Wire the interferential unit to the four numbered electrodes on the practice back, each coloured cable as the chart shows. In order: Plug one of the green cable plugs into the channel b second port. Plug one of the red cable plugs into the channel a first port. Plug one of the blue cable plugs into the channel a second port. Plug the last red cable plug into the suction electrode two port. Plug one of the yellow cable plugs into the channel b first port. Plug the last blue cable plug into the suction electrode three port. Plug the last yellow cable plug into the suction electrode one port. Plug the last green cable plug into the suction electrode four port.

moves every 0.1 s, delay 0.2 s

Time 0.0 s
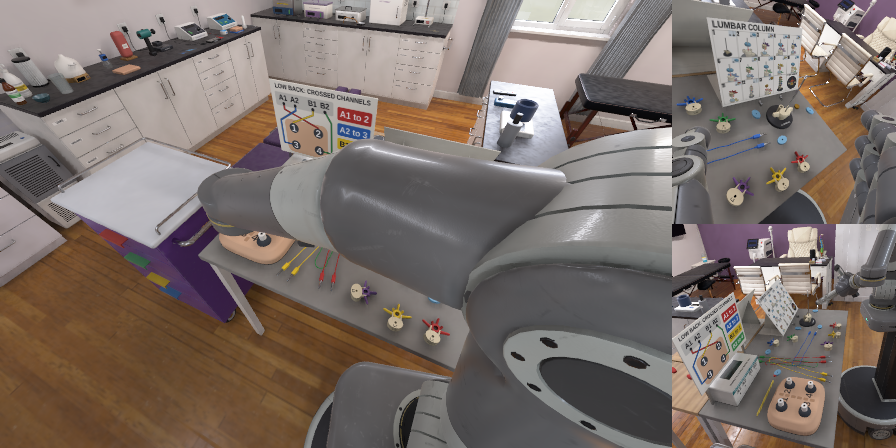C549 R515603342582550528547469417152t500408676i530590678m500590678r470590678e527525265

hold
Ri500503499r500503499
Ri500513494r500513494
Ri500520490r500520490
Ri500528482r500528482
Ri500522485r500522485
Ri500515489r500515489
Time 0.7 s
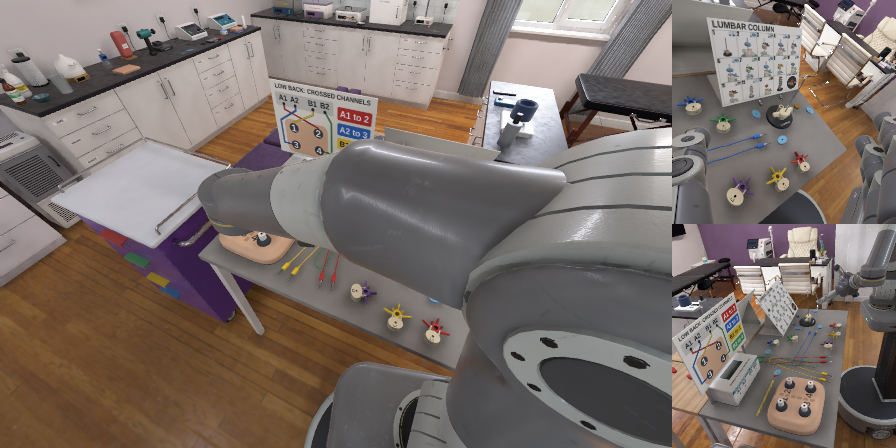C549 R515603342582550528547469417152t500408676i530605671m500590678r470605671e527525265

Ri500507494r500507494
hold
Ri500502498r500502498
R500497500i500505496r500505496
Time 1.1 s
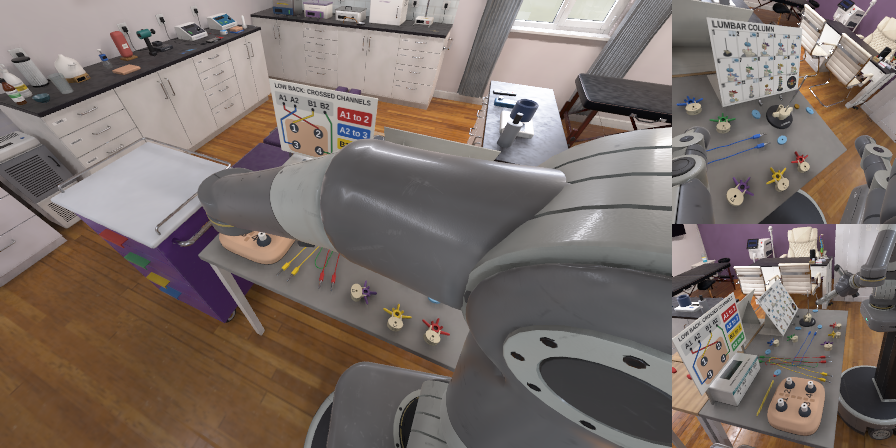C549 R515603342582550528547469417152t500407676i530623659m500590678r470623659e527525265

R500491500e500491500
R500483500i500502498r500502498e500482500
R501476500e501478500
R501475500e502479499
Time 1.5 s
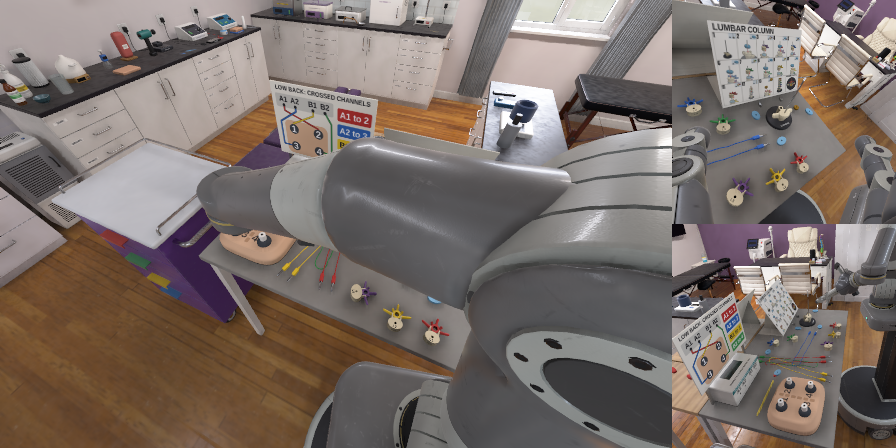C549 R515602342582550528547469417152t500407676i530625657m500590678r470625657e527526265

R500477500e501480499
R499480499e500480500
R500483500e499480501
R501489500e497482502
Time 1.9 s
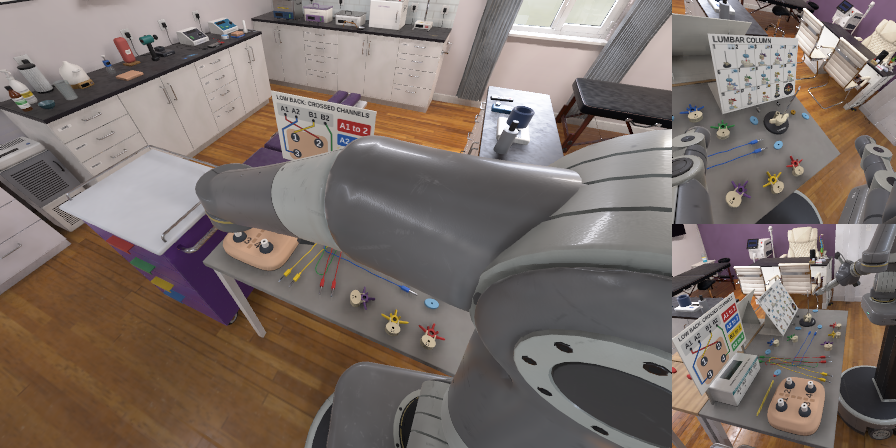C549 R515601342582550528548469418152t500407676i530625657m500590678r470625657e527526265

R500496500
hold
hold
hold
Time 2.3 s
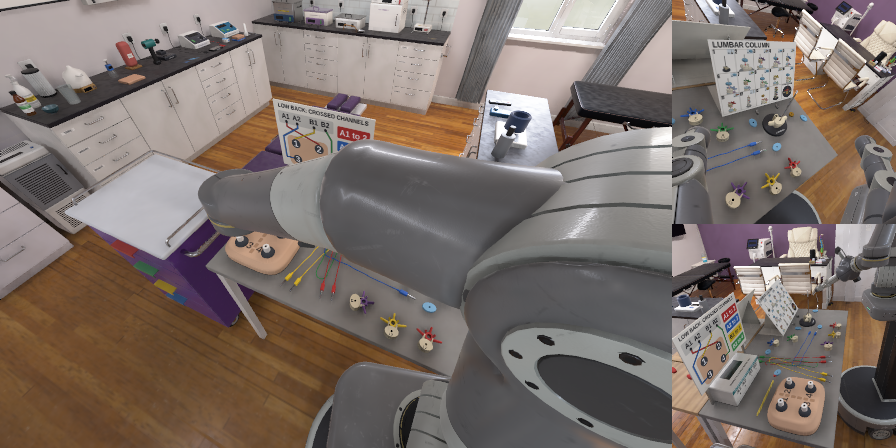C549 R515603342582550528547469417152t500407676i530625657m500590678r470625657e526525265

hold
hold
B500500501
B501500503
B502500506
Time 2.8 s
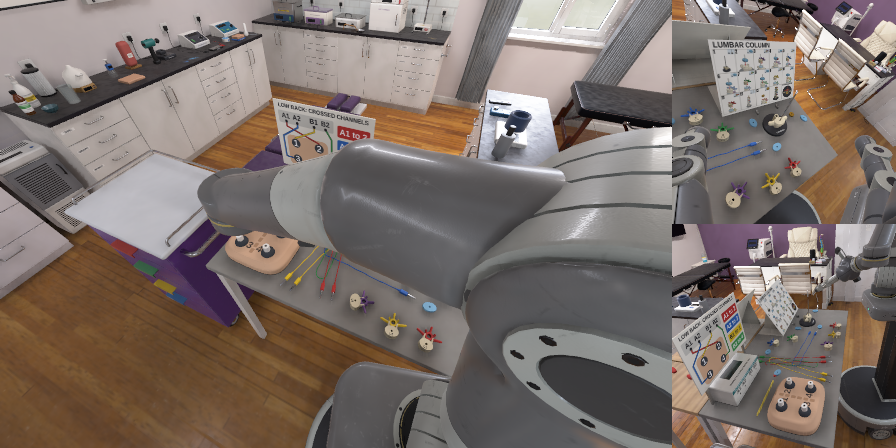C549 R515603342582550528547469417152t500407676i530625657m500590678r470625657e527525265

B503500508
B503500509
B503500510
B504500511
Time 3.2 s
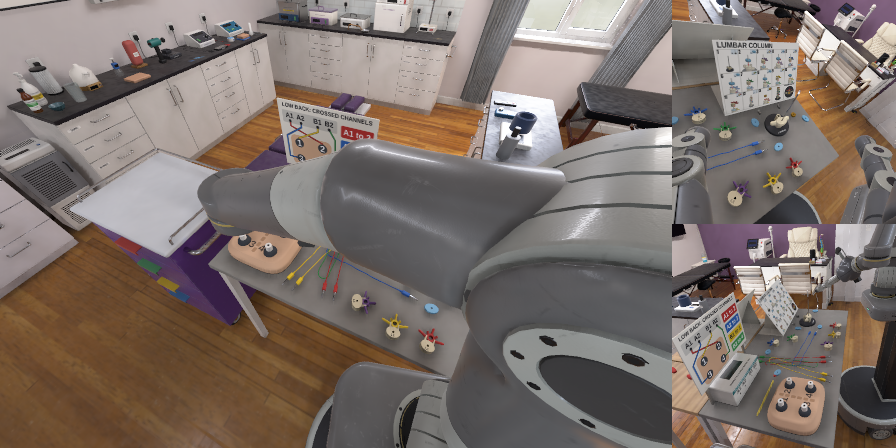C549 R515603342582550528547469417152t500407676i530625657m500590678r470625657e527525265

B505500513
B505500514
B505500515
B505500516
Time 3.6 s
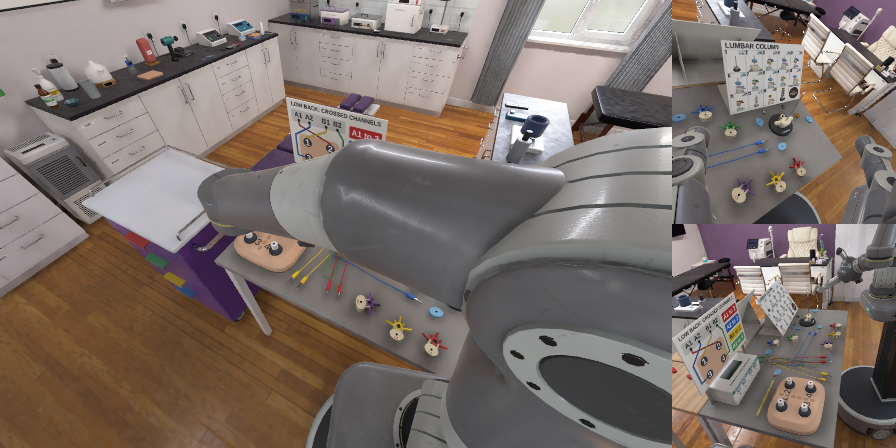C549 R515603342582550528547469417152t500407676i530625657m500590678r470625657e527525265

B506500517
B506500517
B506500517
B506500517
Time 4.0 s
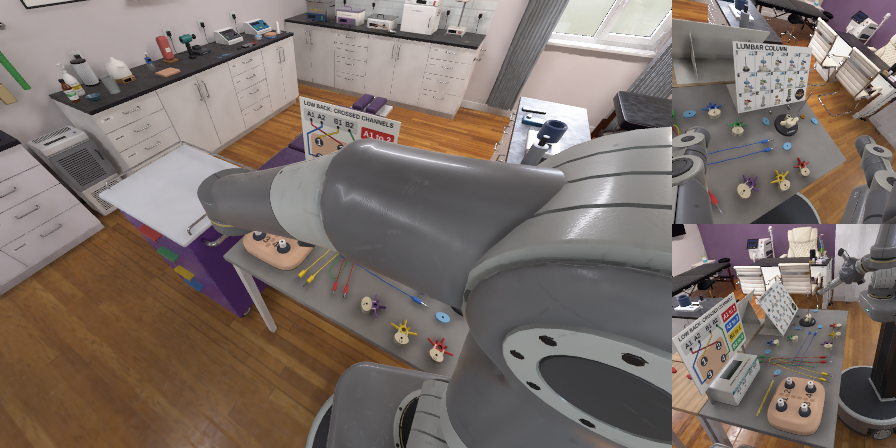C549 R515603342582550528547469417152t500407676i530625657m500590678r470625657e527525265

B506500517
B506500517
B505500516
B505500515
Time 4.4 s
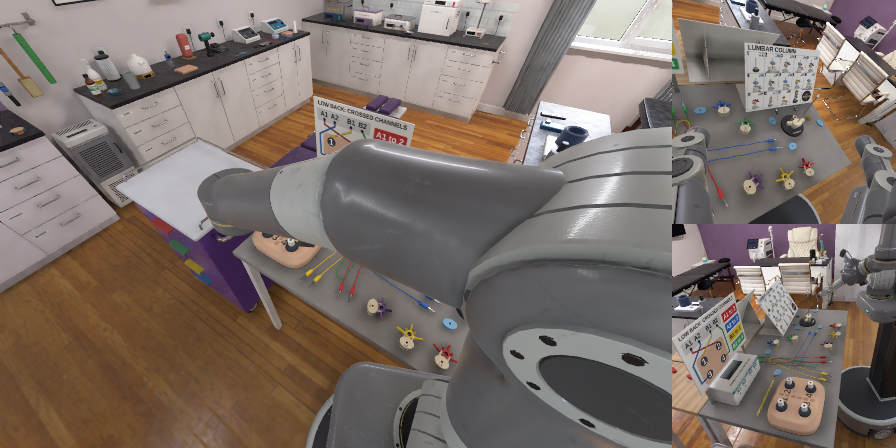C549 R515603342582550528547469417152t500407676i530625657m500590678r470625657e527525265

B505500514
B505500513
B504500512
B503500510
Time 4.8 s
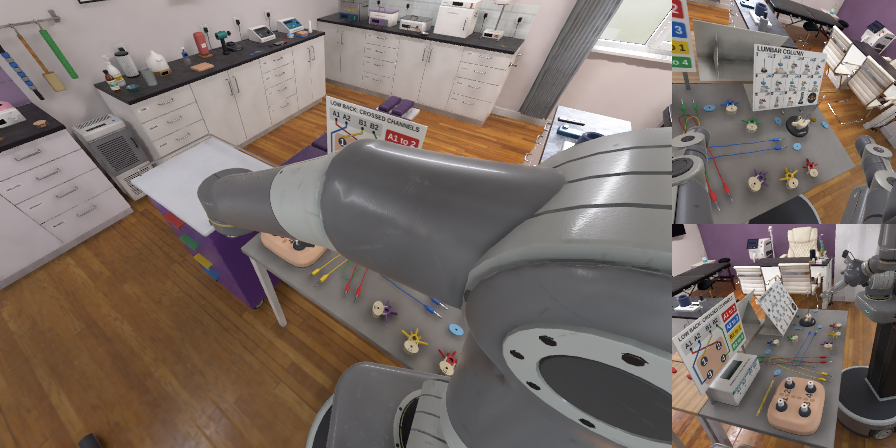C549 R515603342582550528547469417152t500407676i530625657m500590678r470625657e527525265

B503500508
B503500507
B502500506
hold
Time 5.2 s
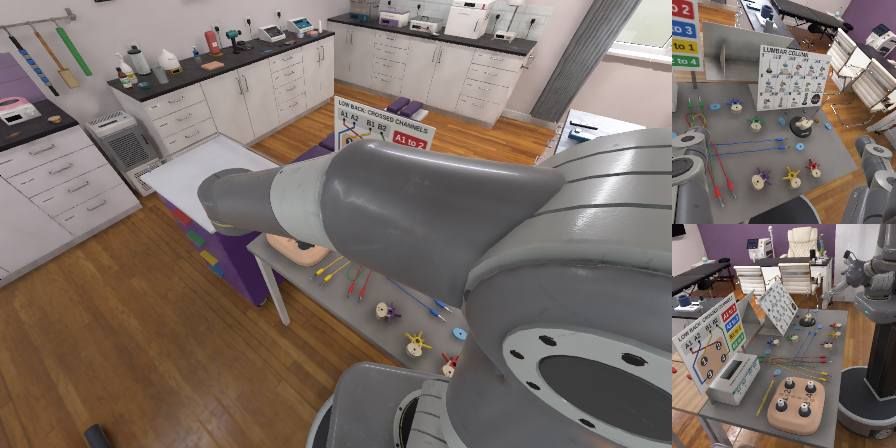C549 R515603342582550528547469417152t500407676i530625657m500590678r470625657e527525265

B500500501
hold
hold
hold
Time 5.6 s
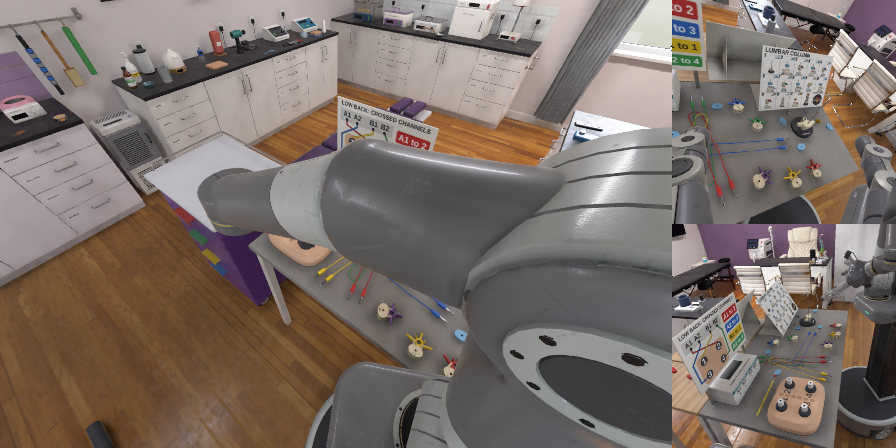C549 R515603342582550528547469417152t500407676i530625657m500590678r470625657e527525265

hold
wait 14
B500500503
B500500507
B500500509
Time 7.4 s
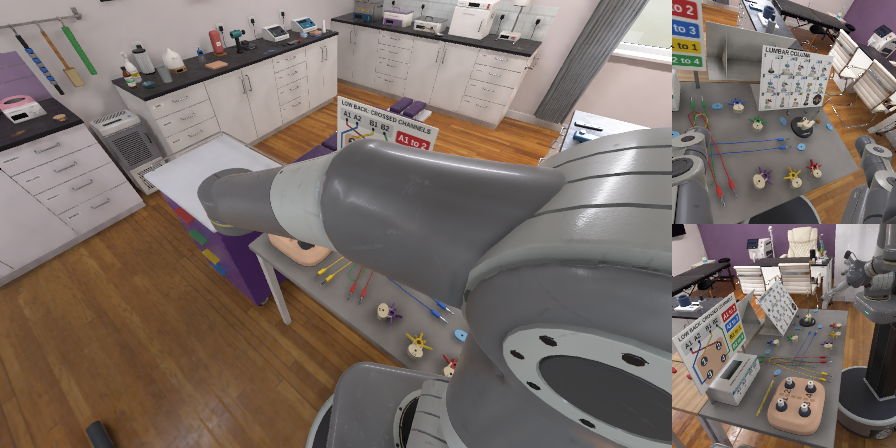C549 R515603342582550528547469417152t500407676i530625657m500590678r470625657e527525265

B500500507
hold
hold
hold
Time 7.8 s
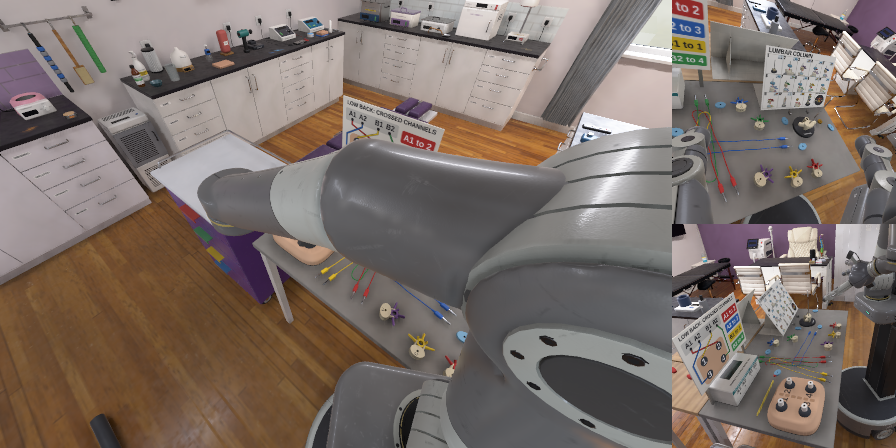C549 R515603342582550528547469417152t500407676i530625657m500590678r470625657e527525265

hold
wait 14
B496500500
B486500500
B471500500
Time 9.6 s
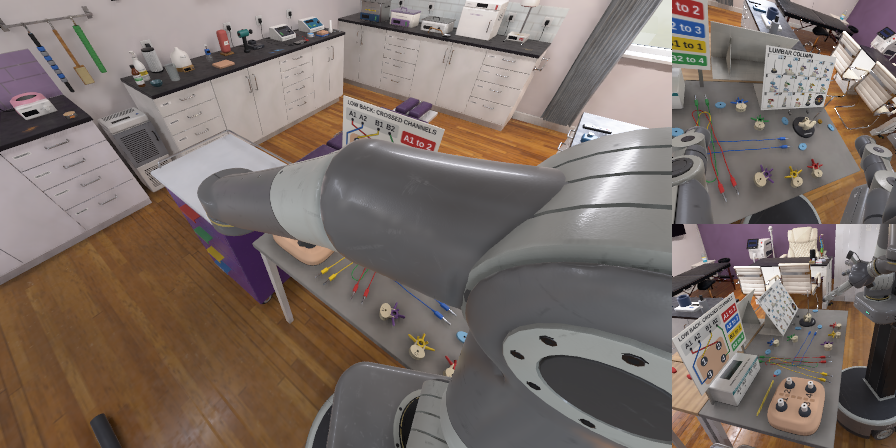C549 R515603342582550528547469417152t500407676i530625657m500590678r470625657e527525265

B458500500
B448500500
B444500500
B444500500
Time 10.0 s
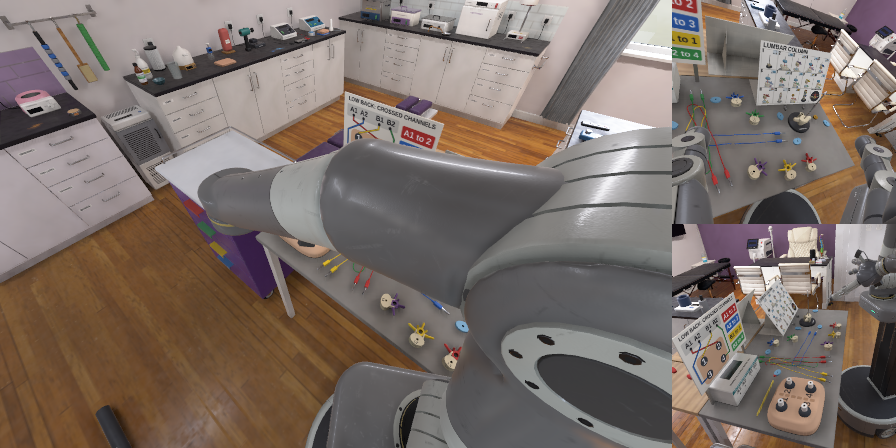C549 R515603342582550528547469417152t500407676i530625657m500590678r470625657e526525265

B449500500
B458500500
B471500500
B487500501
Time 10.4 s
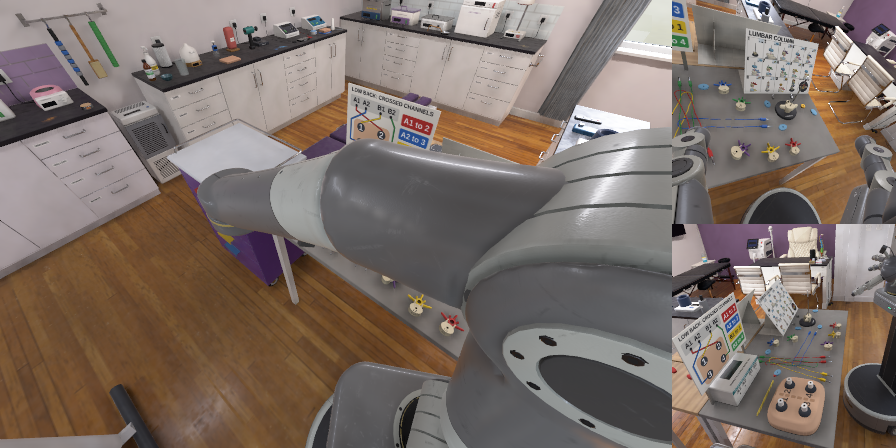C549 R515603342582550528547469417152t500407676i530625657m500590678r470625657e527525266

B499500506
B505500518
B509500532
B512500546
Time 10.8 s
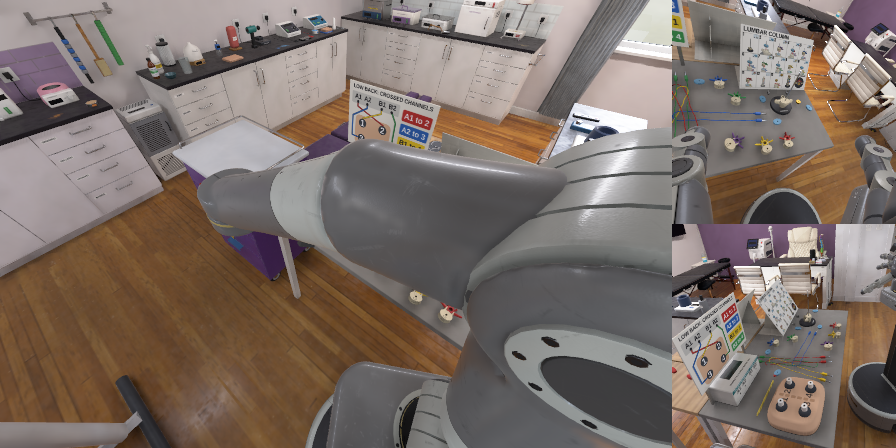C549 R515603342582550529548470417152t500407676i530625657m500590678r470625657e527525265

R499500500 B515501557
B518501565
R499500500 B519501569
B519501572
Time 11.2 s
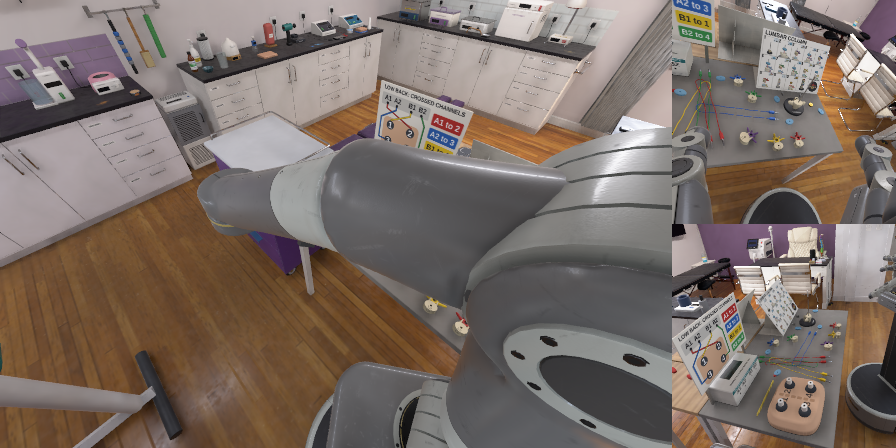C549 R515603342582550528547469417152t500407676i530625657m500590678r470625657e526525265

B519501571
B518501566
B515501559
B513501549
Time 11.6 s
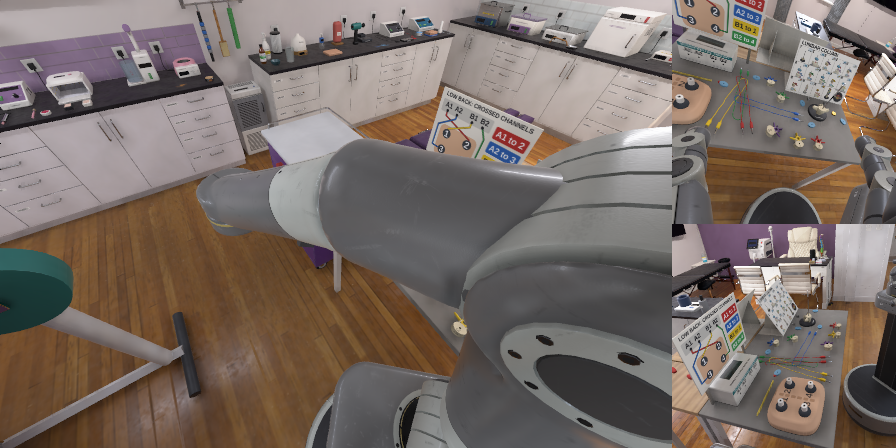C549 R515603342582550528547469417152t500407676i530625657m500590678r470625657e526525265

B510501536
B506500522
B503500508
R502500499 B510500498
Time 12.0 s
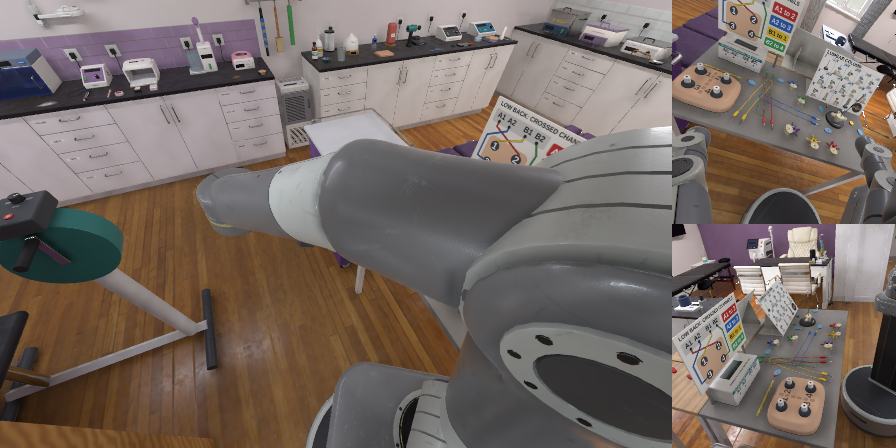C549 R515603342582550528547469417152t500407676i530625657m500590678r470625657e526525265

B523500492
B538500488
B548499484
B554499482
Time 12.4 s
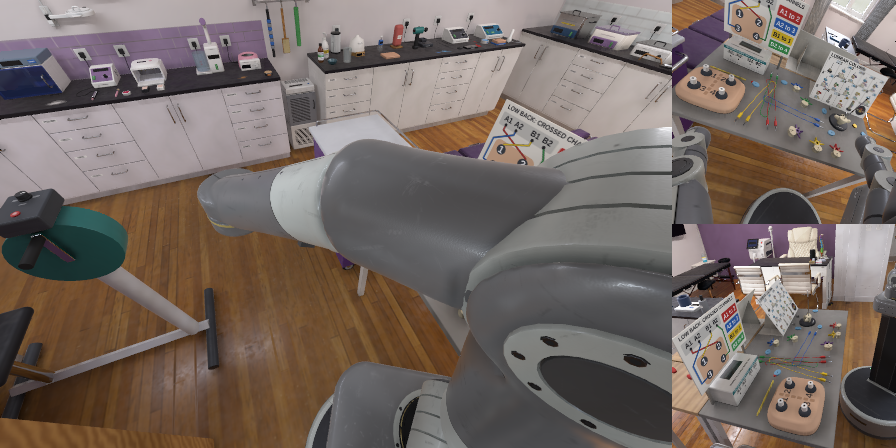C549 R515603342582550529547470417152t500407676i530625657m500590678r470625657e527525267

B555499484
B552499485
B543500487
B530500492
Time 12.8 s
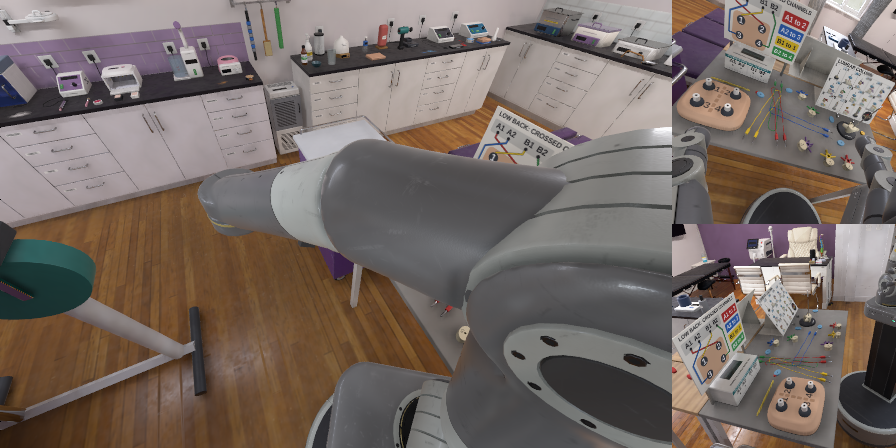C549 R515603342582550528547469417152t500407676i530625657m500590678r470625657e527525265

B515500495
hold
hold
hold
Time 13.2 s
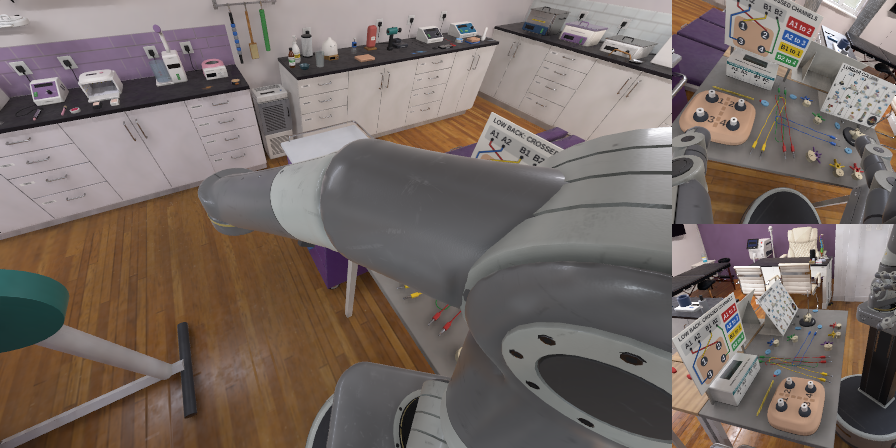C549 R515603342582550528547469417152t500407676i530625657m500590678r470625657e526525265

R500500501
hold
hold
R504503501t500506500m500494500
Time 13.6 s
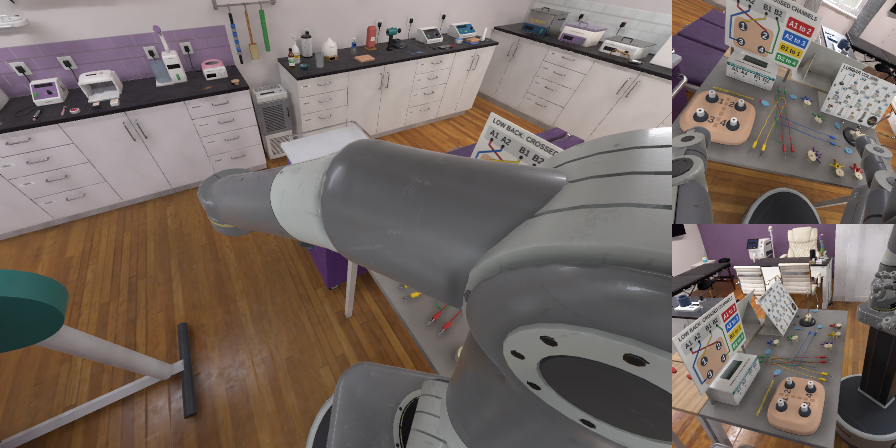C549 R515603342582550528547469417152t500407676i530625657m500590678r470625657e527525265

R510507505t500512500m500488500
R519513510499501503500t500511500m500489500
R527518515497502506500t500510499m500490499
R535524521496502508500t500508499m500489499
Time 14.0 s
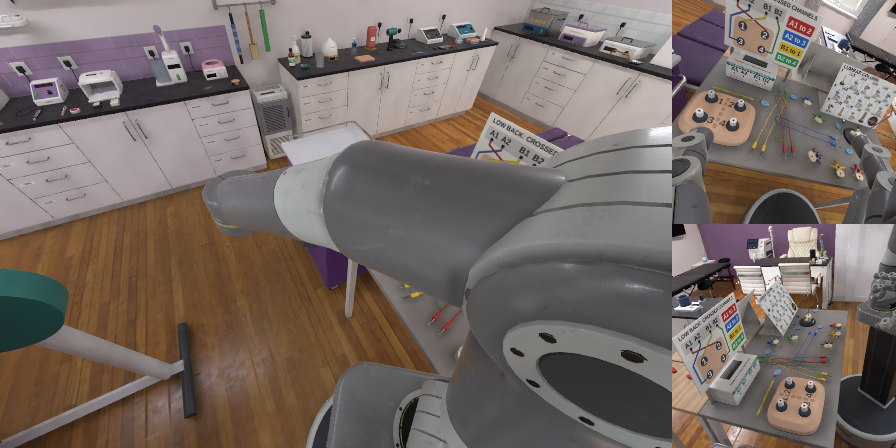C549 R517604343582550528547469417147t500413677i530625657m500584679r470625657e527525266

R540527527496502510500t500507500m500489500
R542529530496502511500t500506500m500488500
R542530530496502512500t500507500m500487500
R543531530497501511500t500507500m500488500
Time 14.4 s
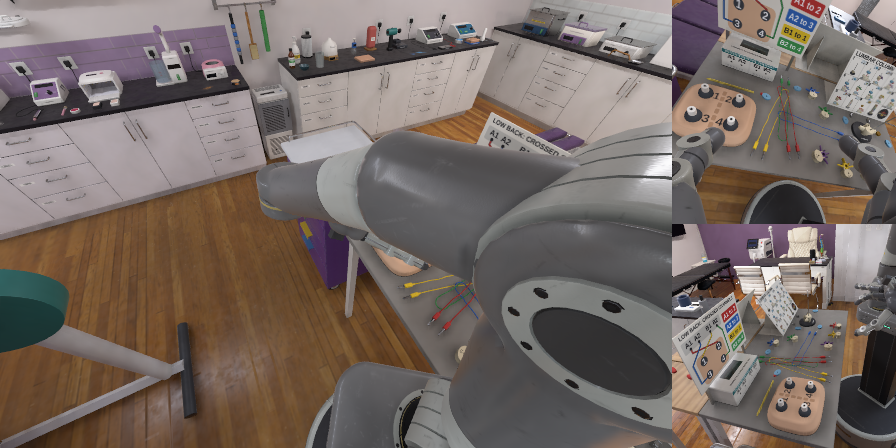C549 R531615352577560522547470417122t500424676i530625657m500570678r470625657e529525267

R543530530498500510500t500508499m500488500
R544531528498500509500t500508500m500488500
R545531526499500508500t500509500m500488496
R546531523500499506500t500509500m500488490
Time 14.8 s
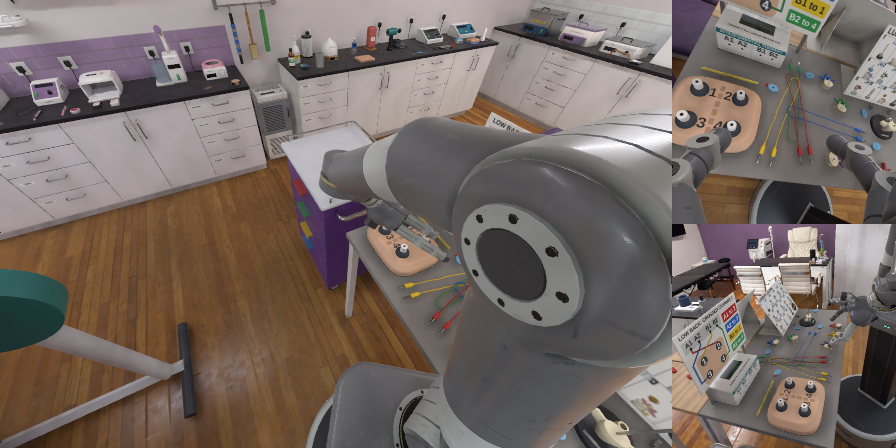C549 R550629365568572516549472417101t500432676i530625657m500556678r470625657e528526274

R547532520500499505500t500510500m500487484
R548532516501499504500t500510500m500489486
R549532513502498502500t500510500m500489492
R550533509503497501500t500511495m500490497
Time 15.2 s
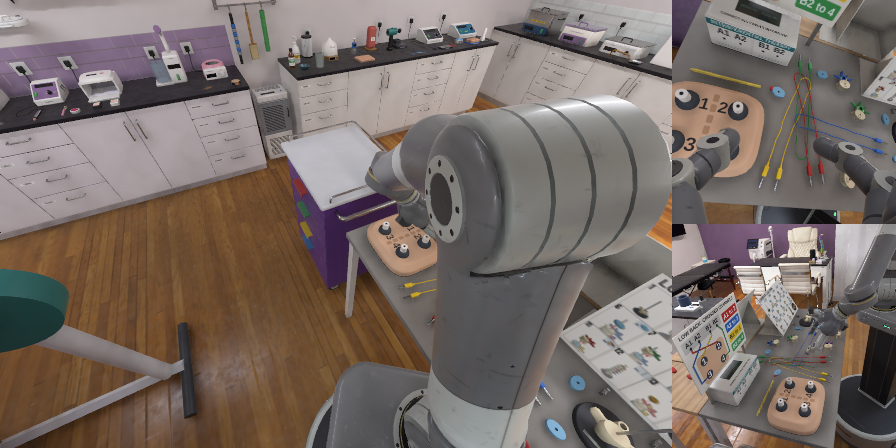C549 R569643376561578514551475418074t500441676i530625657m500539669r470625657e527530287

R551533505504497501500t500512489m500489499
R551533502504498500500t500512485m500489499e496517531
R550533500504498499500t500512486m500495500e484524537
R549532500504497499500t500510491m500495500e481531541
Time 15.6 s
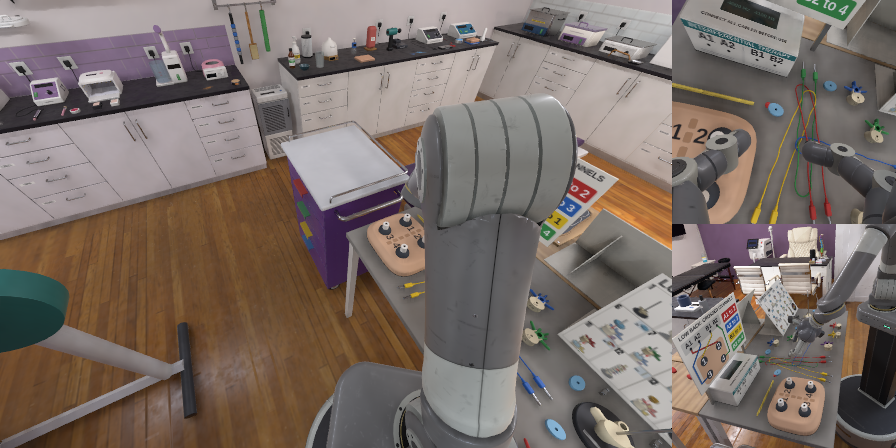C549 R592658380559579518553479418048t500454672i530625657m500526660r470625657e529535300

R550531499504498499500t500508495e486536543
R552531499503498498500t500506499m500498500e499538543
R552531501503498499500t500505500
R550532504503498500500t500508501
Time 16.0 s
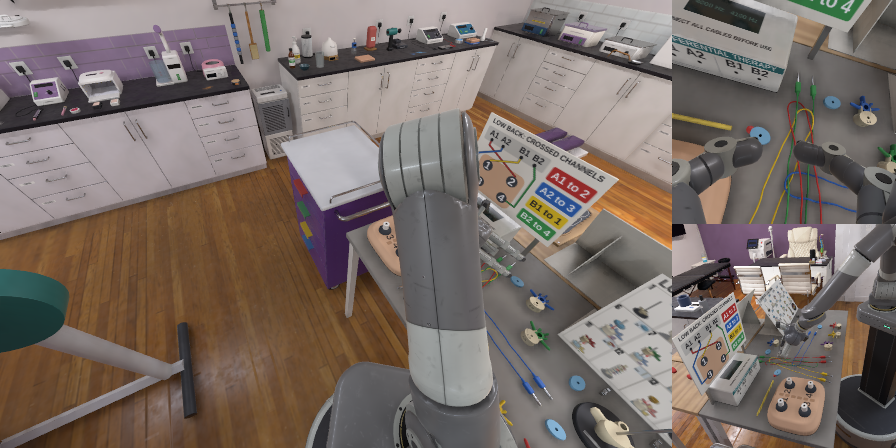C549 R614673380559578523555483418028t500468657i530625657m500519660r470625657e523548318

R547532506t500506500e535531530
R540530508501499499500t500505500e535527523
R531525509t500505500e529524517
R518518506t500502499i500499501m500496498r500499501e517518511
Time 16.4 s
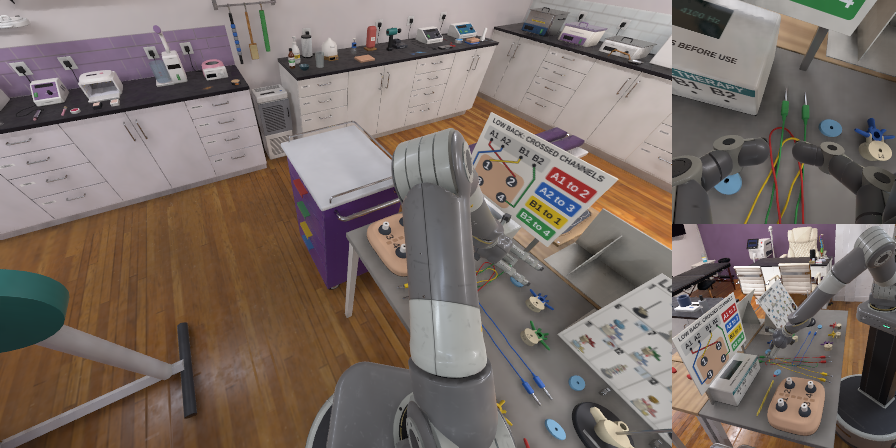C549 R636687382559576526556485419020t500475658i530625657m500518660r470625657e535562333

R508512504t500502500i500500499m500499500r500500499e509512507
R502506502t500502499i500499501m500496498r500499501e503506504
R501502501t500501500i500501499m500502501r500501499e500503502
Rt500501500
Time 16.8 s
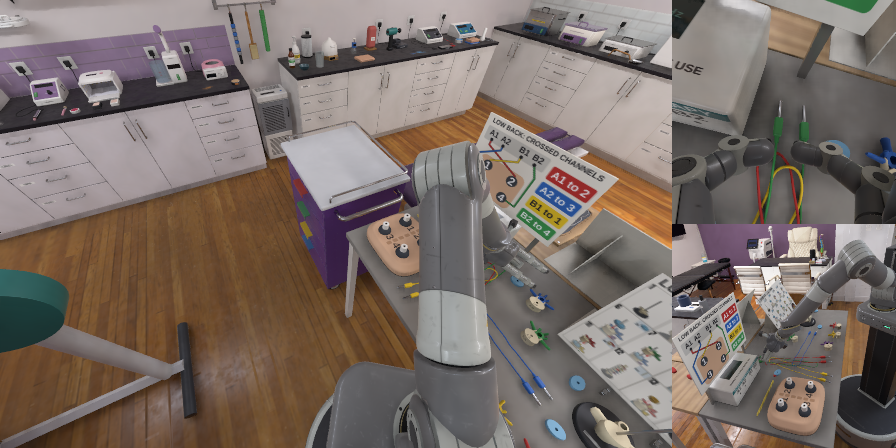C549 R645695385559576527557485419015t500478658i530624657m500516659r470624657e543570338

hold
R500501500
R501504501
R503509502
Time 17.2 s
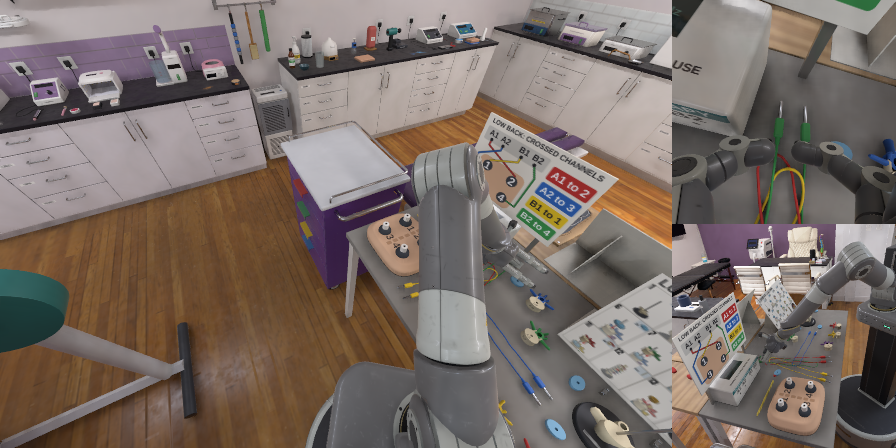C549 R645696385559576527557485419015t500479658i530625657m500518660r470625657e544570339

R506518503
R508524504501499500500
R506522504
R503517502
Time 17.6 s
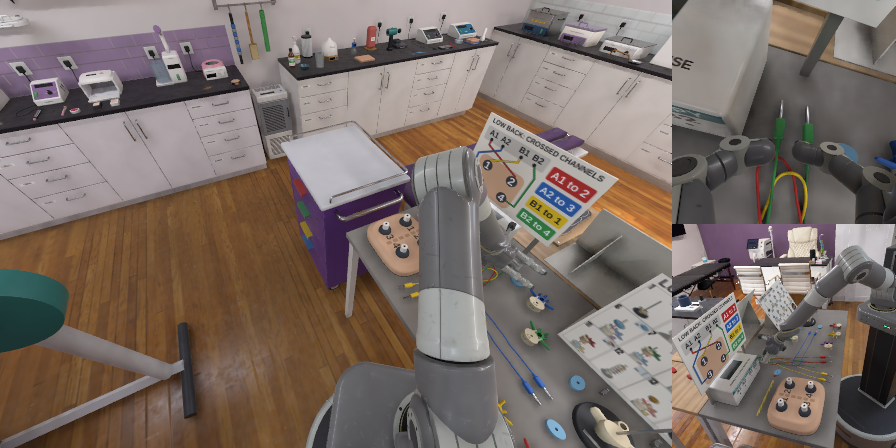C549 R647700386559576527557485419015t500479658i530625657m500518660r470625657e545574341

R502513503
R502511503t500499501
hold
Rt500497502
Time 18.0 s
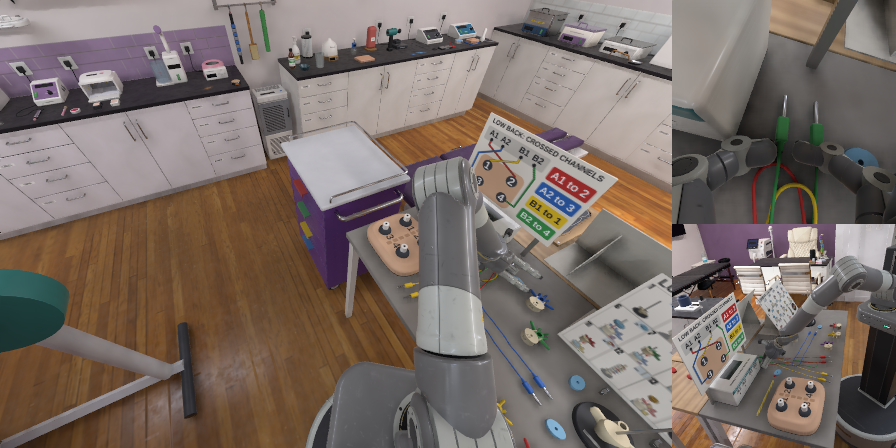C549 R649708387559576529558486420013t500481657i530625657m500518660r470625657e547581345

Rt500497503
Rt500496503
R501503503t500502502m500496500
Rt500503502m500495500
Rt500503502m500495500
Rt500503502m500495500
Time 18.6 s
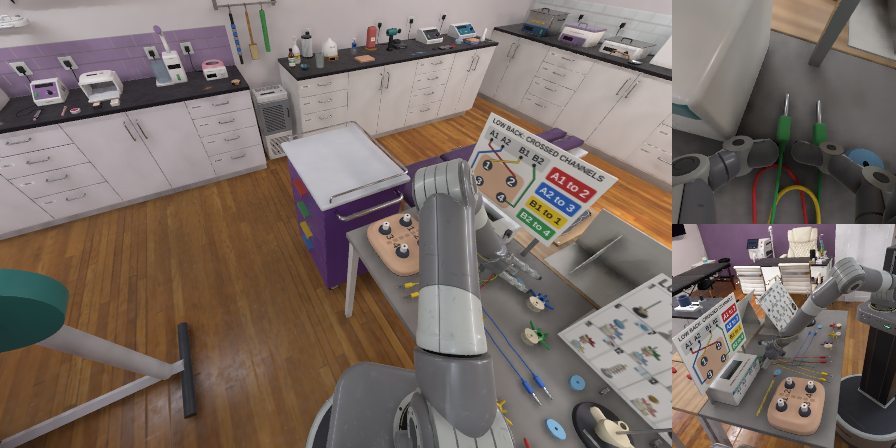C549 R649709387559575529558486420010t500483656i530625657m500516660r470625657e548582345

Rt500498501i500499501m500497499r500499501
Rt500501499i500495504m500493495r500495504
Rt500503498i500493506m500489493r500493506
Rt500504498i500493506m500488493r500493506
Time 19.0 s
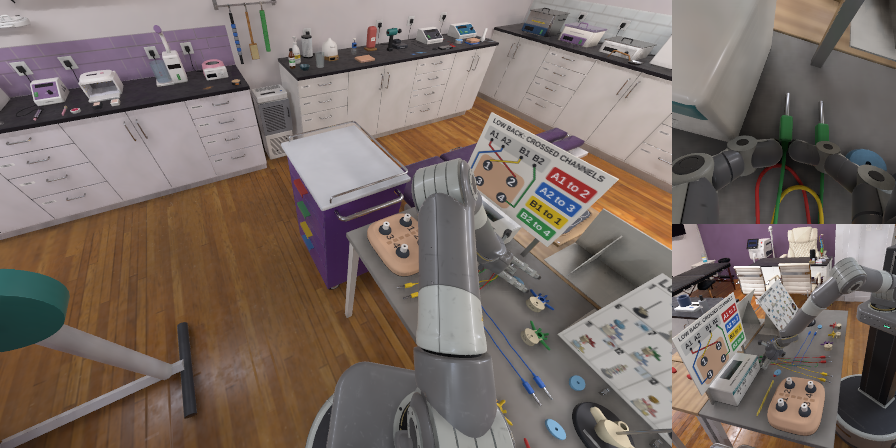C549 R649709388559576529558486420006t500486657i530625657m500515661r470625657e548582345

Rt500505498i500492506m500487493r500492506
Ri500492506r500492506
Ri500492506r500492506
R501502501i500492505r500492506
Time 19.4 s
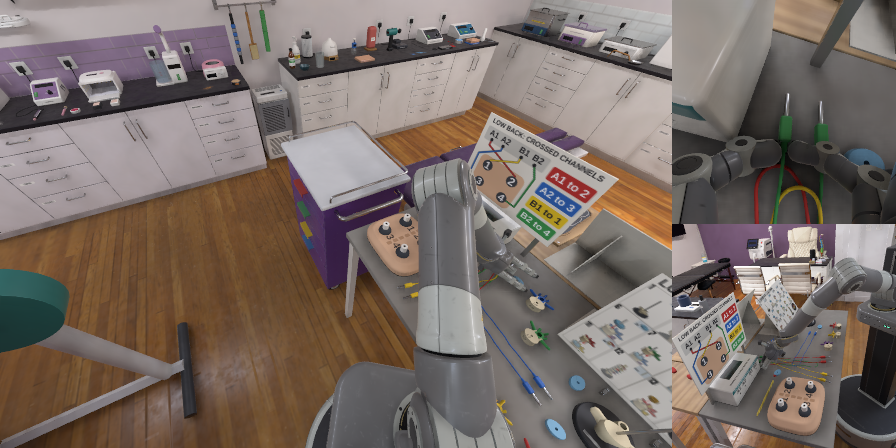C549 R649709387559576529558486420006t500485656i530616664m500514661r470618662e548582345

Ri500492505
Ri500492505r500492506
Ri500492505
R501502501i500492504r500492505
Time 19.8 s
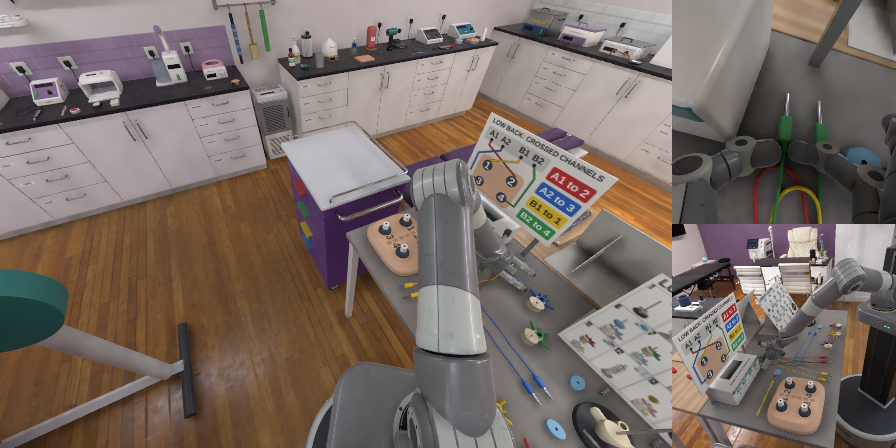C549 R649709387559576528558485420006t500485656i530606671m500514661r470616664e547582345

R498500499i500496502r500492505
R494497497i500497501r500492505
R488496494t500506497i500497501r500492505
R485494492r500492505
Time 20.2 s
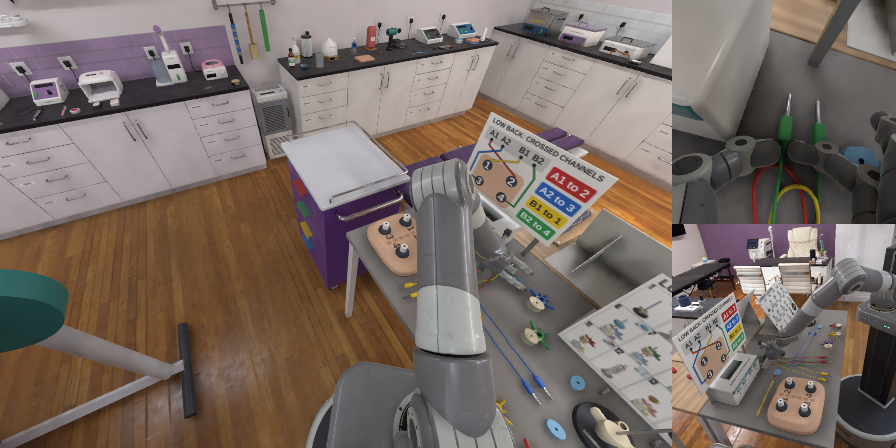C549 R648708387559576528558484420005t500485657i530598675m500513661r470613666e546582345

R490487495m500489493r500492505
R496478498i500499500r500492505
R495468501500502501500r500492504
R490459505500503501500
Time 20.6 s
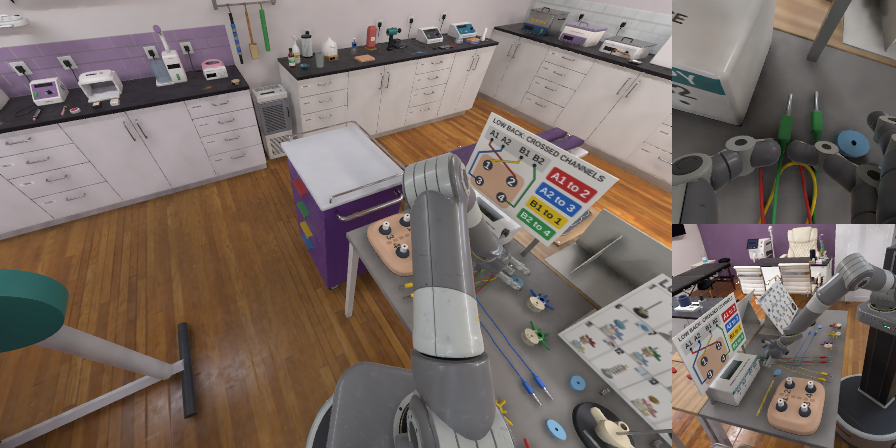C549 R644704384559575528557485420005t500484658i530595676m500513660r470604672e542578343

R479455509501505501500
R469455514502507500500r500497501
R460460519502508500500
R455471521501507501500
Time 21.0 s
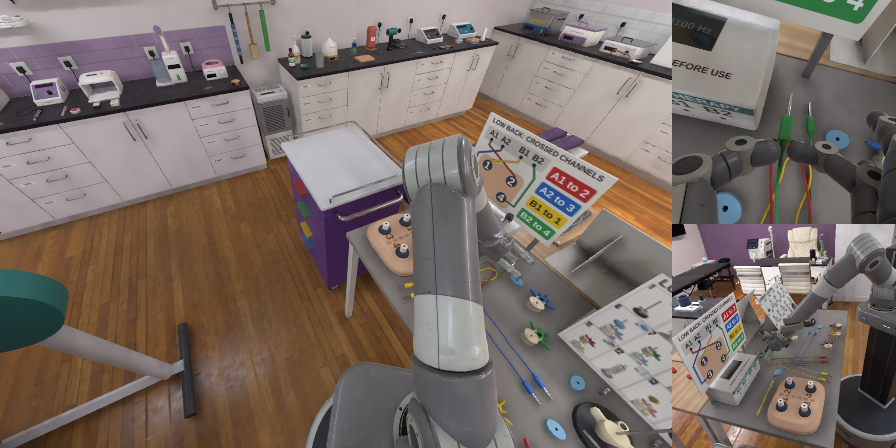C549 R637686387560576526553487416005t500484658i530595676m500513660r470597675e537565335

R459496523501507501500
R468521523501506500500
R484539517
R498543509
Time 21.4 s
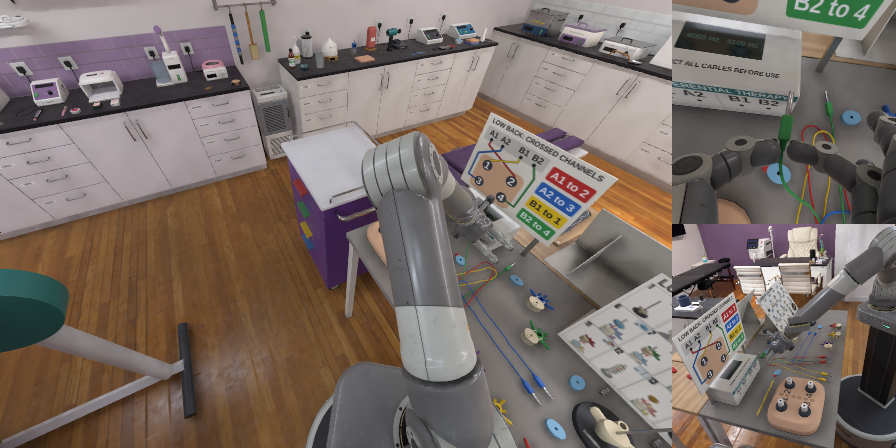C549 R619679396561576522544490411005t500484658i530595676m500513660r470595676e521561331

R506536503
R505526502
R502518501
R502511501
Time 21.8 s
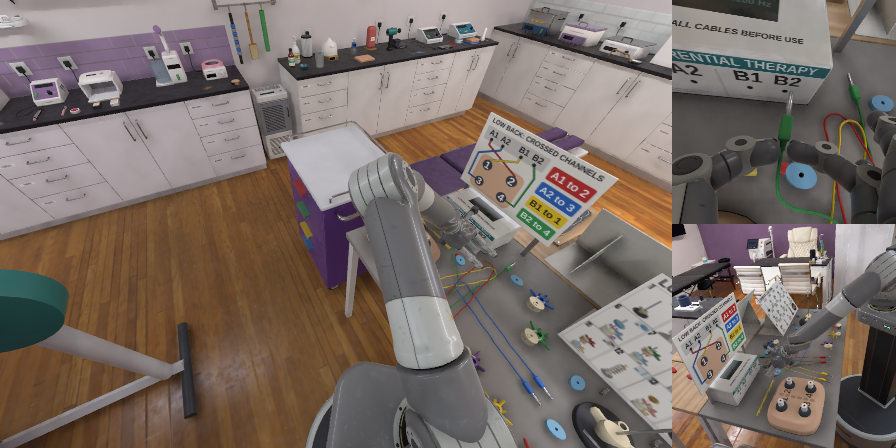C549 R618695399562576521542490410005t500484658i530595676m500513660r470595676e517576339

R502506500
hold
hold
hold
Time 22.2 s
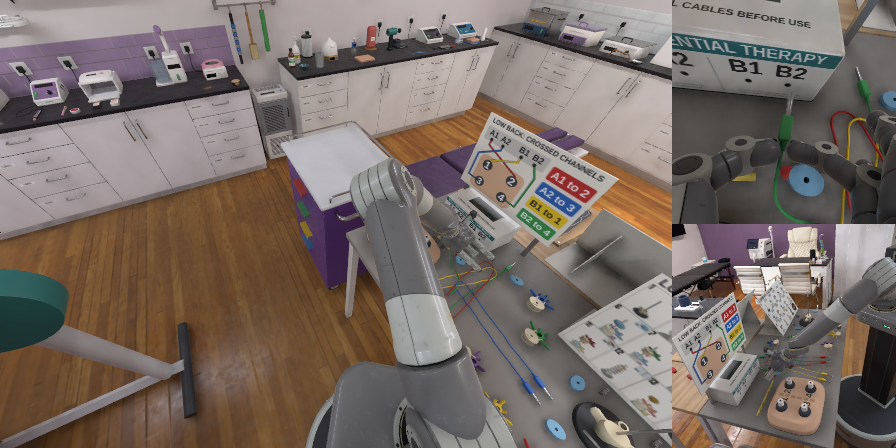C549 R619700400562576521543490410005t500484658i530595676m500513660r470595676e518580341

R501499499498497504500
R501498499496494508500
R504497498495493509500
R503497499495493508500t500507495m500490494
R500497500497496505500
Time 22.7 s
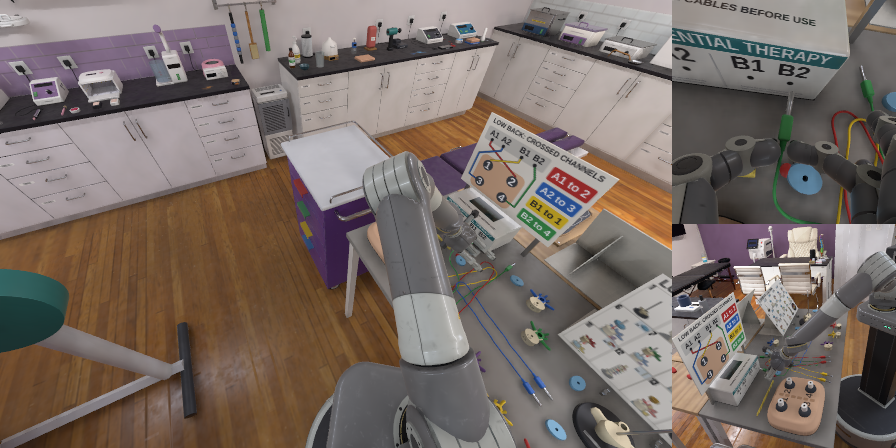C549 R619700400557579521547490412005t500484658i530595676m500513660r470595676e526575340

hold
R500500500
R500500501500500501500
hold
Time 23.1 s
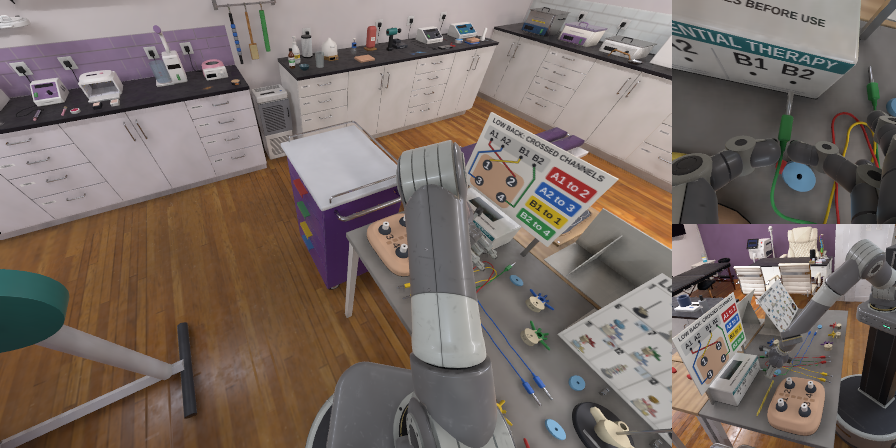C549 R619699399550584520553489416005t500484657i530595676m500513660r470595676e536569338

hold
R503500501
R507500502500501499500
R508500502
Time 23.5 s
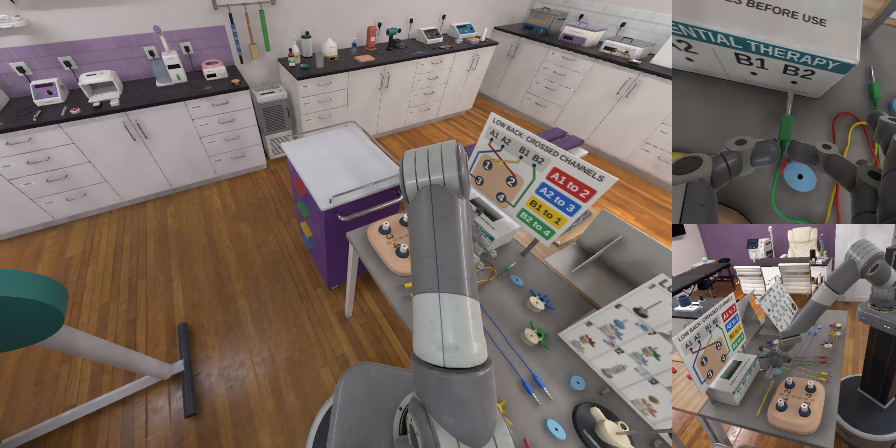C549 R619699400549585520553490416005t500484657i530595676m500513660r470595676e537568338

R506500502500501500500
R506499502
R506500502
R503500502
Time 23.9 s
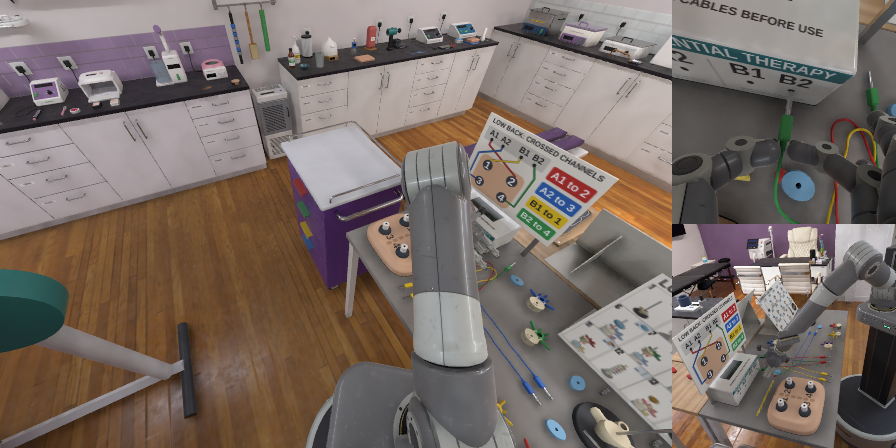C549 R622699401550584520552489415005t500484657i530595676m500513660r470595676e539569338

hold
hold
hold
R515500507t500511493i500503499m500483490r500503499
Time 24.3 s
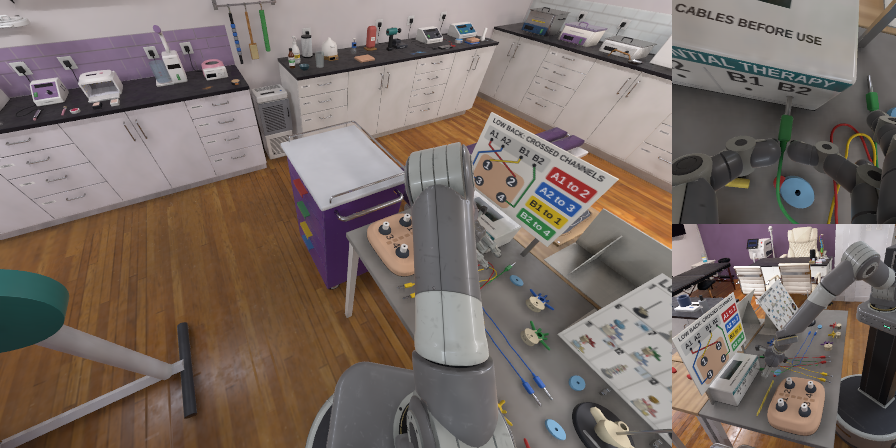C549 R623699401550585520552489415005t500485657i530595676m500513660r470595676e540570339

R528500512t500517489m500474483
R524499510i500501500r500501500
Rt500518488m500473482r500498501
R502498501i500498501
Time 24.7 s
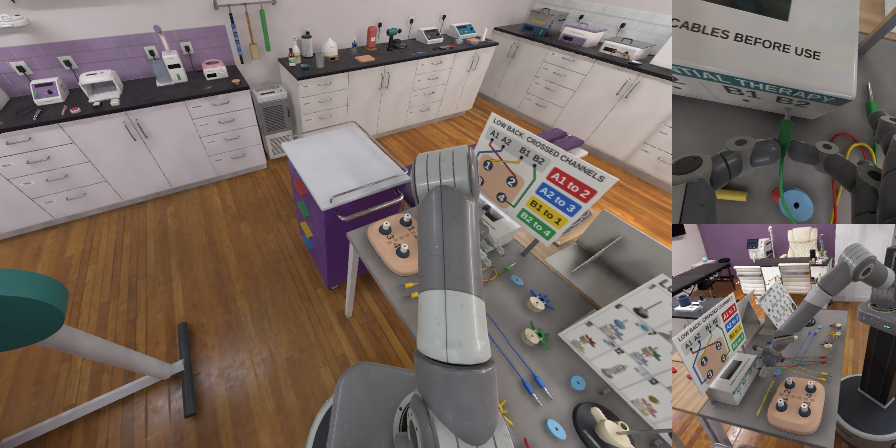C549 R628699404550585519552489415006t500484657i530597675m500514660r470597675e545572340

R498498498
R497499498
R497499499
hold
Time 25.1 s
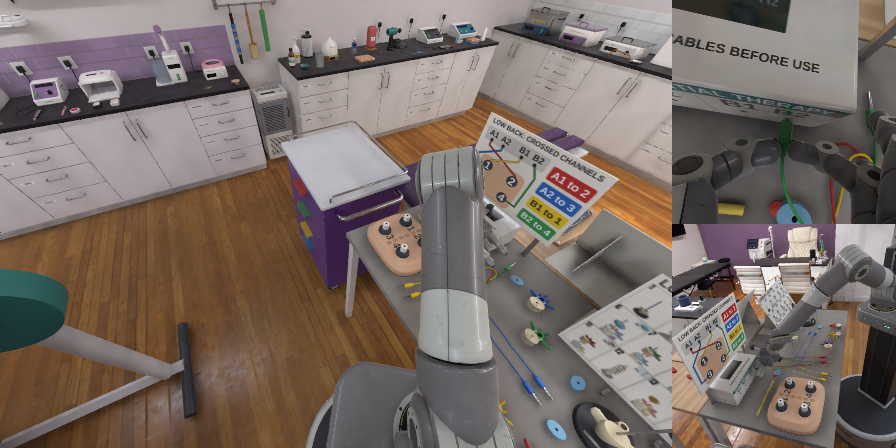C549 R630699404550584520552489415005t500485658i530596676m500514661r470596676e545572340

hold
R505499501500499500500
R511499503
R511499504
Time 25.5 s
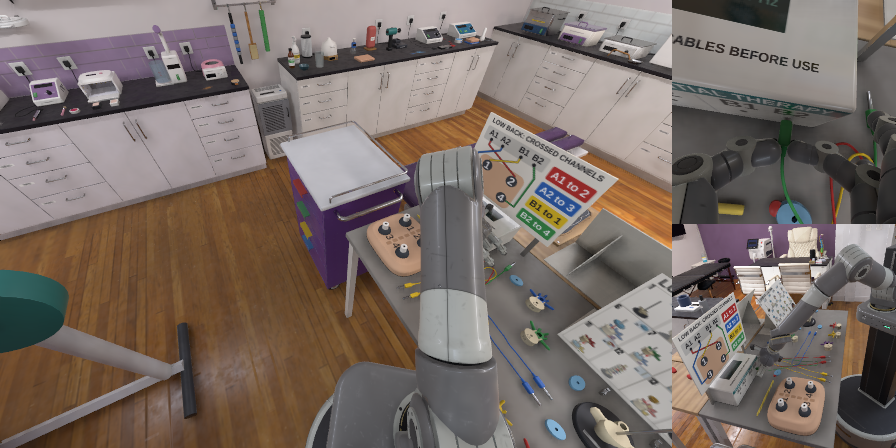C549 R630699404550585520552489415005t500485658i530596676m500514661r470596676e545572340

R508499503
R502498501t500517489i500499500m500472480r500499500
R499499498
R498499498
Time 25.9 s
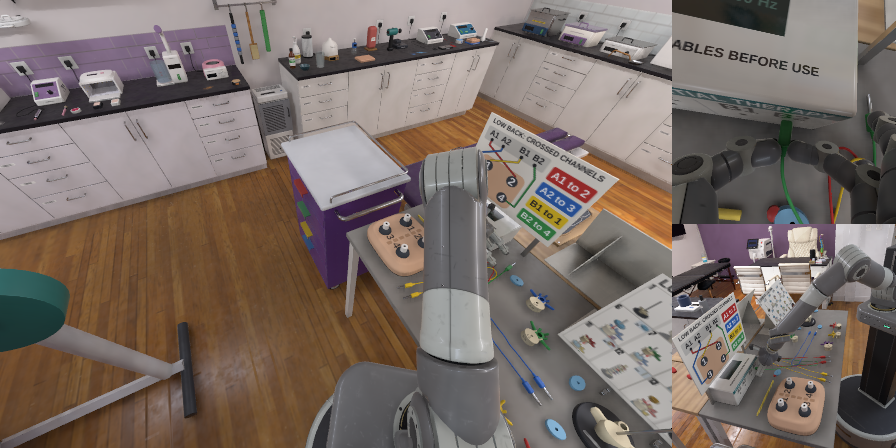C549 R632699405550585520552489416005t500485658i530596676m500514661r470596676e547572340

hold
R498499499
hold
R500500500
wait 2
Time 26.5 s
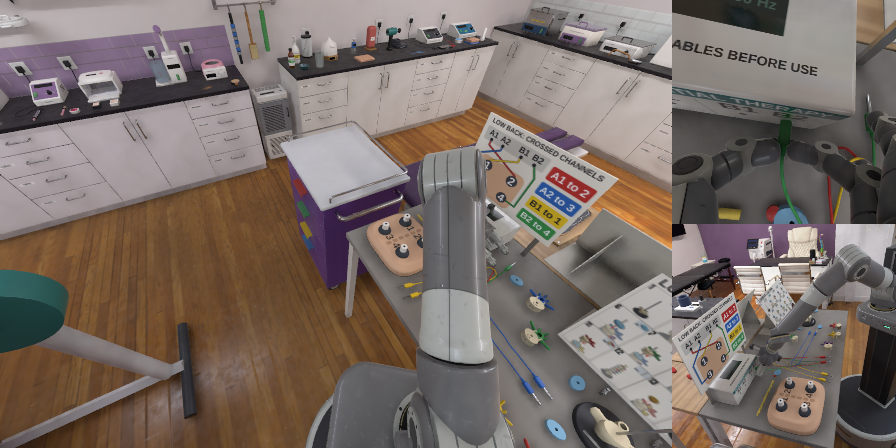C549 R631699404550584520553489416005t500484658i530594676m500513661r470595676e546572340

hold
Rt500515490m500476484
Rt500507496m500489494
Rt500499500m500501500
Rt500498500m500502500
Rt500496500m500504500
Rt500495500m500505500
Rt500493500i500513494m500507500r500512494
Rt500495500i500517491m500505500r500517491
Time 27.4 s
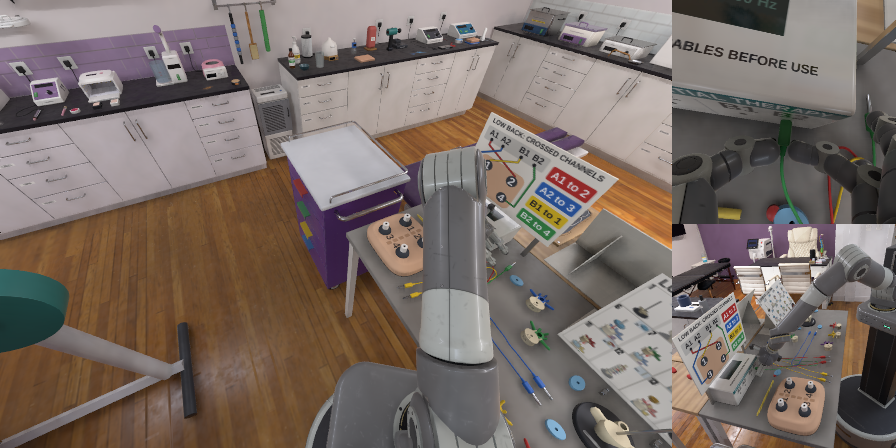C549 R631699404550584520552489416008t500483658i530594676m500515661r470595676e546572340

Rt500497500i500517490r500517490
Ri500516489m500501499r500516489
R500499499i500514490r500513490
R498496499i500511492r500510493
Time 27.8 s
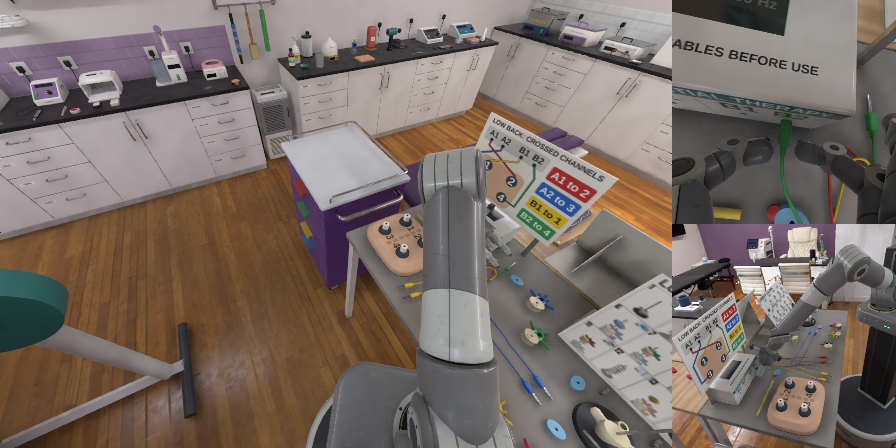C549 R631699404550584520553489416020t500477658i530609669m500521661r470609669e546572340

R496491498r500507495
R493486494500499500500i500502498
R490484489500498500500r500501499
R488486481500491500500i500502498
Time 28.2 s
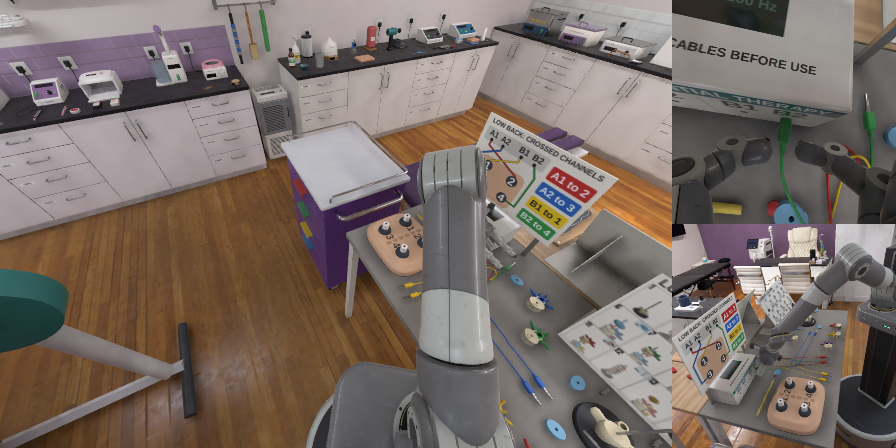C549 R630697404550584520553489416021t500477658i530623658m500521660r470623658e545571339

R485489474500482499500i500503497
R486493472501475499500r500502498
R488497476501471500500
R491498479501470500500e546475466
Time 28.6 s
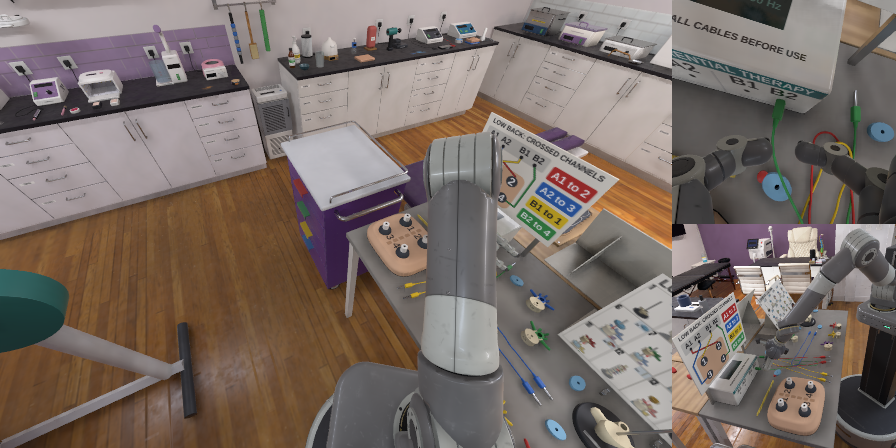C549 R625691396547584528564489424021t500477658i530622659m500521660r470623659e545559331

R492498481501470500500r500503497e543481468
R490499481502469501500e541487471
R490500480502469501500
R491501479501469501500
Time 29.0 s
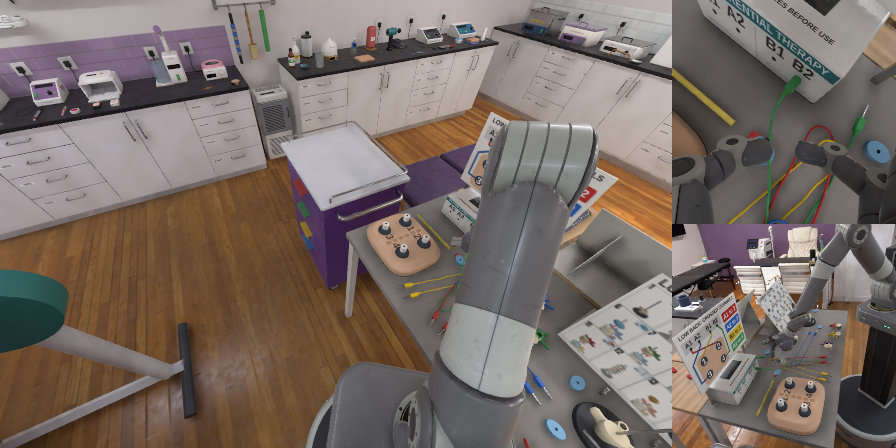C549 R620690387532583546591488460021t500477658i530622659m500521660r470622659e560549318

R492501480501469501500
R493501480501469502500e529503483
R493502480501468502500
R492502480501468502500
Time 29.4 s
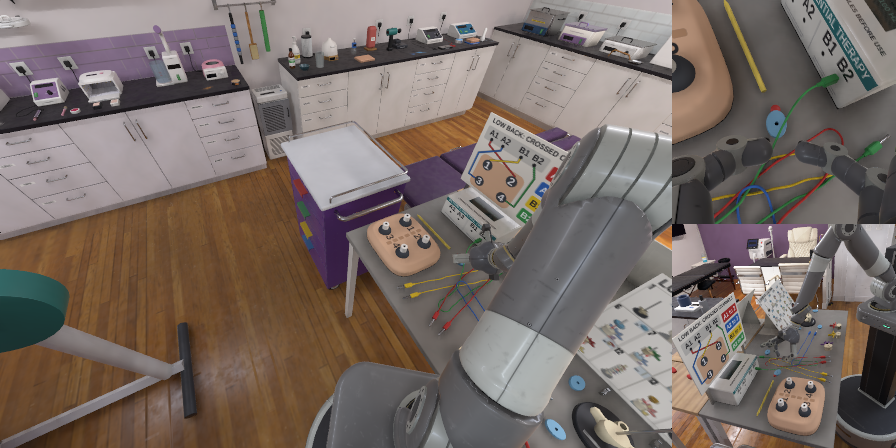C549 R615690378507582557599488505021t500477658i530622659m500521660r470622659e576546307

R493502479501468502500i500504496
R494503480501468501500e514512506
R493503481501468501500e512514510
R492503481500468502500
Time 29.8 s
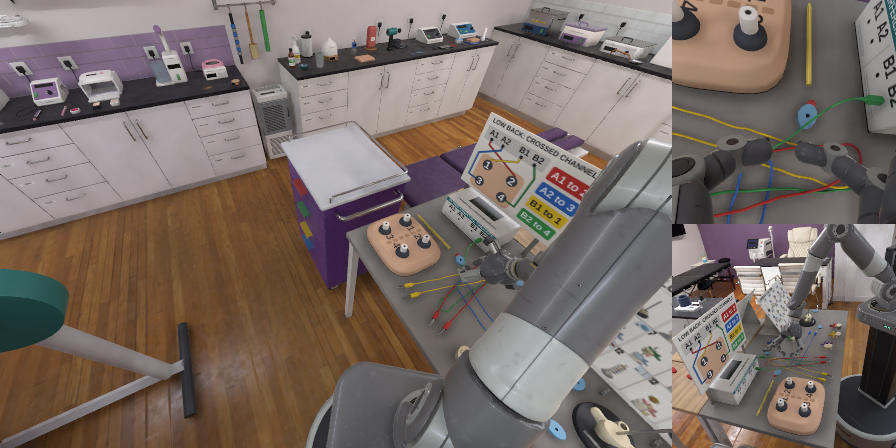C549 R610690370478580555585489551021t500477658i530622659m500521660r470622659e584549304

R493502481500469502500
R494502482500469502500
R493503483500468502500
R492503483500468501500
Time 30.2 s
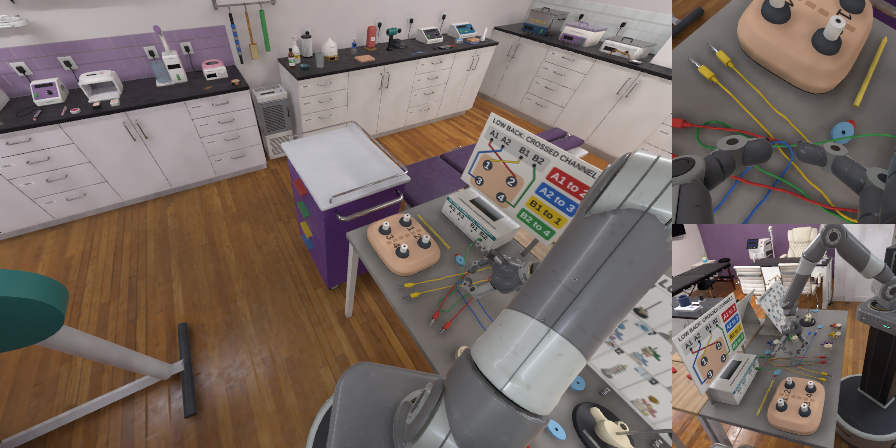C549 R606691361453579539552489585021t500477658i530622659m500521660r470622659e588554308

R491503483500469501500
R491503483499469502500
R490503484499468502500
R489503483499468501500e495509513
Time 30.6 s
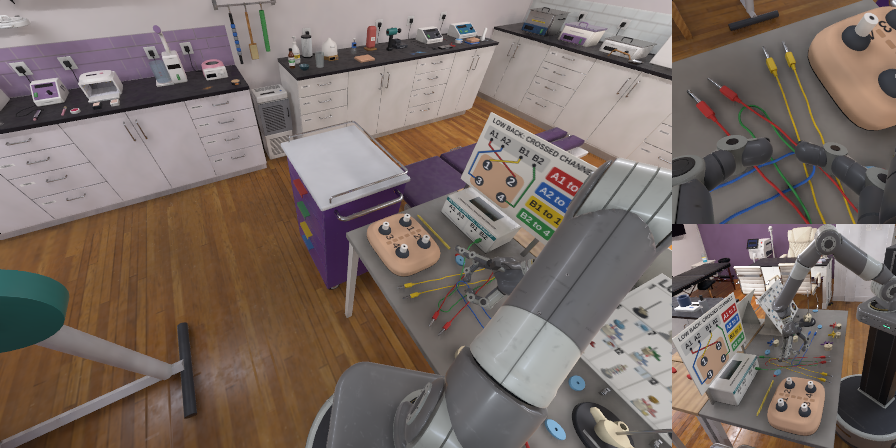C549 R601691352439578513507488599021t500477658i530622659m500521660r470622659e591560312

R487503481499469501500
R486505477499475501500
R484507473499483500500
R486507477500491500500
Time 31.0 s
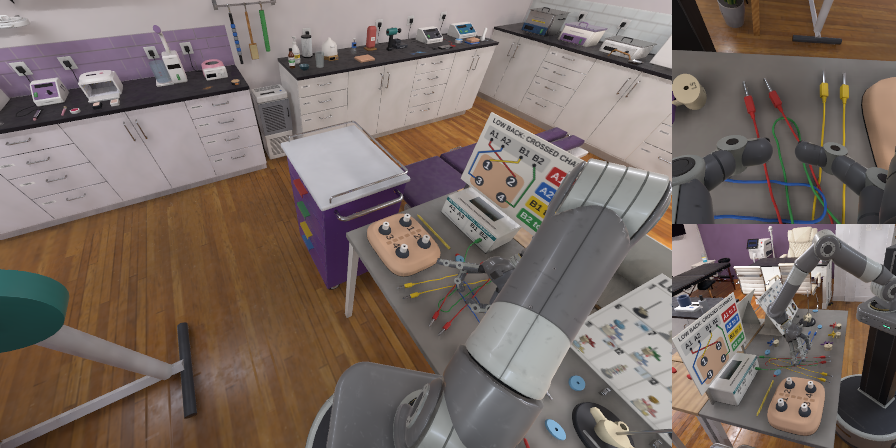C549 R596692343438576483460489591021t500477658i530622659m500521660r470622659e588563318

R490507485
R496506493
hold
hold
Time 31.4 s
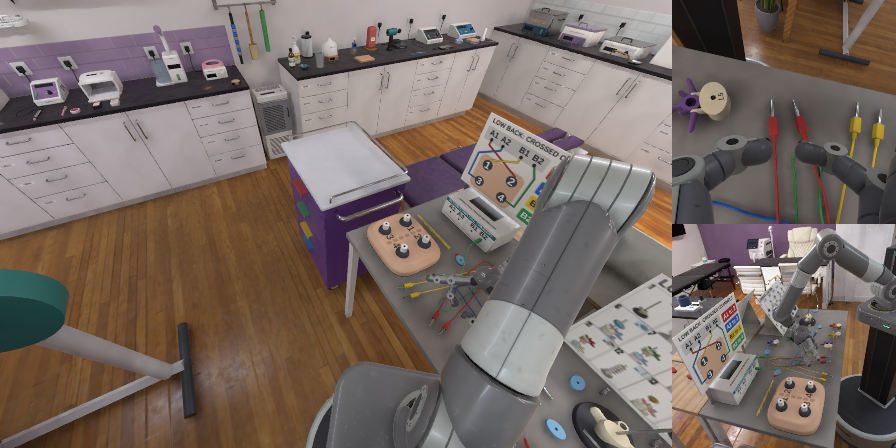C549 R591696333441576472446489583021t500477658i530622659m500521660r470622659e585562320

R499500500
R498504499
R497509498
R495517496
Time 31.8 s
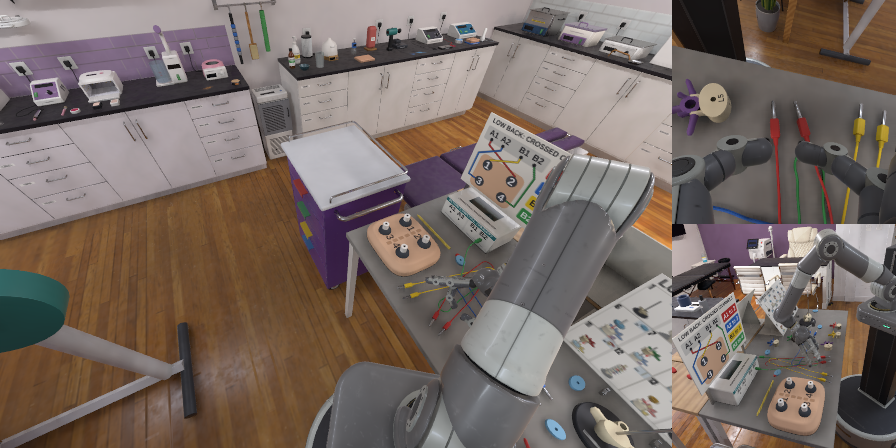C549 R590696333441576472446489584021t500477658i530622659m500521660r470622659e585562320

R494523494e506512506
R495521495e507512505
R497516497e505509504
R498512498
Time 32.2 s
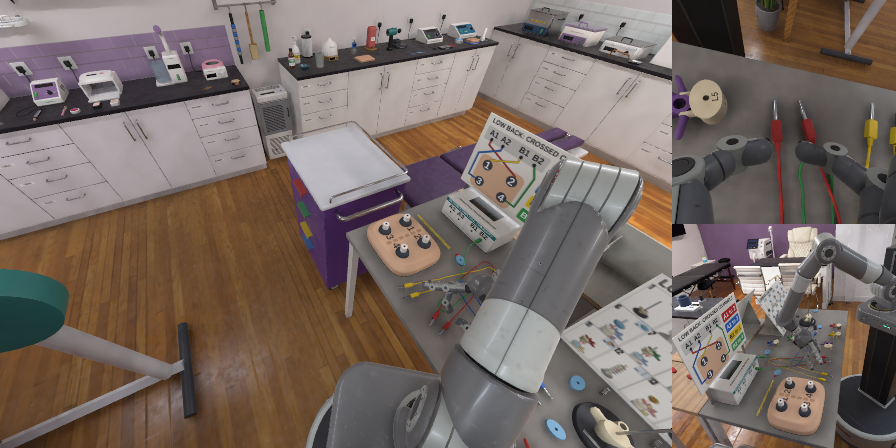C549 R588703331441576472446489584021t500477658i530622659m500521660r470622659e586566322

R498509498
hold
R500503500
Rt500500501
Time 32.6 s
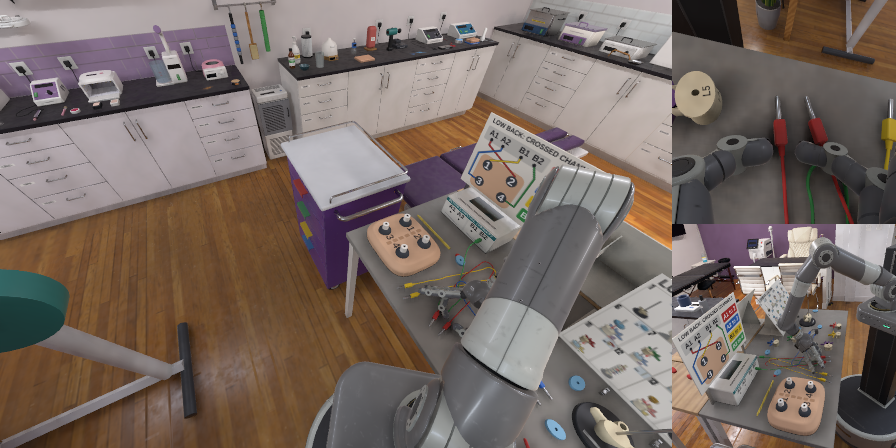C549 R587709330441576472446489584020t500477658i530622659m500521660r470623659e588570323

hold
Rt500503501i500503497m500496500
R499503501t500504501m500495500r500502498
hold
R499503501t500503501i500503497m500495500
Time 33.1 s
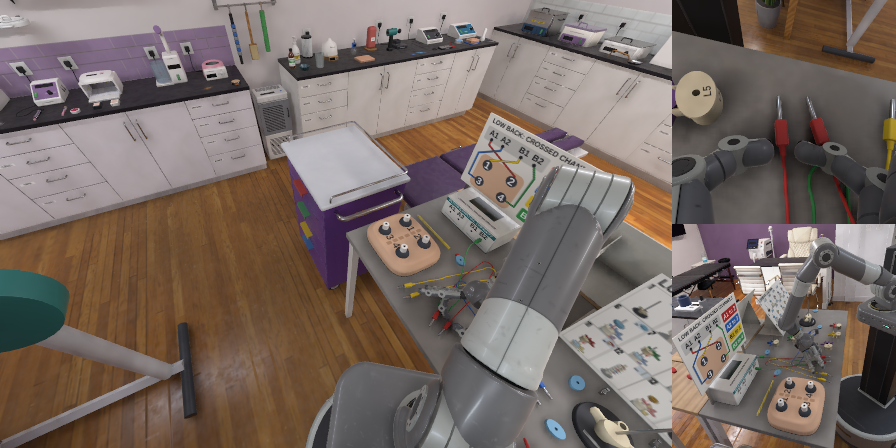C549 R587709330441576472446489584017t500479657i530622660m500519660r470623658e588569324

Rt500502501m500495500
Rt500502501m500495500r500501499
Rt500503501m500495500
Rt500503501m500495500
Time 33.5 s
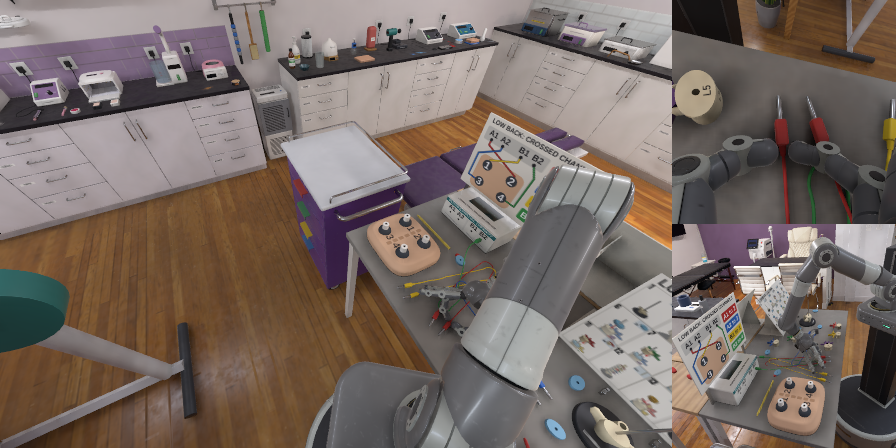C549 R587709330441576473446489583008t500482657i530621660m500514660r470623658e588569324

Rt500501500m500497498
Rt500504498i500501499m500492495r500498502
Rt500507497i500496503m500487493r500494505
Rt500507497i500493505m500487493r500490508
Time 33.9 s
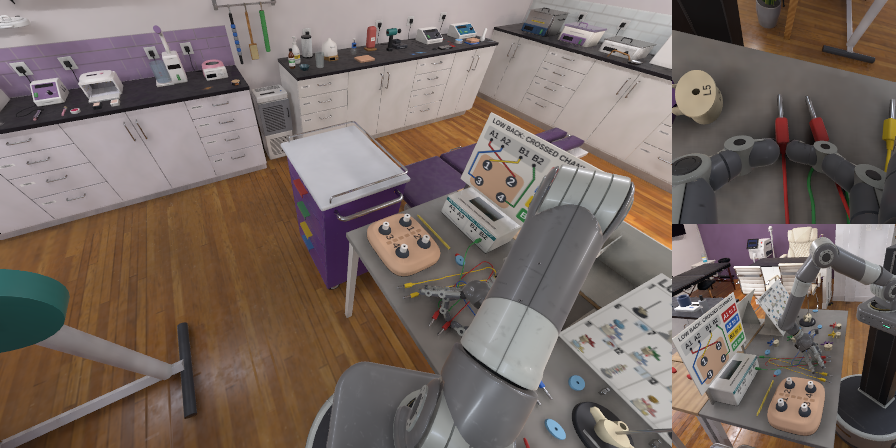C549 R587709330442576472446489583006t500483657i530621661m500512661r470623658e588569324

Ri500493505
Ri500496503r500492506
Ri500499501
Rr500492506
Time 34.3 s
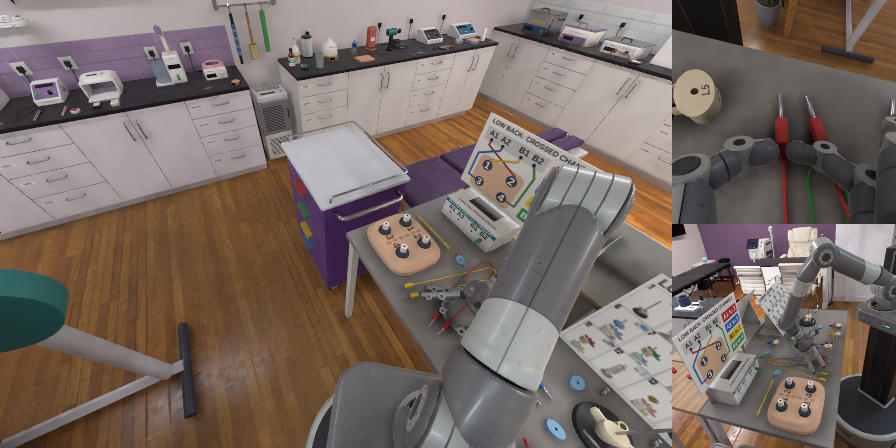C549 R587709330441576473446488583005t500483657i530608670m500512661r470621660e588569323

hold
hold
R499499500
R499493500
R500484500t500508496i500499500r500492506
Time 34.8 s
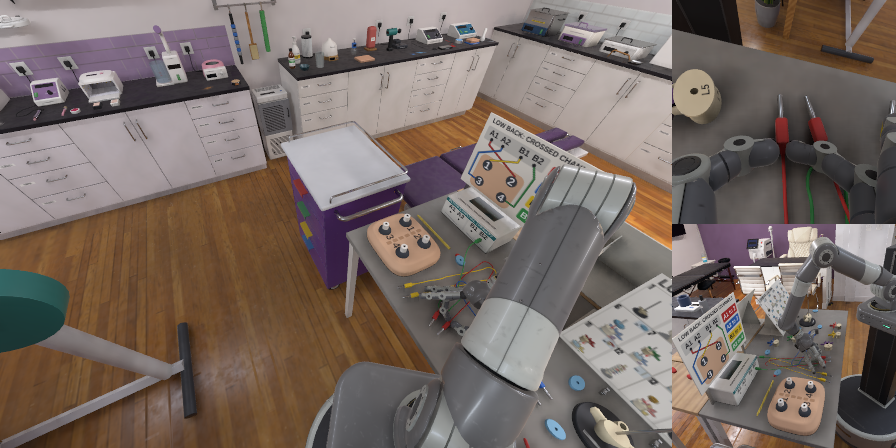C549 R587709330441576473446488583005t500483657i530609670m500512661r470620661e588569323

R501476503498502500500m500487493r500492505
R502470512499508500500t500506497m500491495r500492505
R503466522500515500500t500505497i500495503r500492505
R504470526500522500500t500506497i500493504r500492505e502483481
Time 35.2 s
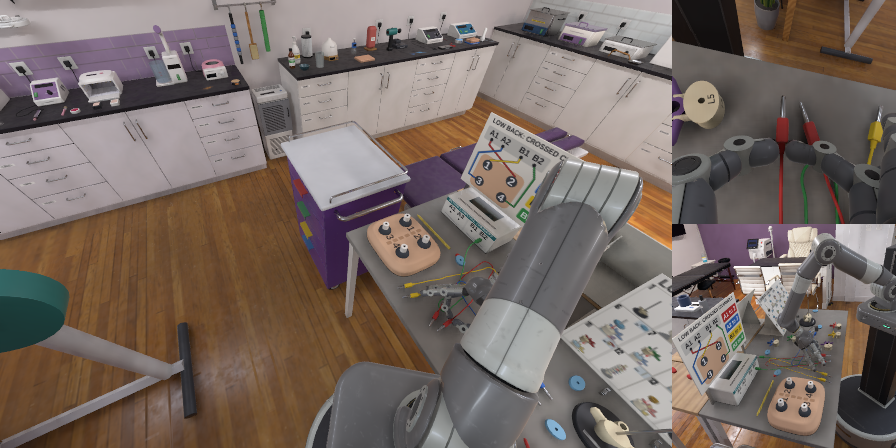C549 R587702330441576473447489584005t500483658i530607671m500511661r470612667e586565321

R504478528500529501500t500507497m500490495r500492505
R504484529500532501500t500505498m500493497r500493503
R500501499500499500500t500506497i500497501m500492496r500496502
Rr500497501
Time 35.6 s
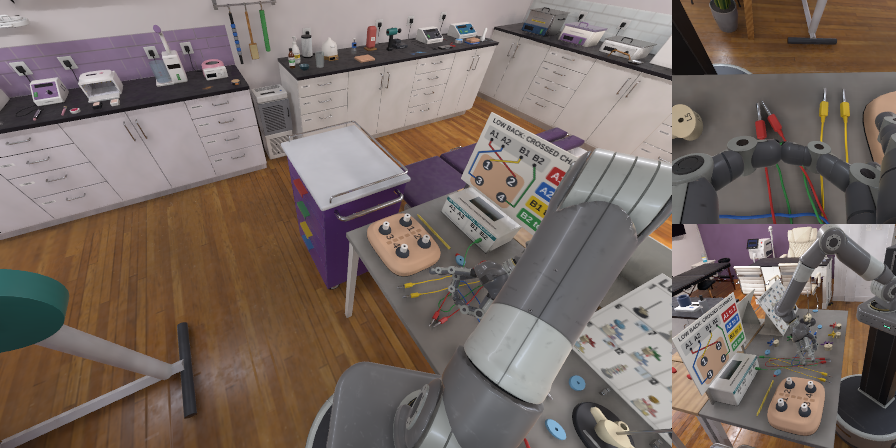C549 R588690342436576493477489597000t500486656i530601674m500506658r470602673e585557314

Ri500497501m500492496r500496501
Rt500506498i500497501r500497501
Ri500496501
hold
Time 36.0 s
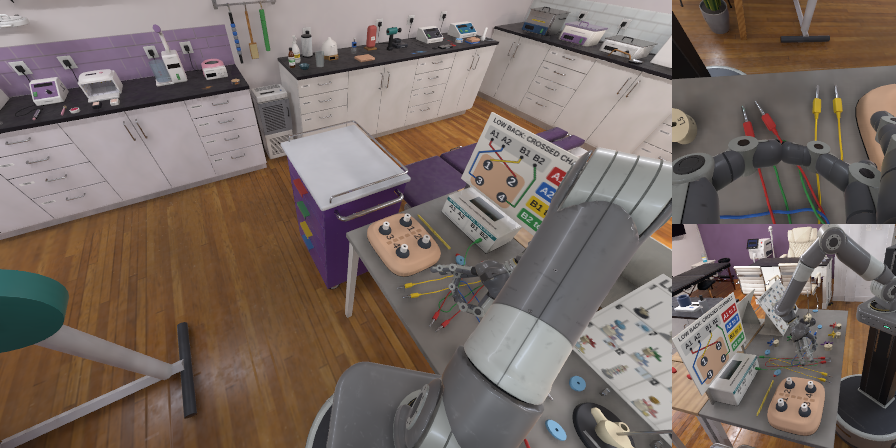C549 R588690341436577492476489596000t500487656i530598675m500505658r470596676e585557314

R500501499500498499500t500503498i500504498m500495497r500504498
R501501496500495498500t500497500i500515493m500504500r500515492
R502503494501490497500t500491500i500523487m500513501r500522487
R503504493501484495500t500490501i500520487m500514502r500521487
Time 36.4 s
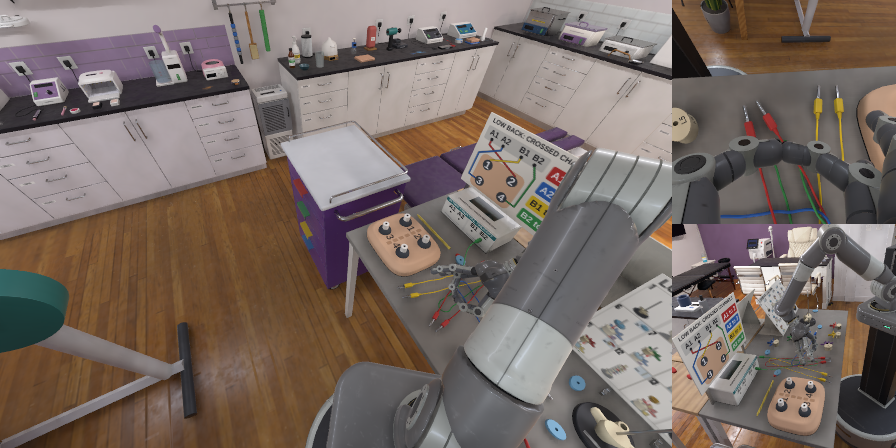C549 R589690341437577492474489596000t500487657i530595676m500506658r470595676e584557314

R503507490501484494500i500515489r500515489
R503510487501486495500i500510491r500510492
R501512488501491497500m500502500e498501502
R499511493500497498500e501502501
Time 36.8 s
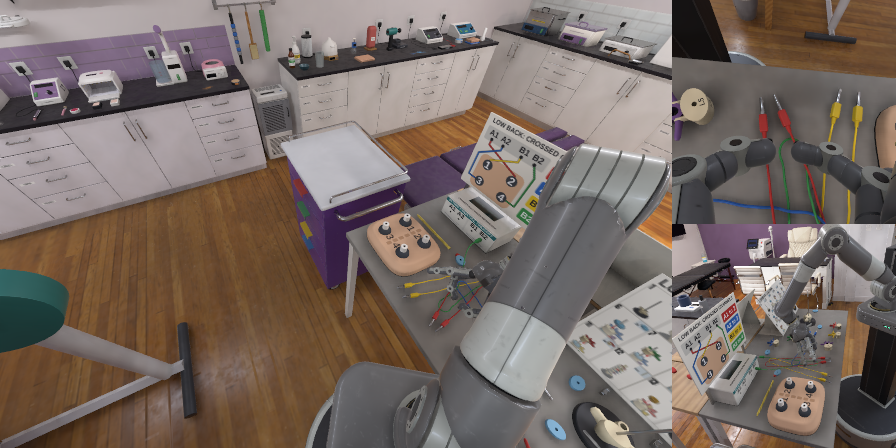C549 R590692338444581481456490589016t500479658i530618662m500518660r470619662e581556316

R499507497i500502499
hold
hold
R499504499
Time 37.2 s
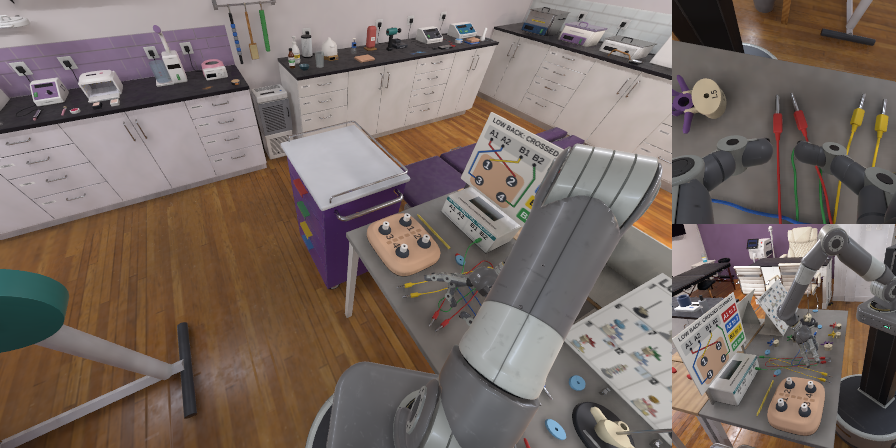C549 R590696334448583478449491585020t500477658i530625656m500520660r470624657e581557318

R497509497
R494517496
R493522495
R495521495
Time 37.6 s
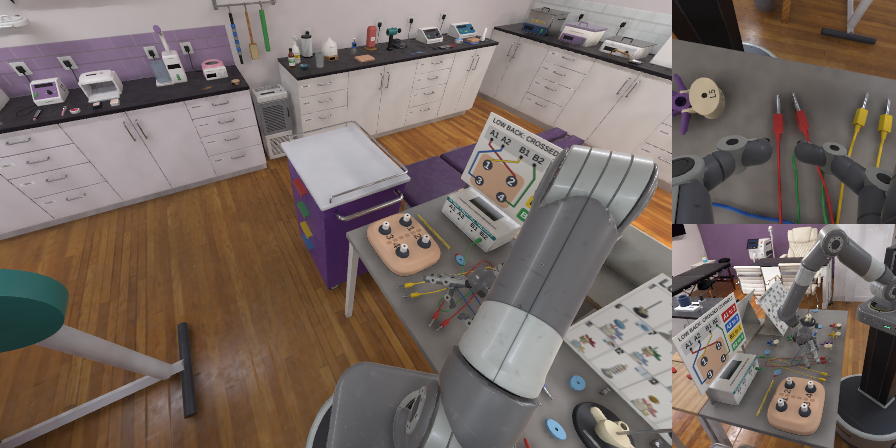C549 R590698333448583477449491585020t500477658i530625657m500520660r470624657e581558318

R497516497
R498512498
R498509499
hold
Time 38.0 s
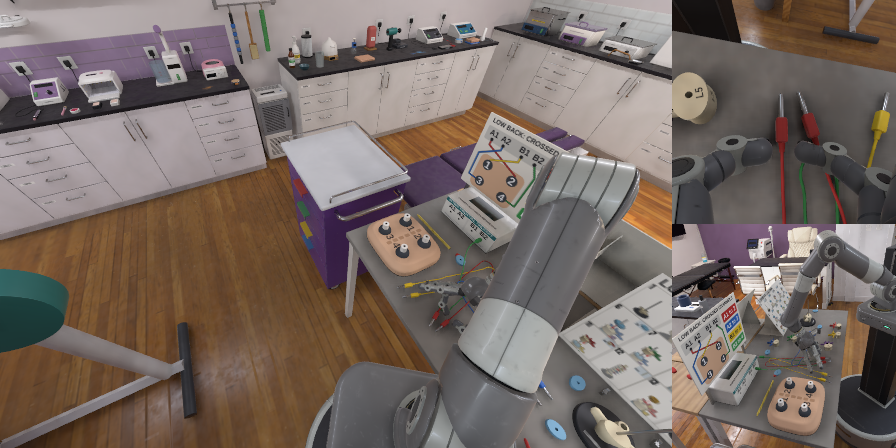C549 R587707332448582477449491585020t500477658i530625657m500520660r470624657e583563322

Rt500500501
R500503501
hold
Rt500503501m500496500
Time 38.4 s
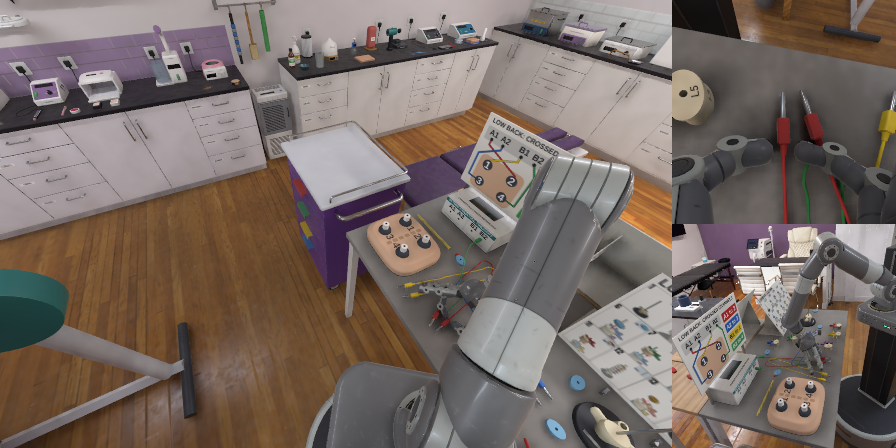C549 R587709331449583477449492585019t500477657i530625657m500520660r470625657e583564323

Rt500504501m500495500
Rm500495500
R499503501t500503501m500495500
Rt500502501m500495500
Rt500502501m500495500
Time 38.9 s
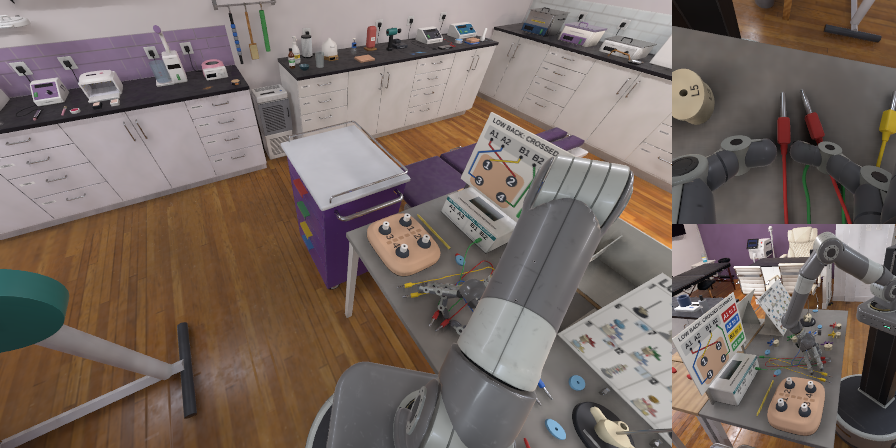C549 R587709331449583477449491585011t500481657i530625657m500516660r470625657e583564323

Rt500503501m500495500
Rt500500501m500498500
Rt500501500i500499501m500496497r500498502
Rt500503498i500495504m500492494r500493506
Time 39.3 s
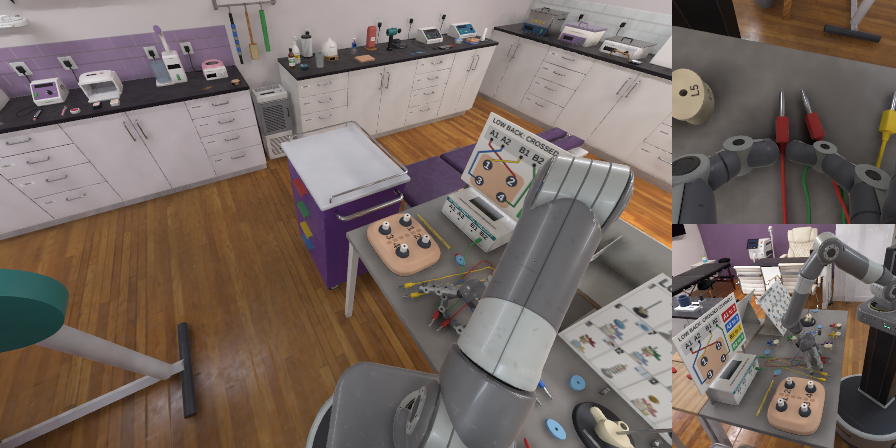C549 R587709331449583477449491585006t500483657i530625657m500512661r470625657e583564323

Rt500505498i500491507m500488493
Ri500492507r500493506
Rt500506498i500492506r500493506
R500502500i500492506r500493506
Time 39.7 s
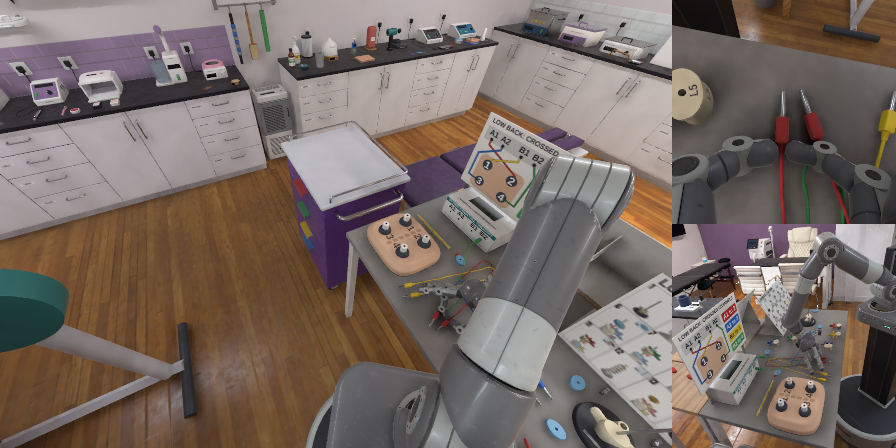C549 R587709332449583478449491585006t500482657i530618662m500511660r470624658e583564323

Ri500492506r500492506
Ri500492505
hold
R499502500i500498501r500492506
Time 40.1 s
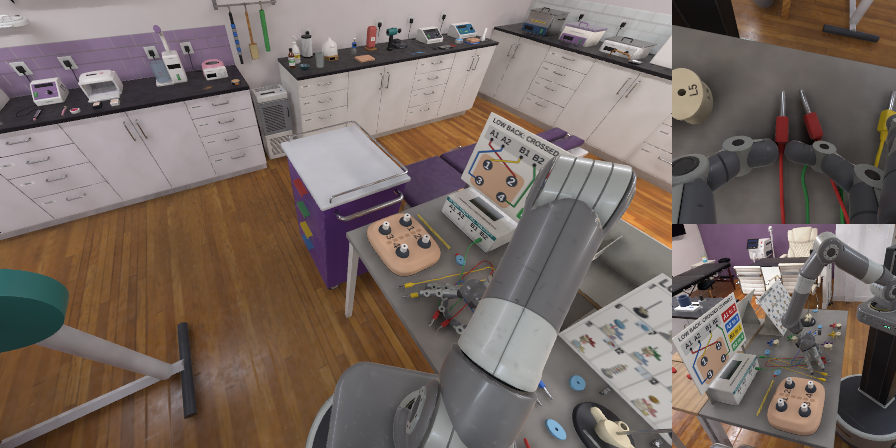C549 R587709332448583478449490585006t500482657i530610669m500511660r470622659e583564323

R499499500i500496502
R500494500i500495503
R500485499t500507496r500492506e497490493
R500476499499501500500i500496502r500492506
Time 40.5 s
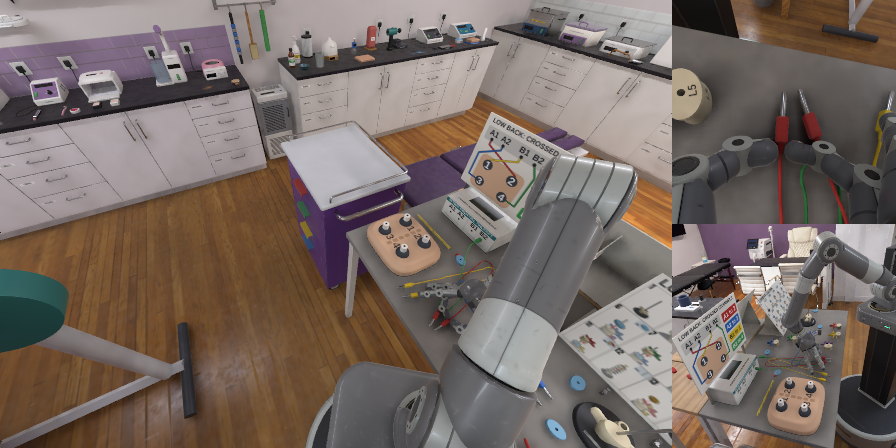C549 R587708332448583478449490585005t500482658i530604672m500511660r470619662e583564322

R500465501500506501500t500505498m500493496r500492505
R501458506500513501500t500504498r500492505
R502459511500522501500i500498500m500495497r500492505
R502465517501529501500m500494497r500492505
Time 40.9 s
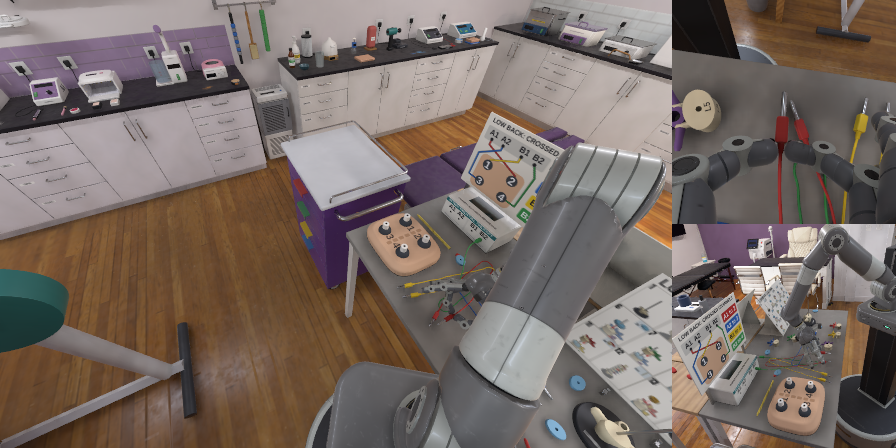C549 R587696332447583482455490589005t500482658i530599675m500511660r470609669e580557317

R504472523502532501500t500505497i500497501m500493496r500492504
R504477526502532501500t500506497i500498501m500491495r500493503e497483478
R503482529502532501500t500507496i500498501m500490494r500495502e496485480
R503486530502532500500m500489494r500497502
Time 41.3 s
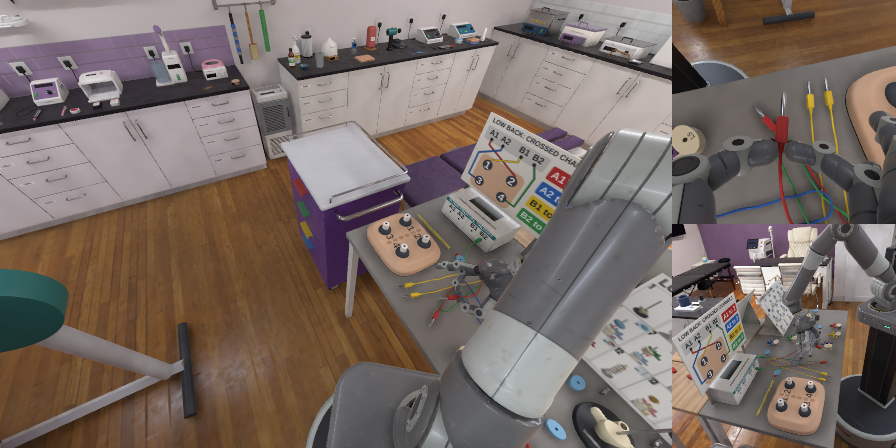C549 R588681341444583508496489599005t500482658i530596675m500511660r470599674e577546306

R503489532502532500500r500498501
R502491533503532500500
R502494534503532499500
R502495534502532499500
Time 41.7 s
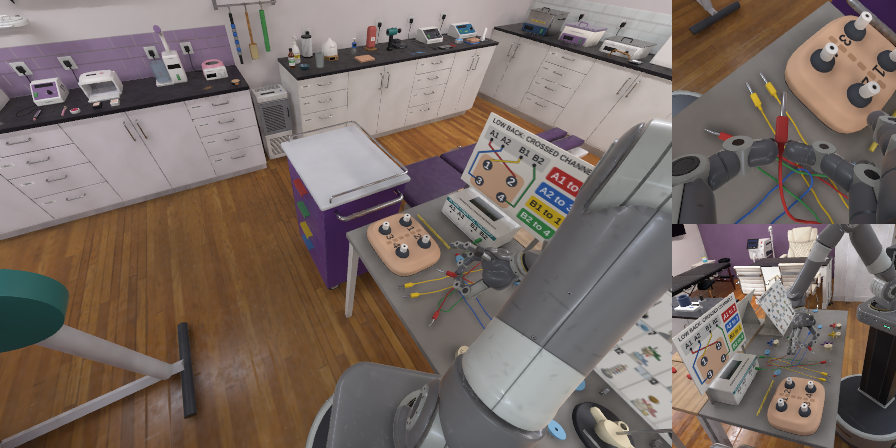C549 R590675356455582535544486589005t500482658i530595676m500511660r470595676e573540299

R502496535502532498500
R502497535502532498500
R501497535501532498500
R502496535501532497500
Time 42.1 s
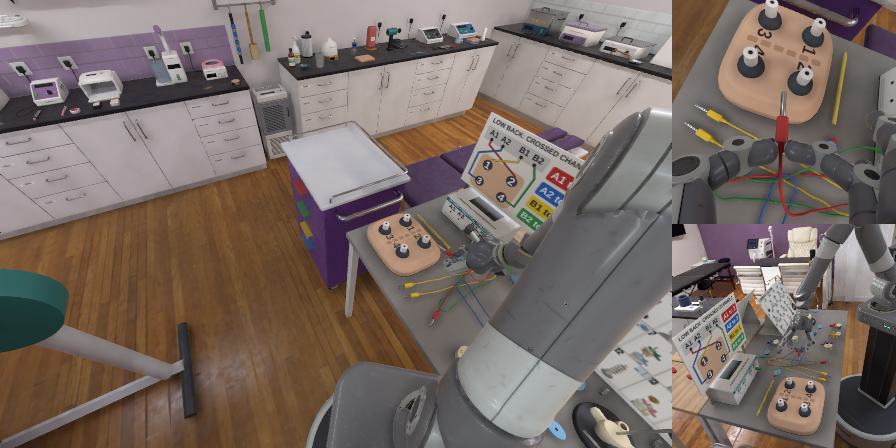C549 R591673371478581554580484558005t500482658i530595676m500511660r470595676e566536296

R501497532501529497500
R501498527501525498500
R501497525500522498500
R501498523500520498500
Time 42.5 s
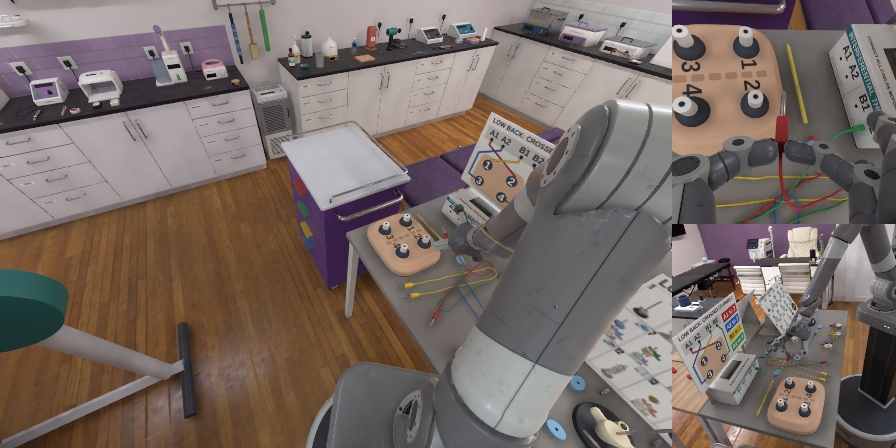C549 R592672386506581558597481517005t500482658i530595676m500511660r470595676e559535297

R500498521500518498500
R501498520500517498500
R502498521500518498500
R502498525499520498500
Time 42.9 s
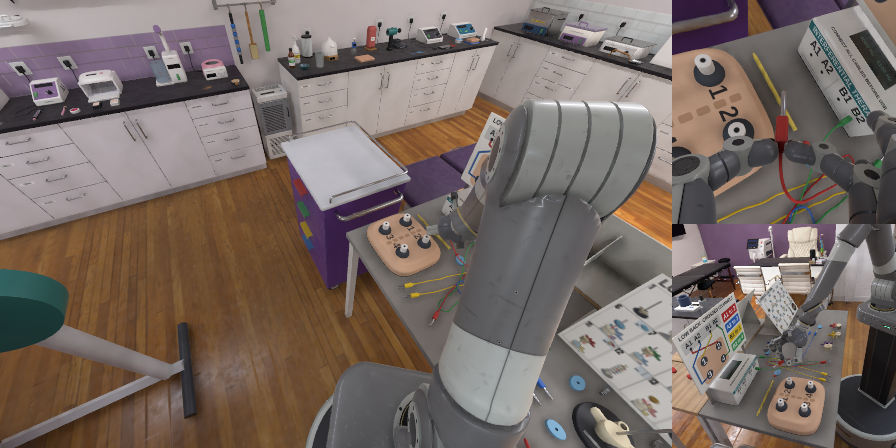C549 R593671395524581554597480487005t500482658i530595676m500511660r470595676e549537304

R501498528499522497500
R502500532499525497500
R502501536499529497500
R503504538499530497500
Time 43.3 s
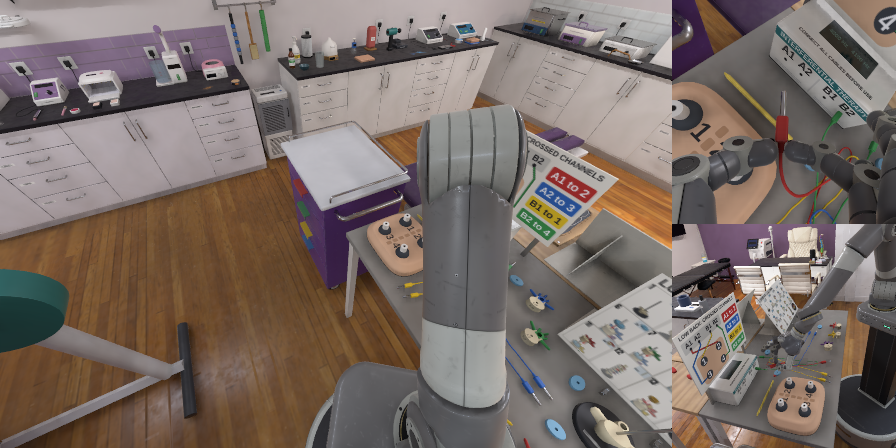C549 R595671406540581542588478458005t500482658i530595676m500511660r470595676e533543314

R503507537499528497500
R504511535499525498500
R506518533499520498500
R508524533500515499500
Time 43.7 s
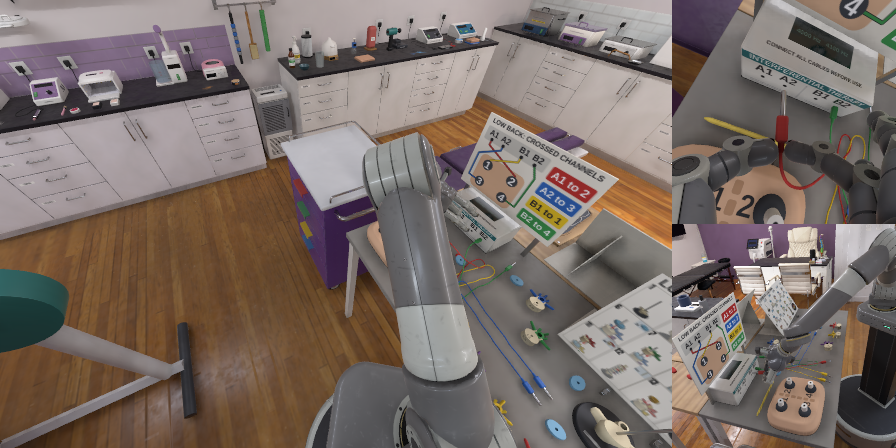C549 R597673421556580519561475425005t500482658i530595676m500511660r470595676e521562331

R509531528500510499500
R510539519
R509541511
R506532506501499500500
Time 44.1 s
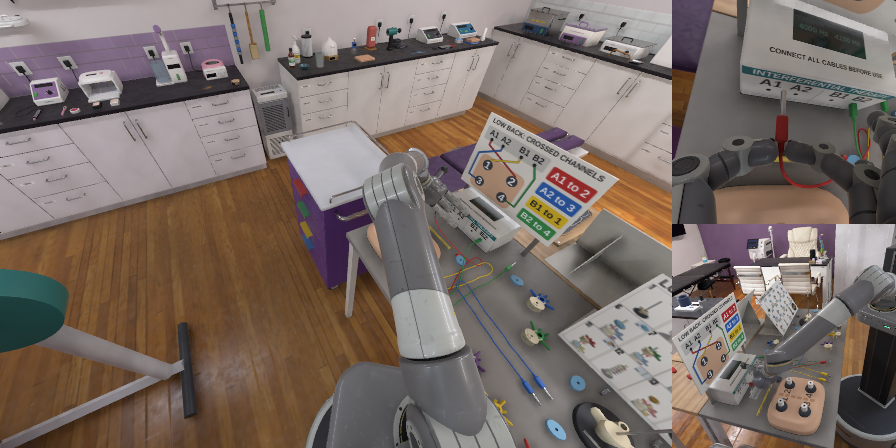C549 R600685433560580505543473414005t500482658i530595676m500511660r470595676e524586345

R504522503
R503515501m500492496
R502510500t500505497i500499501m500495497r500499500
Rt500504497i500499500m500496498r500501500
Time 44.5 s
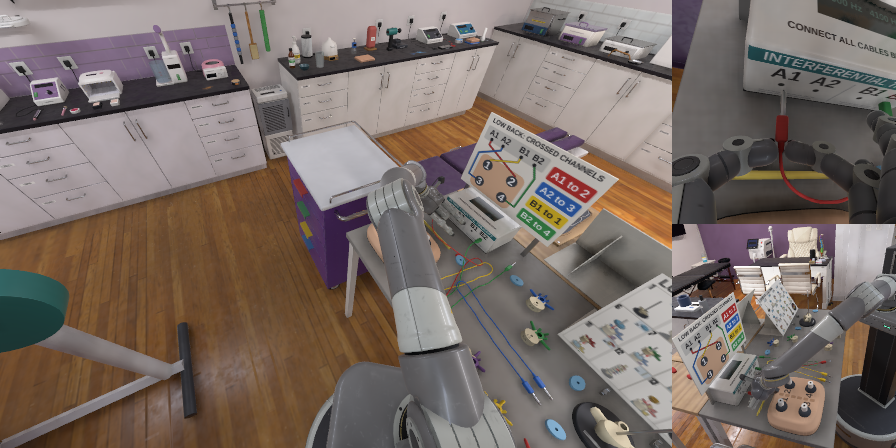C549 R602698436560580506543474414005t500482658i530595676m500511660r470595676e528599350

Rt500503498i500501499
Ri500502499r500502499
R500500500i500503499r500502499
R501500502500502500500
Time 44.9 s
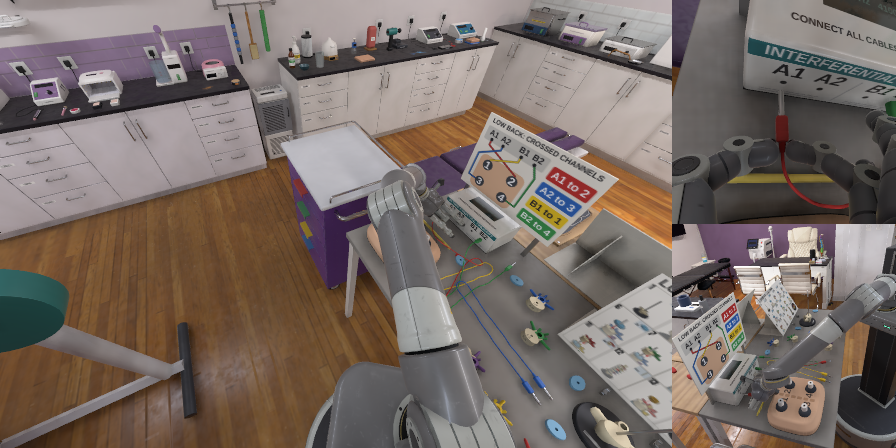C549 R603700436560580506544474414005t500483657i530595676m500511661r470596676e528600350

R504501504500506501500
R506501505499508501500
R506501504m500494497
R506500503i500499500m500495497r500499500
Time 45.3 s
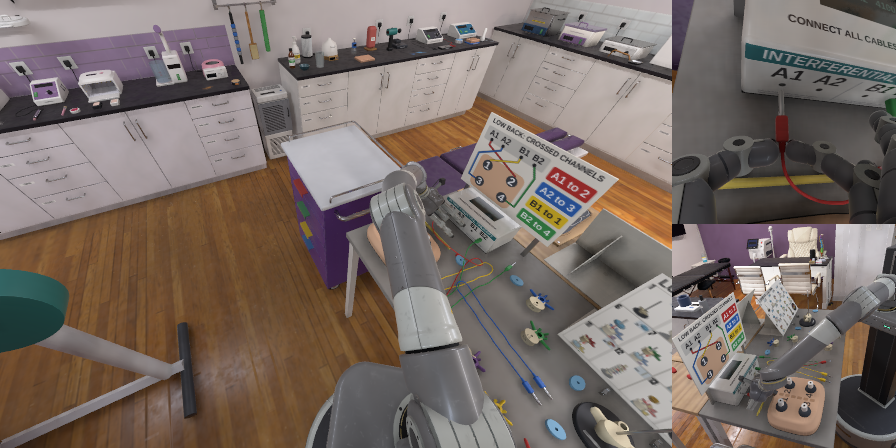C549 R604700437560580503539474411005t500483657i530597675m500511661r470597675e530603351

R505499503
R505500502i500501500r500501500
Rr500501500
hold
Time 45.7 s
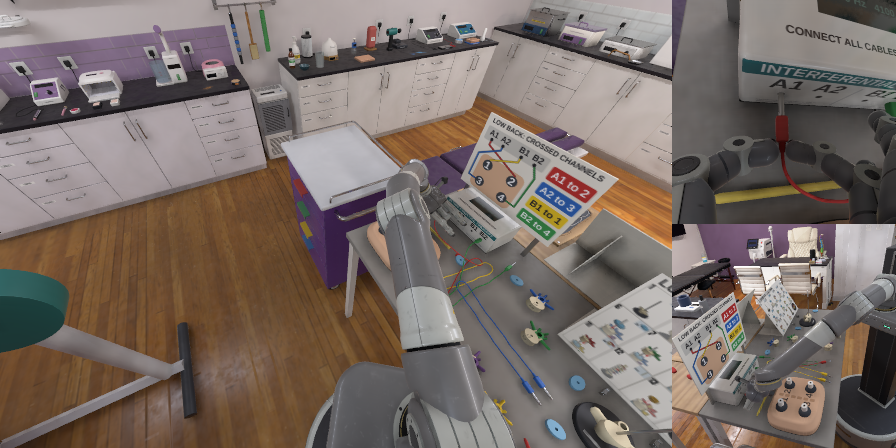C549 R606700439560580501537473411005t500483657i530596675m500511661r470596675e534607352

hold
R502499501501502500500t500503498i500501499m500494496r500501499
R506500503501505499500t500506497m500489494r500502499
R517500508500505499500t500507496i500500499m500487492r500500499
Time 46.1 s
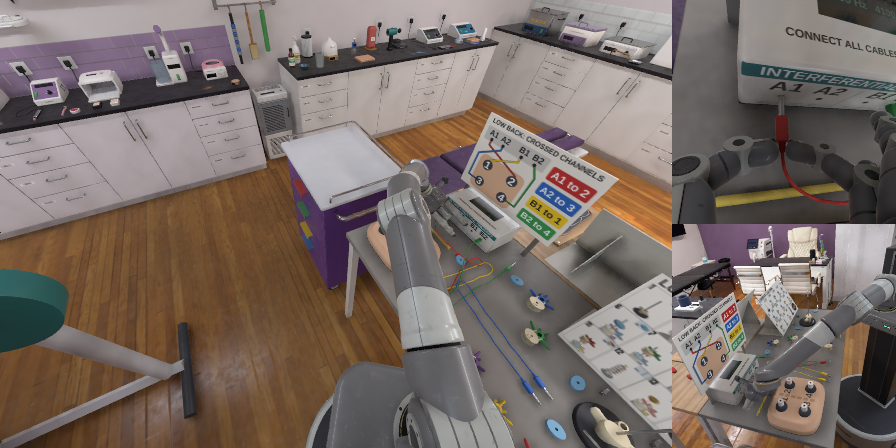C549 R607700439560580501536474411005t500483657i530598675m500511661r470598675e534607352

R525500513500503499500t500508496i500498501m500485491r500498501
R521500509t500510495m500482489
R512500504t500511494i500498501m500479486r500498501
R503500499t500513493i500498501m500476484r500498501
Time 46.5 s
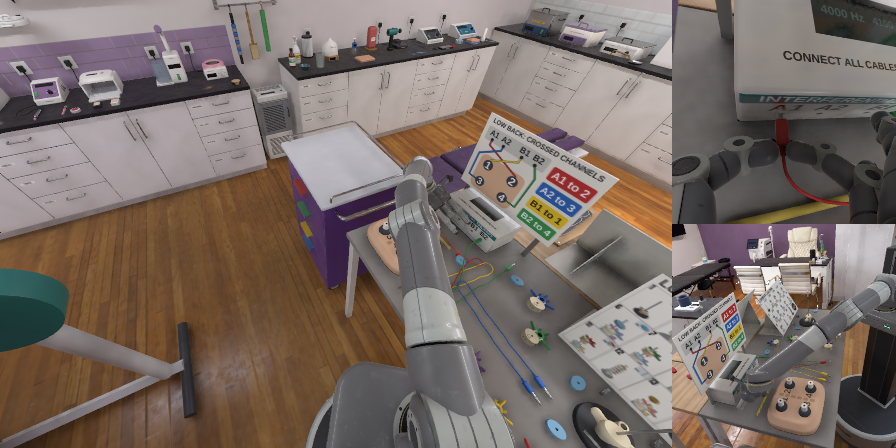C549 R613700442560580497530474408006t500483657i530597675m500512661r470597675e543617353

R500500497t500515492m500474482
R499500497t500516490m500472479
R499500498
Ri500499500
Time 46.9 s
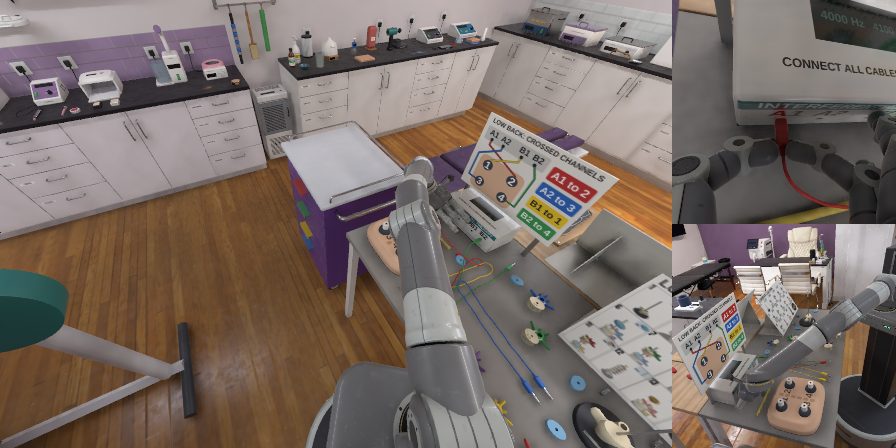C549 R613700442561579498531474409005t500483657i530595676m500511661r470595676e543617353

hold
Rt500513492m500478485
Rt500504498i500501500m500492496
Rt500499500m500501500
Rt500498500m500502500
R500500499t500496500m500504500
Rt500495500m500505500
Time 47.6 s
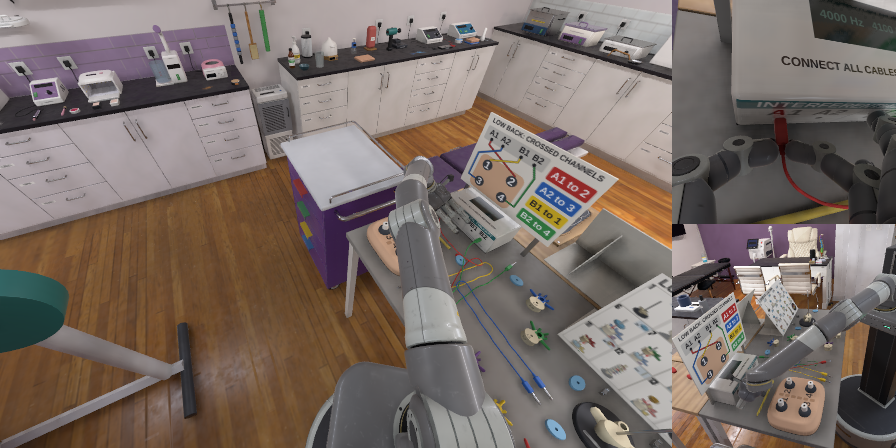C549 R612700442561579498531474409006t500482658i530595676m500511661r470595676e542616353

Rt500494500i500514492m500509499r500514492
Rt500498500i500519489m500507499r500517491
Ri500523485m500504499r500517490
Ri500517488r500515490
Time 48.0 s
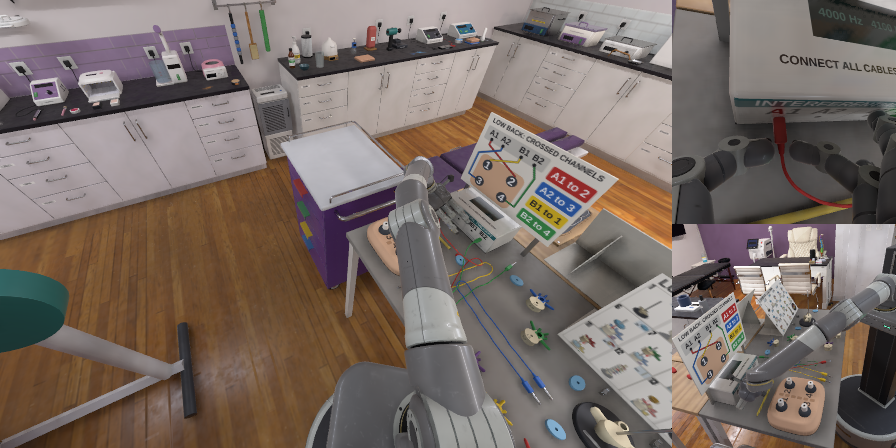C549 R612700442561579498531474408015t500478658i530598675m500516661r470597675e542616353

R500499500i500511492r500513490
R499495499i500506495r500510492
R498490497r500506495
R497486492i500501499
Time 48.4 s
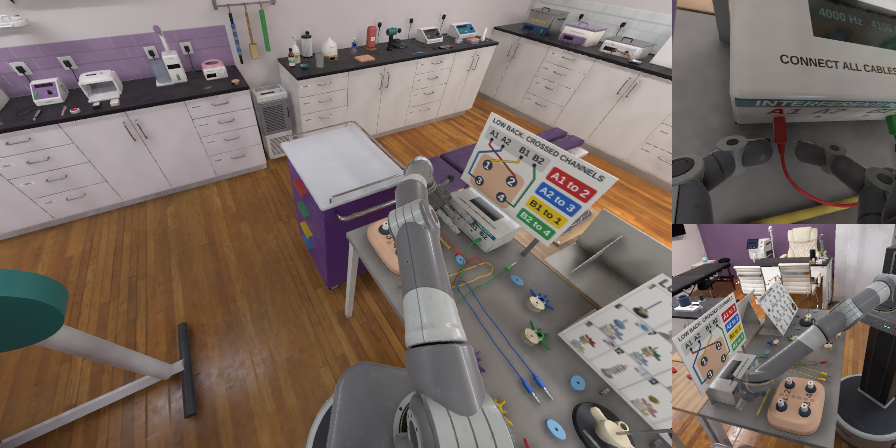C549 R612700442561579498531474408020t500477657i530622659m500520660r470618662e542616353

R497484485500501500500
R500485472500503500500i500501499
R502487460500506500500
R505491450501512501500e485463490
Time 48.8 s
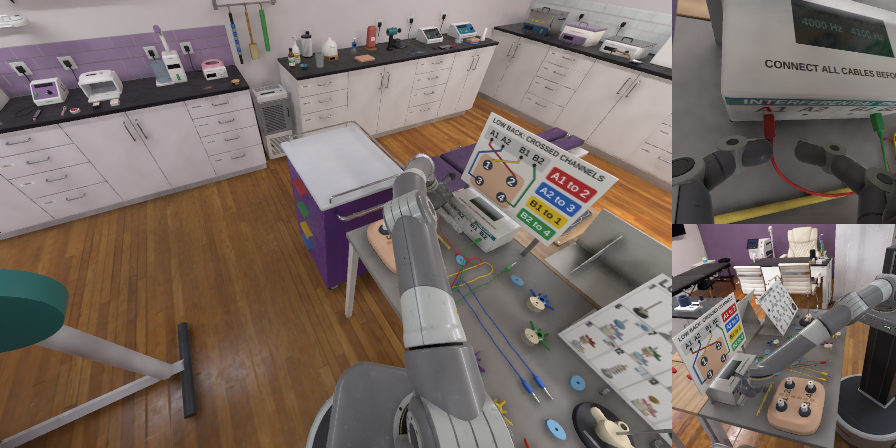C549 R612694438561579498530474408020t500477657i530624657m500520660r470624657e537607352

R508494443501519501500e491471491
R511498440501524500500e494481493
R511500440501526500500
R511501440501526500500
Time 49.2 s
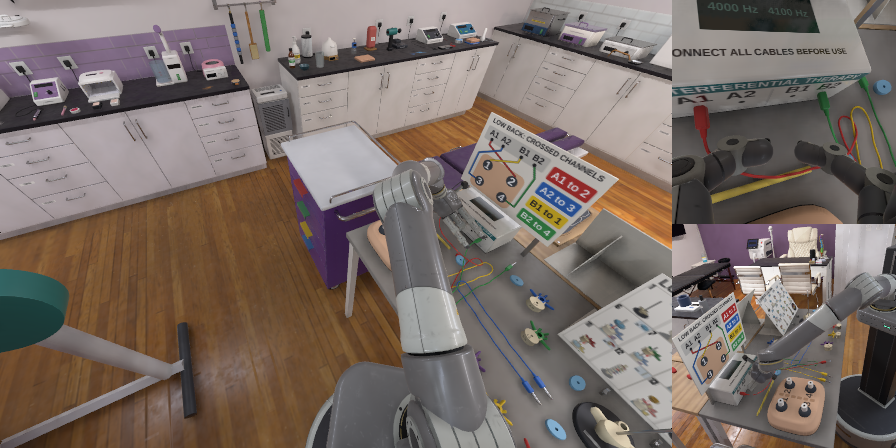C549 R614690417559580489514477404020t500477657i530624657m500520660r470624657e530590348

R512501440501526500500
R511501441501526500500
R512501440501526500500
R512502440501526499500e501502501
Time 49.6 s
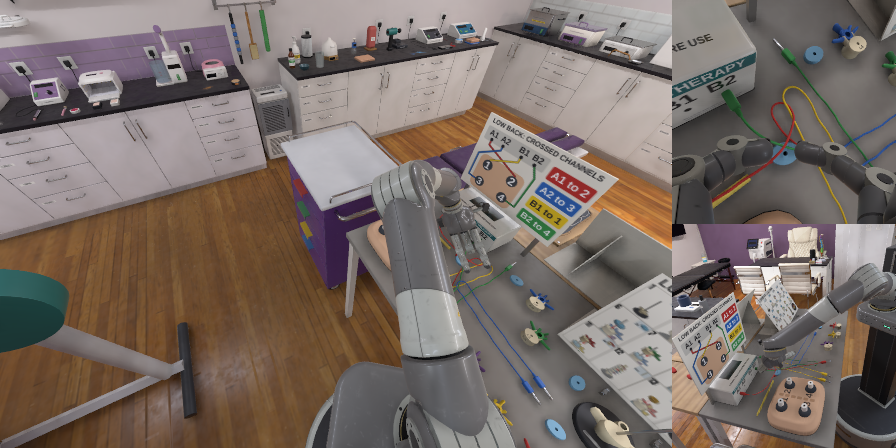C549 R618691390551581471477480405020t500477657i530625657m500520660r470624657e529584345

R512502439501526499500e495512504
R512501440501526499500e495516506
R512501440501526499500e499519507
R513501440501525499500e507514506
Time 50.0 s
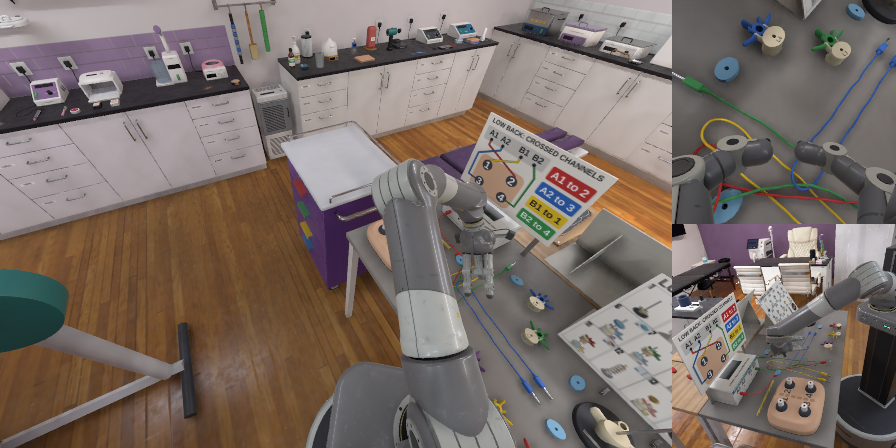C549 R623691363537582456442483420020t500477657i530625657m500520660r470624657e528584345

R512502440500525499500e512516507
R512501440500526498500e518515507
R512502440501525498500e524511505
R512503440501521499500e523514505
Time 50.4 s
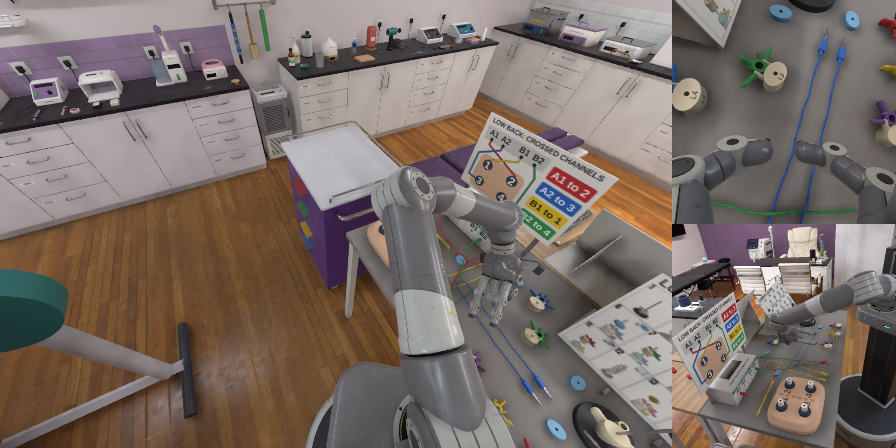C549 R628692336519582446416486448020t500477657i530625657m500520660r470624657e530591348

R511503441500516499500e523514504
R509504450500510499500
R507505459500505500500
R505506472
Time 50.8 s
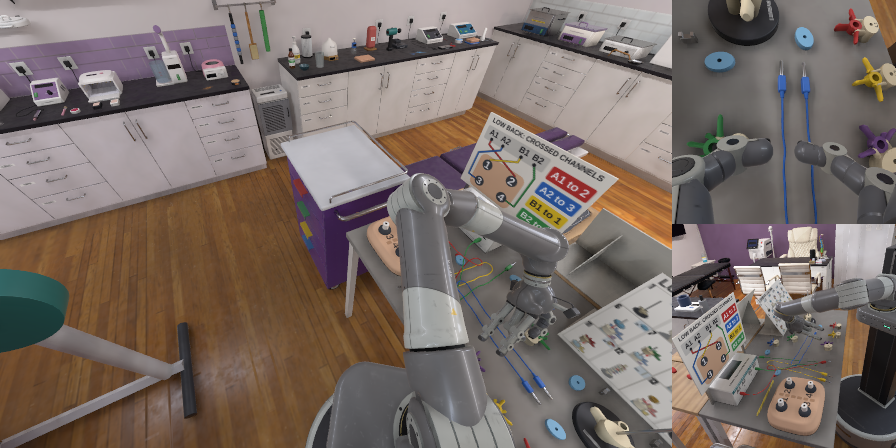C549 R633693310503583444403489477020t500477657i530625657m500520660r470624657e540596350

R503507485
R501505494
hold
hold
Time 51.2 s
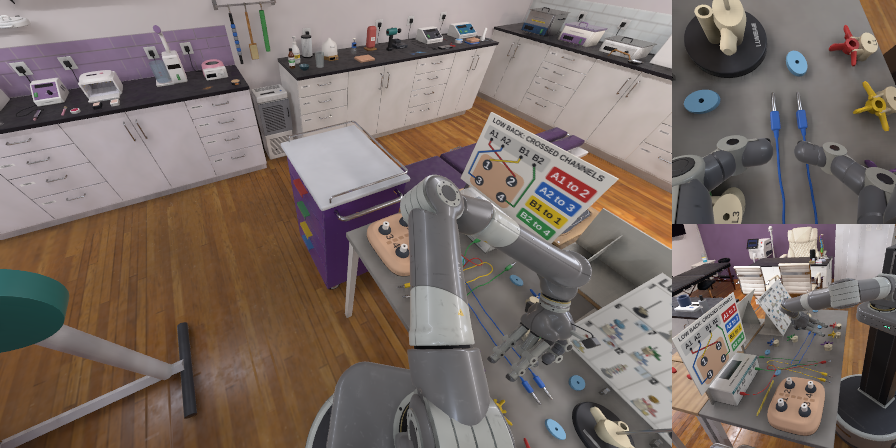C549 R635696297501583444402489482020t500477657i530625657m500520660r470624657e547597350

hold
R501504499
R501509496500499499500
R502517493499498498500
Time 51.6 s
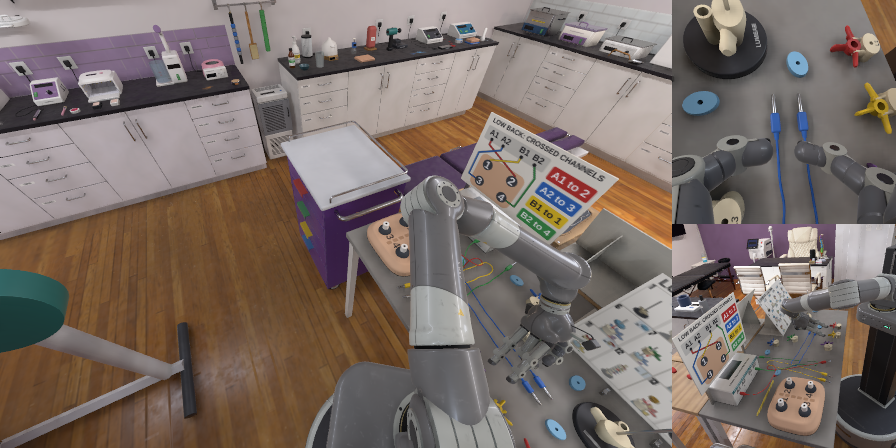C549 R636696296501583444402489482020t500477657i530625657m500520660r470624657e547597350

R502523492499497498500
R502521493500497498500
R502516495
R501512497
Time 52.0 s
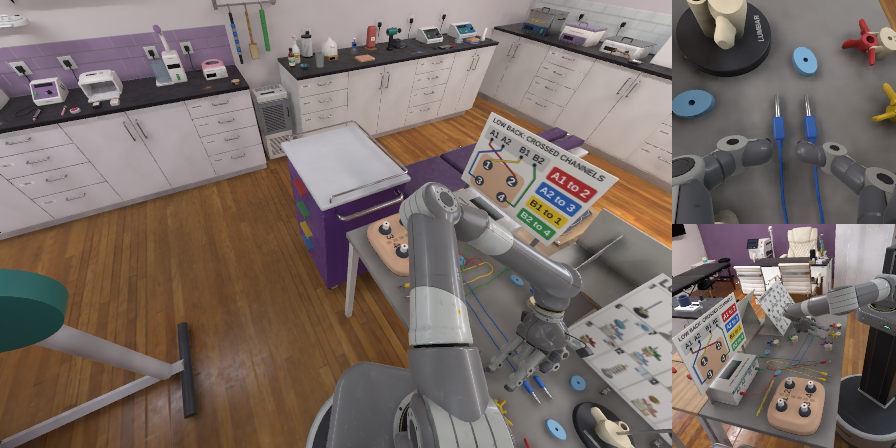C549 R637705293505582443403491479020t500477657i530625657m500520660r470624657e547603351

R500509499
R500505500
hold
Rt500499501
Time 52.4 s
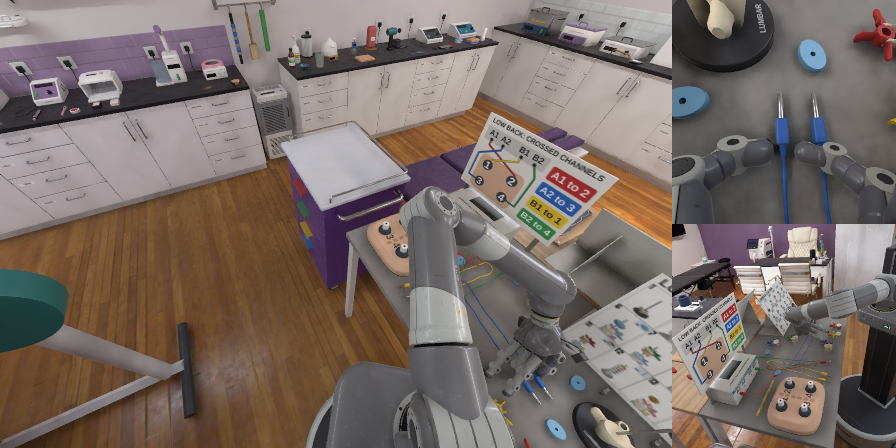C549 R637709292506582443403492478019t500478657i530625657m500520660r470625657e548606352

Rt500499502
Rt500503502m500496500
R499503500t500504501m500495500
Rm500495500
Rt500503501m500495500
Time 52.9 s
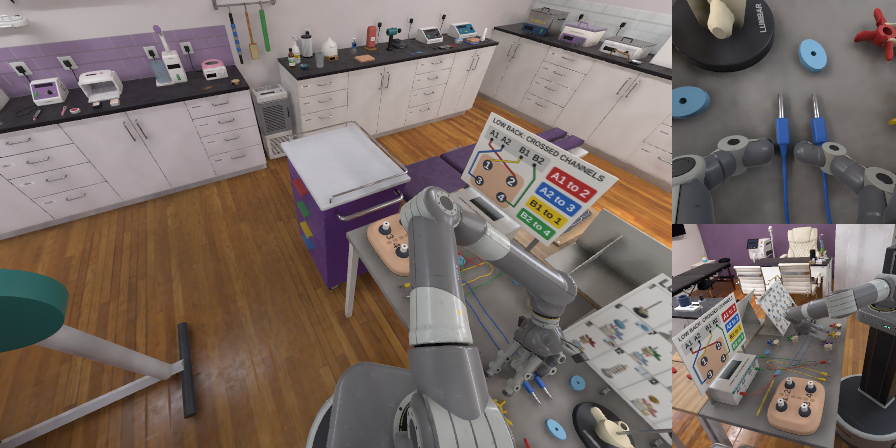C549 R638709292506582444403492478017t500479657i530625657m500519660r470625656e548606352

Rt500503501m500495500
R499503500m500495500
Rt500503501m500495500
Rt500499501m500499500
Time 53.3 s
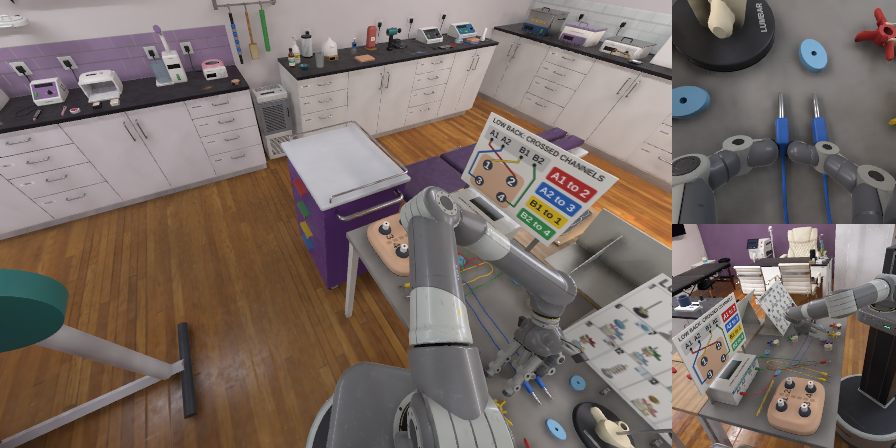C549 R638709292506582444403492478007t500483657i530625657m500513660r470625656e548606352

Rt500501499i500498502m500495497r500497503
Rt500504497i500493506m500491494r500493506
Rt500506497m500489493
Ri500492506r500493506
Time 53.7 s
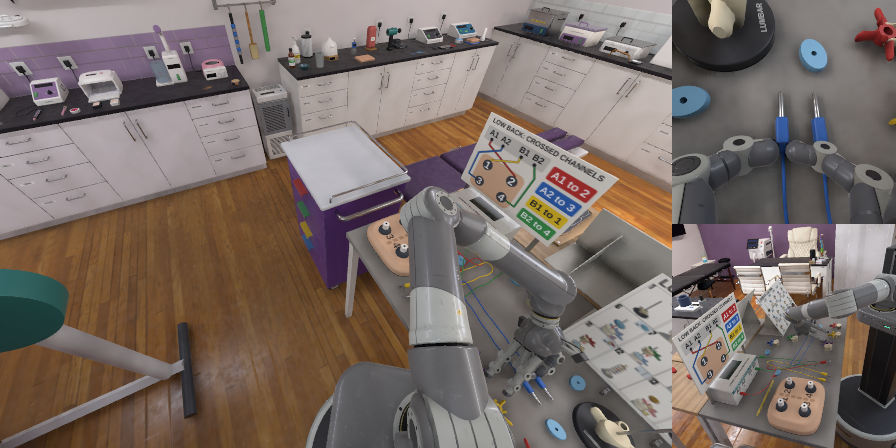C549 R638709292506582444403492478006t500483657i530624658m500512660r470625657e548606352

Ri500492506m500488493r500493506
Ri500492506r500493506
Ri500492505
Rt500507497i500492505r500493506
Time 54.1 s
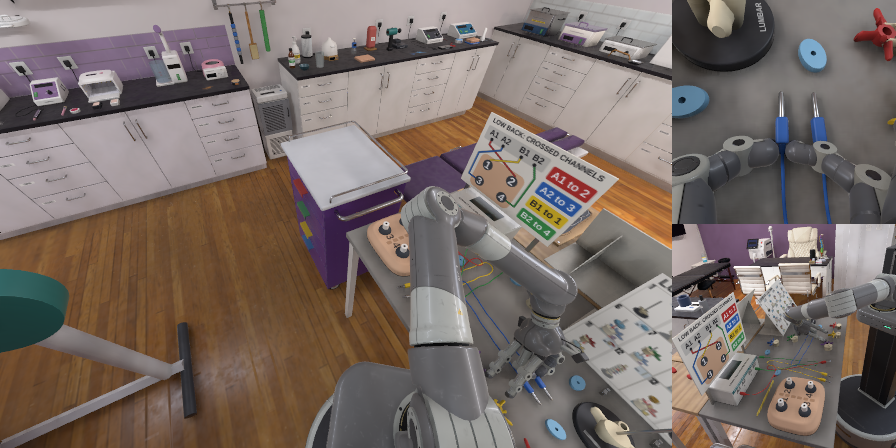C549 R637709292505582443403491478006t500483657i530614665m500512660r470624658e549606352

Ri500492505
R499502500i500492505r500493506
R499499500i500492505r500492506
R500495500i500493503r500492507
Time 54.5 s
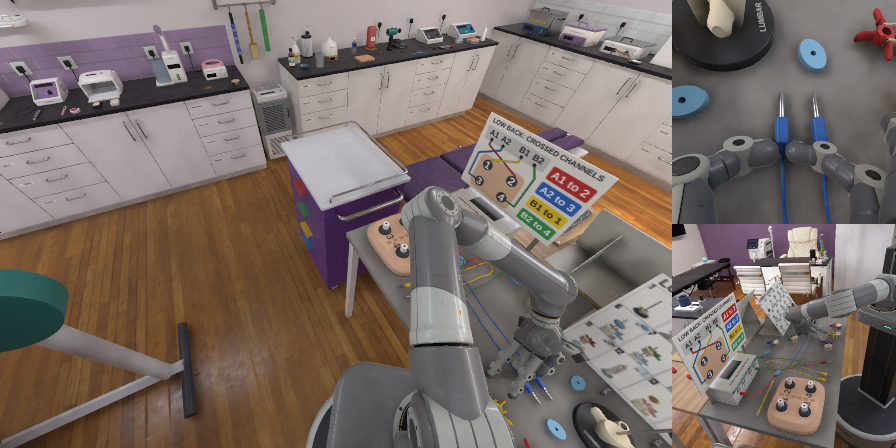C549 R637709292505582444403491478006t500483657i530605671m500512660r470623659e549606352

R500487500
R499479502i500497501r500492506
R497471512t500505498i500497501m500492496r500492506
R495468525500499500500t500503498i500498501m500495497r500492505
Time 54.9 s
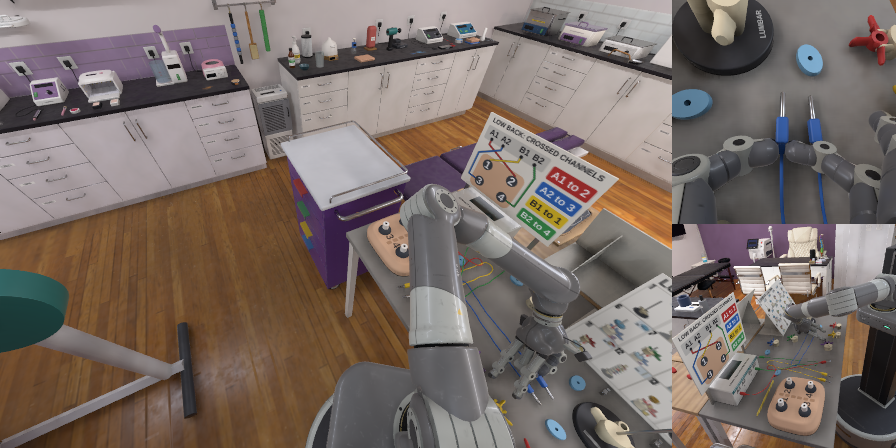C549 R637705292505582443403491478005t500483658i530596675m500511660r470616665e548604351

R492472540500496500500t500504498m500494496r500493504e475484497
R489480551500492499500m500492496r500497502e469489497
R486488557500484499500t500505497m500491495r500495503e461492496
R485493558500478498500t500506497m500490495r500495503e456495494
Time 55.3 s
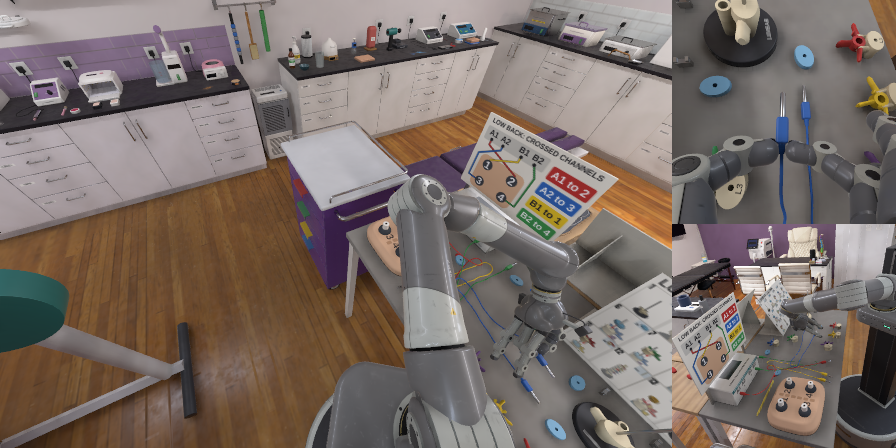C549 R634692306509583445404492473005t500483658i530595676m500511660r470606671e539597350

R485497559500474498500t500507496m500489494r500497501e456496492
R485500558501472498500r500498501
R485501558502472498500t500508496m500488493r500498501
R485500557502472498500r500496502
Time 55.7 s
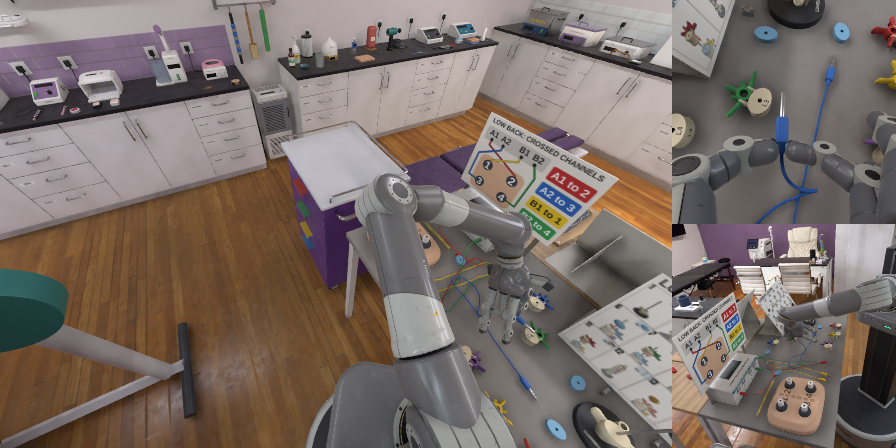C549 R628690331529582451419495442005t500483658i530594676m500511660r470602673e522594347

R486500558502472498500
R486501557503472499500
R486501557503472499500
R487500557503472499500r500498501e493484491
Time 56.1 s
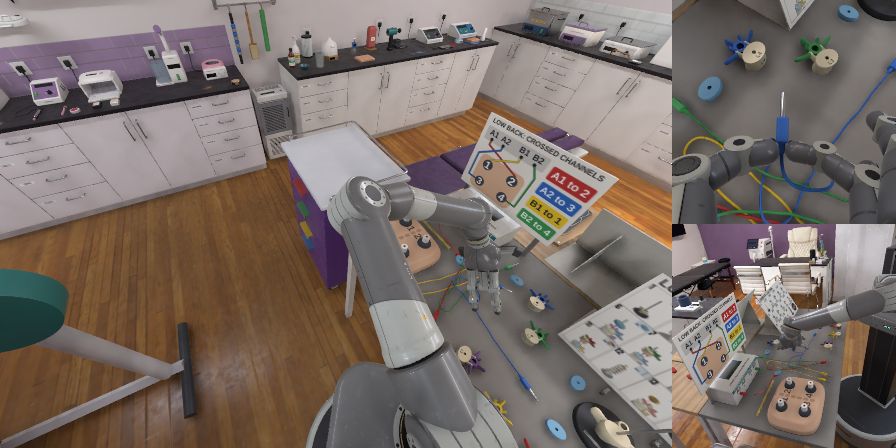C549 R622690358548582470450498413005t500483658i530594676m500511660r470598675e507592343

R487500557503472499500
R488500557504471500500
R488501556504471500500
R489501556503472500500
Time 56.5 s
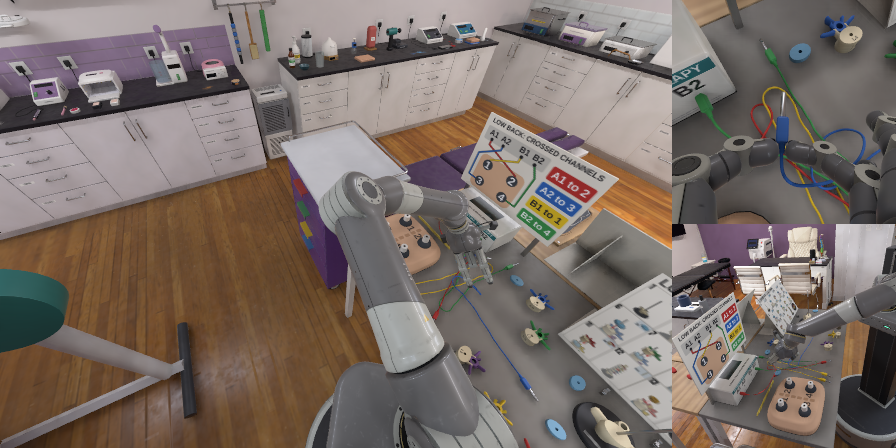C549 R616690384557582496491501400005t500483658i530594676m500511660r470597676e504586339

R489503556503474501500
R490504555503476501500
R493507549503483501500
R495510541502490501500
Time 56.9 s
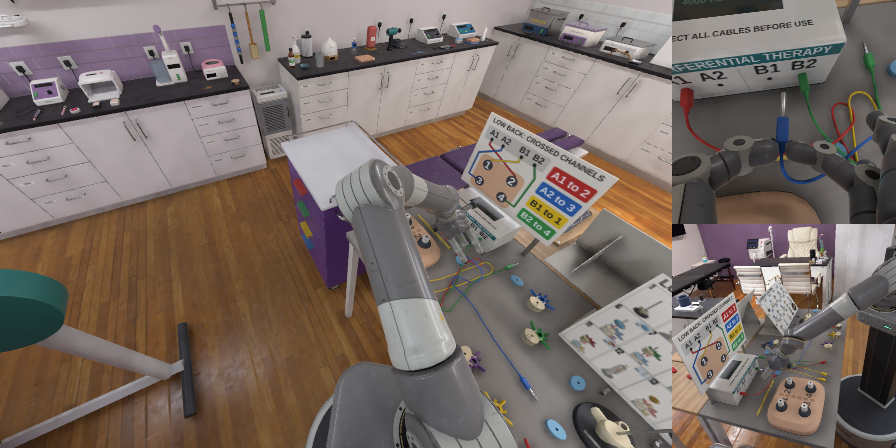C549 R610691409553582521531505405005t500483658i530594676m500511660r470597676e512579339

R497514528
R500515517
R502513507
R503511502501499500500t500506497m500491495r500499500
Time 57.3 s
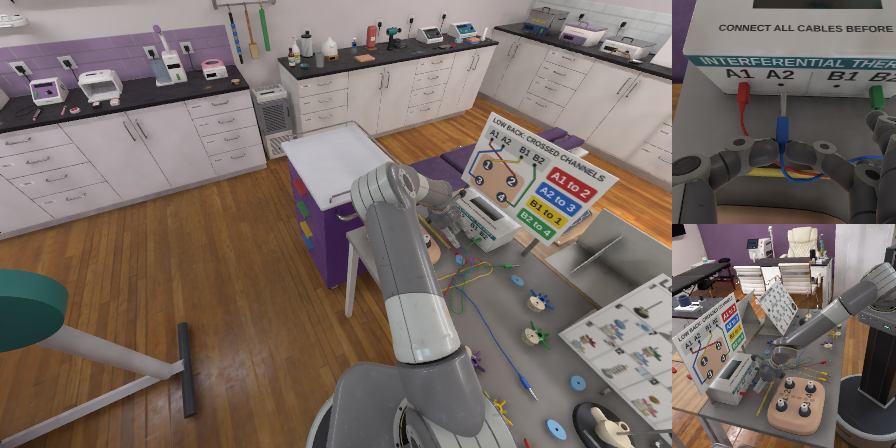C549 R607696425549582529544506410005t500483658i530594676m500511660r470597676e519584343

R502506500t500504498m500493497
R501502499501500500500i500501499
Ri500502499r500501499
R500500500
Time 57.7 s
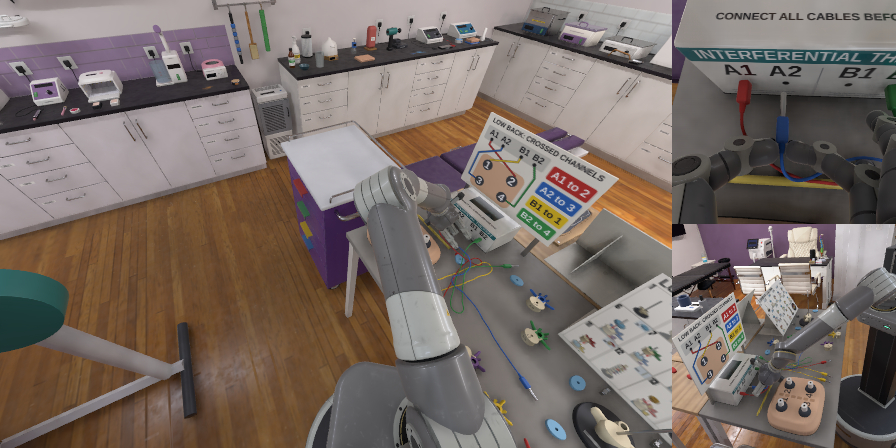C549 R608700427549582530544507411005t500483658i530594676m500511661r470596676e520587345

hold
hold
R503500501500501501500
R506499502499503501500
R507499503i500501499r500501500
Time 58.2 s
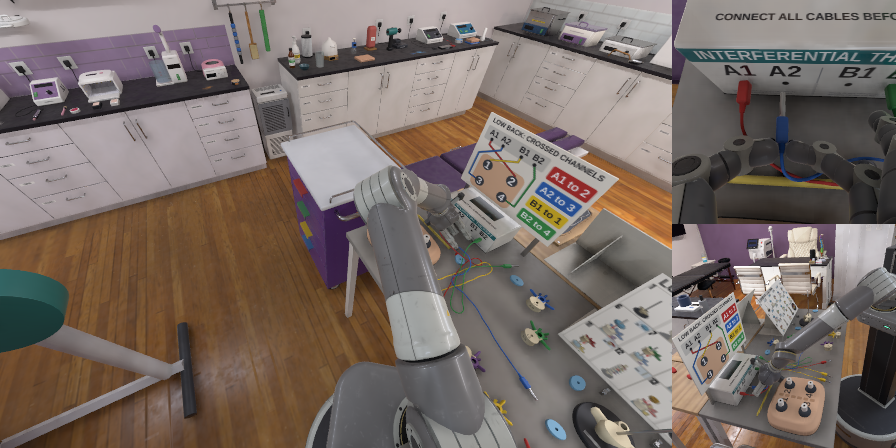C549 R608700427549582531544507411005t500483658i530596675m500511661r470597675e520587345

R505500503
R506499502
R507500503
hold
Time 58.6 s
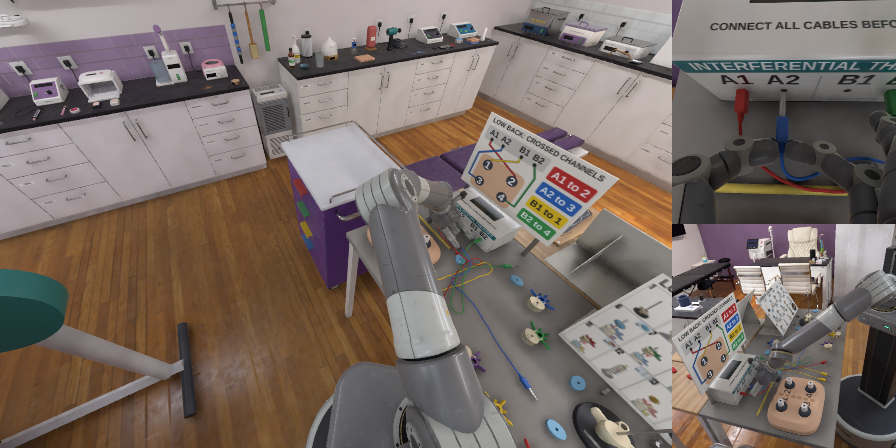C549 R611700428549583528542507409005t500483658i530597675m500511661r470598675e522589346

hold
hold
R501499501500504500500t500505498i500502500m500492496
R505500503500508501500t500508496m500488493r500501499
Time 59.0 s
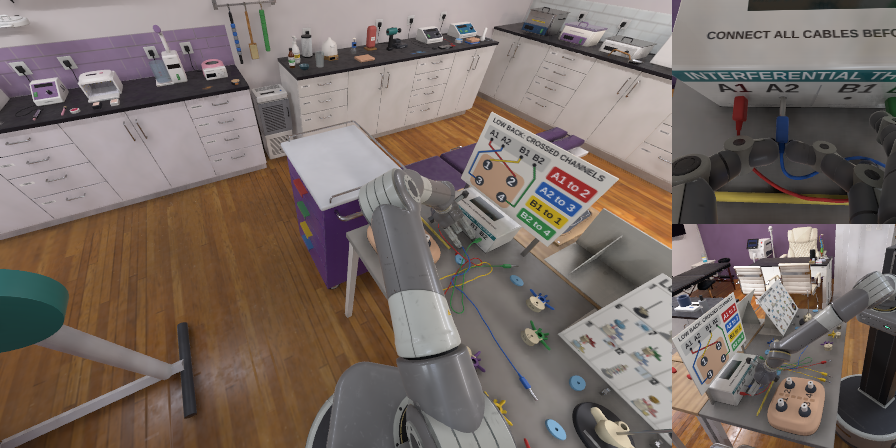C549 R612700428549583528542507409005t500483658i530597674m500511661r470598675e523590346

R516500508500508501500t500509495i500500501m500485491r500499500
R526500510500506500500t500511494i500498501m500482489r500498501
R522500508t500513493i500498501m500479487
Rt500514492i500498501m500477485r500497501
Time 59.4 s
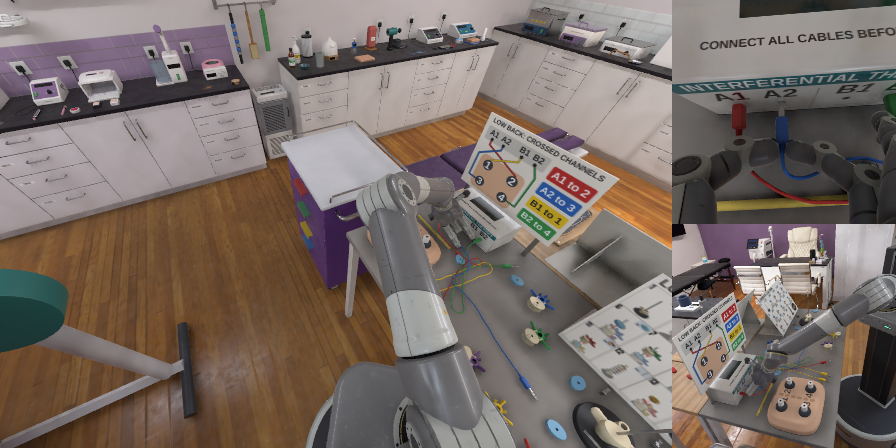C549 R615700430550583524533507406005t500483658i530598675m500512661r470599674e524595348

R505500500t500516491m500474482r500497501
R502500498t500517489i500498500m500471479
R501500498t500518488m500470478
Rt500519488i500499500
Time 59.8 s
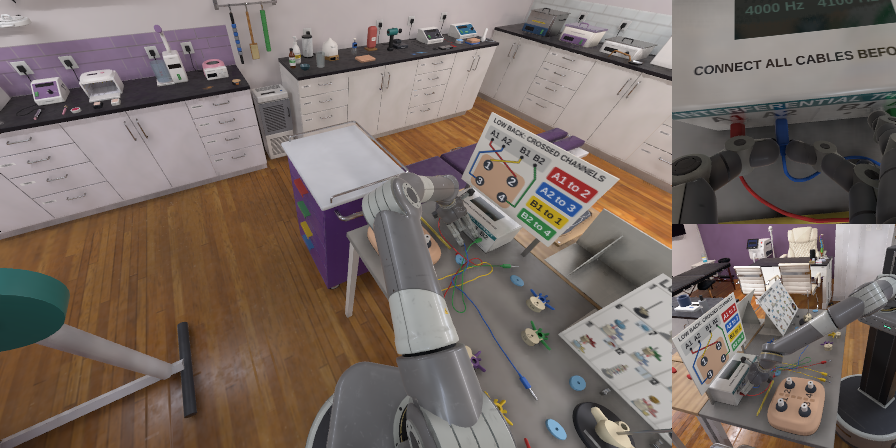C549 R619700432551583523531507405005t500483658i530596676m500512661r470596675e526597349

R501500499
hold
Rt500519488
Rt500513491i500508496m500478484r500507497
Rt500502497i500517491m500495493r500516491
Rt500495499i500523487m500507498r500525485
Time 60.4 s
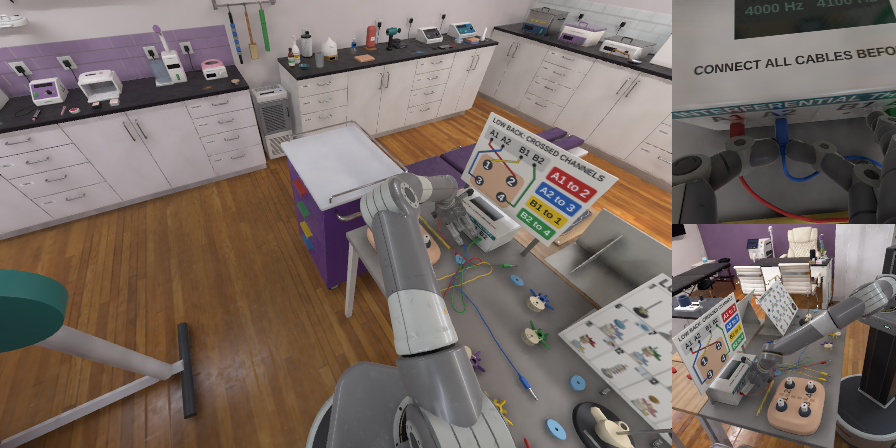C549 R618699431551583523532507405005t500483658i530594676m500512662r470595676e525597349

Rt500493500i500526483m500509499r500519487
Rt500492502i500528480m500510500r500514489
Rt500493501i500528478m500506500r500506494
Rt500495501i500530475m500502500r500505496
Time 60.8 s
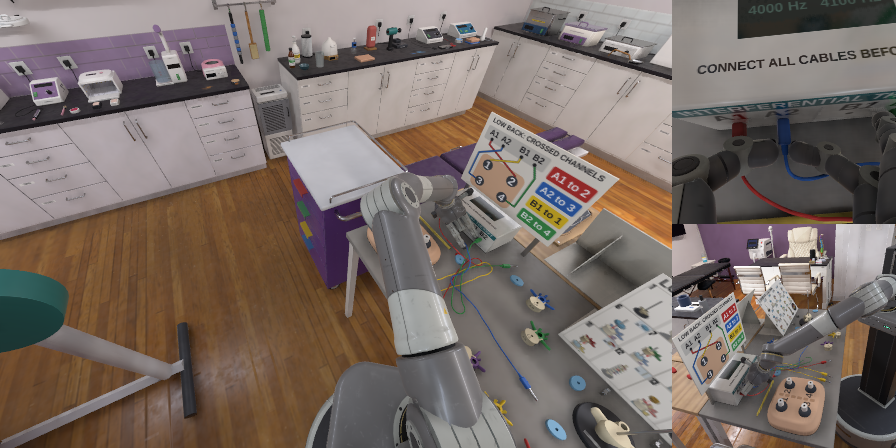C549 R617700432551583524532508406012t500481657i530601674m500516659r470619662e525597349

Rt500497501i500531472m500499500
R503497493r500505496e500496499
R502492491i500530471r500504496
R501485489t500501500i500529472
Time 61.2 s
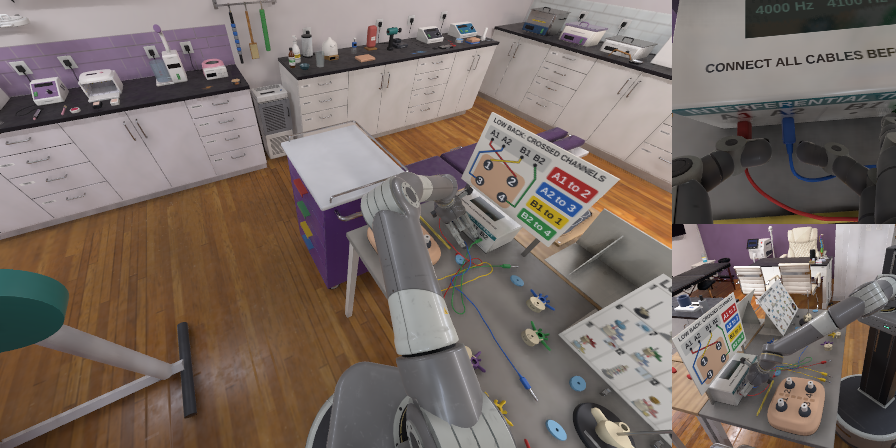C549 R617699433550583524533508406022t500476657i530608670m500522660r470621661e525597348

R494479494500499501500t500502500i500503497
R489476487500492500500i500494506
R487476478499485500500t500502500i500492509
R488480475499478500500e517441474
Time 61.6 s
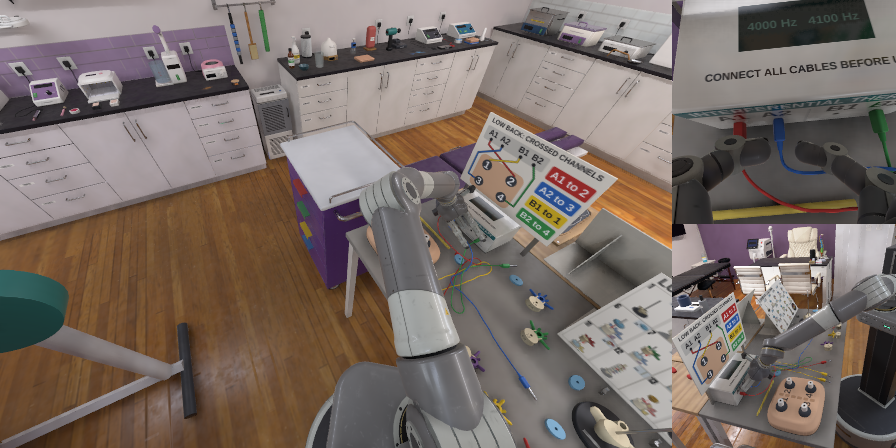C549 R616693430550583524532507406022t500475658i530633648m500521660r470624657e524591347

R490488476499474500500e533444472
R493494480499477500500i500498502
R495495484499481500500
R496496486499483500500
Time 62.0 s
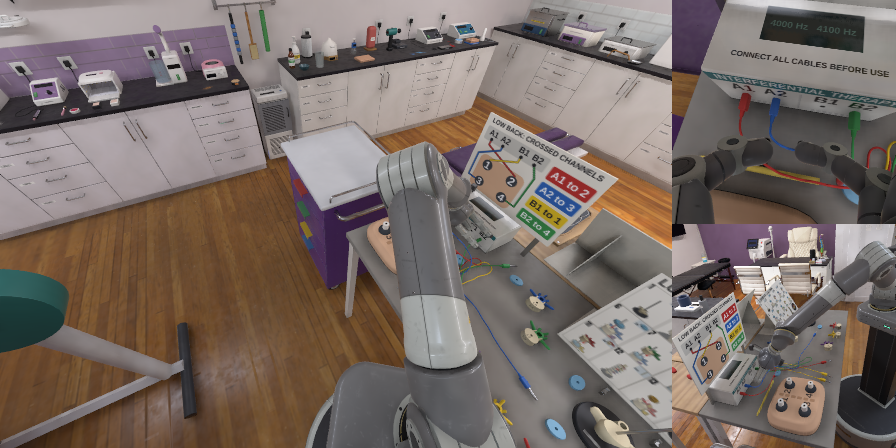C549 R611685420542583537560506420020t500477658i530625657m500521660r470625657e530567336

R496498487499483500500
R496498488499484500500
R497498489500485501500
R496498489500486501500
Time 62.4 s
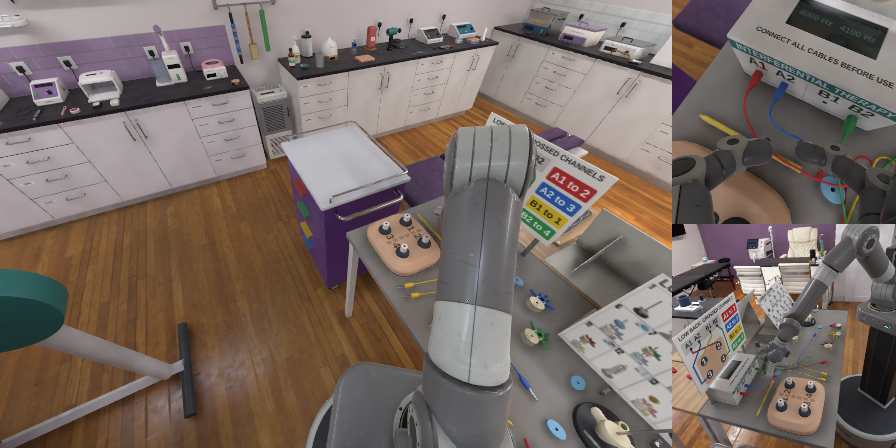C549 R609684413531583546580503440020t500477658i530625657m500521660r470625657e551553325

R497498488500486501500
R497499488500485501500
R497500488500484500500
R497500487500484500500
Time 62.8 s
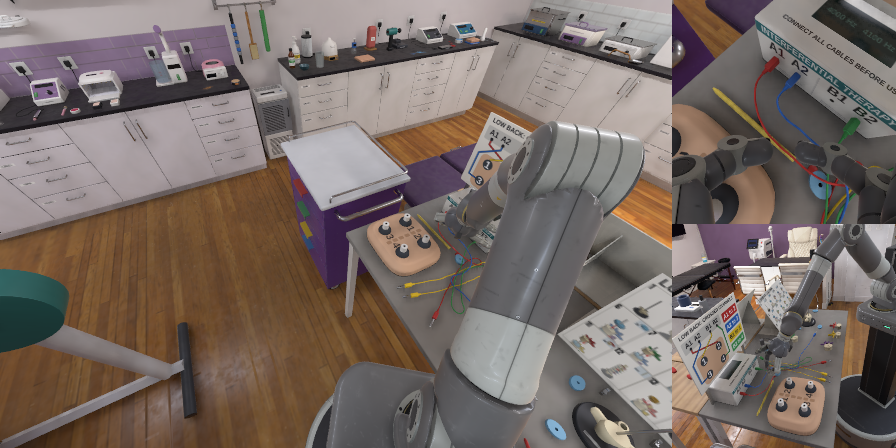C549 R606683409521583552591502459020t500477658i530625657m500521660r470625657e568549315

R497500486499483501500
R497501485499481501500e539506472
R496502483500478500500e537507471
R495502481501475500500e536509470
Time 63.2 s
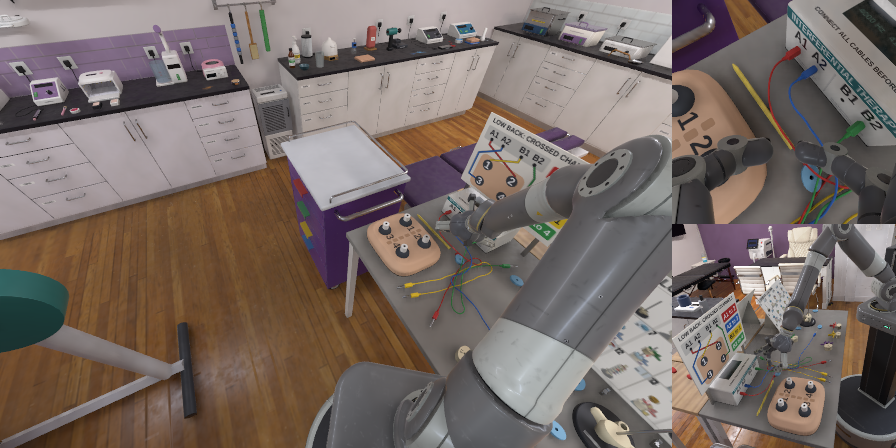C549 R605682403509583555599501483020t500477658i530625657m500521660r470625657e584548304

R494501478500472500500e536512469
R494502476500470500500e533514471
R495503476500469501500e528515476
R493503476500469501500e525516481
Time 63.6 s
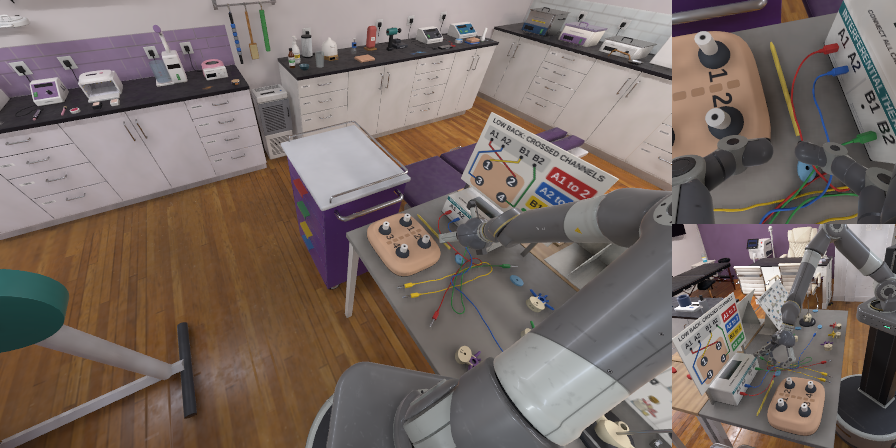C549 R602682395490583554598499520020t500477658i530625657m500521660r470625657e599551291

R493503476500469500500e521515486
R494503476500469500500
R493504477500469501500
R493504477500469501500
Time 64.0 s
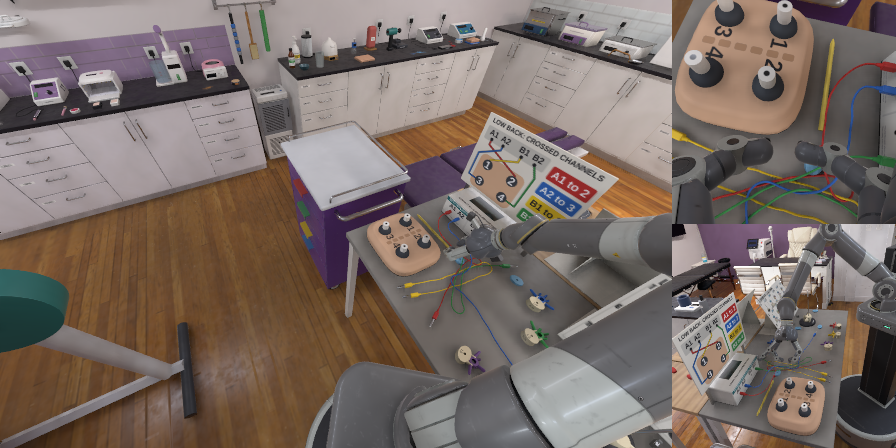C549 R598683384468583545578496563020t500477658i530625657m500521660r470625657e608557283

R493504477500469500500
R492504477499469500500
R491504477499469501500
R491504478500469501500
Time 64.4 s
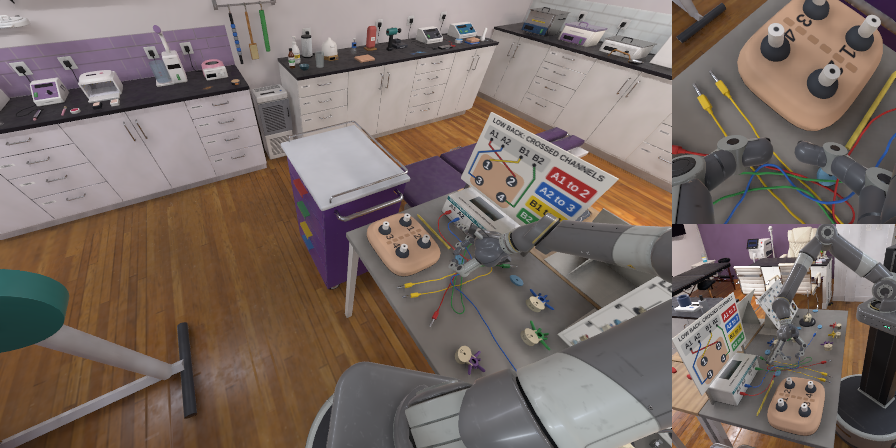C549 R595684374451583527541494591020t500477658i530625657m500521660r470625657e614563281

R491505478500469500500
R491505477499469500500
R491506478499469500500
R490507476500470501500
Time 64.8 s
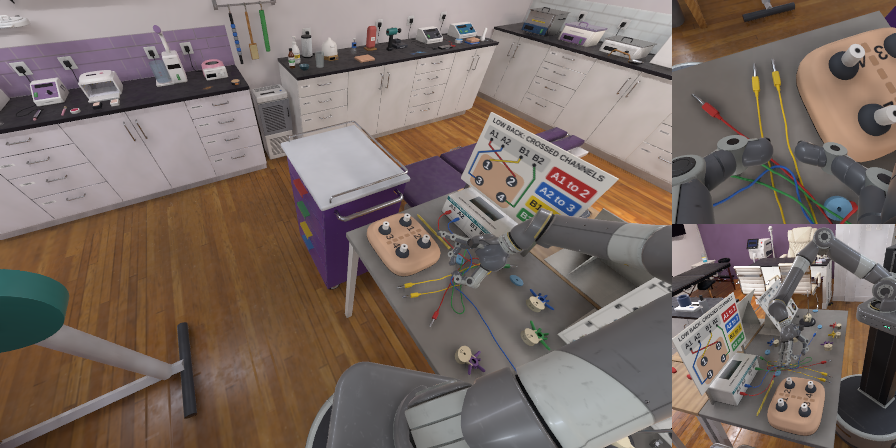C549 R591685363445583503494492600020t500477658i530625657m500521660r470625657e616567284

R487510472500471501500
R486513471499475500500e500505508
R487518472498484500500e502505504
R490520477499493500500
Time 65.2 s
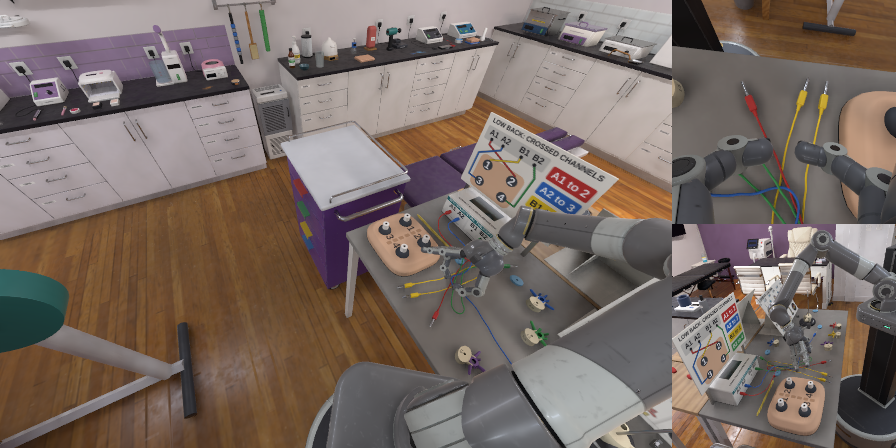C549 R587688352448583480451490586020t500477658i530625657m500521660r470625657e615569289

R493516487
R496510495499499500500
R498505499
hold
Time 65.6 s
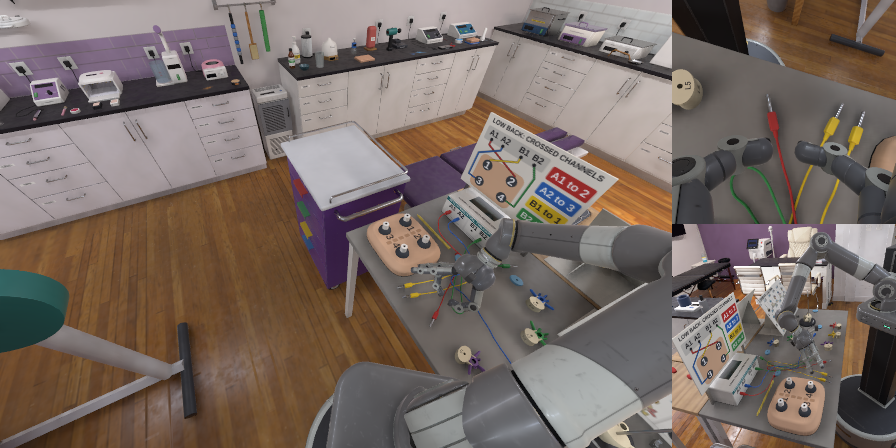C549 R583695343452583472438491578020t500477658i530625657m500521660r470625657e617571289

hold
R500502498500498500500
R499505497500496500500
R497507495500490501500
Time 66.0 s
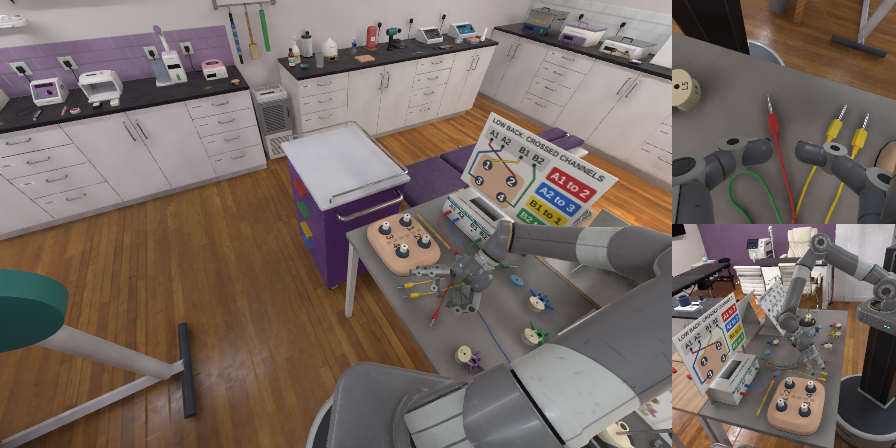C549 R582697342452583471438491578020t500477658i530625657m500521660r470625657e617572290

R496508494501485501500
R496510495501482500500
R496511496500482500500
R497512498500482501500
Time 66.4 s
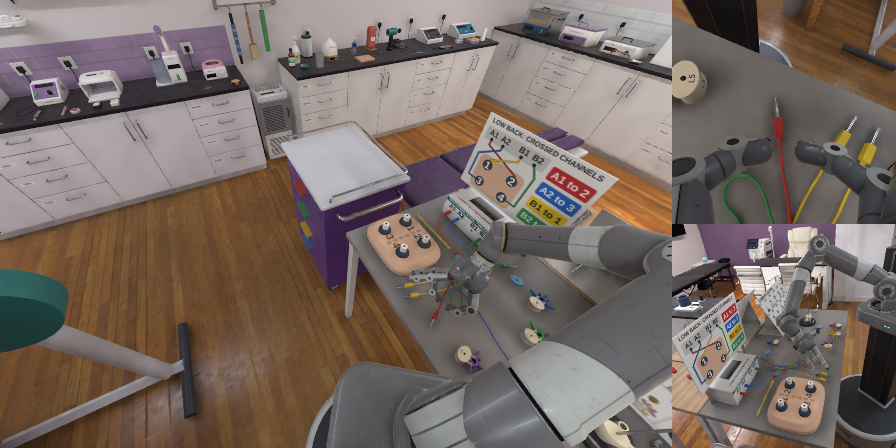C549 R581699340456583465427490568020t500477658i530625657m500521660r470625657e616573293

R498512499500483501500
R498512498500489500500
R498512499500495499500
R500510499
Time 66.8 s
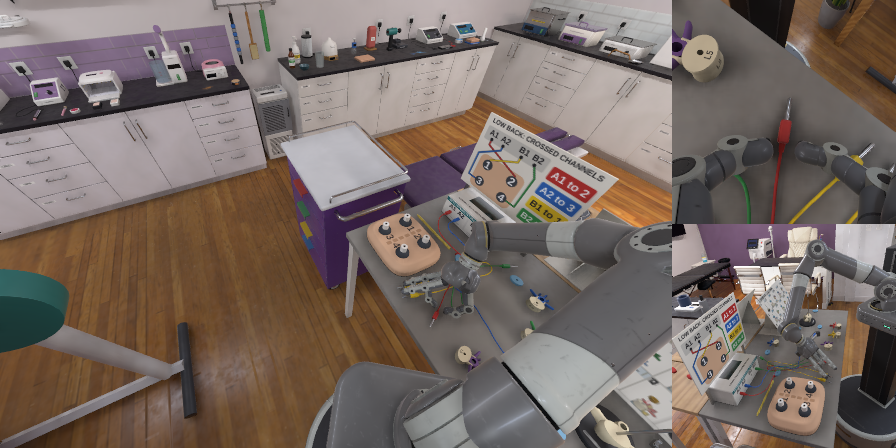C549 R580705338466582454412488545020t500477658i530625657m500521660r470625657e614577301

R500508500
R500504500500500500500
R499503500
Rt500499501
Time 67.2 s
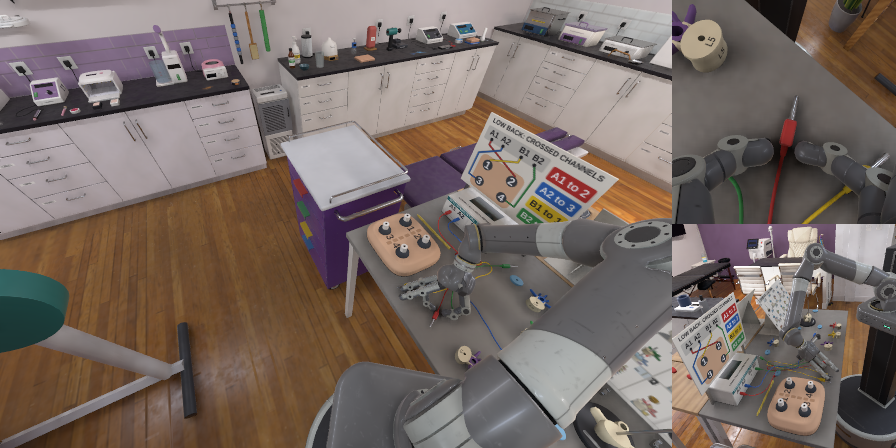C549 R580709338468582453410489542020t500478657i530625657m500521660r470625656e614580304

hold
Rt500502501m500496500
Rt500504501m500495500
R499503500
R499503500t500503501m500495500
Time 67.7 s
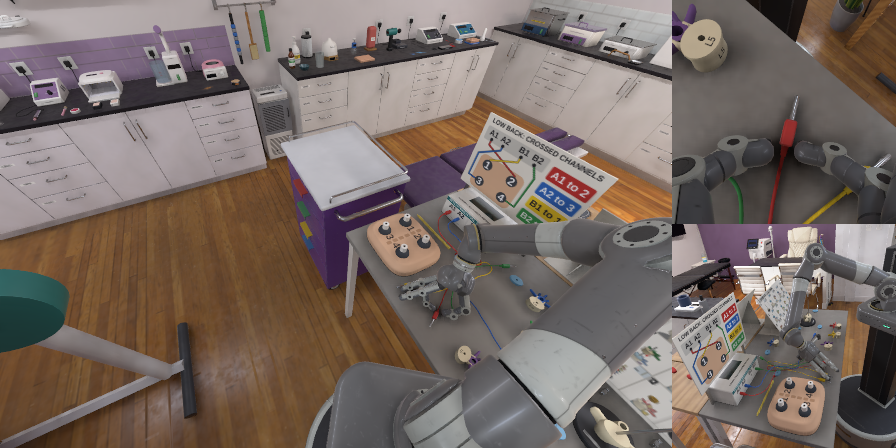C549 R580709338469582453410490541017t500478657i530625657m500519660r470625656e614580305

Rt500502501m500495500
Rt500502501m500495500
Rt500502501m500495500
Rt500499501i500499500m500498499r500499501
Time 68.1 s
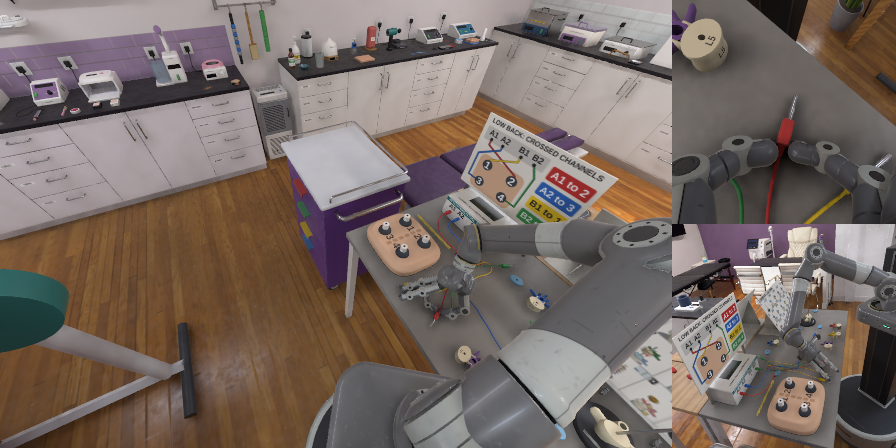C549 R580709338469582453410490541008t500482657i530625657m500514660r470625656e614580305

R499503500t500502499i500496503m500494496r500494505
Rt500504497i500493506m500490493r500493506
Rt500505498i500492506r500492506
Rt500506498i500492506m500489495r500492506
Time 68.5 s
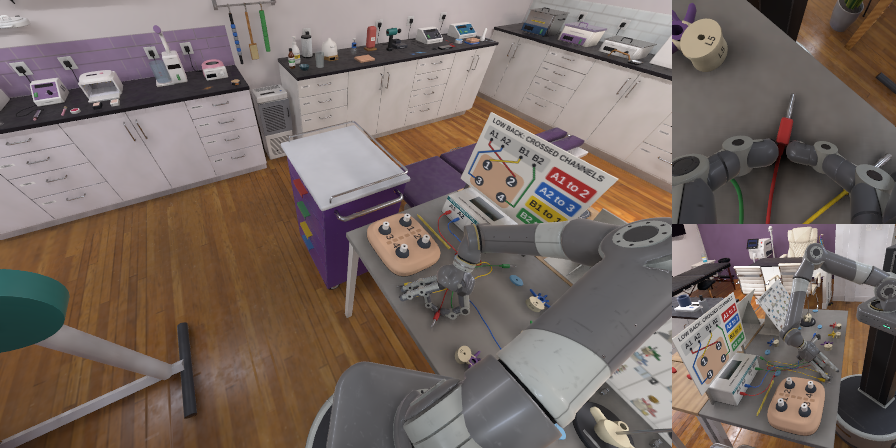C549 R580709338469582453410490541006t500482656i530622659m500512660r470623659e614580305

R500502500i500492506
R500502500i500492505r500492506
Rt500507498i500492505m500489494
Ri500492505r500492506
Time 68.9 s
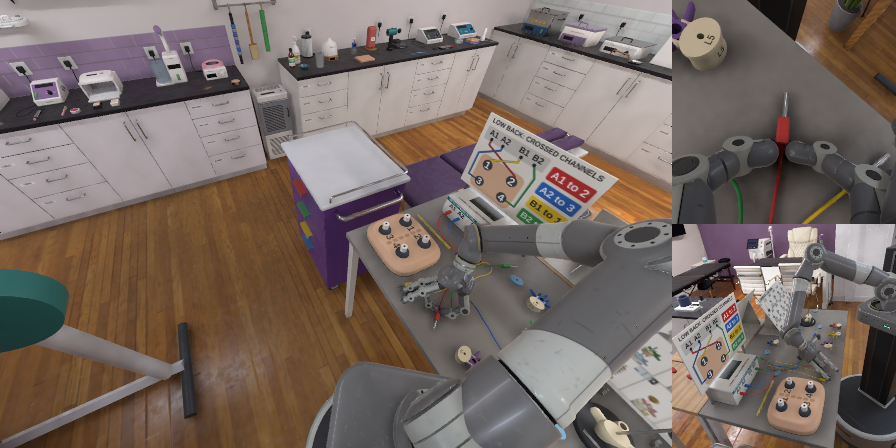C549 R580709338468582453410489541006t500482656i530613666m500512660r470620661e614580304

Ri500492505
R500502499i500492505r500492506
R500498499i500492504
R499492500e500496496
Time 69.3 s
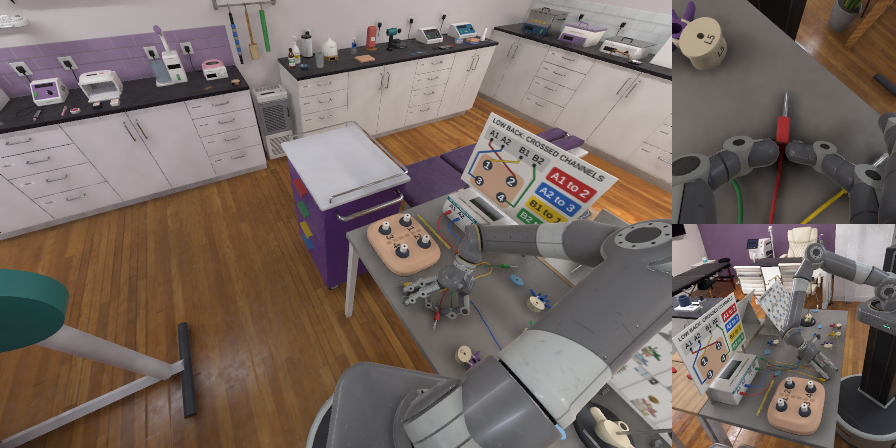C549 R580709338468582453410488541006t500483657i530603672m500512660r470618662e614580304

R500483501500500499500t500507496i500496502r500492505
R500474503501501499500t500506497i500497501m500490495r500492505
R499466509508503495500t500503498i500497501m500494496r500492505
R499462515516506491500i500499500m500495497r500492505
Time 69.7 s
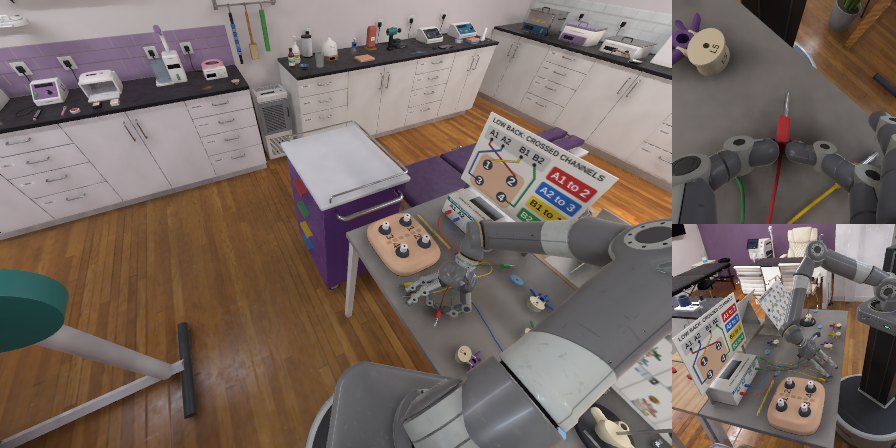C549 R580703338469583454410489541005t500483658i530596676m500512660r470610668e614577302

R499462519521508487500i500502499r500492505
R499466522524510485500r500492504
R498469526525510484500t500504498i500501500m500494496
R498472527525509483500t500505497m500492495e453455476
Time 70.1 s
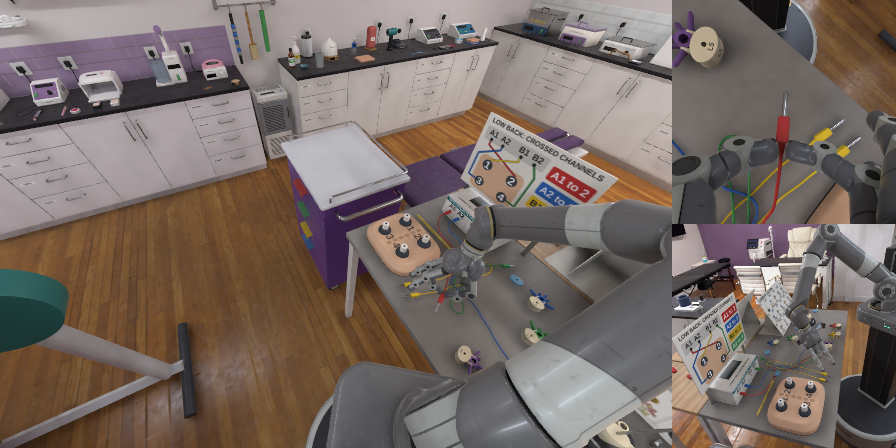C549 R580688346480596479412492547005t500483658i530595676m500512660r470601674e606558290

R498477526523508484500r500498501e450462486
R498481524520507485500t500506497i500499500m500490495e447470496
R499484522517506487500t500507496m500489494e447476502
R498487518513504489500i500499500e454483505
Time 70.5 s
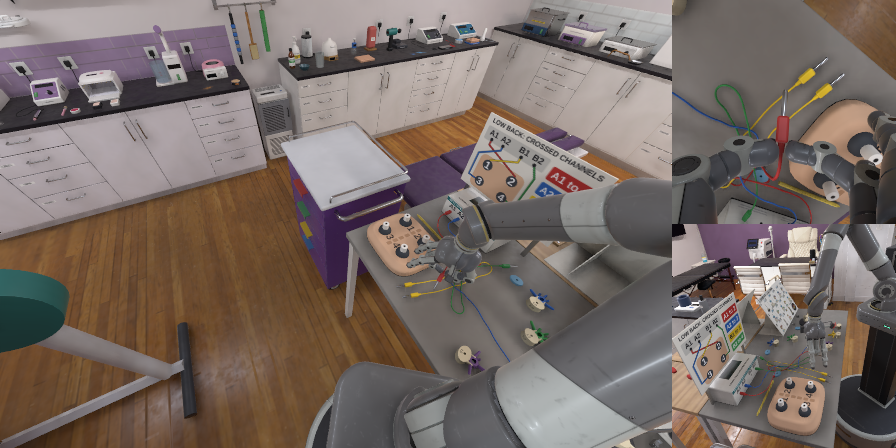C549 R580677358504599515418494557005t500483658i530596676m500511660r470596676e587539280

R499489515511503491500t500508496r500499500
R500491513510503491500
R499492513509503491500
R498492514509503491500
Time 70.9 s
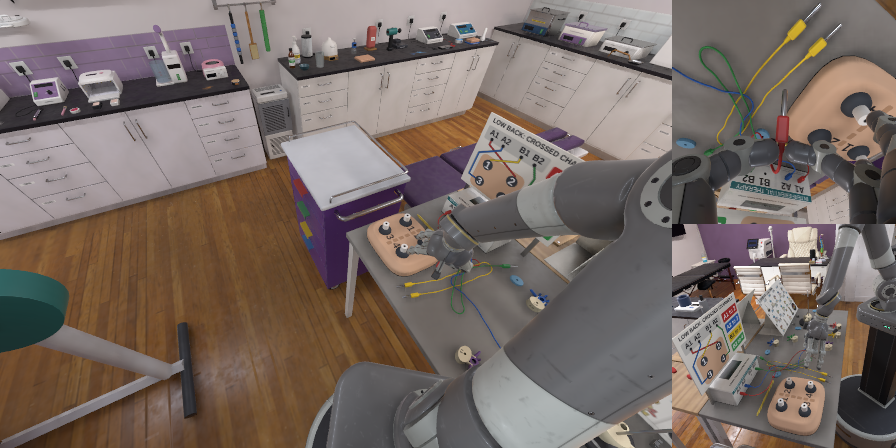C549 R580671366521592533421496561005t500483658i530595676m500511660r470595676e567531281

R500491515510504491500
R500491515510504490500e487501510
R499491516510503489500e490503513
R498491518511503489500
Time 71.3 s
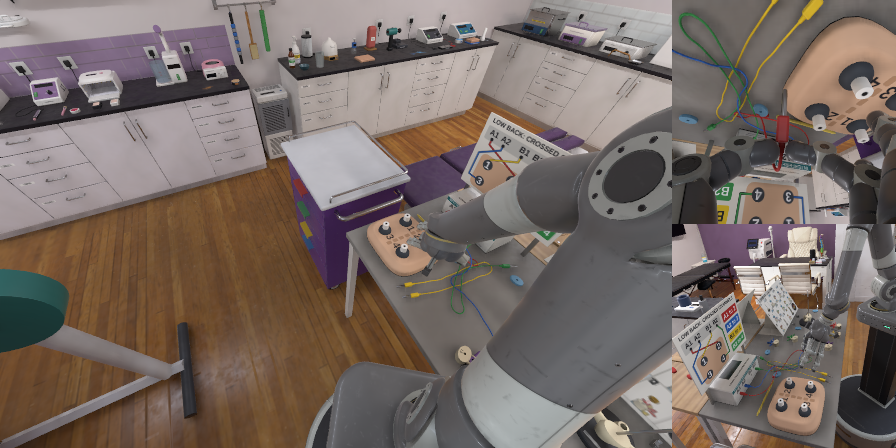C549 R580668373534583544424497565005t500483658i530595676m500511660r470594676e558529284

R500488526513504487500
R500485538515505483500
R499490546512504486500
R499501549506502493500
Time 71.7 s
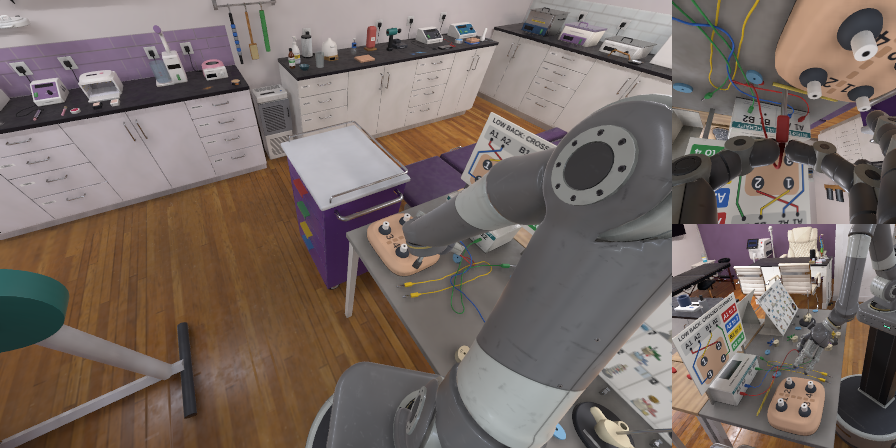C549 R579662383550567555427498569005t500483658i530595676m500511660r470594676e556532292

R501512537
R501521518501500499500
R500522505
R500517501
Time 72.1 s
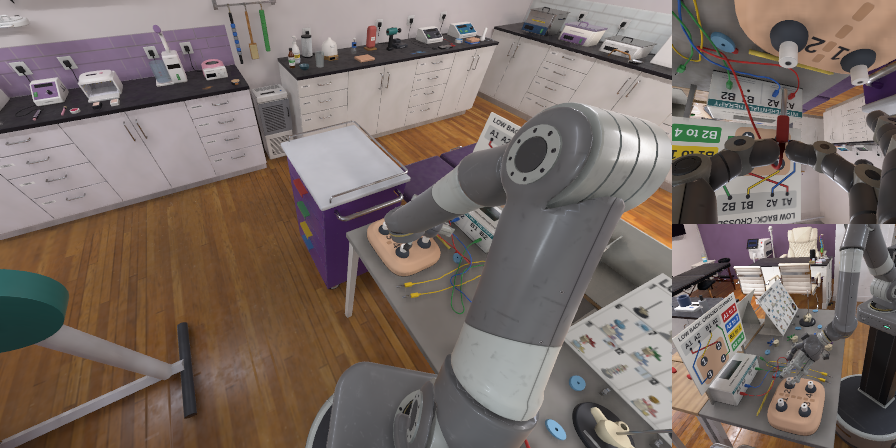C549 R579664400558557558430499571005t500483658i530595676m500512660r470594676e557540308

R501510500t500506497m500492496
Rt500504498m500495498
Ri500501500r500502500
Ri500502499m500494497r500502499
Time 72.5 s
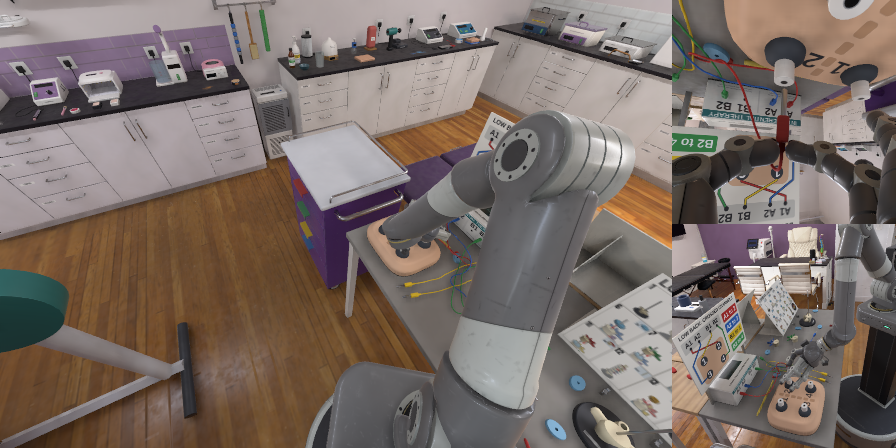C549 R579670401558557558429499571005t500483658i530595676m500512661r470594676e559545314

Ri500502499r500502499
R500502499503500497500
R499503498507500493500
R498504499508500493500t500504497
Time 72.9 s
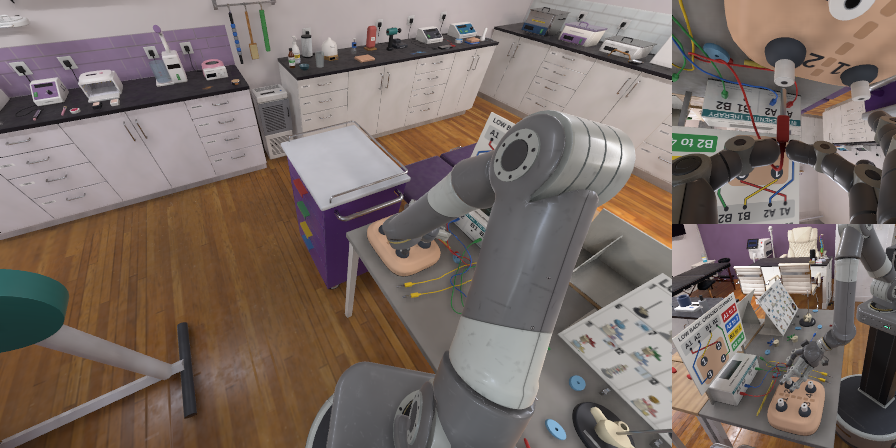C549 R580670401558556559429499571005t500484658i530596675m500512661r470596675e559545314

R499504499507500495500t500505497i500499500m500492496r500499500
R500505499505500496500i500499501m500491495r500499501
R500505500502500498500t500506496i500499501m500490494r500499501
R499506501t500505497i500499501m500491495r500499501
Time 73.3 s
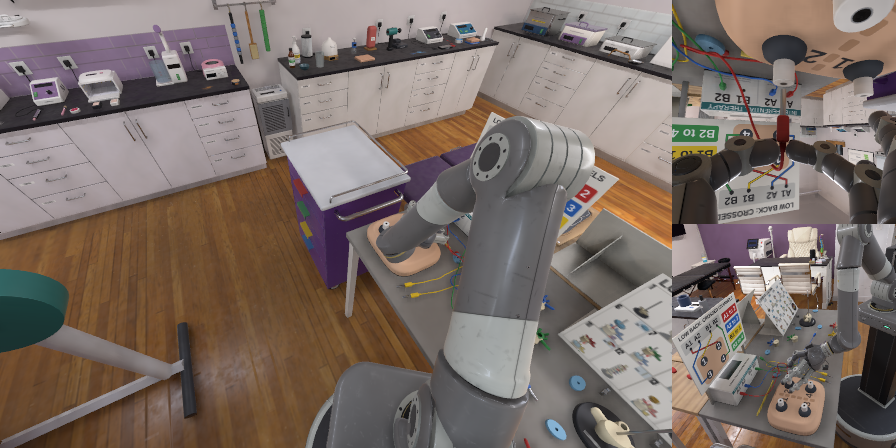C549 R579671400563544564429498571005t500484658i530596675m500512661r470596675e556550320

R500507499t500504498m500494497
R500505499i500501500r500500499
R500502500i500501499r500501499
Rr500502499
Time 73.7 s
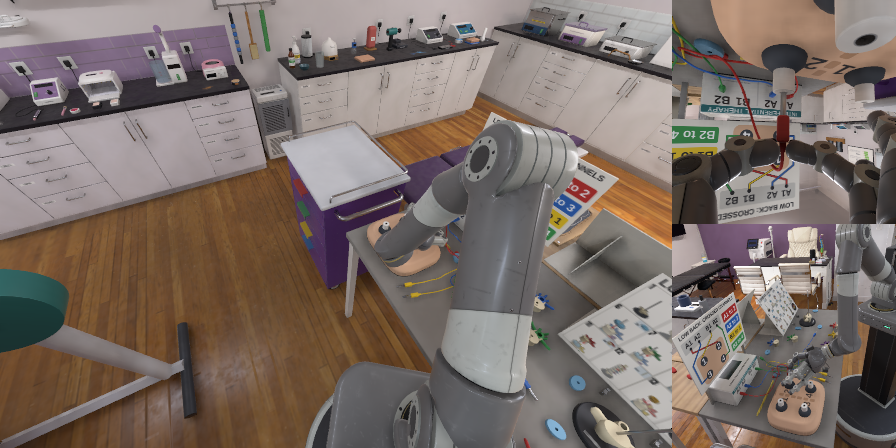C549 R579674400563543565429498571005t500484658i530595676m500512661r470595676e556553324

hold
hold
R500511500t500506496i500503499m500490494r500503499
R500527500t500508495i500502499m500486492r500501499
R500528500t500509494i500501500m500484490r500499500
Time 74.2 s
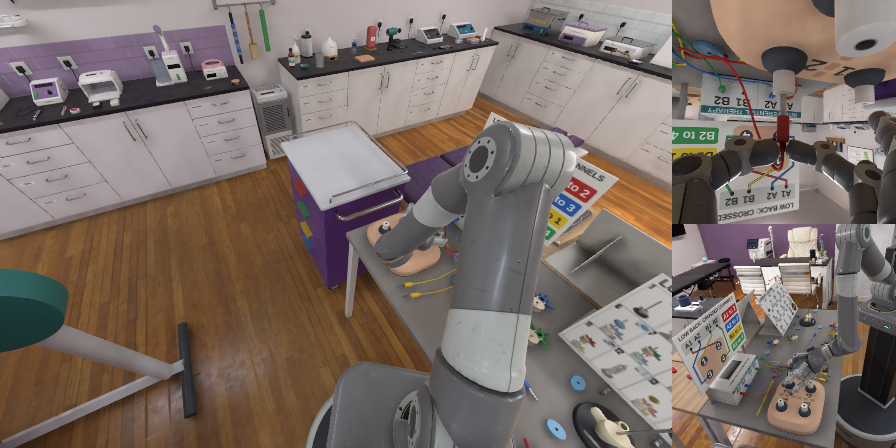C549 R579675401563543565429498571005t500484658i530596675m500512661r470597675e556553324

R500517500t500511494i500498501m500481489r500497501
R500505499t500513493i500497501m500478486
R500500499t500515492i500497501m500476484r500498501
R500499500t500516491m500474482
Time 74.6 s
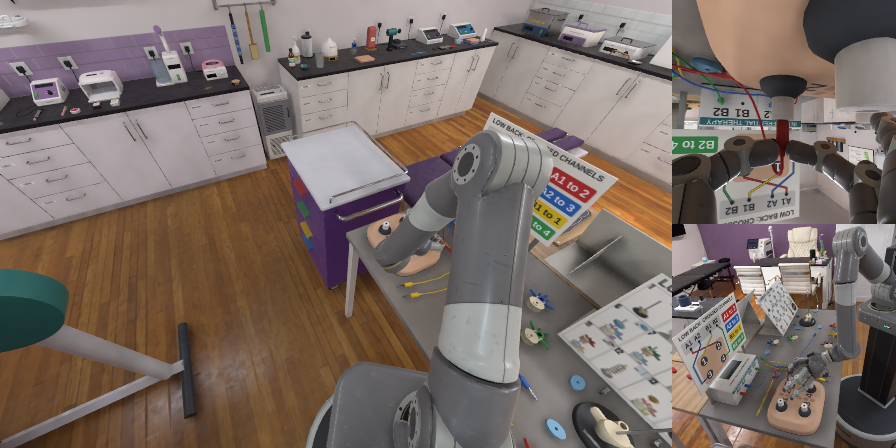C549 R579681401563543565429498571006t500483657i530597675m500512661r470597675e556559330

R500499500t500518489m500472479
Rr500499501
Rt500514491i500498501m500476484r500497501
Rt500511493i500495503m500481488r500494503
Rt500505497i500498501m500490495r500498501
Rt500499500i500502499m500499500r500502499
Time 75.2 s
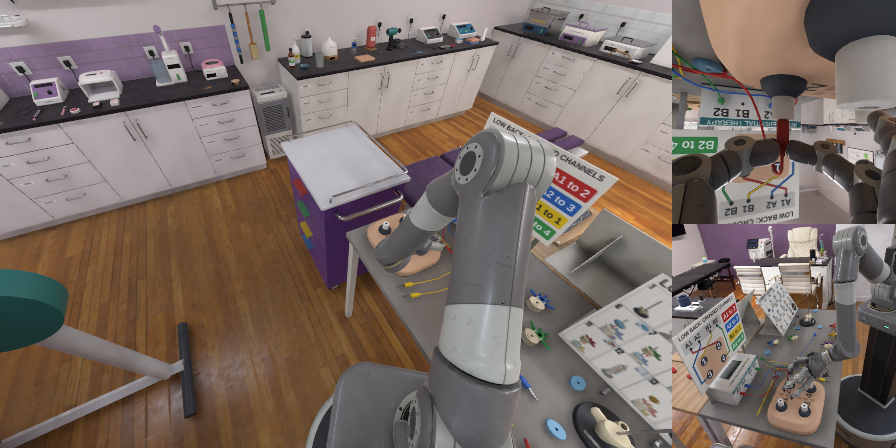C549 R579681400563543564429498571005t500483658i530595676m500512661r470595676e556558329

Rt500498500i500503498m500502500r500504498
Rt500497500m500503500
R501500500t500496500m500505500
Rt500492500i500510495m500510500r500510495
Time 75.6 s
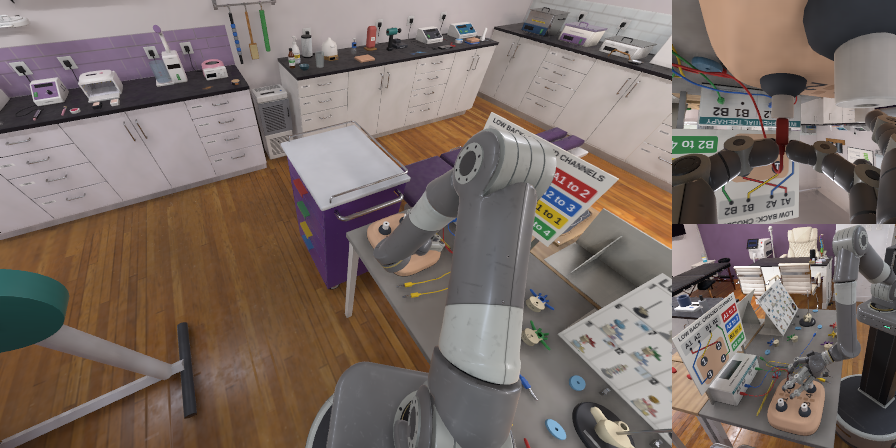C549 R579681401563543565429498571006t500482658i530594676m500512661r470594676e556558329

Rt500495500i500516492r500516491
Ri500521488m500505499r500517490
Ri500516490r500516490
Ri500514490r500512492
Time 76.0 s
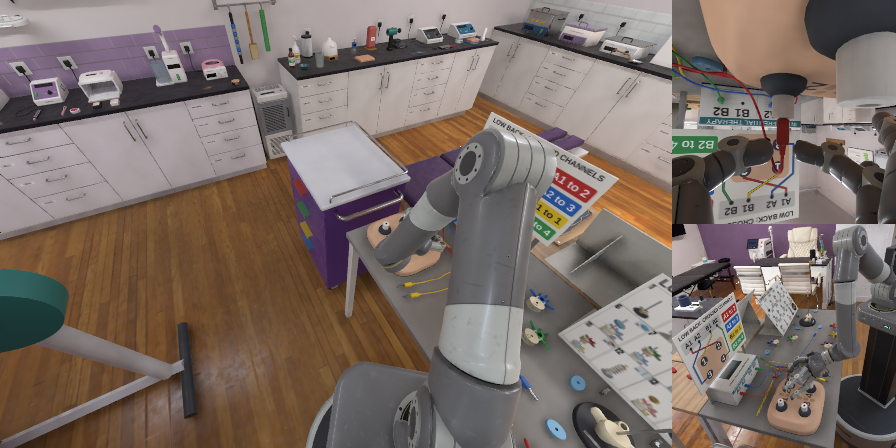C549 R579681401563543565429498571021t500476658i530603672m500521661r470603672e556558329

R498498498i500509493r500510493
R496494495i500506495r500507494
R492490488499499501500
R488489479497498503500
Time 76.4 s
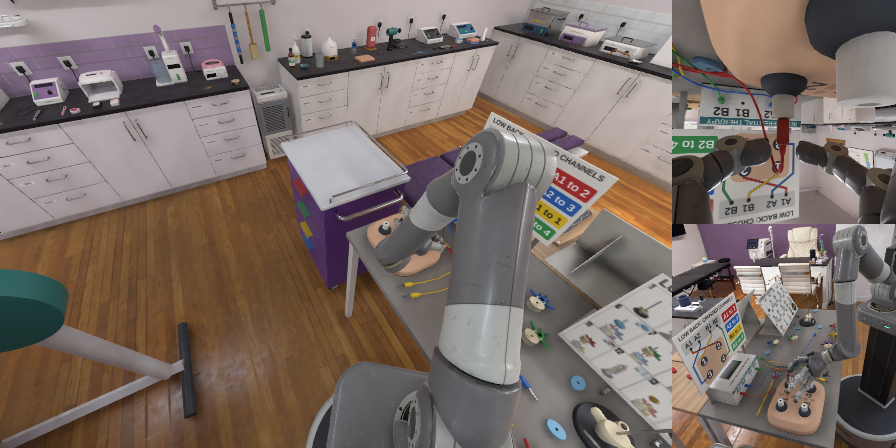C549 R579681400563543565429498571023t500476658i530622660m500522660r470620661e555558328

R488492475492495507500i500501499r500503497
R492497477487491512500r500503497
R495501480484489515500
R497503481482488515500e519474456
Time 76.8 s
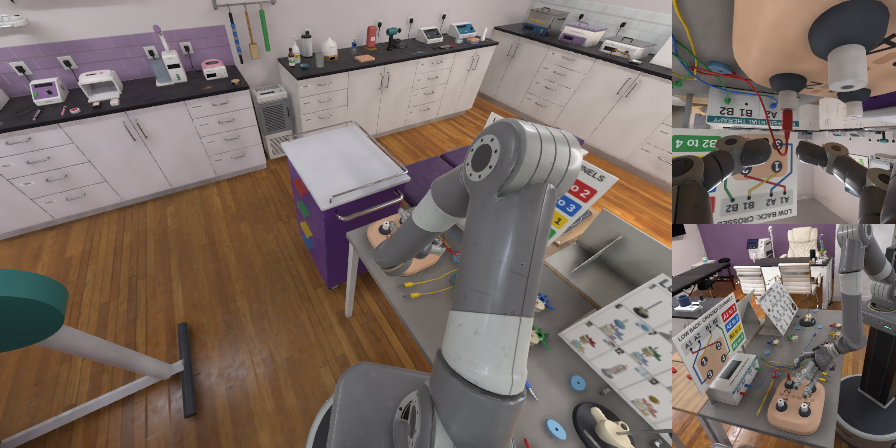C549 R574677392558550564426498568023t500476658i530624658m500522660r470620661e556550320

R496503483481488514500r500503497e519480460
R497503487485490511500i500502498e513487471
R498502492490493508500r500503497
R499502494492495506500r500503497
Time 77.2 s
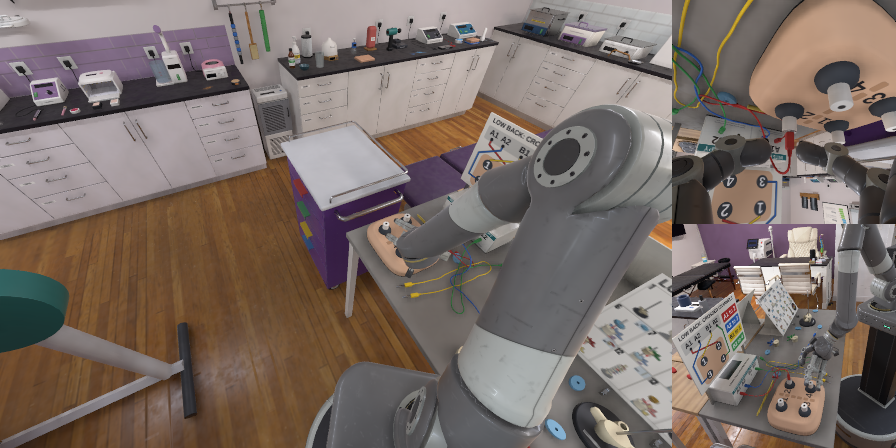C549 R572678384535575556416498555023t500476658i530623658m500522660r470619662e564539302

R499502495493496505500r500503497
R500502495493497504500
R499503494493496504500r500505496
R498502495493496504500e496498498
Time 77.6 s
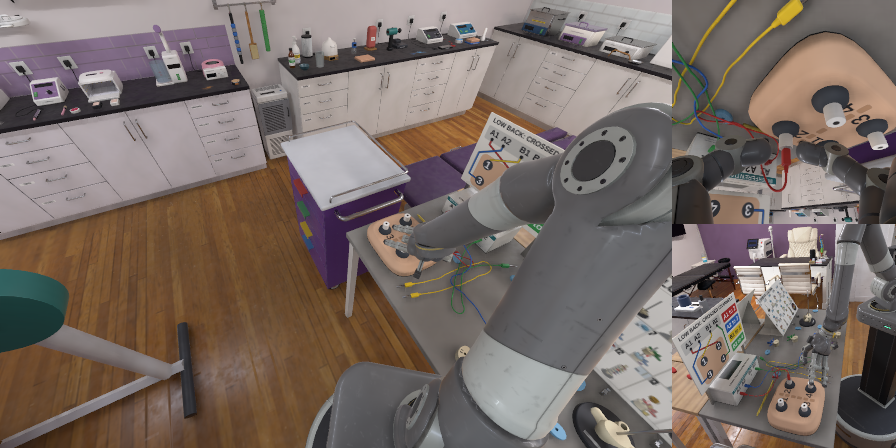C549 R571679380523585548412497548023t500476658i530623659m500522660r470616664e564536297

R499501496494496504500e501499498
R500502496494496504500r500505496
R500503495494497503500r500505496
R499504495494497503500
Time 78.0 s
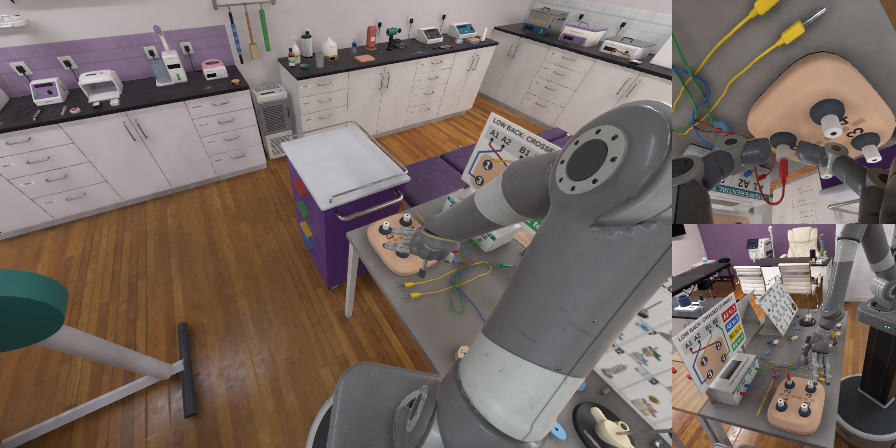C549 R570680378515590541410496543023t500476658i530623659m500522660r470620661e562535296

R499503495493496503500
R499503495493496503500
R499502495494496503500
R498503495494496503500
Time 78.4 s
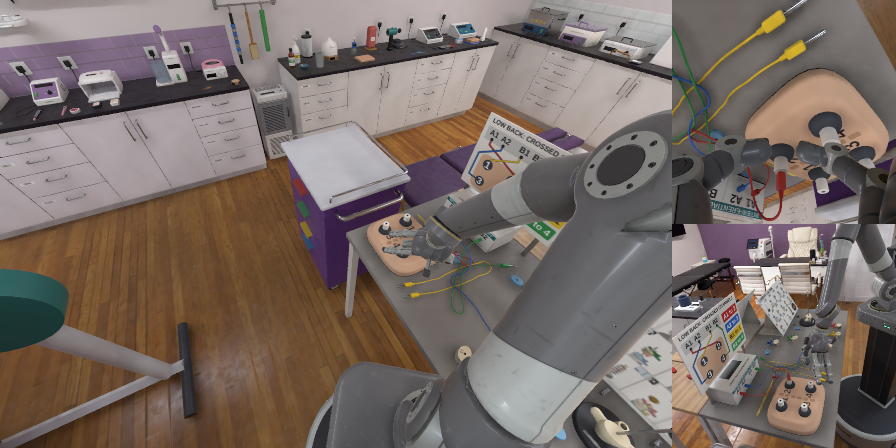C549 R570682376510594533408496538023t500476658i530623659m500522660r470624657e570537295

R499503495492495504500
R499506491486492505500
R498508487481489506500
R496510485477487507500
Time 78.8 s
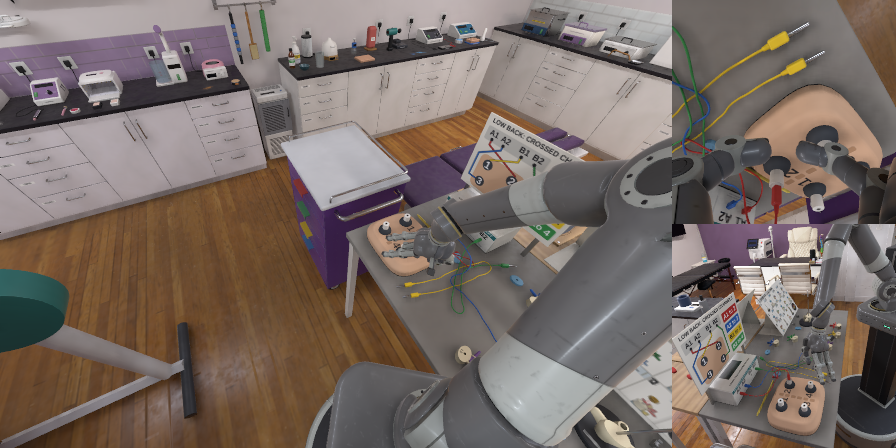C549 R569683373503597523405496532023t500476658i530623659m500522660r470625657e580541294

R495511483474486507500
R494512483473485505500
R494513482473485503500
R493516479478489501500
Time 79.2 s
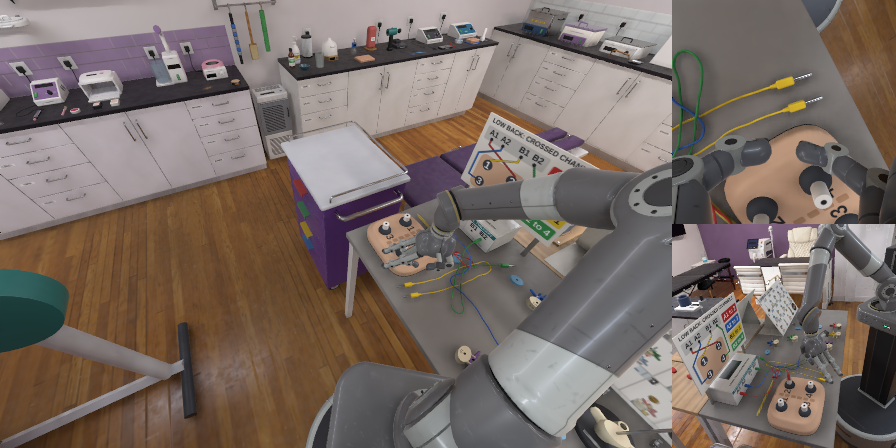C549 R567687366492599490401494515023t500476658i530623659m500522660r470625657e593553301

R493518477485493500500
R495516482492496500500
R497513490
R499508497
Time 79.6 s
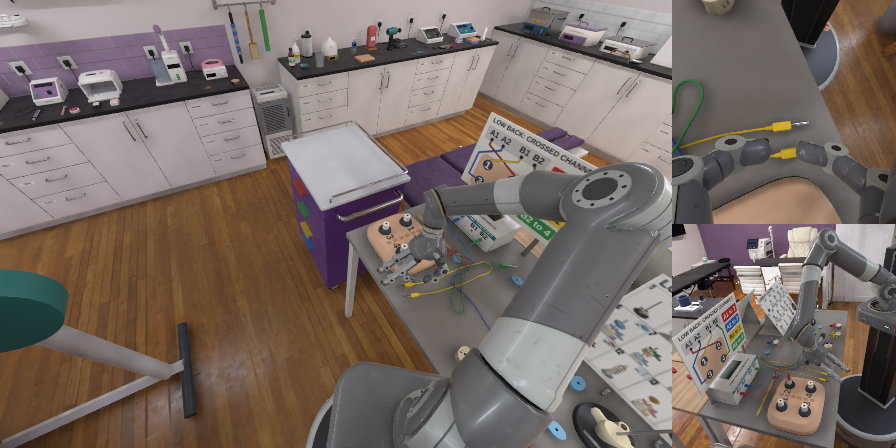C549 R564693356493591459400492500023t500476658i530623659m500522660r470625657e593564315

hold
hold
R500504501
R500509503
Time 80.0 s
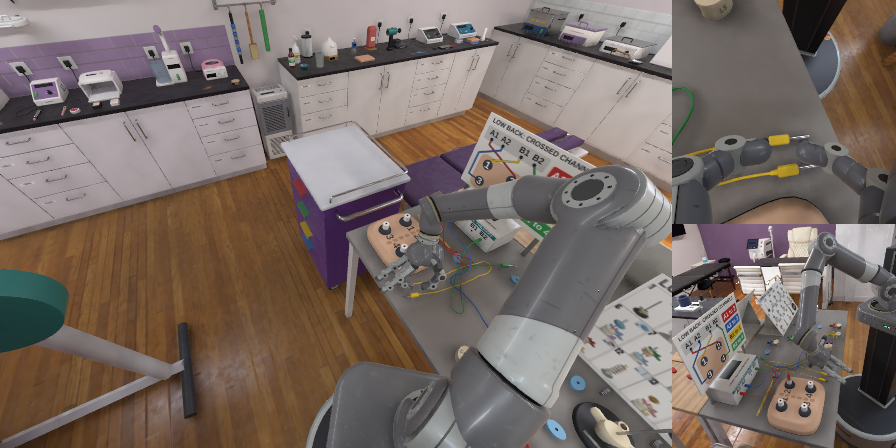C549 R563697353494590456400492499023t500476658i530623659m500522660r470625657e593566317

R499515505
R499520506
R499520504e503517510
R500517503e503514508
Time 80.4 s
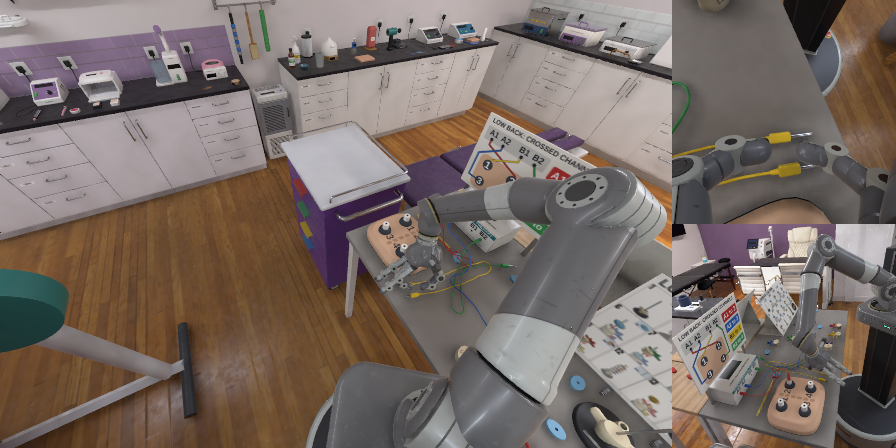C549 R563700355494590456400493499023t500476658i530623659m500522660r470625657e593569319

R500512501e502509505
R500508500500500499500e501506503
R500506497
R501504493t500498503
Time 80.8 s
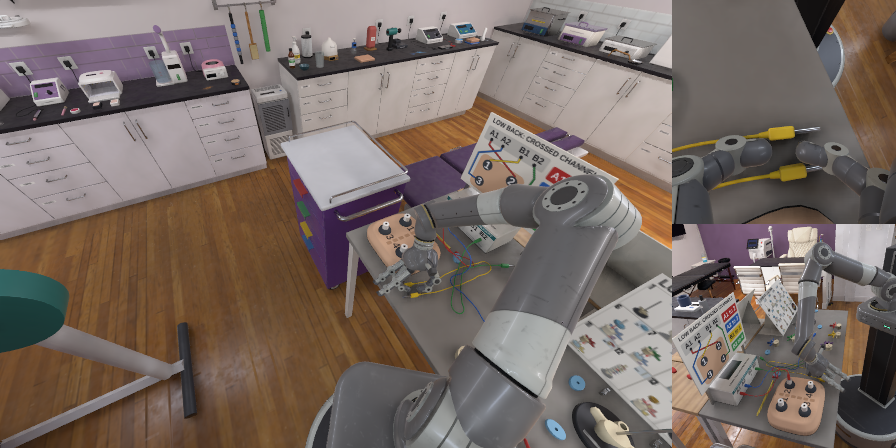C549 R563708356494590456400493499022t500477657i530623659m500522660r470625657e594575323

R504503486
R508500484t500499501
R510500481
R511500479
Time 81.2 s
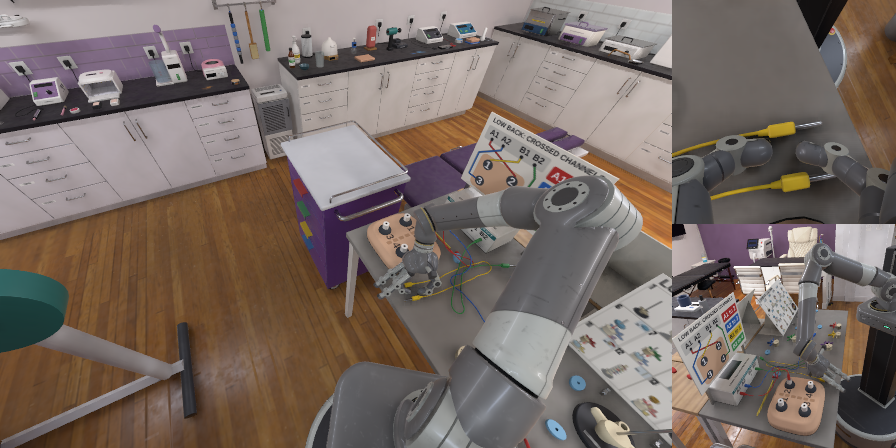C549 R564709353495590456400494499022t500476657i530623659m500522660r470625657e595575322

R512500478
R513500479
R511500481t500499501
R510500483
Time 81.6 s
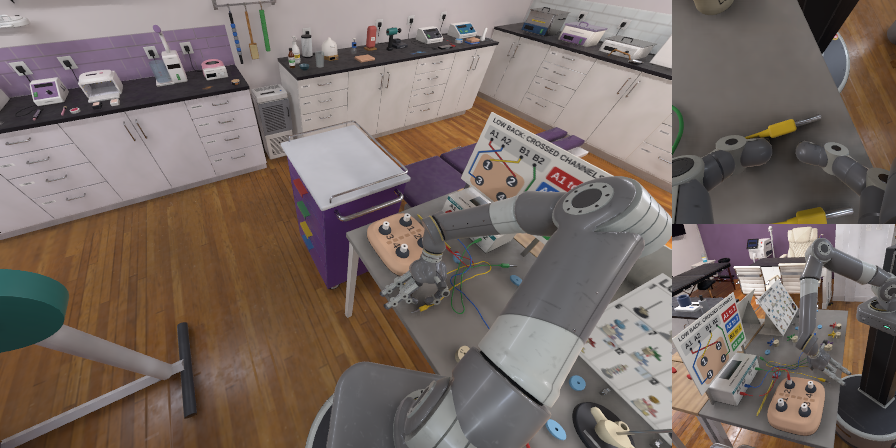C549 R569709345495590456400494499022t500476658i530623659m500522660r470625657e598571317

R507500488
R504501493
R501501497
hold
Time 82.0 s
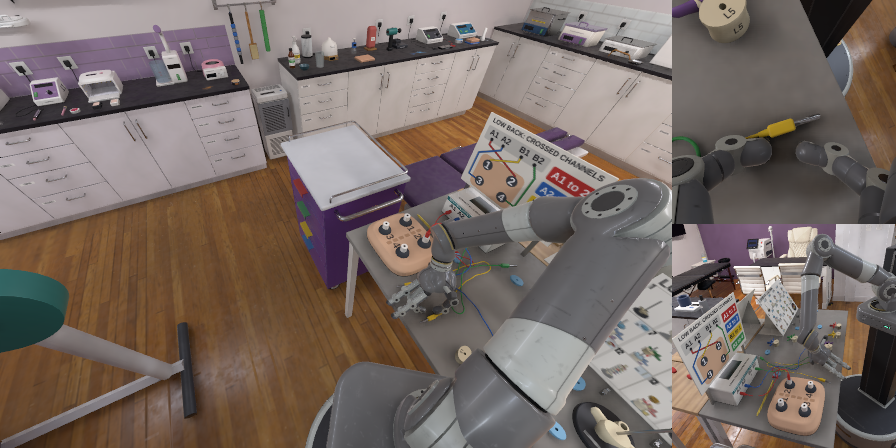C549 R573709338495590456400493499023t500476658i530623659m500522660r470625657e600568312

Rt500499501
hold
hold
R500495501i500502498
R500489503t500502499i500501499m500496498r500498502
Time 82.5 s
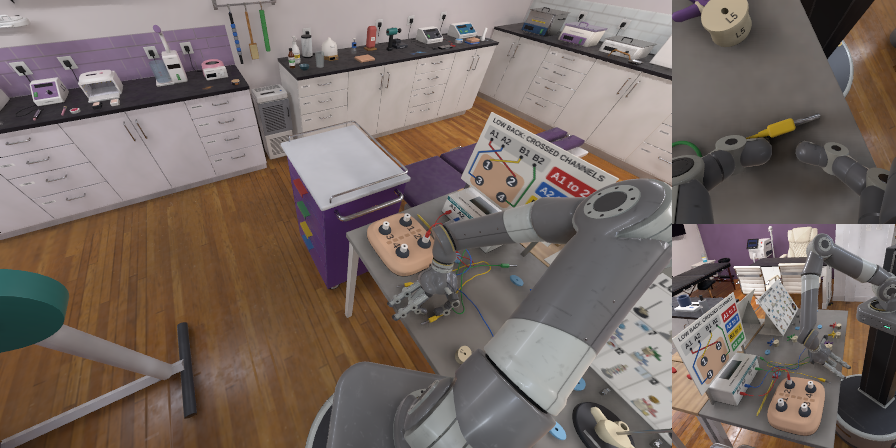C549 R574709337495590456400494499022t500476658i530623659m500522660r470625657e600568312

R501481505t500505498i500497502m500493497r500494505
R503476505500502500500t500507497i500494505m500490496r500493506
R506479503499512501500t500500501i500505496m500502501r500502498e505492486
R508485501497523501500t500498501i500504497m500505503e513499484
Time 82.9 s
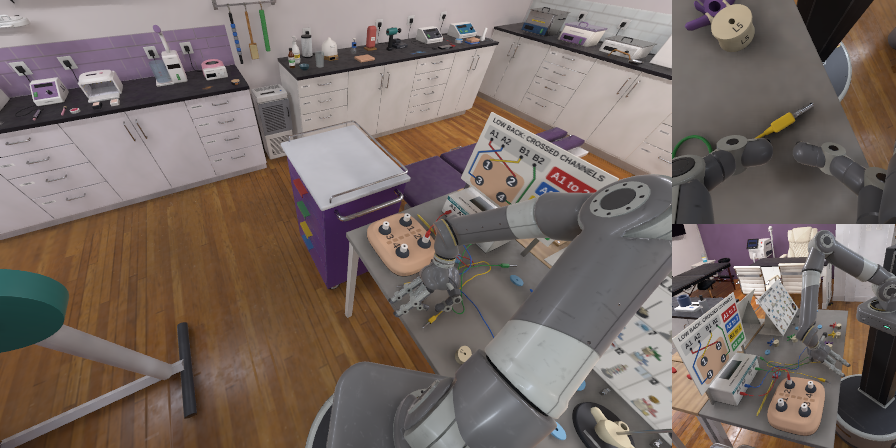C549 R574703338495590456400494499016t500478657i530619662m500517658r470621660e599565310

R509491499496529502500i500505496m500506503
R507495498496532502500i500505496r500502498
R507496497497533502500
R508497497497533503500
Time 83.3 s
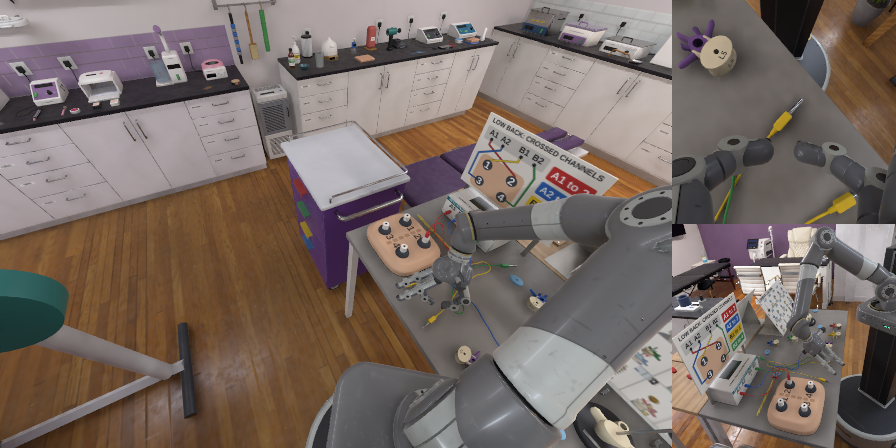C549 R577697339478588458406493534019t500478658i530620661m500520660r470624657e603563303

R508497496497533504500i500503497
R508497496498532504500i500503497
R508497496499531503500i500503497
R507498495499527503500i500504496
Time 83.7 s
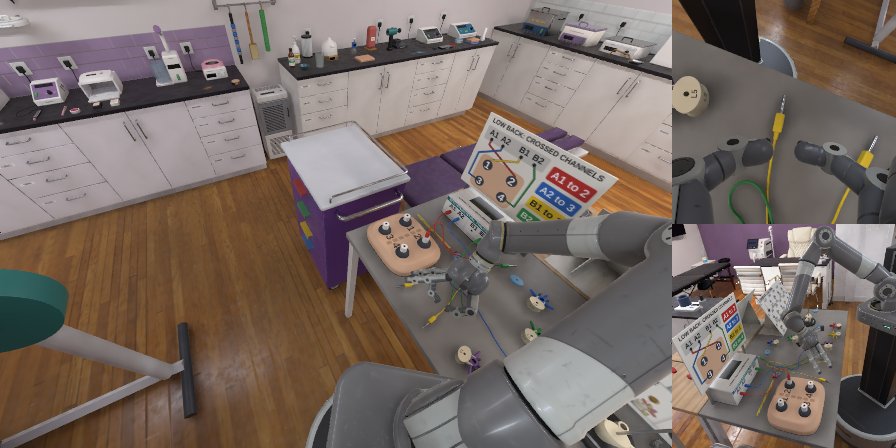C549 R579695338456585471435492576020t500477658i530622659m500520660r470625657e609563293

R506503495500517502500
R504507496500506501500
R501506497
R500502499
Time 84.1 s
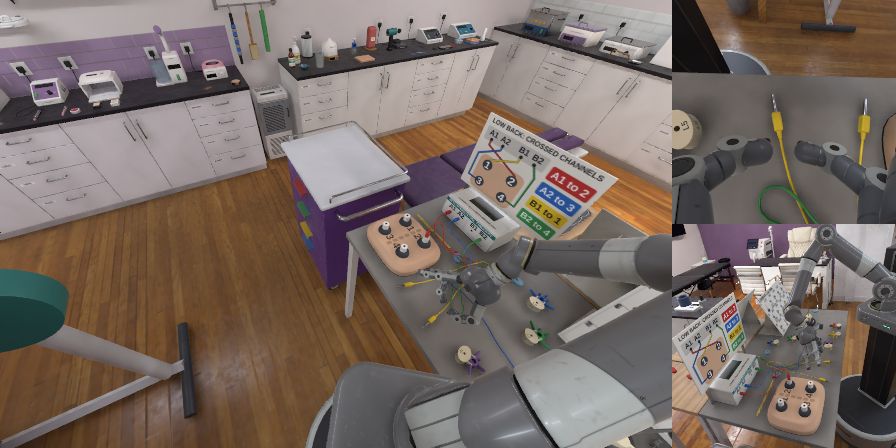C549 R582696336446583486464492593020t500477658i530622659m500520660r470625657e613562283

hold
hold
R498504500500499500500
R495509499500497500500
R491517499501495500500e507513508
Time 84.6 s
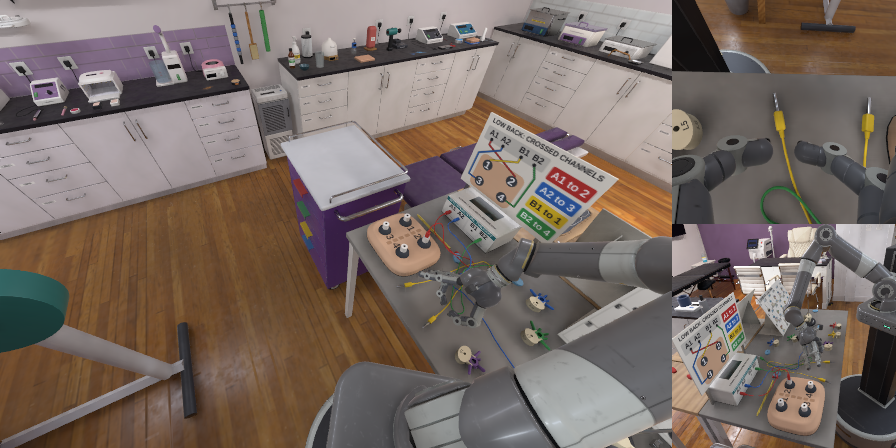C549 R582696336445583486463492593020t500477658i530622659m500520660r470625657e614563283

R488522499501493500500
R490521498500494500500
R494517499500497500500
R497512499
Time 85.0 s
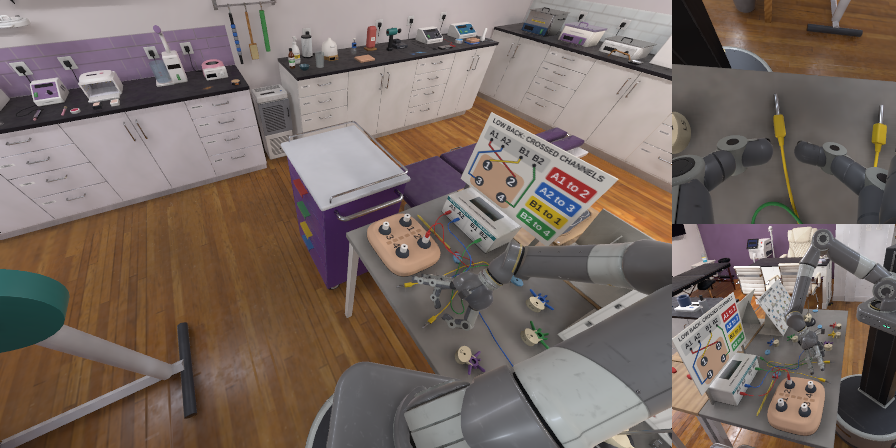C549 R579704335446582482457491590020t500477658i530622659m500520660r470625657e616568287

R499509498
R499505499
hold
Rt500499502r500498502
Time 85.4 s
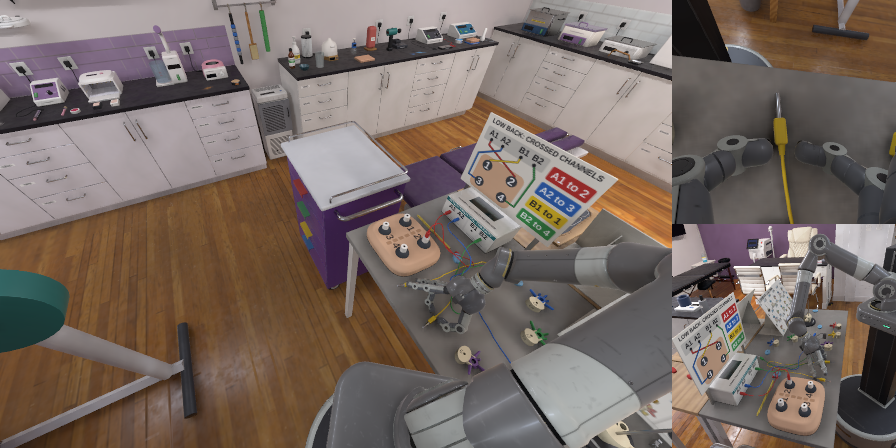C549 R577709334446582481454491589019t500478657i530622659m500520660r470626656e618572289

hold
Rt500502502i500503497m500496500
Rt500503501m500495500
R499504501t500504501r500499501
Ri500503497m500495500
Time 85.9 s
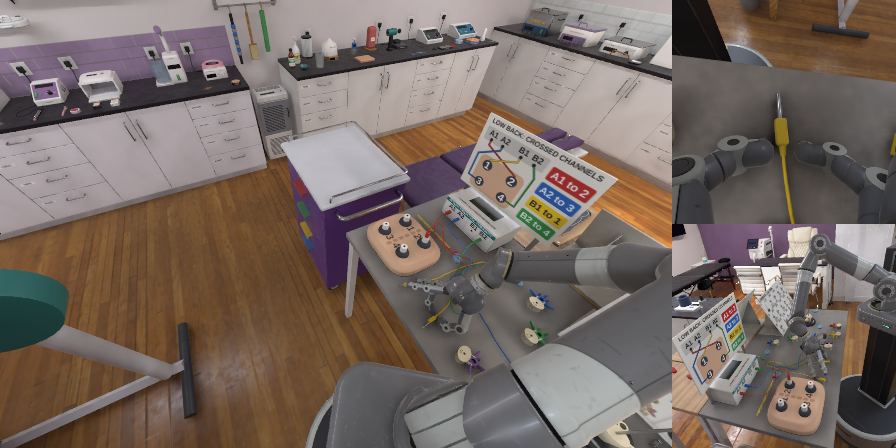C549 R577709334447583481455491589018t500478657i530622659m500520660r470626656e618572289

Rt500502501m500495500
Rt500502501m500495500
Rt500497502m500495500
Rt500500501m500497499r500498502
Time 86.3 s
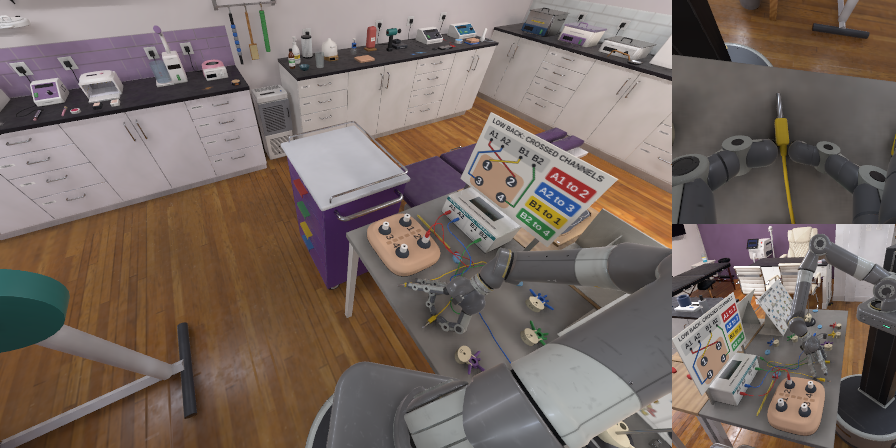C549 R577709334447583481454491589008t500482656i530621660m500514660r470626655e618572289

Rt500503499i500501499m500493496r500493506
Rt500506498i500497503m500489493
Rt500507498i500493505r500493506
R500503500i500492506r500493506
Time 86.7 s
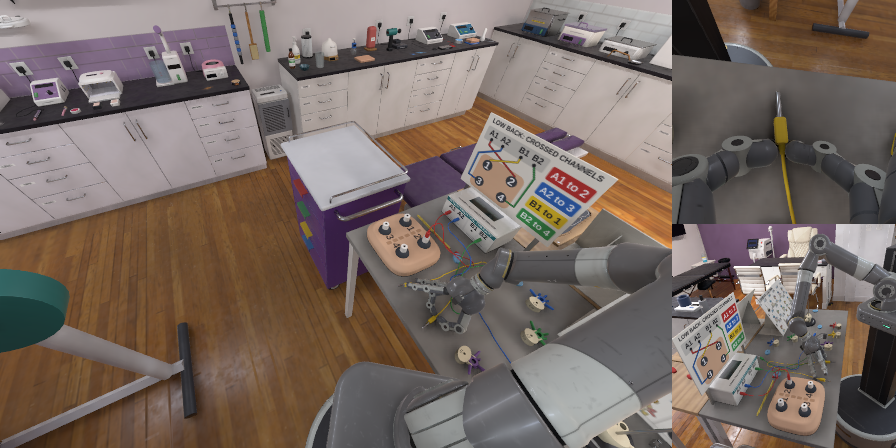C549 R577709334447583482455491589006t500482656i530620661m500511660r470626656e618572289

Ri500492506r500493506
Ri500492505m500488494
Ri500493504r500493506
hold
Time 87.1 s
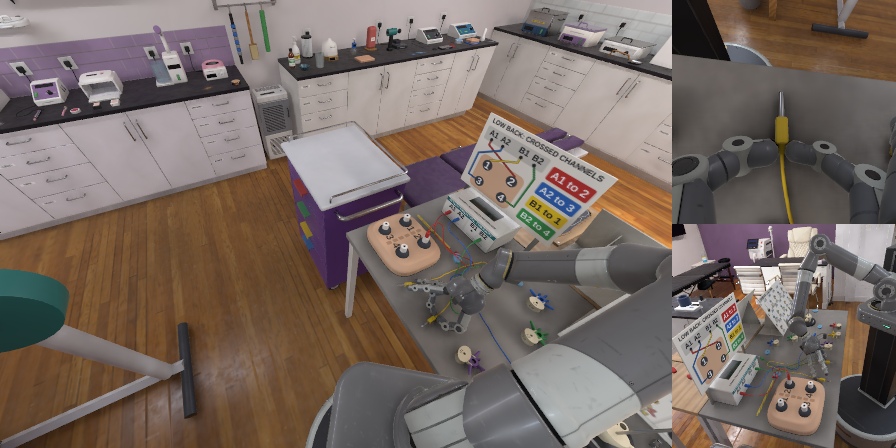C549 R577709335447583482455490589006t500482656i530612667m500511660r470625657e618572289

Rt500507498i500494503m500488493r500493506
R499502500i500493504
R499499500
R499494500t500508497i500495503r500493506
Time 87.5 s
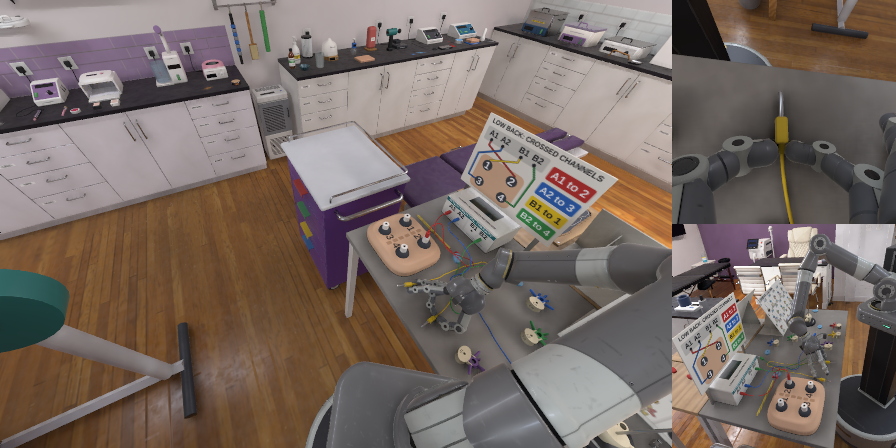C549 R577709335447583482455490589005t500482657i530605672m500511661r470624657e618572289

R499484499i500497501m500487493r500492506
R500475499499501500500r500492506
R502465502500507500500t500506497i500499500m500490495r500492506
R503458505501515501500t500505497i500497501m500492495r500492505
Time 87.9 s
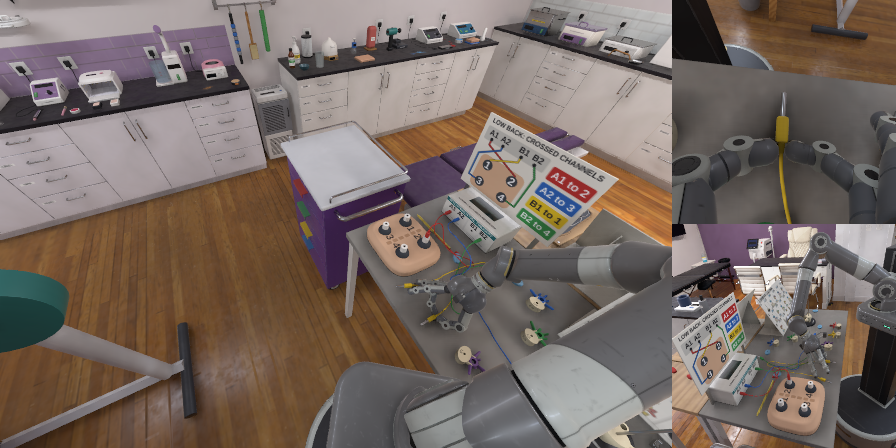C549 R577706334447582481455490589005t500483658i530598675m500511661r470618663e616570288

R505461508501523501500t500506497i500498501m500490494r500492505
R508467513501529501500t500507497m500489494r500492505
R510473518501531501500t500507496m500488493r500492505
R511478521502531501500t500508495m500487492r500492505
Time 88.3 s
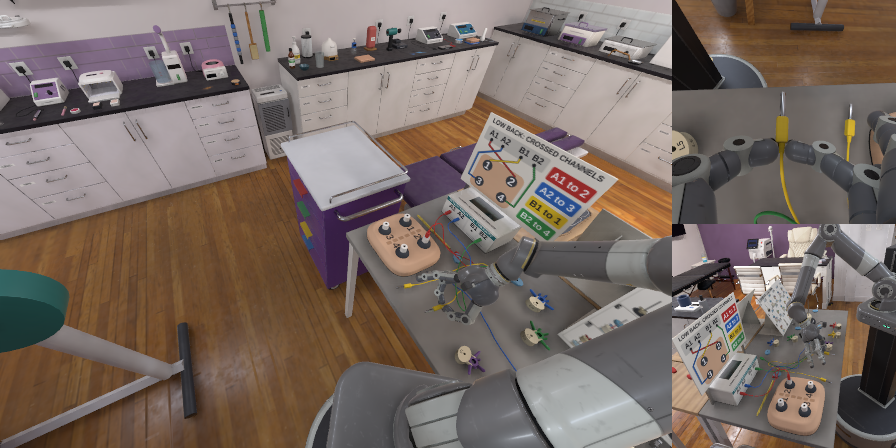C549 R578689337444583494474489596005t500482658i530595676m500511661r470608669e611557277

R512483523503532501500r500494503
R512486525503532500500
R512488527502532500500
R512490527502531500500r500498501
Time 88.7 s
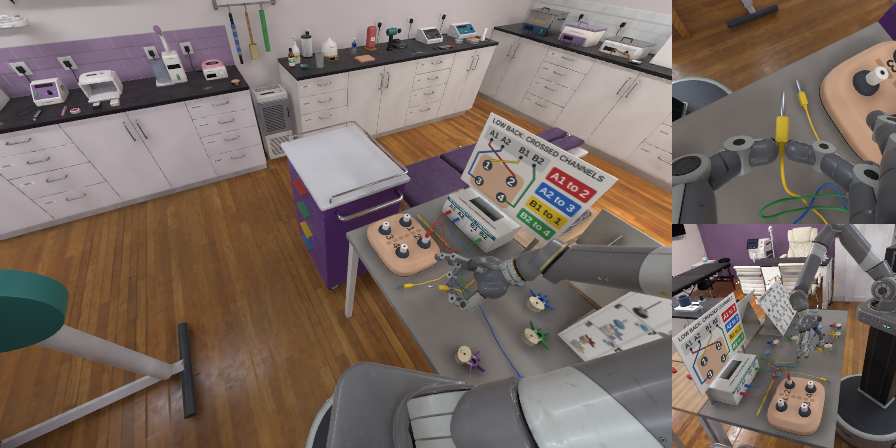C549 R583679347448582522521487597005t500483658i530595676m500511661r470599675e604548267

R513492528502531499500
R513493528502532498500
R512495529502532498500
R512496530502532498500
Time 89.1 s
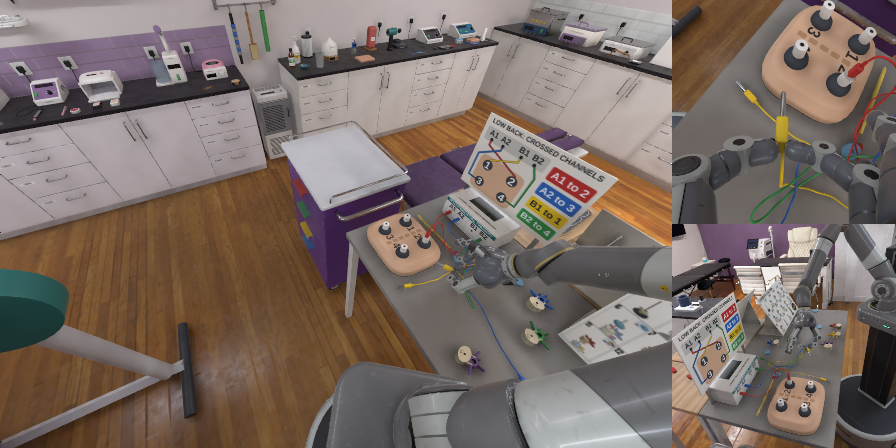C549 R589675359465582545563485576005t500483658i530595676m500511661r470597676e598543265

R512496530502532498500
R512496530502531497500
R511497529501529497500
R510498528501528498500
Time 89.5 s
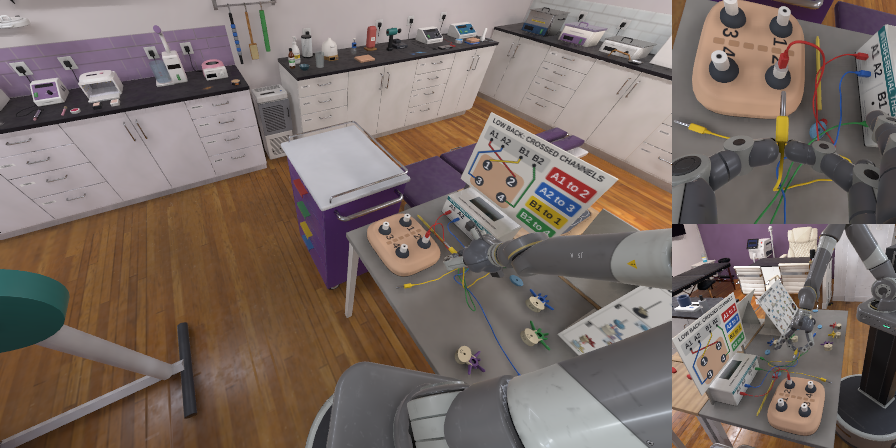C549 R594673372492582557591483538005t500483658i530595677m500511661r470596676e593540270

R511499528501528498500e486502533
R512500528500528497500e488506536
R511502529499528497500e490510540
R511505530499530497500e493516544
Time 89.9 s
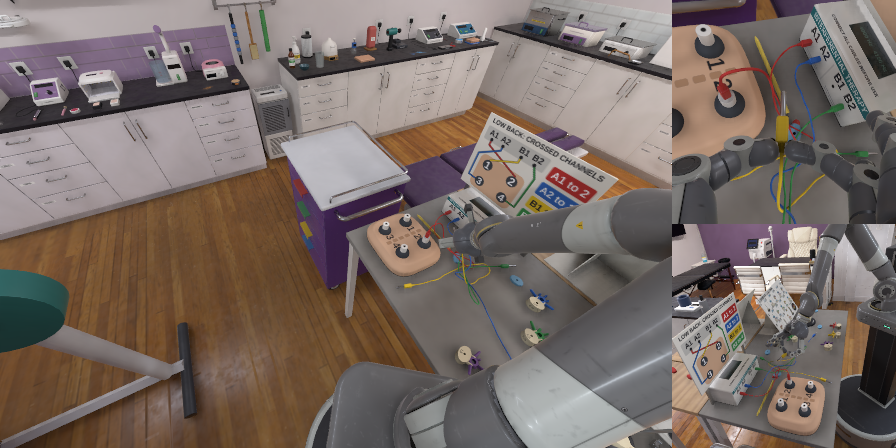C549 R600672385518581556598481496005t500483658i530595677m500511661r470596676e587540283

R513509530499531497500
R513513530499532498500
R512517528499532498500
R511523525499531497500
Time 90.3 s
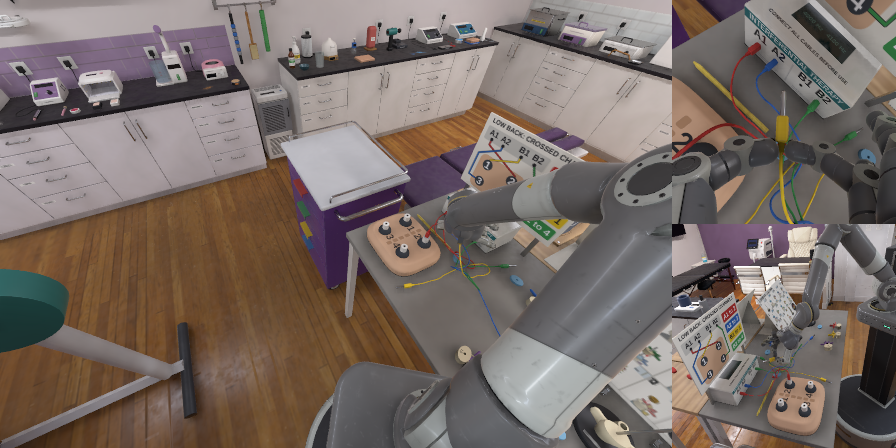C549 R606674397543581541586478454005t500483658i530595677m500511661r470596676e584546301

R511530520498529498500
R510537515498524498500
R509537510499516498500
R506531506500508499500
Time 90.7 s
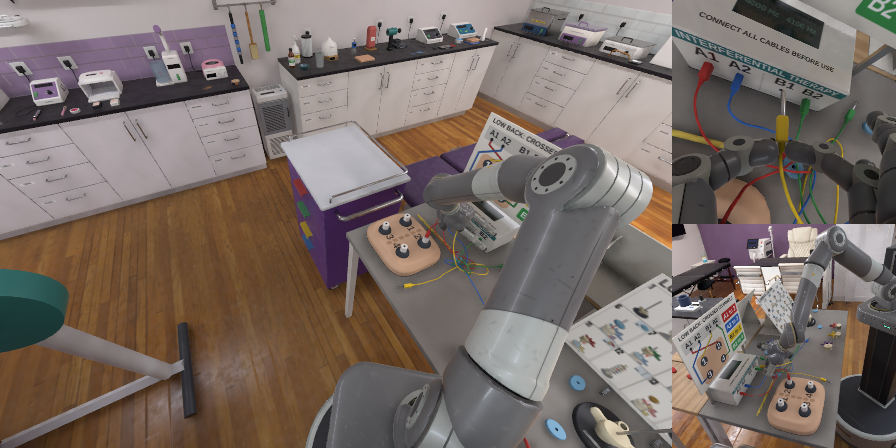C549 R612683407557581515556475421005t500483658i530595677m500511661r470596676e581563322

R504523502
R503517501t500507496m500489493r500499500
R501511501t500505498i500499500m500492496
Rt500504498i500500499m500493496
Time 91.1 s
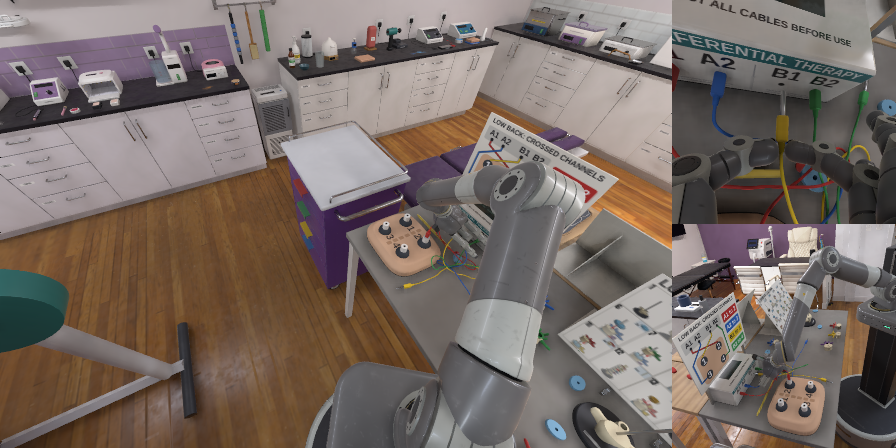C549 R615697410560580505542474413005t500483658i530595677m500511661r470596676e580576333

Ri500502499r500501499
Rr500502499
Ri500503499
hold
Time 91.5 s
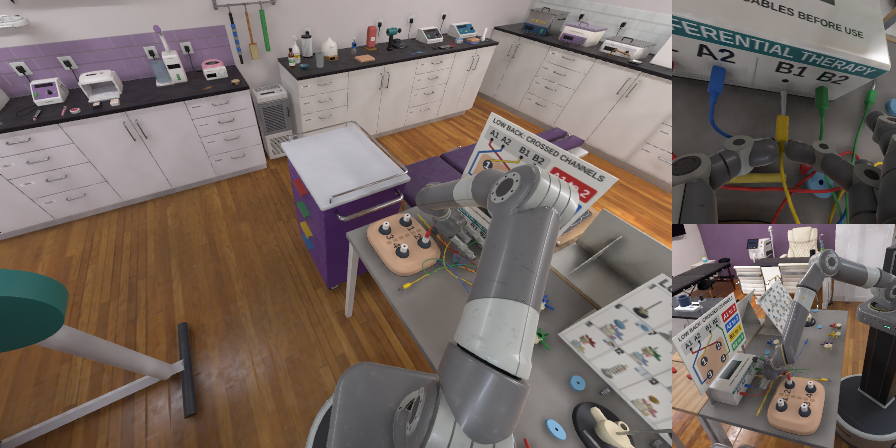C549 R615700410560580505542474413005t500482658i530594676m500511661r470595676e580578334

hold
hold
R504500501
R508500503500501499500
R508500503
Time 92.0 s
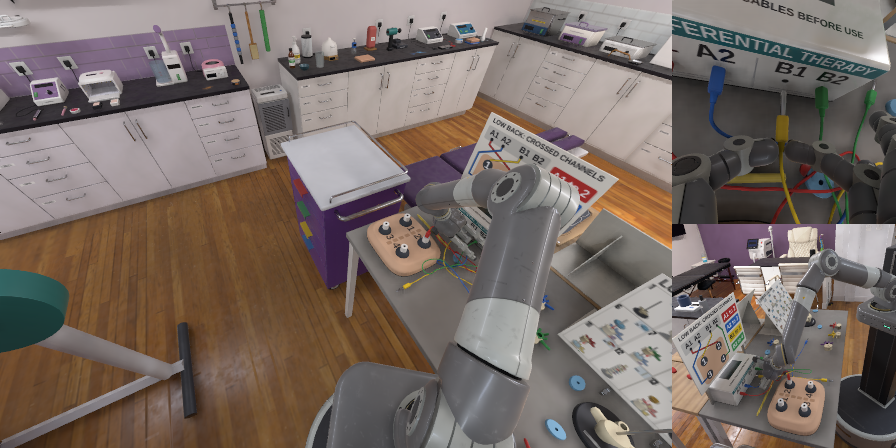C549 R615700410560580505543474413005t500482658i530597675m500511661r470597675e580578334

R506500503500500500500
R506499503
R506500502
R504500501
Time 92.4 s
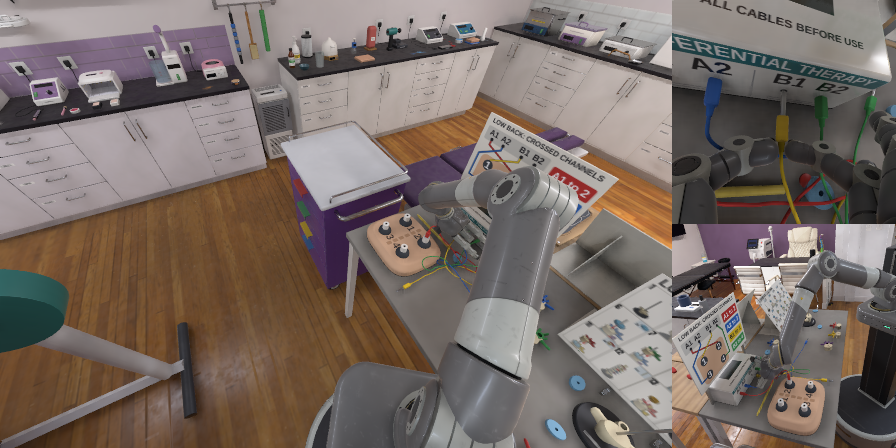C549 R619700411560580505542474413005t500482658i530597675m500511661r470597675e581579334

hold
hold
R500500500
hold
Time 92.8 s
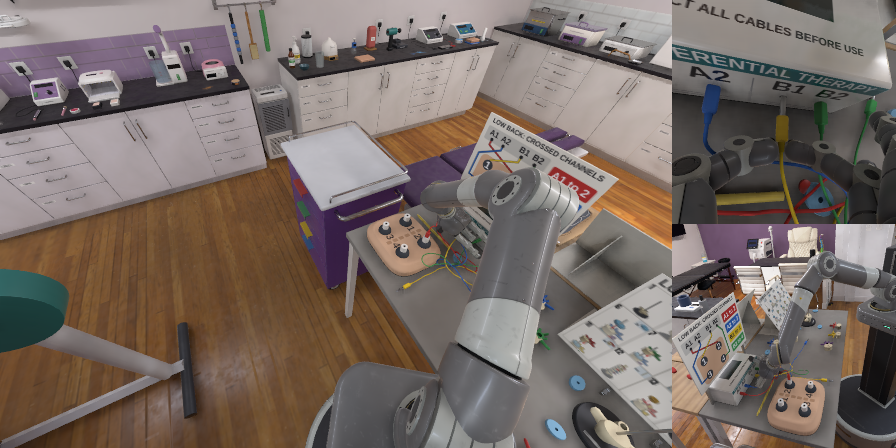C549 R620700412560580505542474413005t500482658i530597675m500511661r470597675e581580334

R500500500500501500500t500505497i500502499m500492496r500502499
R501500501501504499500t500508495i500503499m500488493r500503499
R505500503501507498500t500509494i500501500m500486491r500501499
R516500508500507498500t500510495i500498501m500485491r500498501
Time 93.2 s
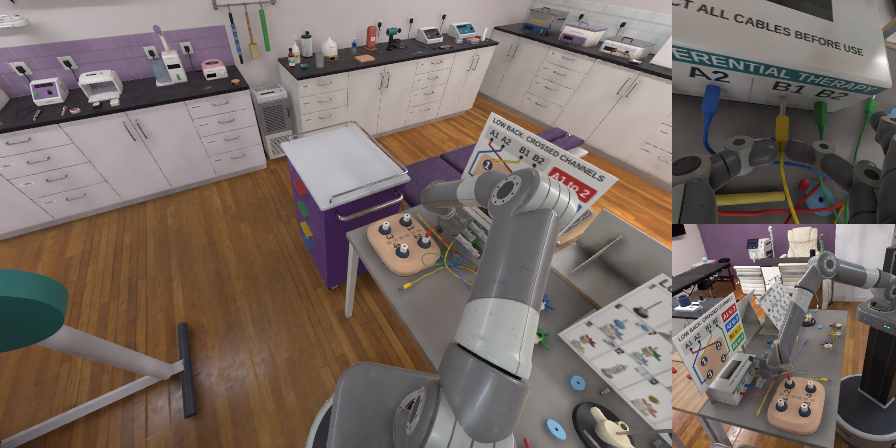C549 R620700412560580504541474412005t500483658i530598675m500511661r470597675e581580334

R526500512500505499500t500510495m500483490
R522500509501503499500t500512493i500497501m500480487r500498501
R513499503t500513492m500477485r500498501
R504499500t500515492i500498501m500475483
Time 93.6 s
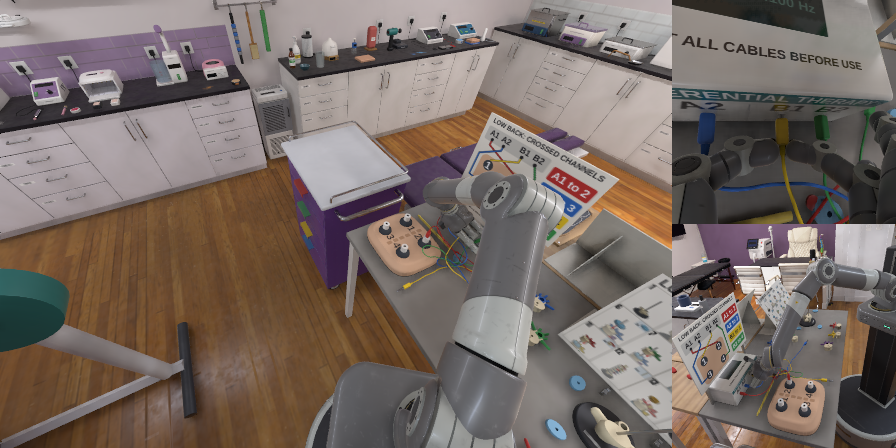C549 R626700415562579499532474409005t500483658i530597675m500512661r470597675e581586337

R501499498t500517490m500473481
Rt500518489m500470478
R501499498
Rt500519488
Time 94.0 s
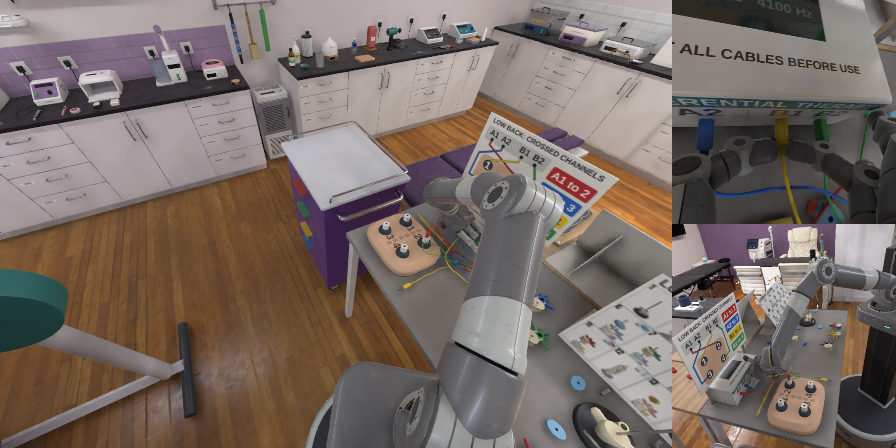C549 R626700415563578500532474409005t500483658i530595676m500511662r470595676e581585337

hold
R500500500500500500500
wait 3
Rt500516490m500474482
Rt500507496m500488493
Rt500499500m500501500
Rt500498500m500502500
Rt500496500m500504500
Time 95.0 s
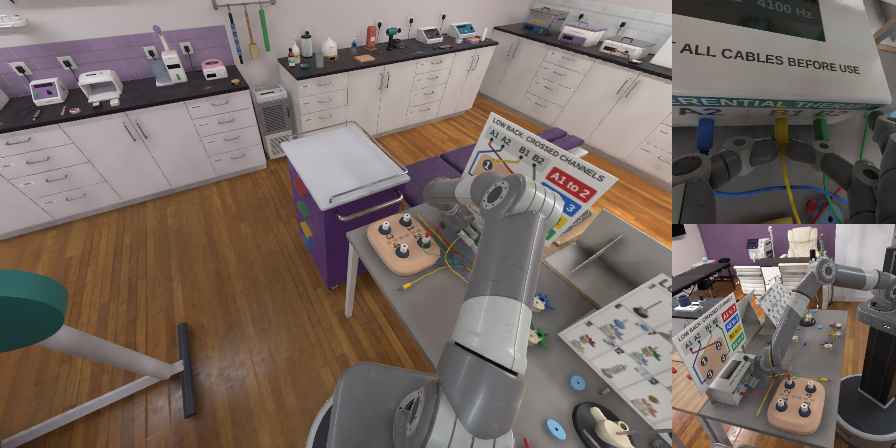C549 R626700415563578500532474409005t500483658i530595676m500511662r470595676e581585337

Rt500495500m500505500
Rt500493500i500512494m500511499r500512494
Rt500497500i500517491m500508499r500519489
Ri500521487m500504499r500519488
Ri500516489r500516489
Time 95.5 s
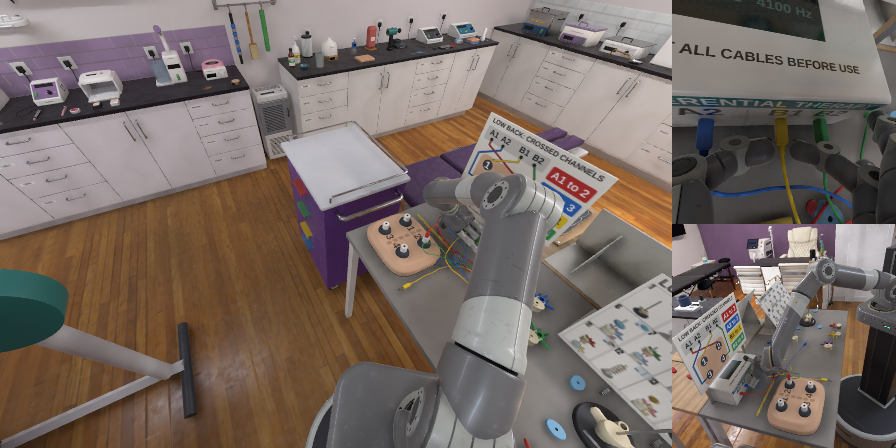C549 R626700415563578500532474409015t500478658i530597676m500517662r470597675e581585337

R500499500i500513490m500499499r500512491
R499496499i500509493r500509493
R498491498
R497484497i500503497
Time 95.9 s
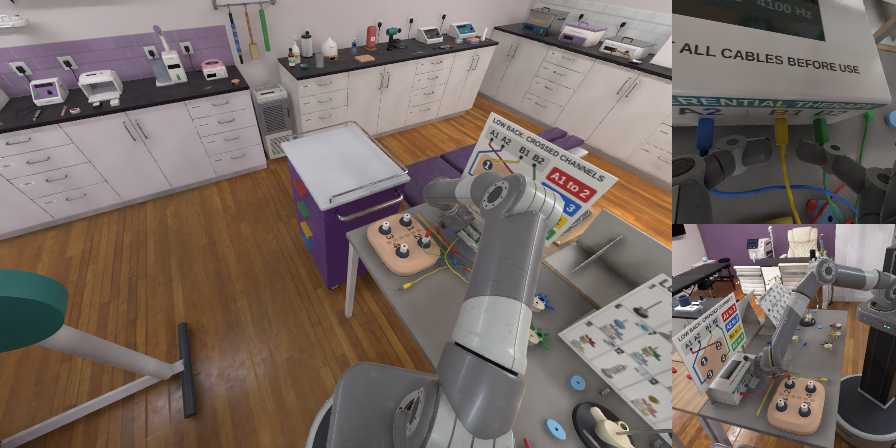C549 R626700415563578500532474409021t500477658i530619662m500521661r470619662e581585337

R495479496i500501499
R493473494500493500500r500501499
R491468492500484500500i500503497
R492469487500476501500i500503497
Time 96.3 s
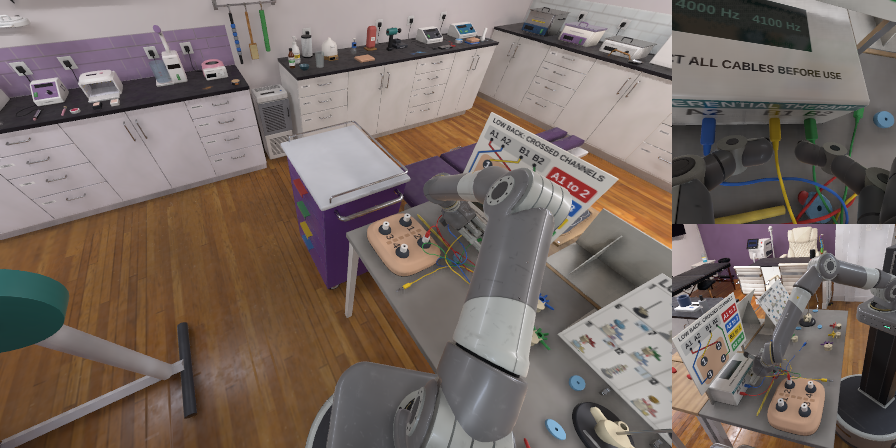C549 R624693414563578500532474409021t500477658i530623659m500521660r470624658e580580335

R495475484501471501500
R497481483501469501500e514462455
R497485482501468501500e515468454
R498488480501468501500e515473454
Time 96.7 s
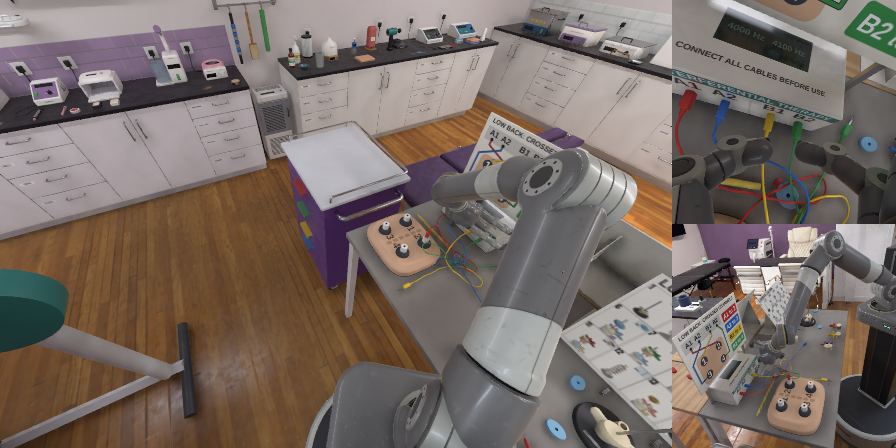C549 R621681409559578522561475425020t500477658i530622659m500521660r470624657e582561320

R499489479501468501500e515478454
R500491479501468502500e517484455
R501494478501468502500e521490456
R502496477501467502500e523497457
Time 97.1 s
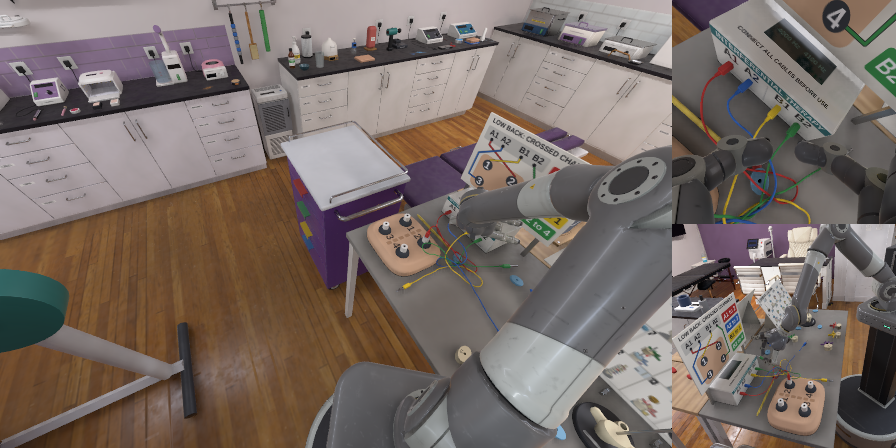C549 R620674402542577548589476462020t500477658i530622659m500521660r470624657e588549301

R503496478500467502500e522501461
R503497478500468503500e520504469
R503497479501467503500e519507476
R504500475500464503500e519510481
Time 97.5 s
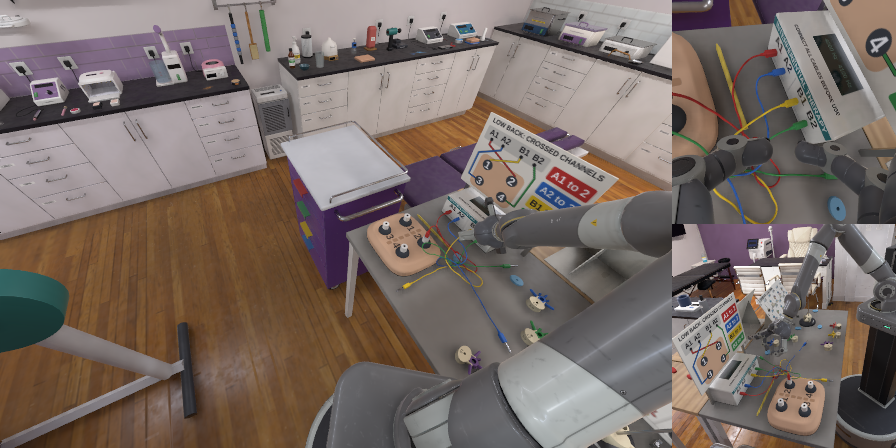C549 R619672392514578561597477508020t500477658i530622659m500521660r470624657e596546284

R506499477500466503500
R505501480500468502500
R505502480500468502500
R505502480499468502500
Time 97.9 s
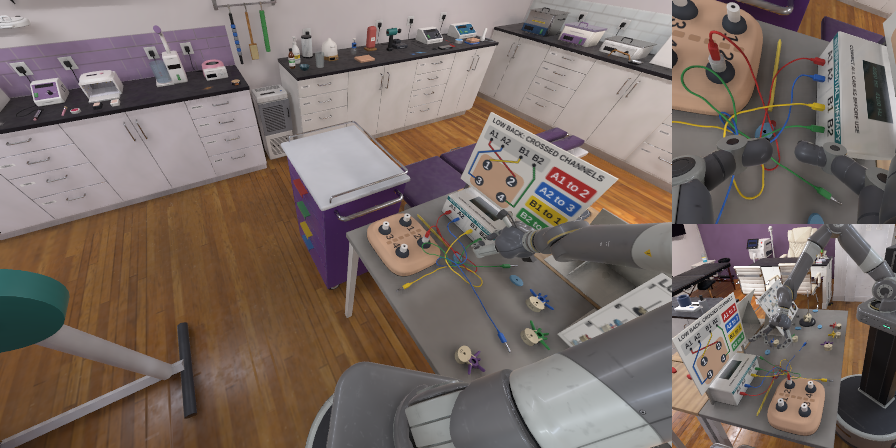C549 R619671383480578560582479554020t500477658i530622659m500521660r470624657e603549276

R506502480499468502500
R504502481499468502500
R504503481498468502500
R504503482498468501500
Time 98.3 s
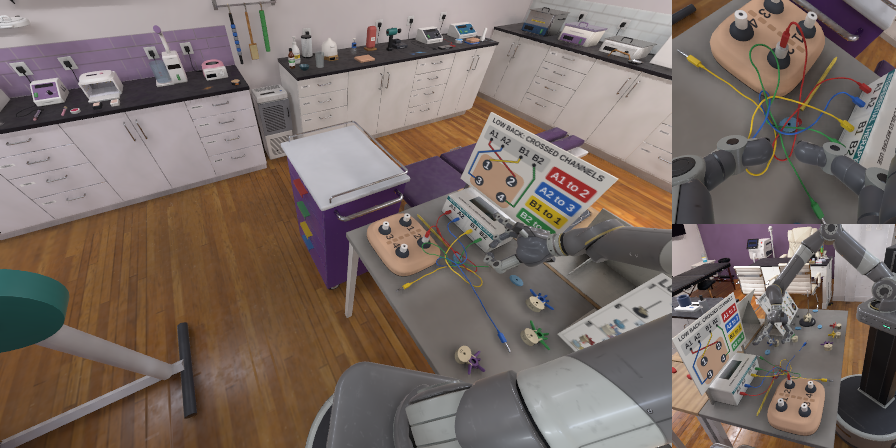C549 R620671373454577543547480586020t500477658i530622659m500521660r470624657e612558276

R503503483498467501500
R502504483498467501500
R502504482498468501500
R501505482498468501500
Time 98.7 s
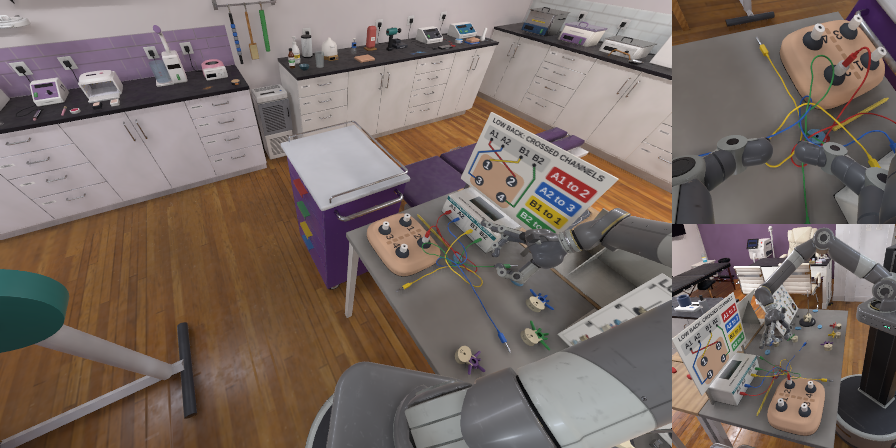C549 R621672364438577515501482598020t500477658i530622659m500521660r470624657e617568282

R501505483498467500500
R500505483498467500500
R499506483497468500500
R500507483497468499500
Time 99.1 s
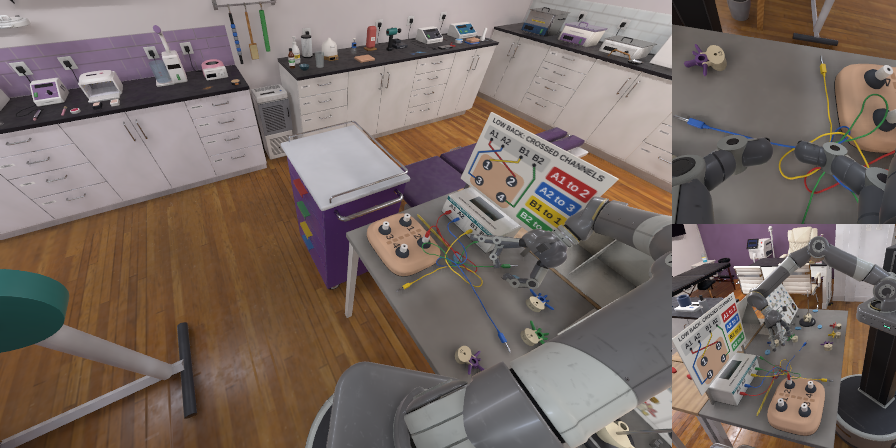C549 R622674354439577483455483588020t500477658i530622659m500521660r470624657e618575292

R500507483498467499500
R499508483498467499500
R499509482498467499500e489493511
R499510483499467499500e489491507
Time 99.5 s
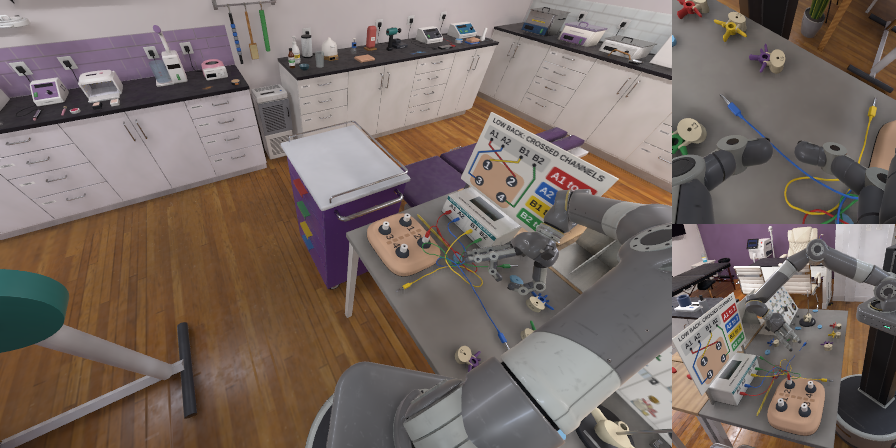C549 R622676345455577454419486556020t500477658i530622659m500521660r470624657e614575300

R499511483499467499500e488488505
R498515481499468498500
R499521479499469498500
R500527479500476499500
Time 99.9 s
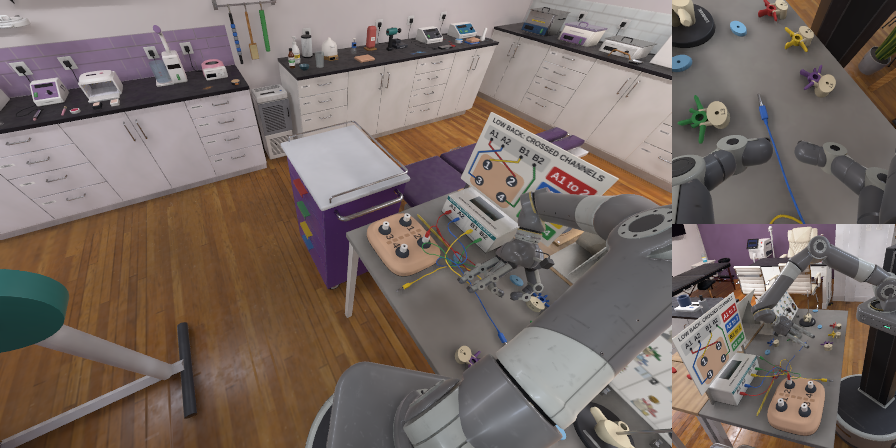C549 R622680337483576437401487511020t500477658i530622659m500521660r470624657e609571303

R501530482500486500500
R501526487500493500500
R501518493
R500508497e505506498
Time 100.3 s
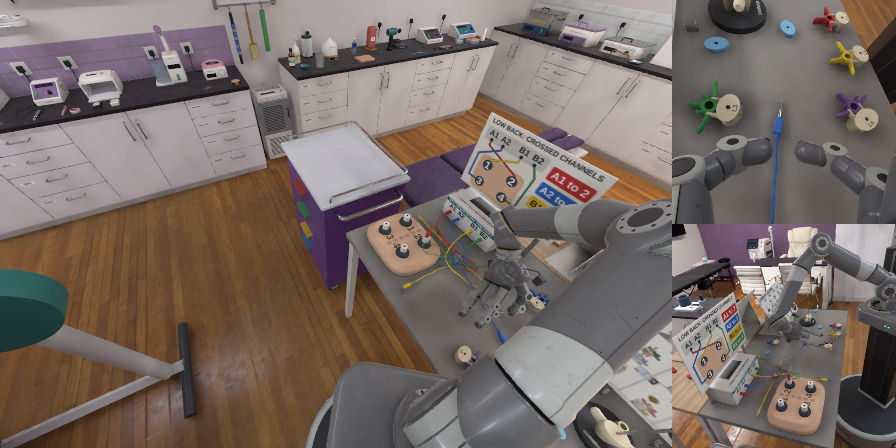C549 R623691328507576435404489476020t500477658i530622659m500521660r470624657e608569304

R500502499
hold
hold
R500504499501500500500
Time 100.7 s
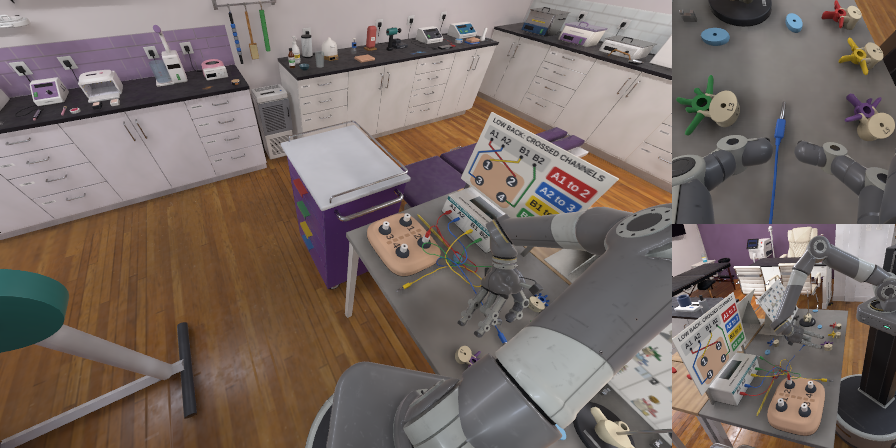C549 R623696326509576435404489474020t500477658i530622659m500521660r470624657e609571303

R501510496502500500500
R501517493504501500500
R501522492506501501500
R502521493
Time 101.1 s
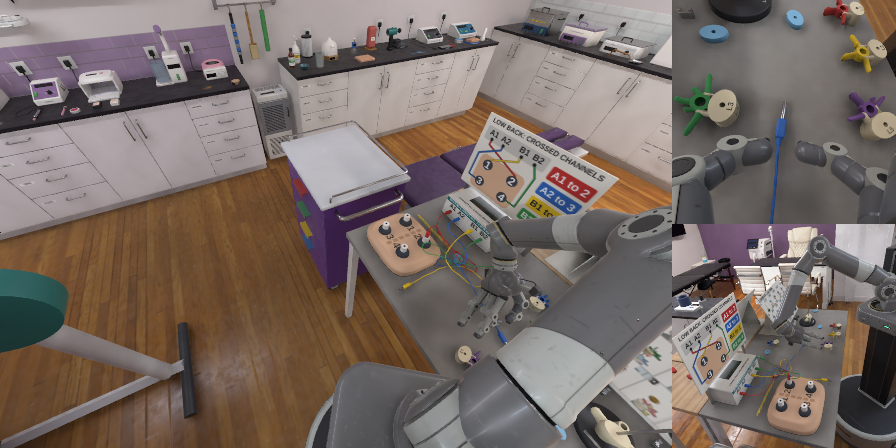C549 R623698325509577436404489474020t500477658i530622659m500521660r470624657e610572303

R502517495503500500500
R500513498
R500509498
hold
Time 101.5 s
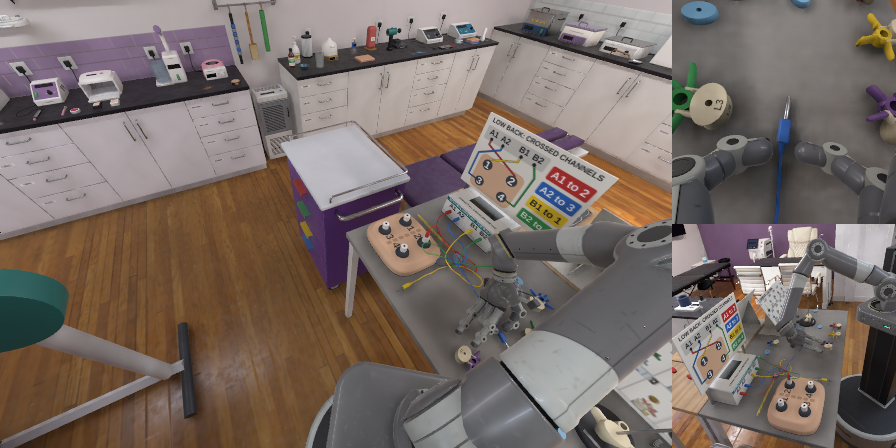C549 R624707322508580441404490474020t500477658i530622659m500521660r470624657e614575300

hold
hold
R499503500t500503501i500503497m500495500
R499504500
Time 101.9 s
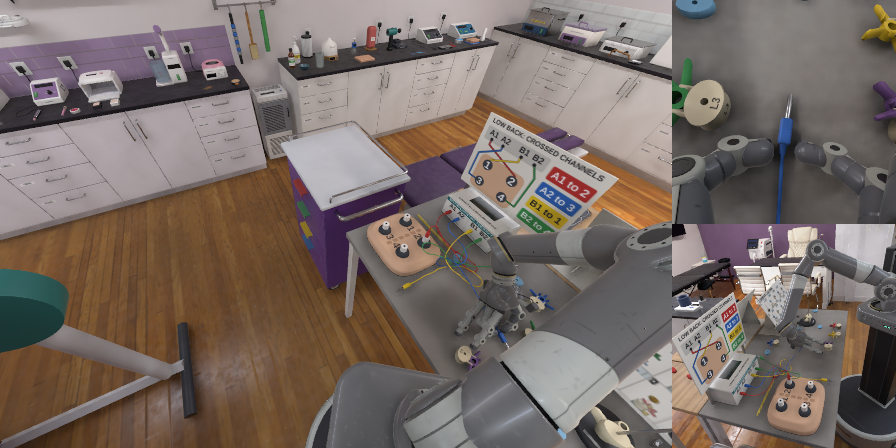C549 R624709322508581442404491474019t500478657i530622659m500521660r470625656e614576300

Rt500503501m500495500
Rt500503501i500503497m500495500
Rm500495500
Rt500502501m500495500
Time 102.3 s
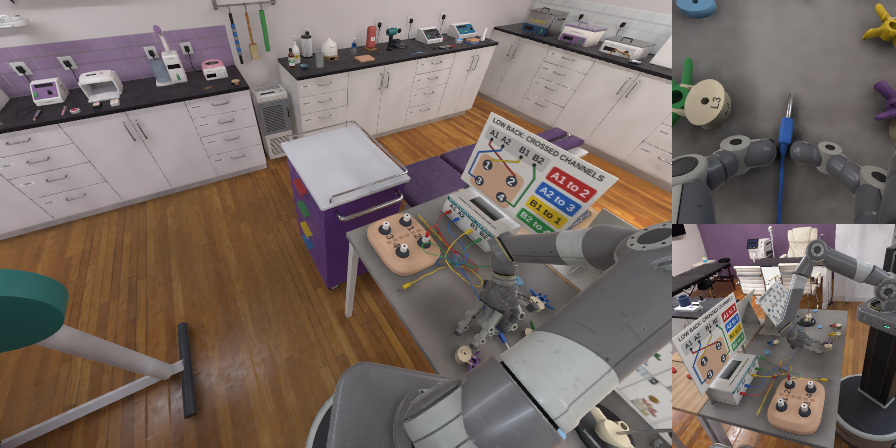C549 R624709322508581442404491474012t500480657i530622660m500516660r470626656e614576300

Rt500503501m500495500
Rt500498501m500499499
Rt500501500i500502498m500495497r500496503
Rt500503498i500498501m500491494r500493506
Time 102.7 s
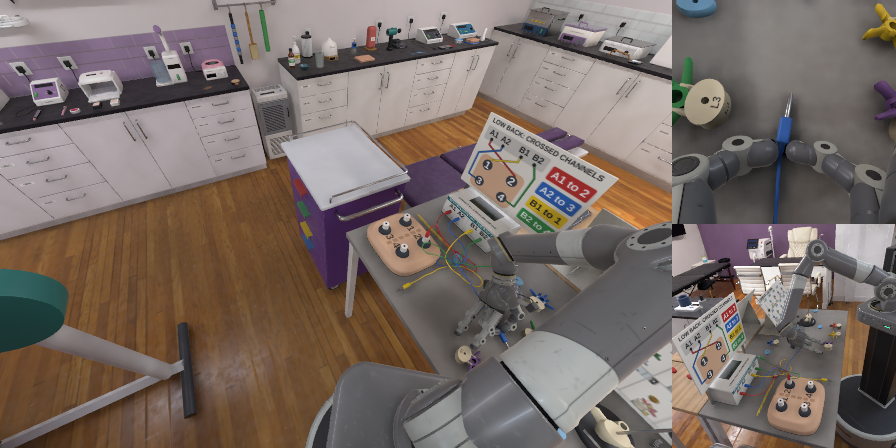C549 R624709322508581442404491474006t500482657i530621660m500512661r470625656e614576300

Rt500505498i500494505m500490494r500493506
Ri500493505r500493506
Rt500506498i500495504m500489494r500493506
Ri500495503r500493506
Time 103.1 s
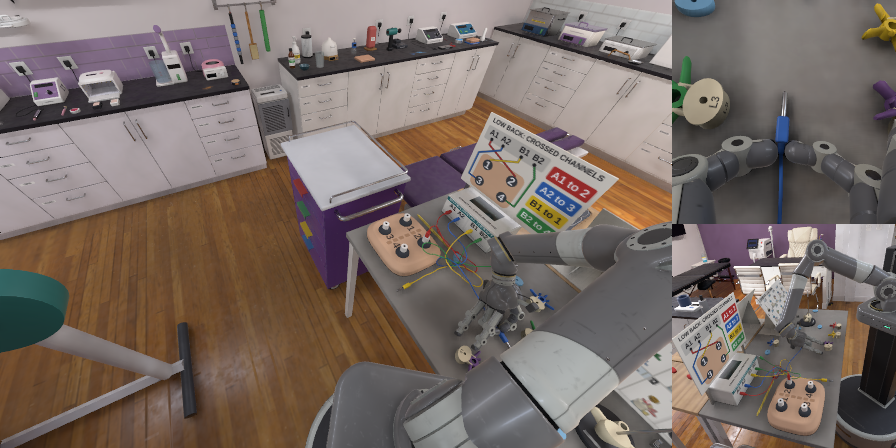C549 R624709322508581442404490474006t500482656i530615665m500511660r470624657e615576300

R500502499i500494504r500492506
hold
Ri500494503r500492506
hold
Ri500496502r500492506
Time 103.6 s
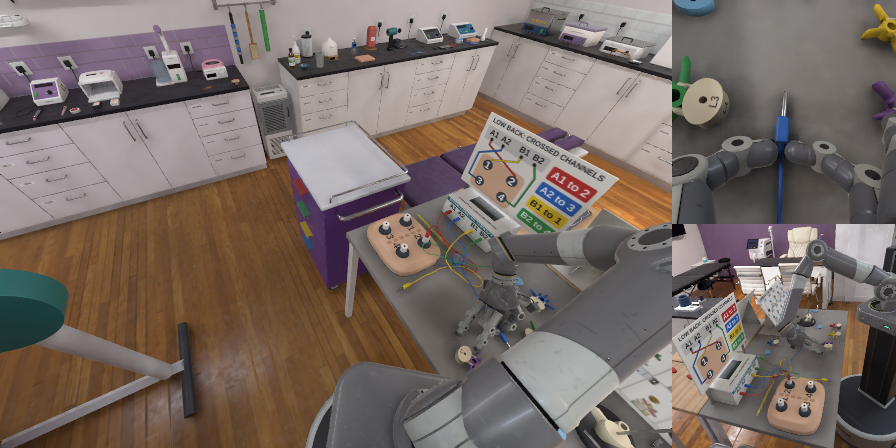C549 R624709322507581442404490474006t500482656i530606671m500511660r470622659e615576300

R500501499i500495503
R500497499i500494503
R500491499e499495497
R500483500t500508497i500498501m500488494r500492506
R497474505t500507498i500498501m500490495r500492505
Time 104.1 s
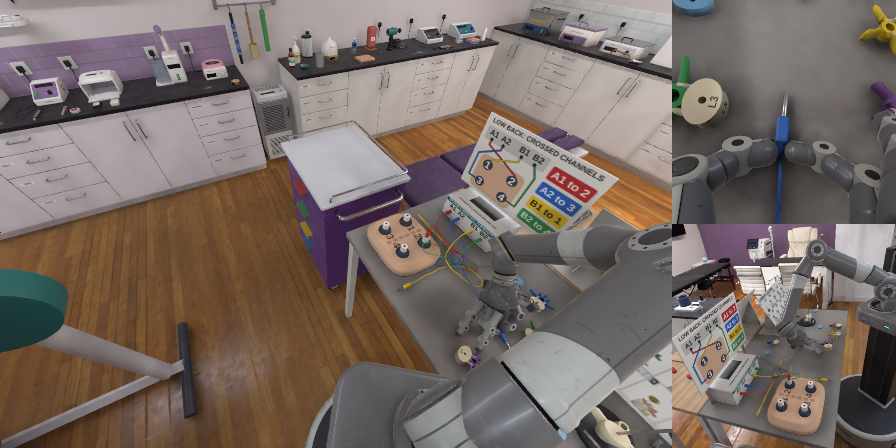C549 R624708322507581442404489474006t500482657i530600674m500511660r470619661e614576300

R490465512t500504499i500497501m500494497r500492505
R482462521501500500500t500504498i500498500r500492505
R474463530504500501500i500499500m500493496r500493504e484480499
R469467536510500502500t500505497m500492495r500494504e488480492
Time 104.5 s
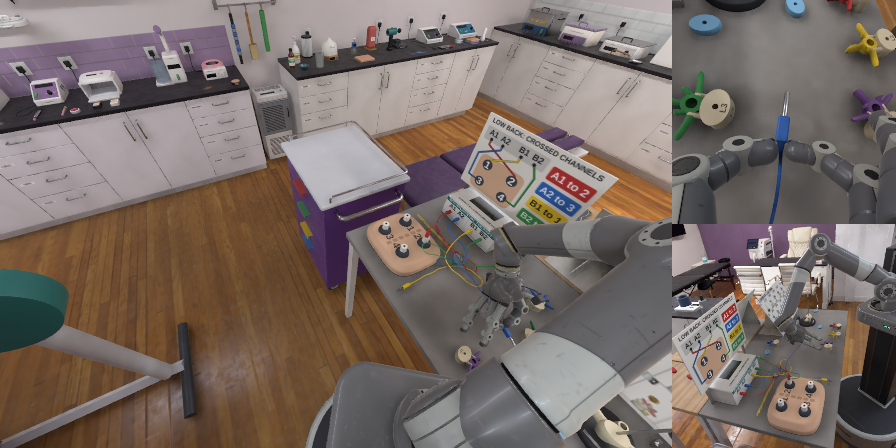C549 R622698324508581442404491474005t500482658i530596676m500511661r470609668e610568298

R467471539516499504500t500506497m500491495r500494504
R466475540520499505500t500507496m500490494r500494503
R464479540523499506500i500499500m500488493r500493504
R464481541524498507500
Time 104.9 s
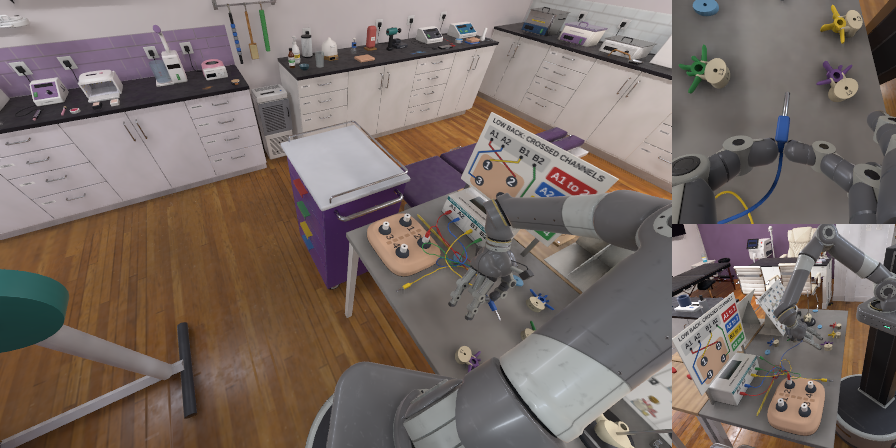C549 R609683339506589455405492471005t500482658i530595676m500511661r470602672e604558294

R464481542525498508500t500508495e502491473
R464482542525498508500r500498501e506495475
R465482542524498508500e507498478
R464482542524498509500
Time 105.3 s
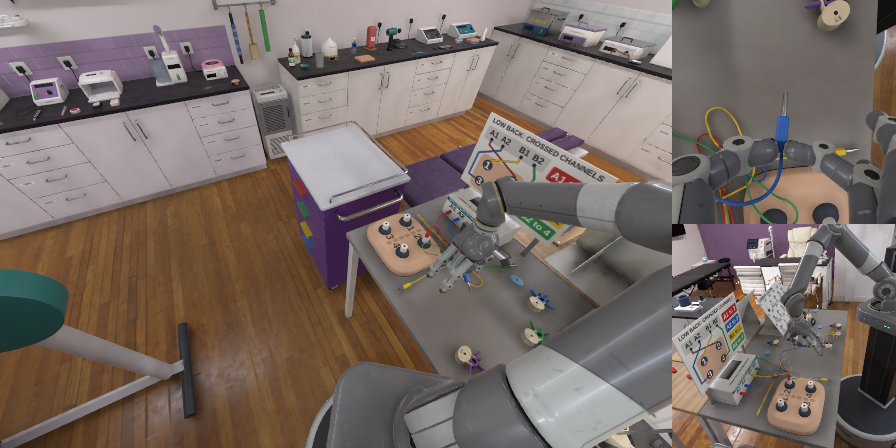C549 R593674358498599488406494466005t500482658i530594676m500511660r470596676e602551285

R464482542525497509500
R465482542525497509500
R464483542525497510500
R464485543524497510500
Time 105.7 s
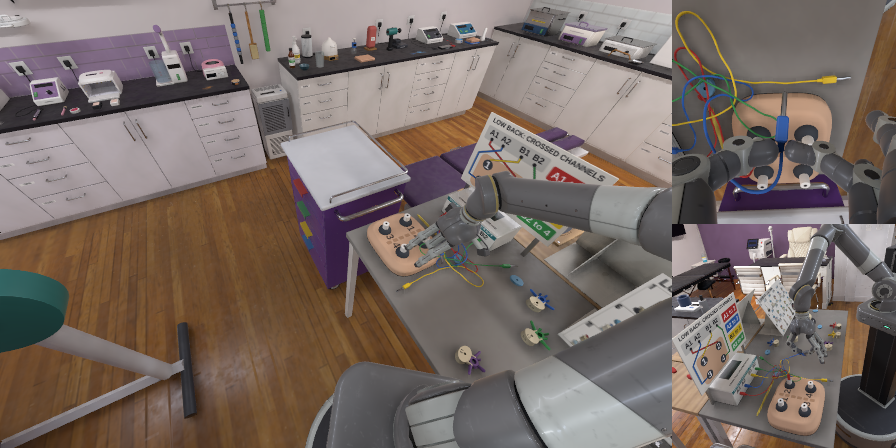C549 R576666377487597522408496461005t500482658i530594676m500511660r470595676e604551278

R464486544524497510500
R464490543524497510500
R464496542522497510500
R467505538518497508500
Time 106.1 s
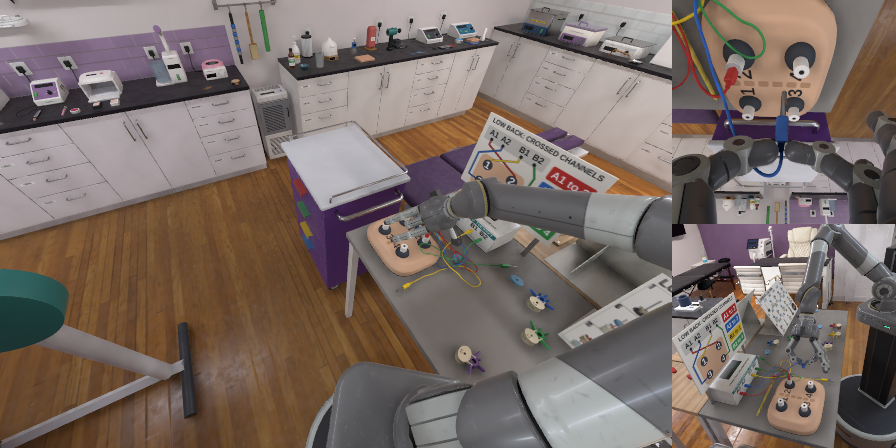C549 R560659397473581552410498456005t500482658i530594676m500511660r470595676e608555279

R474517531512498506500
R483523521507499503500
R494523510504500501500
R500519503
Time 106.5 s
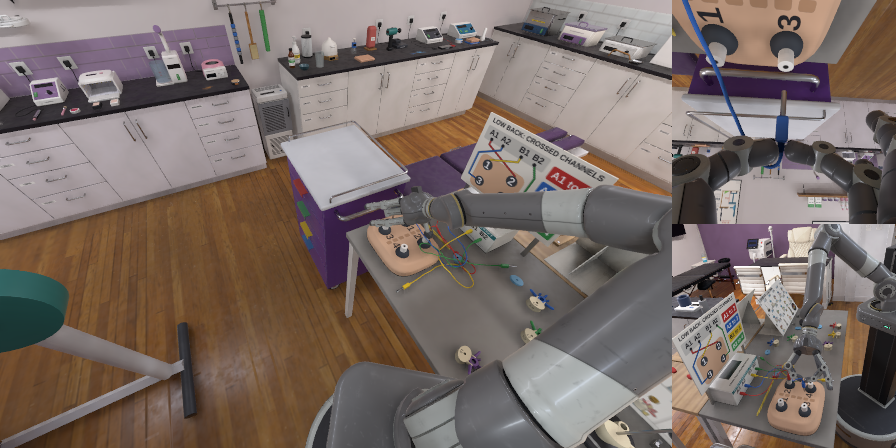C549 R546661413462562569412499452005t500482658i530594676m500511660r470595676e602556295

R501515500t500507497m500489494
R501510500t500506497m500490494
R500505500t500504499i500500501m500493497r500499500
Rt500504498i500501500r500501499
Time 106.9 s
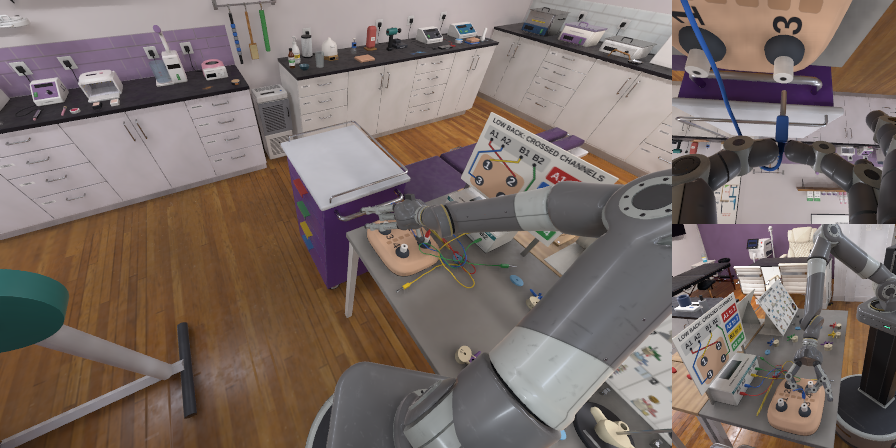C549 R544669416461559571412499452005t500482658i530594676m500511661r470595676e596557304

Ri500502499r500502499
Ri500502499r500503499
R500501499502500500500
R501502499505500501500
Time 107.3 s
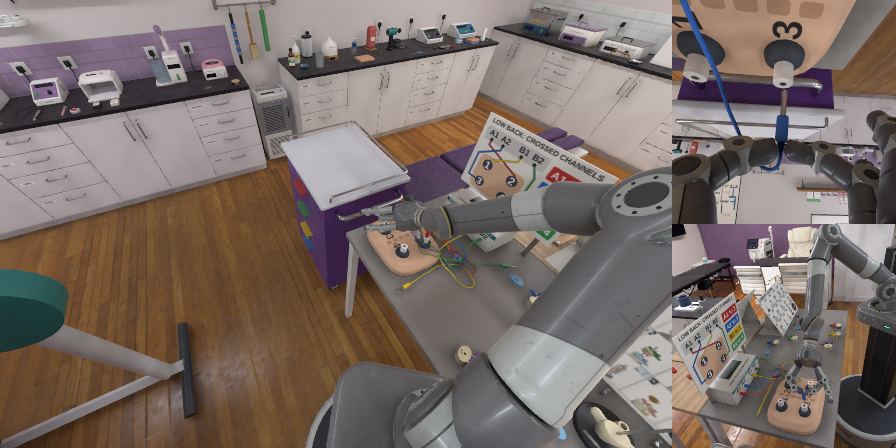C549 R544670416461559571412500452005t500482658i530595676m500511661r470595676e596557304

R502503499506500502500
R502503499505500501500
R502504499504500501500
R500505499
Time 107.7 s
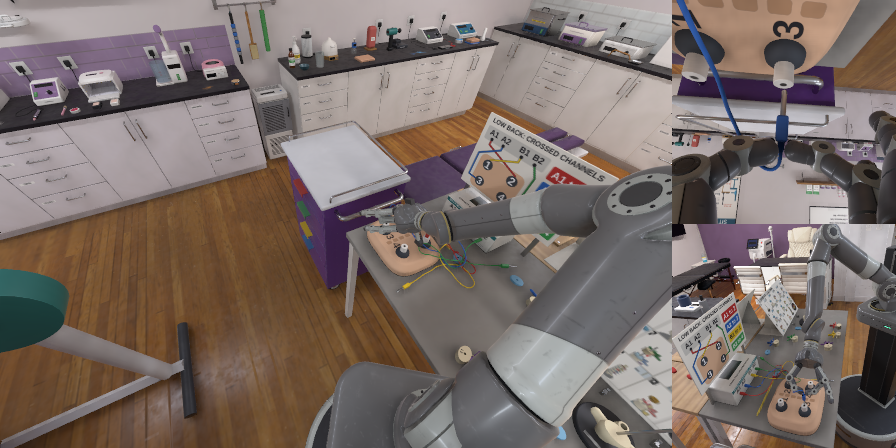C549 R544671416461555574412501452005t500482658i530597675m500511661r470597675e596558305

R500506500
R500506500
R500506500
hold
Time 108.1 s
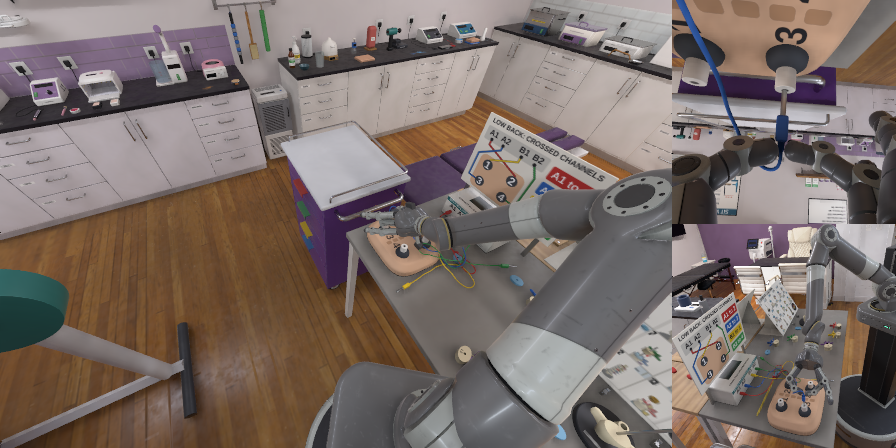C549 R544673416460552576412502452005t500482658i530597675m500511661r470597675e597560307

hold
hold
R500517500t500505497i500502499m500492495r500502499
R500531500t500508496i500503499m500488493
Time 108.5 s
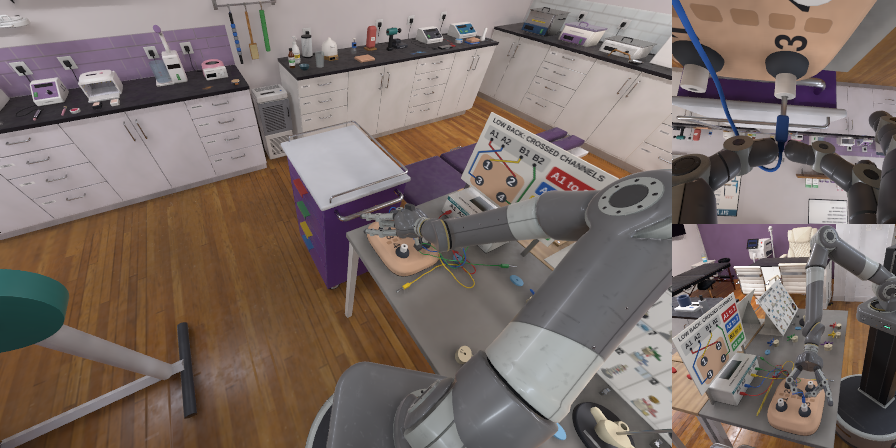C549 R544675416460552576412502452005t500482658i530597675m500511661r470597675e597561308

R500526500t500510494i500501500m500484490r500501499
Rt500512494i500498501m500480488r500499500
R500504499t500514493m500478486r500498501
R500500499t500515492i500497501m500475484r500498501
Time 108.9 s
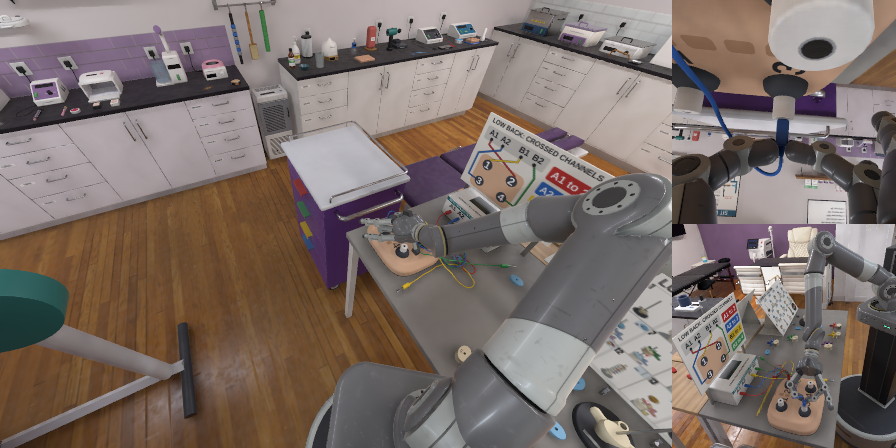C549 R544681416460551576412502452006t500482657i530599674m500511661r470598675e598566312

Rt500517490m500473481r500498501
R500500499t500519489i500498501m500471479r500498501
Rt500519488m500470478
R500500500
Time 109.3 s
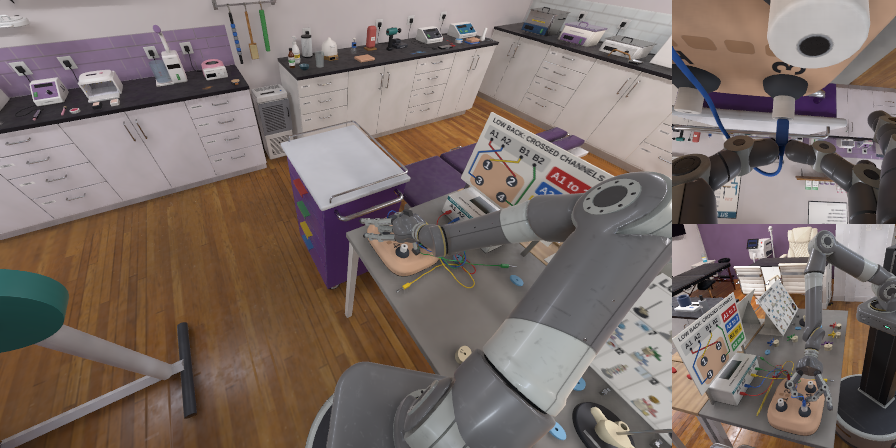C549 R544681416460552576412502452005t500483658i530596676m500511661r470596676e598565311

Rm500471478
Rt500513492i500508496m500479485r500508496
Rt500502497i500519490m500496494r500517491
Rt500494499i500521487m500509498r500522487
Rt500492500i500516489m500512499r500519487
Rt500492501i500508494m500513501r500514489
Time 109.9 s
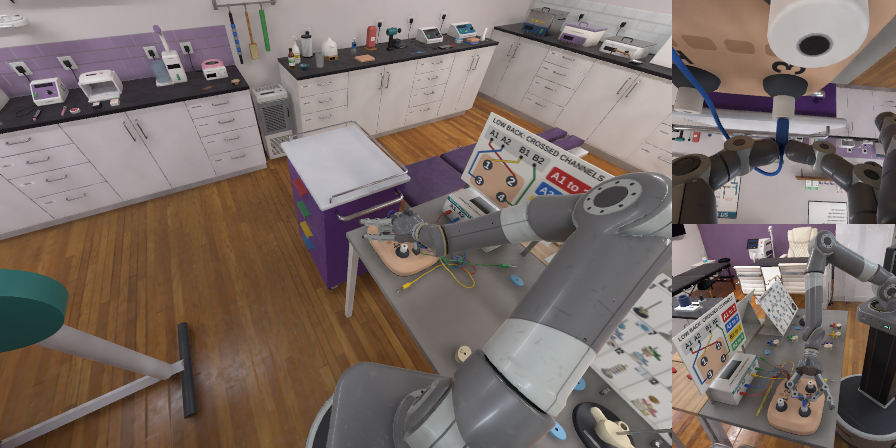C549 R544681416460552576412502452006t500482658i530607670m500511660r470606671e598565311

Rt500495501i500507494m500506501r500509492
Rt500499500
R501499499i500505496m500499500
R502495497i500506495
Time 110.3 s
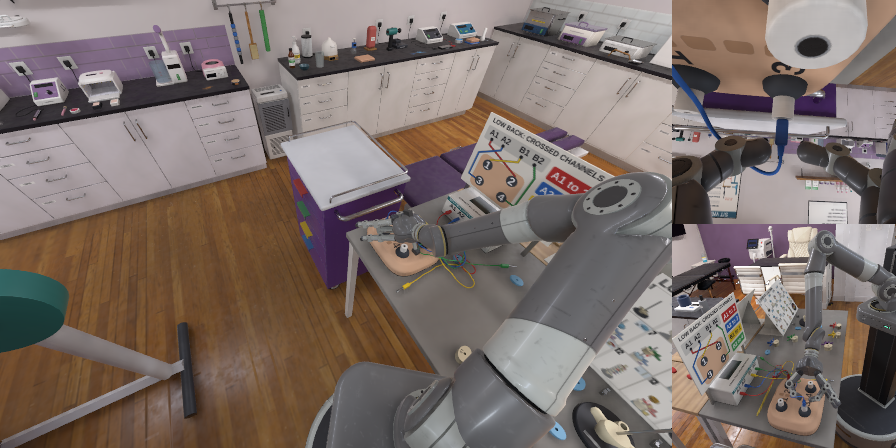C549 R544681416460552576412502452024t500475658i530616664m500523660r470623658e598565311

R504489493i500504497e504492488
R507479486498500499500i500505496e504483477
R510472480497499499500i500505496e501475468
R509475479495499498500i500505496e500476467
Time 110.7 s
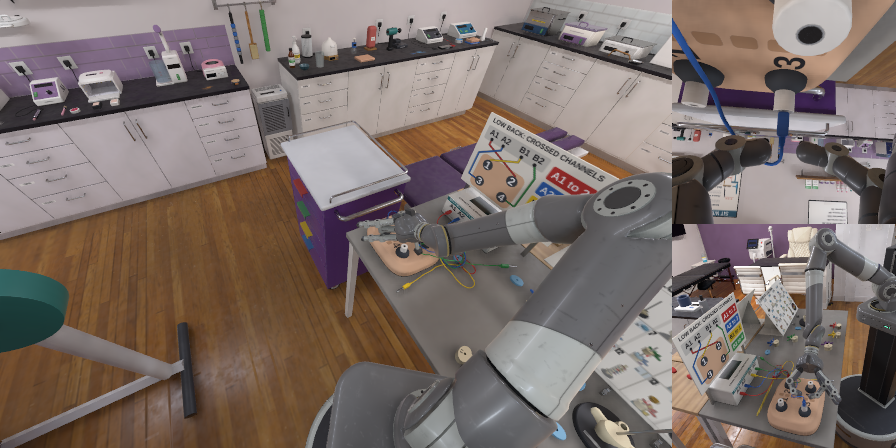C549 R546678413460552576412502453023t500476658i530619662m500522660r470624657e598564309

R507482481493499498500e503483470
R506486482492499498500i500502498e509491471
R507487482491499497500i500502498e521502467
R508489480491499497500e537518462
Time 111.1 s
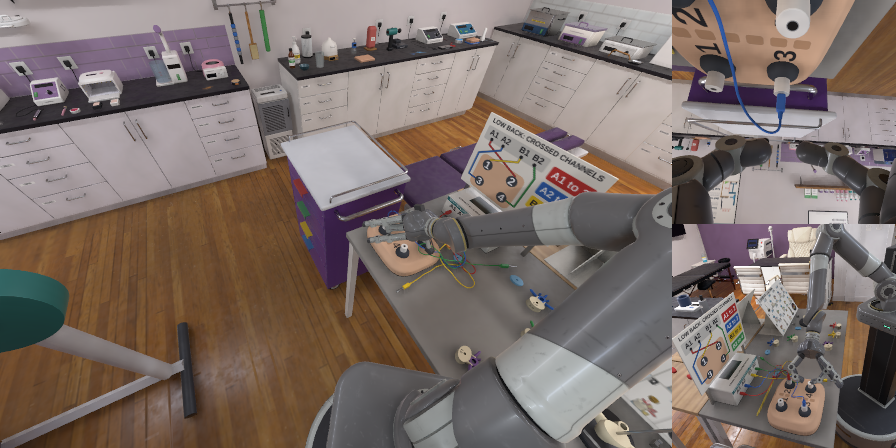C549 R549668405461559571412500452023t500476658i530623659m500522660r470624657e599554295

R510495473489499496500i500503497e541526461
R510502464486498495500e529520466
R508510459484498495500e516510475
R506522455482498494500e505503489
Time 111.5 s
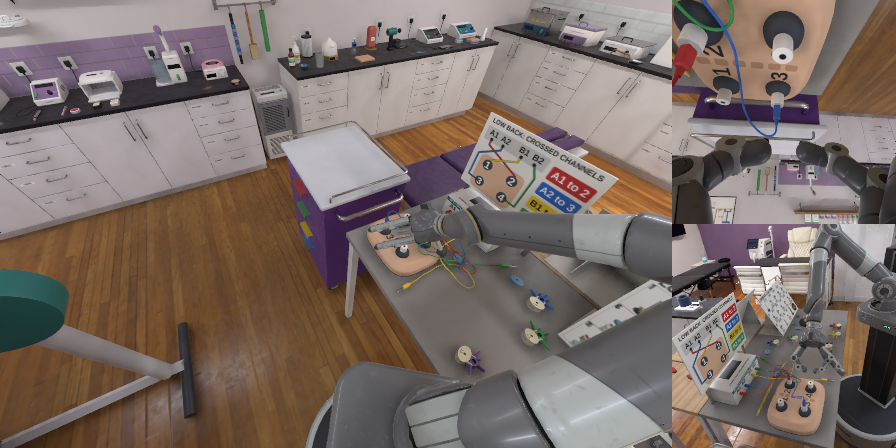C549 R553665393465572560413498451023t500476658i530623659m500522660r470624657e610557280

R505534454481497493500
R504542456486497495500
R503545461492499497500
R502543471496500499500
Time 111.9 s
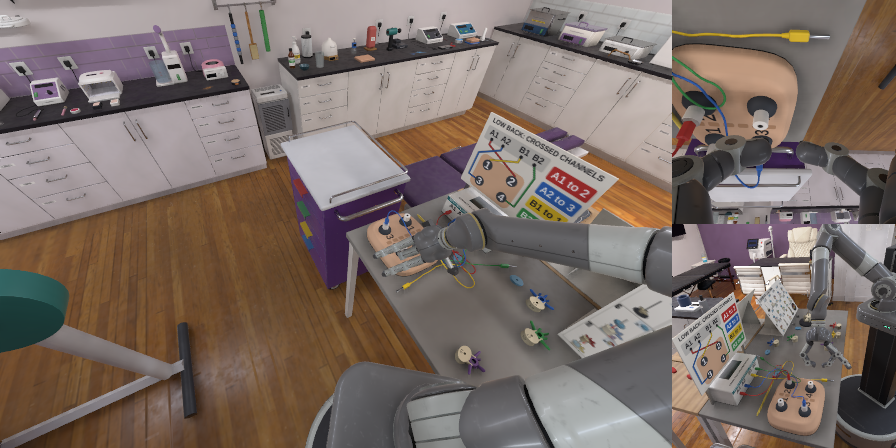C549 R557676373470587539414494449023t500476658i530622659m500522660r470624657e613559274

R500537483
R499527494
R499515499
R499506500
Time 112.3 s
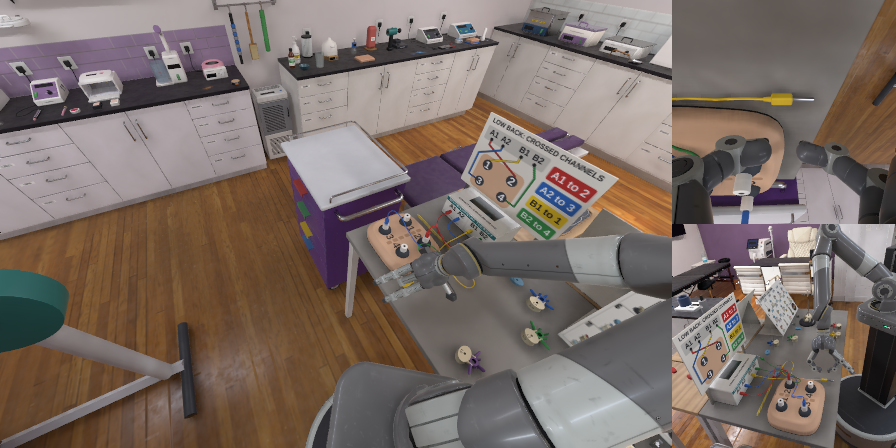C549 R557694362471589535415492449023t500476658i530622659m500522660r470624657e611558280

hold
hold
hold
R499504501
R499508502
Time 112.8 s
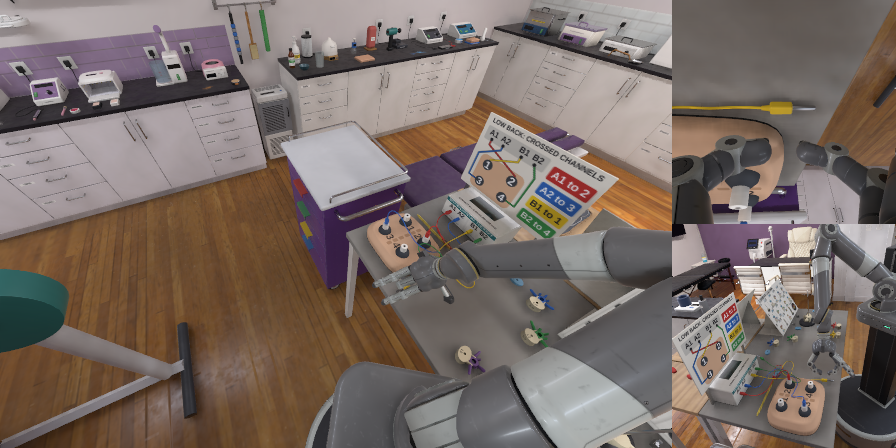C549 R557696363472589534414493449023t500476658i530622659m500522660r470624657e609558285

R497515505
R497520506e486501530
R497518504e494507522
R498514502e507514509
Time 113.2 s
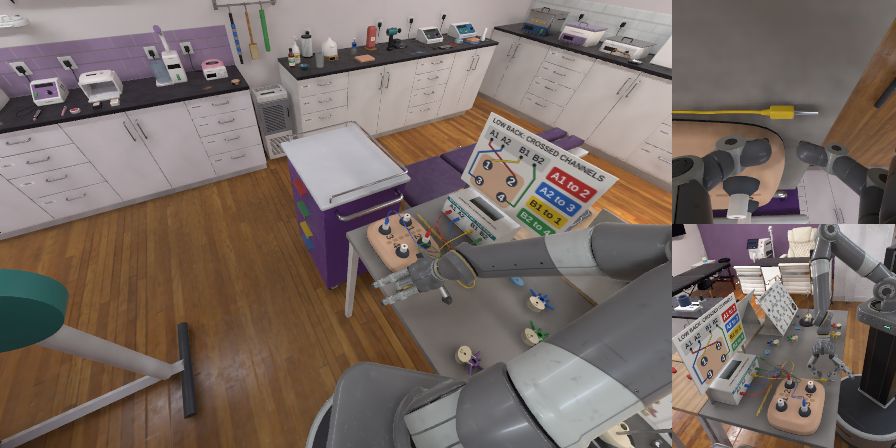C549 R556700364472589534415493449023t500476658i530622659m500522660r470624657e606558291

R500511500e515518501
R501509500e515517498
R501506499e511511497
R502502497e506505496
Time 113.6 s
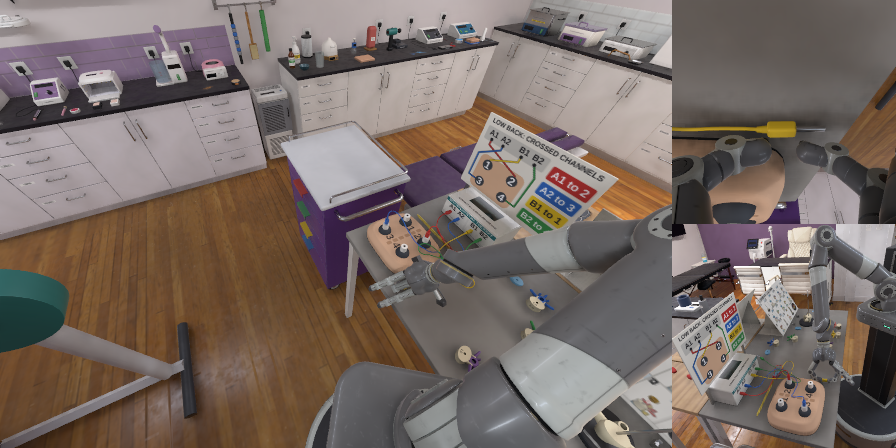C549 R556708365472590534415493449023t500476658i530622659m500522660r470624657e607563297

R505500492e504500493
R507500488e505499489
R510500484e505498486
R512500482e504496484
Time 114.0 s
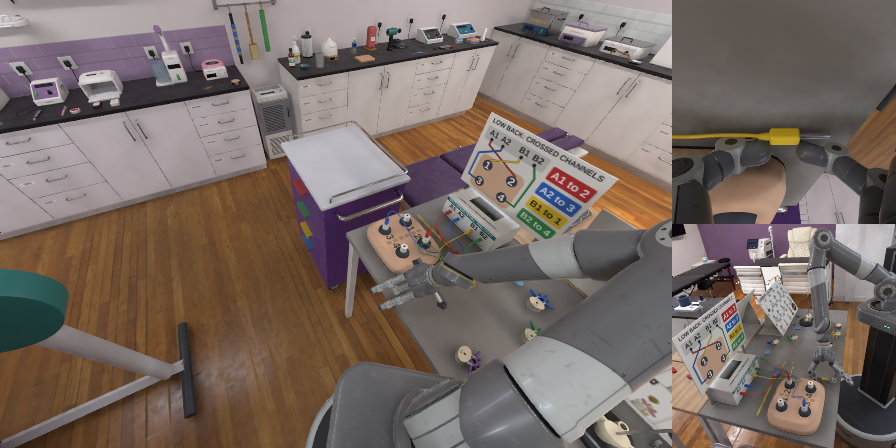C549 R557709363472590534414493449023t500476658i530622659m500522660r470624657e611566295

R513500481e503495484
R513500481e502494485
R513500481e501494486
R513500481499500500500e500494487
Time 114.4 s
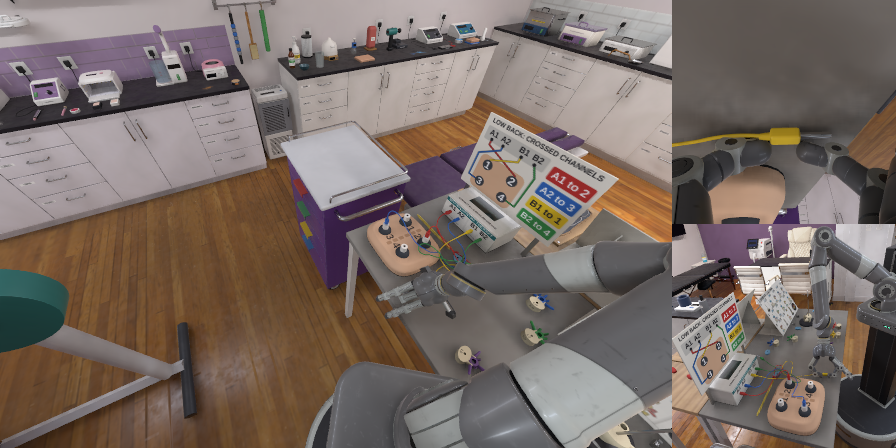C549 R562709356472590534414493449023t500476658i530622659m500522660r470624657e613564288

R513500481e499493487
R513501481e497492489
R512501482
R511500484
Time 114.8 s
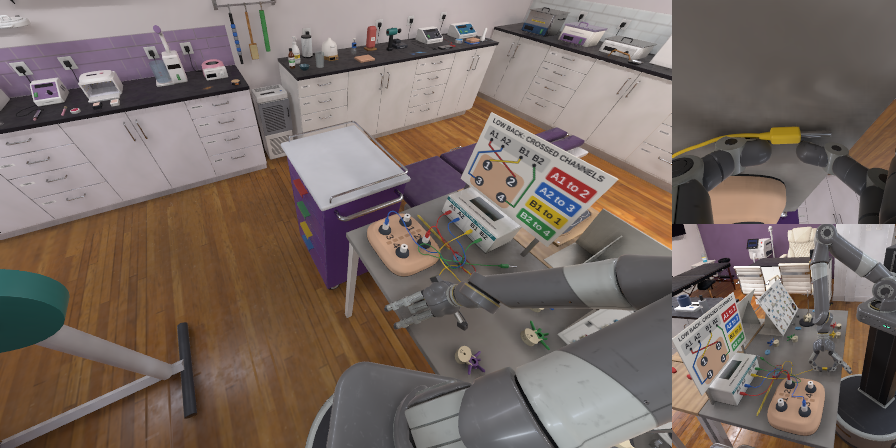C549 R568709347472590534415493449023t500476658i530622659m500522660r470624657e613562281

R508500488
R505500492
R502501496
hold
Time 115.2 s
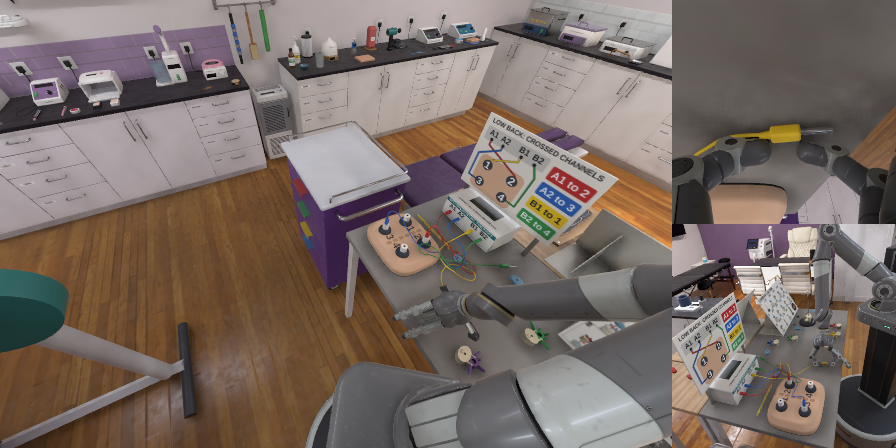C549 R573709341472590534414493449023t500476658i530622659m500522660r470624657e612558277

R500500500
hold
hold
Ri500503498m500499500
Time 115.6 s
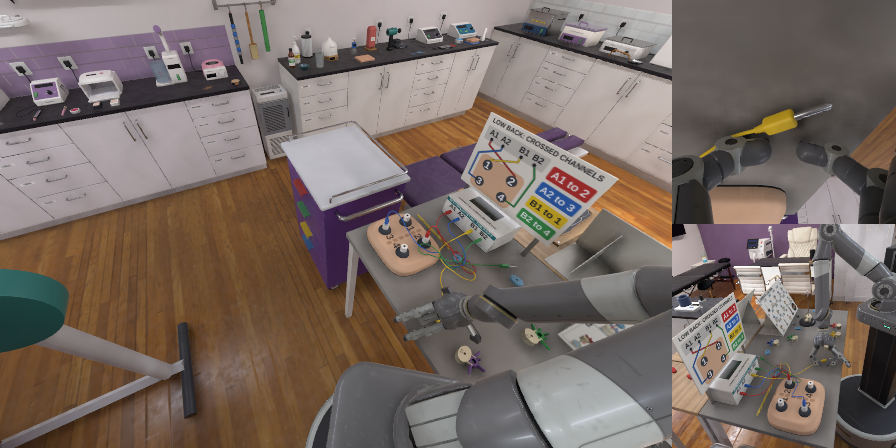C549 R573709340472590534415492449023t500476657i530622659m500522660r470624657e611558277

R499496501t500501500i500502498m500498499r500499501
R498491502t500504499i500499501m500494498r500497503
R498485503499501499500t500506498i500493506m500490496r500494505
R499482504498502499500t500499501i500501499m500501501r500501499
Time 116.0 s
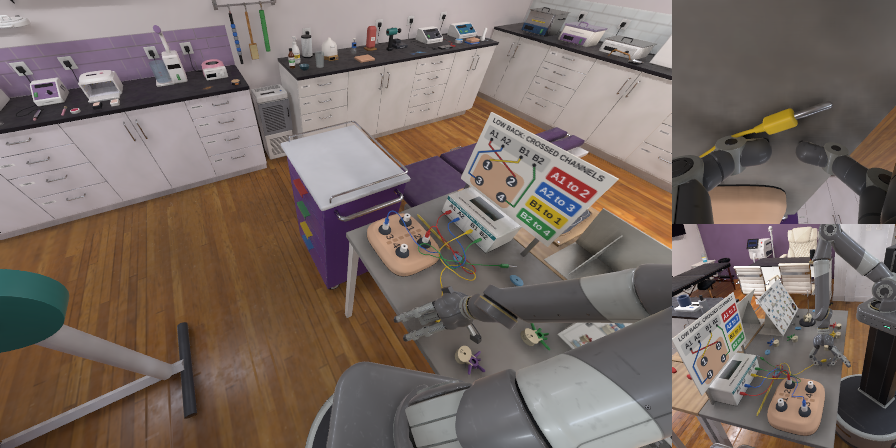C549 R573708340472590534415492449022t500476657i530623658m500521660r470624657e610557278

R500487504496504498500t500499501r500503498e462476521
R500494502494506497500e467484521
R500497501493506497500m500502501e466487523
R499497501493506497500
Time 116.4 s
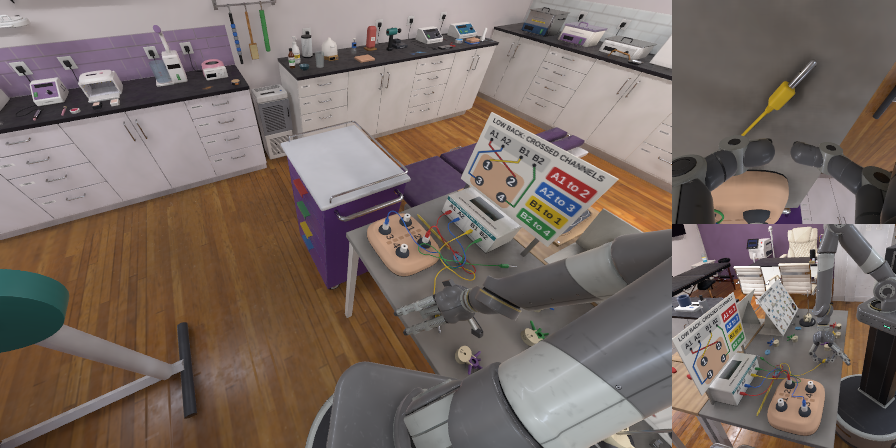C549 R573702341475591532413493452017t500478657i530622659m500518659r470623658e596546285

R499497501493507497500
R500497501492507497500
R501498501492506497500
R500498502492506497500
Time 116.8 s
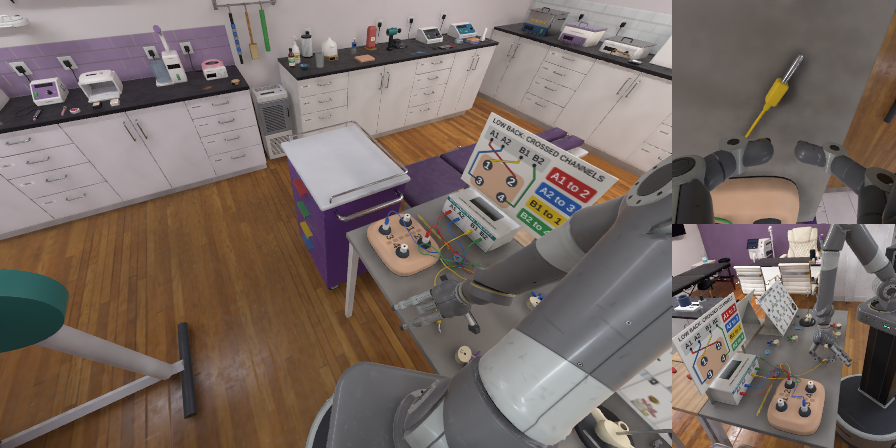C549 R573701341481595525408492462019t500478658i530625657m500520660r470625657e581541294

R500498501492507498500
R501498501493507498500
R501498501493507498500
R501498501491507498500
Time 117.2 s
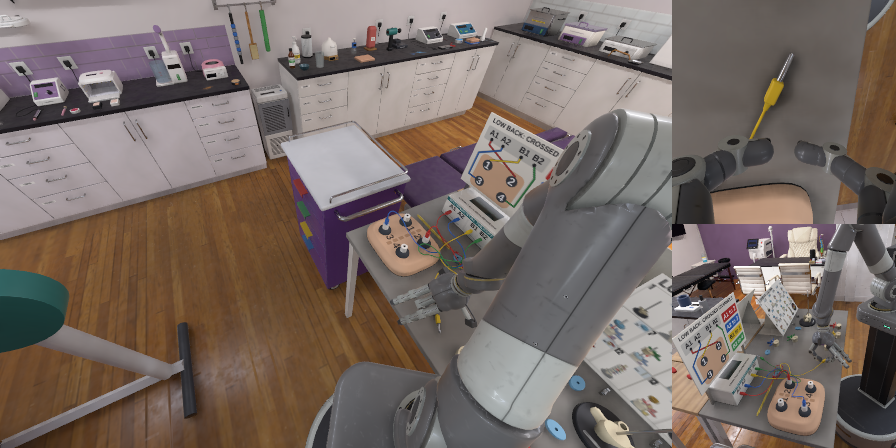C549 R573700342486598515404491472019t500478658i530625657m500520660r470625657e565539302

R501497501489509498500
R501497501487511498500
R502497501486512499500
R504497502483515500500
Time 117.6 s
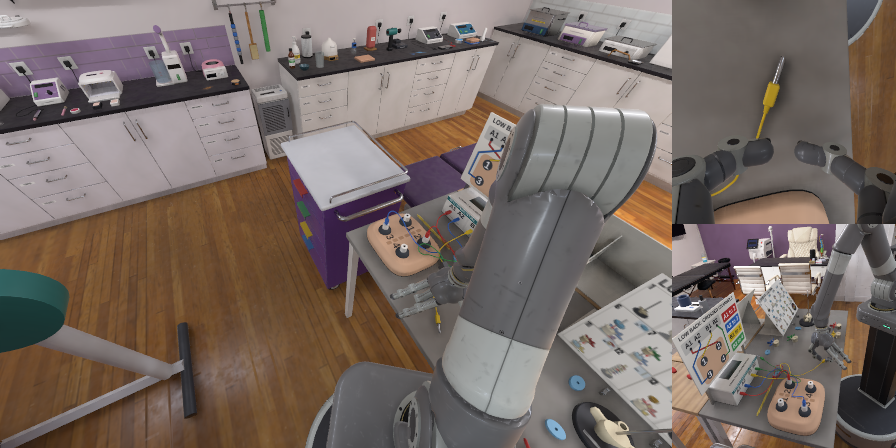C549 R574698342490599504402491485019t500478658i530625657m500520660r470625657e552540309

R506497502479518501500
R507497502477519503500e496528532
R508497501477520505500e510531531
R509498500478520507500
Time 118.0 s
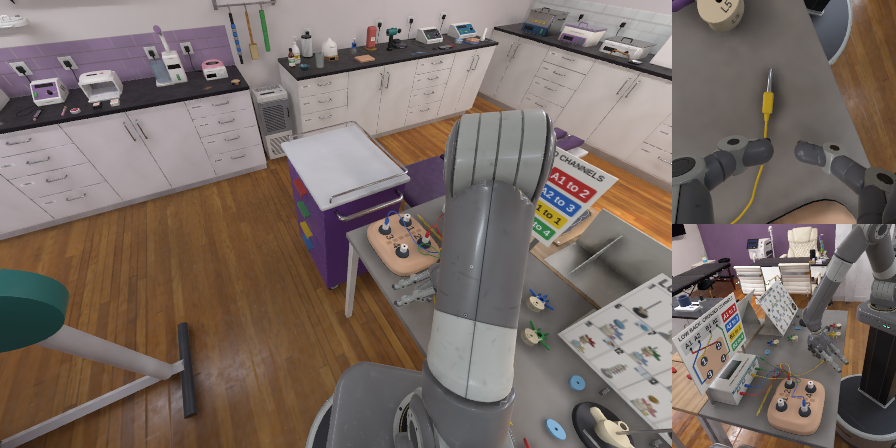C549 R575697342488598481401490510019t500478658i530625657m500520660r470625657e542547319

R509499499479519509500
R512499498483517509500
R516499496488513508500
R512503494494507506500
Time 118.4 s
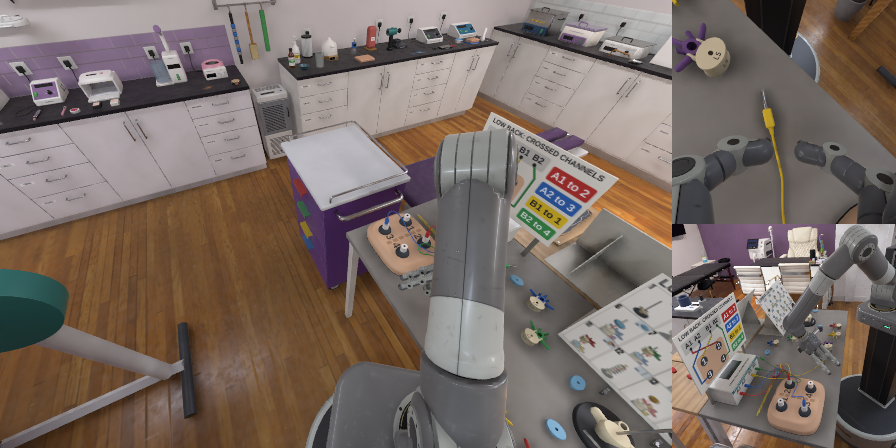C549 R579695342471585456410491542019t500478658i530625657m500520660r470625657e549560332

R505507495498503503500
R500506497
hold
hold
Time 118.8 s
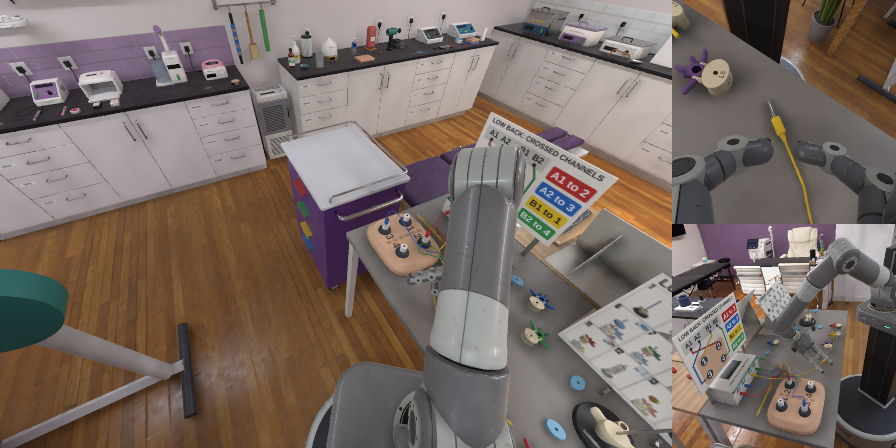C549 R583695340459577451416489554019t500478658i530625657m500520660r470625657e558568336

hold
R498503499500497500500
R495506497501494499500
R492509496501489498500
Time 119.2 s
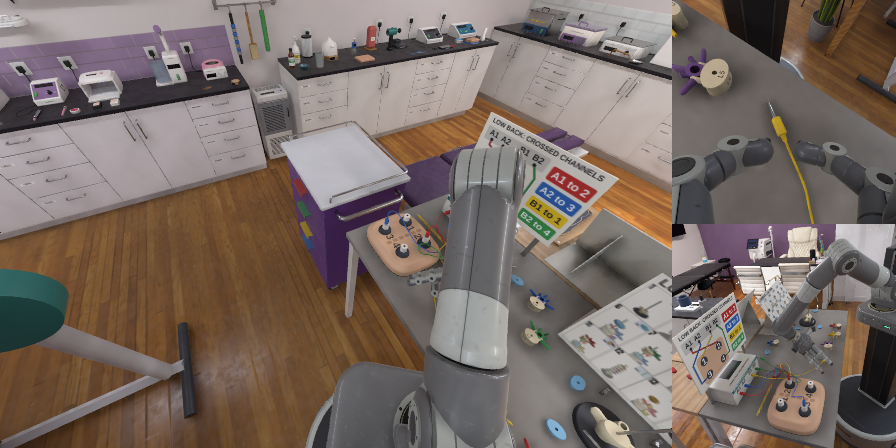C549 R583696339459577451417489554019t500478658i530625657m500520660r470625657e558569336

R490512495502483498500
R491515496503480499500
R494515496503480499500
R497515497502486498500
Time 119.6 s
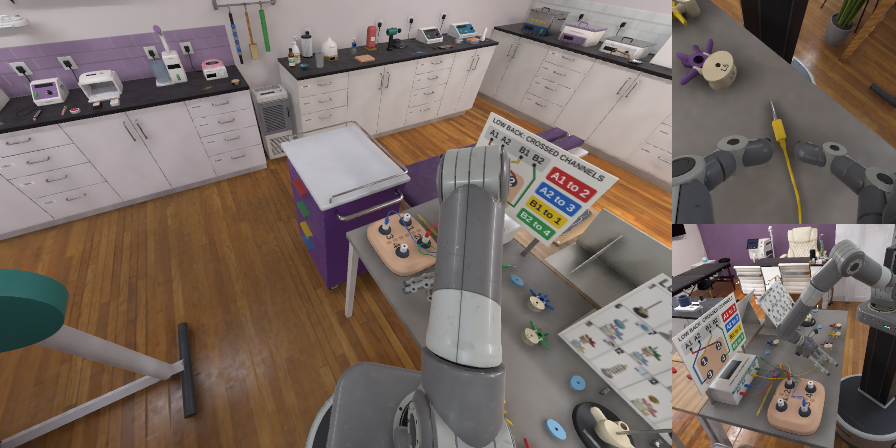C549 R580700338468579447409490539019t500478658i530625657m500520660r470625657e552569337

R498515498501492499500e494506504
R499512499e500506504
R500509500e501505503
R500505500e500503502
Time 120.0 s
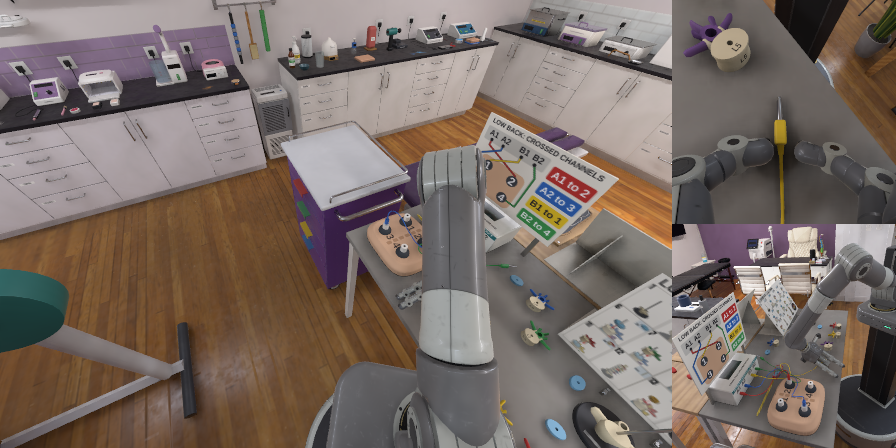C549 R579707336482580443402490518019t500478658i530625657m500520660r470625657e546572340

Rt500499501e500501501
R499503501500500500500
Rt500498502r500499501
Rt500503502m500496500r500499500
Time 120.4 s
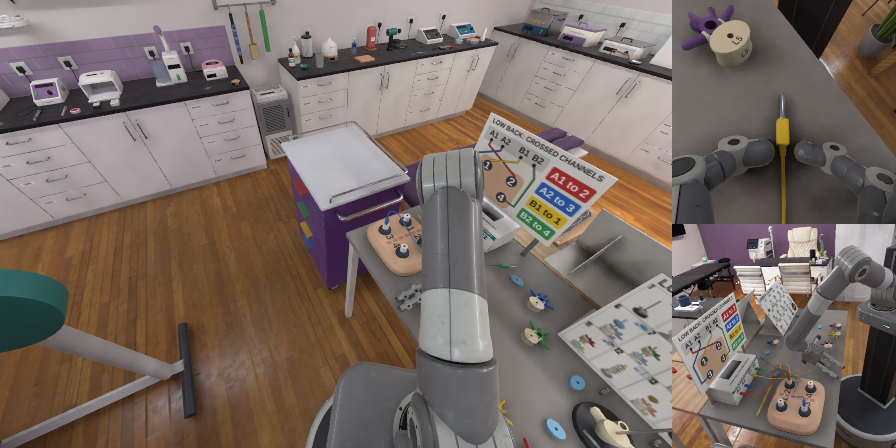C549 R579709336482581443402490517019t500478657i530625657m500520660r470625657e546573341

R499503501m500495500
Rt500504501m500495500
Rt500503501m500495500r500501499
Rt500503501m500495500
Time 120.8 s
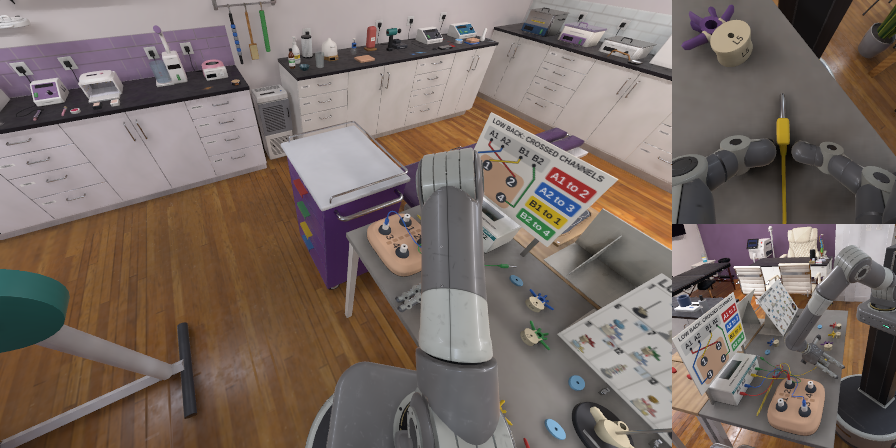C549 R579709336482581444402491517013t500481657i530625657m500517660r470623658e546573341

Rm500495500
Rt500503501m500495500
Rt500499501m500498499
Rt500501499i500496503m500494496r500499501
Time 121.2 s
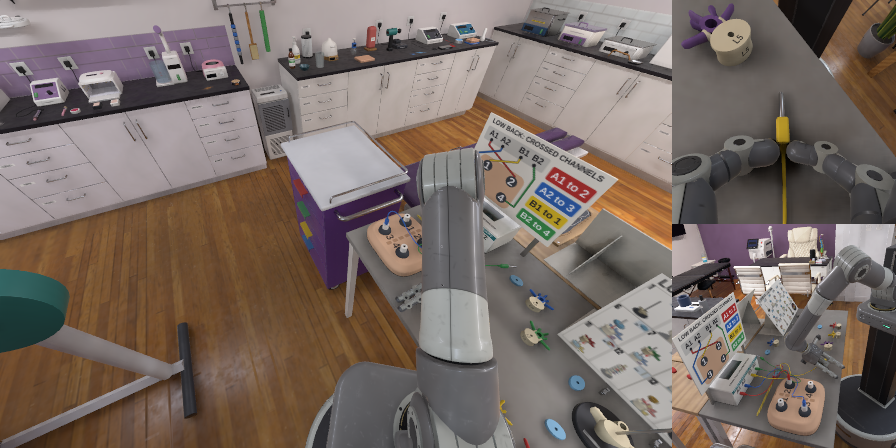C549 R579709336482581444402490517006t500483657i530625657m500513661r470623658e546573340

Rt500504497i500493506m500490493r500495504
Rt500505497i500493506m500489493r500491507
Rt500506497i500492506m500488493r500489509
Ri500492506r500488509
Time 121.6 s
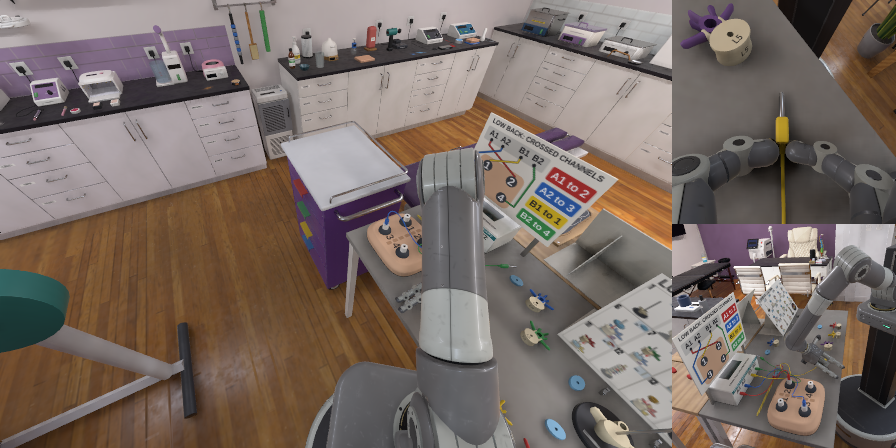C549 R579709336482581444402490517006t500483657i530620661m500512660r470622659e546573341

Ri500492506r500489509
Ri500492505r500489508
Ri500492505r500490508
Ri500492505
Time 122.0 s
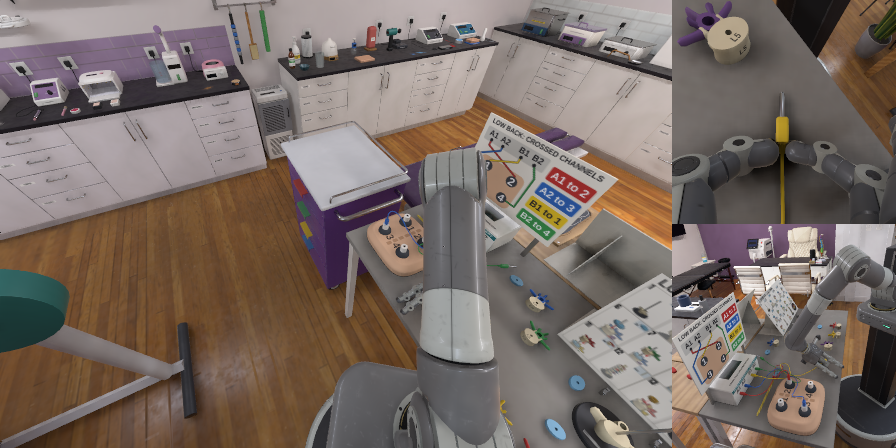C549 R579709337480581444402488517006t500483657i530611668m500512660r470618663e547573340

R501503499i500492505
R501499499
R501495499
R501487499
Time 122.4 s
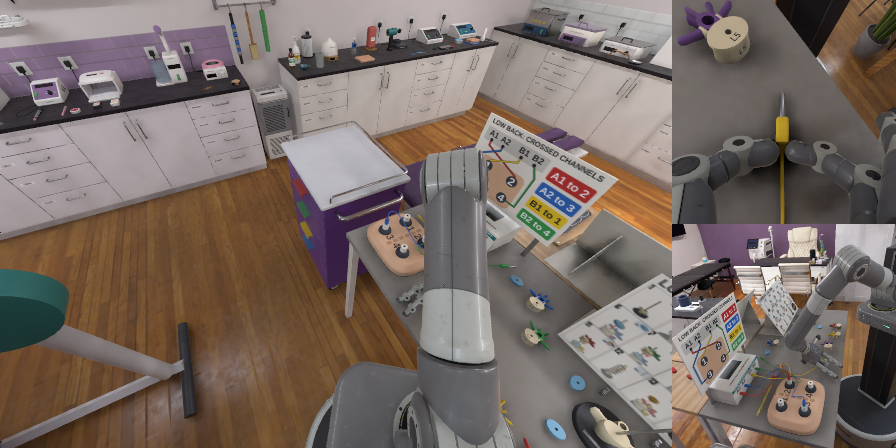C549 R578709337480581444402487517006t500483657i530602674m500512660r470617664e547573340

R501478501
R499468509t500506498i500499500m500490495r500498501
R497460518500500499500t500504499m500494497e495478485
R497458529504502498500t500505498i500499500m500493496
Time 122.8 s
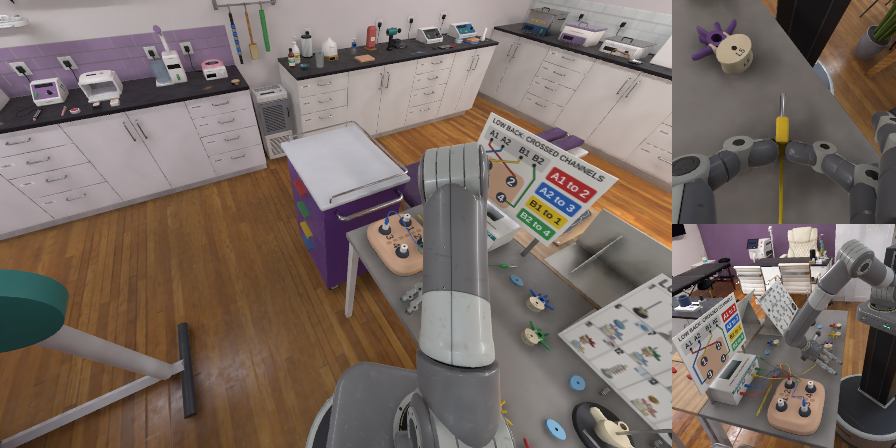C549 R579701337482581444402490517006t500483657i530599675m500511660r470608671e545569338

R496458537509506497500i500498501m500492495
R495460541515510495500t500506497i500497501m500491495
R495464543521513493500t500507496m500490494
R494467545524515491500i500498501m500489494
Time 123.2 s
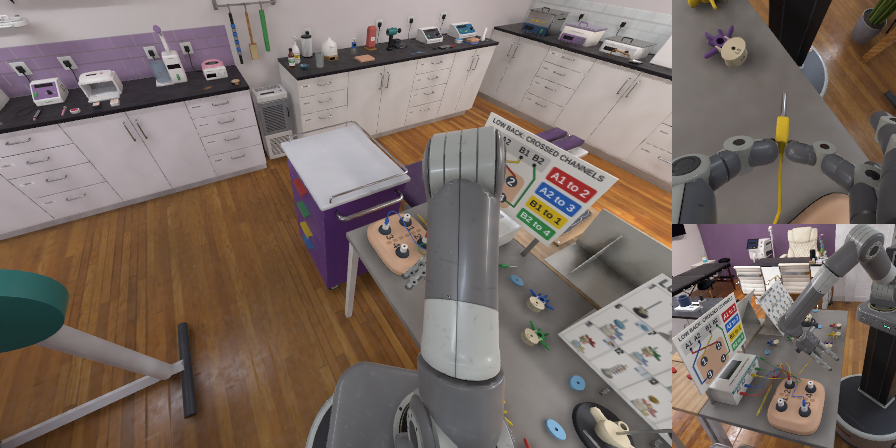C549 R577683351482587454403492522005t500483658i530597675m500511660r470603674e542558330

R493469546524515490500t500508496m500488494
R492471547524514488500
R493472547524514487500e482479468
R492472547523515486500e479484472
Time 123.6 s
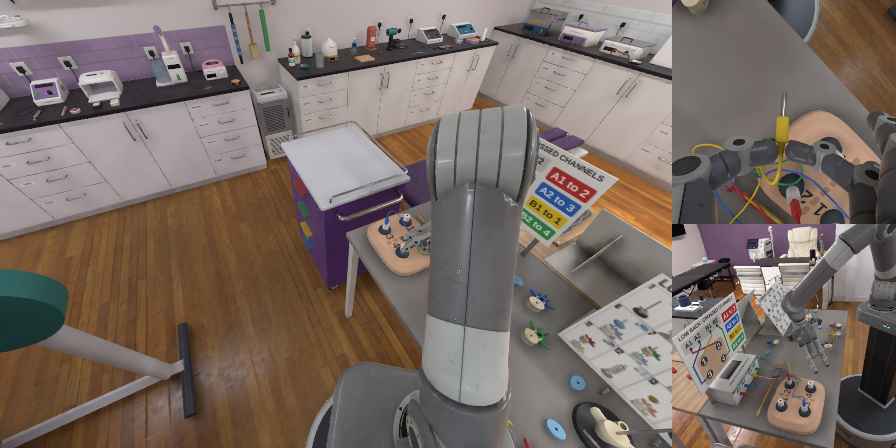C549 R574669372489599490409494541005t500483658i530595676m500511660r470603674e537544315

R492473548522514484500e474491479
R492475546520513483500e469497486
R492478543518512484500
R492482542517511484500
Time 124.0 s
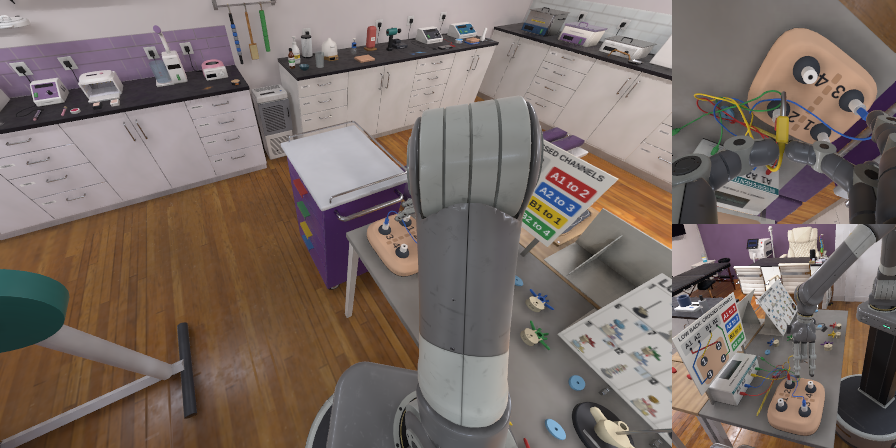C549 R571657394512596524419496558005t500483658i530595677m500511661r470603674e527537304

R493487541515510484500
R492490540514510484500
R493498535512509485500
R494508529510507487500e450548518
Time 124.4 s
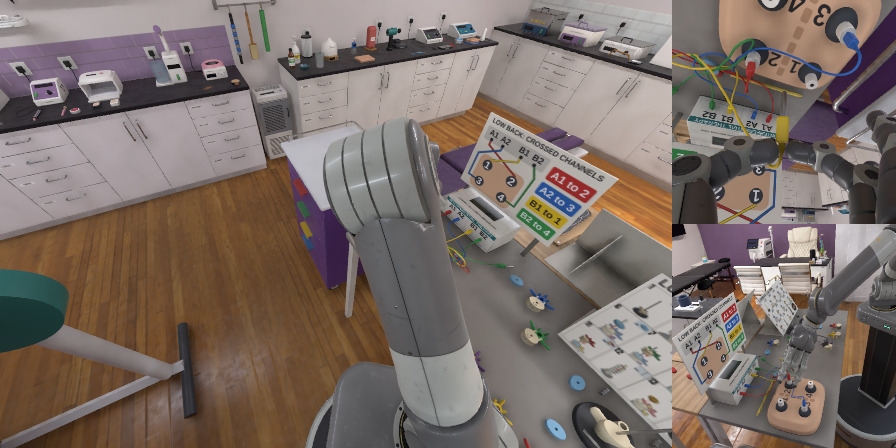C549 R569649412538583540430498571005t500483658i530595677m500511661r470603674e508543305

R496515526508506488500e456552518
R497519523508506488500e457559517
R497530515507505489500e462561514
R498538507505504491500
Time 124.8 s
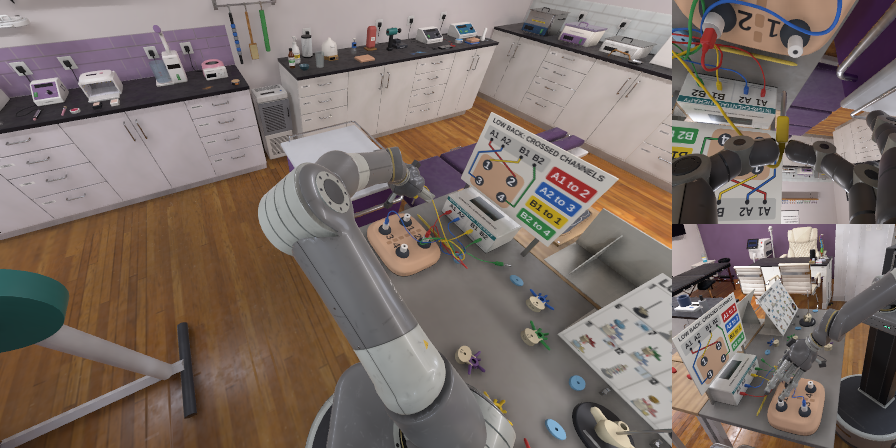C549 R567652425557569546438499578005t500483658i530595677m500511661r470603674e486563312

R500535502
R501526500501500498500e488530505
R501518499
R500512499m500489494
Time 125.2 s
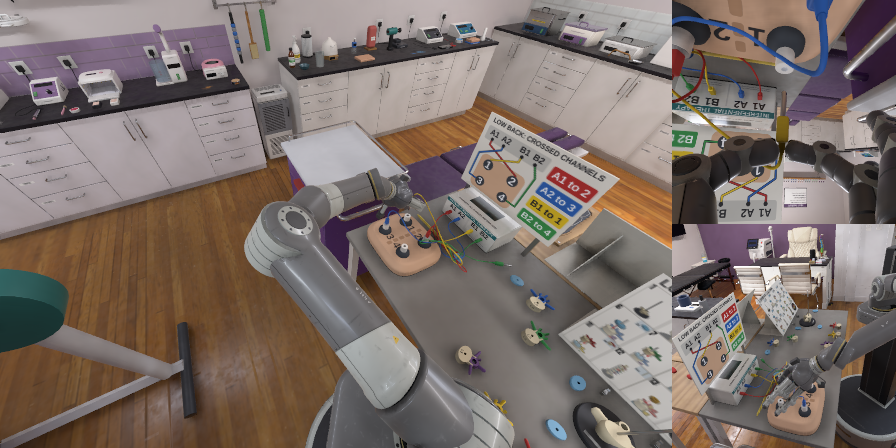C549 R566666428565560546442500582005t500483658i530595677m500511661r470603674e474585317

R500507500t500507496i500499500m500491495
Rt500505497m500494497
Rt500504497i500501499r500506496
Ri500502499
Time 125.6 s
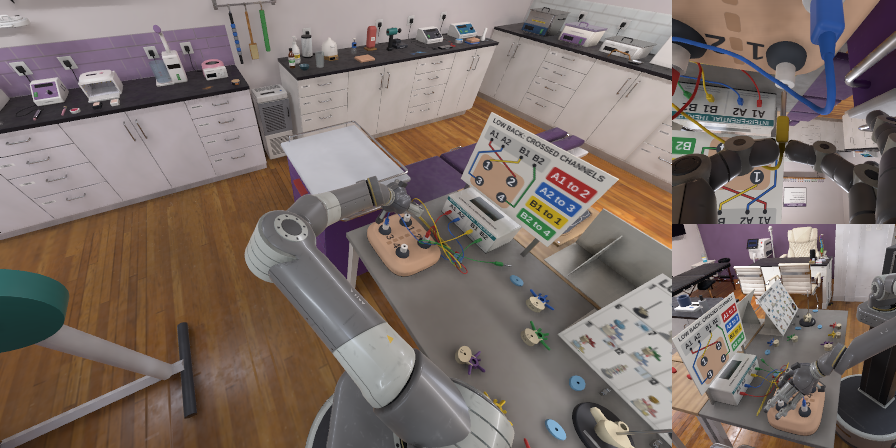C549 R566671428566559547442500581005t500483658i530594677m500511661r470603674e472592319

R500500499501500500500i500503499
R500502499503500498500
R499504499504500496500e486526495
R498506499503500497500
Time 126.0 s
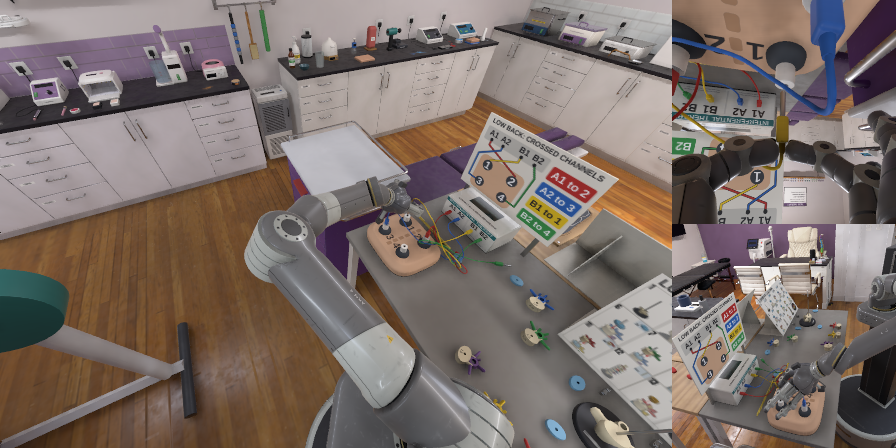C549 R566671428566559548442499581005t500483658i530596676m500512661r470604673e472592318

R499505500t500505497i500499500m500493496
R501506500i500498501m500494496
R501507500t500504498i500499500m500494497e498510501
Ri500501500
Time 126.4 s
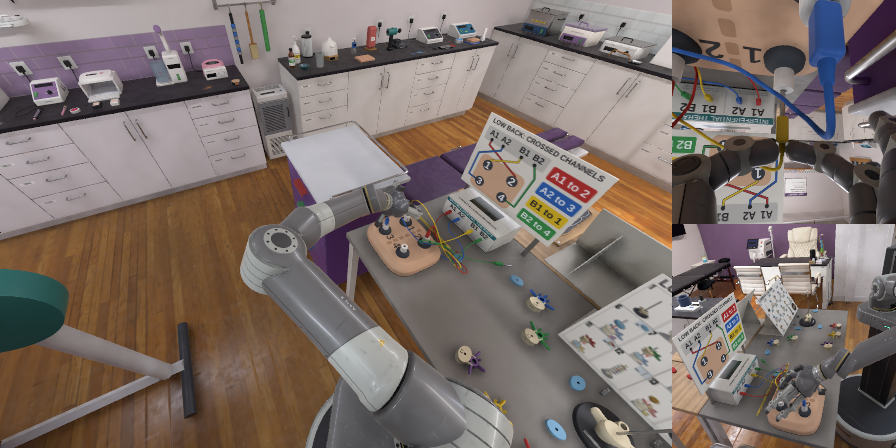C549 R566673428568555549442498581005t500483658i530596676m500512661r470604673e468599317

Rr500505497
Ri500502499
hold
R500504500t500505497i500502499m500493496r500503497
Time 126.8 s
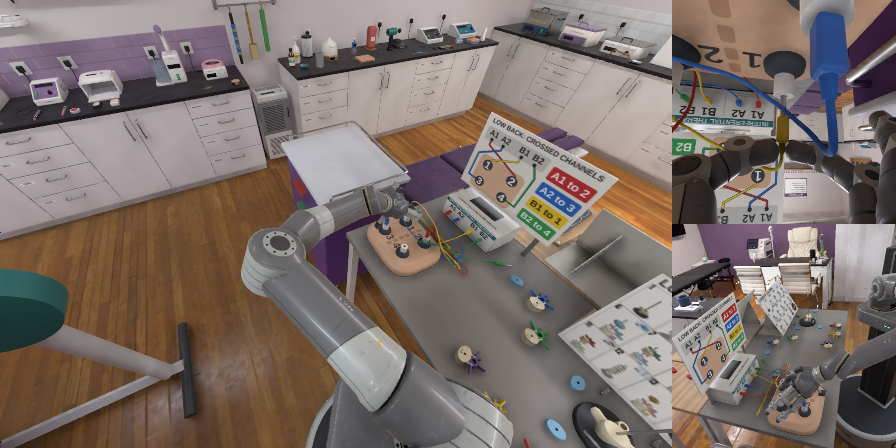C549 R566674428568555549442498581005t500483658i530597676m500512661r470606672e467602317

R500519499t500508496i500502499m500488493e497517501
R500531499t500509495i500500499m500486492r500501499e497527503
R500524500t500510494i500498501m500485491
Rt500511494i500497501m500482489r500504498
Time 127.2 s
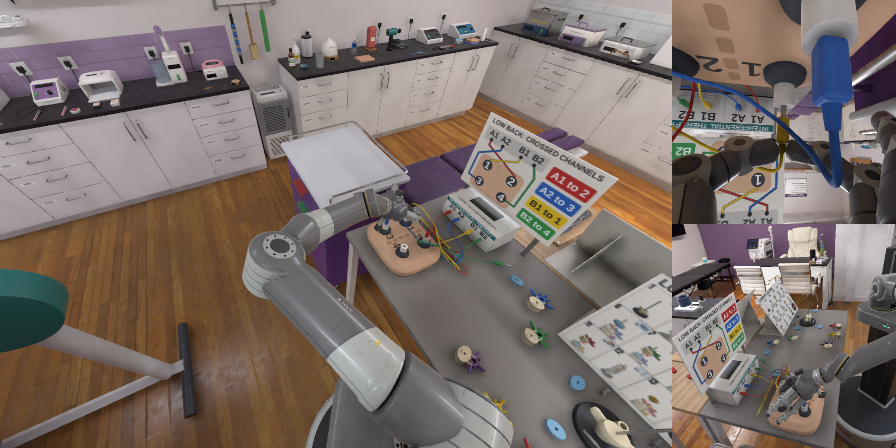C549 R566679428568554550442498581005t500483658i530599675m500512661r470605672e467605318

R500503500t500513493m500478486
R500500500t500514492i500498501m500476484r500503498
R501499500t500516490m500474481
Rt500518489m500471479r500499501
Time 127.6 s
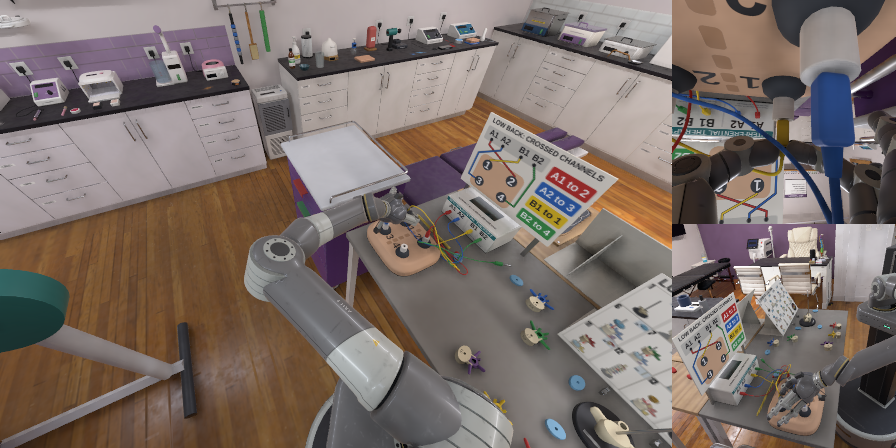C549 R566681428568555549442498581005t500483658i530596676m500512661r470607671e467608318

Rt500514492i500497501m500476484r500498501
Rt500511494i500494502m500481488r500497502
Rt500508495i500495502m500485491
Ri500499501r500502498
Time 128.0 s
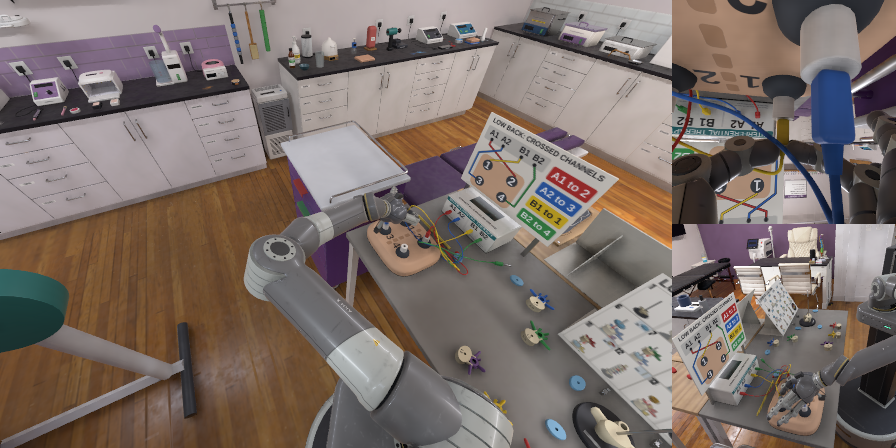C549 R566681428567555549442498581005t500483658i530594676m500512661r470605672e467608318

Ri500502500r500503498
Ri500503499m500486492r500503498
Rt500504498i500500499m500493496r500503498
Rt500499500i500498500m500499500r500501499
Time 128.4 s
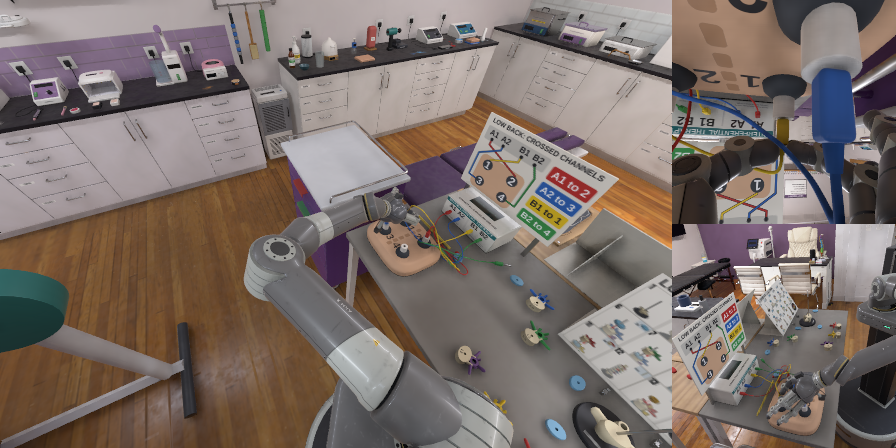C549 R566681428568555549442498581005t500483658i530593677m500512661r470603673e467608318

Rt500498500m500502500
Rt500497500m500503500r500502499
Rt500496500m500505500
Rt500496500i500502500m500505500r500506496
Rt500499500i500506498m500504500r500506496
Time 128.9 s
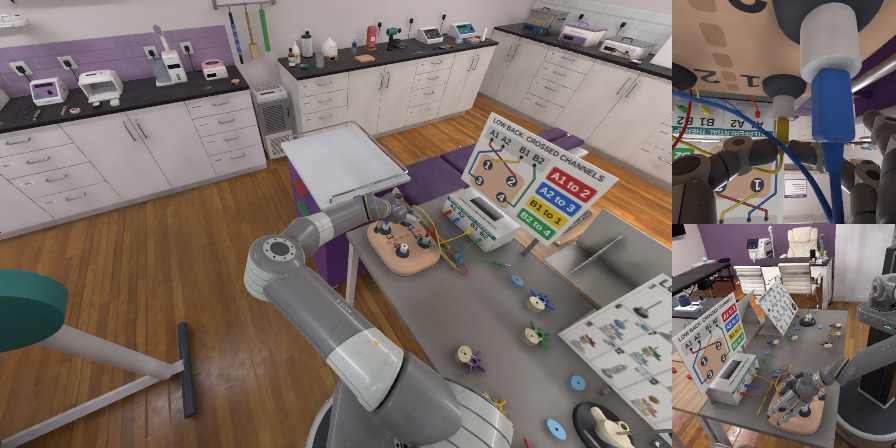C549 R566681428568555549442498581008t500482658i530591677m500513661r470600675e467608318

Ri500519491r500512492
R498497499i500523486m500501499r500512492
R495493497t500501500i500523485m500500499r500517487
R490484493i500515489r500511492
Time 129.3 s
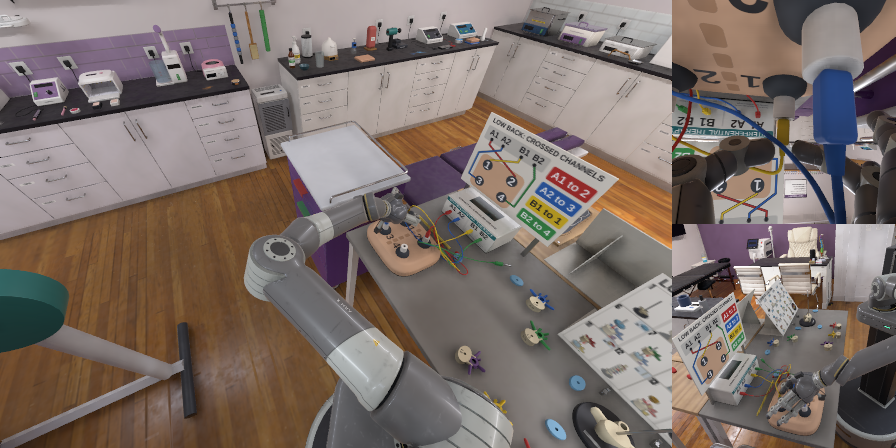C549 R566681428568555549442498581015t500479658i530598675m500518661r470604673e467608318

R486474489i500510493r500506495
R487464482500499500500i500505496r500505496
R494457474500498501500r500506495e494457474
R504464475499496501500i500501499r500505495
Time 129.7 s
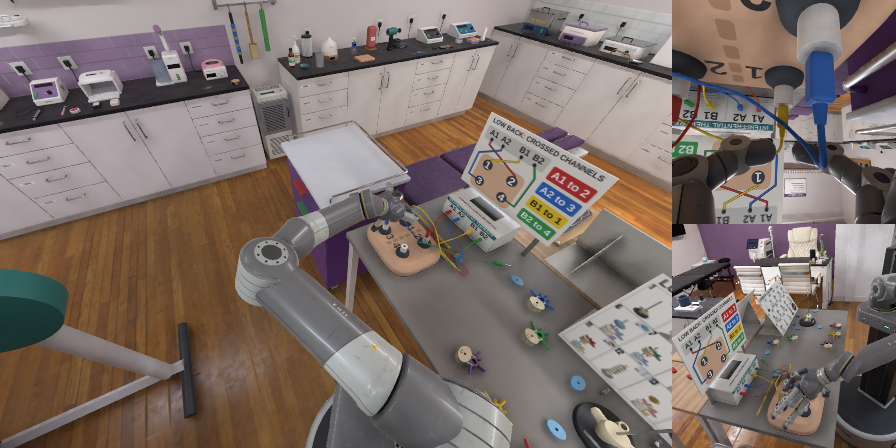C549 R562674425567555550441498581015t500480658i530622659m500518660r470618662e464604313

R513481482498494502500
R518492488498493502500i500503497r500502498
R519494490498493502500r500503497
R518493488499492502500r500503497
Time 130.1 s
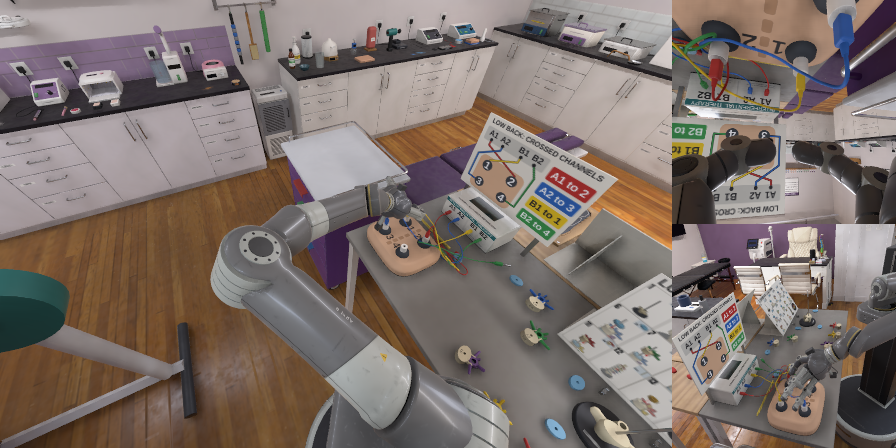C549 R563660415563557554436498577014t500480658i530623659m500518660r470621660e466583305

R517493488499492502500i500503497r500505496
R515496491498493502500
R511498495499495501500r500505496e540469500
R509500496499495501500r500504496e537475500
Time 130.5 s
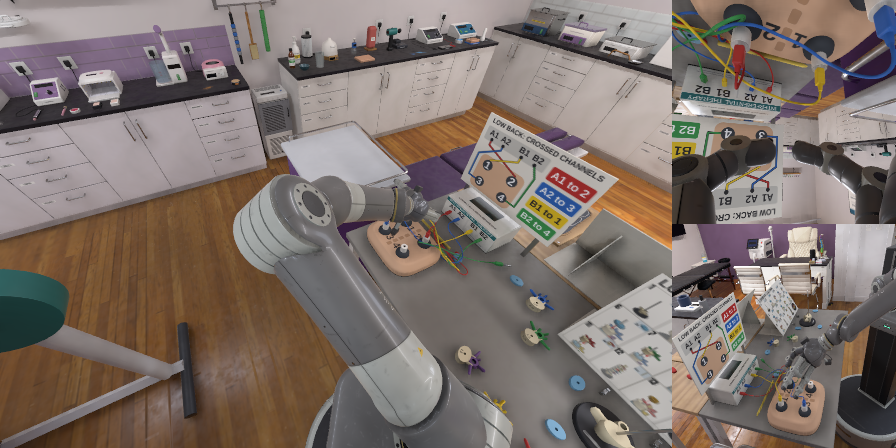C549 R570657410555559559428498569014t500480658i530622659m500518660r470620661e483560305

R510500496499495501500r500502498
R511499496499495502500
R510499496499495502500
R510499496498495501500
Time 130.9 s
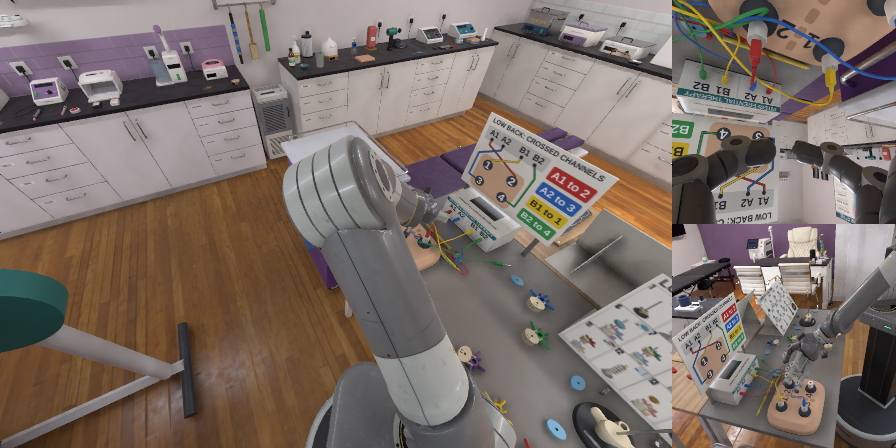C549 R575657408549561562422498563014t500480658i530622659m500518660r470625657e499548306

R510500496498495501500
R509500496499495502500
R510500495499495502500
R510500495499494502500
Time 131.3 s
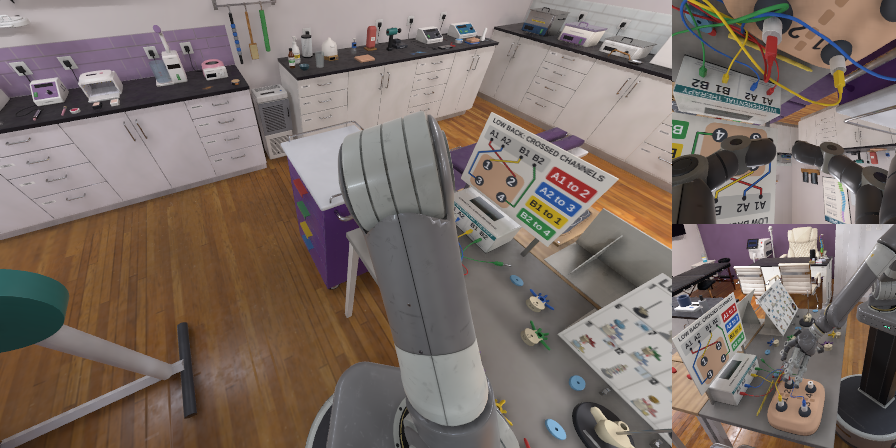C549 R579657407543563564418499557014t500480658i530622659m500518660r470625657e513541305

R509499496499494501500
R510499497499495501500
R508500497499496501500
R508499498499496501500
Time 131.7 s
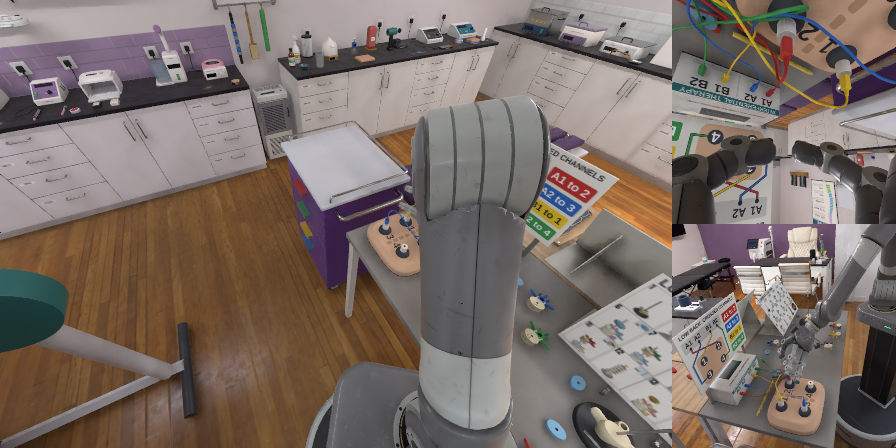C549 R583657405537565566414498550014t500480658i530622659m500518660r470625657e530536302

R507500497499496501500
R508500497499496501500
R508500497499496501500
R508500498499496501500
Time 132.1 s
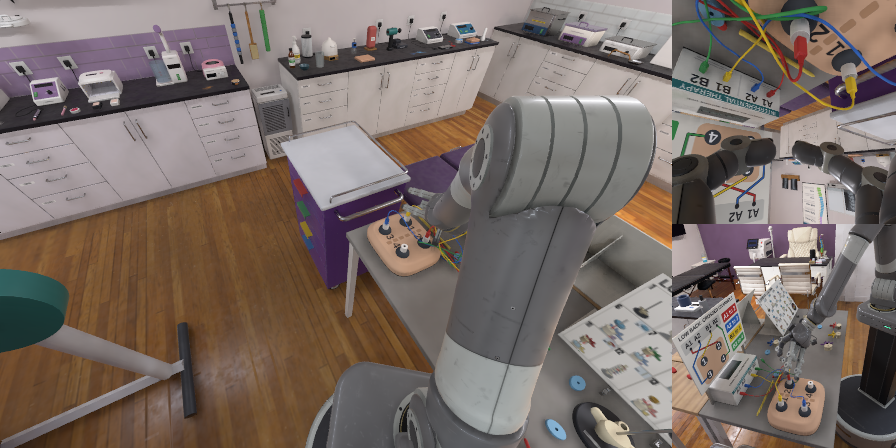C549 R587657404532566567411498545014t500480658i530622659m500518660r470625657e543534299

R507500497499496501500
R507499498499496501500
R507500498499496501500
R508501497499496501500
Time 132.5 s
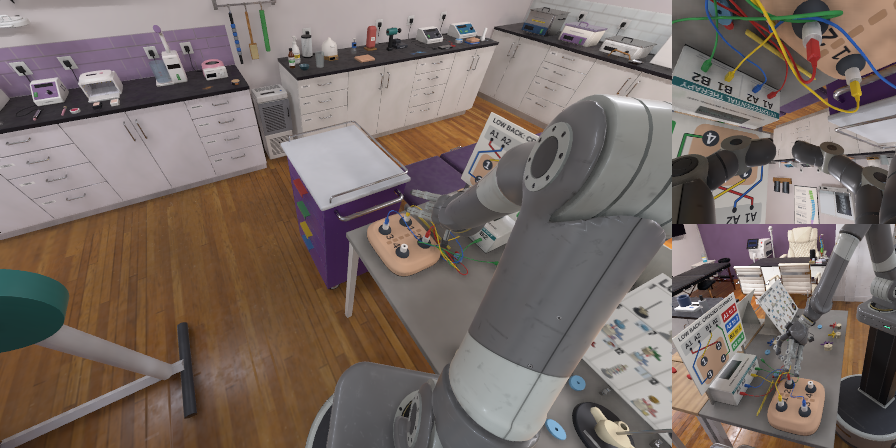C549 R590657402528568568408498540014t500480658i530622659m500518660r470625657e555533295

R508500497499496501500
R508500497499496501500
R507501498499496501500
R508500498499496501500
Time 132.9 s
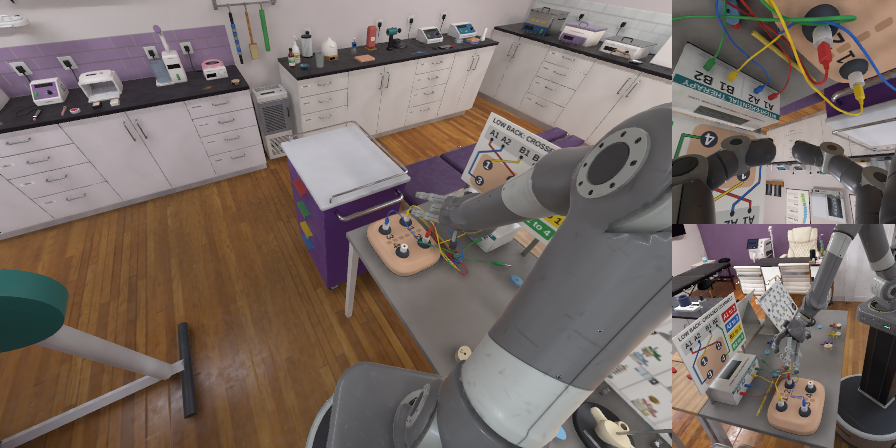C549 R593657401523569568406498534014t500480658i530622659m500518660r470625657e565534291

R510500497499494501500
R514500495498492501500
R519500494498491501500
R519501494497491501500
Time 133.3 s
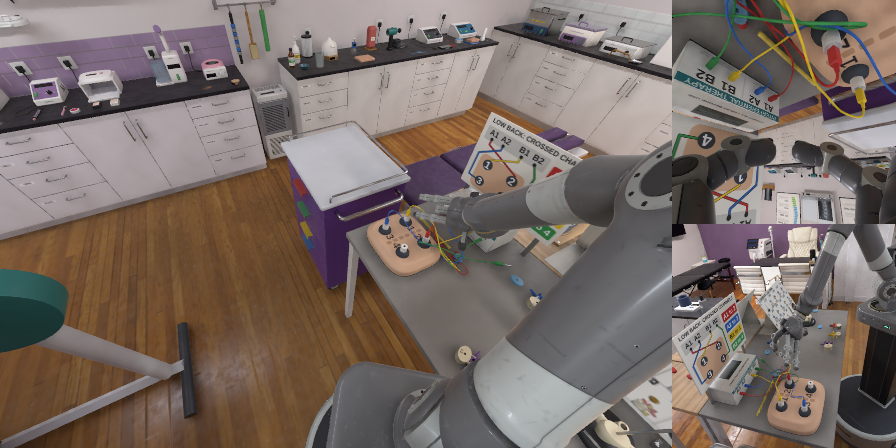C549 R597657400518571568404497528014t500480658i530622659m500518660r470625657e575535287

R519501494497491501500
R518501494498490501500
R522501493497489502500
R533503490495484501500e526515490
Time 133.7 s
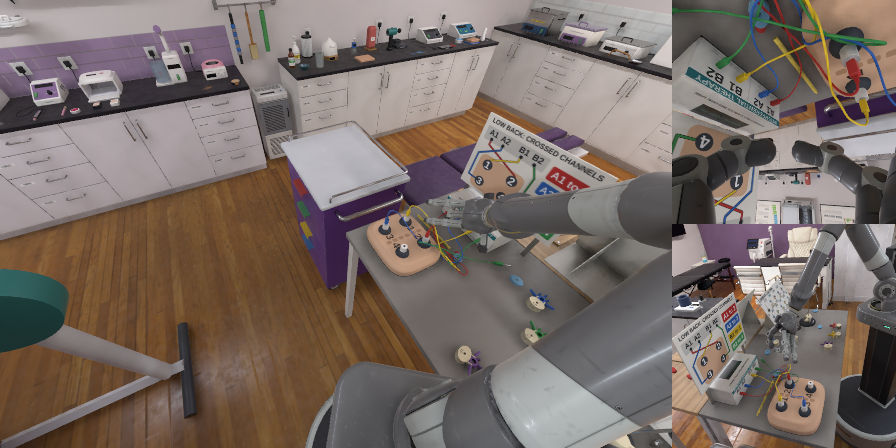C549 R605658398508574567401497515014t500480658i530622659m500518660r470625657e587539280

R542504488494479501500e526518496
R547508486493475501500e529524503
R551513485492473499500e531530512
R549522486491473498500e530536522
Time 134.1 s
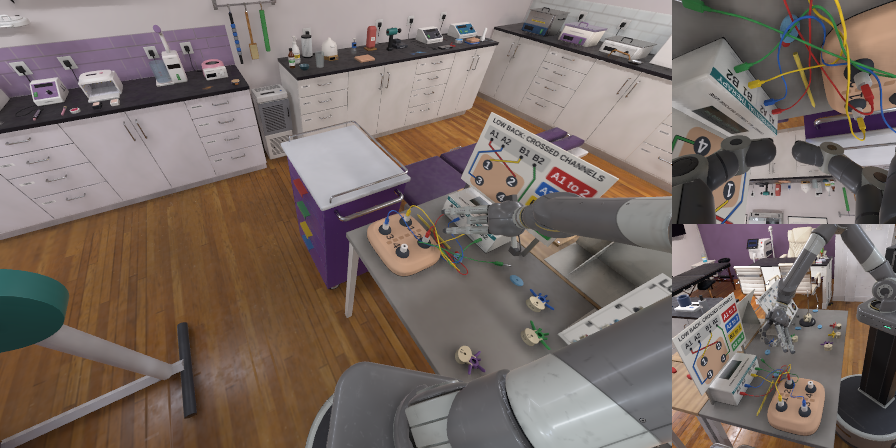C549 R618659393491578562400496491014t500480658i530622659m500518660r470625657e598545276

R544534488491472497500e525541536
R533545492492473497500e516542547
R517552498493476496500e505539552
R504552503495482496500e497533547
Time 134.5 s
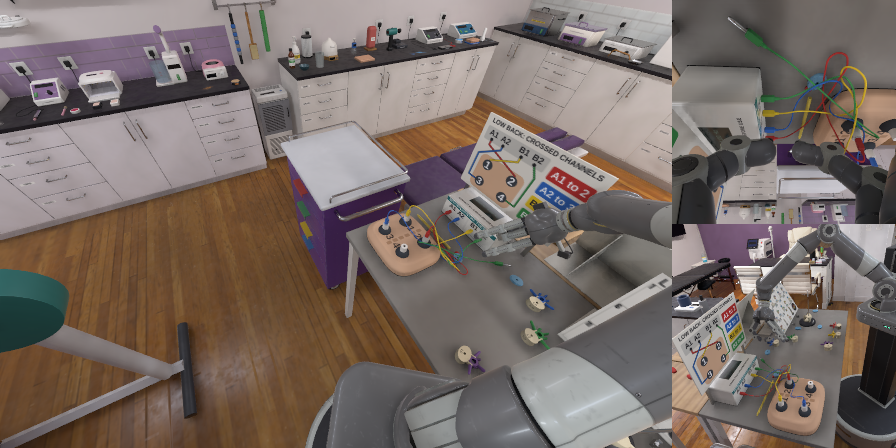C549 R638668387471585543413495451014t500480658i530622659m500518660r470625657e611561285

R497546504497490497500e494525536
R496536503e495516524
R498524502e495509515
R499513501
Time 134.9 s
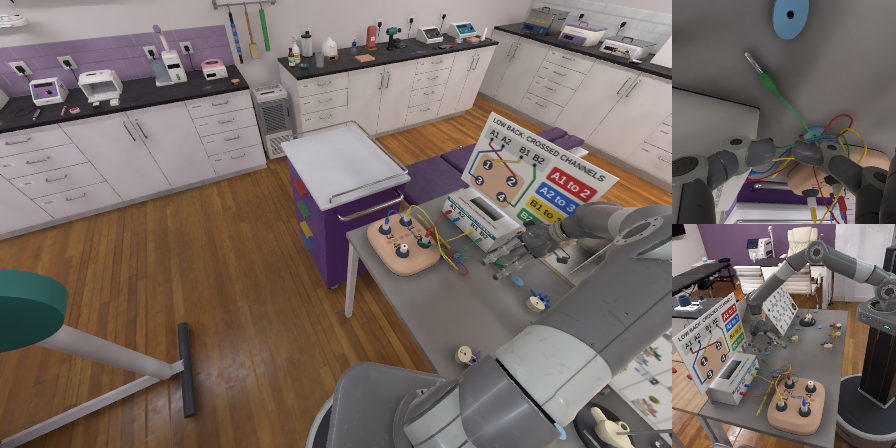C549 R643690386464589527430494429014t500480658i530622659m500518660r470625657e612576304

hold
hold
hold
hold
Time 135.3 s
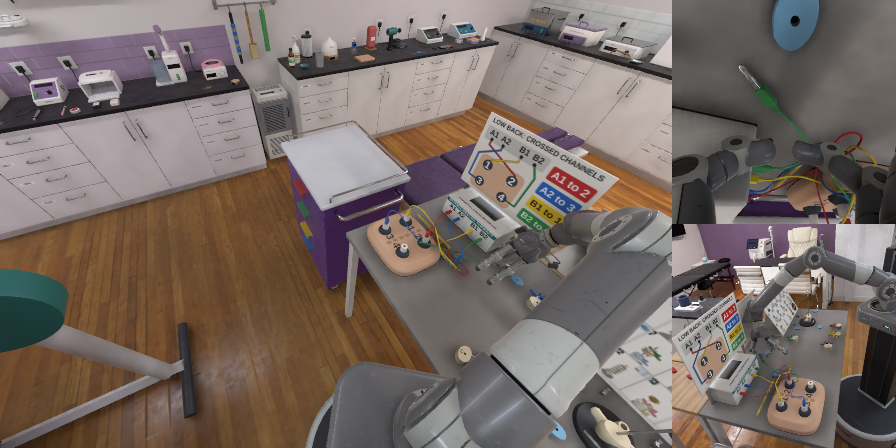C549 R642697387465589527430494429014t500480658i530622659m500518660r470625657e611579308

R499504501
R498509502
R498517503
R498521503499499499500
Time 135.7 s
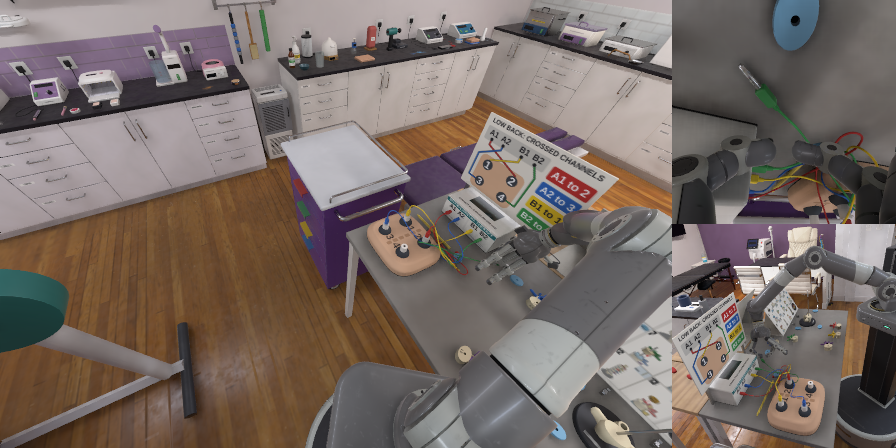C549 R642697387465590527430494429014t500480658i530622659m500518660r470625657e611579308

R498521502e497512513
R499515502e497508510
R499511501e500507505
R500508500e501505502
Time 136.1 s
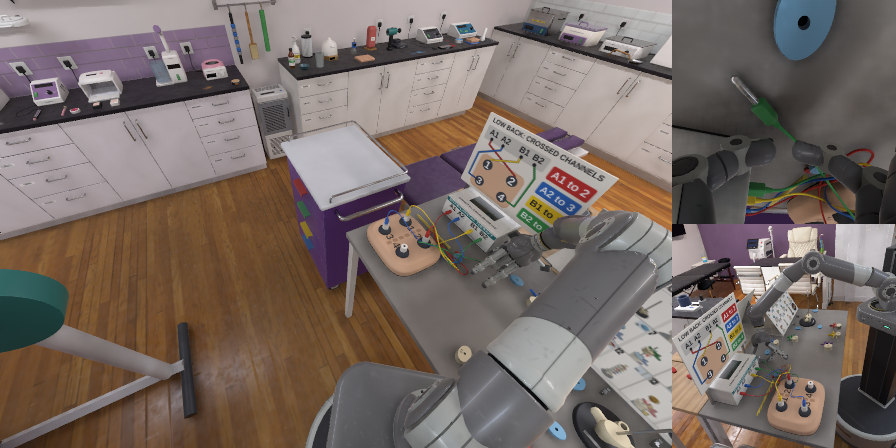C549 R641706388465590526430494428014t500480658i530622659m500518660r470625657e611584312

R500505499e500502501
Ri500502498
Ri500503498
hold
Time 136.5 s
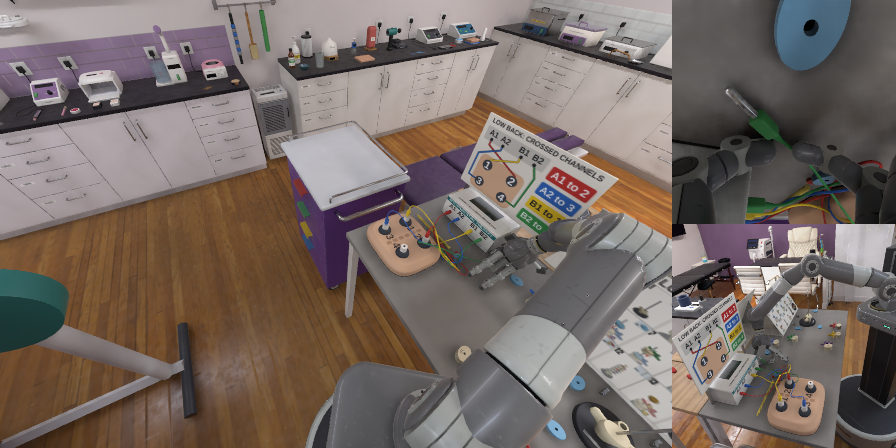C549 R641709388465590526430494428014t500480658i530623659m500518660r470625657e611587313

Rt500504500m500496500
Ri500501499m500495500
Rt500504500m500495500
Rt500503501m500495500
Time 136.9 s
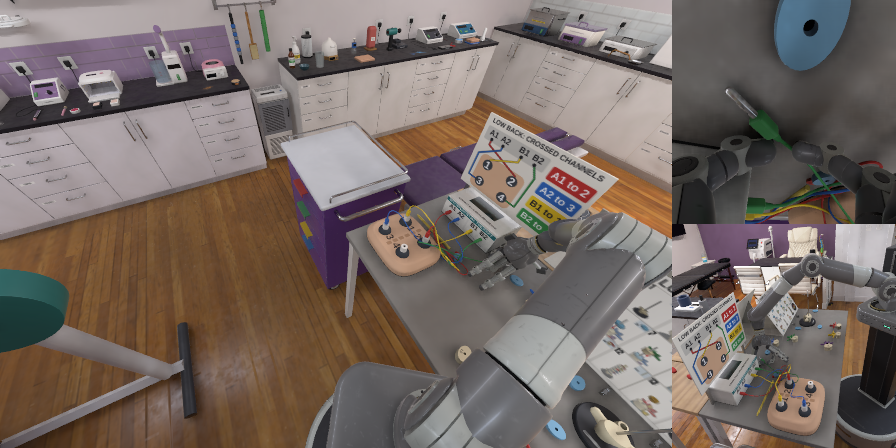C549 R641709388465590526430494428013t500481658i530625657m500517660r470625657e611587313

Rt500503501m500495500
Rt500503501m500495500
Rt500504500m500495500
Rt500504500m500494500
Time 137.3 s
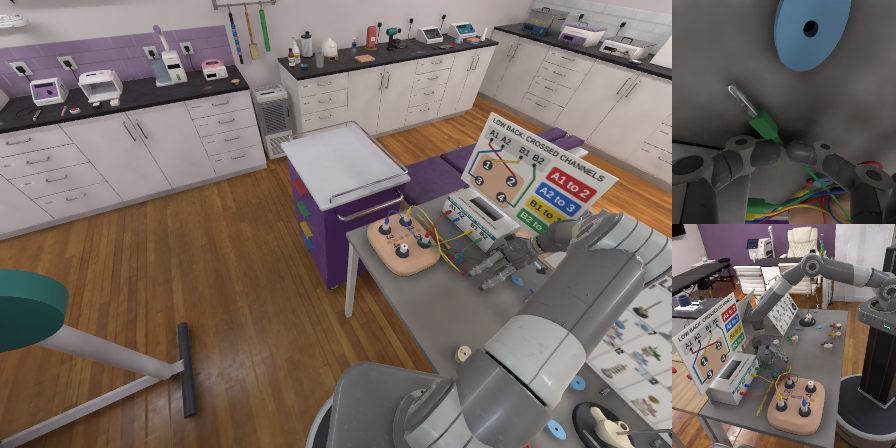C549 R641709388465590526430494428003t500485658i530625656m500511660r470625657e611587313

Rt500504500m500494499
Rt500504500m500494499
Rt500502499i500499501m500495497r500499501
Rt500505497i500494505m500490494r500494505
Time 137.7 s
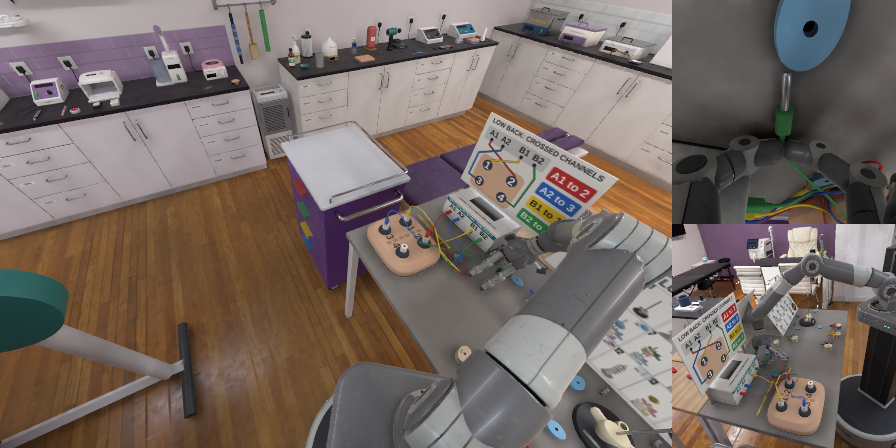C549 R641709388466590526430494428000t500488658i530625656m500508662r470625657e611586313

Rt500507495i500493506m500486491r500493506
Rt500508495i500493506r500493506
Ri500492506r500492506
Rr500492506
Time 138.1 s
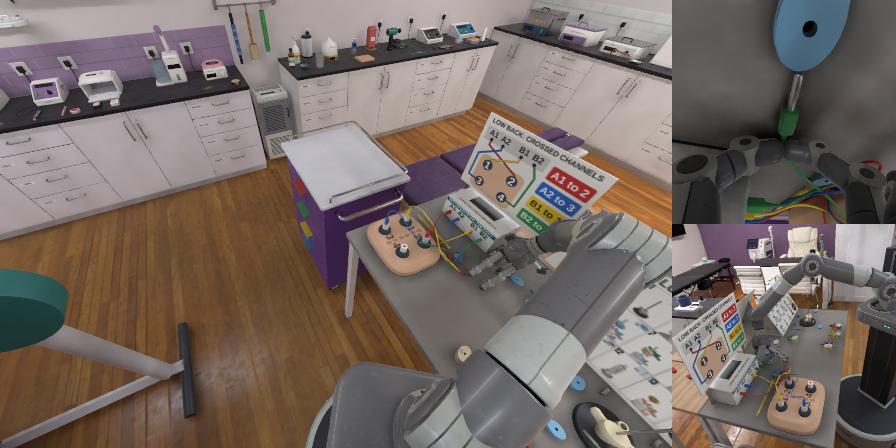C549 R641709388465590526430494428000t500488658i530623658m500507661r470621660e611586313

R500502501501500500500i500492506r500492506
Rr500492505
Ri500492506r500492505
R500501500r500493504
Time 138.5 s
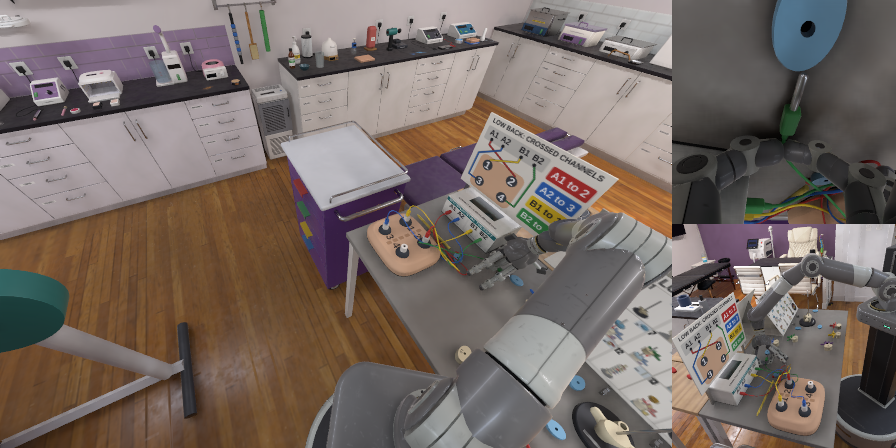C549 R641709388465590526430493428000t500488658i530621660m500507661r470612667e611587314

R499498499r500493504
R498495498r500494503
R497490496501496499500i500492506r500495502
R495487493501490500500i500492505r500496502
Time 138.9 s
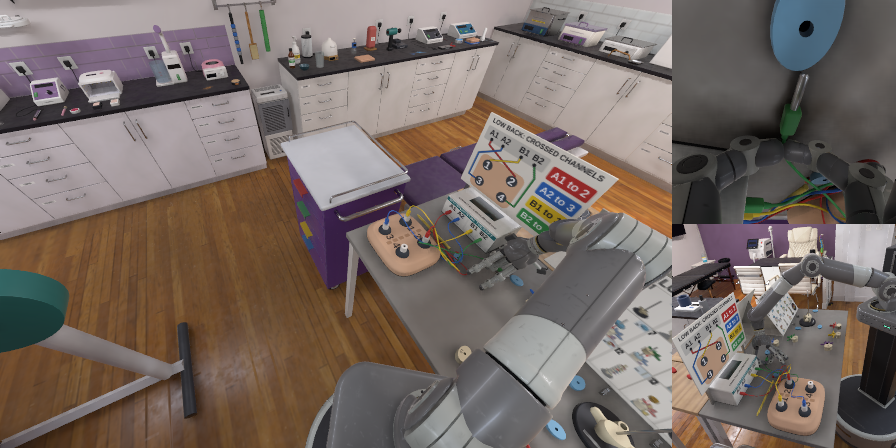C549 R641709388465590525431493428000t500488658i530619661m500507661r470603673e611586313

R494489491501484500500t500506496i500492505m500488493r500496502
R493493490500479500500i500492505m500489493r500496502
R492495489500478500500t500505497i500492505m500490494
R491498488500478500500i500492504m500489493e496504509
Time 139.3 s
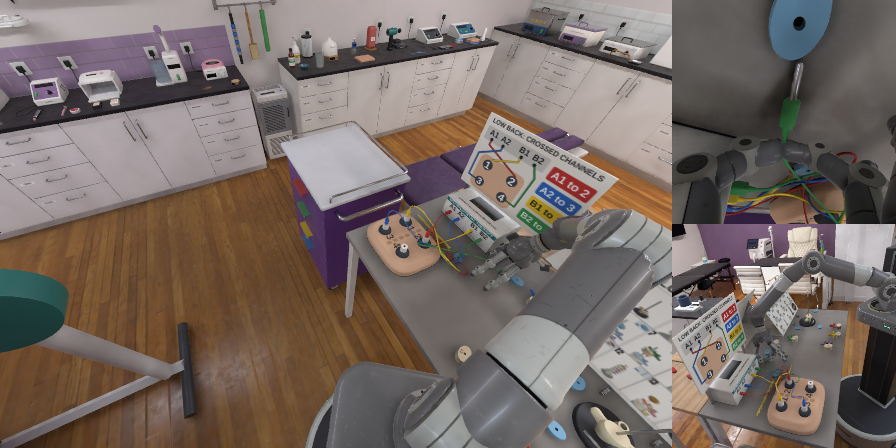C549 R639704385462590521441494419000t500488658i530610668m500507661r470597675e610583312

R491500488499477500500t500506496i500492504m500488493
R490502489499477500500t500507496i500493504m500487492
R491505489500479501500t500508495e493506511
R492506490500481501500i500496502
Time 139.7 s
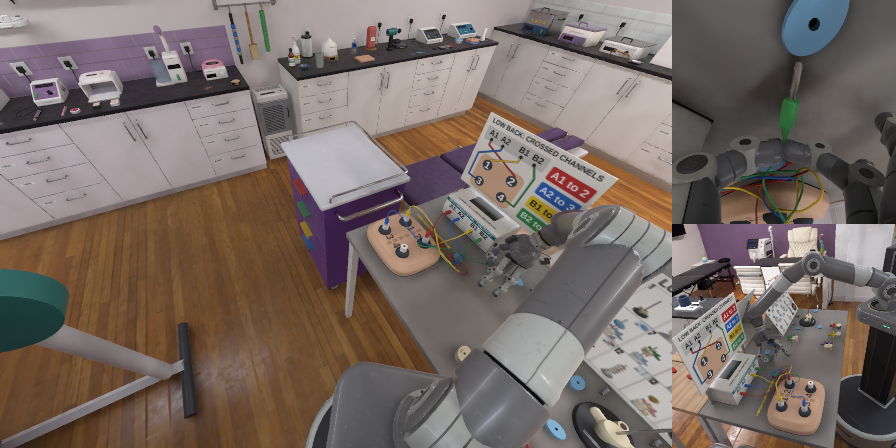C549 R635703379457590507472494404000t500488658i530600673m500507661r470595677e609585315

R493507493499487500500
R496506495499494500500t500506496m500488493
R499506496500498500500t500507496m500487492
hold
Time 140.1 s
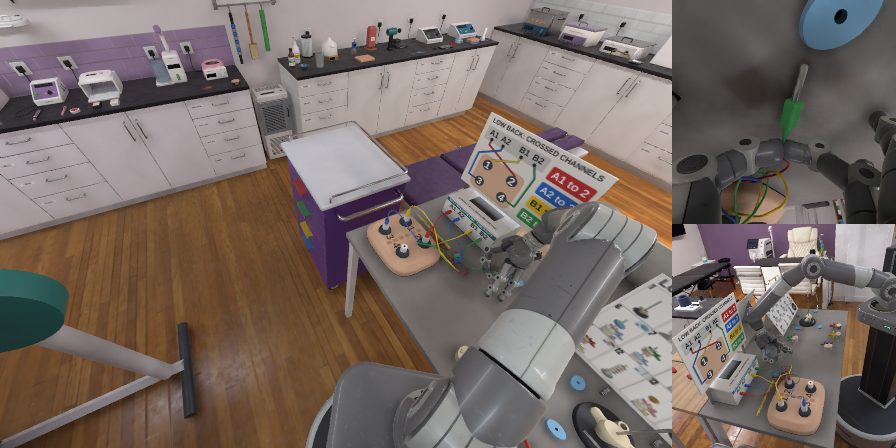C549 R631705375457590495499494400000t500488658i530596675m500507661r470595677e606587319

hold
hold
R500500500500500500500
hold
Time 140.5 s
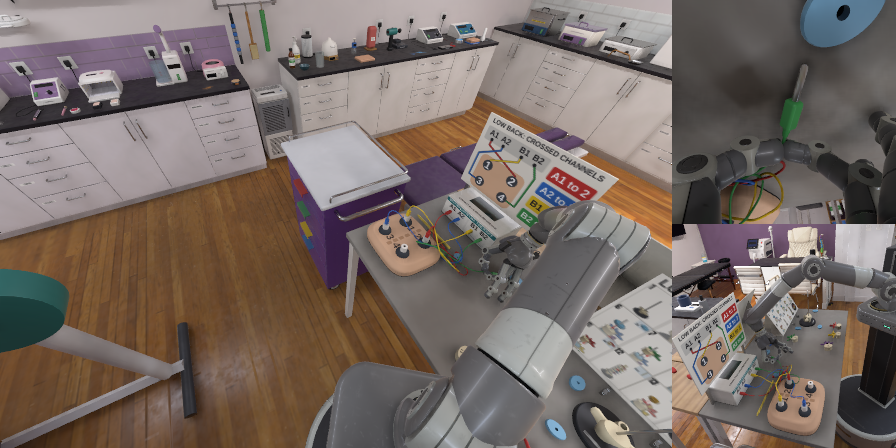C549 R631706374457590492502492400000t500488658i530596675m500507661r470595677e606587320

hold
hold
hold
hold
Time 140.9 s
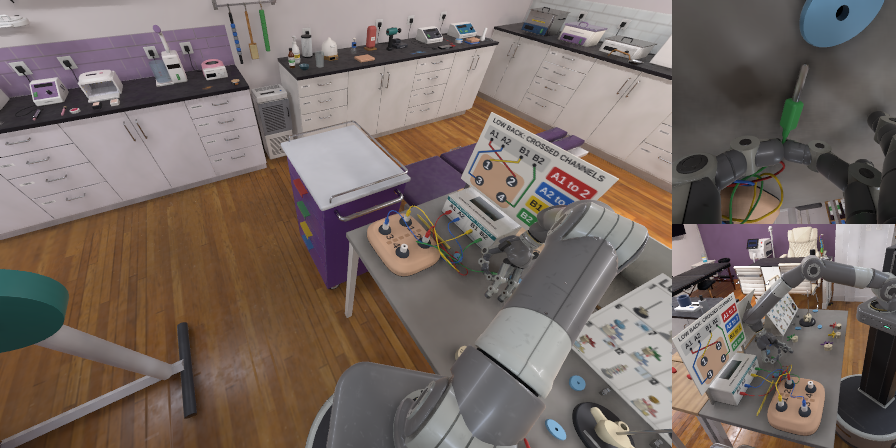C549 R631705374457590491502491400000t500488658i530595676m500507661r470595677e605587320

hold
Rt500503497i500507497m500493494r500508496
Rt500495498i500513493m500504497r500517491
Rt500490500i500525484m500512499r500527482
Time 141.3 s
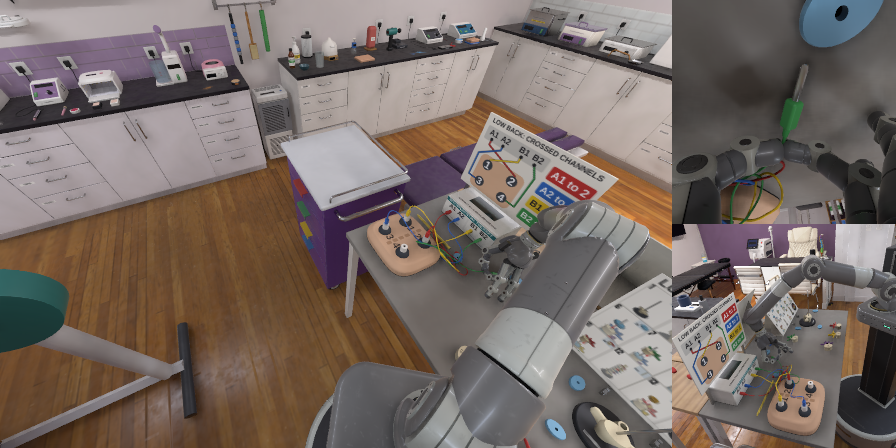C549 R631705374457590492502491400000t500488658i530595676m500507661r470595677e605587320

Rt500489500i500516490m500514499
Rt500492501i500514490m500511501r500514489
Ri500508494r500507494
Rt500499500i500507494m500501500
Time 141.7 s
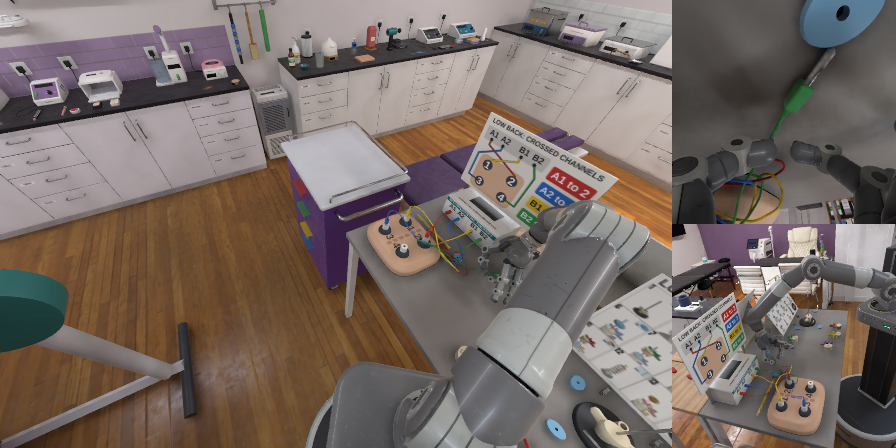C549 R631706374457590492502492400015t500479658i530617663m500518660r470620661e605587320

R500499500
R500493499502500501500
R501485499
R501477499
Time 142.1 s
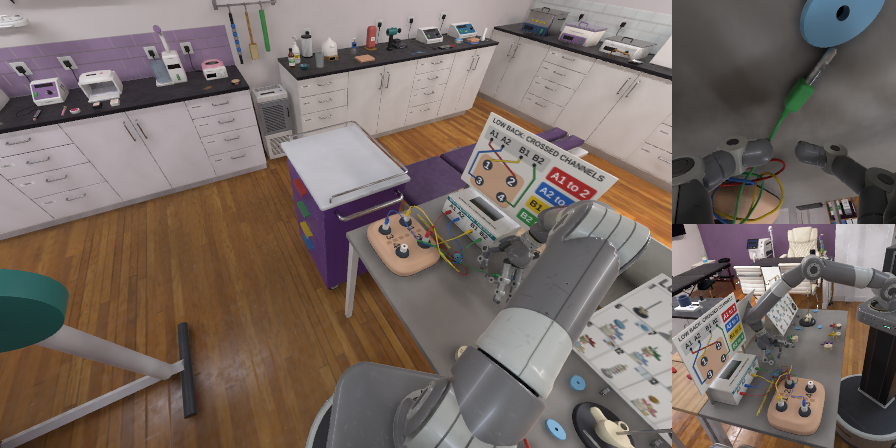C549 R631705374457590492502492400020t500477657i530624657m500521660r470625657e605587320

R500474500
R499483500500500500500
R500494499
hold
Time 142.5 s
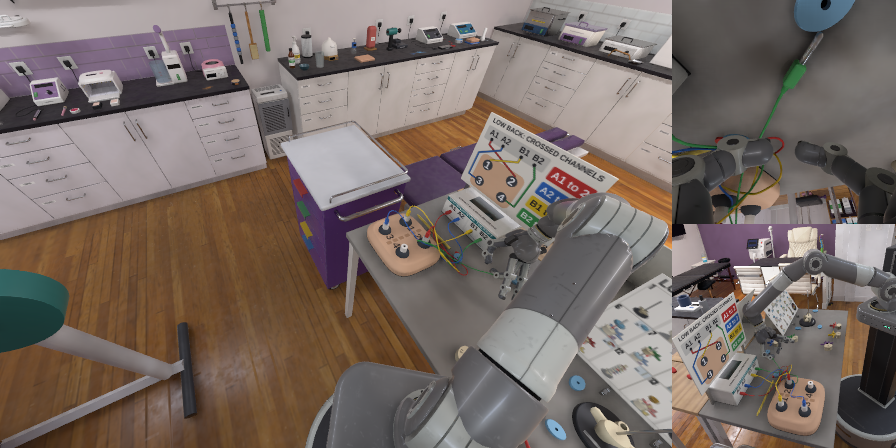C549 R631695374457590494501494400020t500477658i530625657m500521660r470625657e604581317

hold
R500499500500501496500
R500499501500503491500
R498499501499505485500e466474513
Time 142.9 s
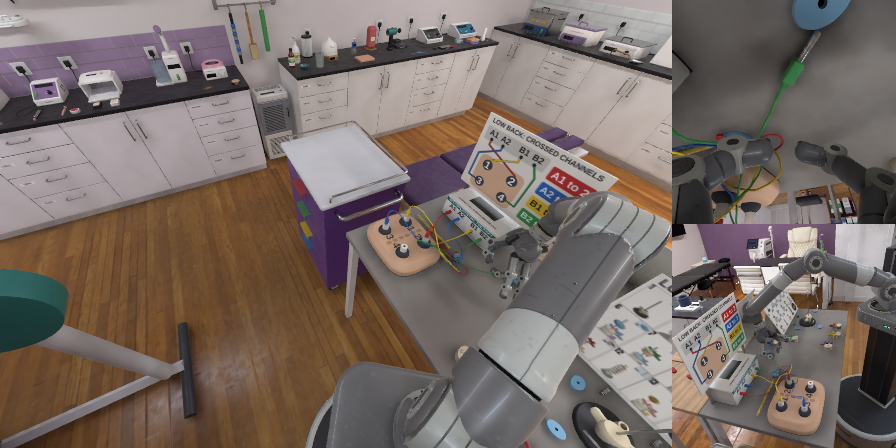C549 R631695374457590494501494400020t500477658i530625657m500521660r470625657e604580317

R498499500497507478500e448469521
R498497501496509474500
R499497501495509472500
R500498501494508472500
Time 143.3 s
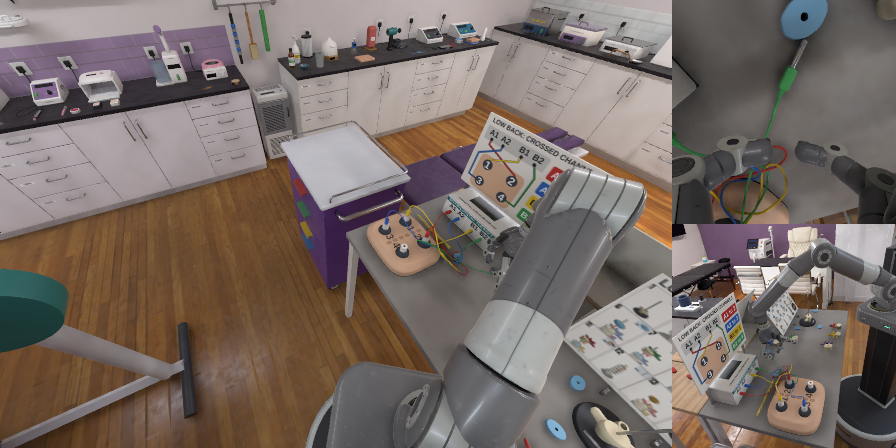C549 R631695374481598494490493401020t500477658i530625657m500521660r470625656e591570322

R499499503493508473500
R498499503492508473500
R499500502491508474500
R500500503490508475500
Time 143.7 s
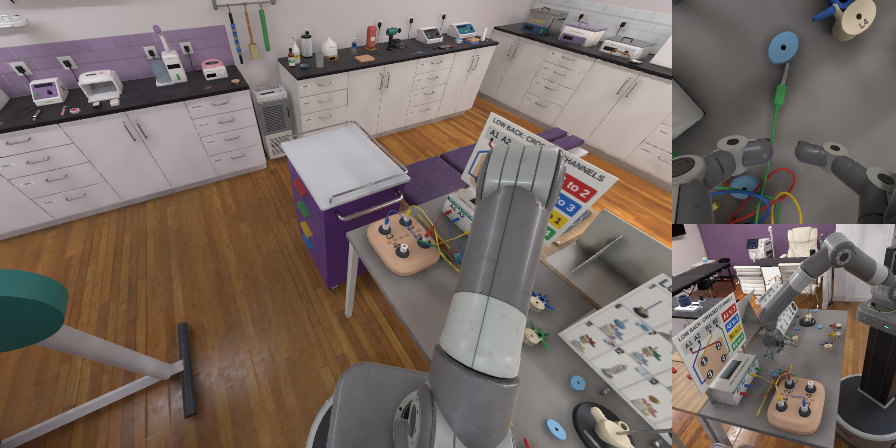C549 R632694374519597486474491404020t500477658i530625657m500521660r470625656e566564330

R505500503490507477500e443546530
R508502504492505482500e453549525
R508505502495502490500e475537516
R507507499e492520508
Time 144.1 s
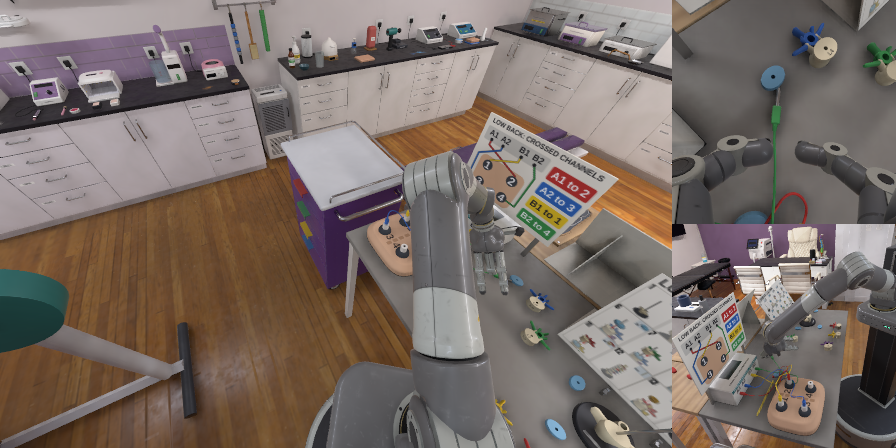C549 R634694375547583470460490409020t500477658i530625657m500521660r470625656e542577343

R505505499
R501502500500500499500
hold
hold
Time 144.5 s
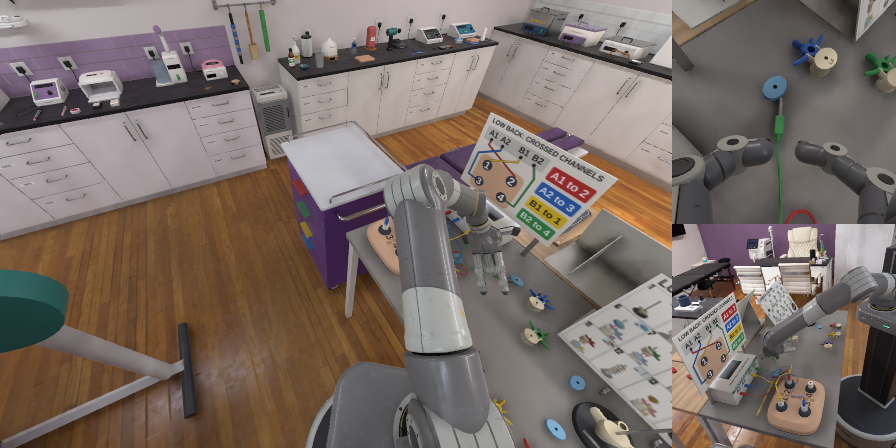C549 R637696375551579468459490409020t500477658i530625657m500521660r470625656e535588347

R502504498
R504510498e500509503
R507517497501500501500e500518506
R508522496501500502500e499524507
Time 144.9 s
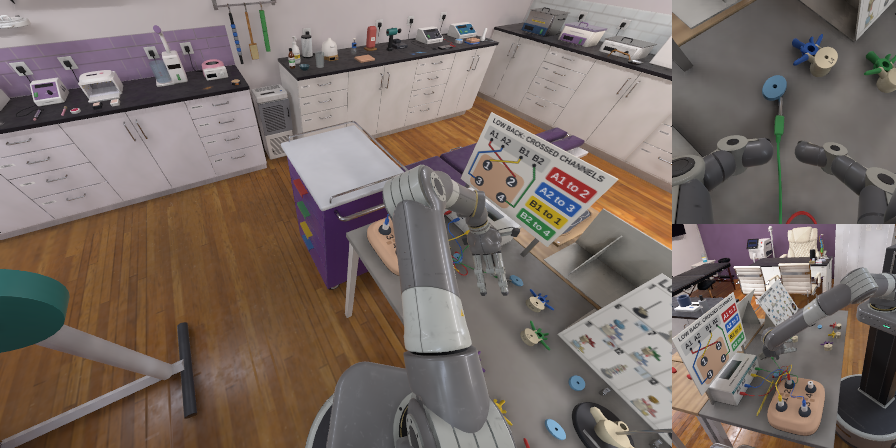C549 R637698375552579467459490410020t500477658i530625657m500521660r470625656e535588347

R507521496e497524506
R505517498e497521505
R502512499501500500500e498516504
R501509499e498510502
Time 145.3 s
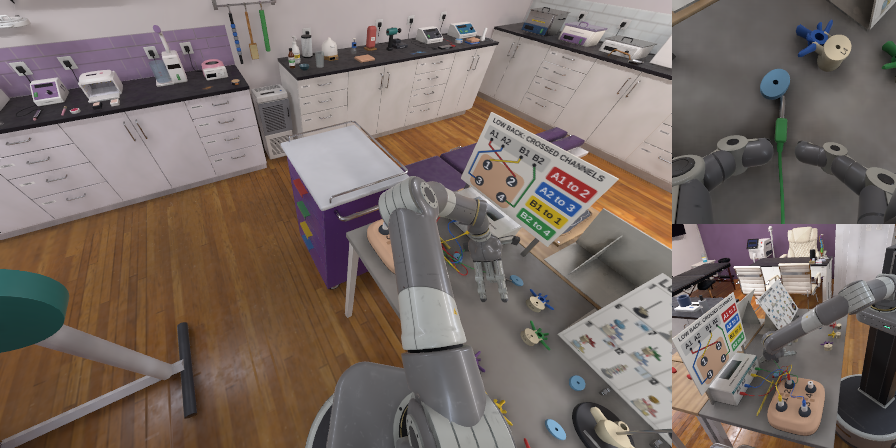C549 R640706373550580468459490410020t500477658i530625657m500521660r470625656e535598350

R501505499e499505501
R500503499
Rr500499501
Rt500499502r500498502
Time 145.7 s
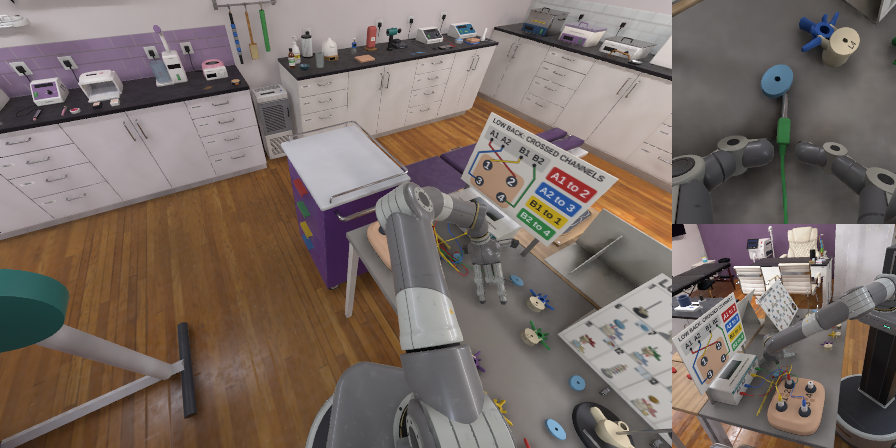C549 R641709373550580469459491409019t500478657i530625657m500521660r470625656e534602351

Rt500503502m500496501r500499501
Rt500504501m500495500
Rt500504501e498506501
Rt500503501m500495500
Rt500502501m500495500
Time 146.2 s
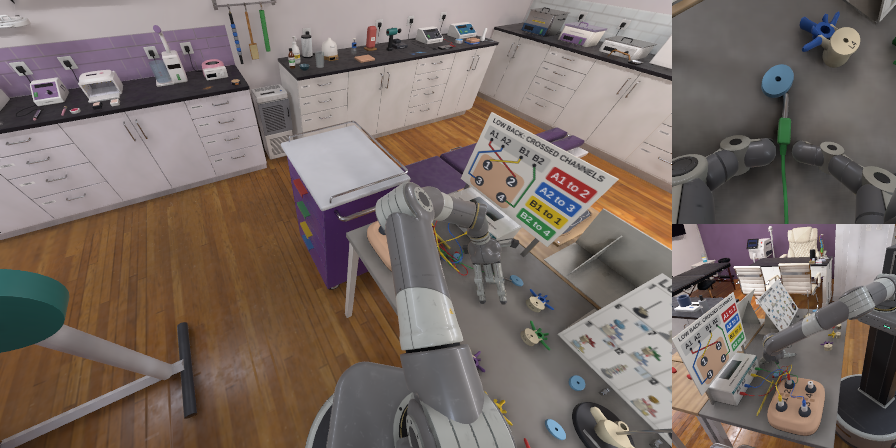C549 R641709374550581469459491409013t500481657i530625657m500517660r470625656e534602351

Rt500503501m500495500
Rm500495500
Rt500499501m500499500
Rt500501499i500498502m500495497r500498502
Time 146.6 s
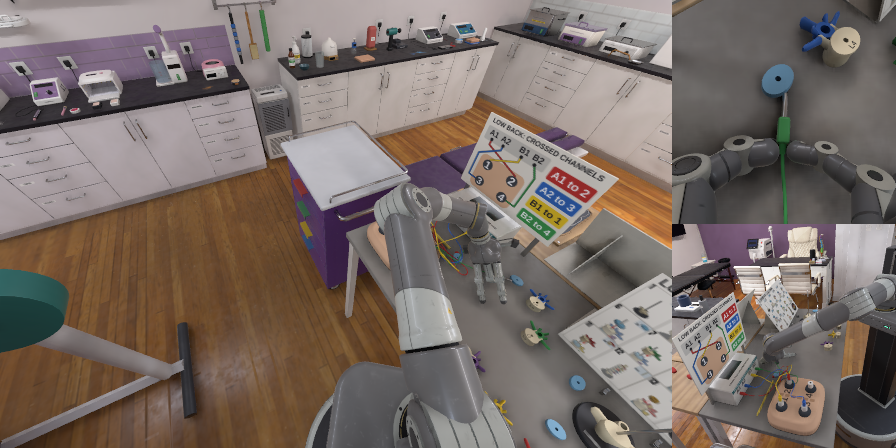C549 R641709374550581469459491409006t500483657i530625657m500513660r470625657e533603351

Rt500503497i500495504m500491494r500494505
Rt500506497i500493506m500489493r500493506
Ri500492506r500493506e498505501
Rt500507497i500492506m500489494r500492506
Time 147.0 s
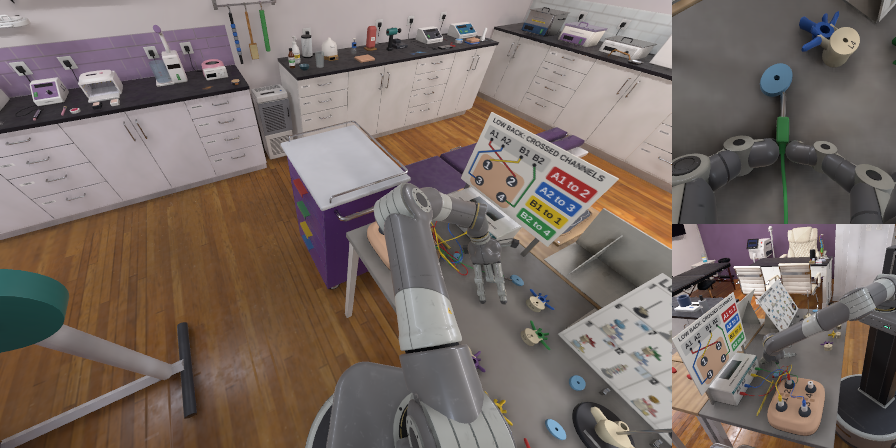C549 R641709373550581469459491409006t500483657i530622659m500512660r470624658e533603351

Ri500492506m500488494
Ri500492505r500492506
Ri500492505
Ri500492505r500492506
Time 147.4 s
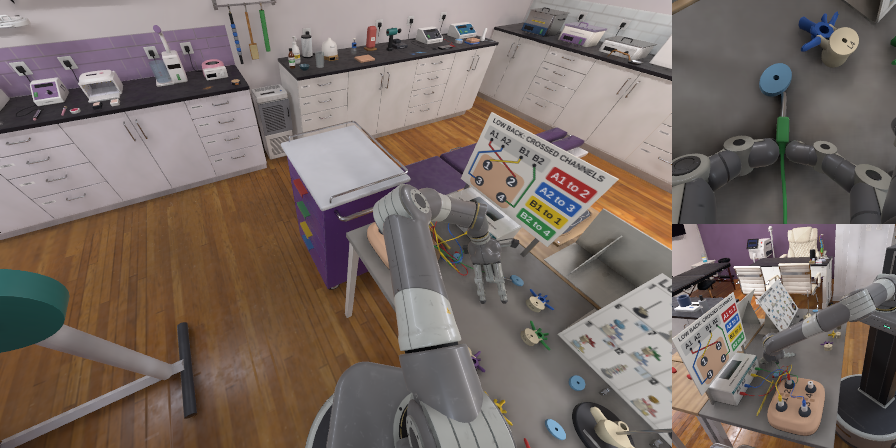C549 R641709373550581468459490410005t500483657i530612666m500512660r470621659e533604351

R500502500i500492505
R500498500i500492504
R499493500i500492504r500492506
R496486501i500493504r500492506
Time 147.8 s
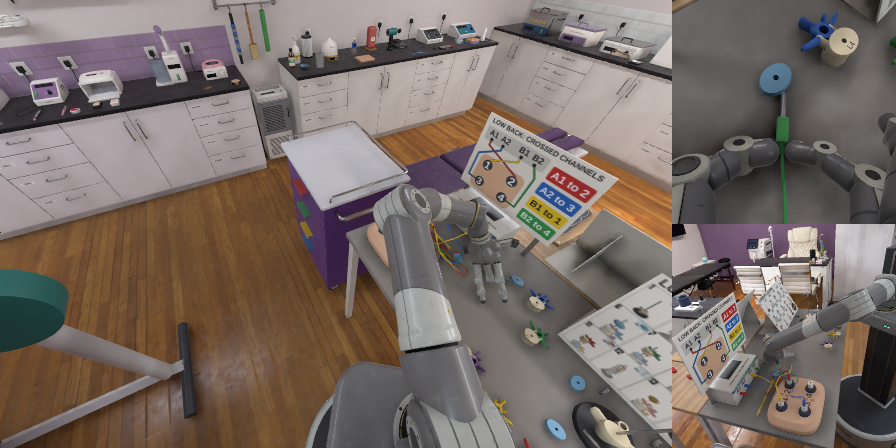C549 R641709373550581468459489410005t500483658i530603672m500511660r470620660e533604351

R490479502501501500500t500506497m500490494r500492505
R480472504503504504500t500504498i500497502m500494496r500492505
R471469506505509509500i500499500m500494497r500492505
R466469507509514514500r500492504
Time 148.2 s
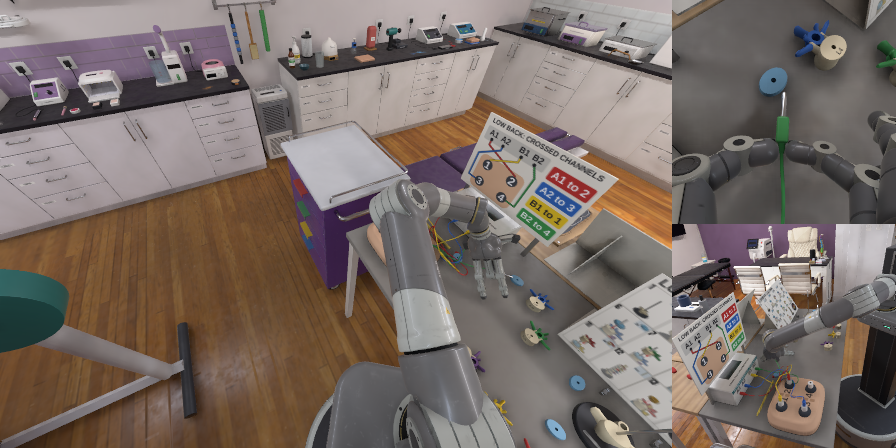C549 R637702374549581469458491410005t500483658i530595676m500511660r470610668e530600350

R464470508513518518500t500505498m500493496r500492504
R464471507516520520500t500505497m500492495r500493504
R463472506517521520500t500506497m500491495
R461473507519520519500t500507496m500490494r500496503
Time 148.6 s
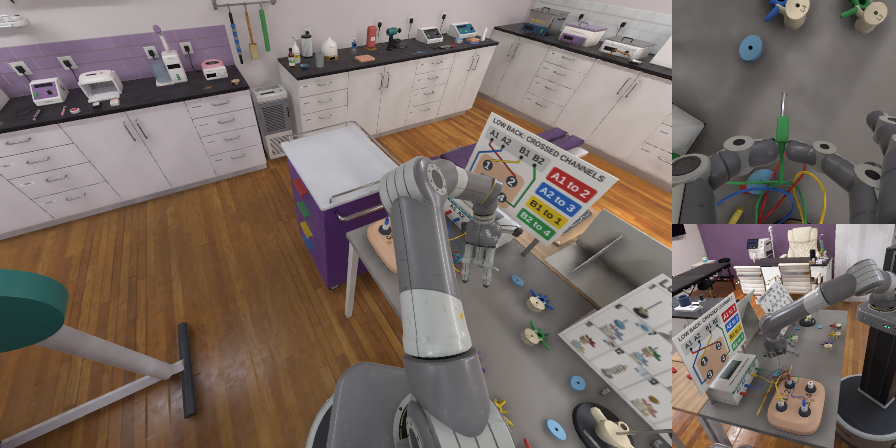C549 R621689377524594475440494420005t500483658i530595676m500511660r470600673e532582344

R460475507520520518500m500489493r500496502
R460475506521520517500
R460475506522519515500t500508496m500488493
R458475506524519513500
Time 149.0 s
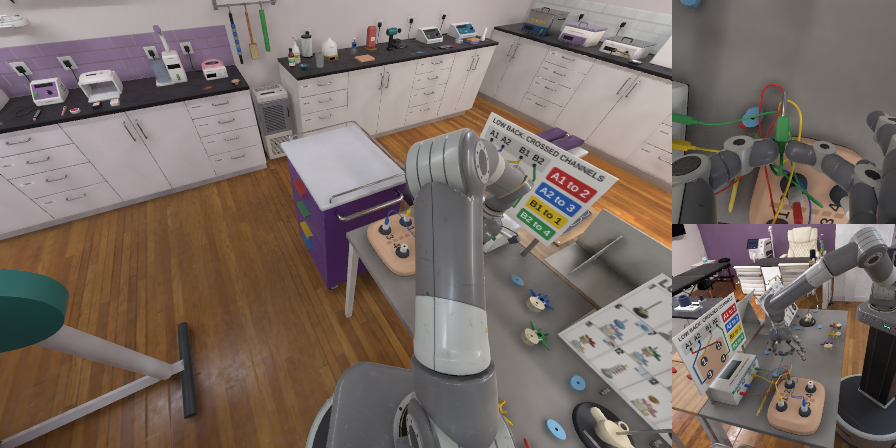C549 R604678381494600502420496440005t500483658i530595676m500511660r470596676e538561332

R458476506525519511500
R457478506525518509500
R459479506524518507500
R466485504519514505500
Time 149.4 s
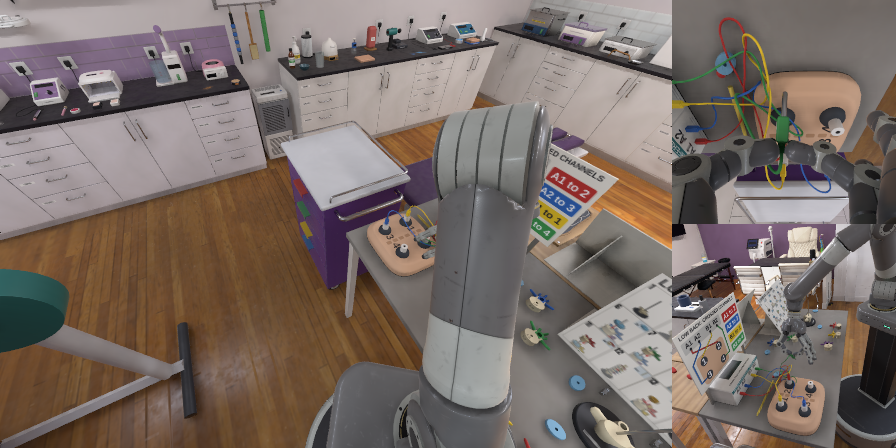C549 R585667384483590540406498465005t500483658i530595676m500511660r470594676e538542313

R475491503514510503500
R479494504512508502500
R479495503511508501500
R479497502511507501500
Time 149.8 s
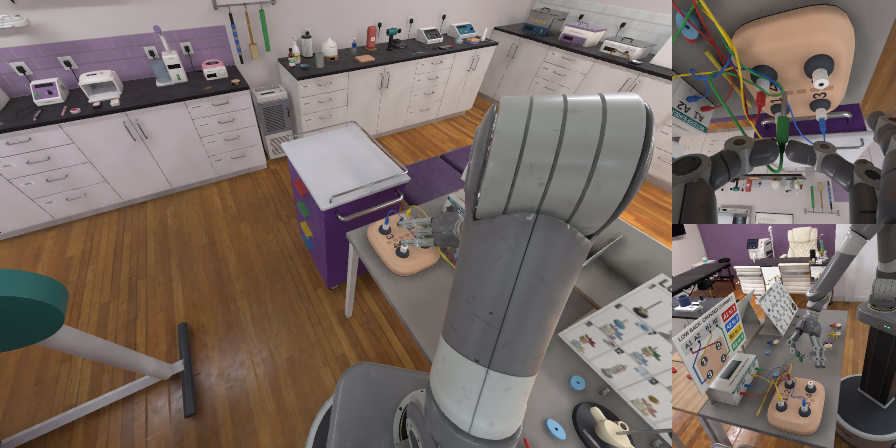C549 R572661387489575565401499484005t500483658i530595676m500511660r470594676e538532296

R476503503510507501500
R475509505509506500500e473509515
R478513505508505499500
R487518503505503499500
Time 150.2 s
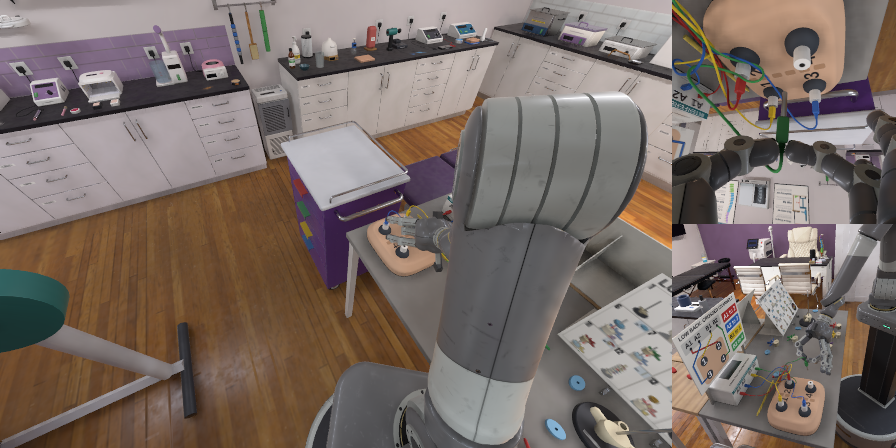C549 R562661388495564577400499495005t500483658i530595676m500511660r470594676e534532294

R496521500502502500500
R500517500
R500511500m500490495
R499505500t500506496i500499501m500492496
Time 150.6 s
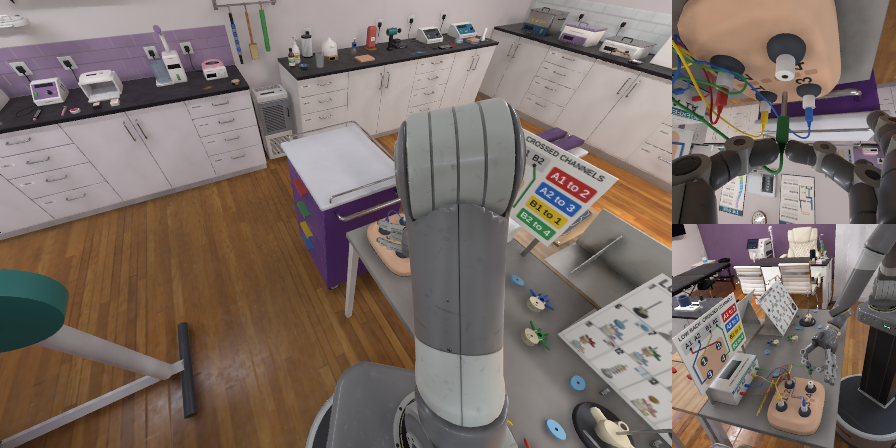C549 R557668389500560580400500499005t500483658i530595676m500511660r470594676e524538304

Rt500505497m500495497
R500500500i500501500r500501499
Ri500502499m500494497r500502499
R500501500501499501500r500503499
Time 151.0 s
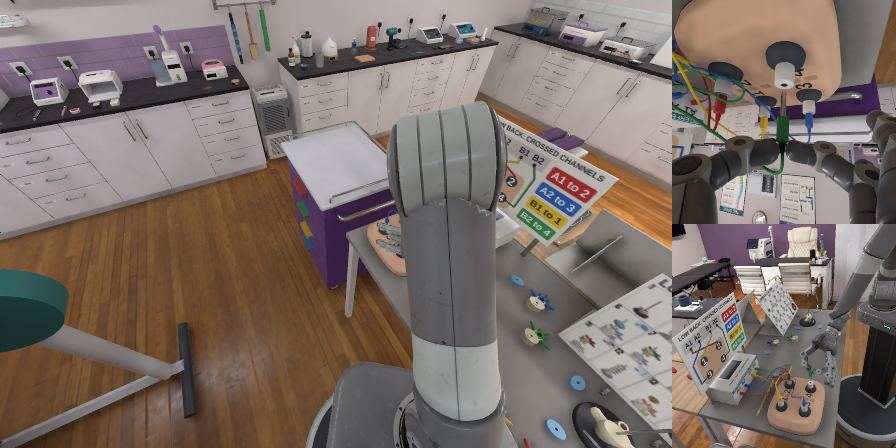C549 R557670389500559580400500499005t500483658i530594677m500512661r470594676e523540308

R501504500505500502500
R502506499508500503500
R501506499m500493496
R501506499502500501500t500505497m500492496r500499500
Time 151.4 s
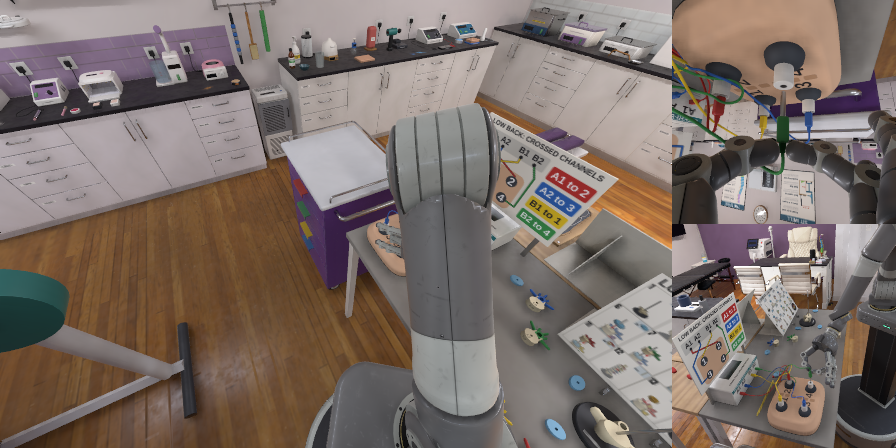C549 R557671390498556583400498499005t500483658i530596676m500512661r470597675e524542310

R500507499t500504498i500499500m500494497r500498501
R500507500r500499500
Ri500501500
Rr500501499
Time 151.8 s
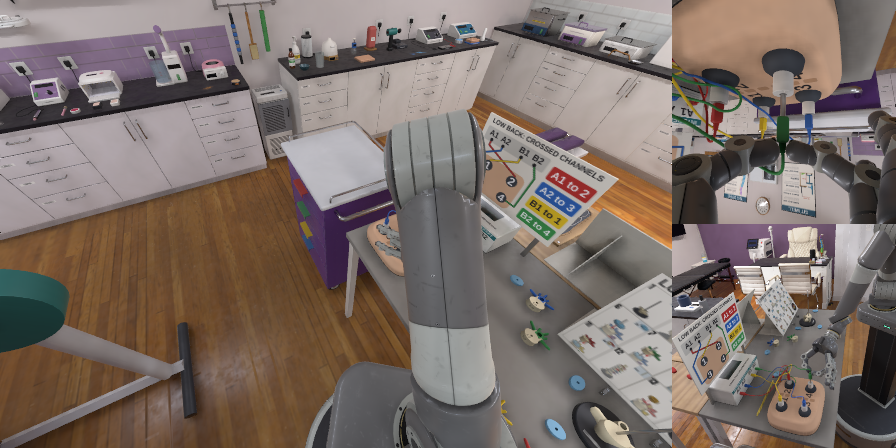C549 R557674389497553585400497499005t500483658i530596676m500512661r470596676e525546316

hold
hold
R500517500t500505497i500501499m500492496r500502499
R500531500t500507496i500502499m500488494r500503499
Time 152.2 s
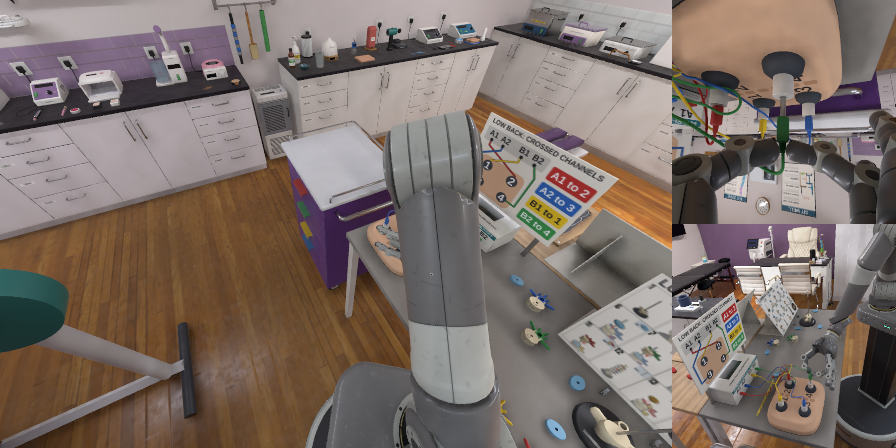C549 R557675389497553585400497499005t500483658i530597675m500512661r470597675e525547317

R500525501t500510494i500501499m500483490r500501500
Rt500512493i500499500m500480488r500499501
R500503500t500514493i500498501m500477486r500497502
R500499500t500515491i500498501m500474483r500497501
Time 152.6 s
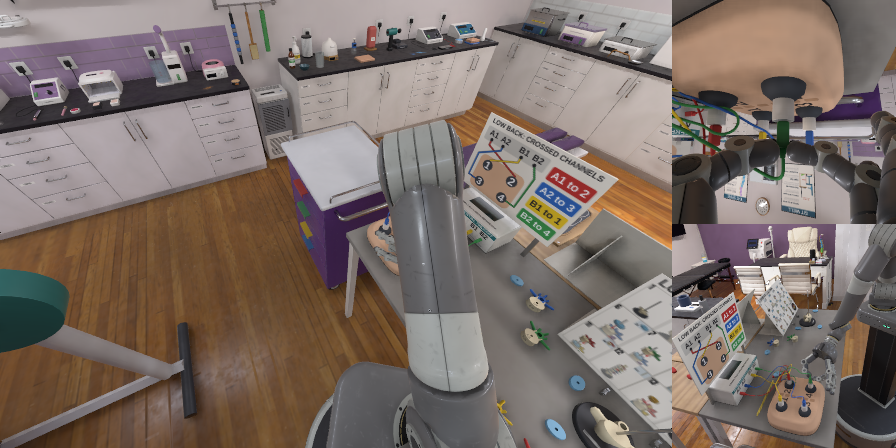C549 R558682390497552585400497499006t500483657i530598675m500513660r470599674e525553325

R500499500t500517490i500498501m500472481
Rt500518489m500471480r500498501
Rt500515491i500497501m500475484r500498501
Rt500512493i500494503m500480487r500494503
Rt500507496i500495502m500486493r500496502
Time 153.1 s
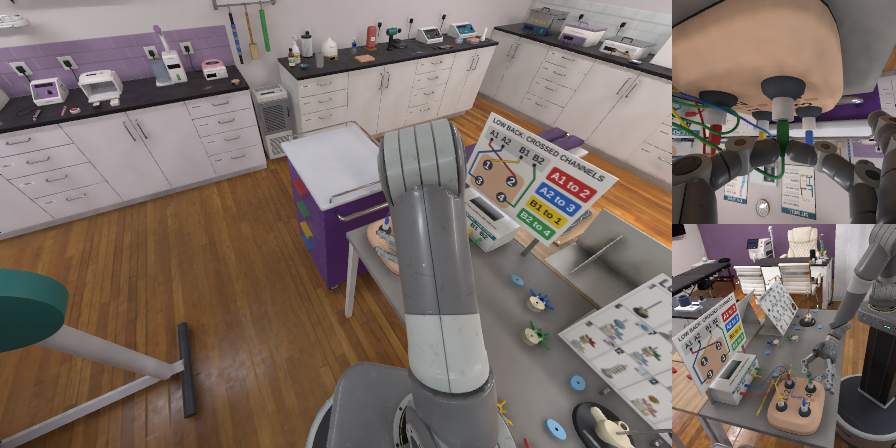C549 R557681389497553585400497499005t500484658i530596676m500512661r470595676e524553323

Rt500503499i500501500m500495498r500500499
R500499501t500499500i500504498m500501500r500504498
Rt500498500m500502500
Rt500496500m500504500
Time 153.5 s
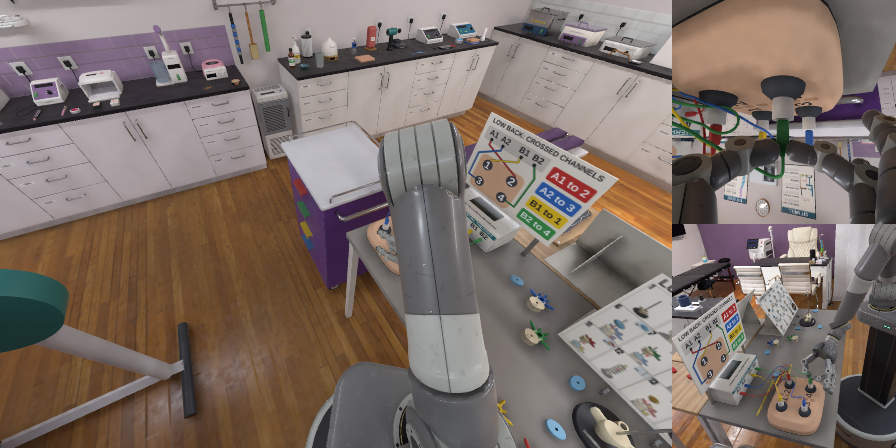C549 R557681389497553585400497499005t500483658i530591678m500512661r470591678e524553323

Rt500495500m500504500
Rt500488500i500514493m500513499r500514493
Rt500482501i500520489m500519499r500517491
Rt500481507i500520488m500523508r500517490
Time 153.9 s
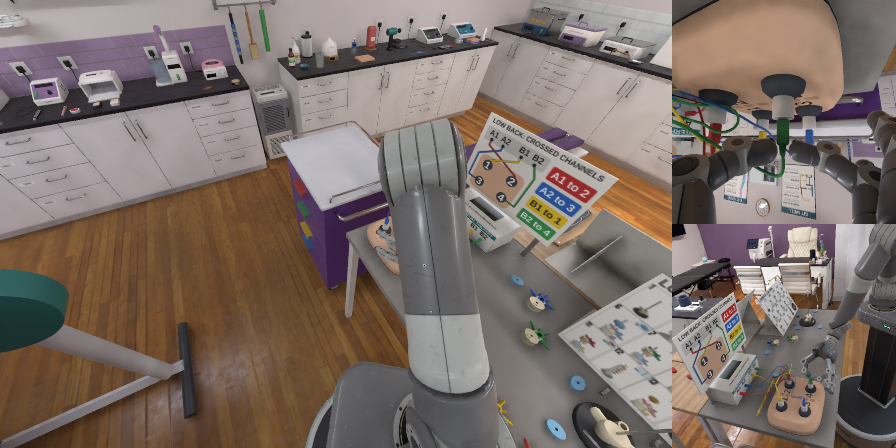C549 R557681389497553585400497499012t500480658i530595676m500516661r470595676e524552323

Rt500484509i500515489r500516489
Ri500511491m500509507r500513490
Rr500510492
hold
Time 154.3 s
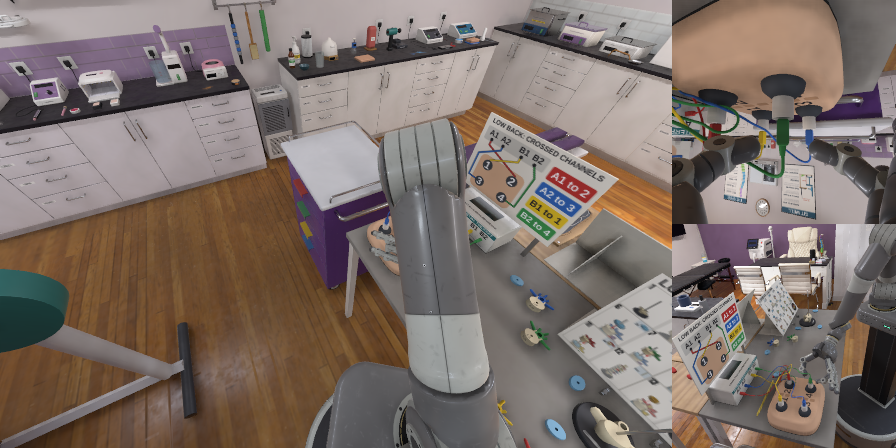C549 R557681389497553585400497499053t500462663i530617664m500538667r470614665e524552323

Ri500502498r500504496
Rr500502498
Ri500501499
R500499499r500503497
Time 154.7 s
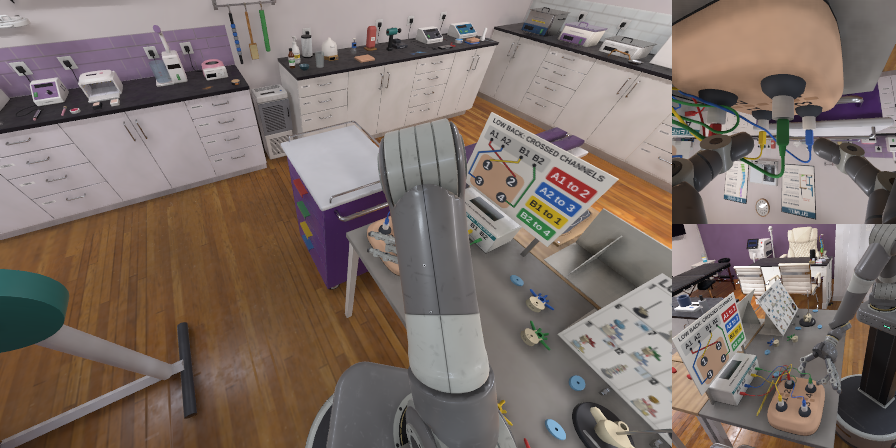C549 R557681389497553585400497499061t500456668i530624658m500541669r470624658e524552323

R500496497
R500492494500499500500
R501487490498497500500
R503483486497495500500
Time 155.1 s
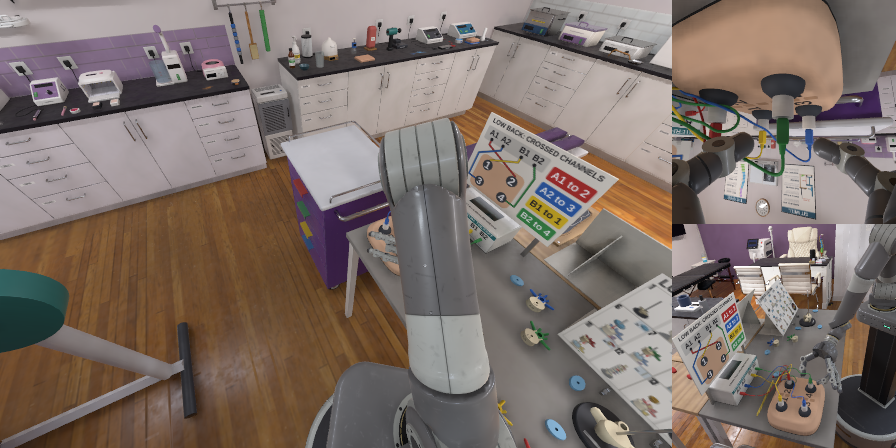C549 R557680389497553585400497499061t500457667i530624657m500541669r470622659e525552322

R506480483495491499500
R510479481493487499500e514476470
R513481479492485498500e509481474
R517484478491485497500e505488482
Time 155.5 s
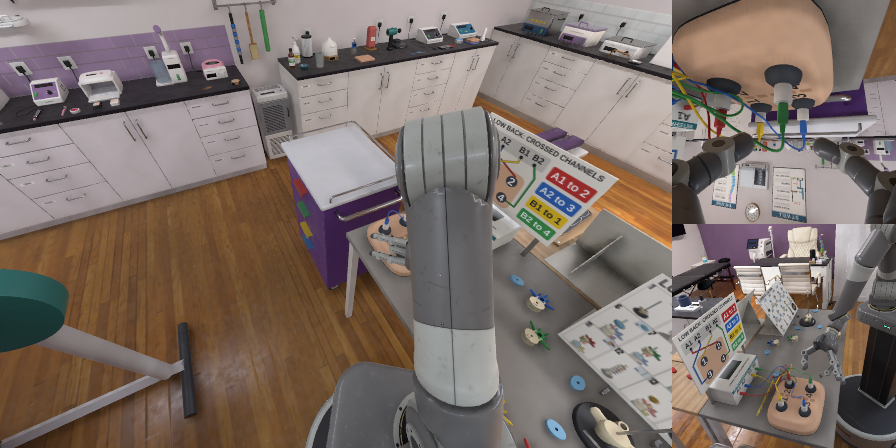C549 R558673383491556582400497490060t500457667i530624657m500541669r470622659e529543313

R520486478491484497500e501494491
R523487477490483497500e498500500
R531488472488479494500e501504507
R539489466488476492500
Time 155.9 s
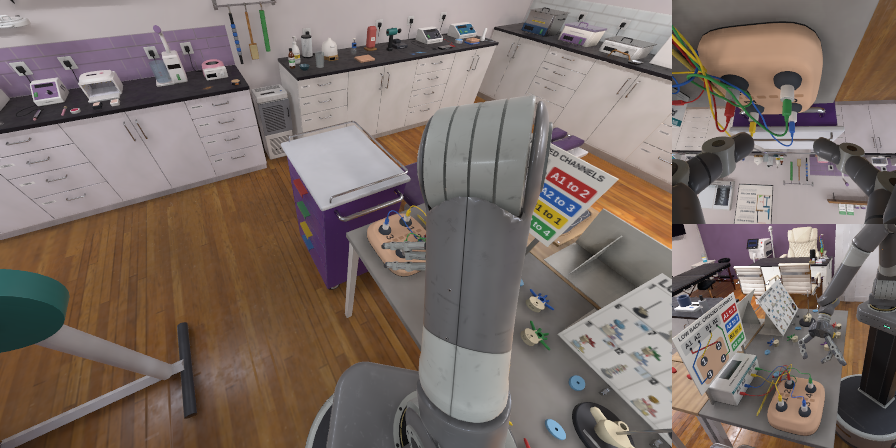C549 R565666373475566571405499468060t500457667i530624657m500541669r470622659e531537305

R544489462489480493500
R545489460492485495500
R544489460496492497500
R542489461
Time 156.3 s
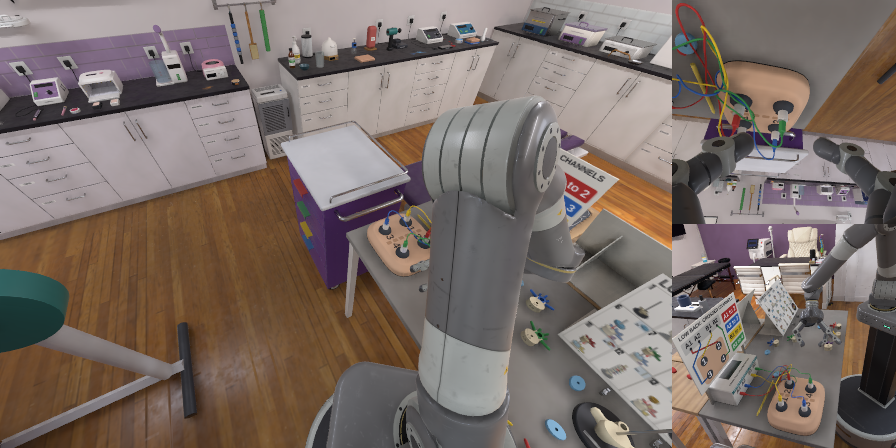C549 R580661358464579549420501440060t500457667i530624657m500541669r470622659e535539308

R537491466499500500500
R530493473
R520495482
R512497489
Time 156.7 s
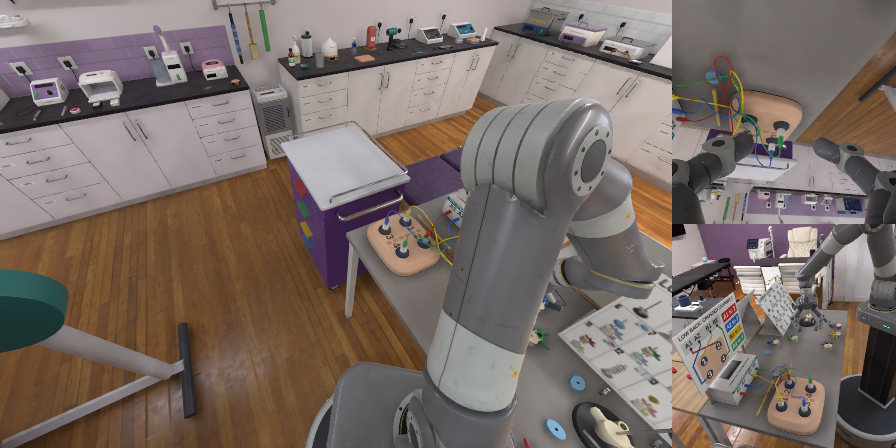C549 R598656342462581544424500435060t500457667i530624657m500541669r470622659e546539308

R505499495
hold
R500500500
hold
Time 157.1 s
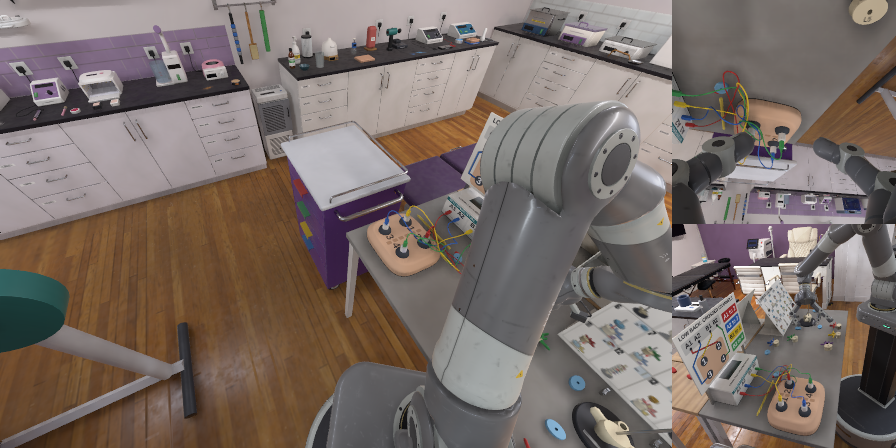C549 R604655336462582544424500435060t500457667i530624657m500541669r470622659e551539308

hold
hold
hold
hold
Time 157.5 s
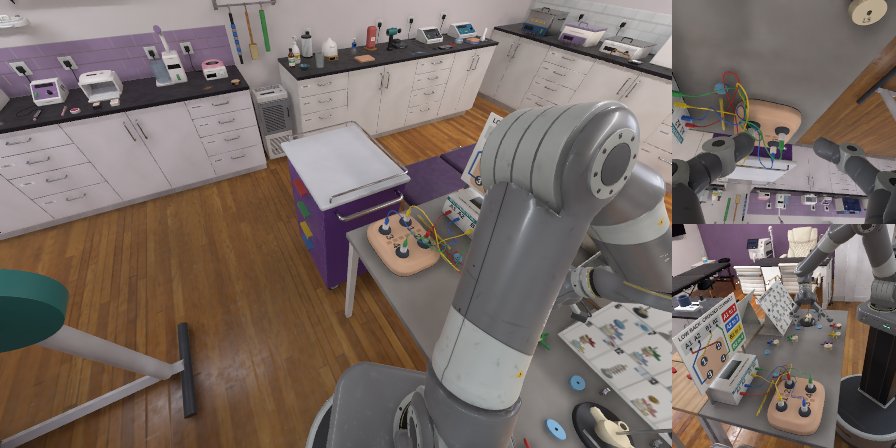C549 R604655336463582544424500435060t500457667i530624657m500541669r470622659e551539308

hold
hold
hold
hold
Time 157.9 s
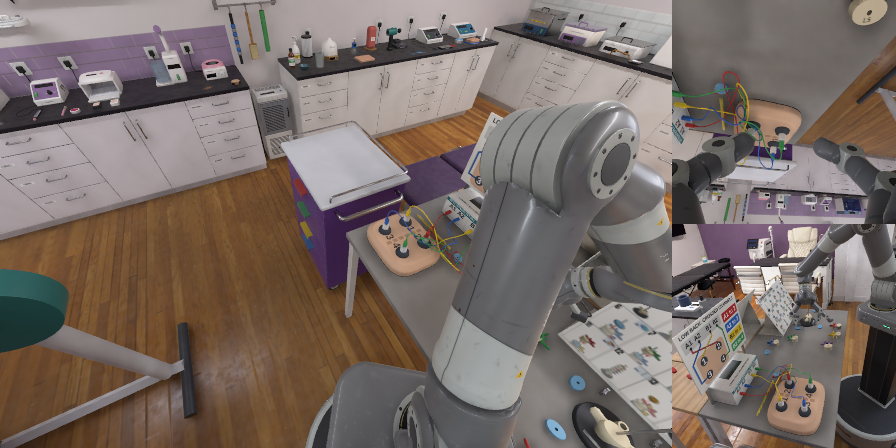C549 R604655336463582544424500435060t500457667i530624657m500541669r470622659e551539308

done
